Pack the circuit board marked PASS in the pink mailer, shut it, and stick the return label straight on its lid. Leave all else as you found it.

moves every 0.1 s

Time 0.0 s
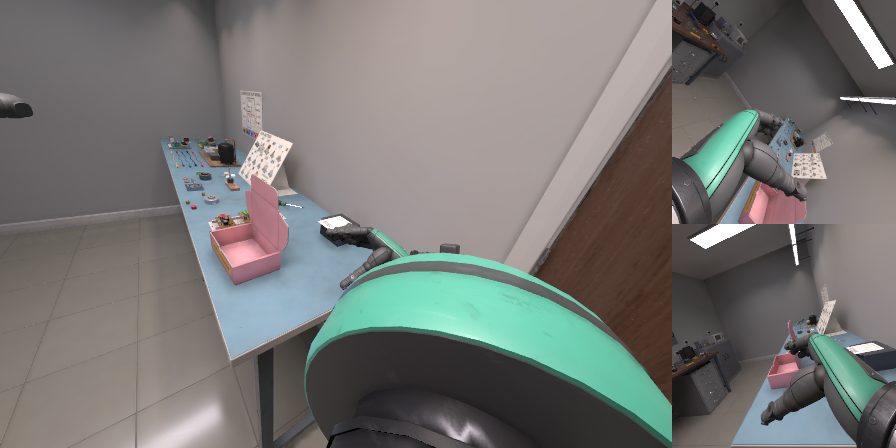C527 R510566344410542491472456585096t515488623i521606624m504606625r487607622l472604602e590570251 L429507297516494599599500484096t515512623i521394624m504394625r487393622l472396602e407555186 E435524

hold
B501501499
B503504495
B505508489
B508513483
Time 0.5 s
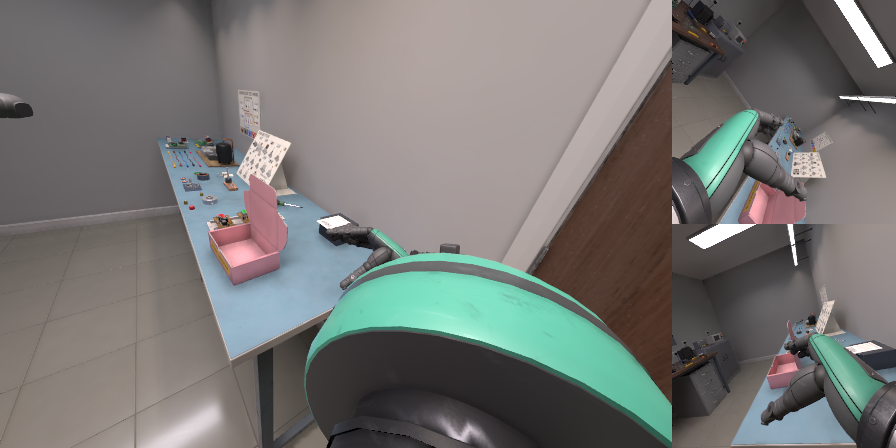C527 R510567344409542491472456585096t515488623i521606624m504606625r487607622l472604602e590570251 L429507297516494599599500484096t515512623i521394624m504394625r487393622l472396602e407555186 E435524

B511517477
B514521472
B517525467
B520529461
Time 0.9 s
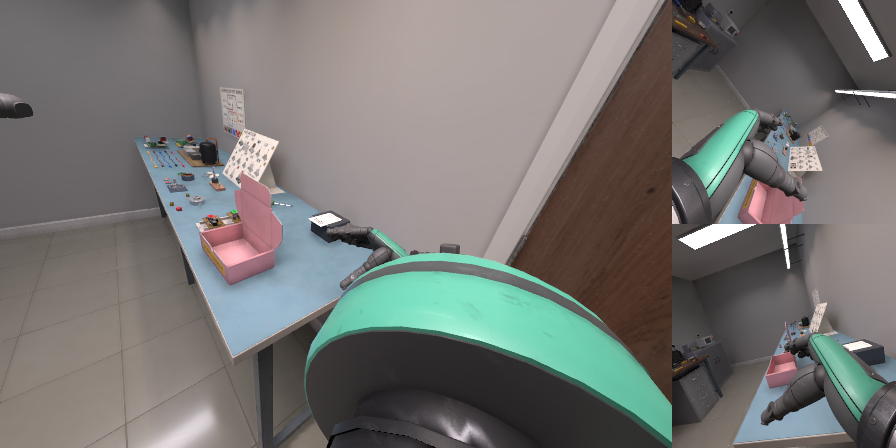C527 R510566344409542491472456585096t515488623i521606624m504606625r487607622l472604602e590570251 L429507297516494599599500484096t515512623i521394624m504394625r487393622l472396602e407555186 E435524

B523532456
B525536451
B527539447
B530542442
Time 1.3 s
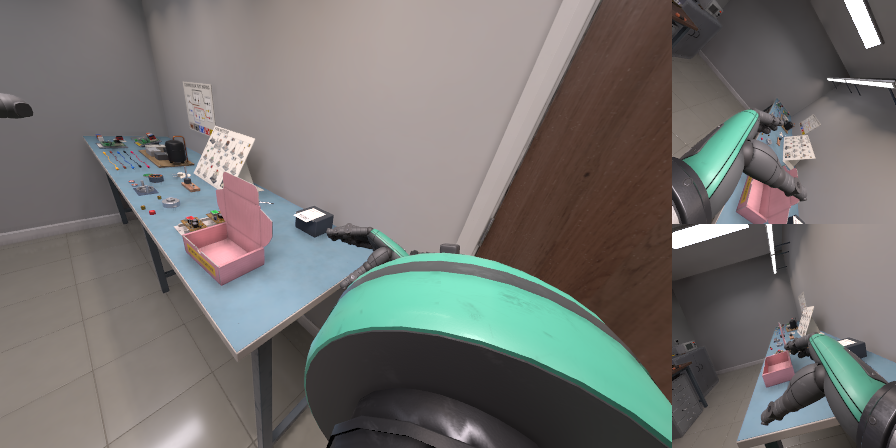C527 R510566344409542491472456585096t515488623i521606624m504606625r487607622l472604602e590570251 L429507297516494599599500484096t515512623i521394624m504394625r487393622l472396602e407555186 E435524

B533545437
B535548433
B537551430
B539553427
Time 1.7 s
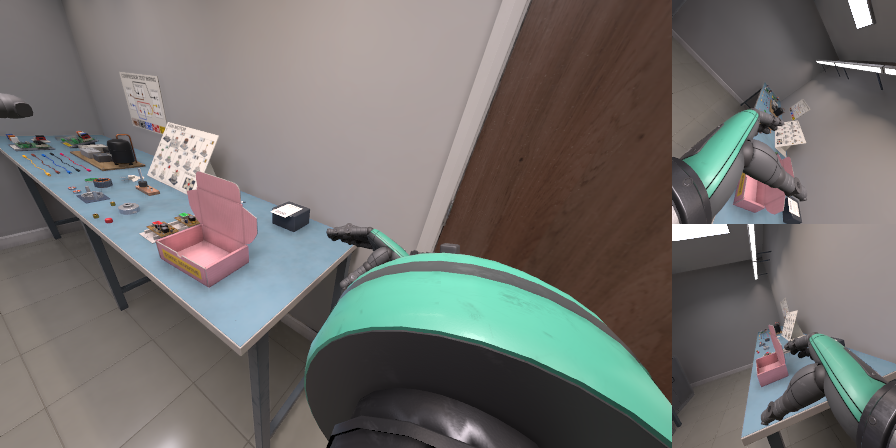C527 R510566344409542491472456585096t515488623i521606624m504606625r487607622l472604602e590570251 L429507297516494599599500484096t515512623i521394624m504394625r487393622l472396602e407555186 E435524

L499500500 B541555423
B542557420
B544559418
B545560416
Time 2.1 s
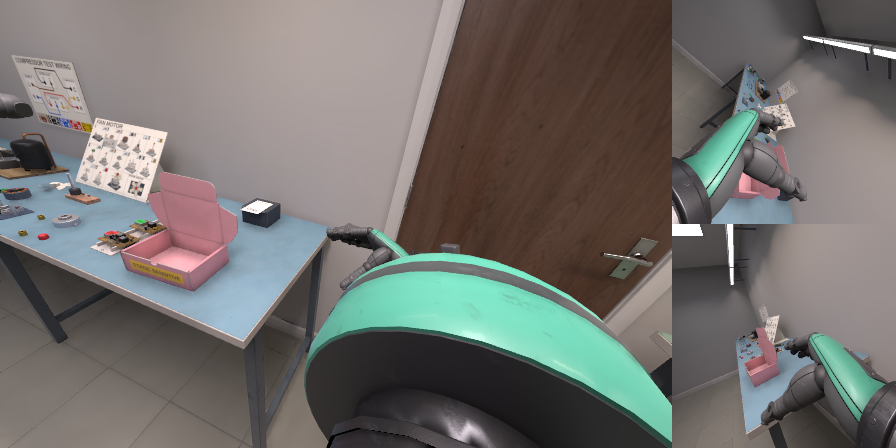C527 R510566344409542491472456585096t515488623i521606624m504606625r487607622l472604602e590570251 L429507297516494599599500484096t515512623i521394624m504394625r487393622l472396602e407555186 E435524

B546561415
B547562413
B548563412
B548564411
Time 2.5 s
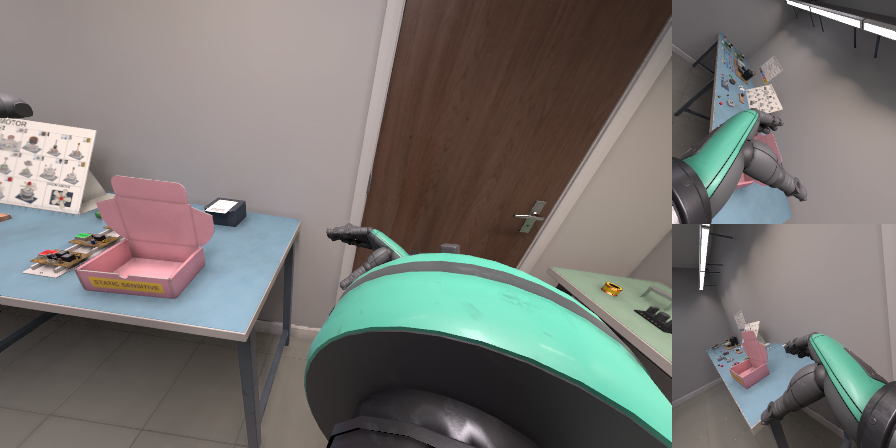C527 R510566344409542491472456585096t515488623i521606624m504606625r487607622l472604602e590570251 L429507297516494599599500484096t515512623i521394624m504394625r487393622l472396602e407555187 E435524

B548564411
B548564411
B548563411
B547562412
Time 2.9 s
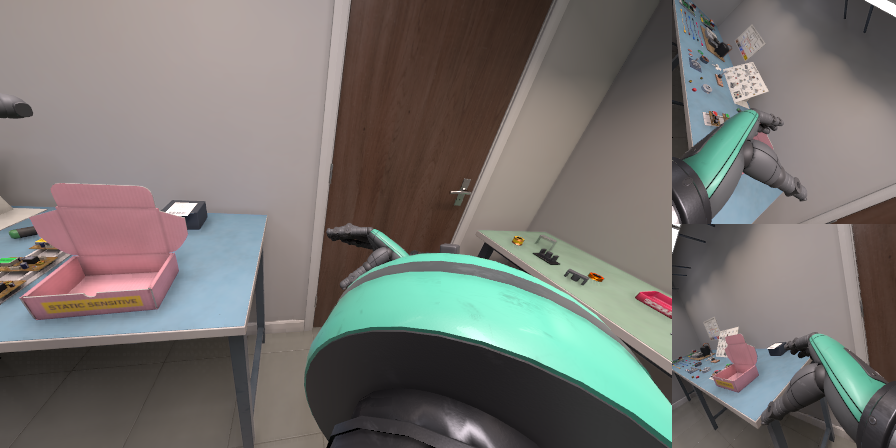C527 R510566344409542491472456585096t515488623i521606624m504606625r487607622l472604602e590570251 L429507297516494599599500484096t515512623i521394624m504394625r487393622l472396602e407555187 E435524

B546561414
B545561416
B545560417
B544558419
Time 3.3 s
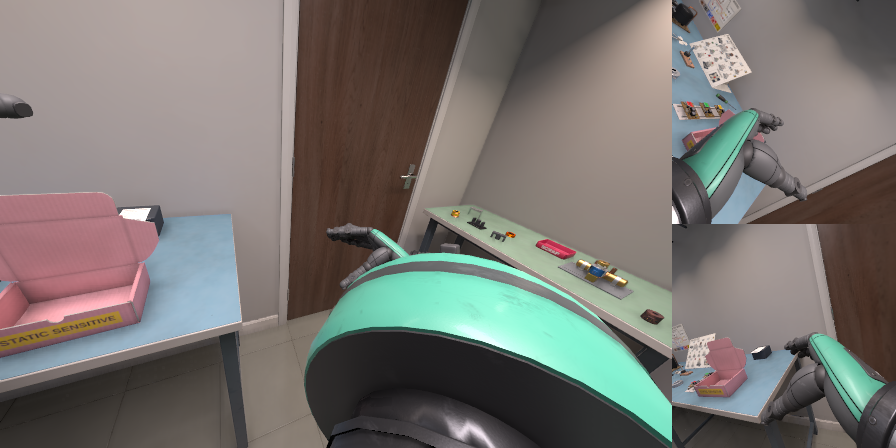C527 R510566344409542491472456585096t515488623i521606624m504606625r487607622l472604602e590570251 L429507297516494599599500484096t515512623i521394624m504394625r487393622l472396602e407555187 E435524

B542556422
B539554425
B537551428
B536549432
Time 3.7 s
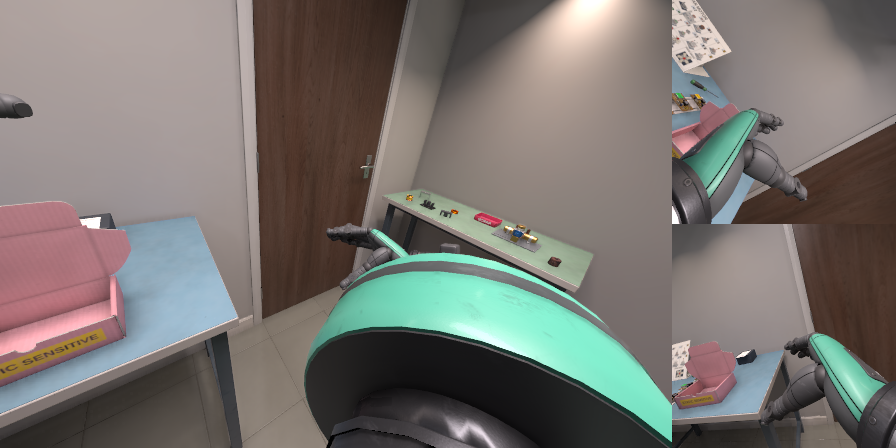C527 R510566344410542491472456585096t515488623i521606624m504606625r487607622l472604602e590570251 L429507297516494599599500484096t515512623i521394624m504394625r487393622l472396602e408555187 E435524

B534547436
B531544440
B529540444
B526537449
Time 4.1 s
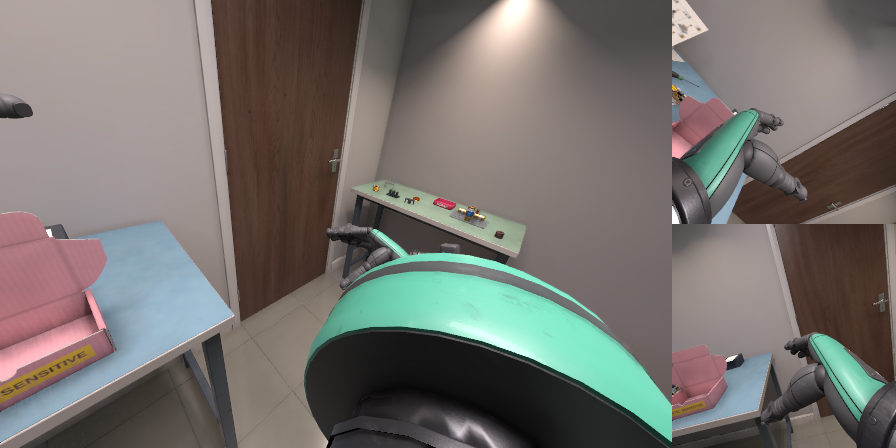C527 R510566344410542491472456585096t515488623i521606624m504606625r487607622l472604602e591570252 L429507297516494599599500484096t515512623i521394624m504394625r487393622l472396602e408555187 E435524

B524534454
B521530459
B518527464
B515523469
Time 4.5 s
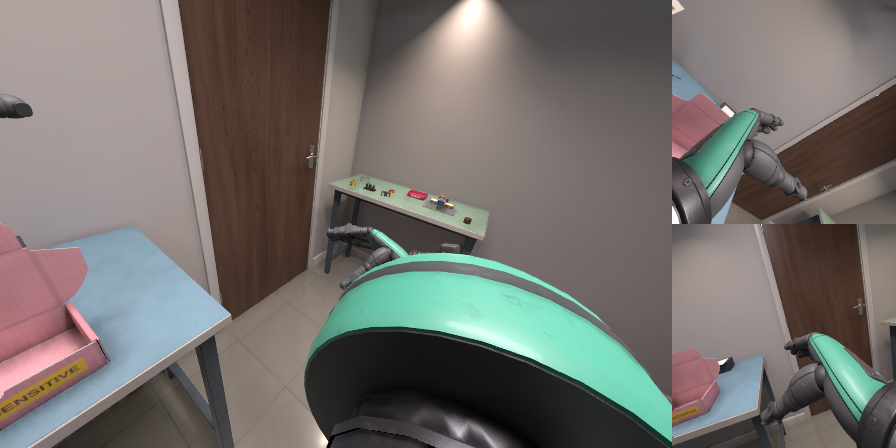C527 R511566344410542491472456585096t515488623i521606624m504606625r487607622l472604602e591570251 L429507297516494599599500484096t515512623i521394624m504394625r487393622l472396602e408555186 E435524

B512519475
B510514481
R501500501 B507510487
B504506492
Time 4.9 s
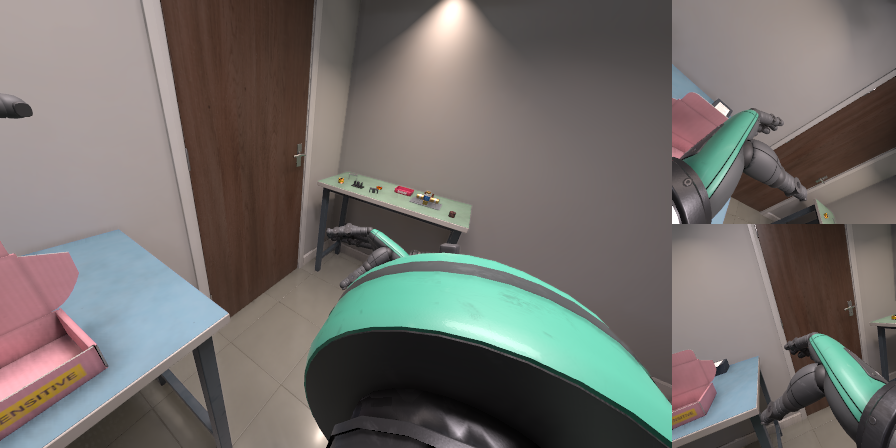C527 R510566344410542491472456585096t515488623i521606624m504606625r487607622l472604602e590570251 L429507297516494599599500484096t515512623i521394624m504394625r487393622l472396602e408555186 E435524

hold
hold
hold
hold
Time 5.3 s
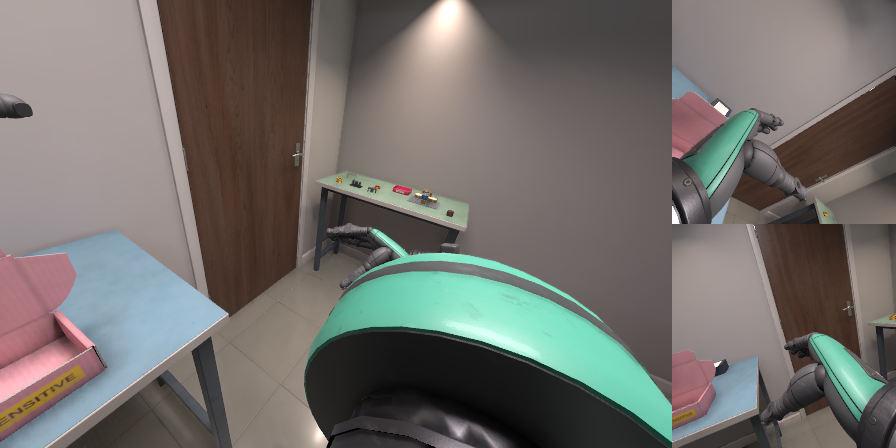C527 R510566344409542491472456585096t515488623i521606624m504606625r487607622l472604602e590570251 L429507297516494599599500484096t515512623i521394624m504394625r487393622l472396602e407555186 E435524

hold
hold
hold
hold
E505501
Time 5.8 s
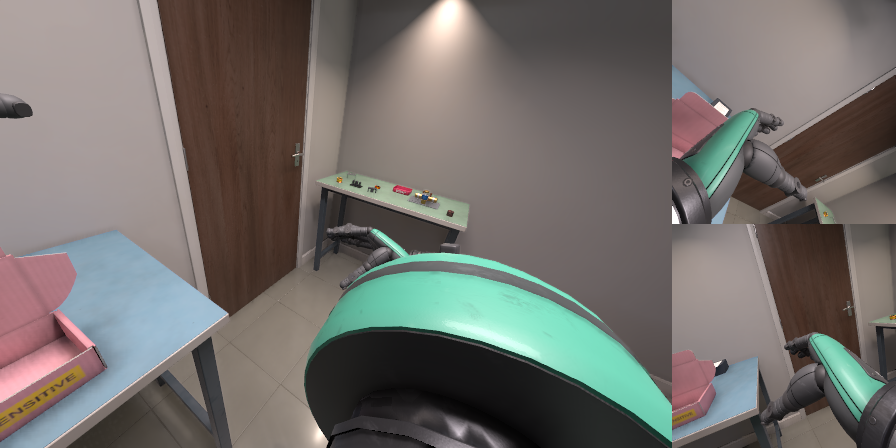C527 R510566344409542491472456585096t515488623i521606624m504606625r487607622l472604602e590570251 L429507297516494599599500484096t515512623i521394624m504394625r487393622l472396602e407555186 E435524

E522503
E552506
E586510
E618514
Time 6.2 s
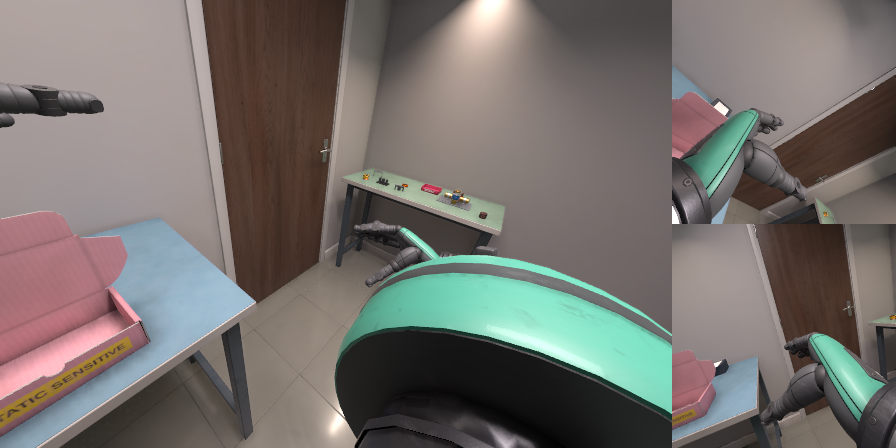C529 R529566341409542506486456589096t515488623i521606624m504606625r487607622l472604602e593569236 L441506308532494595595500468096t515512623i521394624m504394625r487393622l472396602e402554202 E445525

E640517
E651518
E649518
E634516
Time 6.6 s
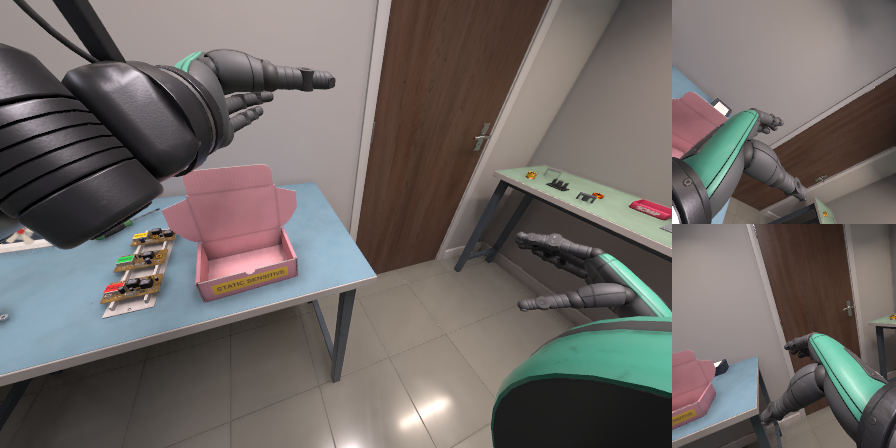C536 R587563306428542556538456582096t515488623i521606624m504606625r487607622l472604602e582566184 L496503328579494561561500421096t515512623i521394624m504394625r487393622l472396602e404551262 E478529

E607513
E572508
hold
hold
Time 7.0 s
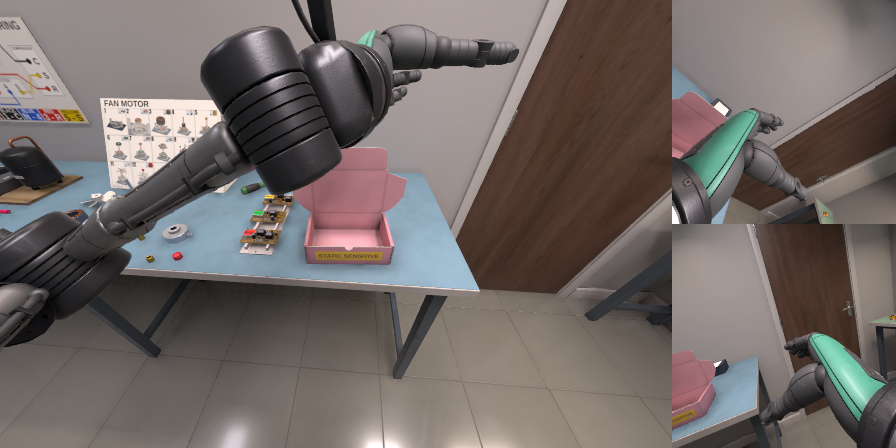C539 R610562270453542578565456562096t515488623i521606624m504606625r487607622l472604602e560565157 L533502323596494528528500404096t515512623i521394624m504394625r487393622l472396602e423550295 E500531

hold
hold
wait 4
Li501500500r500511501l500502501
Li502500500m501500500r500542494l502524507
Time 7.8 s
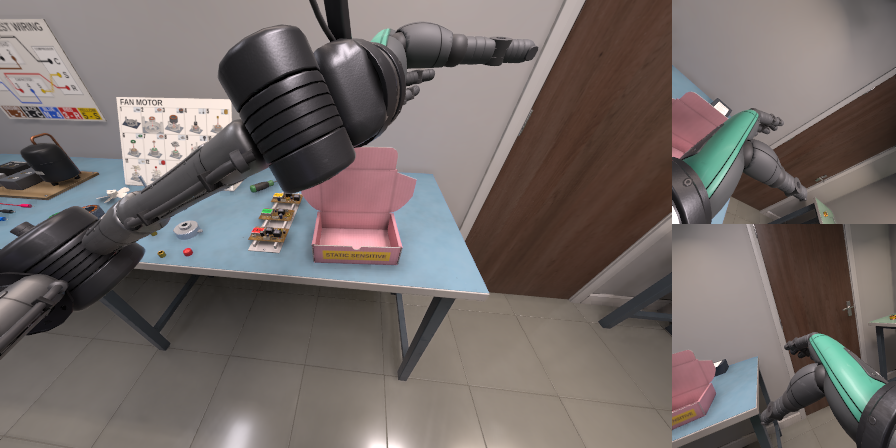C539 R610562267455542579566456561096t515488623i521606624m504606625r487607622l472604602e559565156 L534502322596494526526500403096t515512623i521394624m504394625r487395622l472396602e424550296 E501531

Lm502500500r502564467l506554496
Li502500500r503552448l507562468
Lr502525456l504538454
Ll502512463
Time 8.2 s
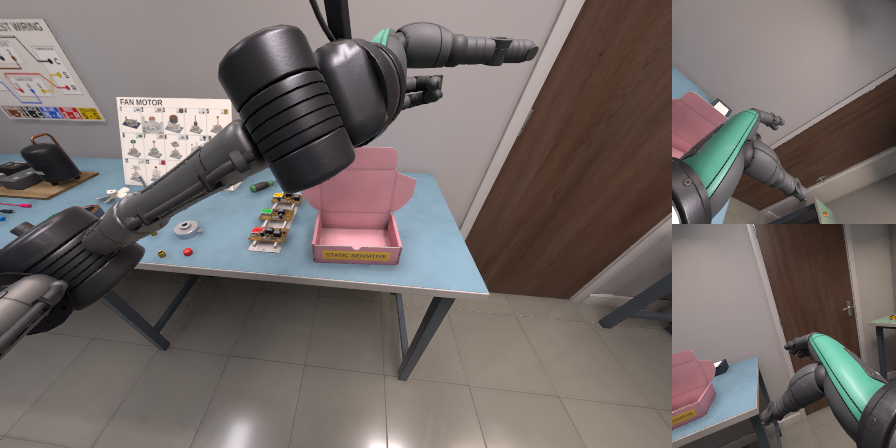C539 R610562267455542579566456561096t515488623i521606624m504606625r487607622l472604602e559565156 L534502322596494526526500403096t515512623i524395624m506394625r490461575l478462577e424550296 E501531

Lr500500495l500499483
Lr500499495l501500494
Ll500500498
Ri501500500r500489501l500498501
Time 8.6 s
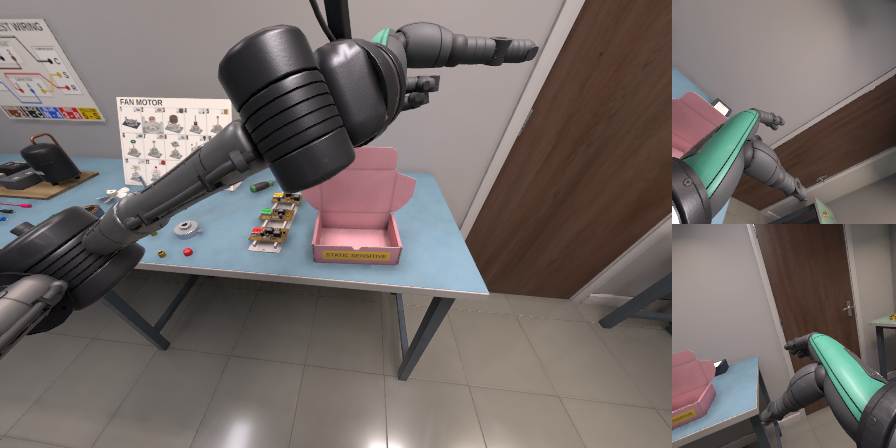C539 R610562267455542579566456561096t515488623i521606624m504606625r487607622l472604602e559565156 L534502322596494526526500403096t515512623i524395624m506394625r490460567l479461560e424550296 E501531

Ri502500500m501500500r500458494l502476507
Rm502500500r502436467l506446496
Rm502500500r503448447l507438468
Ri501500500r502475456l504462454
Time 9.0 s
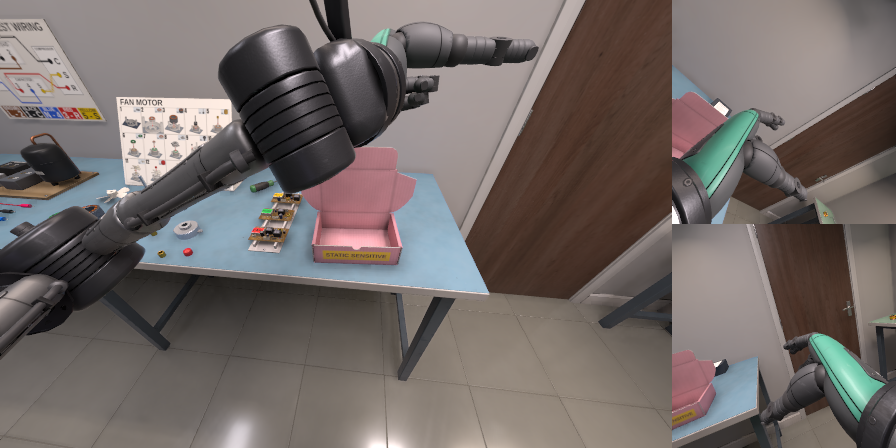C539 R610562267455542579566456561096t515488623i523606624m506606625r489543592l477551598e559565156 L534502322596494526526500403096t515512623i524395624m506394625r490460567l478461560e424550296 E501531

Rl502488462
Rl500500483
Ri500498501r500501495l501500494 Li500502501
R501500505506500502500t500506501i500491501m500494500 L497501502500500501500t500494501i500509501m500506500
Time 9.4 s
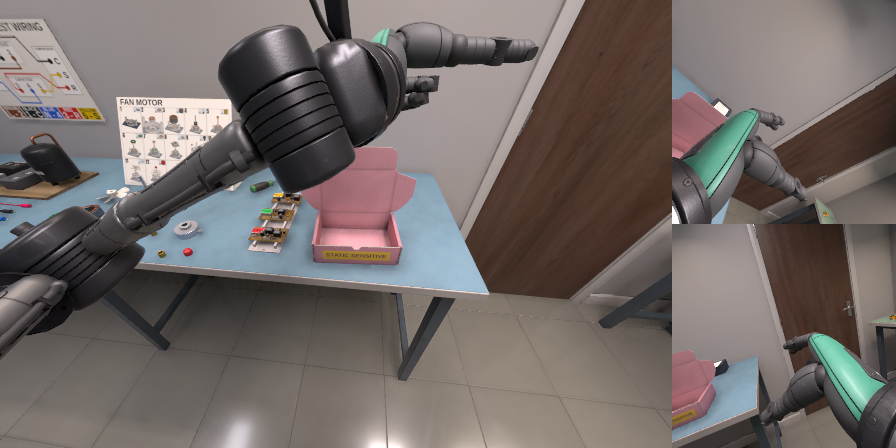C539 R610562267455542579566456561096t515488623i524605624m506606625r490539570l479539560e559565156 L534502322596494526526500403096t515512623i524395624m506394625r490460567l478461560e424550296 E501531

R502500514514501505500t500511501i500486501m500488500 L491502505500500503500t500489501i500514501m500512500
R503500523521502509500t500511501i500488500m500488500 L485506510499501506500t500489501i500512500m500512500
R504499529524503511500t500513500i500490499m500488500e502545530 L479510515499502509500t500489500i500503499m500511500
R503498535524503513500t500513500i500489500m500488500e505542532 L473517520499502513500t500494500i500503500m500505500
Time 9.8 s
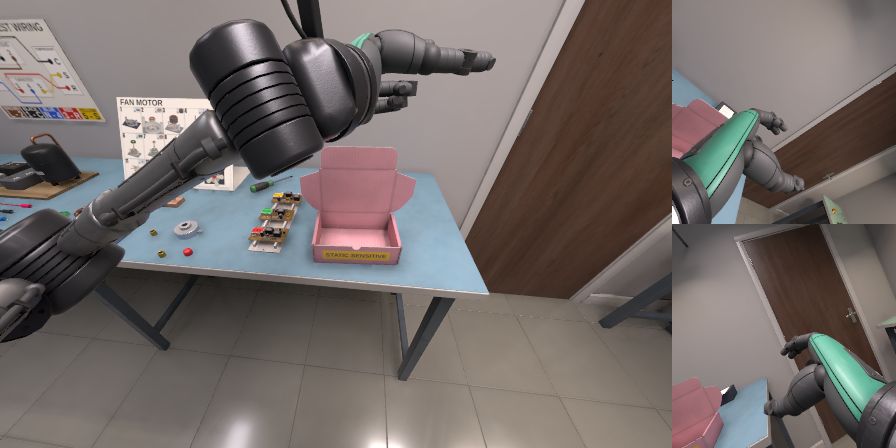C539 R611560276453515587572449547076t515500624i523590625m506593625r490540567l479539559e559580165 L529505326597501525525502403077t515500624i524409625m506407625r490460567l478461560e417550294 E501531

R502498539523503514500t500513500i500488500m500488500e507539535 L467523525499503516500t500498500i500501500m500501500
R500498543522502516500t500513500i500487500m500488500e507537539 L463527528498503519500t500492501i500506501m500504500r500500498l501500499
R498497545519501518500t500511500i500488500m500488500e503536546 L462529530498503520500t500499500i500501500m501502500r500500499
R496495548515499519500t500510500i500488500m500488500 L462530531498503520500
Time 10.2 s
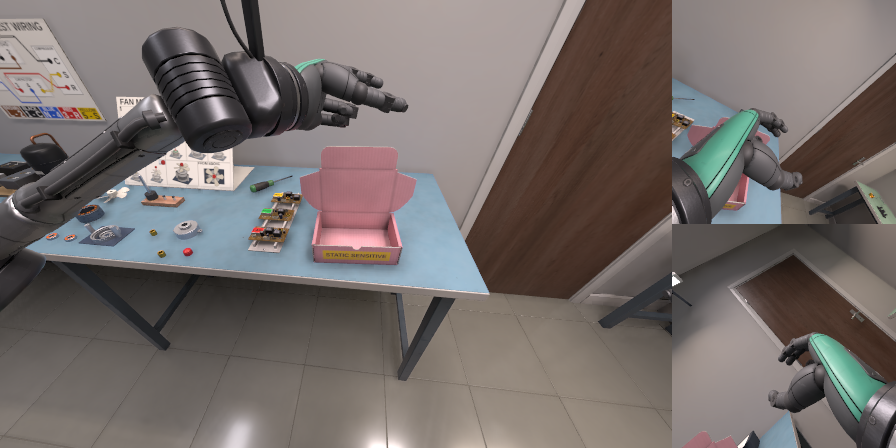C539 R612558293457476587584455530045t515516624i524574625m506578625r490540567l479539559e561596181 L515516337594526521521506402066t515493625i524412626m506411625r490460565l479461559e401546285 E501531

R494494550512497519500t500509500i500495500m500488500 L463532531498504520500r500500501
R492492551507494517500t500509500i500495500m500495500 L463532531498504520500t500501500
R490491551503491515500t500503500i500497500m500495500 L464532531498503521500
R487490550499488511500t500503500 L465532530498503521500
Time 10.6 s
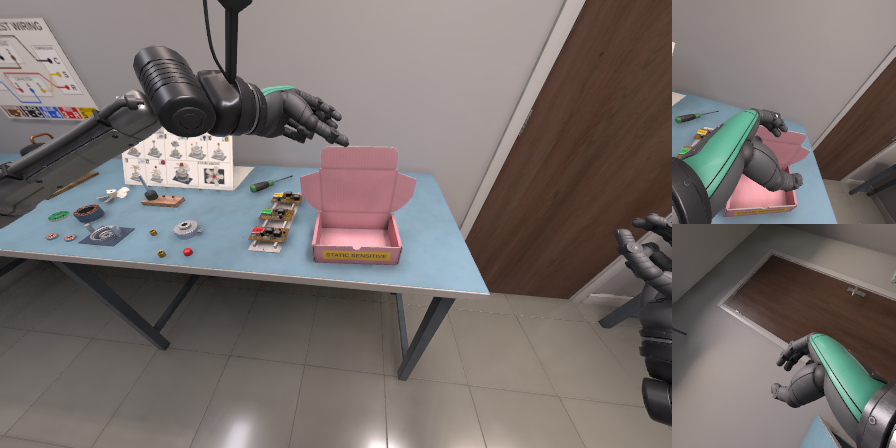C539 R609554313458455579591472532026t515526624i524567625m506568625r490540567l479539559e566605199 L499530350584551516514508401070t515496624i524411625m507411625r490460566l479461559e394543279 E501531

R485490549495486507500t500503499m500497499 L467533530498504521500e496493497
R482489548492484501500t501511498i499495499m500494498r500500497l500501498 L467534531498504520500
R480487548490482495500t500502500i500499500m500499500r500500499l500500501 L467535531499503520500
R477486546488481490500t500506499i500496499m500497499r500501498l500500499 L468536530499503521500
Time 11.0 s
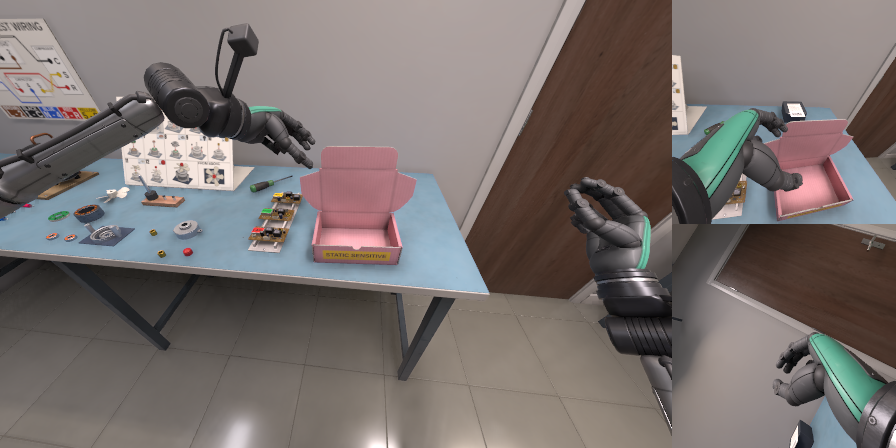C539 R601549334443460571582479554015t516533623i523563625m506562624r490540565l479539558e590600209 L485545362568573511507508401070t515496625i524411625m507411625r490460566l479461559e393541279 E501531

R473485545487481485500t499496501i501503500m500503501r500500501l500500501 L469536530499503521500
R469485543487482480500 L470536530498503521500
R466484541488483477500i500503501e563415539 L470537530498503520500
R472487532490487479500 L475531525499503517500
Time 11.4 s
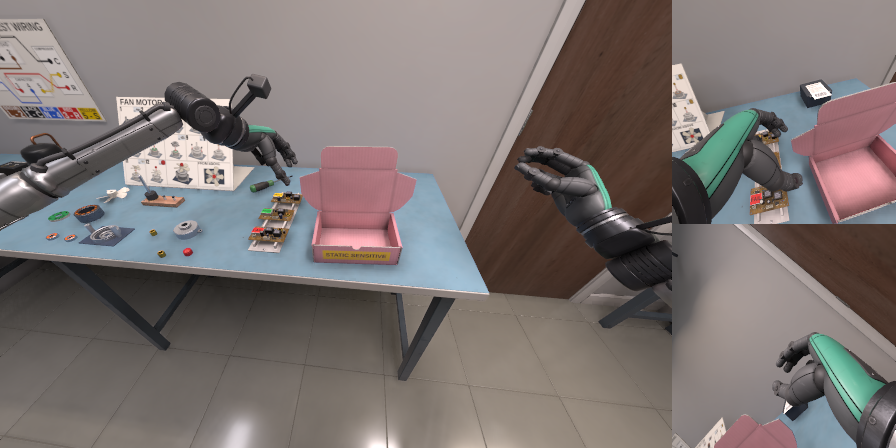C539 R587545351419488557558473577021t515529624i524565625m506565625r490540566l478539559e618574223 L472561375544590506499507400070t515496625i524411625m507411625r490460566l479461559e398542283 E501531

R482490519493492484500 L483521517500502511500
R487494511495495489500 L489514510500501508500
R488494508496496491500 L492510508500500506500
R489495509497497492500 L492510508500500506500
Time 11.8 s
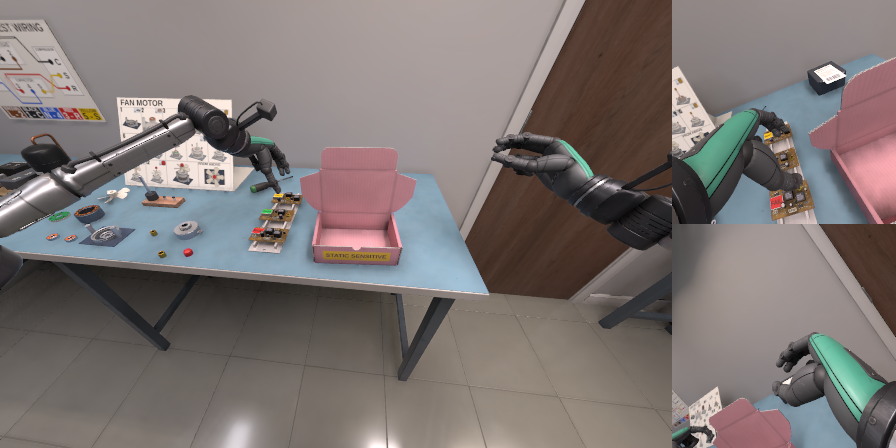C539 R580543358414508550545470584021t515529624i523565626m506565625r490540566l478539559e626555232 L466568381532595505496506400070t515496625i524411625m507411625r490460566l479461559e401542286 E501531

R489495510497497492500 L492512509500501506500
R489495510497497492500 L491512509500501506500
R491495508497497493500 L492510508499501505500
R492497506498497494500 L493508506499500505500
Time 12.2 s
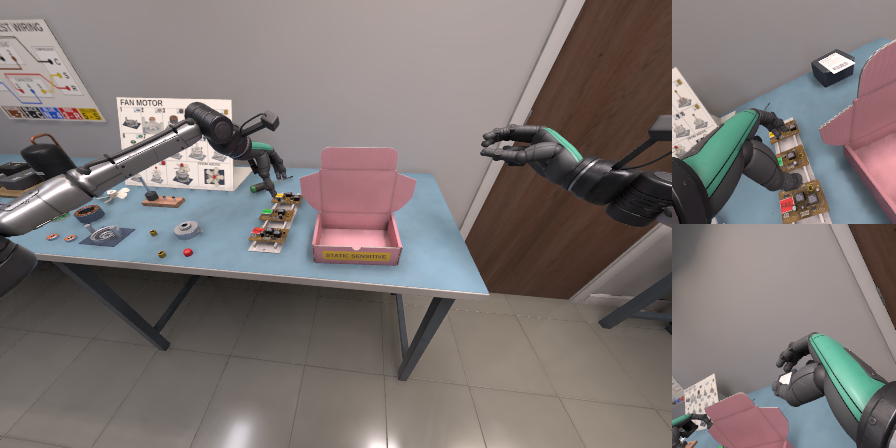C539 R576542361413519545538469587021t515529624i523565626m506565625r490540566l478539559e627547237 L462573384524597504495505400070t515496625i524411625m507411625r490460566l479461559e403543287 E501531

R491497505498498494500 L495507505500501504500
R491497505498498494500 L495507506500501504500
R491496506498498494500 L495508506500501504500
R491497506498498495500 L494508506500500504500
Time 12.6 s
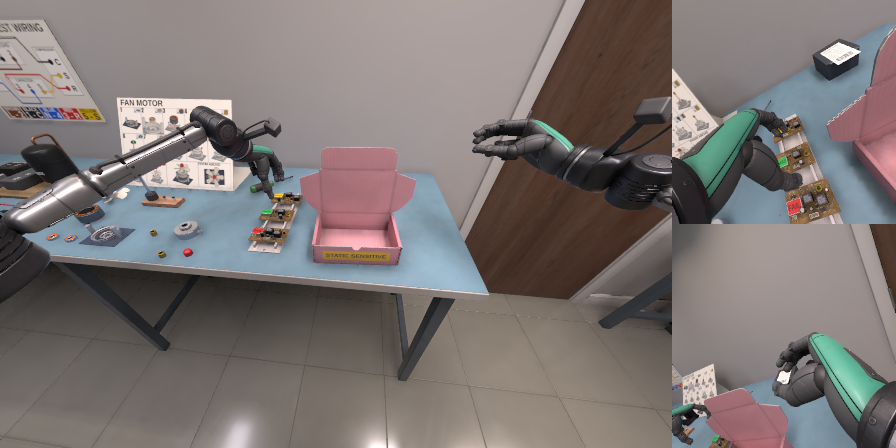C539 R572541364413528541532468589021t515529624i523565626m506565625r490540566l478539559e626542241 L459576387519598503493504400070t515496625i524411625m507411625r490460566l479461559e405543289 E501531

R491497506498498495500 L495508505500500504500
R491497505498498494500 L494508506500500504500
R491496506499498494500 L494507506500501504500
R486496508498497493500 L494509507500501505500
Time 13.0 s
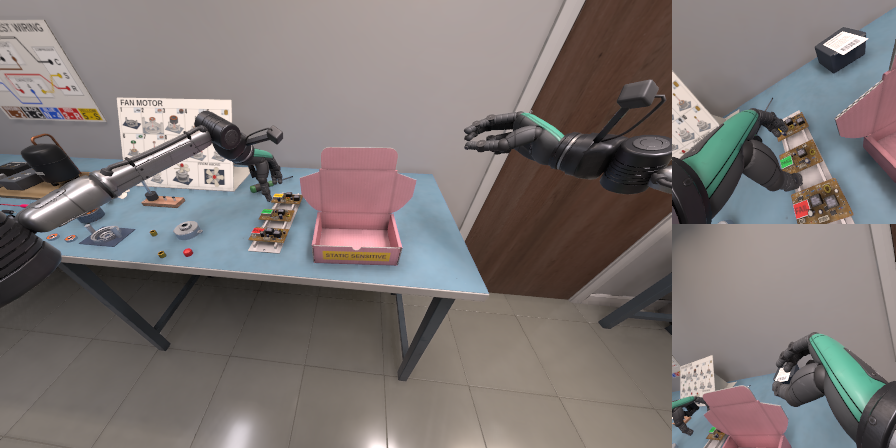C539 R569540366414535538527468591021t515529624i523565626m506565625r490540566l478539559e626534244 L457580390513599503493504400070t515496625i524411625m507411625r490460566l479461559e407543290 E501531

R482496510497496490500 L494512508500501506500
R480493511496496488500 L493514509499501506500
R479493512496496487500 L492514509499501506500
R474492514496496486500 L494513508500501506500e509499505
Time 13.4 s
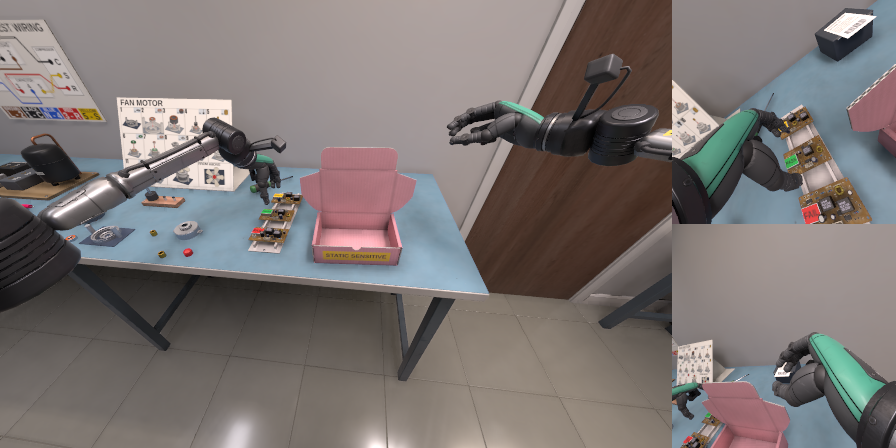C539 R561539370419549531517469594021t515529624i523565626m506565625r490540566l478539559e621520252 L454585393505600502491502400070t515496625i524411625m507411625r490460566l479461559e411544292 E501531

R470492515495495485500 L496512507500501505500e508499505
R471492514495496485500 L498507505
R475493511496496487500 L499503502500500501500
R485495506498498493500
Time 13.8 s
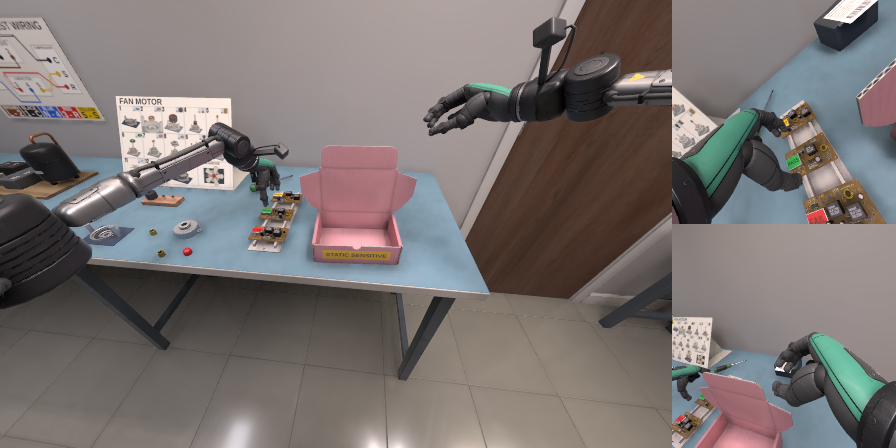C540 R551536375429567523505473596021t515529624i523565626m506565625r490540566l478539559e609502261 L453588395500600501490501401070t515496625i524411625m507411625r490460566l479461559e414543293 E501531

hold
hold
R501499500500500500500
hold
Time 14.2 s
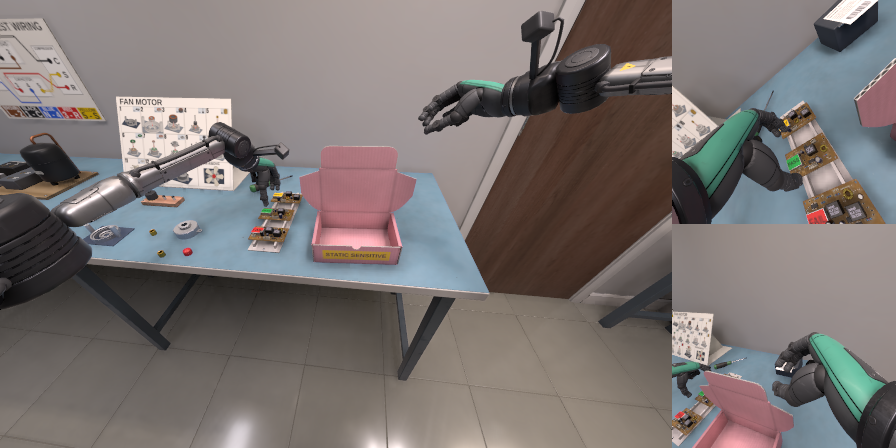C539 R549536376430568522504474596021t515529624i523565626m506565625r490540566l478539559e606501262 L453588395500600502490502401070t515496625i524411625m507411625r490460566l479461559e413543293 E501531

hold
hold
R500500499
L501502499m500499500
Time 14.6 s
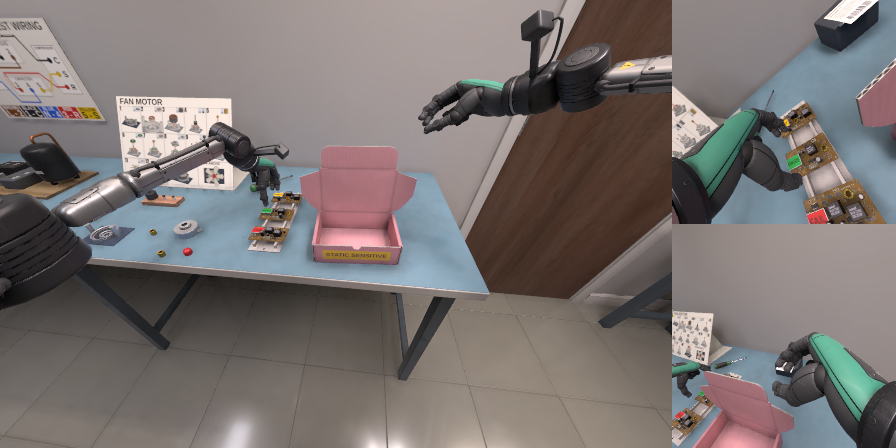C539 R549536376430568522504474596021t515529624i523565626m506565625r490540566l478539559e607501262 L453588395500600502490502401070t515496625i524411625m507411625r490460566l479461559e414543293 E501531

L502507500
L504514500
L506522501500501500500
L507527501
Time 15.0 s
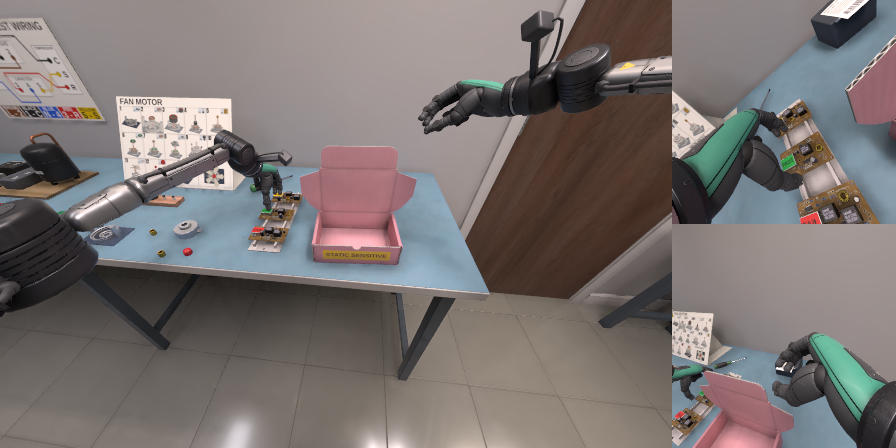C539 R549536376430568522504474596021t515529624i523565626m506565625r490540566l478539559e607501262 L454594395500600502490502401070t515496625i524411625m507410625r490460566l479461559e415546293 E501531

L505527501
L504525500
L502522500
L500518500
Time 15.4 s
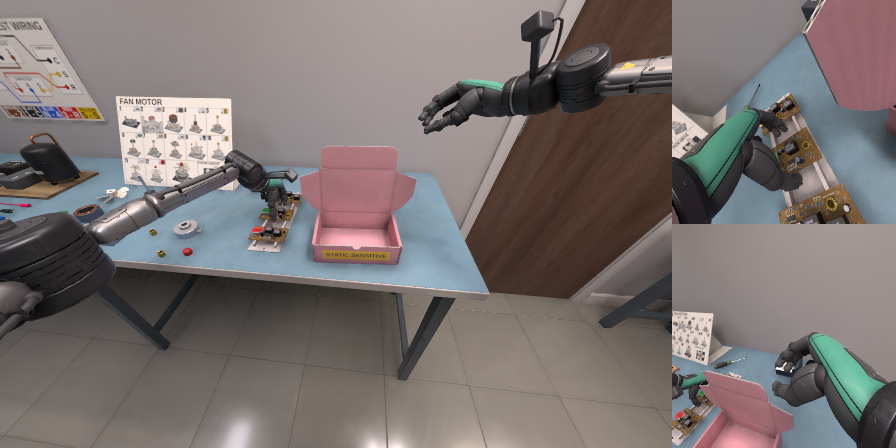C539 R549536376430568522504474596021t515529624i523565626m506565625r490540566l478539559e607501262 L456604395500600501489501401070t515496625i524411625m507410625r490460566l479461559e417550293 E501531

L500513500
L500510499500501500500
L500507499
hold
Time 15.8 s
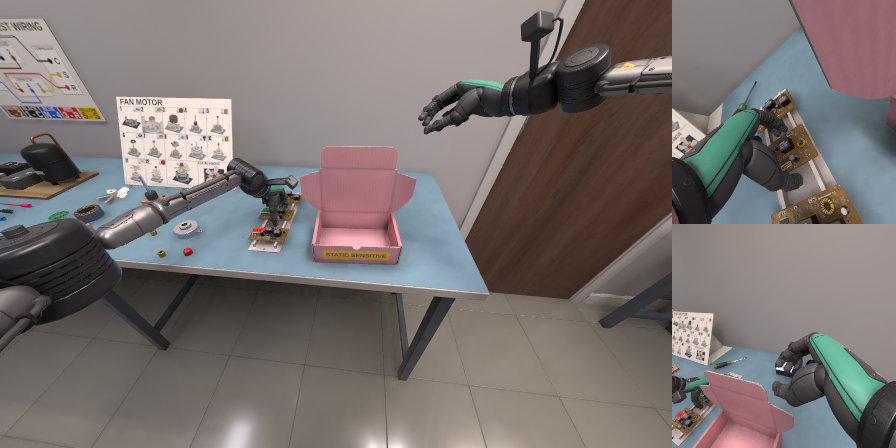C539 R549536376430568522504474596021t515529624i523565626m506565625r490540566l478539559e607501262 L456607396500600502489502401070t515496624i524411625m507410625r490460566l479461559e418552294 E501531

Lt500501500
hold
Lm499500500
hold
L499503500
L499498500
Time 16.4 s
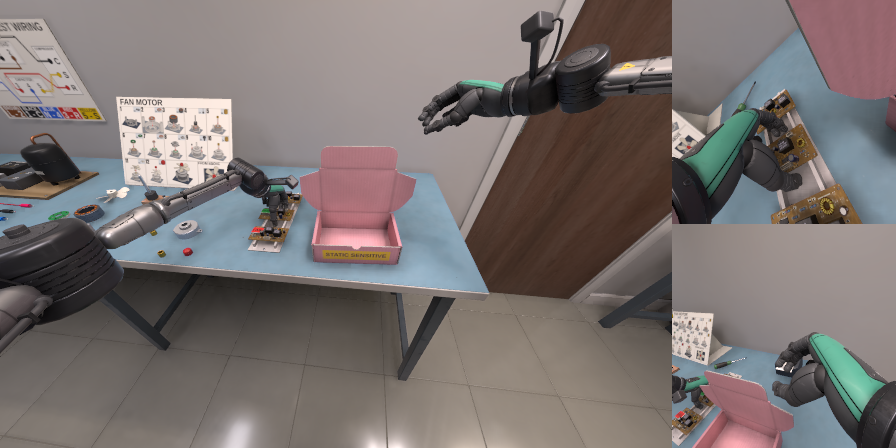C539 R549536376430568522504474596021t515529624i523565626m506565625r490540566l478539559e606501262 L456607396500600501488501401070t515496624i524411625m506410625r490460566l479461559e418552294 E501531

L499496500
L499495500m500500501
hold
Lm501500500
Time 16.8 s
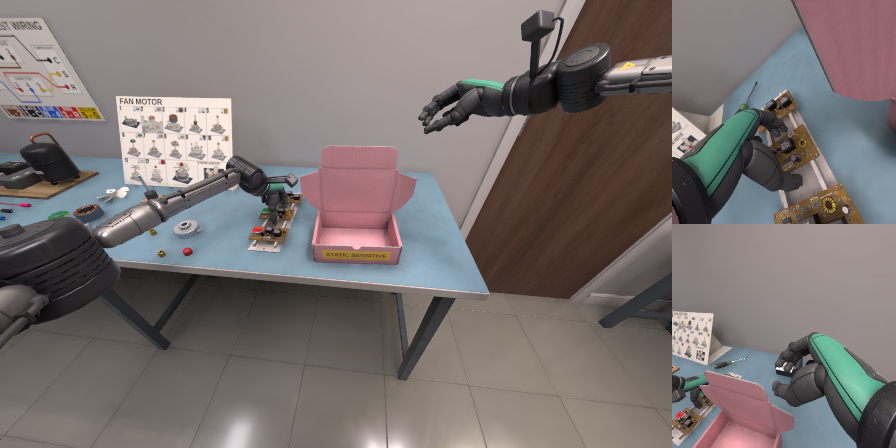C539 R549536376430568522504474596021t515529624i523565626m506565625r490540566l478539559e607501262 L456606396500600502488502401071t515496624i524411625m506410626r490460566l479461559e417551293 E501531

hold
hold
Lt500497500i500503500m500503500
Lt500492500i500508500m500508500
Lt500488500i500512500m500512500
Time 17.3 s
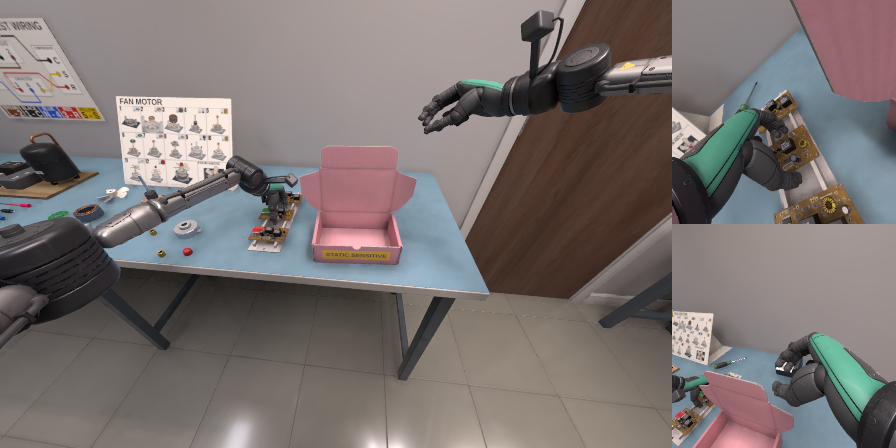C539 R549536376430568522504474596021t515529624i523565626m506565625r490540566l478539559e607501262 L456606396500600502488502401061t515492624i524416625m507415625r490460566l479461559e417551293 E501531

Lt500498500i500501500m500503500
Lt500496500i500502500m500502500r500500498l500500499
Lt500495500r500500497l500500498
Li500503500l500500497
Lt500494500i500504500m500503500r500500497
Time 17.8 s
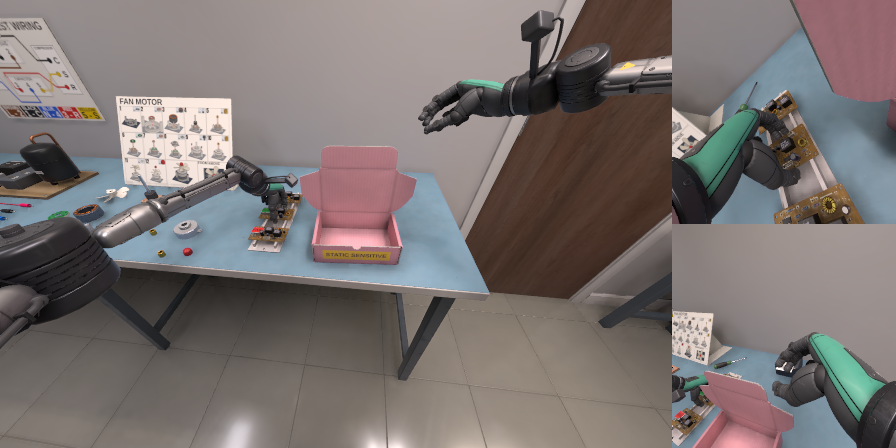C539 R549536376430568522504474596021t515529624i523565626m506565625r490540566l478539559e607501262 L456606396500600502488502401055t515488625i524418626m507418626r490460564l479461557e417551293 E501531

Lm500504499r500500497l501499498
Ll501499498
Lr500499498l500499498
Lr500499498
L500497500
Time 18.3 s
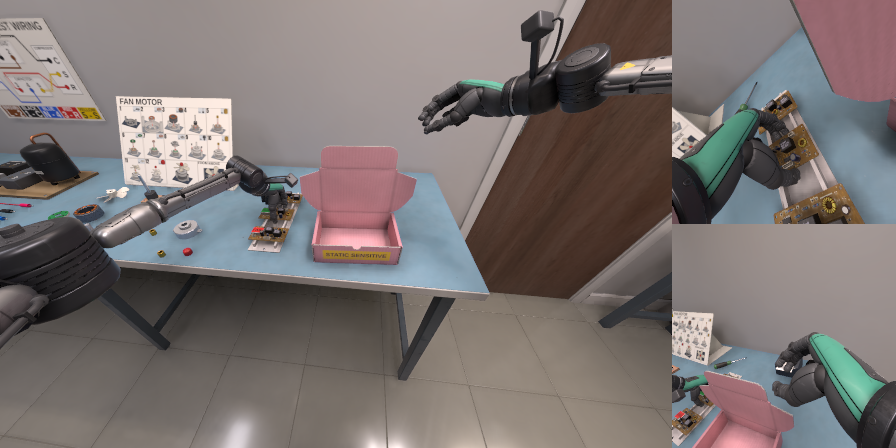C539 R549536376430568522504474596021t515529624i523565626m506565625r490540566l478539559e607501262 L456606396500600502488502401054t515489625i524419626m507419625r490459560l479460554e417551293 E501531

L500494500
L500490500e498493500
L500488499
L500489500
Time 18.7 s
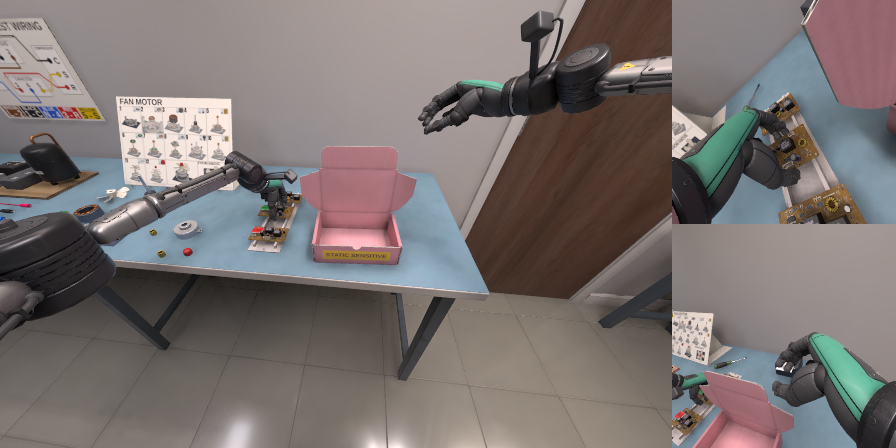C539 R549536376430568522504474596021t515529624i523565626m506565625r490540566l478539559e607501262 L456603396500600502488502401054t515489625i524419626m507419625r490459560l478460554e417549294 E501531

L500492500
L500495500
hold
Lt501494500r500499499
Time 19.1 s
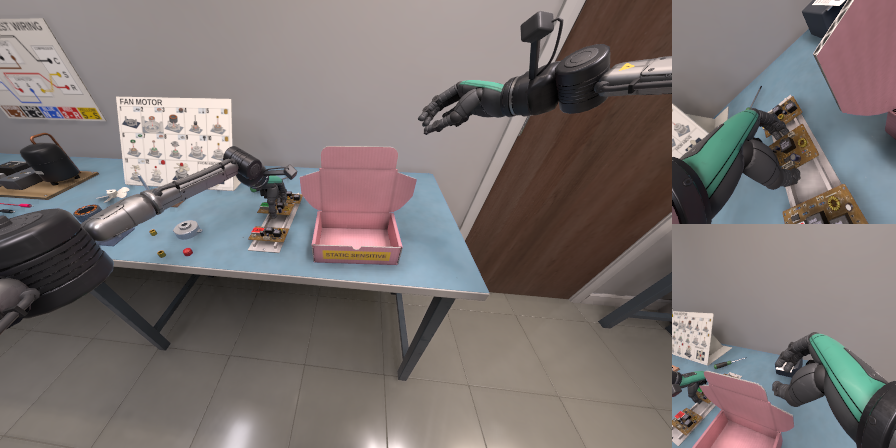C539 R549536376430568522504474596021t515529624i523565626m506565625r490540566l478539559e607501262 L456601396500600502488502401054t515489625i524419626m507419625r490459560l478460554e417549294 E501531

hold
hold
L500497499
L500494498
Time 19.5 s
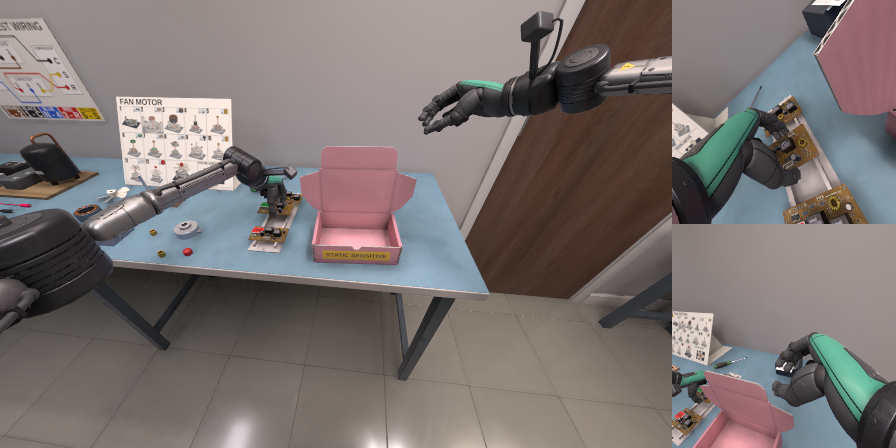C539 R549536376430568522504474596021t515529624i523565626m506565625r490540566l478539559e607501262 L456601395500600501488501401054t515489625i524419626m507419625r490458559l478460554e417548294 E501531

L501489493
L503486486500499500500
L505483477
L506482469500499500500
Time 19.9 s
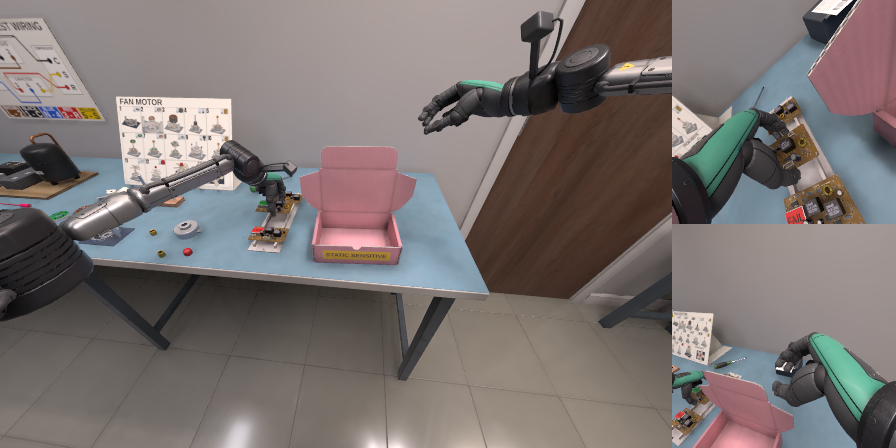C539 R549536376430568522504474596021t515529624i523565626m506565625r490540566l478539559e607501262 L457596390500600502489502401054t515489625i524419626m507419625r490458559l478460554e411547291 E501531

L508483461500499500500e472492484
L511484456500498500500e473492483
L516487456e480495486
L523489461499498500500e490496493
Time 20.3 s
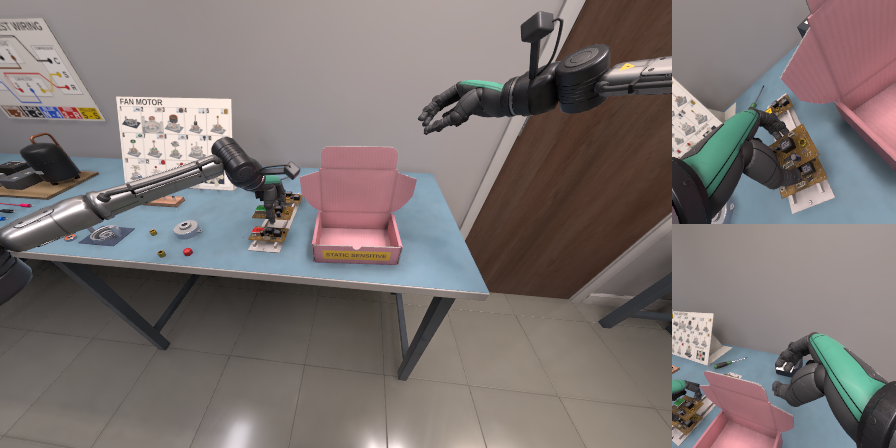C539 R549536376430568521504474596021t515529624i523565626m506565625r490540566l478539559e607501262 L461590374500600503491503400054t515489625i524419626m507419625r490458559l478460554e401544285 E501531

L531491470e501497501
L538494478499498500500e512498509
L546495487e523500516
L551497493500499500500e531499520
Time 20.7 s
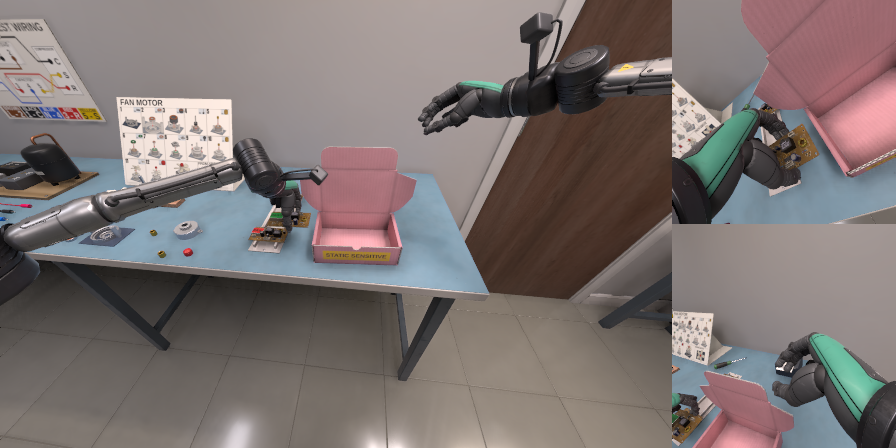C539 R549536376430568522504474596021t515529624i523565626m506565625r490540566l478539559e607501262 L476587364500600502494502400054t515489625i524419626m507419625r490458559l478460554e404544288 E501531

L553499496500499500500e536500521
L552500497500499500500e538500519
L549502498e539501517
L546503500500499499500e539501514
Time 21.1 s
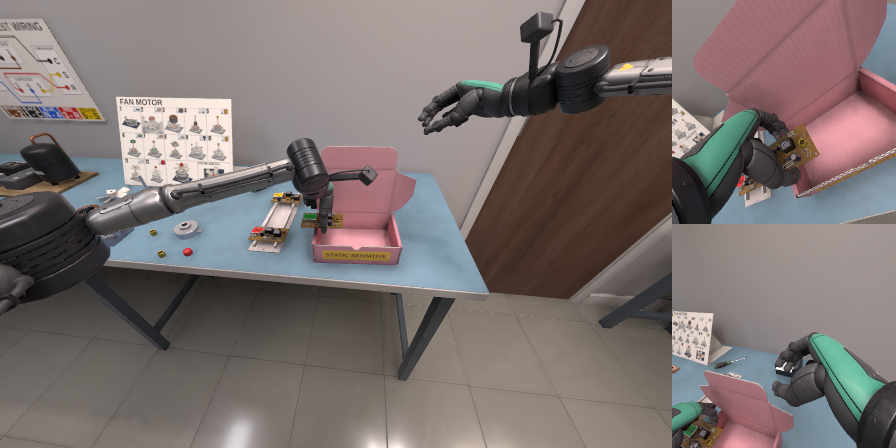C539 R549536376430568522504474596021t515529624i523565626m506565625r490540566l478539559e607501262 L497587362500600501495501400054t515489625i524419626m507419625r490458559l478460554e420544296 E501531

L539504501
L530504501
L520504500
L513503500
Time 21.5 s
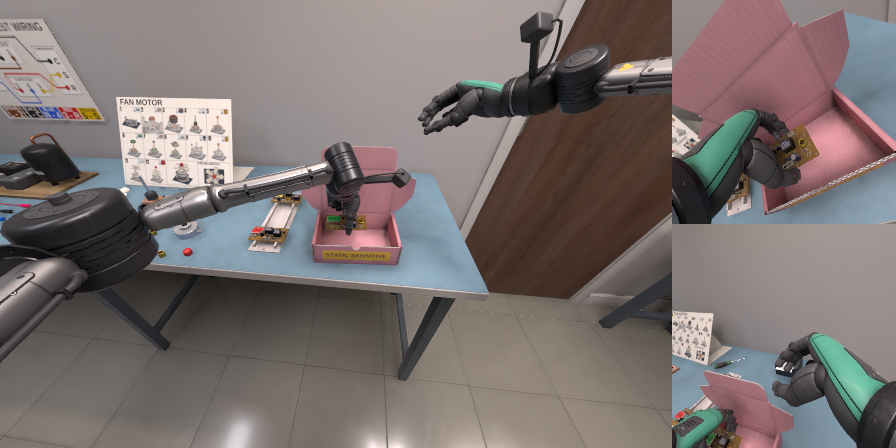C539 R549536376430568522504474596021t515529624i523565626m506565625r490540566l478539559e606501262 L510589362500600501496501400054t515489625i524419626m507419625r490458559l478460554e431545299 E501531

L507501500t500494499m500502500
hold
hold
hold
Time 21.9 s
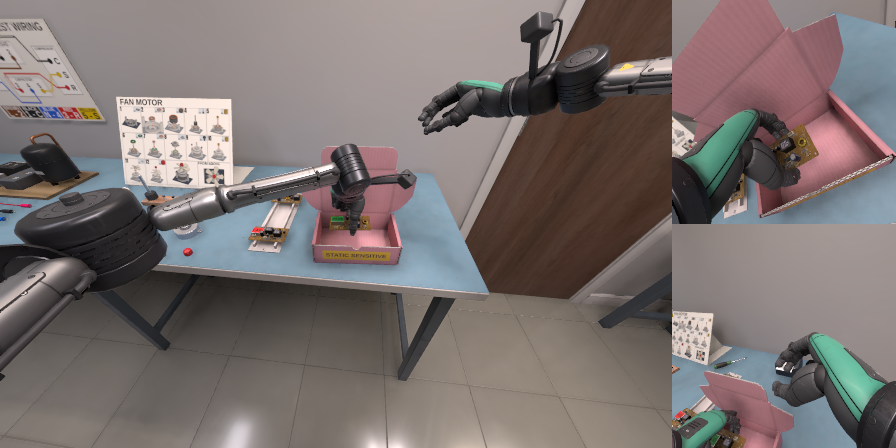C539 R549536376430568522504474596021t515529624i523565626m506565625r490540566l478539559e607501262 L512589363501600501496501400054t515488624i524419626m507419625r490458559l478460554e433545299 E501531

R497503501 L500505500
R493507502 L500512500
R487513503 L500521501
R482517504 L501527501
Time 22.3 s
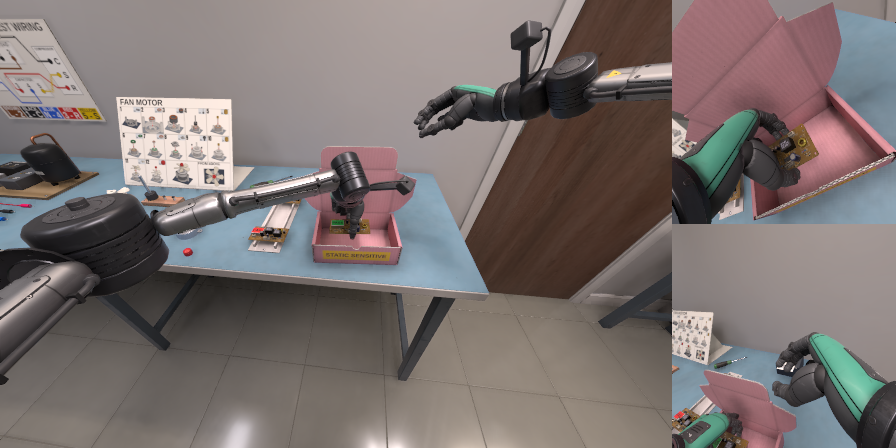C539 R547539377430568522504474596021t515529624i523565626m506565625r490540566l478539559e606502264 L512594363500600501496501400054t515488624i524419626m507419625r490458559l478460554e433547299 E501531

R480519504 L501529501e503510499
R481518503e491501511 L501526500
R483516502e491499509 L500520500
R485514501 L500515499
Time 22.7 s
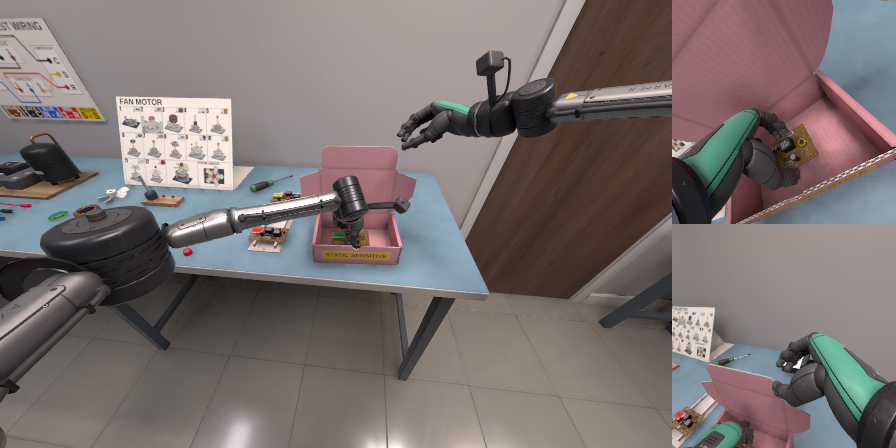C539 R539546378430568521504474596021t515529624i523565626m506565625r490540566l478539559e603502268 L512605363500600501496501400054t515488624i524419626m507419625r490458559l478460554e434551298 E501531

R487513500 L499509499
R488513500 L500505500
R491509500 L500502500
R493506500 L500501500
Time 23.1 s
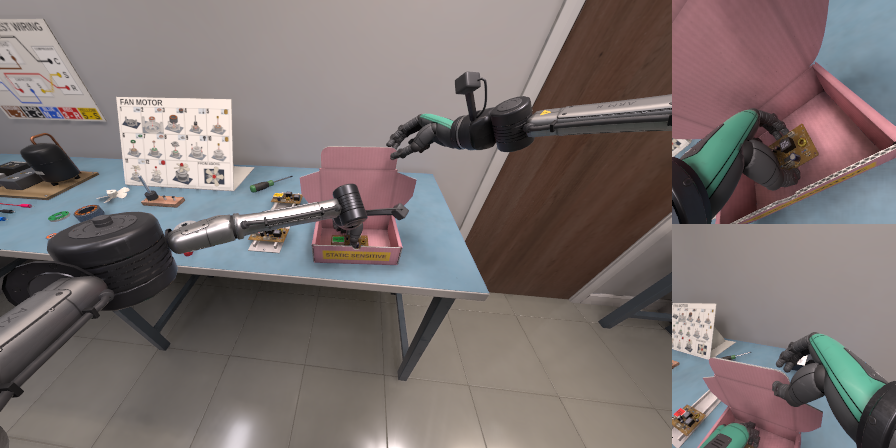C539 R534552378430568521504474596021t515529624i523565626m506565625r490540566l478539559e601504271 L512608363501600501496501400054t515488624i524419626m507419625r490458559l478460554e435552298 E501531

R497502500
hold
hold
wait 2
Rt500505500i500494500m500495500 Lt501497500i499502500m500501500
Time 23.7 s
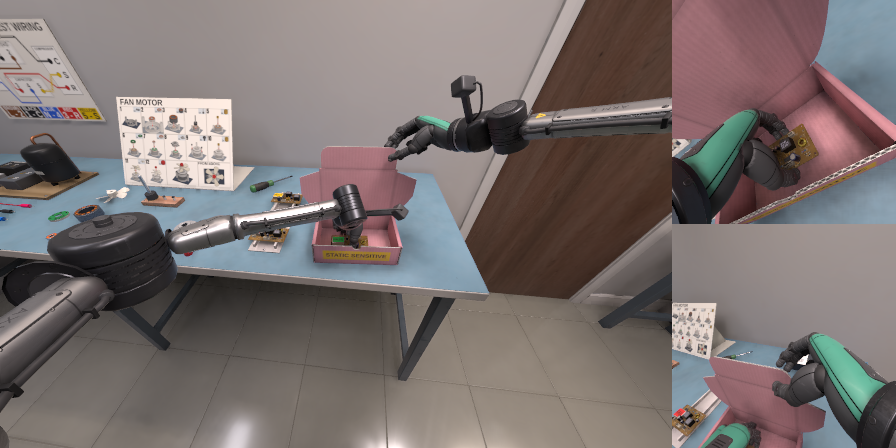C539 R533552379430568522504474596021t515529624i523565626m506565625r490540566l478539559e601505271 L512608363501600502496502400054t515488624i524419626m507419625r490458559l478460554e435552298 E501531

Lt500501500i500501500m500501500
Rt500505500i500494500m500495500 Li500499500m500499500
Rt500504500i500494500m500495500 Lt500502500i500498500m500498500
Rt500504500i500494500m500495500 Lt500502500i500497500m500497500
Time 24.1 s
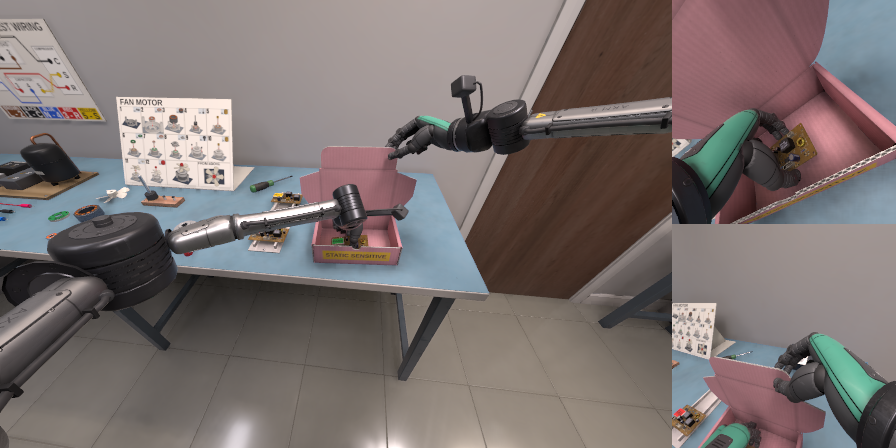C539 R533552379430568522504474596008t515535624i524557626m506558625r490540566l478539559e601505271 L512608363501600502496502400058t515490624i524418626m507417625r490458559l478460554e435552298 E501531

Rt500504500i500493499m500495500 Lt500503500i500497500m500497500
Rt500504500i500494499m500495500 Lt500504500i500495500m500495500r500500502l500500502
Rt500499500i500498500m500495500 Lr500500503l500501504
Rt500504499i499497499m500499499 Lr500500504
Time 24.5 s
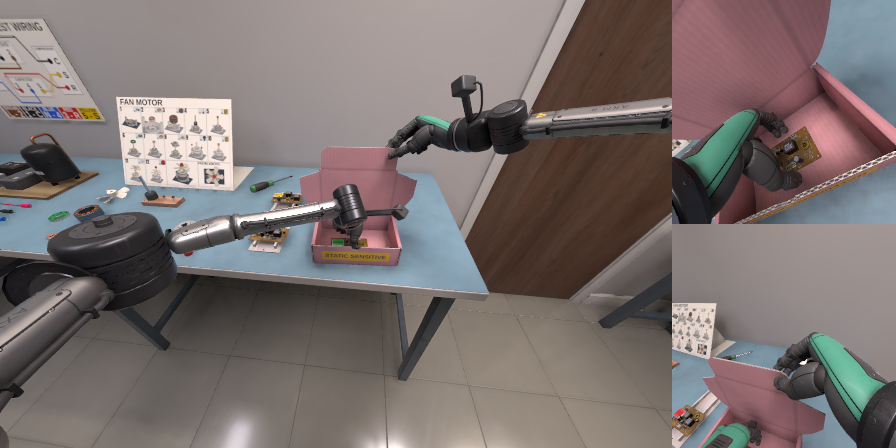C539 R533552379430568522504474596002t515536625i524554626m506552625r490540566l478539559e601505271 L512608363501600502496502400066t515494624i524413626m507412625r490459561l478460557e435552298 E501531

Rt501513495i498493497m500496497r500501498l501500499 Ll501501503
Rt502521491i497489495m500494495r500500497l501500497 Lr500500502
Rt503522491i497488495m499493496 Lr500500502l501500502
Ri497488495m499492496r500500497 L500500500l500500501
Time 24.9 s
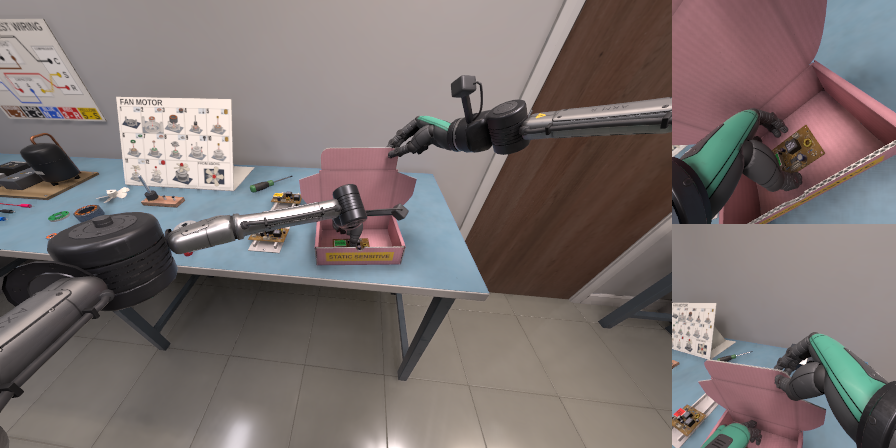C539 R533552379430568521504474596000t515539623i524553626m506552624r490540563l479539557e601505271 L512608363501600502496502400067t515495624i524412626m507412625r490459564l479461559e435552298 E501531

Rt502520492r500500497l500500498 L500501500
Rl500500498 L500503499r500501501
Rr500500497l500501498 L500505499
R500500498501500500500 L500505499
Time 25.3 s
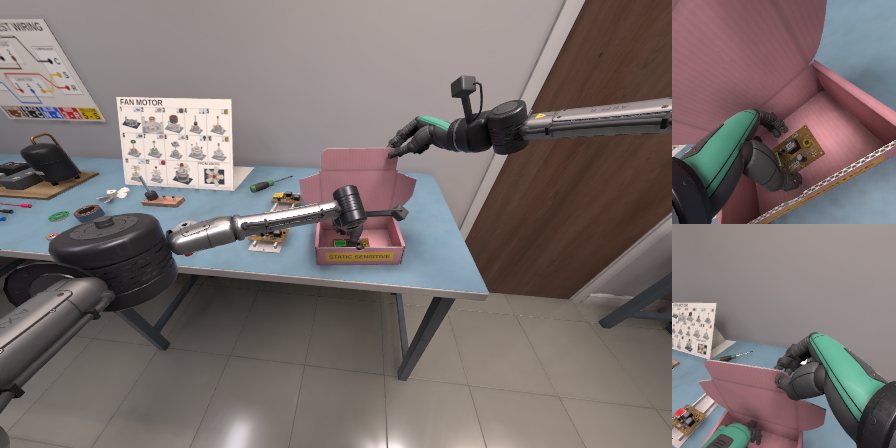C539 R533552379430568522504474596000t515539624i523553626m506552624r490540560l479540554e601505271 L512608363501600502496502400068t515495624i524412626m507412625r490459565l479461559e435553298 E501531

R500500496504500499500r500501497l500501498 Lt500499500
R499502493510500499500 Lm499500500r500500501
R499504488516500499500
R500505485519500499500r500501499l500501498e534553487
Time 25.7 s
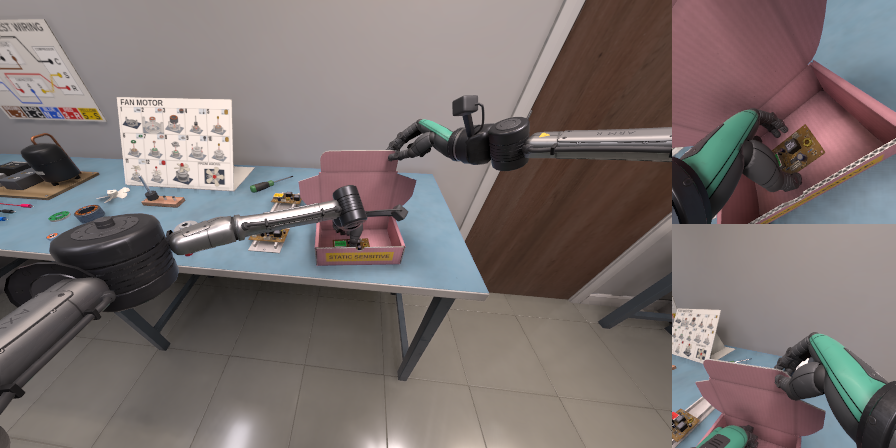C539 R533553375431564532504458591000t515540624i524553626m506552624r490541558l478541553e608512269 L512608363501600501496501400067t514495624i524412626m506412625r490460566l479461559e435553298 E501531

R500506486520500499500e529562487 Le500501500
R501507489520500499500 L500505500t501499501
R501509491519500499500t501519492i497486494r499501499
R501510493518500499500 Lm501501500
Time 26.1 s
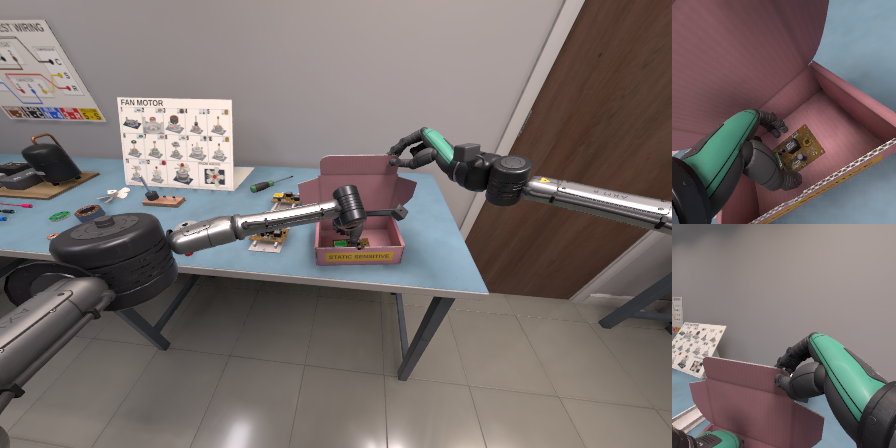C539 R533553371431554549503435576000t516541623i524555626m506552624r490542557l478542551e617535264 L512608364501600501496501400067t514494625i524412626m506412625r490460566l479461559e435553298 E501531

R500511494518500499500 Lt502499500m501500500
R500512495516500499500
R499513497514499500500t499517493i496483493r500501499 L500505500501500501500
R496513498514498500500
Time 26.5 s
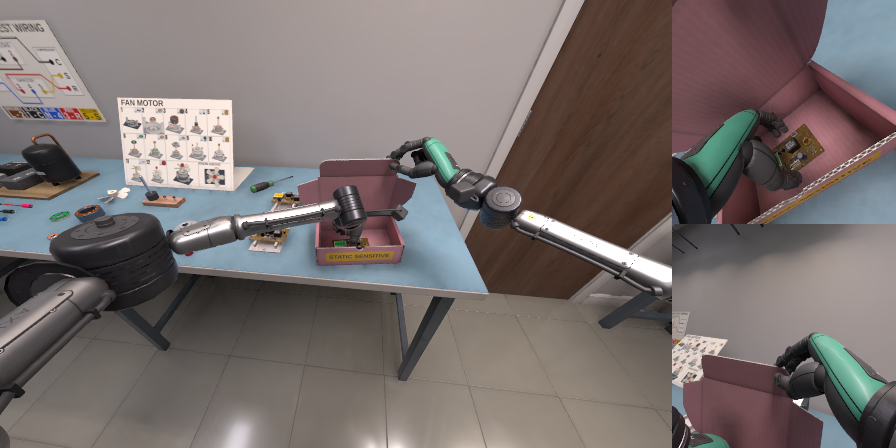C539 R533555369431542559502420559000t518541623i527556626m506552624r490542556l478542551e616556260 L512608364500600501496501400065t515493624i524412626m507412625r490460566l479461559e435553299 E501531

R493513499513499499500
R495512501510500499500e452582486 Lt501502500
R501514502508501499500t496516493i492483493e439580484
R506517502507502500500e439565484 Lt502503500
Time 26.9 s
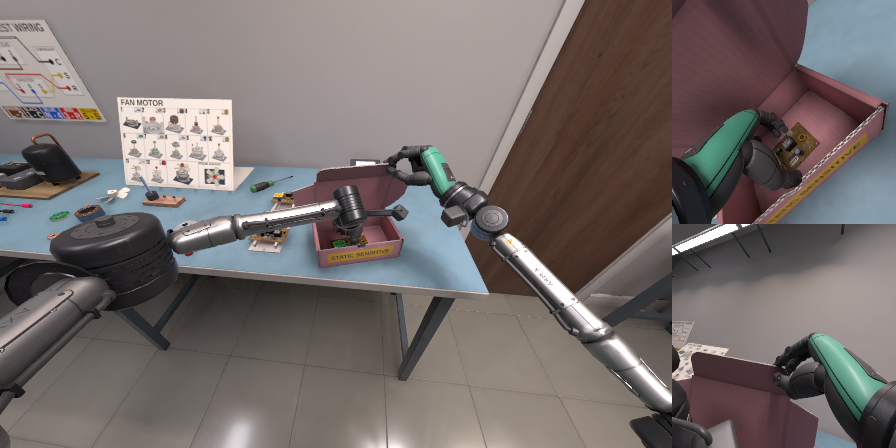C539 R532556368431533565502412547000t519542623i526556626m506553625r490543556l478542551e601586255 L512608364500600501496502400064t517491624i524412626m507412625r490460566l479461559e435553299 E501531

R504517502508501499500e447543489
R501516503509500499500t495513495i495482492m500489494e448533493 Lt498504500
R499519505513500499500e438529495 Lt497505500
R499524505517500499500e438523498 Lt497505500
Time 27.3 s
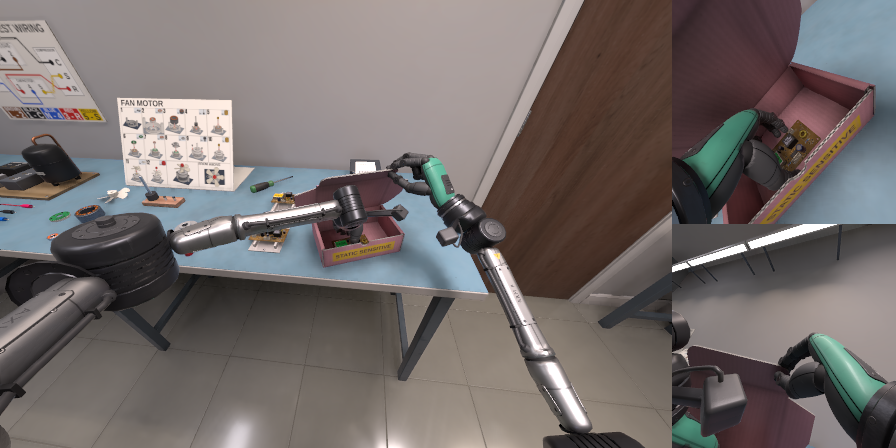C539 R533560369432522570501405531000t518543622i522556626m508555625r490543556l478542551e579600252 L512608364500600502496502400065t518492625i524412626m507412625r490460566l479461559e435553299 E501531

R498527506520500499500e449513502 Lt496506500
R499526507521501499500t494511496m497487493e466504508
R500522509518501500500e480498512 Lt495506500
R500517508514501500500t494511495i499483493m497486491e490496512 Lt495506499
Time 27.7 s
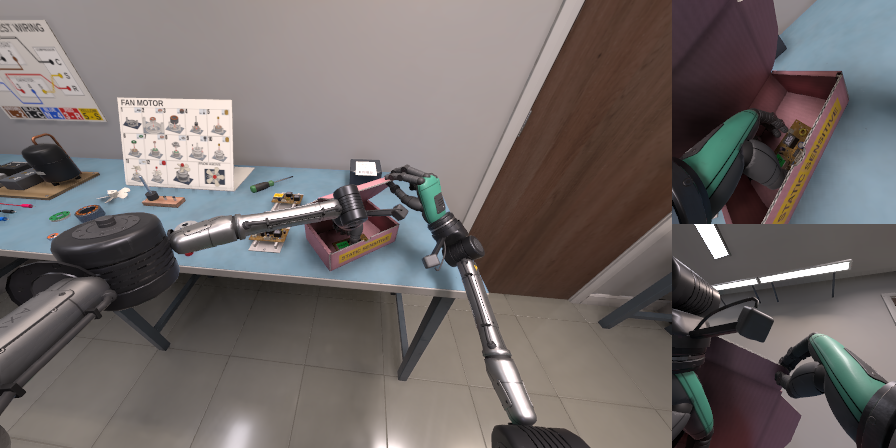C539 R533565370432502573501400503000t517544623i521556626m506556626r490543556l478542551e565603254 L512608364500600501496501400065t516492625i524412626m507412625r490460566l479461559e435553299 E501531

R501515507508501499500e497497508 Lt496507499
R501512506503501499500e502498504 Lt496508499
Rt494511495i495484493m500485491e505499501
Lt497509499
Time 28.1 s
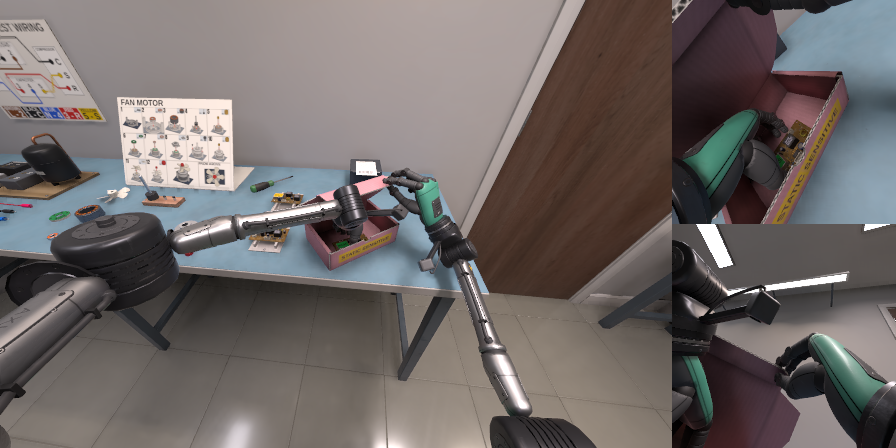C539 R533567370432498573500400497000t517542623i526554626m506554625r490543556l478542551e565602256 L512608364501600502496502400065t515492625i524412626m507412625r490460566l479461559e435553299 E501531

R501504503495501500500e511500496
R501500502491501500500i495486494m498487493e519500492 Lt497509498
R501495500485500500500
R501491498481500500500
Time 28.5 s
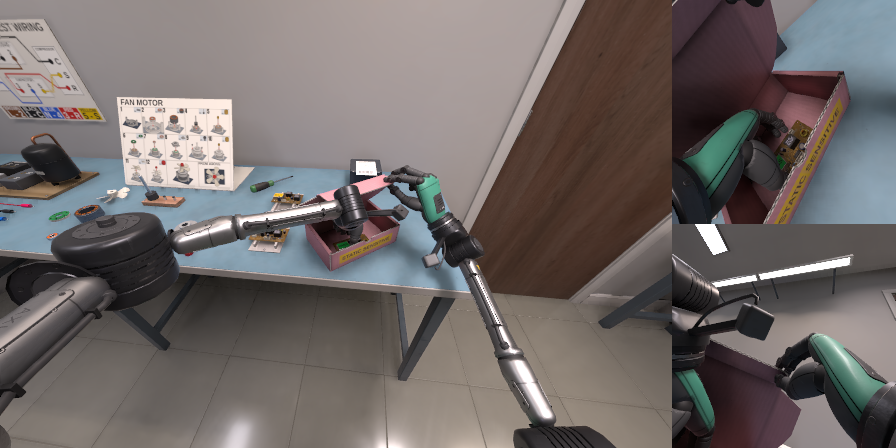C539 R533565370432508573500401512000t516540623i525552625m506553625r490543556l478542551e572602253 L512608364500600502496502400069t514496624i524412626m507412625r490460566l479461559e436553298 E501531

R501487498478500501500t495515494i496488495 Lt498507499
R501485499477501501500 Lt499502500m500501500
R500484500478501501500 L499501499t501491501i499503500m500504500r500500498l500500499
R500485501480500501500 L499495499t501483501i499507500m499507500r500500497l501500497
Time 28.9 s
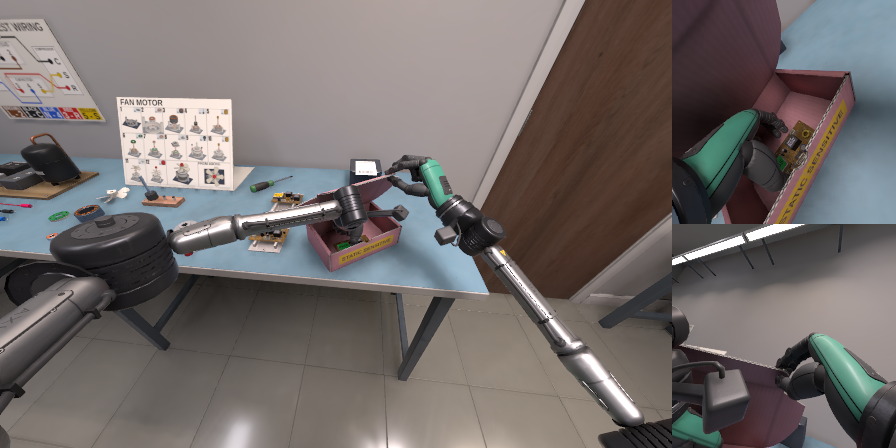C539 R532560369432529567502409541000t514540623i524551625m505554625r490543556l478542551e593593252 L512608363500600502496502400065t514495624i524414626m507415625r490460565l479461559e435553298 E501531

R501488501484500501500t498516494i497491496m500487492 L499485500t501481500i499508500m499507499
R502493501489501501500 L500477500t500503500i500497500m500496500r500500501l500500501
L500477500l500500502
R501499499498500500500m496489493 L500484499
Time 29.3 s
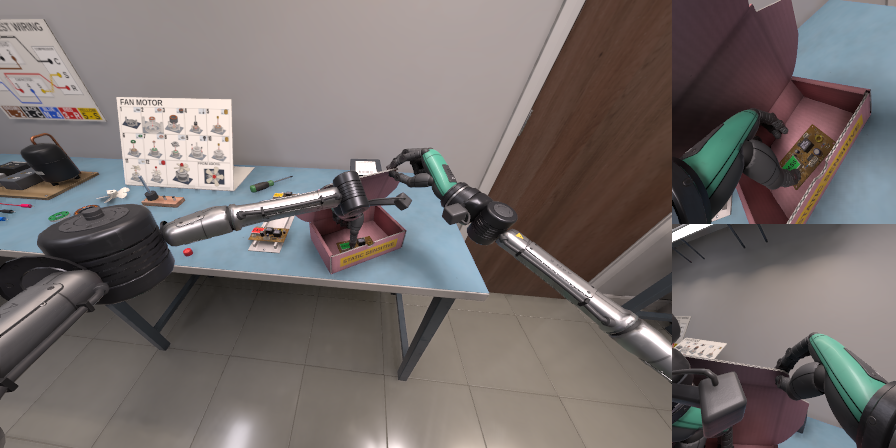C539 R533558369432537563503415553000t514539624i524551625m509553624r490543556l478542551e608577255 L512600363500600502496502400063t515491625i523413626m506414625r490460565l479461559e434550298 E501531

L500492500m500497500l500500501
hold
Rt500517493m498487492
hold
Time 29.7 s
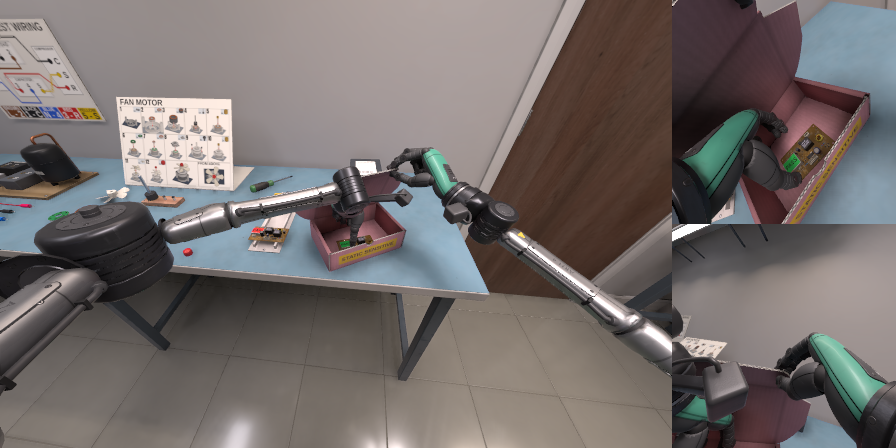C539 R533558369432538563502415553000t513540623i523551625m505554624r490543556l478542551e608576255 L512599363500600502496502400066t515493625i523412626m507412625r490460566l479461559e434549298 E501531

Lt500504500i500496500m500495501
Rt502516494m500486492 L500502500500497500500t500508500i500492500m500490501
L500505501500493500500m499490500
L500509502500489500500m499493499
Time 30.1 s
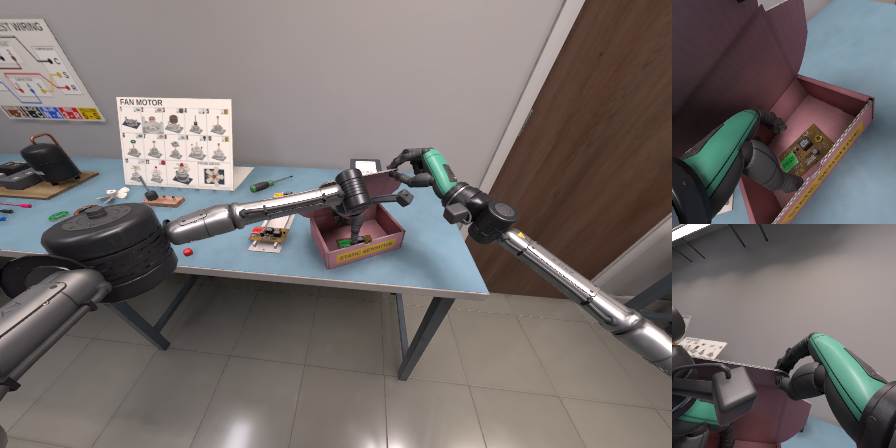C539 R533558369432538563502415553000t514539624i524551625m509553624r490543556l478542551e608576255 L512600364500600502502502400082t515501625i523405626m506403626r490460566l479461559e435550299 E501531

Rm496488493 L500511502500488500500
R500500500 L500513501500490500500
L500514500500494500500t501495500i500502500m500502500
L500514500t501487501i500505501m500507501r500500497l500499498e504503500
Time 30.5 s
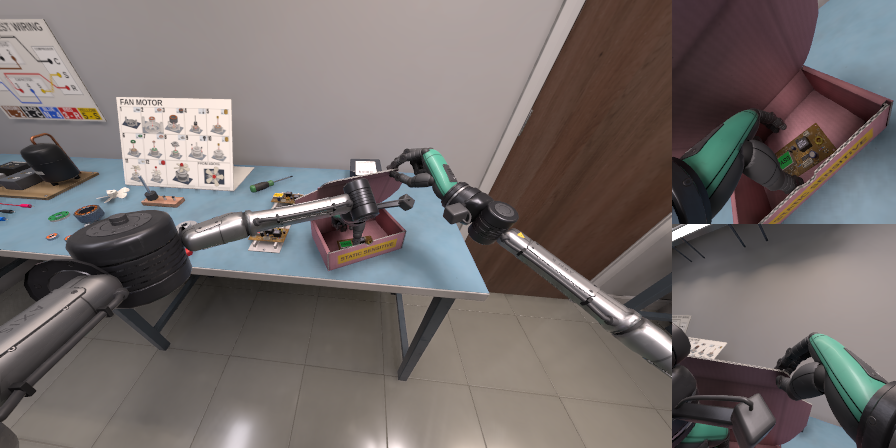C539 R533558369432538563502415553000t513539624i523551625m505553624r490543556l478542551e608576255 L512606364500600502514502401080t515499625i523406626m506402625r490460566l479461559e439552298 E501531

L500513500500499500500t501480501i500509501m500511500l501500497
Rt503517494m500487492 L500510500t500505500i500498500m501501500r500500501l500500501
L501507500t499512499l500500502
L500507500t500515498l500500502
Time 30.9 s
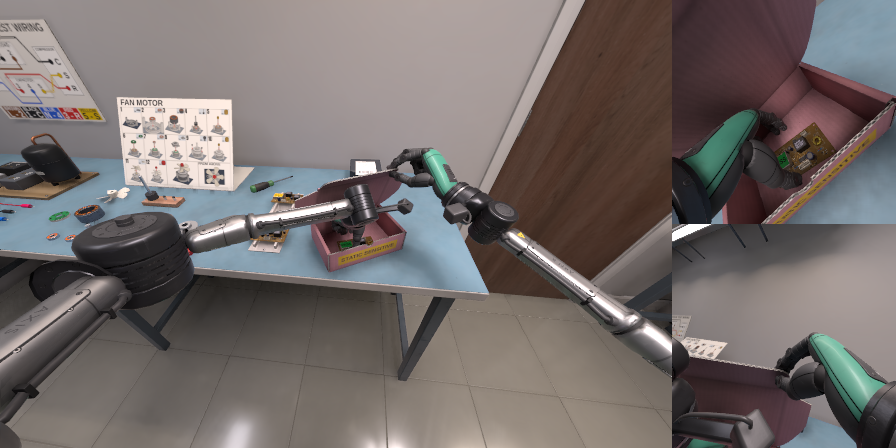C539 R533558369432538563502415553000t514539624i524551625m509553624r490543556l478542551e608576256 L512608365500600501515501401076t514497625i523406626m506406626r490460566l478461559e440553299 E501531

Lt501512498i500498499m500498500
Lt501509498
hold
Lm500498500
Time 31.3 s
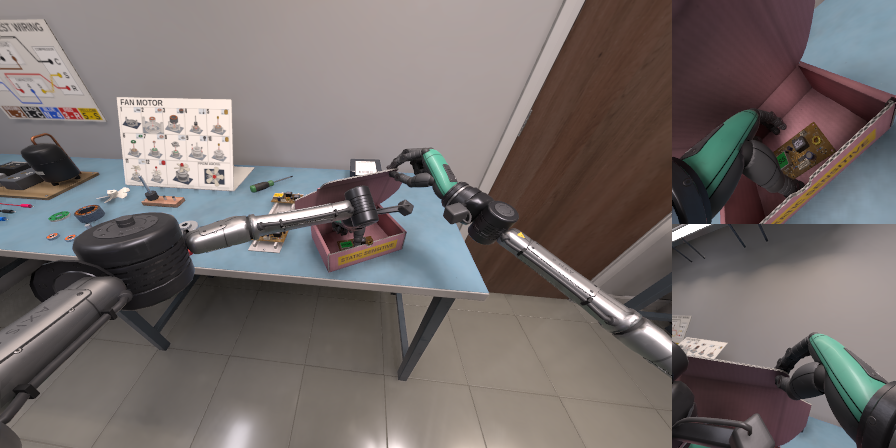C539 R533558369432538563502415553000t514539624i524551625m509553624r490543556l478542551e608576256 L512609365500600502515502401086t515506623i523405625m507406625r490460566l479461560e440553299 E501531

L499504499499502500500t501501500
R500499501499500500500 L499504499499504500500
R500498501497500500500t503517494m496486492 L499504498499506500500t500499500m499498500
R500497501496500500500 L499504498500508500500t499499500
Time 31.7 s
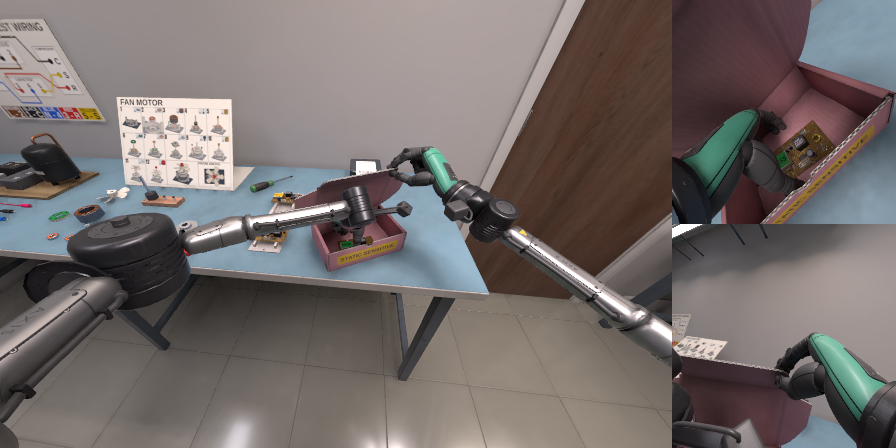C539 R533558369432539562502417555000t514539624i524551625m508553624r490543556l478542551e610574256 L512609364500600502509502400086t517505623i523405625m506405625r490460566l479461560e439553298 E501531

R500497501496500500500 L498504498500509500500t498498500
R501497502496500501500 L498504498500510500500t498498501
R501497502496500501500 L498504498500510500500t497497501m501499501
R501497502495500500500t504518493i498492497 L498504498500510500500t497497501m501500501
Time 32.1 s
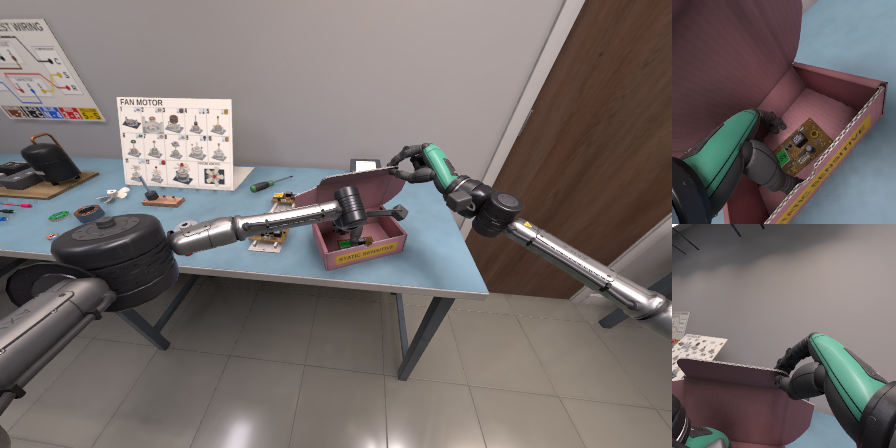C539 R533557369432543559503420560000t514539624i524551625m507552624r490543556l478542551e613568258 L512608364501600502496502400085t517504624i523405625m506403625r490460566l479461560e435553298 E501531

R501496501495500500500 L498505498500511500500t496497501
R501496501495500500500 L498505498500511500500t496497500
R501497501496500501500 L498505498500510501500m501501500
R501497501496500501500 L498505498500510501500t495497500m501502500
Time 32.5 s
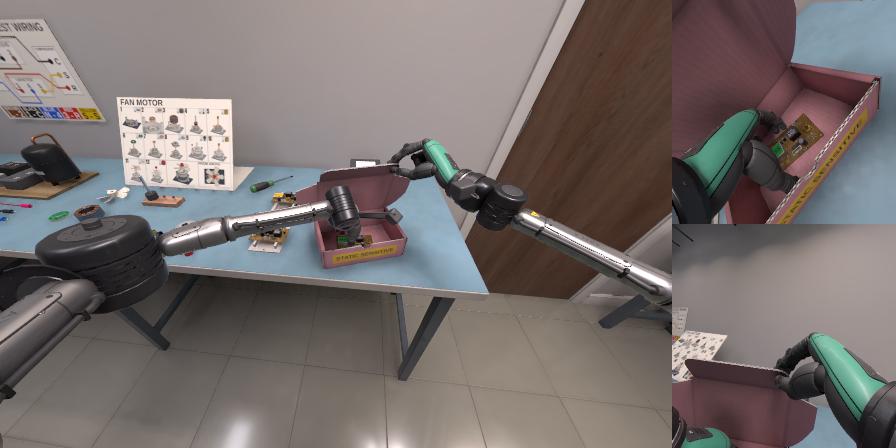C539 R533556369432546556503424565000t514539624i524551625m507552624r490543556l478542551e616560259 L512608363500600502482502402083t516502624i523405625m506403625r490460566l479461560e432553298 E501531

R501497501496500500500 L498505498500510500500
R501497502496500500500 L498505498500509500500
R501498501497500500500 L498505499500507500500m500502500e494498499
R501499501498500501500 L498505499500505500500
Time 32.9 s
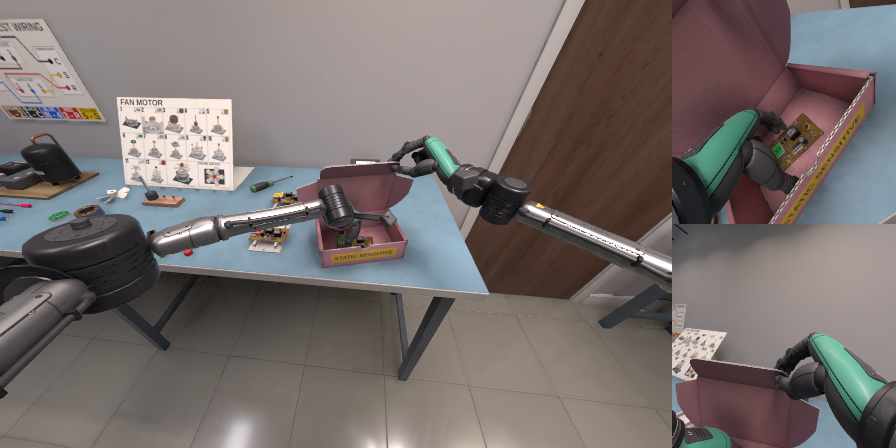C539 R533555369432549554503428569000t515539624i524551625m507552624r490543556l478542551e617554260 L512608363501600502472502404082t514502625i523405625m507404625r490460566l479461560e429553297 E501531

R501499501 Lt497498500
hold
R501499500500500500500 L499505499500501501500
hold
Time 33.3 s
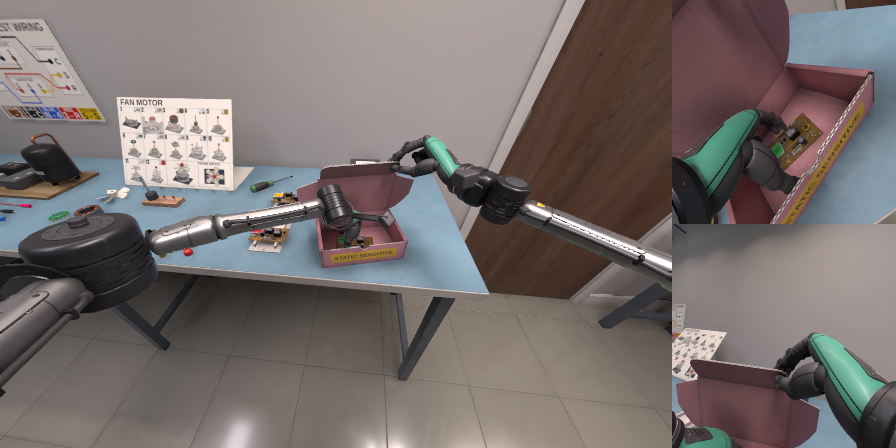C539 R533555369432549554503428569000t515539624i524551625m507552624r490543556l478542551e617553260 L512608363501600501470502404082t514501625i523405625m507404625r490460566l479461560e429552297 E501531

Lt498498500
hold
Rt505519493 L498506500t499499500
L498507500m499502501
R500500501500499500500 L498509499m499502501
R500500502501497500500 L498510499m499502501
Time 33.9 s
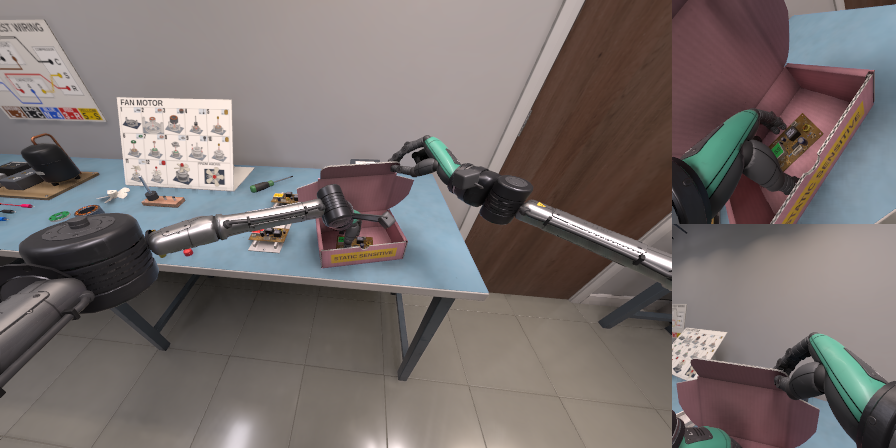C539 R533555370431549554502428569000t515538624i524551625m507551623r490543556l478542551e617553260 L512608363501600502470502405082t514502624i523405625m506405625r490460566l479461560e429552297 E501531

R500501504503494501500 L498511499
R500503506504491501500
R500505507505489501500 Lt500498500
R499506508506489501500
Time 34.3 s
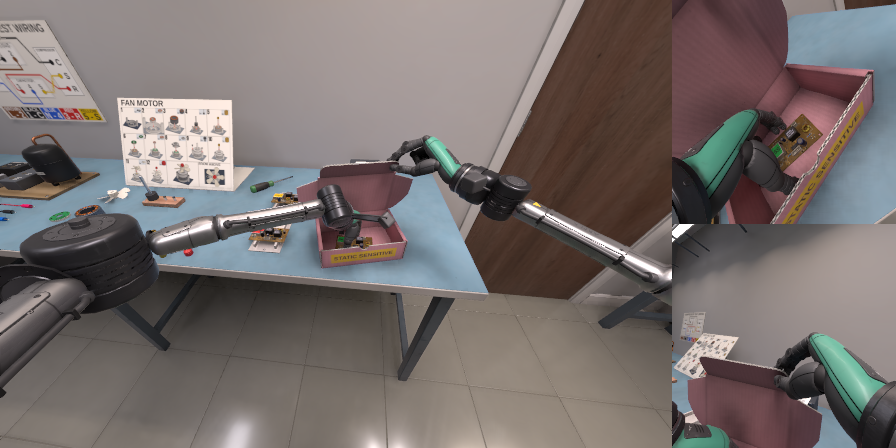C539 R533555371425545548494423564000t516539624i524552626m507551623r490543556l478542551e614559262 L511609363501600502470502405082t514502624i523405625m506405625r490460566l479461560e429552298 E501531

R499508508508492501500
R498510508510495501500
R498511508511498502500
R498513508512499502500 Lt501498501
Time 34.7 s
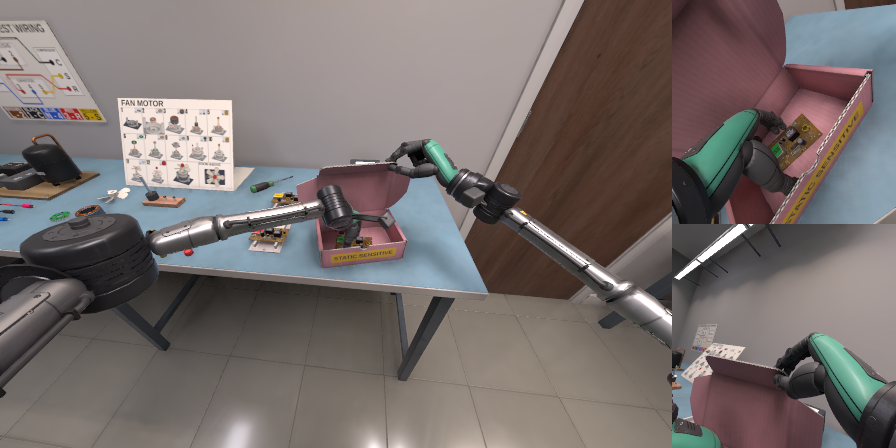C539 R533556374421537549492415551000t517539624i524553626m507551623r490543556l478542551e607571264 L511609363501600502470502405082t514502624i523405625m506404625r490460566l479461560e429552298 E501531

R498514508512500502500t502518493i497489495m498489493
R498516508512500502500 Lt501498501
R498516509511500502500
R498517509511500502500t503517493m501490495 L499511500500500500500
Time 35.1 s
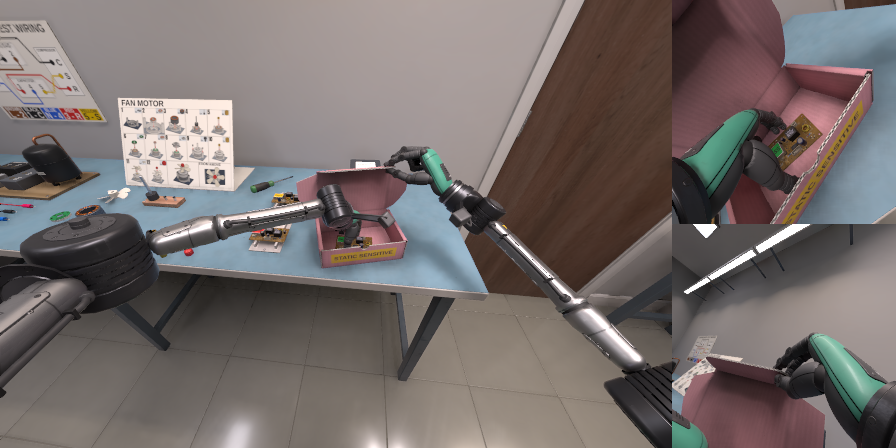C539 R533559376420525554494407535000t515540624i525553625m504552623r490543556l478542551e598582264 L511608363501600502470502405082t514501625i523405625m506404625r490460566l479461560e429552298 E501531

R498517509511501502500 Lm500502500
R498518508511501502500 Lt501498500
R498516508511500502500t503517493m499487493 Lm501502500
R498515508511500501500 Lt502498500
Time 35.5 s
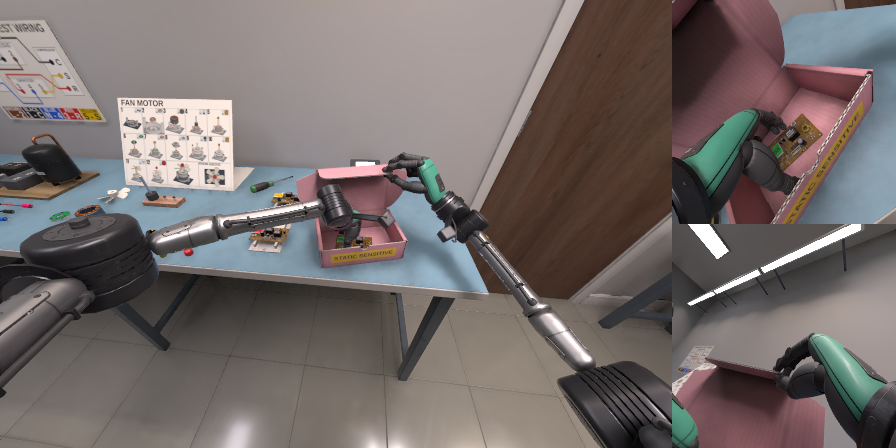C539 R533563378420513558498402519000t515540624i525552625m506554623r490543556l478542551e588588266 L511608363501600502470502405082t514502624i523405625m506405625r490460566l479461560e429552298 E501531

R498515508511500501500
R498516508510500501500i497491496m499487494
R498514507507500501500 Lm500502501
R499512506504500501500
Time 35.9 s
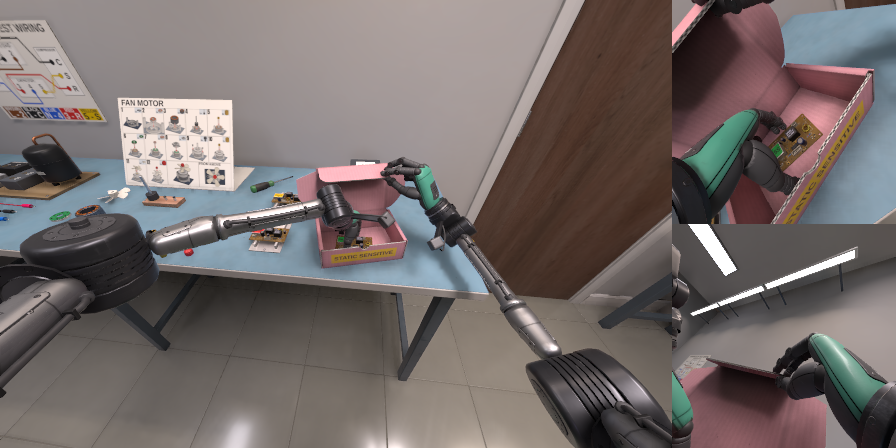C539 R532566380420503560500400504000t513539624i524551625m503555624r490543556l478542551e580588271 L511609363501600502470502405082t515502624i523405625m507405625r490460566l479461560e429552298 E501531

R500510505502500500500t506517493i497492497m502487494
R500508504
hold
Rm498484491
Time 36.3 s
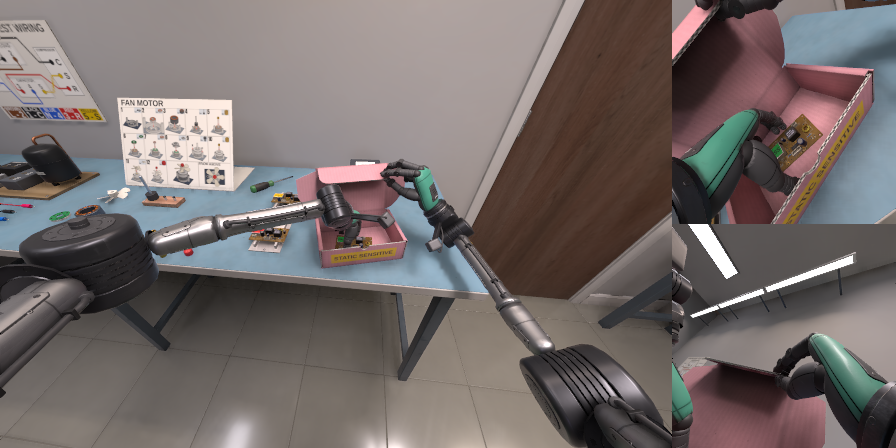C539 R532567380420501560500400502000t515540624i524551625m508555624r490543556l478542551e578588272 L511608363501600502470502405082t515502624i523405625m506405625r490460566l479461560e429552298 E501531

Lt502497501
R499503501496499499500
R500501500492499499500
R501496497487500498500
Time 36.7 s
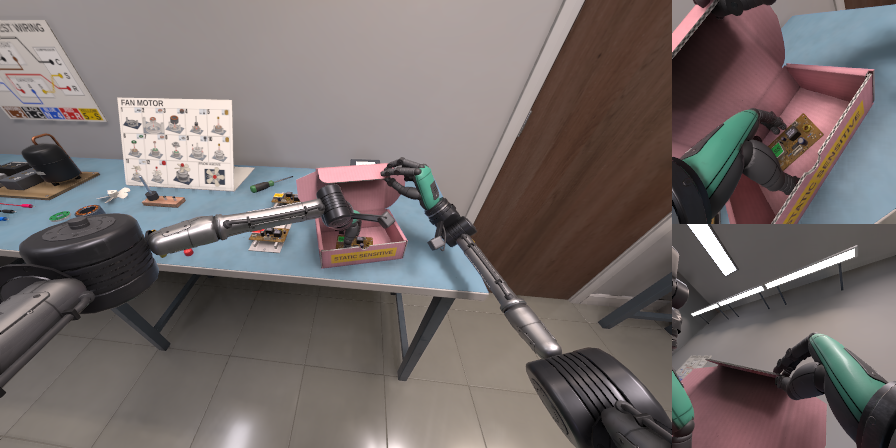C539 R532566379419505559499400508000t514539624i523551625m506555624r490543556l478542551e580588271 L511608363501600502470502405082t515502624i523405625m506405625r490460566l479461560e429552298 E501531

R502491495482500497500
R502489493480500496500t507518493
R502488493481500497500 L499510499
R502489494482500497500 Lt501496501
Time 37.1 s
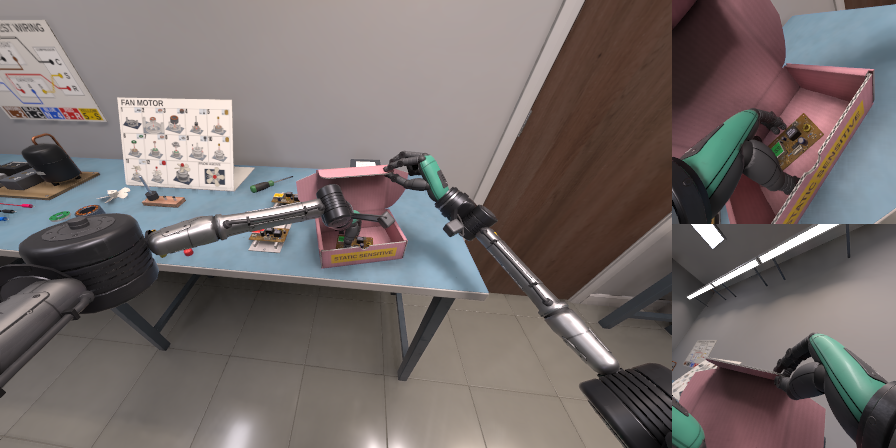C539 R533561376420523555495405532000t515539624i523551625m505553623r490543556l478542551e593586265 L511608363501600502470502405082t515502624i523405625m507405625r490460566l479461560e429552298 E501531

R502489496483500497500t505519493m499487493 L499508499m500501501
R501490497484500498500 L499507499
R501491498486500498500 L499505500
R501494499489500498500 L499500500
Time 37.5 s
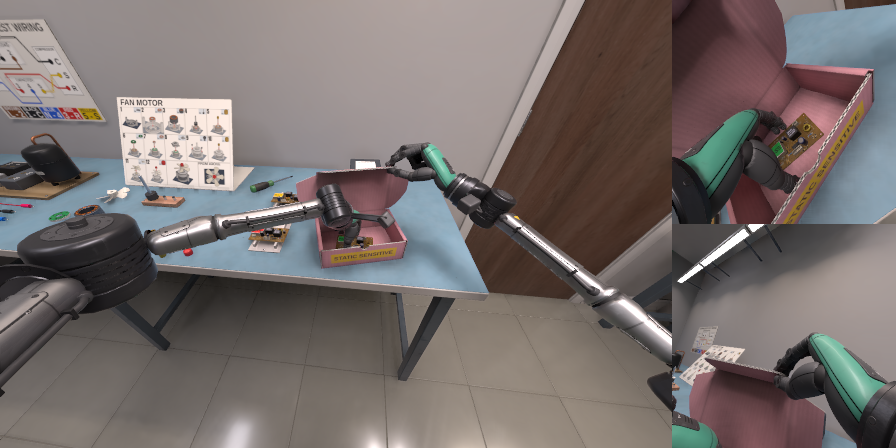C539 R533558374421537549492415551000t516538624i523551625m508551623r490543556l478542551e605574263 L511608363501600502470502405082t515501625i523405625m507405626r490460566l479461560e428552297 E501531

R501496500493501499500 L499494500m499501500
L500486500500496500500t501498500
R500499499499500500500 L500479500500491500500t500502499m500500499
L501479499500488500500t499503499m500499499
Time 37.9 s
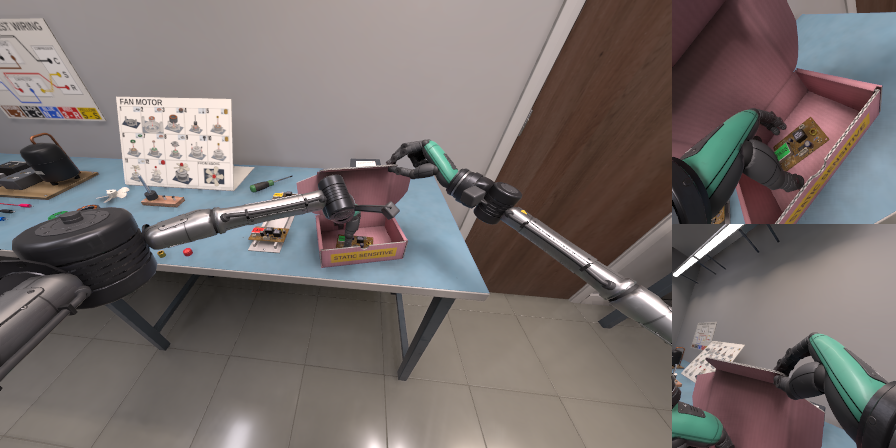C539 R533557373421540547492417555000t516538624i523551625m508551623r490543556l478542551e608570263 L511602362500600502478502402079t516500625i523405625m506406625r490460566l479461560e429550297 E501531

L500484499500489500500
L500491500500492500500m500499500
hold
L500499500
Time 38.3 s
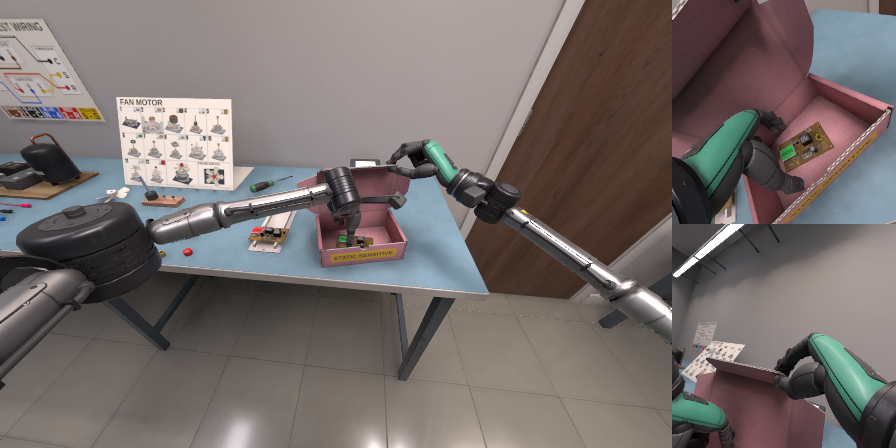C539 R533557373421540547492417555000t516538624i523551625m508551623r490543556l478542551e608569263 L511599362501600502487502401082t515501624i523405625m506405625r490460566l479461560e431549298 E501531

hold
Rt503519492i499493497m497488492 Lt500499500i500501500m500501500
Rt501509497i499497499m498494497 L502497499t500494500i500507500m500506500
Rt500499500i499500500m501500500 L505492499t500488500i500512500m500512500
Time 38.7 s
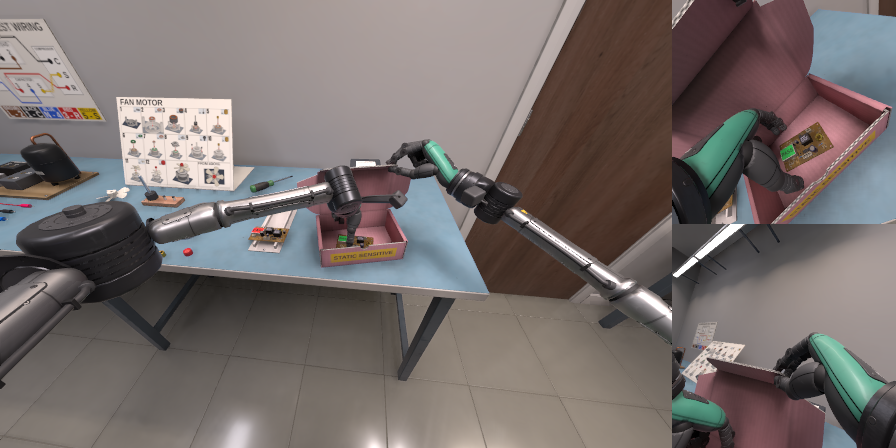C539 R533557373421539547492417555000t515538624i524551625m506551623r490543556l478542551e608569263 L511598362500600502487502401075t515498624i523409625m506408625r490460566l479461560e431549298 E501531

Ri499501500m503501500 L506483498500499498500t500488500i500512500m500512500e500491501
Rt501498500i500502500m501502500 L503475496501498495500t500489500i500512500m500512500e495489501
R501500500t500498500i500502500m501502500 L491469494501495490500t500489500i500512500m500512500
R502499500t500497500i500503500m501503500 L476469491502493484500t500490500i500505500m500506500
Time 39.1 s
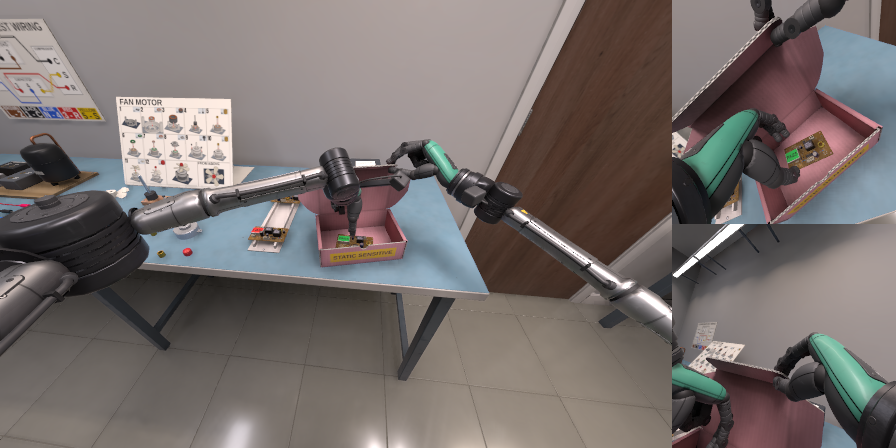C539 R533557373421539547492417555004t516535625i523554625m509554624r490543556l478542551e608569263 L511587360510599503492504400045t515484624i523424625m506424625r490460566l479461560e428545298 E501531

R508498500t500492500i500511500m500510501r500499502l500499501 L462471492502490479500t500498500i500505500m500505500
R515498499t499488500i500516500m500515501r500498506l501498505 L454473494502489476500t500498500m500503500
R522498500498500500500t499488500i500516500m499515501r500499505l500498504 L450474498502489475500t500498500e442505466
R525498502494501501500m498510501r500499503l501498504 L448477501503490475500t501485497i500507499m500507498r500500498l500500498e445504461
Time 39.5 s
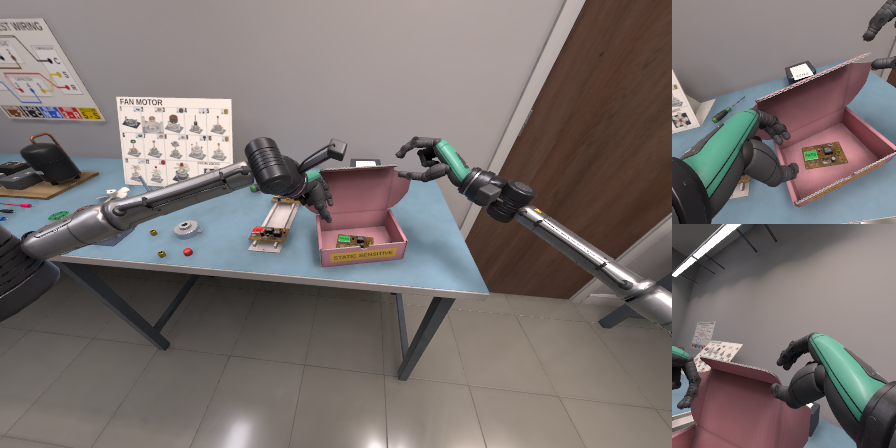C539 R540557373421540547492418557031t515523625i523570625m508569625r490541561l478540555e610568261 L493576359542590511509507401037t515480624i523427625m506428625r490460566l479461560e405548288 E501531

R525497505487502502500r500498503l501499504 L448478505503489475500t500498500i500501500m500501500r499500500l501500500e452503459
R522498508479502503500t500499500r500498503l501500504 L449480508502489475500m500499500e460503460
R520496511474503503500r500499503 L456482515502490476500t499506501r500500501l500500501
R520498513471504504500e508451508 L464487524502490477500
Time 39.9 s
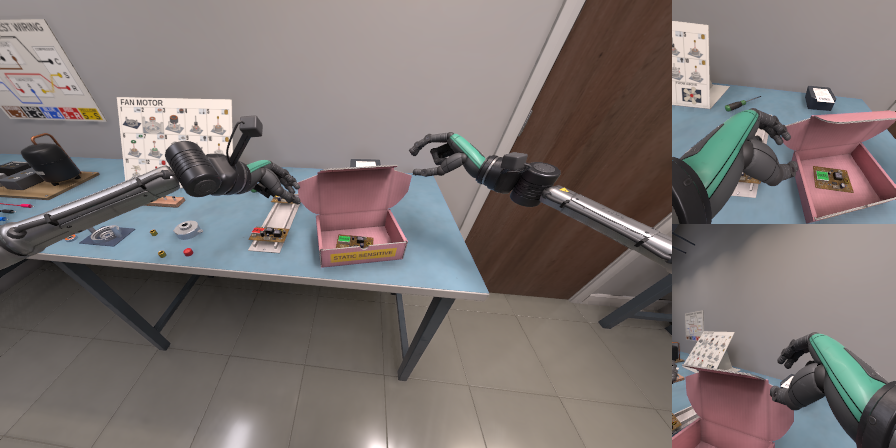C539 R549556377421550535497439579036t515521625i523572625m507572625r490539564l479539559e616553262 L475567364568571521526505403035t515478624i523428625m506428625r490460566l479461560e388549273 E501531

R520501514470504504500r500501502l500500501 L476490527502491481500
R518506513469504504500e496455513 L487494523502494486500
R513510512470504504500e490453517 L495497514501497492500
R509515510472504503500e484453519 L498499506
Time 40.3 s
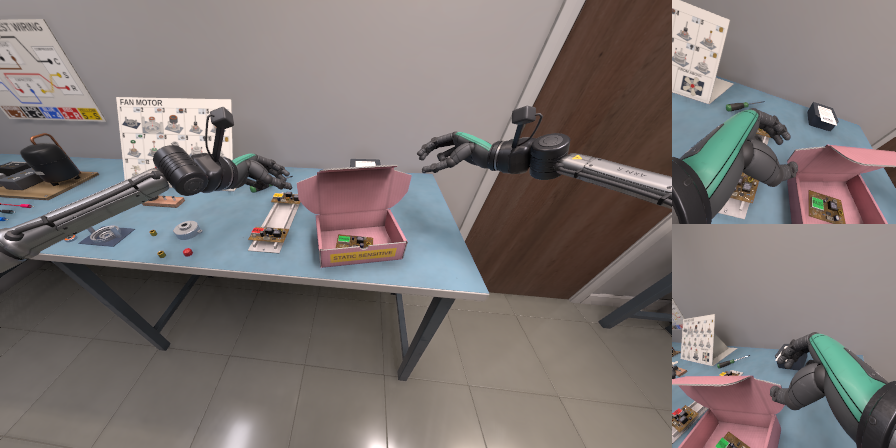C539 R555560381419556517504477597036t515521625i523572625m507572625r490540566l479539560e615535267 L470564372577557528533501406036t515479624i523428625m506428625r490460566l479461560e387550270 E501531

R507517508477503502500e481459517
R506514505483502501500e482470515
R504510503489501500500e487483509
R501505501495501500500e493490505
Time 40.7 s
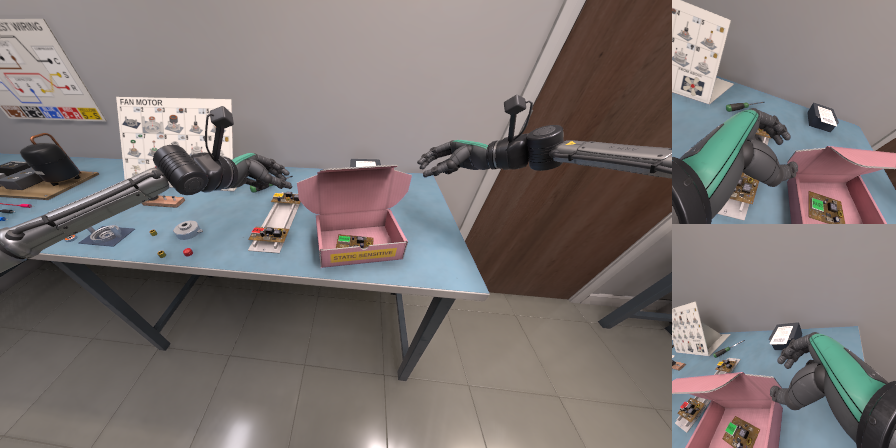C539 R557565383418557506507499600036t515521625i523572625m507572625r490540566l479539560e608523273 L470564373577557528533501406036t515479624i523428625m506428625r490460566l479461560e387551270 E501531

Re498498502
hold
hold
hold
hold
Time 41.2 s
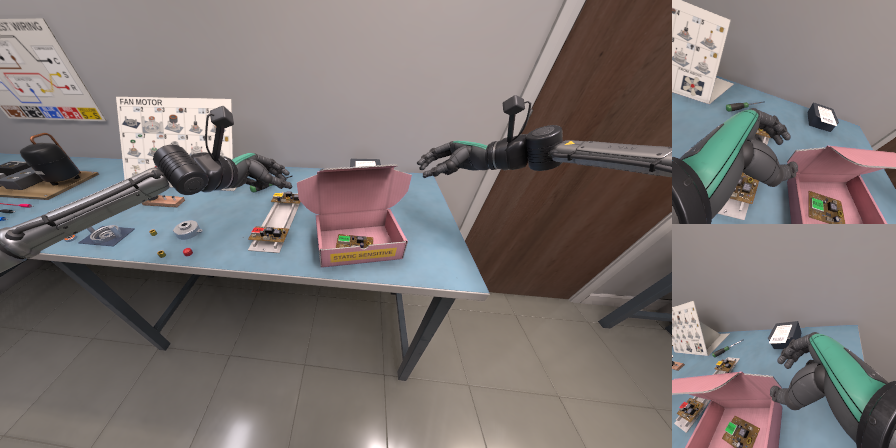C539 R557565383418557507507499600036t515521625i523572625m507572625r490540566l479539560e607522273 L470564372577557528533501406036t515479624i523428625m506428625r490460566l479461560e387551270 E501531

R497502500t500503500i500498500m500498500 L503502501t500498500i500502500m500501500
R493505501t500506500i500495500m500495500 L507505503t500495500i500505500m500504500
R488509501 L512508505
R485511502t500505500i500495500m500495500 L514509506t500496500i500505500m500504500
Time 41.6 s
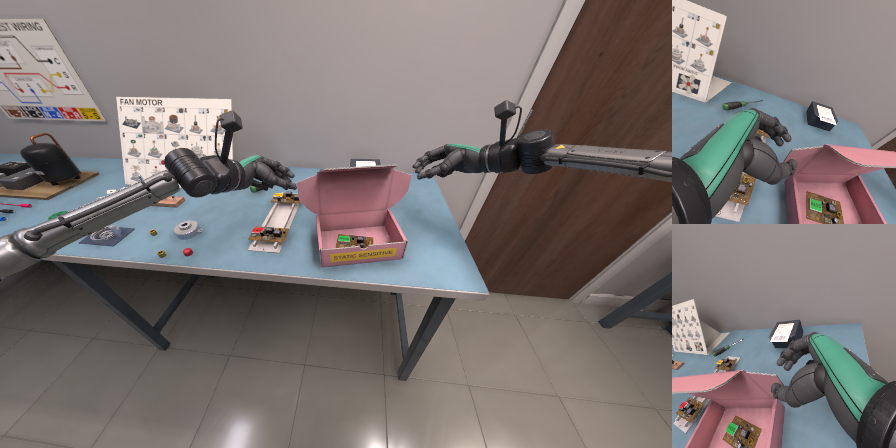C539 R554568383418557506507499600026t515526625i523568625m507568625r490540566l479539560e607523274 L474567374577557528533501406027t515474624i523433625m506431625r490460566l479461560e389552272 E501531

R484512502t500505500i500495500m500495500 L515510506t500496500i500505500m500504500
R484511502t500505500i500495500m500495500 L515510506i500505500m500504500
R486509502t500505500i500495500m500495500 L513509505t500496500i500505500m500504500
R490507501t500505500i500495500m500495500 L509506503t500496500i500505500m500504500
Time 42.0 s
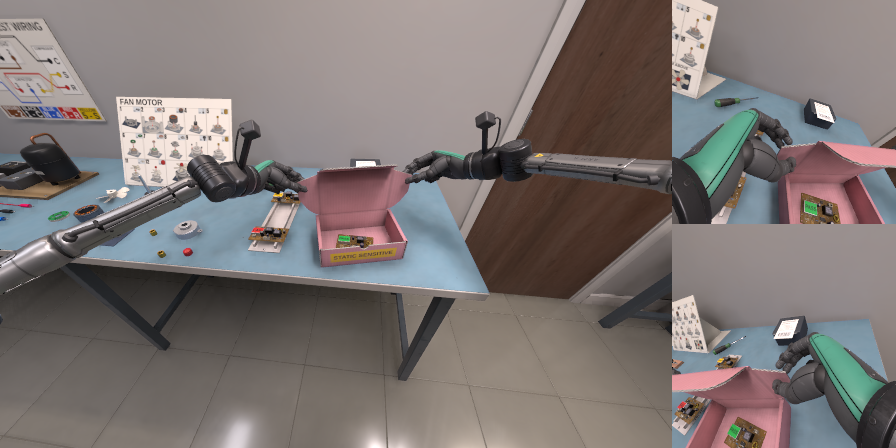C539 R548572384418557506507499600015t515532625i523562625m507562625r490540566l479539560e605525277 L479571376577557528533501406018t515470624i523439625m506436625r490460566l479461560e393555276 E501531

R495503500t500505500i500495500m500495500 L504503502t500496500i500505500m500504500
Rt500505500i500495500m500495500 Lt500496500i500505500m500504500
Rt500505500i500495500m500495500 Lt500496500i500505500m500504500
Rt500505500i500495500m500494500 Lt500496500i500506500m500504500
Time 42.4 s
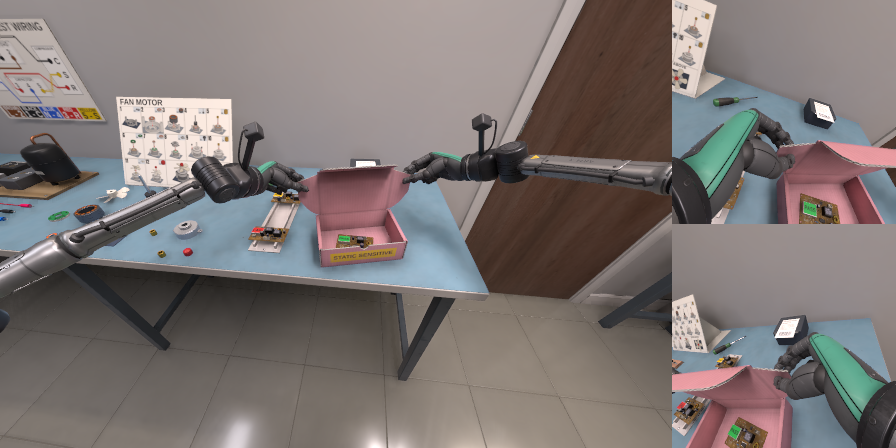C539 R547572384418557507507499600003t515538625i523556626m507556626r490540566l479539560e604525277 L480571377577557528533501406008t515465624i524445626m506441625r490460566l479461560e394555277 E501531

R500500500t500505500i500494500m500494500 Lt500496500i500506500m500504500
Rt500504499i500498500m499498499 L500500499500499500500t500496500m500504500
R499500498500503500500t501510496i499497498m499496497r500500498l500500498 L501500498500497500500t500496500m500504500
R499500496500506500500t501517493i499495497m499493495r500500497l501500497 L502500496500494500500t499500500m500504500
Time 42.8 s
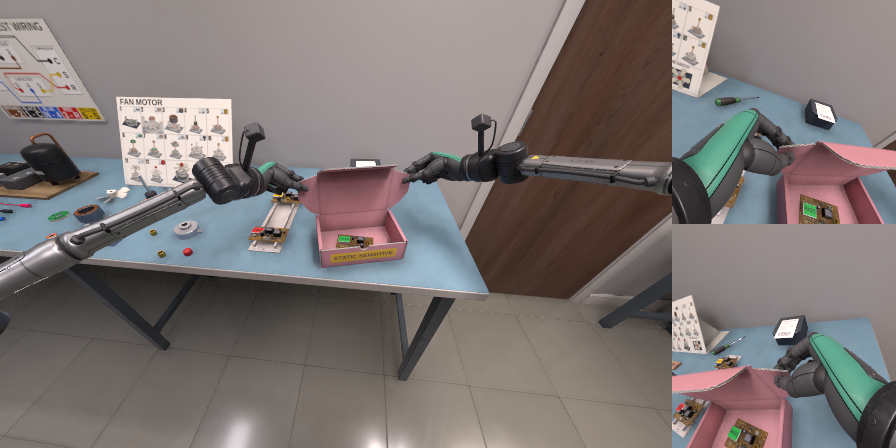C539 R547572384418557509510499600000t515540624i523553625m506555626r490540565l478539559e605525277 L480571376576557530536501407001t515463625i524448626m506445625r490460566l479461560e394556277 E501531

R499499492500511500500t502517493i499494497m499491495 L504500493500490500500t499499500i500503499m501500500
R498499490500514500500i499493497m499490495r500500497l501501497 L505500490500485500500t500492498i499506498m500502499r500500499l500500499e504506502
R497500488500517500500r500500497 L506500488500482500500t502485495i498508497m500505497r500500497l501500497
R496501487499519500500l500500498 L508499488501481499500t503481493i497510496m499508496
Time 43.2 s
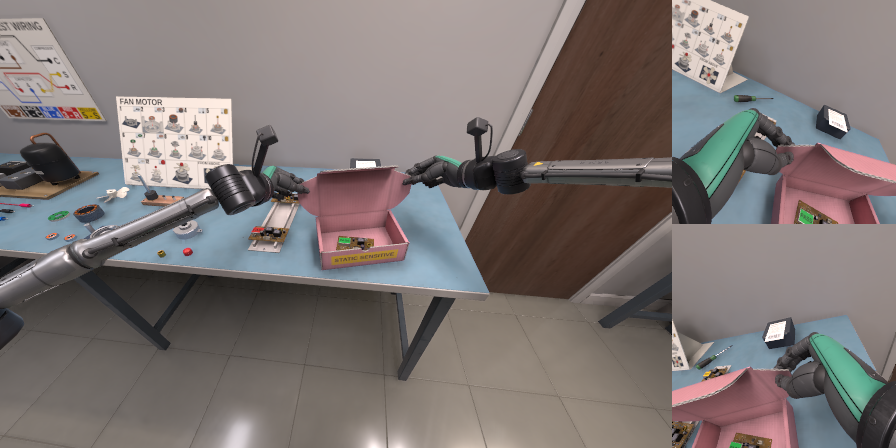C539 R547572380422557526530499595000t514541624i524552625m506555626r490540561l479540555e606517272 L481571373568558545555501416000t514461624i524450626m506445625r490460564l479461558e396558277 E501531

R494501486500519501500r500500497l500500498 L510499489501481499500r500500497
R492501485500519501500e501490494 L511500489501481500500i497511496m499509496r500500497l501500497
R490502485500519501500m499488494r500501497l500501498e502498497 L514500488502482500500t504483494
R488502485500518500500e501502500 L516501488502482500500r500500497
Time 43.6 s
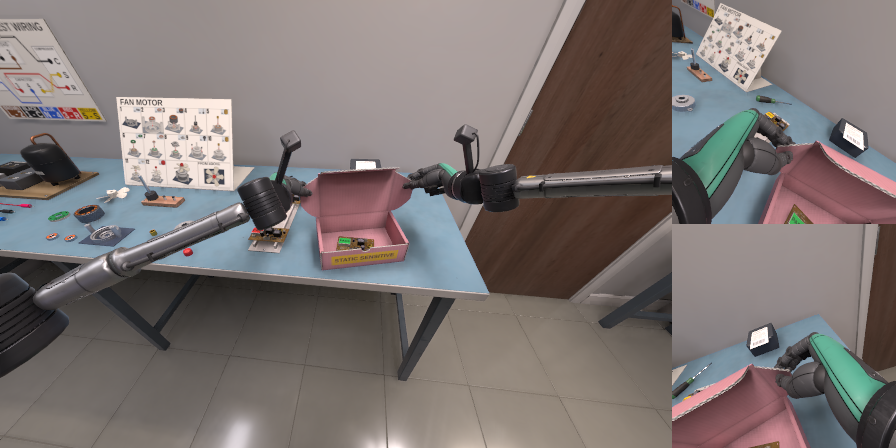C539 R546573376432556547556498583000t515541624i524554625m506555625r490540558l478540553e607512269 L483572369554556563575502434000t514460624i526449626m506446625r490460561l479461555e403563281 E501531

R486502486501517500500e501510504 L517502490502482499500t504484494i495512495r500500497l500500498
R487503488501517501500i497490496m500491496r500501499l500501498e499512507 L516502492502482499500
R487503489502517501500i497491497m500494497e495512511 L516502492503483500500
R485504489502515501500e494515513 L516503492503484500500t505483493r499499498l500499499
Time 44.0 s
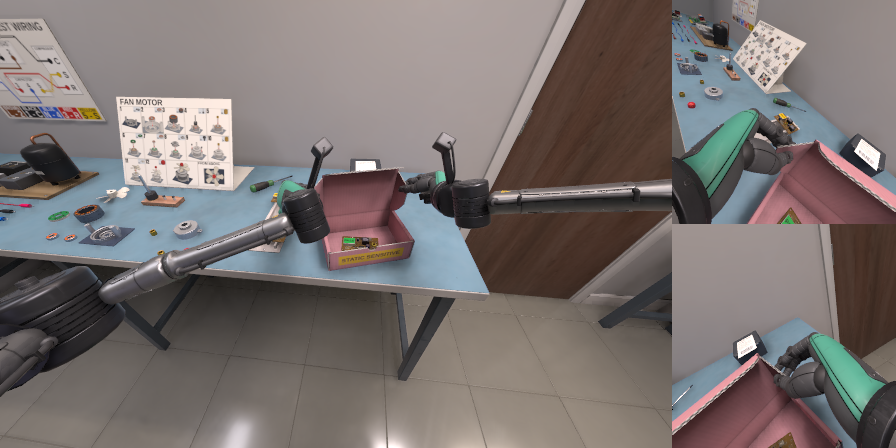C539 R543573372445554564575497566000t517540624i523556626m506553625r490541557l478542551e607516271 L488572366537554576589503455000t515460624i526449626m506446625r491460558l479461553e415566287 E501531

R484505488502514501500t500516494r499501499e494523514 L516503493503485500500e521504509
R486507488503513502500e496530513 L516504493504486500500e533505509
R488509488504511502500e497537511 L515505492505488500500m500505497r500499499l500499499e531512504
R489511489505508502500e499541508 L514507491505491500500e527518498
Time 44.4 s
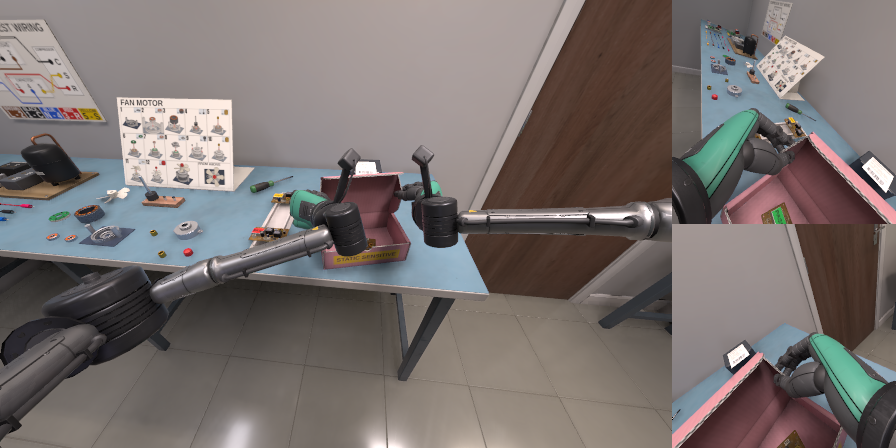C539 R539575368458548577586495551000t517540624i523557626m506553625r490542556l478542551e606527276 L492574363521548585596504474000t517461624i527447627m506449624r490459557l478459552e427569290 E501531

R492514488506504502500e502544502 L512510490506495500500i494515494m500503498r500499499l500499499e519521493
R494517487507501501500t498516494i498488496r500501500e504544496 L510512489508498501500e512522490
R496520486507499501500e505545491 L508515488509500502500e506523487
R496522487508498501500e505545488 L507517488509502502500t501482493i493517493m499502499r500498499e503523485
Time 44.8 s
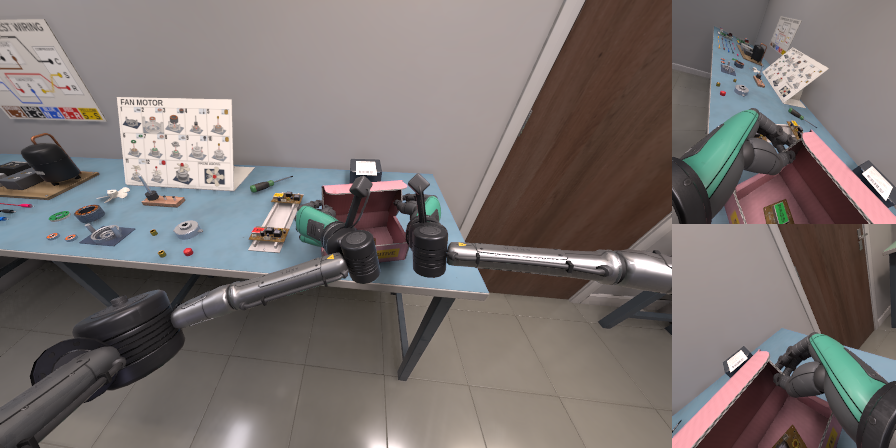C539 R539579363461538583588491546000t517541624i524558627m506554625r490543556l478542551e608544275 L493578359516538591598508480000t518461624i527446627m506449624r490458556l478459551e432578287 E501531

R497522489508498501500e504544485 L507517489509502502500e501522483
R497522490508497501500e502541483 L506517490508503502500e501520483
R497520491507497501500t497514494m500493497e501538482 L505516492507503502500i491518493m500501500e500516485
R497519493506497501500e499533483 L505515494506503502500e500513488
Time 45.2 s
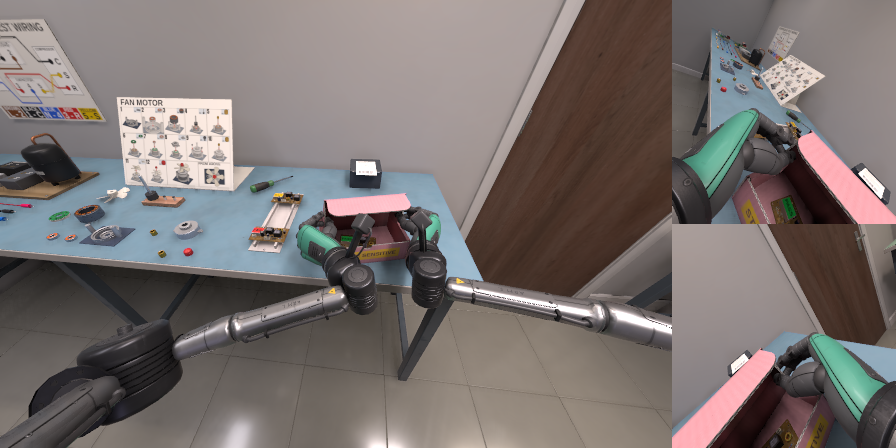C539 R540584360460527587588487545000t517541624i524559627m506554625r490543556l478542551e609560268 L494584355517527595597512480000t518462625i529447626m506449624r490457556l478459551e432586280 E501531

R497516495504497500500e499525486 L505511496505502502500e501510491
R497512497503497500500e499517490 L505508498503502502500i490517493m500504498e502508493
R496508498 Le502504496
Rt496514494 L504502501
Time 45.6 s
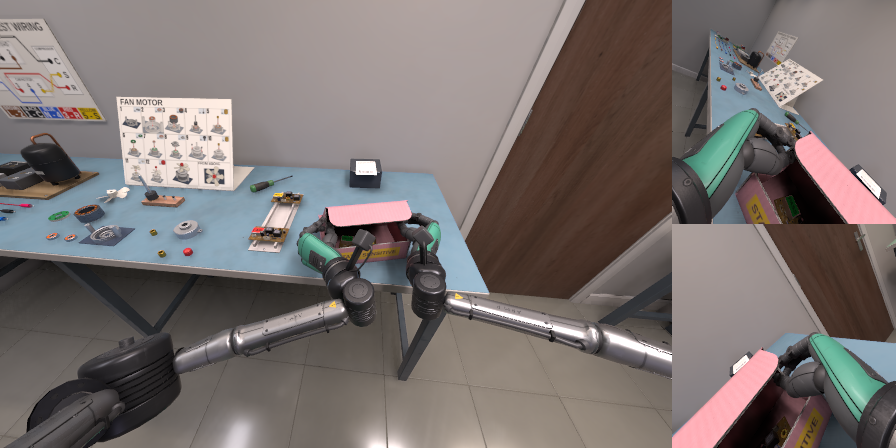C539 R540587358459523588588485545001t517541624i524559627m506554625r490543556l478542551e609567264 L494586354517523596597514480000t518463625i529449626m506451623r490457556l478459551e432589277 E501531

hold
hold
R496504499t496511496i498489496m500495498 L504501501499501501500i491517493m500501499
R497503499499497500500t499504499i499496499m500498499 L504501501499500501500e506505496
R499502499499495500500t500499500i500501500m500501500 L504501501499499501500t501482493i493516493m500501499e509507494
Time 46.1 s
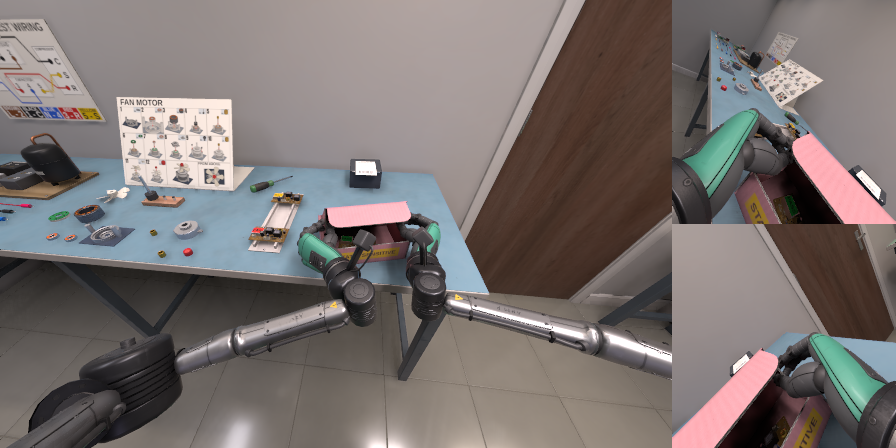C539 R540587358458523588588485546001t517540624i524559627m506554626r490543556l478542551e609567264 L494586354516522596597514481000t516462625i521448626m506450623r490457556l478459551e433590276 E501531

R501501499499494499500t500499500i500502500m500502500e507498492 L504502500498498501500i499513495e511507495
R503499499499494499500t500498500i500501500m500502500 L503501500499497501500i502512496e511506496
R504498498499495500500t500497500i499501500m500502500e508499489 L503502500499496501500t504482494i503510497e512506496
R505498493500495500500t500494500i499503499m500505500r500499501l500499501e510498486 L502501501499495501500t502482494i498512496
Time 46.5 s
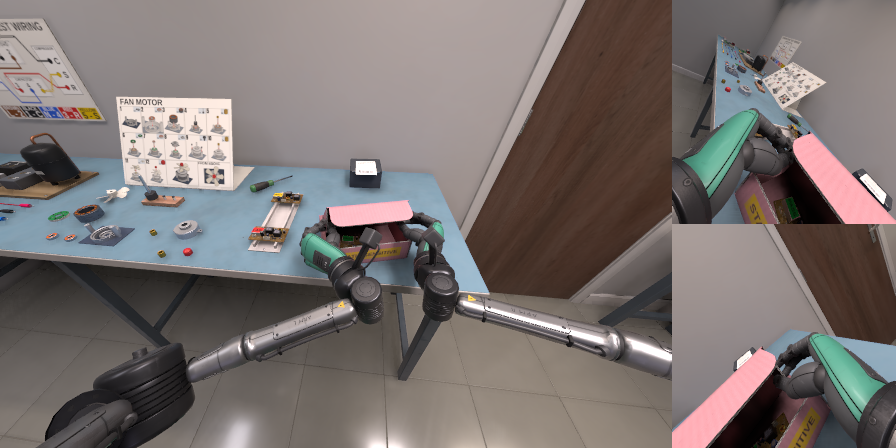C539 R541587357452524585584486552007t517538624i524564628m506557626r490543556l478542551e612566260 L494586354511523597598514485000t518463625i525449626m506450623r490457556l478459551e437593274 E501531

R506498486500495500500t499489500i499508498m500511499r500498504e512497482 L502501500499495500500e514505496
R508496480500495499500t499485500i499513498m500518499r500499503l501498505e515494478 L501501500500494500500t499483494i495513495
R512494477501494498500t499484500i500513498m499521498r500499507l501499504e517490473 L502501500500494500500e516505494
R521492481502491494500t499489500i500507499m500511500e521481467 L501501500500494501500
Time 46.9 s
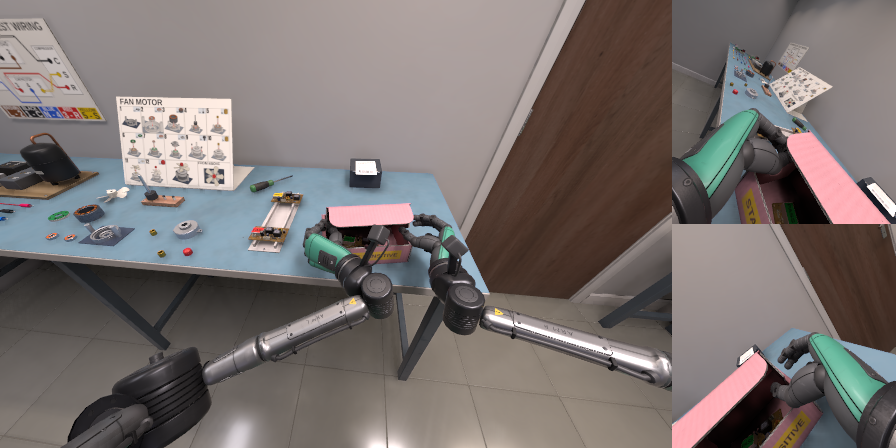C539 R544586350446524581580484558037t516523625i523576625m506575625r490541560l478540555e618563251 L495586354503523597599514493000t517462625i522448626m506449623r490457556l478459551e443594272 E501531

R529487489503488489500i500501500m500502501l501499503e523472463 L501501500499494501500e515504495
R529477499505485483500m500497501r500500502l501499503 L500501500499495501500
R522468505506482480500r500500502 L501501500499497500500t499484494i499512495e511504494
R508458509506481479500m500499500l500500502 L500501501500498500500e508504493
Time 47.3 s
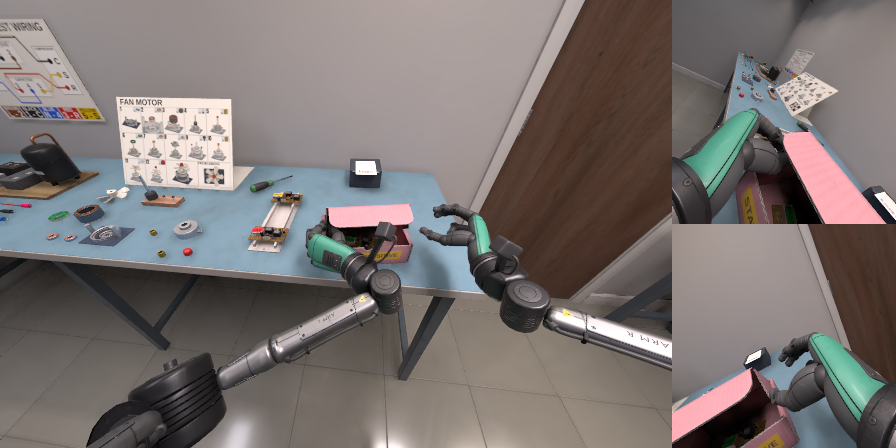C539 R554577348437532571562465571044t515518624i523577625m506577625r490541565l479539558e626551238 L495586354497524597599514500000t517462625i522448626m506449623r490457556l478459551e448595271 E501531

R492455509505481478500 Le506504493
R475461507506481478500
R462472504506481479500
R452486502506482480500
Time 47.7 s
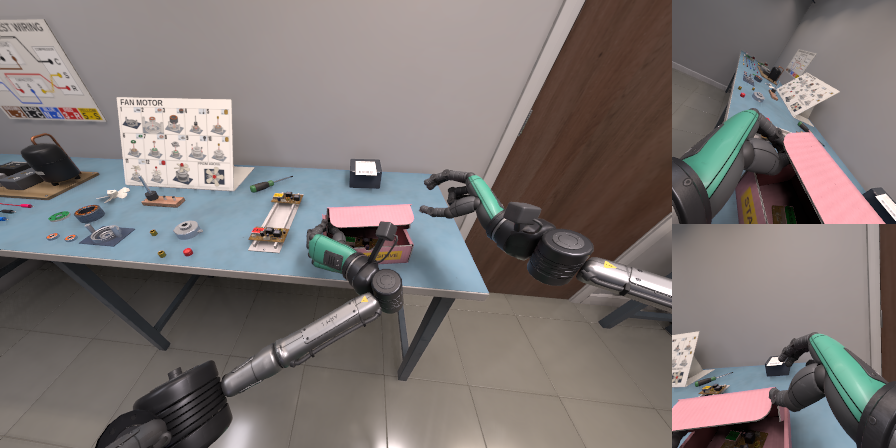C539 R546563350432547556527445579044t515517624i523577625m506576625r490541566l479539559e626546240 L495586354496524597599514501000t517463625i524450626m506450623r490457556l478459551e450597269 E501531

R448496500505483481500
R451504500505486483500
R457508500504488486500
R469509500503492490500e491496523
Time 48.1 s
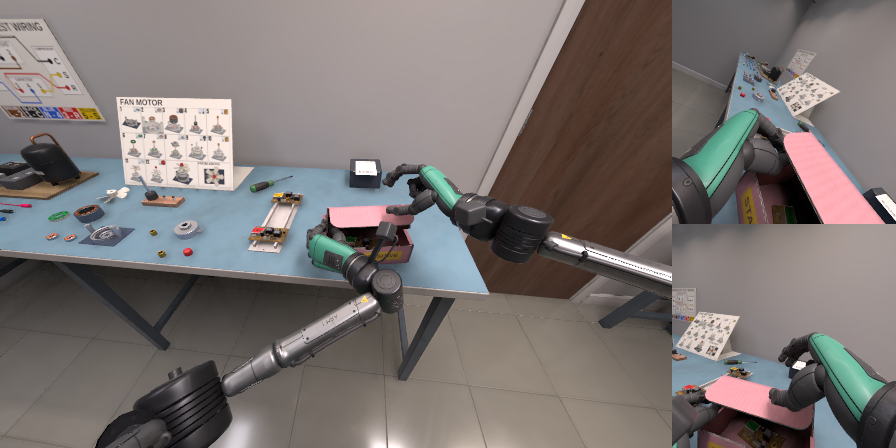C539 R526564349434560546496437577044t515517624i523577625m506576625r490541566l479539559e622547252 L495586354496524597599514501000t517463625i524450626m506450623r490457556l478459551e450597269 E501531

R480506501502495494500e493496516 Lt497483494i497510496m500501500
Re497498507
R497501500500499499500
hold
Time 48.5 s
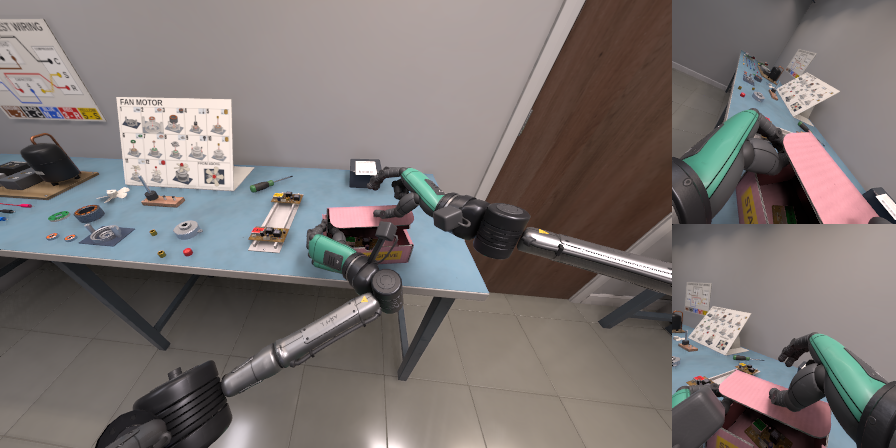C539 R521566349436563544489436576044t515517624i523577625m506576625r490541566l479539559e620546256 L495587354496524597599514501000t517463625i524450626m506450624r490457556l478459551e450597269 E501531

hold
R499503498500503500500
R497506496500506500500
R497508495500505500500
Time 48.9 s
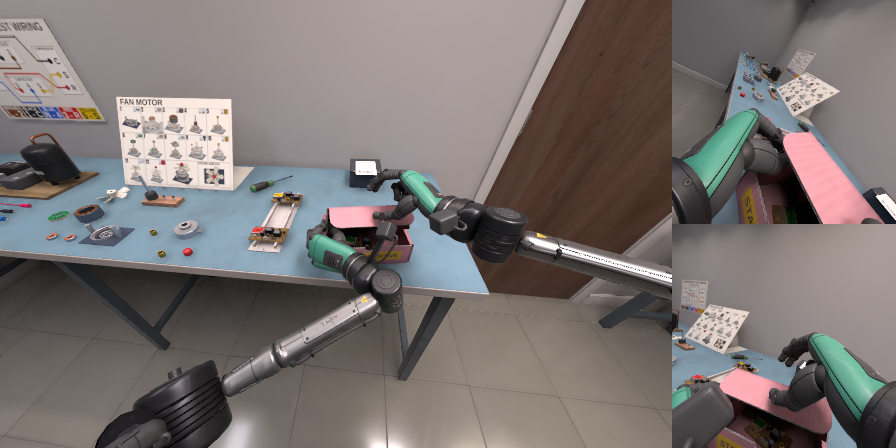C539 R521567349437563546492436576044t515517624i523577625m506576625r490541566l479539559e620547256 L495586354496524597599514501000t517463625i524450626m506450624r490457556l478459551e450597269 E501531

R498508497500504500500
R499507499
R499507500
Rt500499500
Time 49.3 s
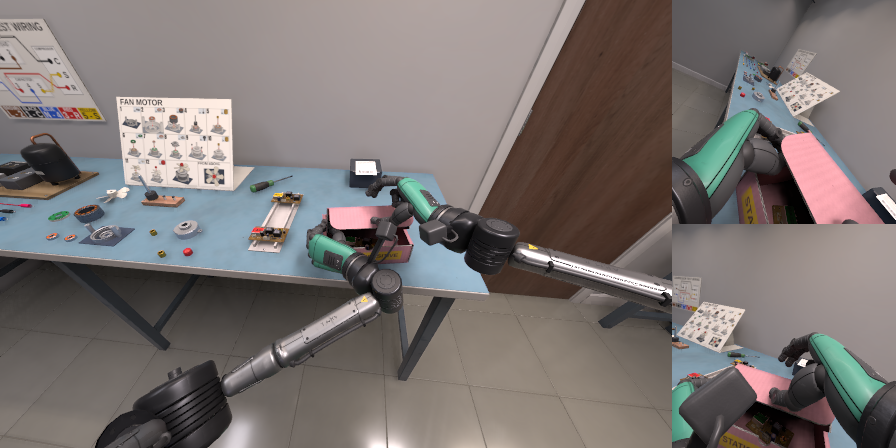C539 R520570348439563548494436576043t515518624i523577625m506576625r490541566l479539559e620550256 L495587354496524597599514501000t517463625i524450626m506450624r490457556l478459551e450597269 E501531

R500502501
hold
Rt499498500
Lt497487495i498507497
Rt499498500 Lt499495499i499502500m500501500
Lt500501500i500499500m500499500
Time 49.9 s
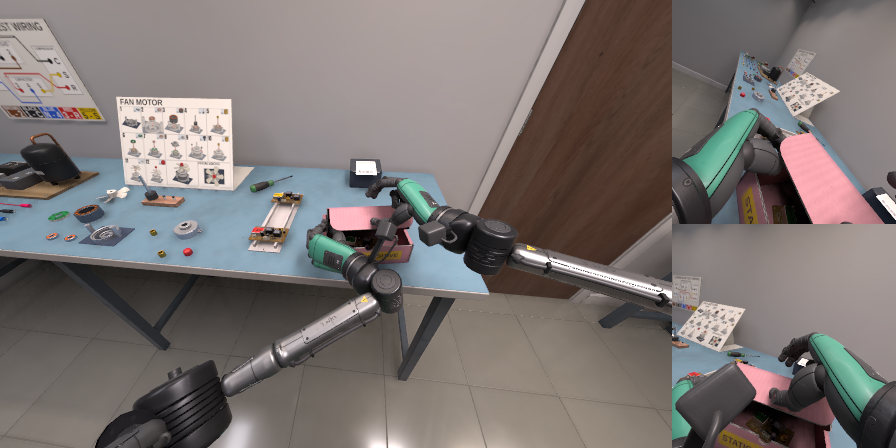C539 R520570348439563548494436576044t515518624i523577625m506576625r490541566l479539559e620550257 L495587354496524597599514501000t517464625i524449626m506450624r490457556l478459551e450597269 E501531

Rt499498500 Lt500501500i500498501m500498500
Lt500501500i500498501m500497500
Rt499498500 Lt500502500i500497501m500497500
Lt499505499i501493500m500494500r500501501l500501501
Lt498510499i500486500m500488501r500501502l501502503
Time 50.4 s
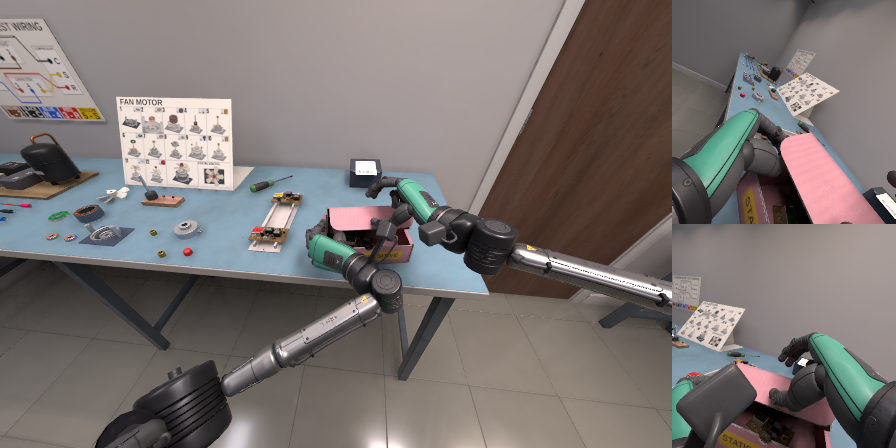C539 R520570348439563548494436576044t515517624i523577625m506576625r490541566l479539559e620550257 L495587354496524597599514501006t517467625i524446627m506446623r490457556l478459551e450597269 E501531

Lt498510499i500486500m500486501r500502506l501502505
Lt499505499i499489499m500490501r500501504
Lt499501500m500495501r500502506
Lr500501505l500500502
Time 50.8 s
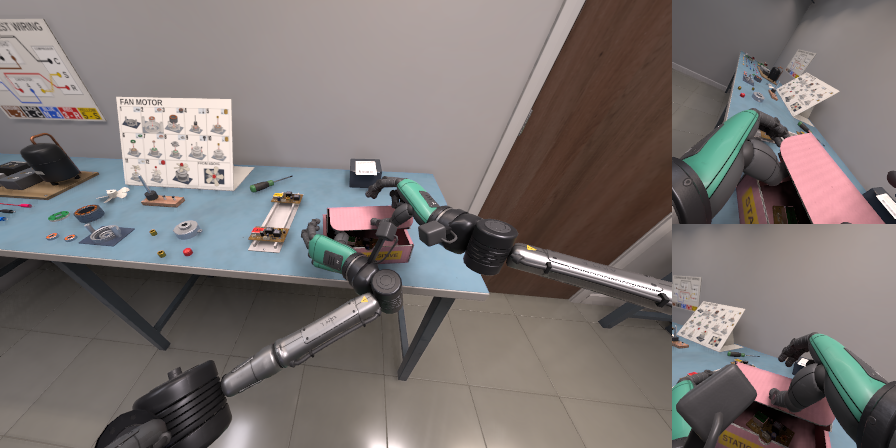C539 R520570348439563548494436576044t515517624i523577625m506576625r490541566l479539559e620550257 L495587354496524597599514501028t515475624i524432626m506432625r490459561l479461556e450597269 E501531

hold
L500500498l500500502
L500499495r500500501l500500502
L500499487e500507490
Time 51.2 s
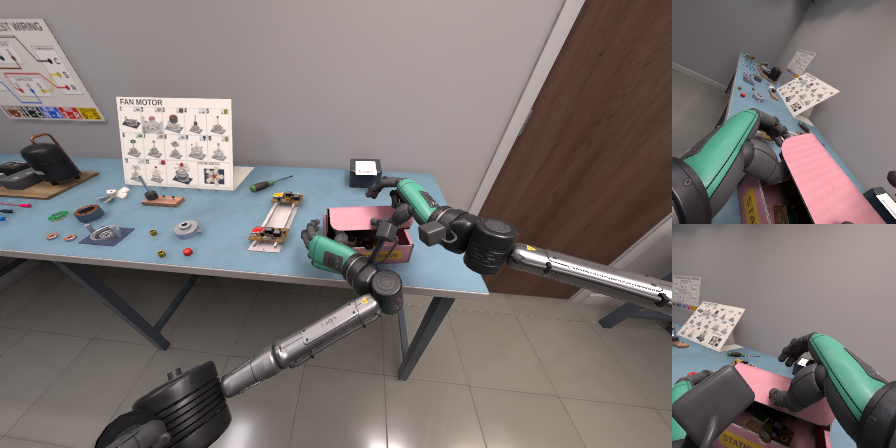C539 R520570348439563548494436576044t515517624i523577625m506576625r490541566l479539559e620550257 L495586353496524597599514501028t515475624i524431625m506432625r490460565l478461558e450597269 E501531

L499498480e500511482
L494498475499502500500e491512480
L486497476498505500500e481513477
L472500486494511501500e464513473
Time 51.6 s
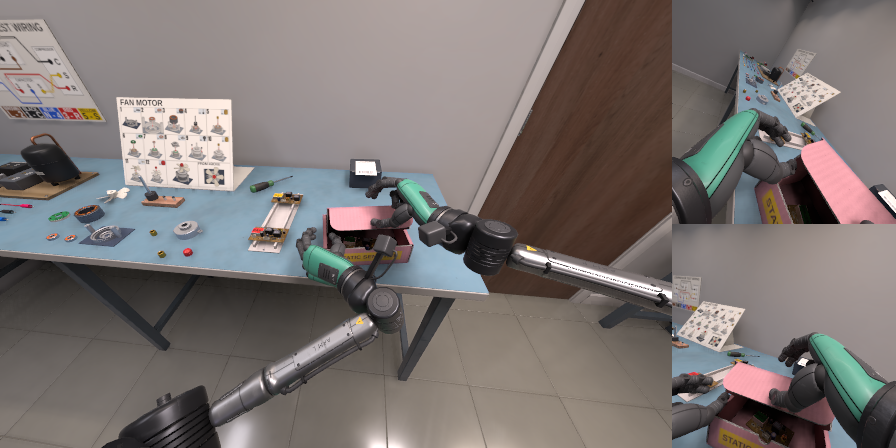C539 R520570348439563548494436576044t515517624i523577625m506576625r490541566l479539559e619550257 L492586344499525597599514497028t515475624i524431625m506432625r490460566l478461559e446602261 E501531

R499500500 L461500499491517501500
L462498515489522501500
L470495528488526501500
L479493537487528502500e451480508
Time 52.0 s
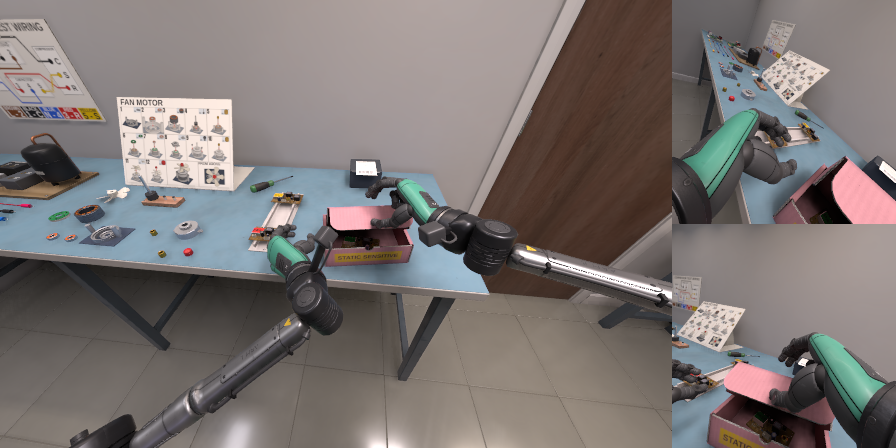C539 R520570348439563548494436576044t515517624i523577625m506576625r490541566l479539559e620550257 L480586348526539588593513466028t515475624i524431625m506432625r490460566l478461559e425602254 E501531

L486493542486528502500e458475517
L492494545485528502500e467472523
L497496547485529502500e477470528
L505499550485529502500e488468535
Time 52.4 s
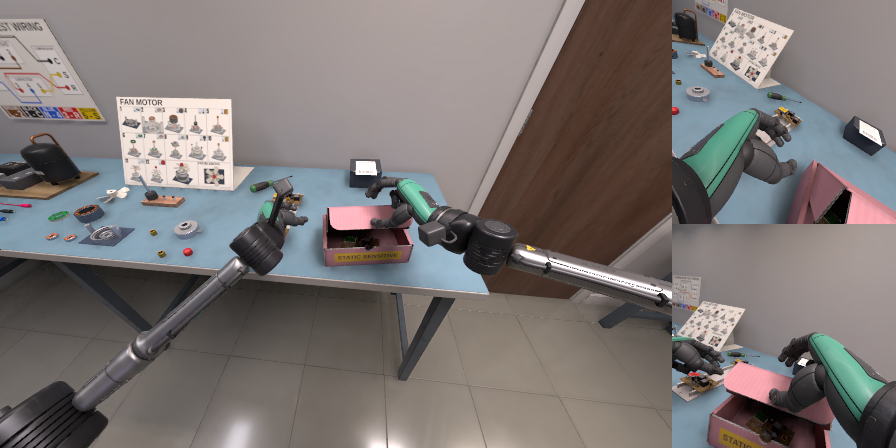C539 R520570348439563548494436576045t515517624i523577625m506576625r490541566l479539559e620550257 L477584365555556562572506431028t515475624i524431625m506432625r490460566l478461559e411591263 E501531

Rt500499501 L514503553485529501500e502467541
L521506554485528501500e516466546
L526507551486528501500
L535507542487527501500
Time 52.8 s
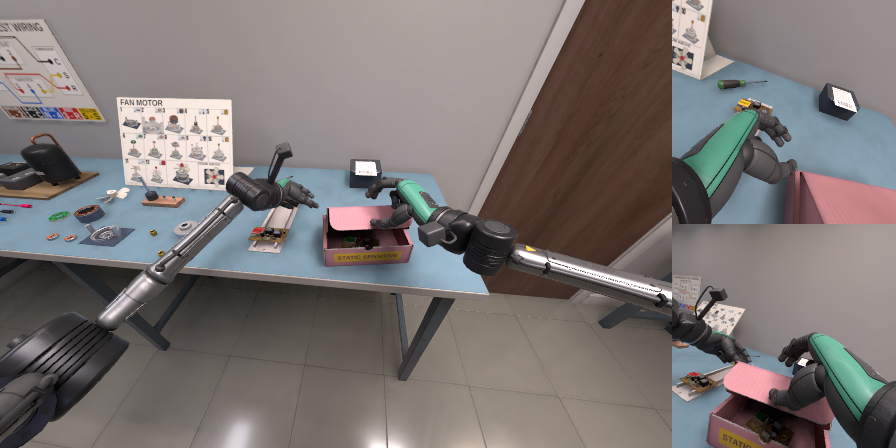C539 R520571348439563548494436576044t515517625i523577625m506576625r490541566l479539559e620550257 L486587384571566524539491408028t515475624i524431625m506432625r490460566l478461559e416577281 E501531

L545507531488525501500
Rt500499500 L554509517489521502500
Rt500499499 L556512507491517502500e556469525
L549518500494512502500e547478515
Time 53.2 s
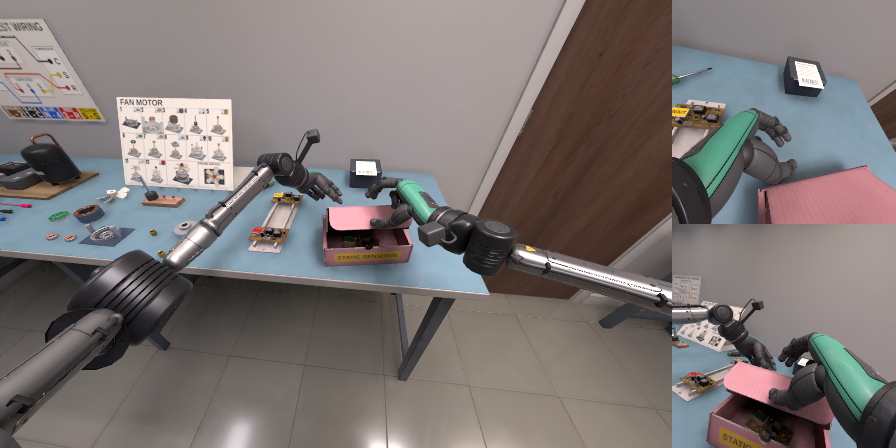C539 R520571348439563548494436576044t515517625i523577625m506576625r490541566l479539559e620550257 L505590391573568491509477403028t515475624i524431625m506432625r490460566l478461559e437564294 E501531

Rt499499499 L538521498497506501500
L526521495
L517516494
L510511494
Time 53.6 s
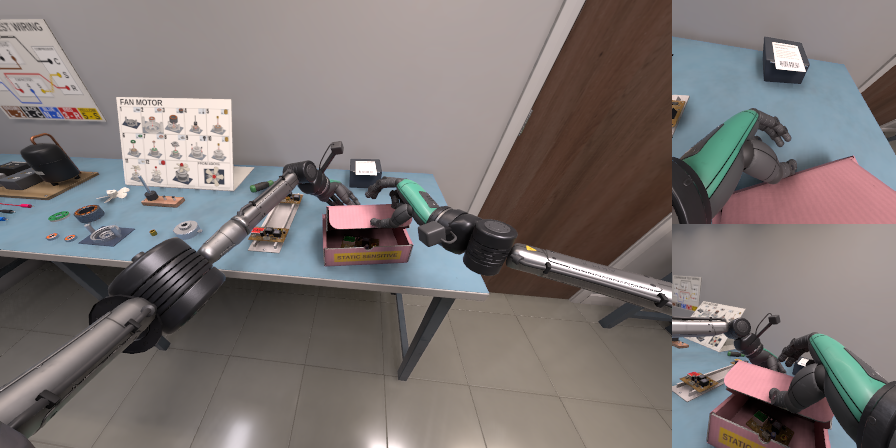C539 R520570348439563548494436576044t515517624i523577625m506576625r490541566l479539559e620550257 L517598390572568485504474403028t515475624i524431625m506432625r490460566l478461559e447563295 E501531

L506505496
L503503497
Rt499499501
hold
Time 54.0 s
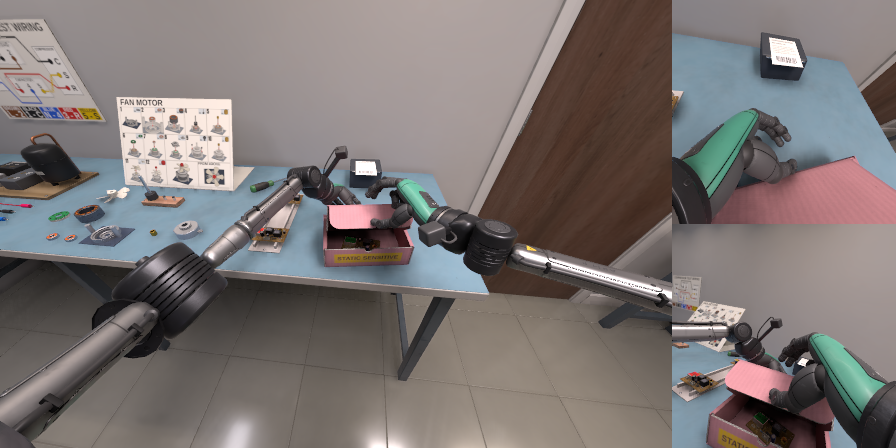C539 R520570348439563548494436576044t515517624i523577625m506576625r490541566l479539559e620550257 L519599389572568485505475403028t516474624i524431625m506432625r490460566l478461559e447564295 E501531

hold
hold
R500502500500501500500 L501500499500501500500
R500505501500502500500 Lt499501500
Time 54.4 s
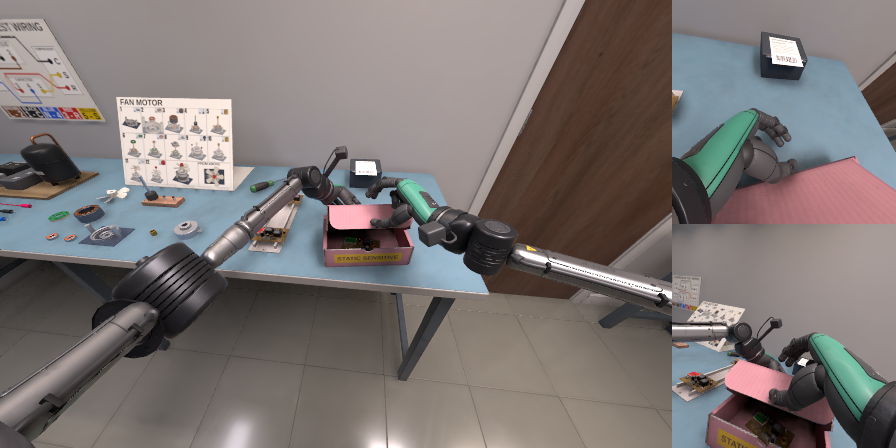C539 R520571348439563549495436577045t515517625i523577625m506576625r490541566l479539559e620550257 L519599388572568485504474403028t516474624i524431625m506432625r490460566l478461559e448564295 E501531

R500508502500503500500 L502500498500502500500
R500510504500504500500 L503500498t499501500
R500512506
R499512507t499500499 Lt499501500
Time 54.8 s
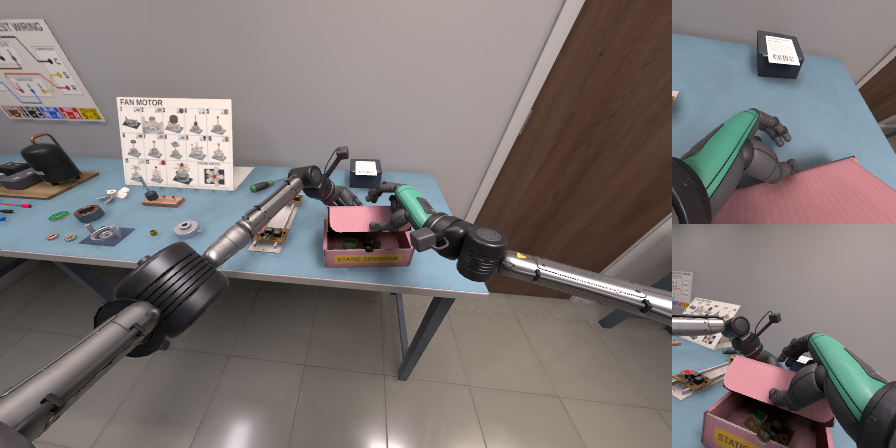C539 R520574350441563551498436577044t515517625i523577625m506576625r490541566l479539559e618553258 L520599388571568483502474403027t515474624i524431625m506432625r490460566l478461559e448564295 E501531

R500512509
R500511509 Lt499502500
R500509508
R499507506
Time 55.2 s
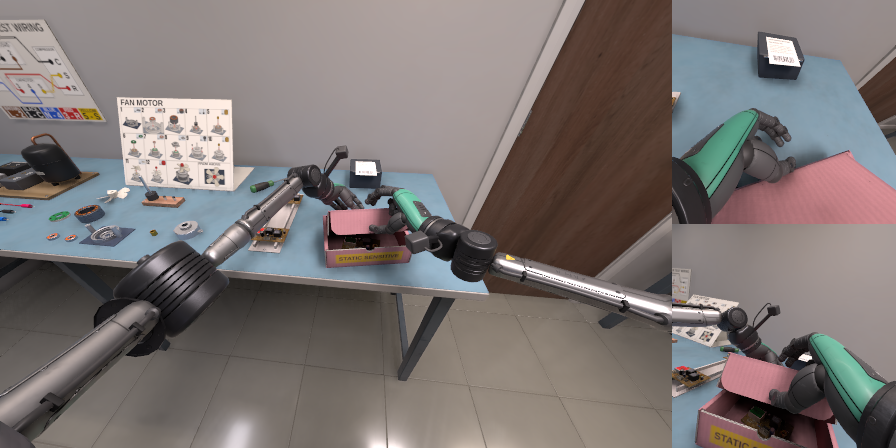C539 R521578353442563551498436577046t515516624i523577625m506576625r490541566l479539559e617555259 L519599388571568484502474403024t515470624i524431625m506432625r490460566l478461559e448564296 E501531

R499505505t499501500 Lt499507501
Rl500501501 Lt499508501
Rt500502500 L503503499t499509501
Rt500503500 Lt499510501
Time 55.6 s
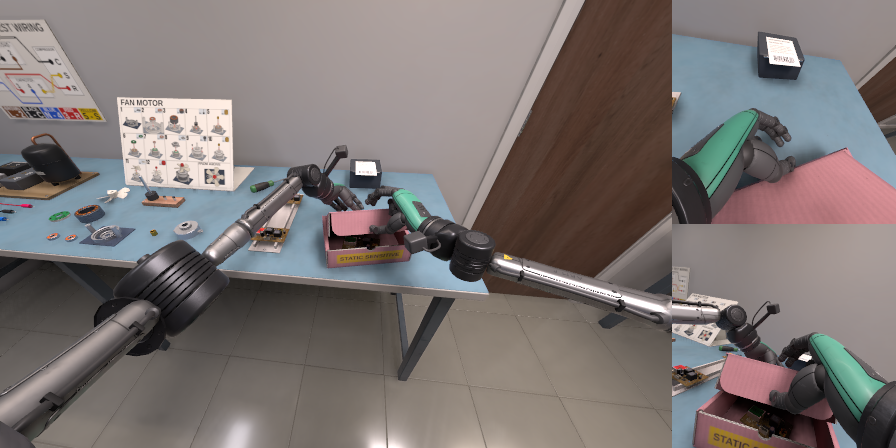C539 R521578353443563552498436576046t514515624i523577625m506576625r490541566l479539559e617555260 L519599388571568483502474403023t515470624i524431625m506432625r490460566l478461559e448563296 E501531

R498504503 Lt499511501
R498505502502498502500t501504501l500500501 Lt499512501
R498508500504497502500 Lt499513501
R498512498508496502500t501504500 Lt499513501
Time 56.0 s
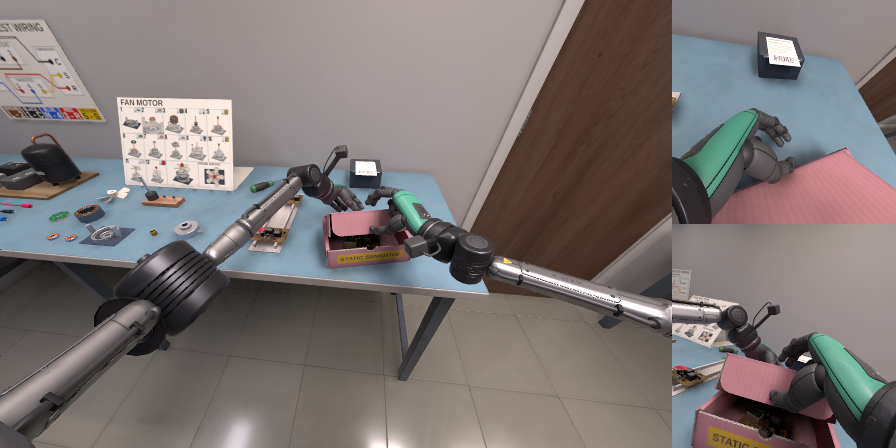C539 R521579353442561554497433574046t514516625i523577625m506576625r490541566l479539559e617557258 L519599388571568483502474403025t515471623i524431625m506432625r490460566l478461559e448563296 E501531

R498516497512495502500t501504500r500499500l500500501 Lt499514502
R498519496514494503500t501504500
R498520496513494503500t501504500e491535485 Lt499515502
R497520497511495502500e490529488
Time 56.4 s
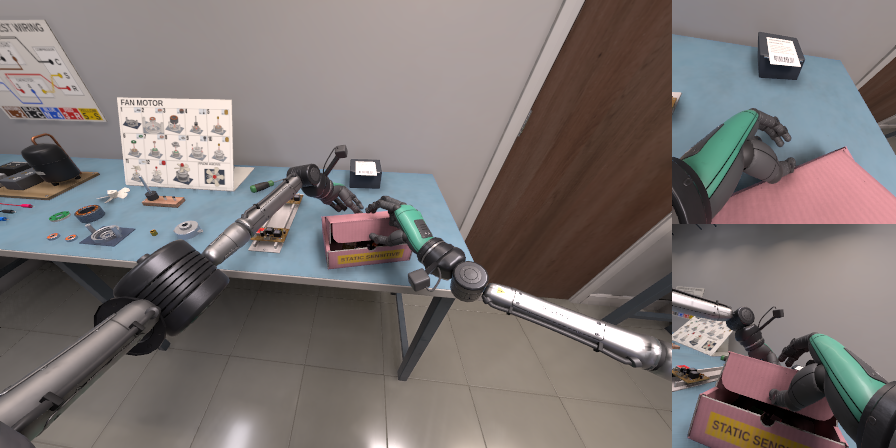C539 R521583350439550561495420560045t515517625i523577625m506576625r490540566l479539560e616568252 L519599389571568483502474403025t514472624i524431625m506432625r490460566l478461559e448563296 E501531

R496519498508496502500t501504499e490524492 Lt500516501
R496516500501497502500t501504499e492516495
R496512501495498502500e497506500 Lt501517501
R496504502489498501500r500501501
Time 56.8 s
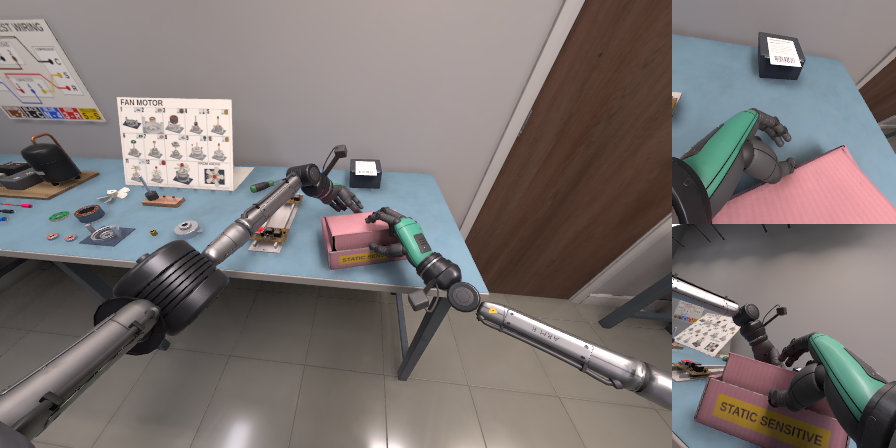C539 R521589349438547562494418557044t515518624i523577625m506576625r490539565l479539560e614573249 L519599389571568483502474403025t514472624i524431625m506432625r490460566l478461559e448563296 E501531

R496501502484498500500r500501502 Lt501518502
R496498502481498500500
R497497501480498500500
R498497500480498499500t504502500
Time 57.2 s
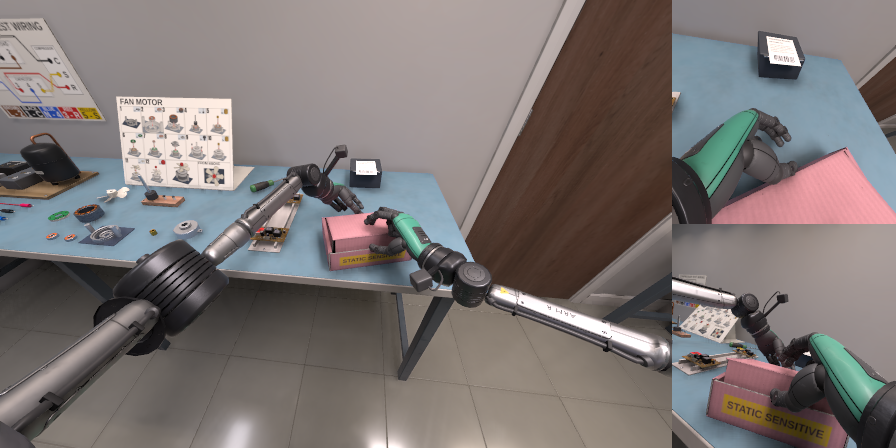C539 R521589348438561549493434574044t514517624i523577625m506576625r490540565l479539560e617563253 L519599388571568483502474403031t515478625i524431625m506432625r490460566l478461559e448563295 E501531

R499498500480499499500t503503500
R499498499480499499500r500501503 Lt500509500
R500499499480499499500 Lt500506500
R501501498483499499500 Lt500501499
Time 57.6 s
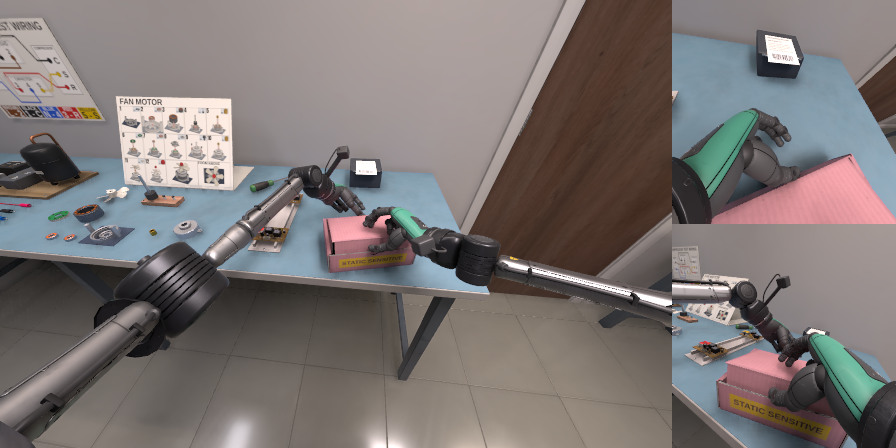C539 R520589346439574530491456590043t517518624i523577625m506576625r490541567l479539560e618549259 L520599388571568483502474403039t515486626i524431625m506432625r490460566l478461559e448564295 E501531

R501505497486500499500t500502500l500500499e498476509 Lt500498499
R500510496490500499500t499500500r500500499 Lt500493499
R500512497493500499500t498498500 Lt500491500
R500513497 Lt500491500
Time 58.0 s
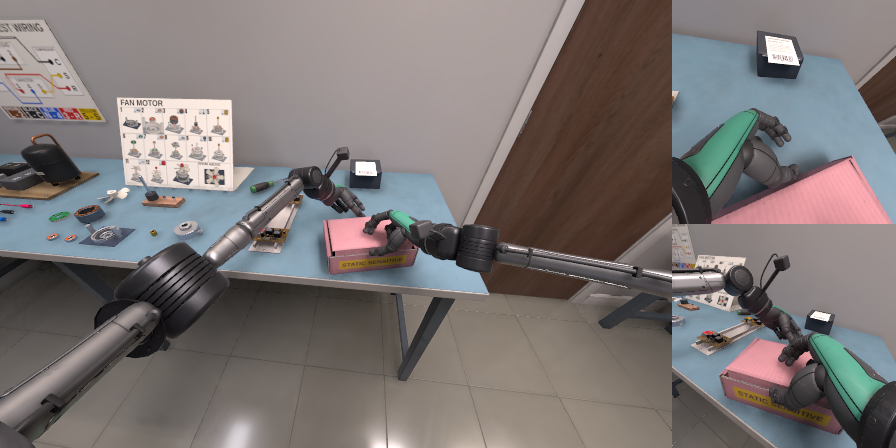C539 R521593345440578518491471595043t516519624i523577625m507577625r490541567l479539560e618543262 L520600388571568484503474403034t515481625i524431625m506432625r490460566l478461559e448564295 E501531

R500511499498500499500t499498500r500499499
R500508499m500498500
R500504500
Rm499498500
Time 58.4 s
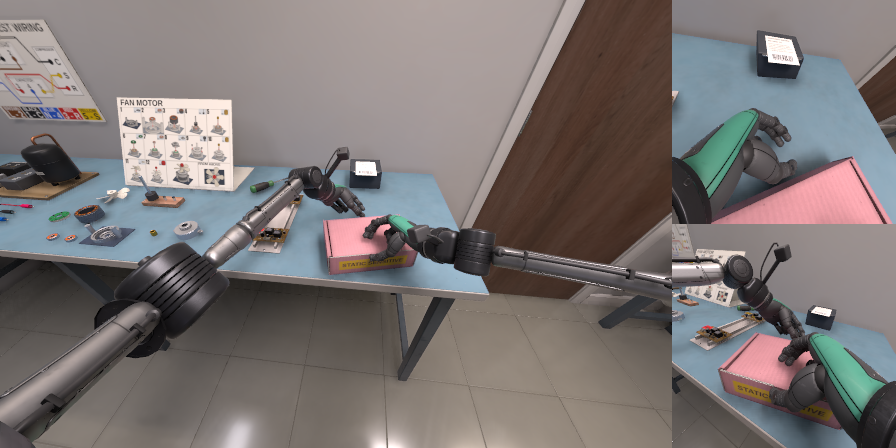C539 R521595345441579517490472595044t515518624i523577625m507578625r490540566l479539559e617544263 L520600388571568484503474403028t515475625i524431625m506432625r490460566l478461559e448564295 E501531

R500503500
Rm499497500
hold
Rt500502500i500497500m499496500 L500499500t500497500i500503500m500503500
R500499499t500505500i500495500m499495500 L498497500t500495500i500505500m500505500
R500495498 L495494500t500494500i500505500m500505500
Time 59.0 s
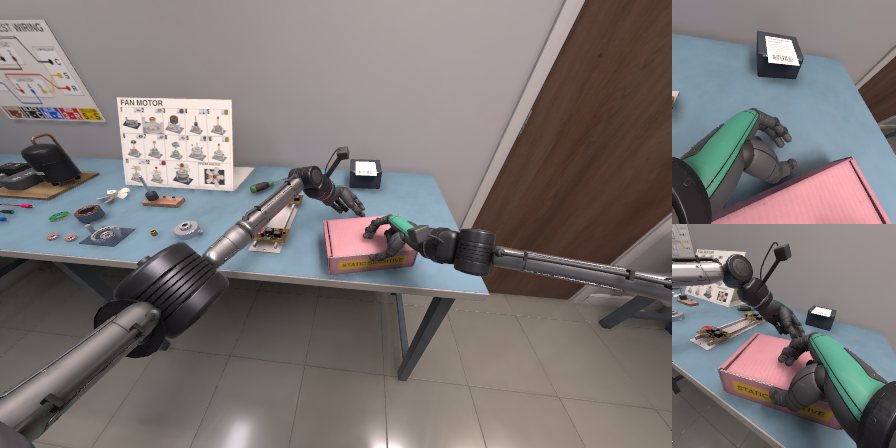C539 R521595345441579517490472595042t515519624i523574625m507577625r490540566l479539559e617544262 L520599388571568484503474403024t515473625i524434625m506434625r490460566l478461559e448564295 E501531

R500487497t500499500m499495500 L492488501t500495500i500505500m500505500
R500480499t501508499i500496499m500497499r500500499l500500499 L488482500t500495500i500505500m500505500
R502476506503502498500t501509498i500495499m500497499r500500497l500500498 L483477496501499500500t500495500i500505500m500505500
R504476515505504496500t500501500i501500500m500499500r499500500l500500501 L478475490503497499500t500495500i500505500m500505500
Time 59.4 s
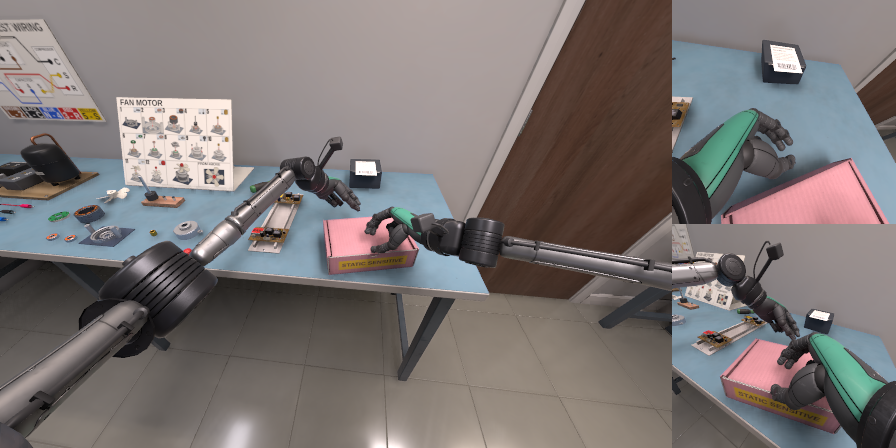C539 R521589345442579519491471595029t516526624i523569625m506571625r490540565l479539558e618541262 L515593387571568485503475403011t515467625i524440626m506441625r490460566l478461559e442564295 E501531

R507479528508507493500r500500501l500500501 L473475481506494499500t500494500i500505500m500505500
R509484540511509491500i500503501e489497517 L470476473508492499500t500494500i500506500m500505500
R511488548513511489500e484501522 L471480464509491499500t500494500i500506500m500505500e446519474
R512489553515512488500e481504524 L475484459509491498500t500498499i500502499m500501499e450517470
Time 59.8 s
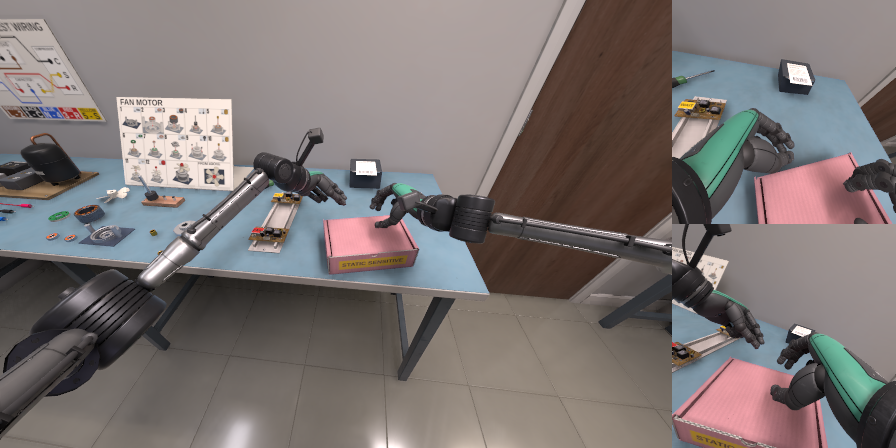C539 R526582360455582536498459591034t515523624i524571626m506571625r490540566l479539559e614540268 L503583378573569500514485402000t515460625i524446626m506447626r490460566l478461559e422572287 E501531

R512490554515512488500e478506525 L481490457508492498500t501487495i499506497m500506497r500500499e458515470
R512491555515512488500e475507526 L485494459506494498500t503474488i497512494m499512493r500500497l501500498
R512491555515512488500e472509526 L488497460505495499500t505463478i495519491m498518489
R511492555515512488500e469510525 L490498461505495499500t504470484i496515493m498514492r500500497l501499497
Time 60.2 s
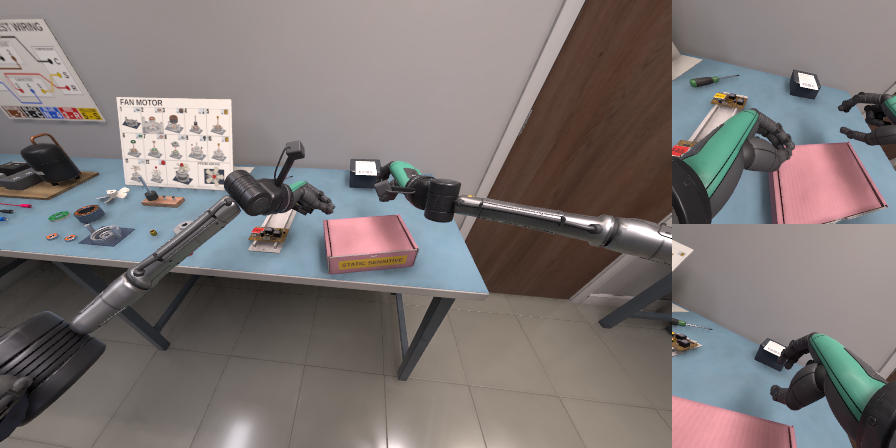C539 R531578384476578558503441581034t515522624i523571626m506571625r490540566l479539559e604542278 L496580361574566514523494403000t516453623i524449625m506450623r490460564l479461558e407577275 E501531

R510496551515512489500e466512525 L492500465504496499500t502480490i497511496m499509496r500500497l501499497
R508498547514511489500e464513523 L493500470503497499500t500489495i498506498m499505498
R506504540512510490500e465514519 L495500479502498499500t499498498i498501500m498501500r500500497l500500498
R503505532510508492500e468513515 L497499487502498499500t499502500i499500500m499499501r500500497l500500498
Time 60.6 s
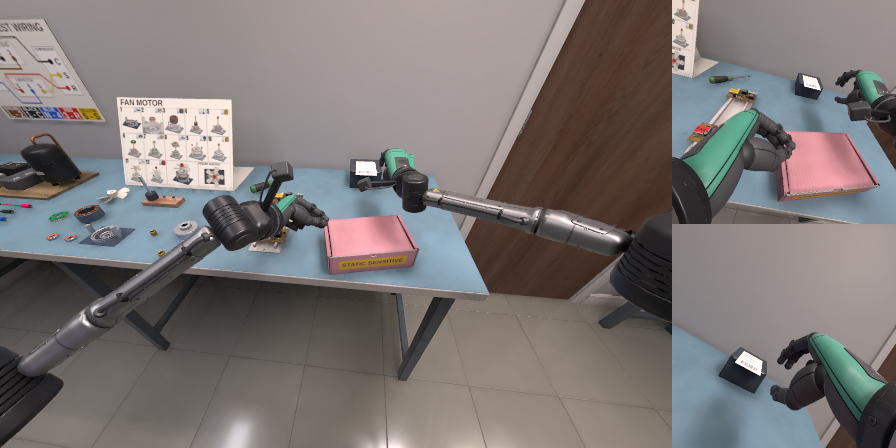C539 R535576404497568574504427568034t515522624i523571626m506571625r490540566l479539559e591546288 L493580349573564521529499404000t516454623i525448625m506450624r491460560l479460555e400579267 E501531

R501507521508506495500e476511510 L499500493l500500498
R501505512505504497500 Lm500499501r499499499l500499499
R500504505 Lr499498500l500500501
R500501501501500499500 Lr499499501
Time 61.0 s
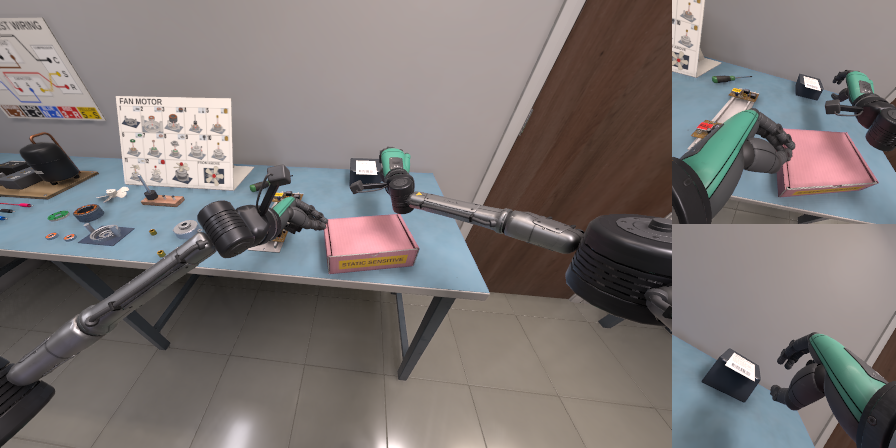C539 R536578410505562578504422562034t515522624i523571626m506571625r490540566l479539559e583549290 L493580347573564523530500404000t515456623i525448625m505449625r490459558l479459553e399580265 E501531

L500500500
Lr500500501
R500500500 Li499501500r500500501
Ll500500501 B505503500
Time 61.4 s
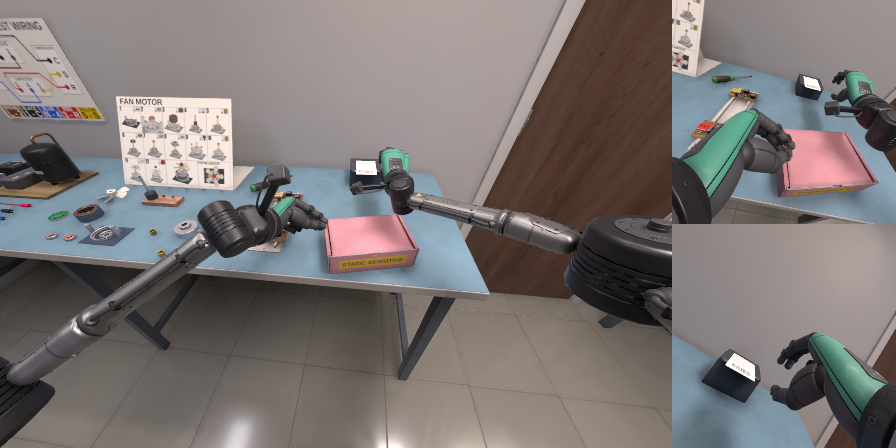C539 R536578410505562579504421562034t515522624i523571626m506571625r490540566l479539559e583549290 L493580347574564523529500404000t515456623i524448626m505449625r490459560l478460554e399580265 E501531

B514509500
Li499502499 B523516500
Lm501500499l501500500 B528520500
B529520500
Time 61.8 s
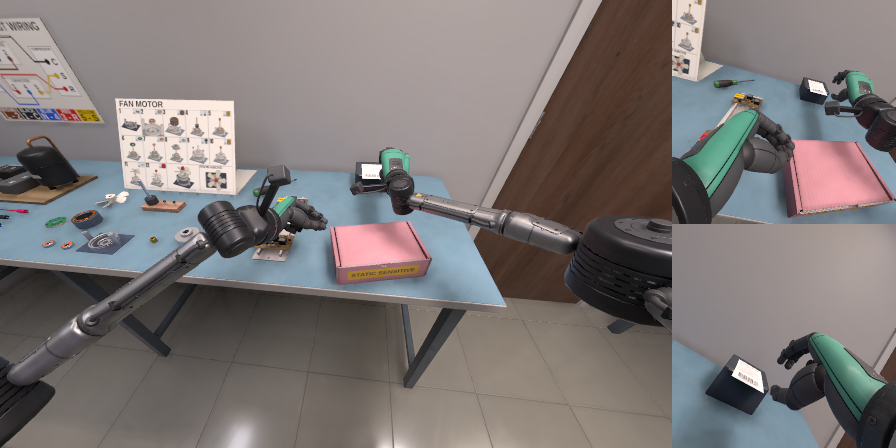C540 R536578410505562579504421562034t515522624i523571626m506571625r490540566l479539559e585549288 L493580347574564522530500404000t515456623i524448625m505449625r490459560l478460555e401579263 E501531

Lm501501500 B527518500
Lm500501500 B520513500
B510507500
hold
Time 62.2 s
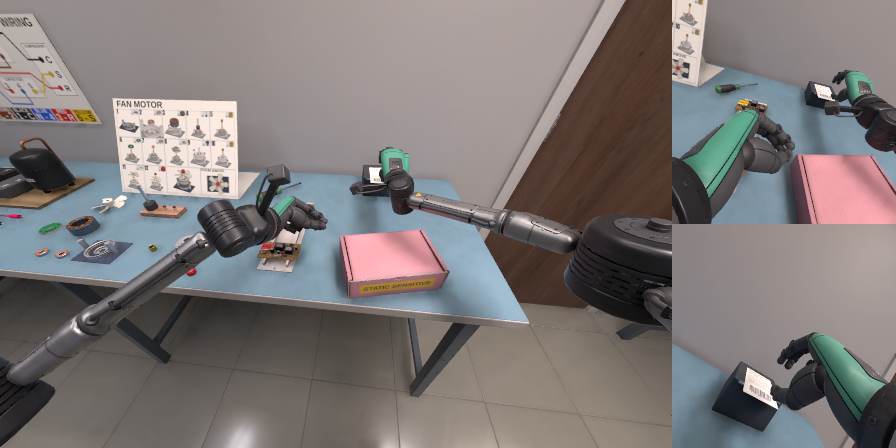C540 R536579410505562578504422562034t515522624i523571626m506571625r490540566l479539559e584549289 L493580347574564522529499404000t515457623i524448625m506449625r490459560l479460555e400579264 E501531

hold
hold
hold
hold
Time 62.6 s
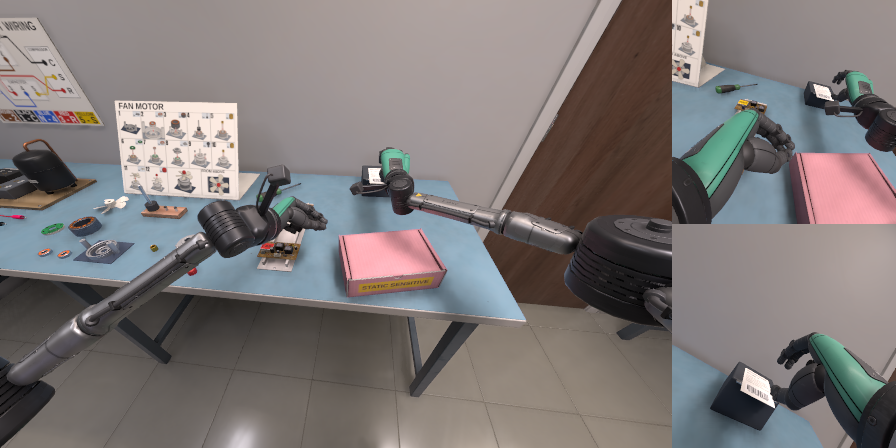C539 R536578410505562579504421562034t515522624i523571626m506571625r490540566l479539559e583549290 L493580347573564522529500404000t515457623i524448625m506449625r490459560l479460555e399580265 E501531

hold
hold
hold
hold
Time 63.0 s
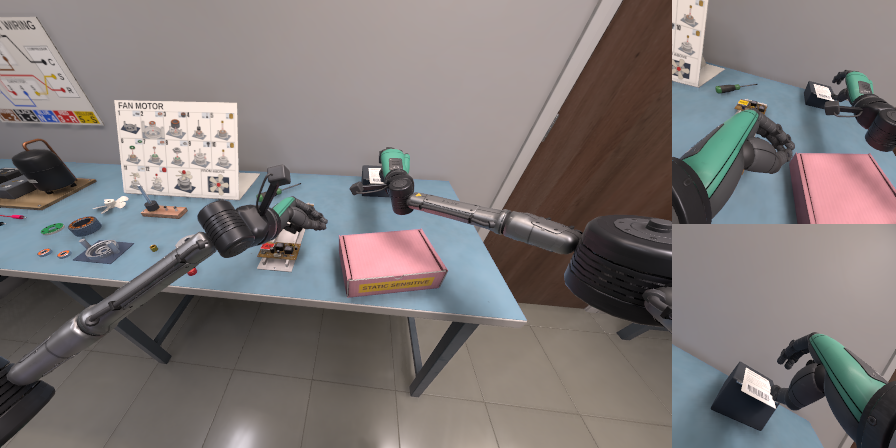C539 R536578410505562579504421562034t515522624i523571626m506571625r490540566l479539559e583549291 L493580347574564522529500404000t515457623i524448625m506449625r490459560l479460555e399580265 E501531

hold
R500504502
R501508503
R502515506
R503518508
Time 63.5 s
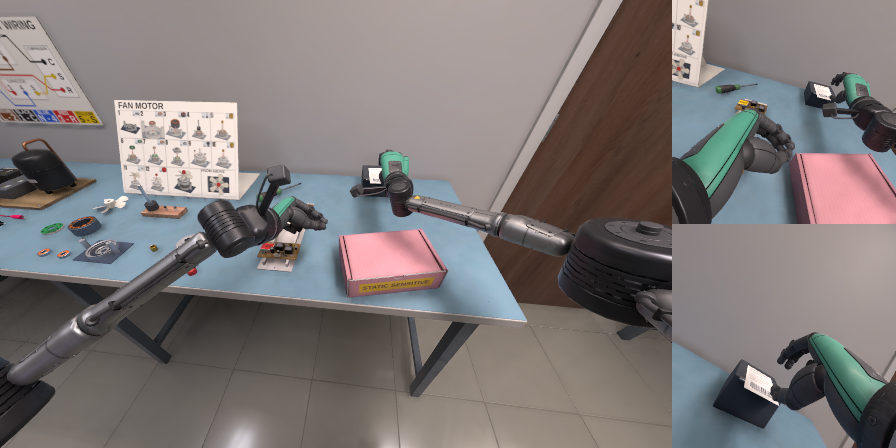C539 R536581412505562579504421562034t515522624i523571626m506571625r490540566l479539559e581551291 L493580347574564522529500404000t515457623i524448625m506449625r490459560l479460555e399580265 E501531

R502518507
R501512505
R500506502
hold
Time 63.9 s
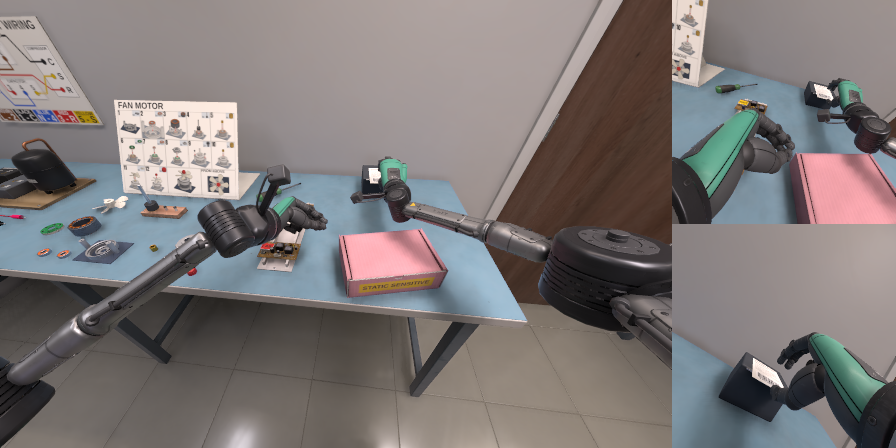C539 R537587414505562578504421562034t515522624i523571626m506571625r490540566l479539559e578554291 L493580347574564522529500404000t515457623i524448625m506449625r490459560l479460555e399580265 E501531

hold
hold
hold
R501503501t500505500i500494500m500495500
R500507503
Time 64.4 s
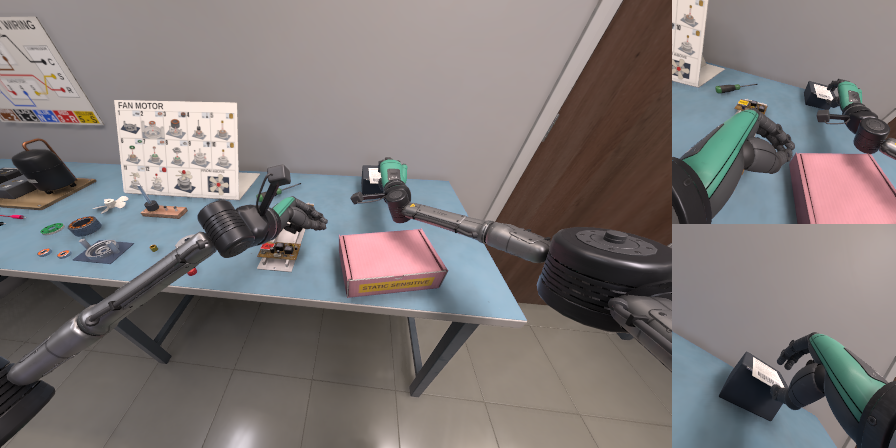C539 R537588414505562579504421562029t515524624i523569626m506569625r490540566l479539559e578555291 L493580347574564522529500404000t515457623i524448625m506449625r490459560l479460555e399580265 E501531

R500512505t500505500i500494500m500495500 Lt500498500
R499513506t500504500i500494500m500495500
R501510507t500504500i500494500m500495500
R500505507i500494500m500495500
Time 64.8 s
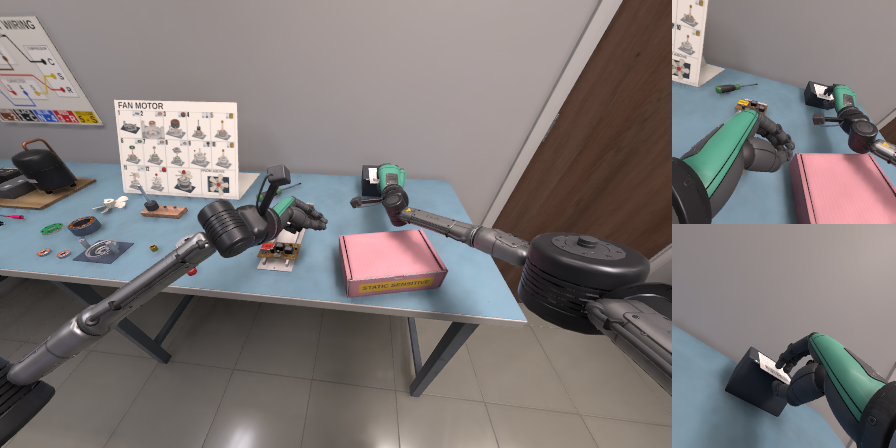C539 R537592417505562579504421562017t515530624i523561626m506562625r490540566l479539559e573557292 L493580347574564522529500404000t515457624i524448625m506449625r490459560l479460555e399580265 E501531

R501502506t500504500i500494500m500495500 Lt500498499
R500501504t500504500i500494500m500495500
R500500503t500504500i500494499m500495500
Rt500504500i500493499m500495500
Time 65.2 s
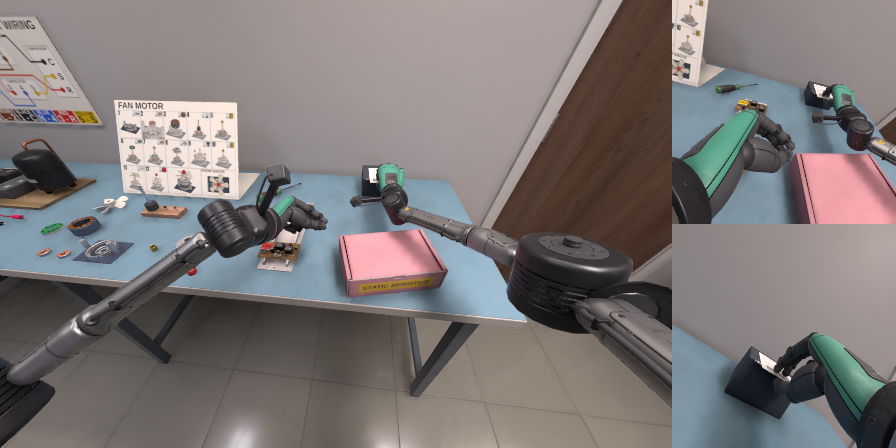C539 R537593419505562579504421562006t515534624i524554625m506557625r490540566l479539559e569558293 L493580347574564522529500404000t515456623i524448625m506449625r490459560l479460555e399580265 E501531

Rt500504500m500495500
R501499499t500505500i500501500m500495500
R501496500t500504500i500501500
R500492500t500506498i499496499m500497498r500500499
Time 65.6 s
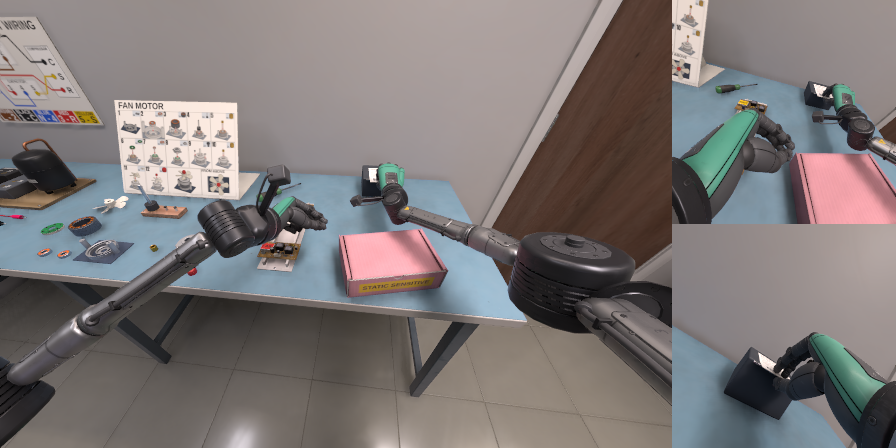C539 R537592419505562579504421562003t516536625i524554626m506553626r490540566l479539559e570558293 L493580347574564522529500404000t515456623i524448625m506449625r490459560l479460555e399580265 E501531

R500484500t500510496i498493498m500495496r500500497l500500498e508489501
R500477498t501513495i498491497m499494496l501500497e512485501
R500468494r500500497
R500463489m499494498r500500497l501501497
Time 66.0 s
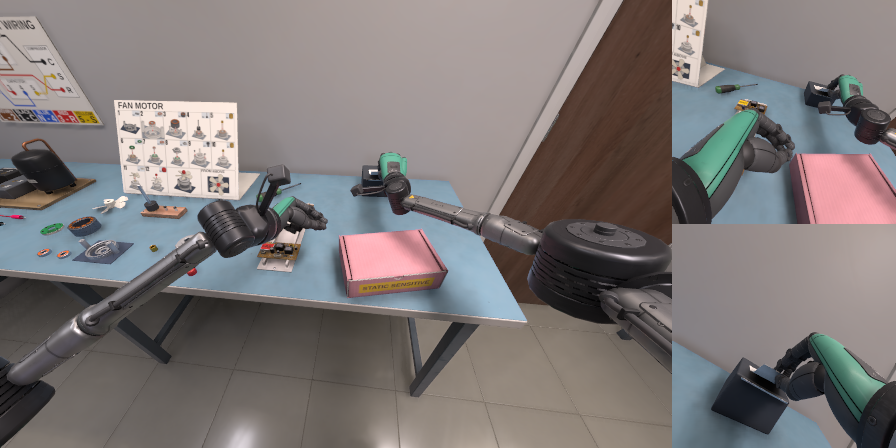C539 R537582418505562579504421562000t515539623i523550625m505551624r490540563l479539557e575553293 L493580348574564522529500404000t515456623i524448625m506449625r490459560l479460555e399580265 E501531

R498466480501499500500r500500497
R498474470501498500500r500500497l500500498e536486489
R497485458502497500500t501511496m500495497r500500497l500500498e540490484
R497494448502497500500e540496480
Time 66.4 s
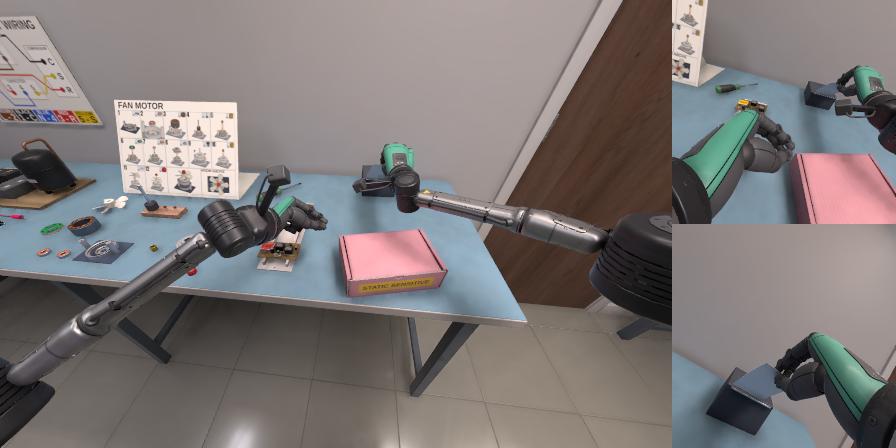C539 R536573404503560580502420560000t515539623i524550625m505551624r490540559l479540554e588547288 L493580347574564522529500404000t515456623i524448625m506449625r490459560l479460555e399580265 E501531

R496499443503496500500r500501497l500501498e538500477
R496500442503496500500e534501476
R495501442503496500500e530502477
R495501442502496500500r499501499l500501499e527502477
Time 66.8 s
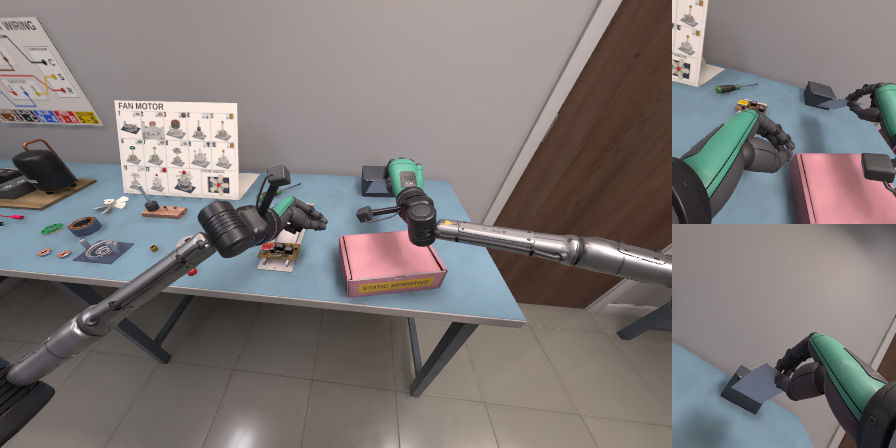C539 R534572380498556583499417556000t515539623i524550625m506551624r491541557l479541552e603547279 L493580347574564522529500404000t515456623i524448625m506449625r490459560l479460555e399579265 E501531

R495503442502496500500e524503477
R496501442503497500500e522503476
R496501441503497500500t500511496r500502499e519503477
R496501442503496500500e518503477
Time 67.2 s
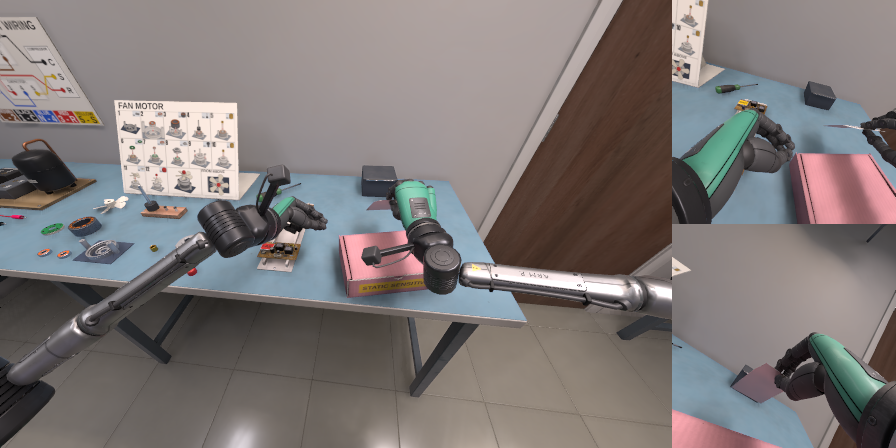C539 R532572356495553584496415553000t515539623i524550625m506551624r490542556l478542551e612548269 L493580348574564522529500404000t515457623i524448625m506449625r490459560l479460555e399580265 E501531

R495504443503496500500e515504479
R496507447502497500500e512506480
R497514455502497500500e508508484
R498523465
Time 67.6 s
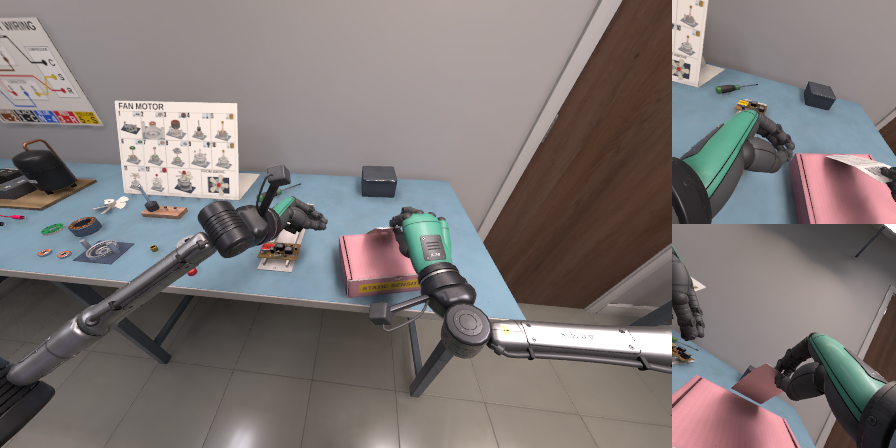C539 R531576336491550586494414550000t515539623i524550625m506551624r490543556l478542551e617550261 L493580348574564522529500404000t515456623i524448625m506449625r490459560l479460555e399579265 E501531

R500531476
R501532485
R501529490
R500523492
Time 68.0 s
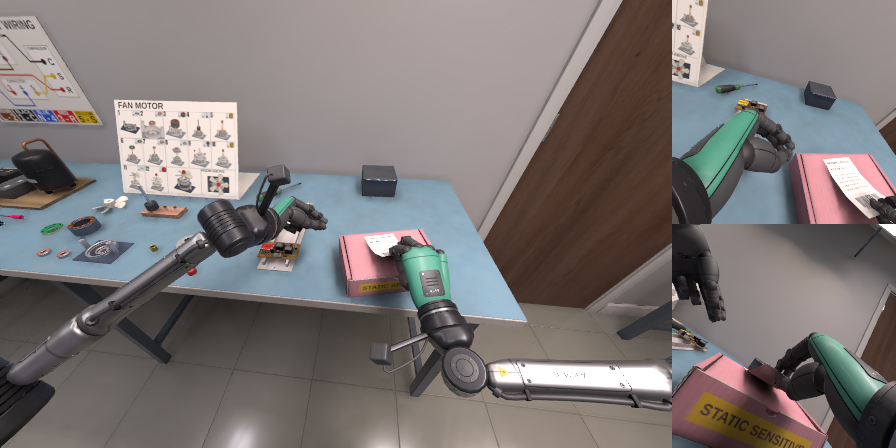C539 R531587329490550586494414550000t515539623i524550625m506551624r490543556l478542551e617556259 L493580347574564522529500404000t515457623i524448625m506449625r490459560l479460555e399580265 E501531

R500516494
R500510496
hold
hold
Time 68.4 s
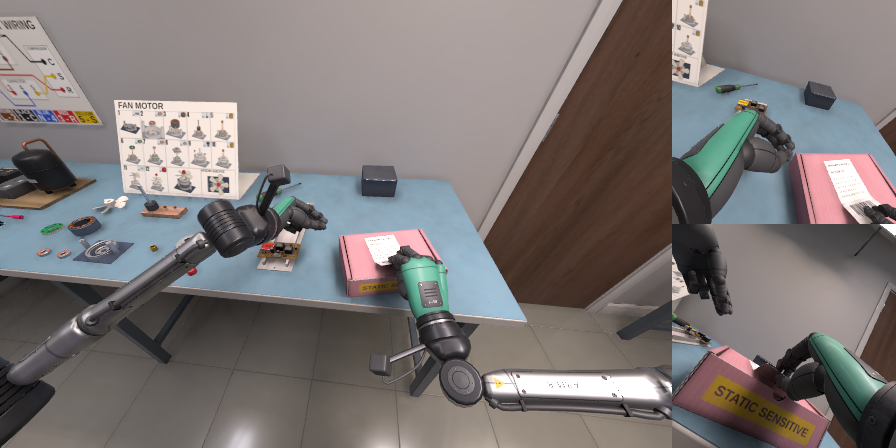C539 R531591328490550586494414550000t515539623i524550625m506551624r490543556l478542551e616558259 L493580347574564522529500404000t515457623i524448625m506449625r490459560l479460555e399580265 E501531

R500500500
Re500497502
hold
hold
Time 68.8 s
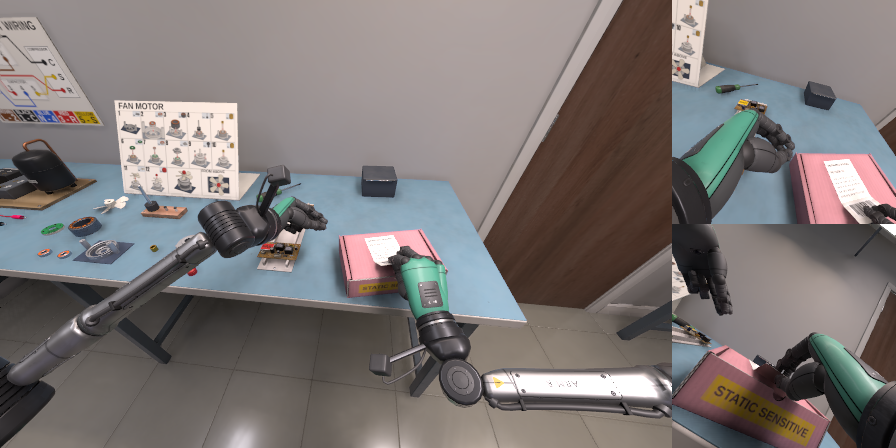C539 R531591328490550586494414550000t515539623i524550625m506551624r490543556l478542551e616558260 L493580348574564522529500404000t515457623i524448625m506449625r490459560l479460555e399580265 E501531

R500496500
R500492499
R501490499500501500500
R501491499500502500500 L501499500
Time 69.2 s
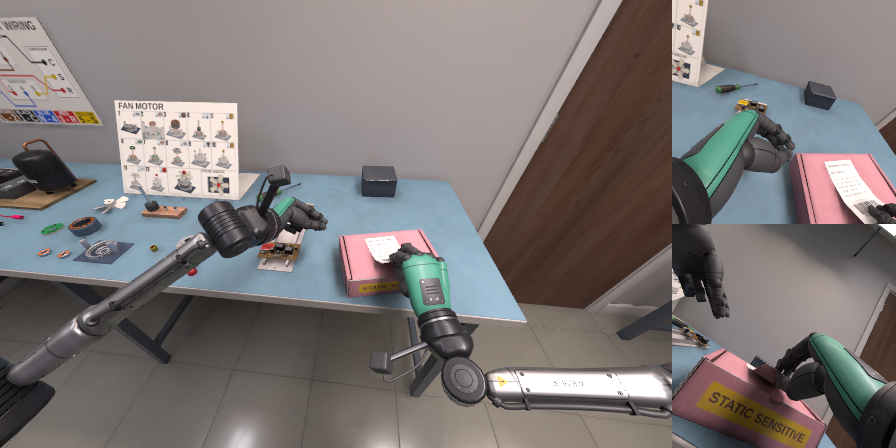C539 R531589328491550586495414550000t515539623i524550625m506551624r490543556l478542551e616557259 L493580348574564522529500404000t515457623i524448625m506449625r490459560l479460555e399580265 E501531

R500495501500504501500 L506500499
R500500502500504501500t500510497i498493498m500496498 L513501498
R500506502500503500500 L526504497
R500508501 L537505496
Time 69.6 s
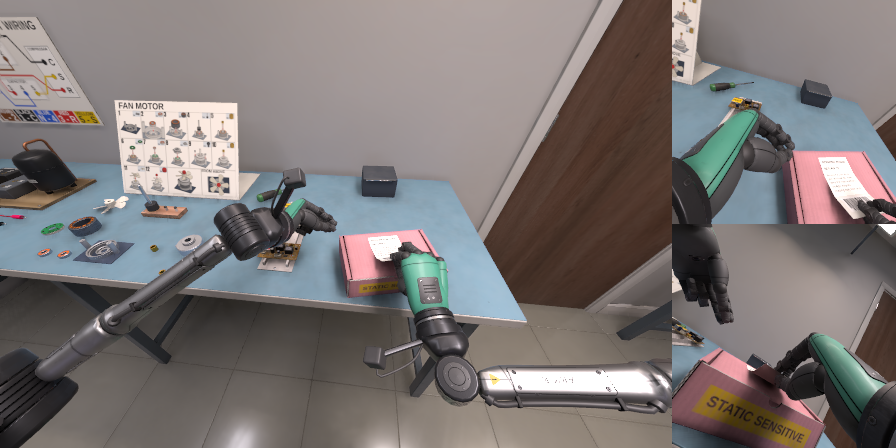C539 R532589329495550586498414550000t515539624i523550625m506551624r490543556l478542551e615558261 L500581347574564522529500404000t515456623i524448625m506449625r490459560l479460555e404582267 E501531

R500508501 L537504496
R501506501 L528502497
L515501498
R499501499
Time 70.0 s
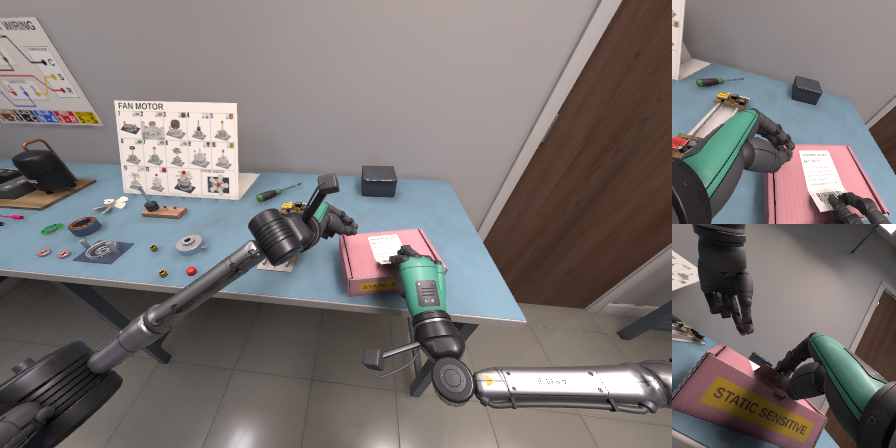C539 R532591329495550586498414550000t515539624i523550625m506551624r490543556l478542551e614559261 L510582345573564522529500404000t515457623i524448625m506449625r490459560l479460555e413586271 E501531

hold
hold
L507501500
L516503501e512501507
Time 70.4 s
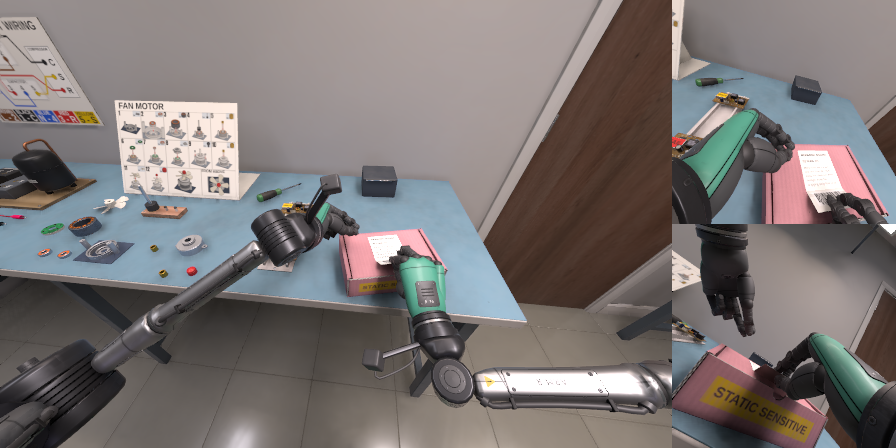C539 R532592329495550586498414550000t515539624i523550625m506551624r490543556l478542551e614559261 L512582346574564522529500404000t515457623i524448625m506449625r490459560l479460555e414586272 E501531

L530506501e523503511
L539508501e532505512
L541511500e535507510
L536513499e530506506
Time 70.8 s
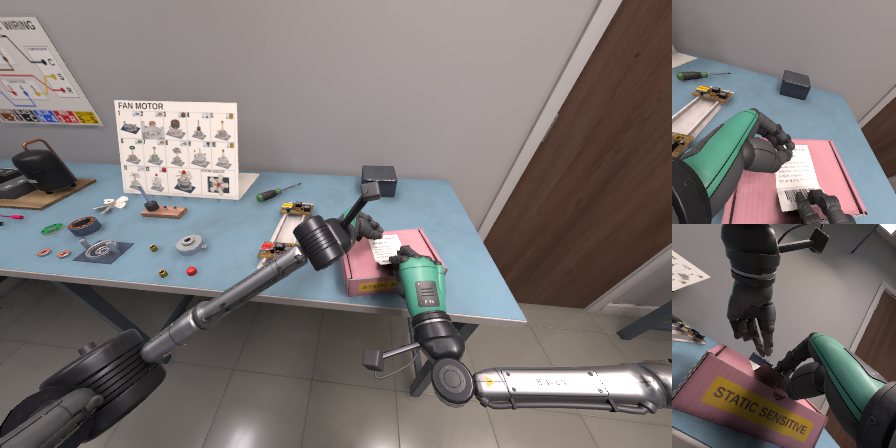C539 R531591329495550586498414550000t515539624i523550625m506551624r490543556l478542551e614559261 L526586346573564522529499404000t515457623i524448625m506449625r490459560l479460555e425588276 E501531

L524514498
R500499501 L512515498
R499498501 L504517497
R499497501 L500516498t500497499
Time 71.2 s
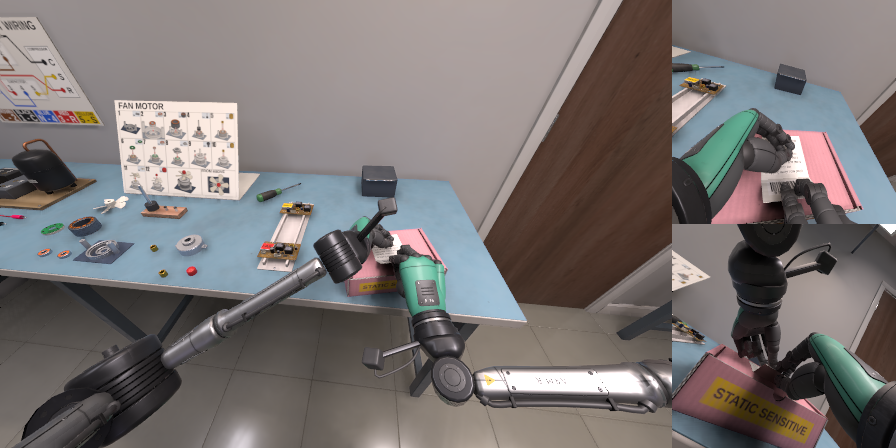C539 R531591329495550586498414550000t515539624i523549625m506551625r490543556l478542551e614559261 L532592345574564523529500404000t515457623i524448625m506450624r490459560l479460555e431590275 E501531

R500497501 L500513499t500498499
R500498502 L499514500
L500514500
hold
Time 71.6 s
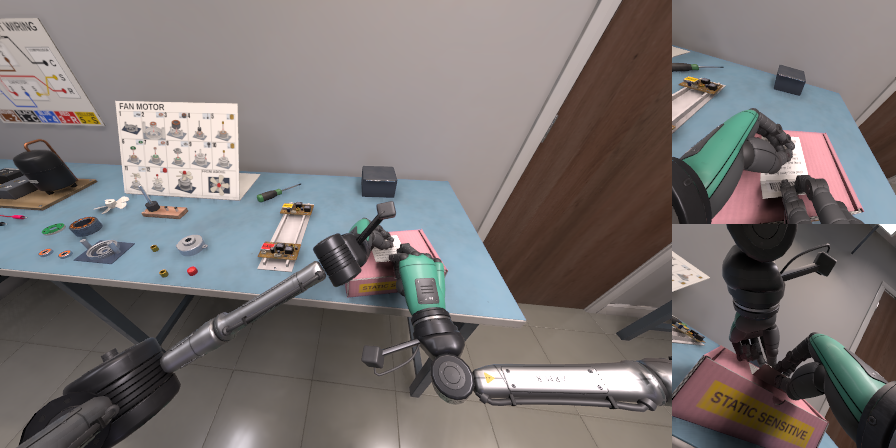C539 R531591330495550586498414550000t515539624i523549625m506551625r490543556l478542551e614559262 L532592346574563523529501404000t515457623i524448625m506451623r490459560l479460555e430591275 E501531

L499514500498499502500
Lm500498502
hold
Rt500508497i499495498m500497499
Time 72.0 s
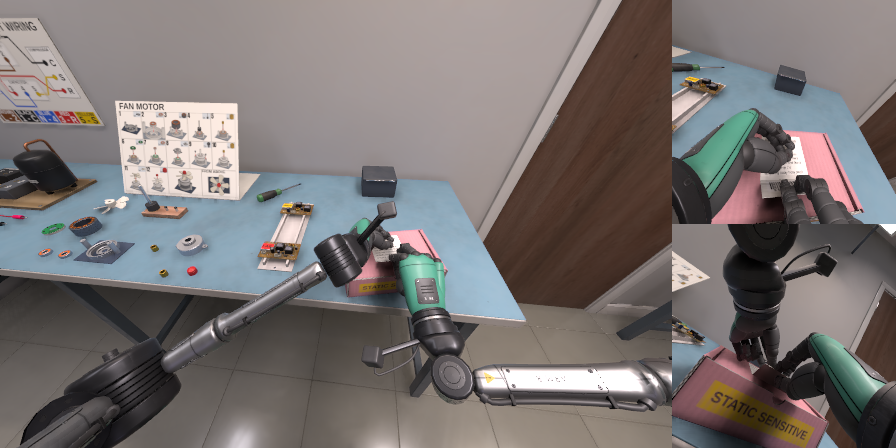C539 R531590330495550586498414550000t515539624i523549625m506551625r490543556l478542551e614559262 L532592346574563524530501405000t516457623i524448625m506451623r490459560l479460555e431591275 E501531

Rt500503499i500498499m500499499 Lt500498499m499498502
Rt500499500i500501500m500501500
Rt500499500i500502500
Rt500498500i500502500m500502500 L499514500
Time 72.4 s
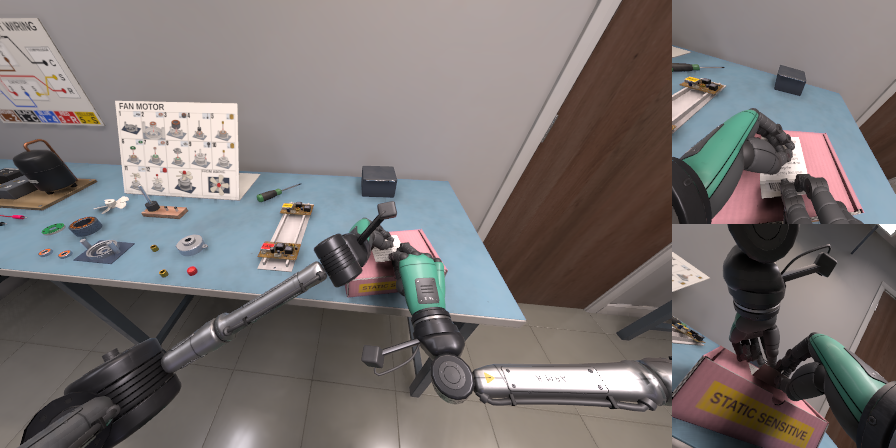C539 R531590330495550586498414550000t515538624i524551625m506552625r490543556l478542551e614559262 L532592346574563524530501405000t515457623i524448625m505451623r490459560l479460555e431591275 E501531

Rt500497500i499503500m500503500
Rt500493500i499507500m500507500r500499501l500499501
Rt500489500i500512500m500509500r500499502l500498504
Rt500489500m500508500r500498506l500499503
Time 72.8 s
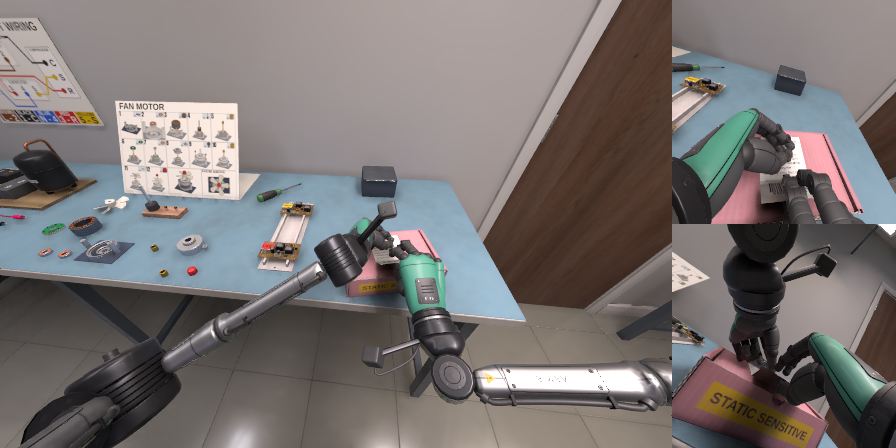C539 R531590330495550586498414550014t515531624i523560625m506560625r490542558l478540554e614559262 L532592346574563524530501405000t515457623i524448625m505451623r490459560l479460555e431591275 E501531

Rt500490500i501506500r500499504l501498503
Rt500493501l501499504
R501501499r500498503l501499504
R501501496t500497501r500498503
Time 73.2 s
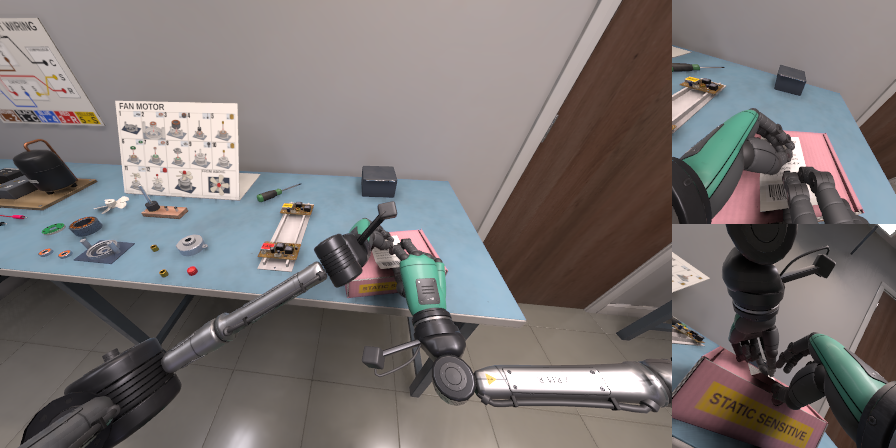C539 R532590329495550586498413550023t515525624i524563625m506563625r490540562l479539558e615559261 L532592345574563524530501405000t515457623i524448625m505452622r490459560l479460555e431591275 E501531

R502501493t500498501r500499503
R502500491t500498501r500500502l500500501e502498498
R503499489 Lt500498499m500494505
R503497490500500500500t499499500r500501501
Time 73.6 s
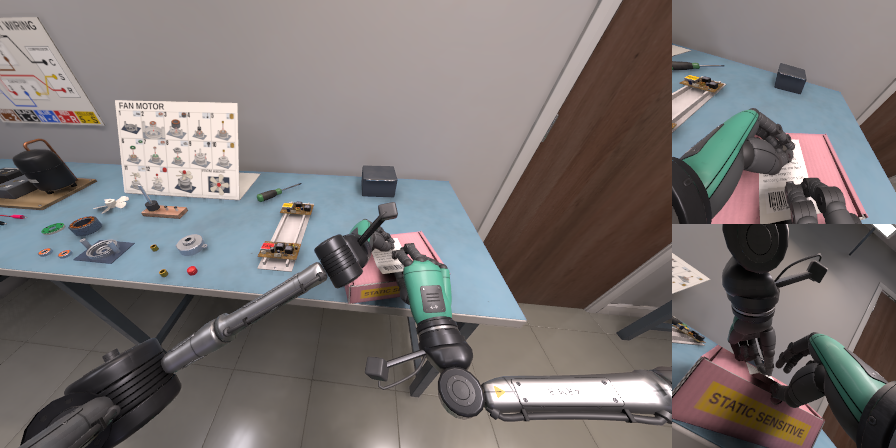C539 R532590325495550586498413550023t517525625i524563625m506563625r490539565l479539559e616559260 L532593345574563523530500404000t516459623i524449625m505459618r490459560l479460555e431591275 E501531

R503498493r500501501
R501498496t497501499
Rt497503499 Lm500488508
hold
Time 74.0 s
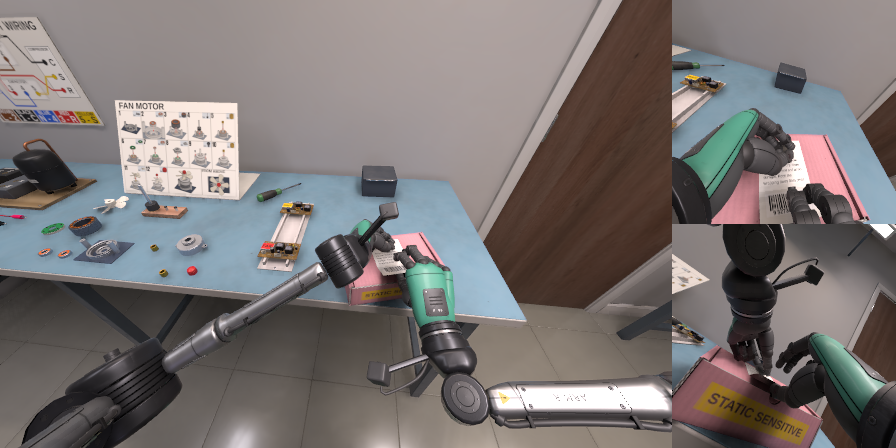C539 R533589324495550587498413550024t516524625i524563625m506563625r490540566l479539559e616558259 L532593345574564523530500405000t516459623i524449625m505460617r490459560l479460554e431591275 E501531

Rt497504499
Rt499503500 L498513503t500497499
Rt501503500 L499514503
Rt501503500 L499517503
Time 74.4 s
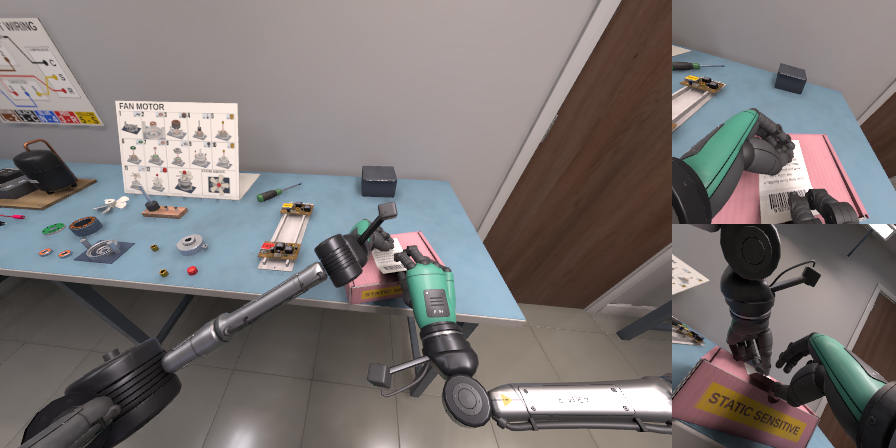C539 R533589324495550586498413550020t514528624i524563625m506563625r490540566l479539559e616558259 L532593345574563523530501405000t517459623i524449625m505459618r490459560l479460555e431591275 E501531

R501501501 L499519503
R501501499 L498519503
R501502497 L498519504
R501502495
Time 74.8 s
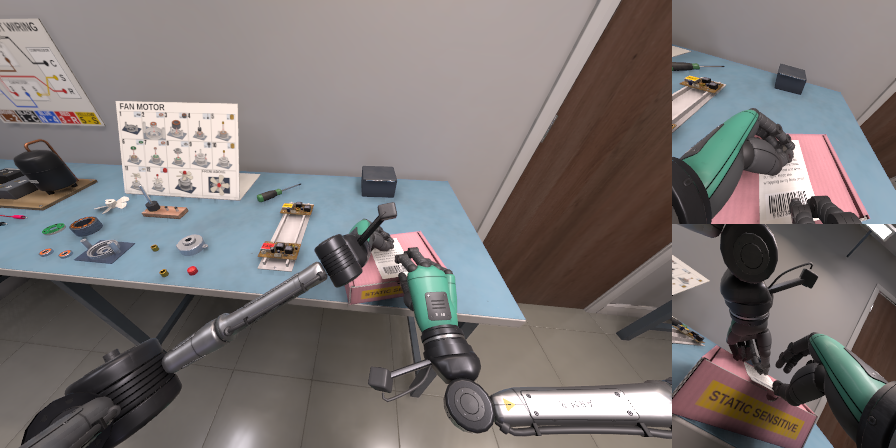C539 R533589322495550587498413550018t515530624i524563625m506563625r490540566l479539559e617559259 L532593346574563524530501405000t517459623i524449625m505459617r490459560l479460554e431591275 E501531

R501501495 L498519505
R501501496 Lt500498499m499488508
R501501498
R501501500
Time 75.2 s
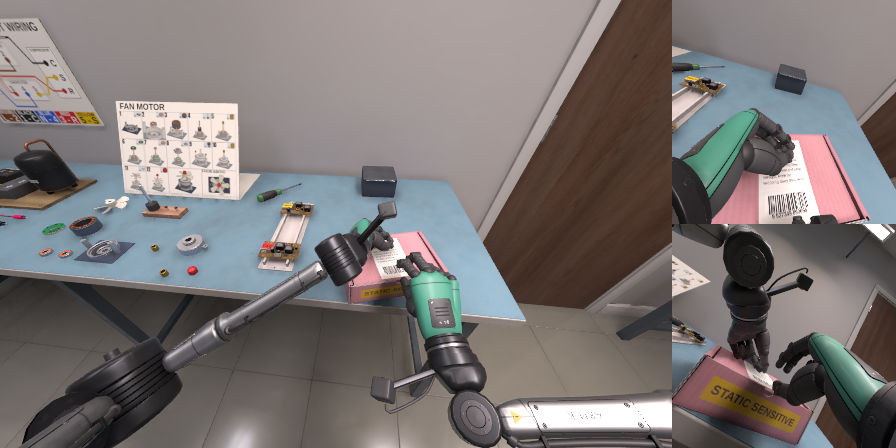C539 R533589320495550586498413550018t515530624i524563625m506563625r490540566l479539559e617559258 L532593346574563524530501405000t517459623i524449625m505459617r490459560l479460554e431591275 E501531

L498519504
hold
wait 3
R501502505
R501502506
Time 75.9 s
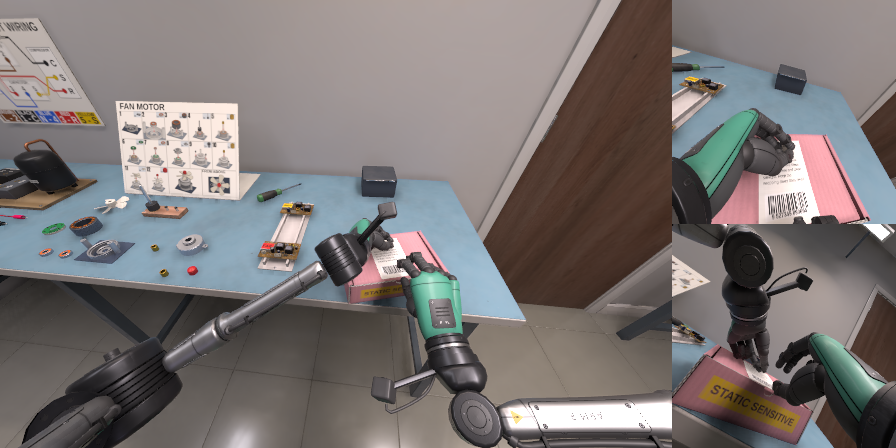C539 R534589320495550587498413550018t515530624i524563625m506563625r490540566l479539559e617559257 L532593346574563524530501405000t517459623i524449625m505460617r490459560l479460554e431591275 E501531

hold
hold
hold
R504499505t500494500i500506500m500506500 L498515502
R511496508t500489500i500512500m500512500 L497510501498499501500e497500499
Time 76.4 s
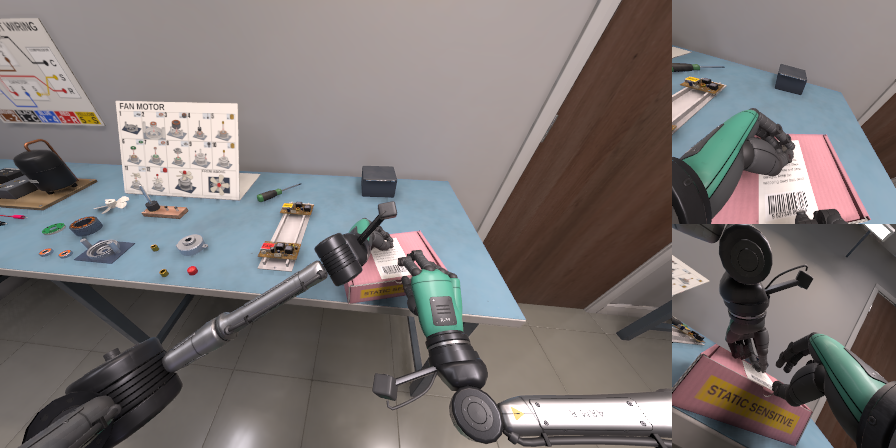C539 R535589321495550586498413550024t515527624i524566625m506566625r490540566l479539559e618558257 L532593346573564524530501405000t517459623i524449625m505459617r490459560l479460555e431591275 E501531

R520492513t500488500i500513500m500513500 L497502499498497500500e498499500
R528490517 L497495495499497500500
R534489521 L500491486500498500500
R538489523 L502491478500498500500
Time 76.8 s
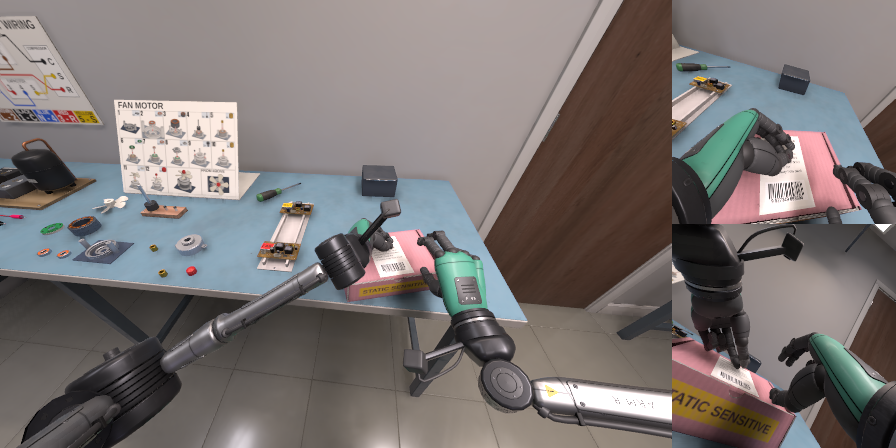C539 R546585327495550586498414550044t515517624i524577625m506577625r490540566l479539559e623551247 L531590342572564525533500406000t516458623i524449625m504448625r490459560l479460555e431591274 E501531

R538489524 L505494470m500500501
R538491524 L506500467m501501500
R536493523 L505506473t501498500e499507491
R535494521 L503510482e497505493
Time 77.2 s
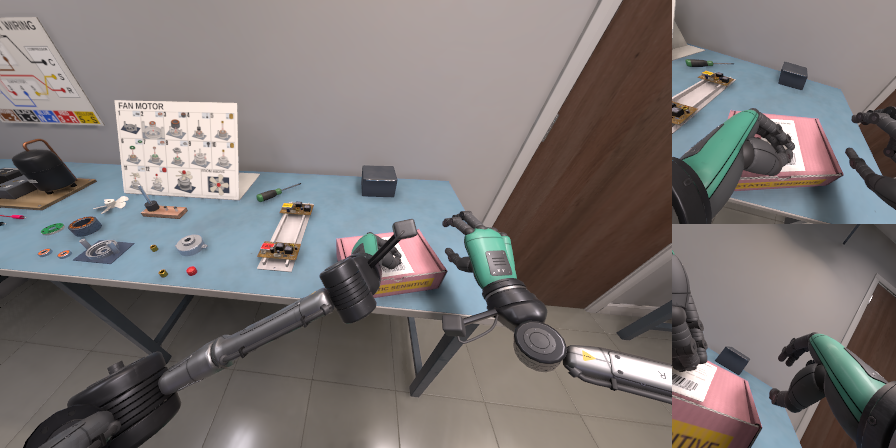C539 R561581337495550586497414550045t515517624i524577625m506577625r490540566l479539559e627545237 L533591330572564526534500406000t516458623i524449625m505448625r490459560l479460555e431594271 E501531

R533495520 L501510491m501501500
R530495518 Lm501501499
R523496514 L500499501
R516498510 L500493505m500501500
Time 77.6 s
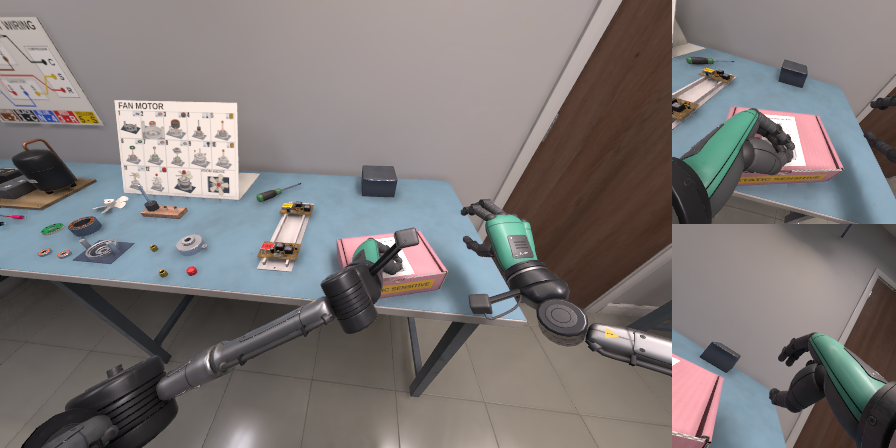C539 R572580344495550586497414550045t515517624i524577625m506577625r490540566l479539559e628542233 L533592329572564526534500406000t516458623i524448625m506449624r490459560l479460555e431595270 E501531

R507499505 L497490516
L495491527t501497500
L493496535e498489512
R500500500 L493501536t501497499e497490511
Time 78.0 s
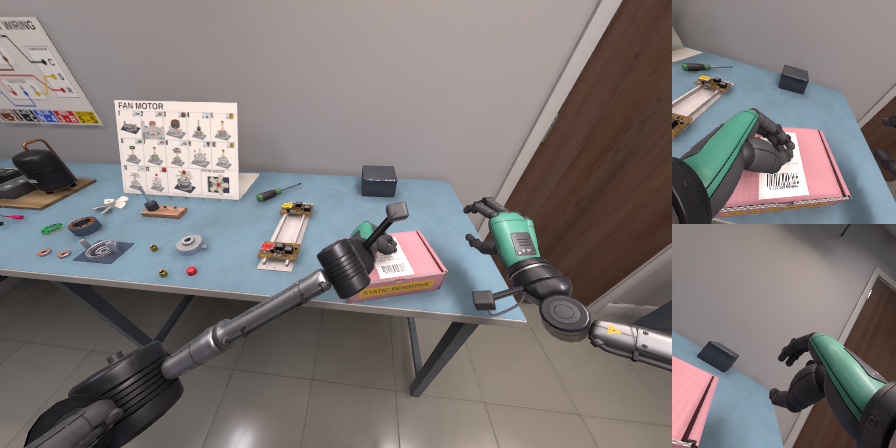C539 R574579345495550586497414550045t515517624i524577625m506577625r490540566l479539559e628542232 L531589340572564526534500406000t516458624i524448625m506449625r490459560l479460555e432592274 E501531

R500500500500500501500 L494507529
L496511518
L498511509
L498510505
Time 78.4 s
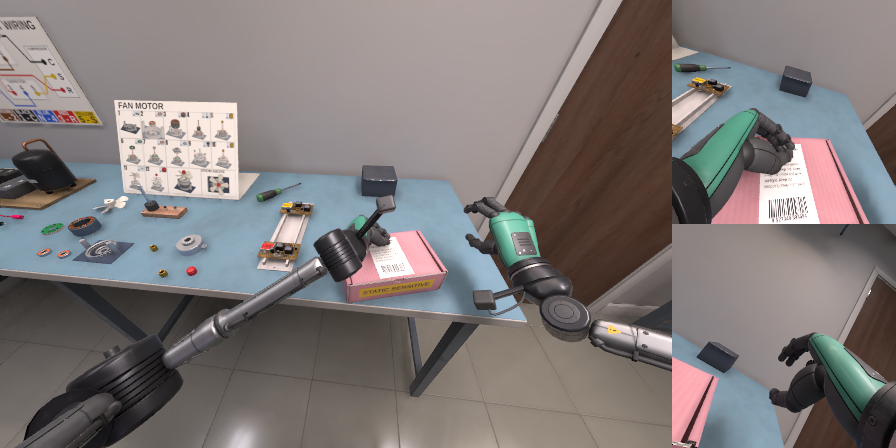C539 R574579345495550586498414550045t515517624i524577625m506577625r490540566l479539559e628542232 L530592347573564526534500406000t516458623i524448625m506451624r490459560l479460555e431590275 E501531

R500501500 L496509506
L493509510
L492509514
L491509514
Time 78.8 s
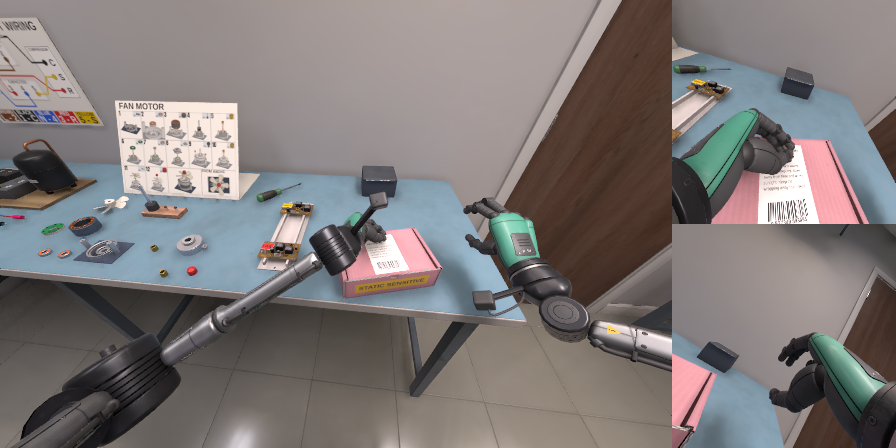C539 R574580345495550586498414550045t515517624i524577625m506577625r490540566l479539559e628542233 L528592352573563526534500406000t516458623i524448625m506453622r490459560l479460555e430590276 E501531

L492509512
L494509509
R500500501 L497509505
hold
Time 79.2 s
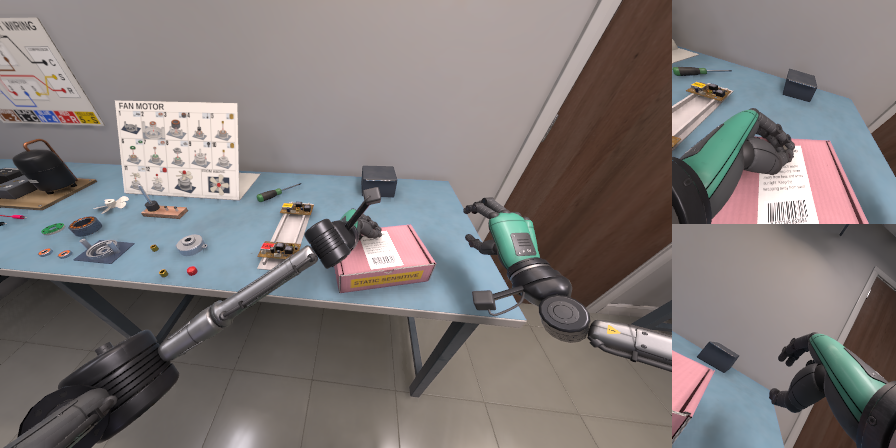C539 R574579345495550586498413550045t515517624i524577625m506577625r490540566l479539559e628542233 L526592354573563526534500406000t517458623i524448625m506454622r490459560l479460555e429589277 E501531

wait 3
R500500500
R499500500
hold
Lt501497499
hold
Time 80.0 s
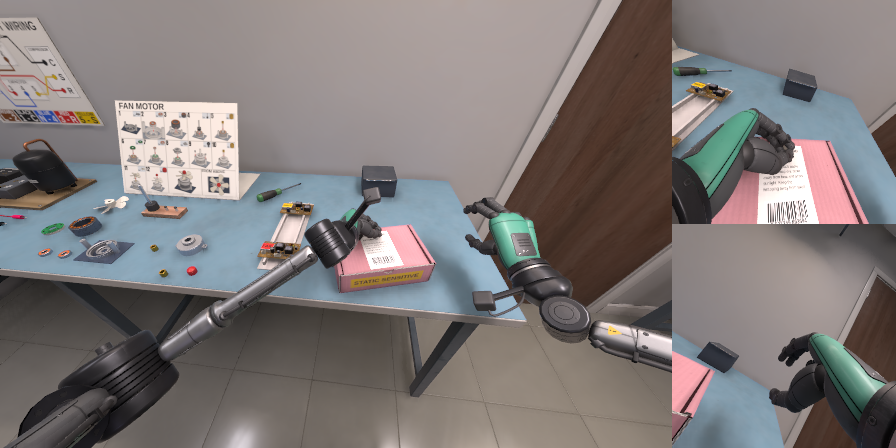C539 R573579345495550586498413550045t515517624i524577625m506577625r490540566l479539559e628542233 L526592354573563526534500406000t517458623i524448625m506454622r490459560l479460555e429589277 E501531

hold
L499504501t500499500i499500500m500494503r500500501
L498498500t500509501i501491501m501485504r500500502l500500502e498496503
L495489498500500501500t500520501i501486501m501478503r500499503l500500503e494494504
L489481495t500522501i500481500m500477502r500499503
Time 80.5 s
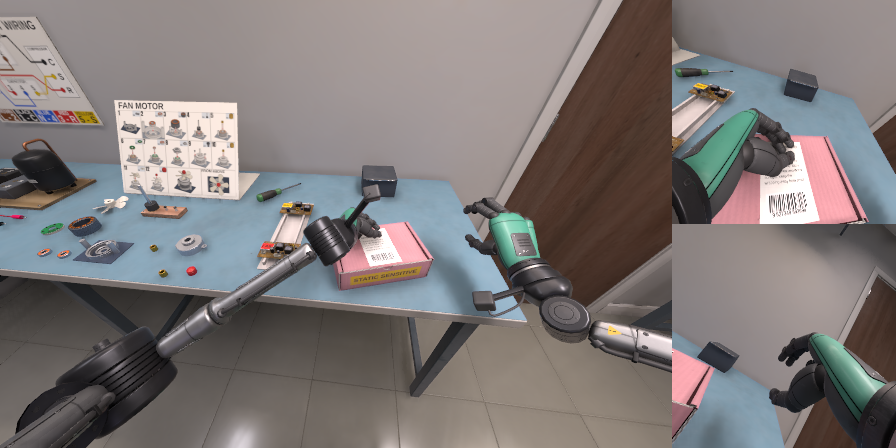C539 R573579344495550586498414550045t515517624i524577625m506577625r490540566l479539559e628542232 L525590354572564526534500406010t517466624i524441626m506441625r490459562l478460556e428588277 E501531

L477479489t499516500i500485499m500485500r500500502
L467482484r500500502l500500501
L460485481t499502500i500496500r500501501
L457486481500501500500r500501501e459492483
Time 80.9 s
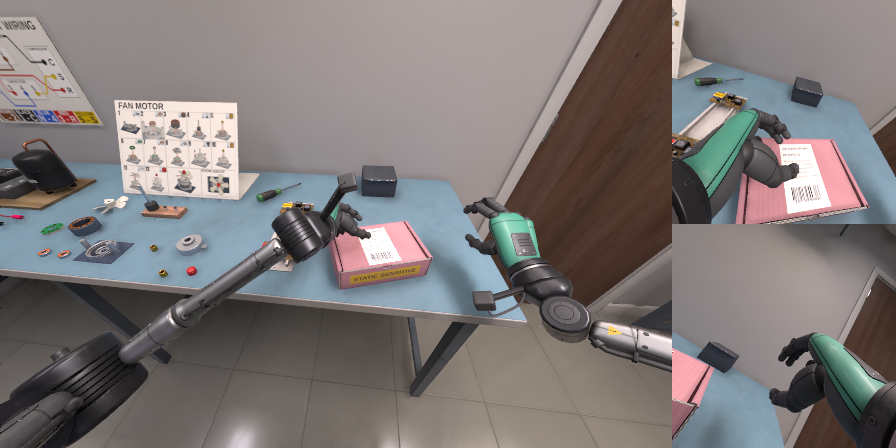C539 R573579344494550586498414550045t515517624i524577625m506577625r490540566l479539559e628542232 L513583349572564527534500406040t516481624i524426625m506426625r490459565l478460558e418586274 E501531

L456487480r500501501l500501501e456489480
L456487480t499499500e457486477
L458487480
L461488482499501500500l501500501
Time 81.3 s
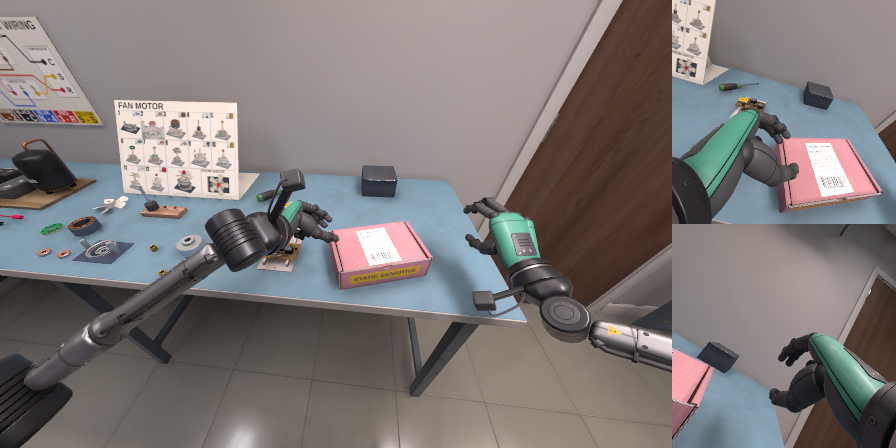C539 R573579344494550586498414550045t515517624i524577625m506577625r490540566l479539559e628542232 L495577341572564526534501406040t515481625i524426626m506426625r490460566l478461559e401581265 E501531

L470491486
L480494491
L491497495
hold
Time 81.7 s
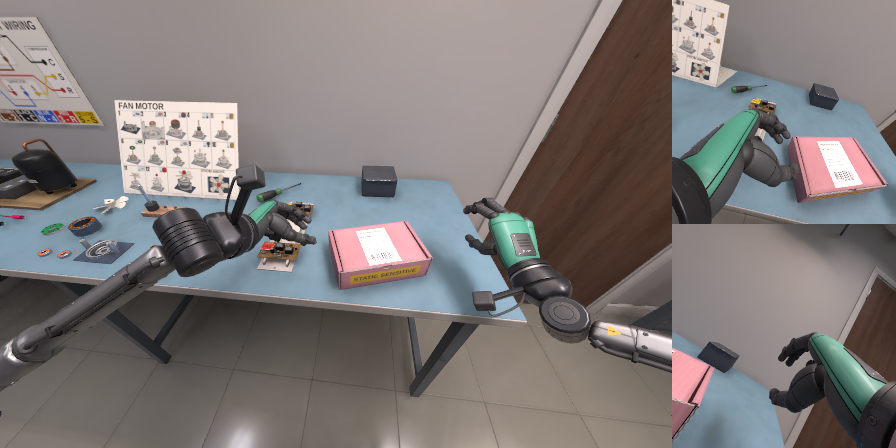C539 R573579344495550586498414550045t515517624i524577625m506577625r490540566l479539559e628542232 L486575336572564525533500406040t515481625i524426626m506426625r490460566l479461560e392577258 E501531

L500500500
hold
hold
hold
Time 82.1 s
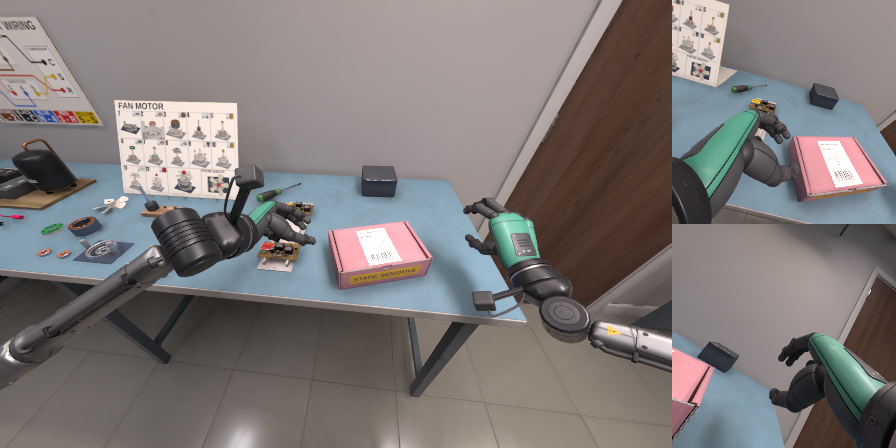C539 R573580344495550586498414550045t515517624i524577625m506577625r490540566l479539559e628542232 L486575336572564525533500406040t515481625i524426626m506426625r490460566l479461560e392576258 E501531

hold
hold
hold
hold
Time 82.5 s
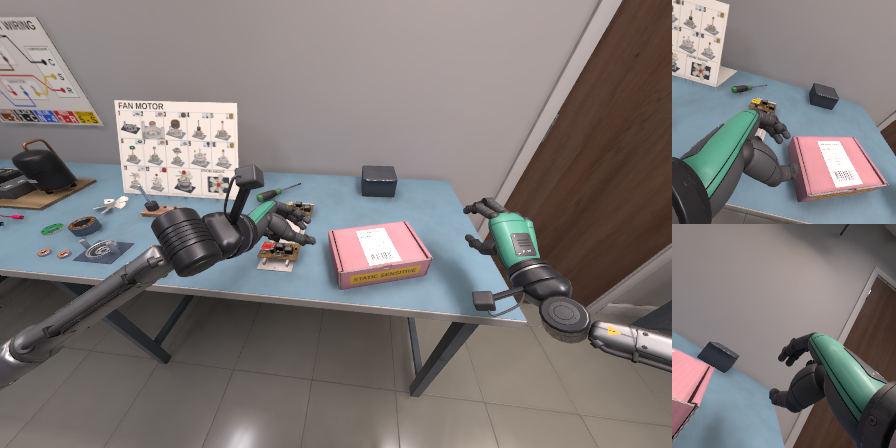C539 R573580344495550586498414550045t515517624i524577625m506577625r490540566l479539559e628542232 L486575336572564525533500406040t515481625i524426626m506426625r490460566l479461560e392577258 E501531

done
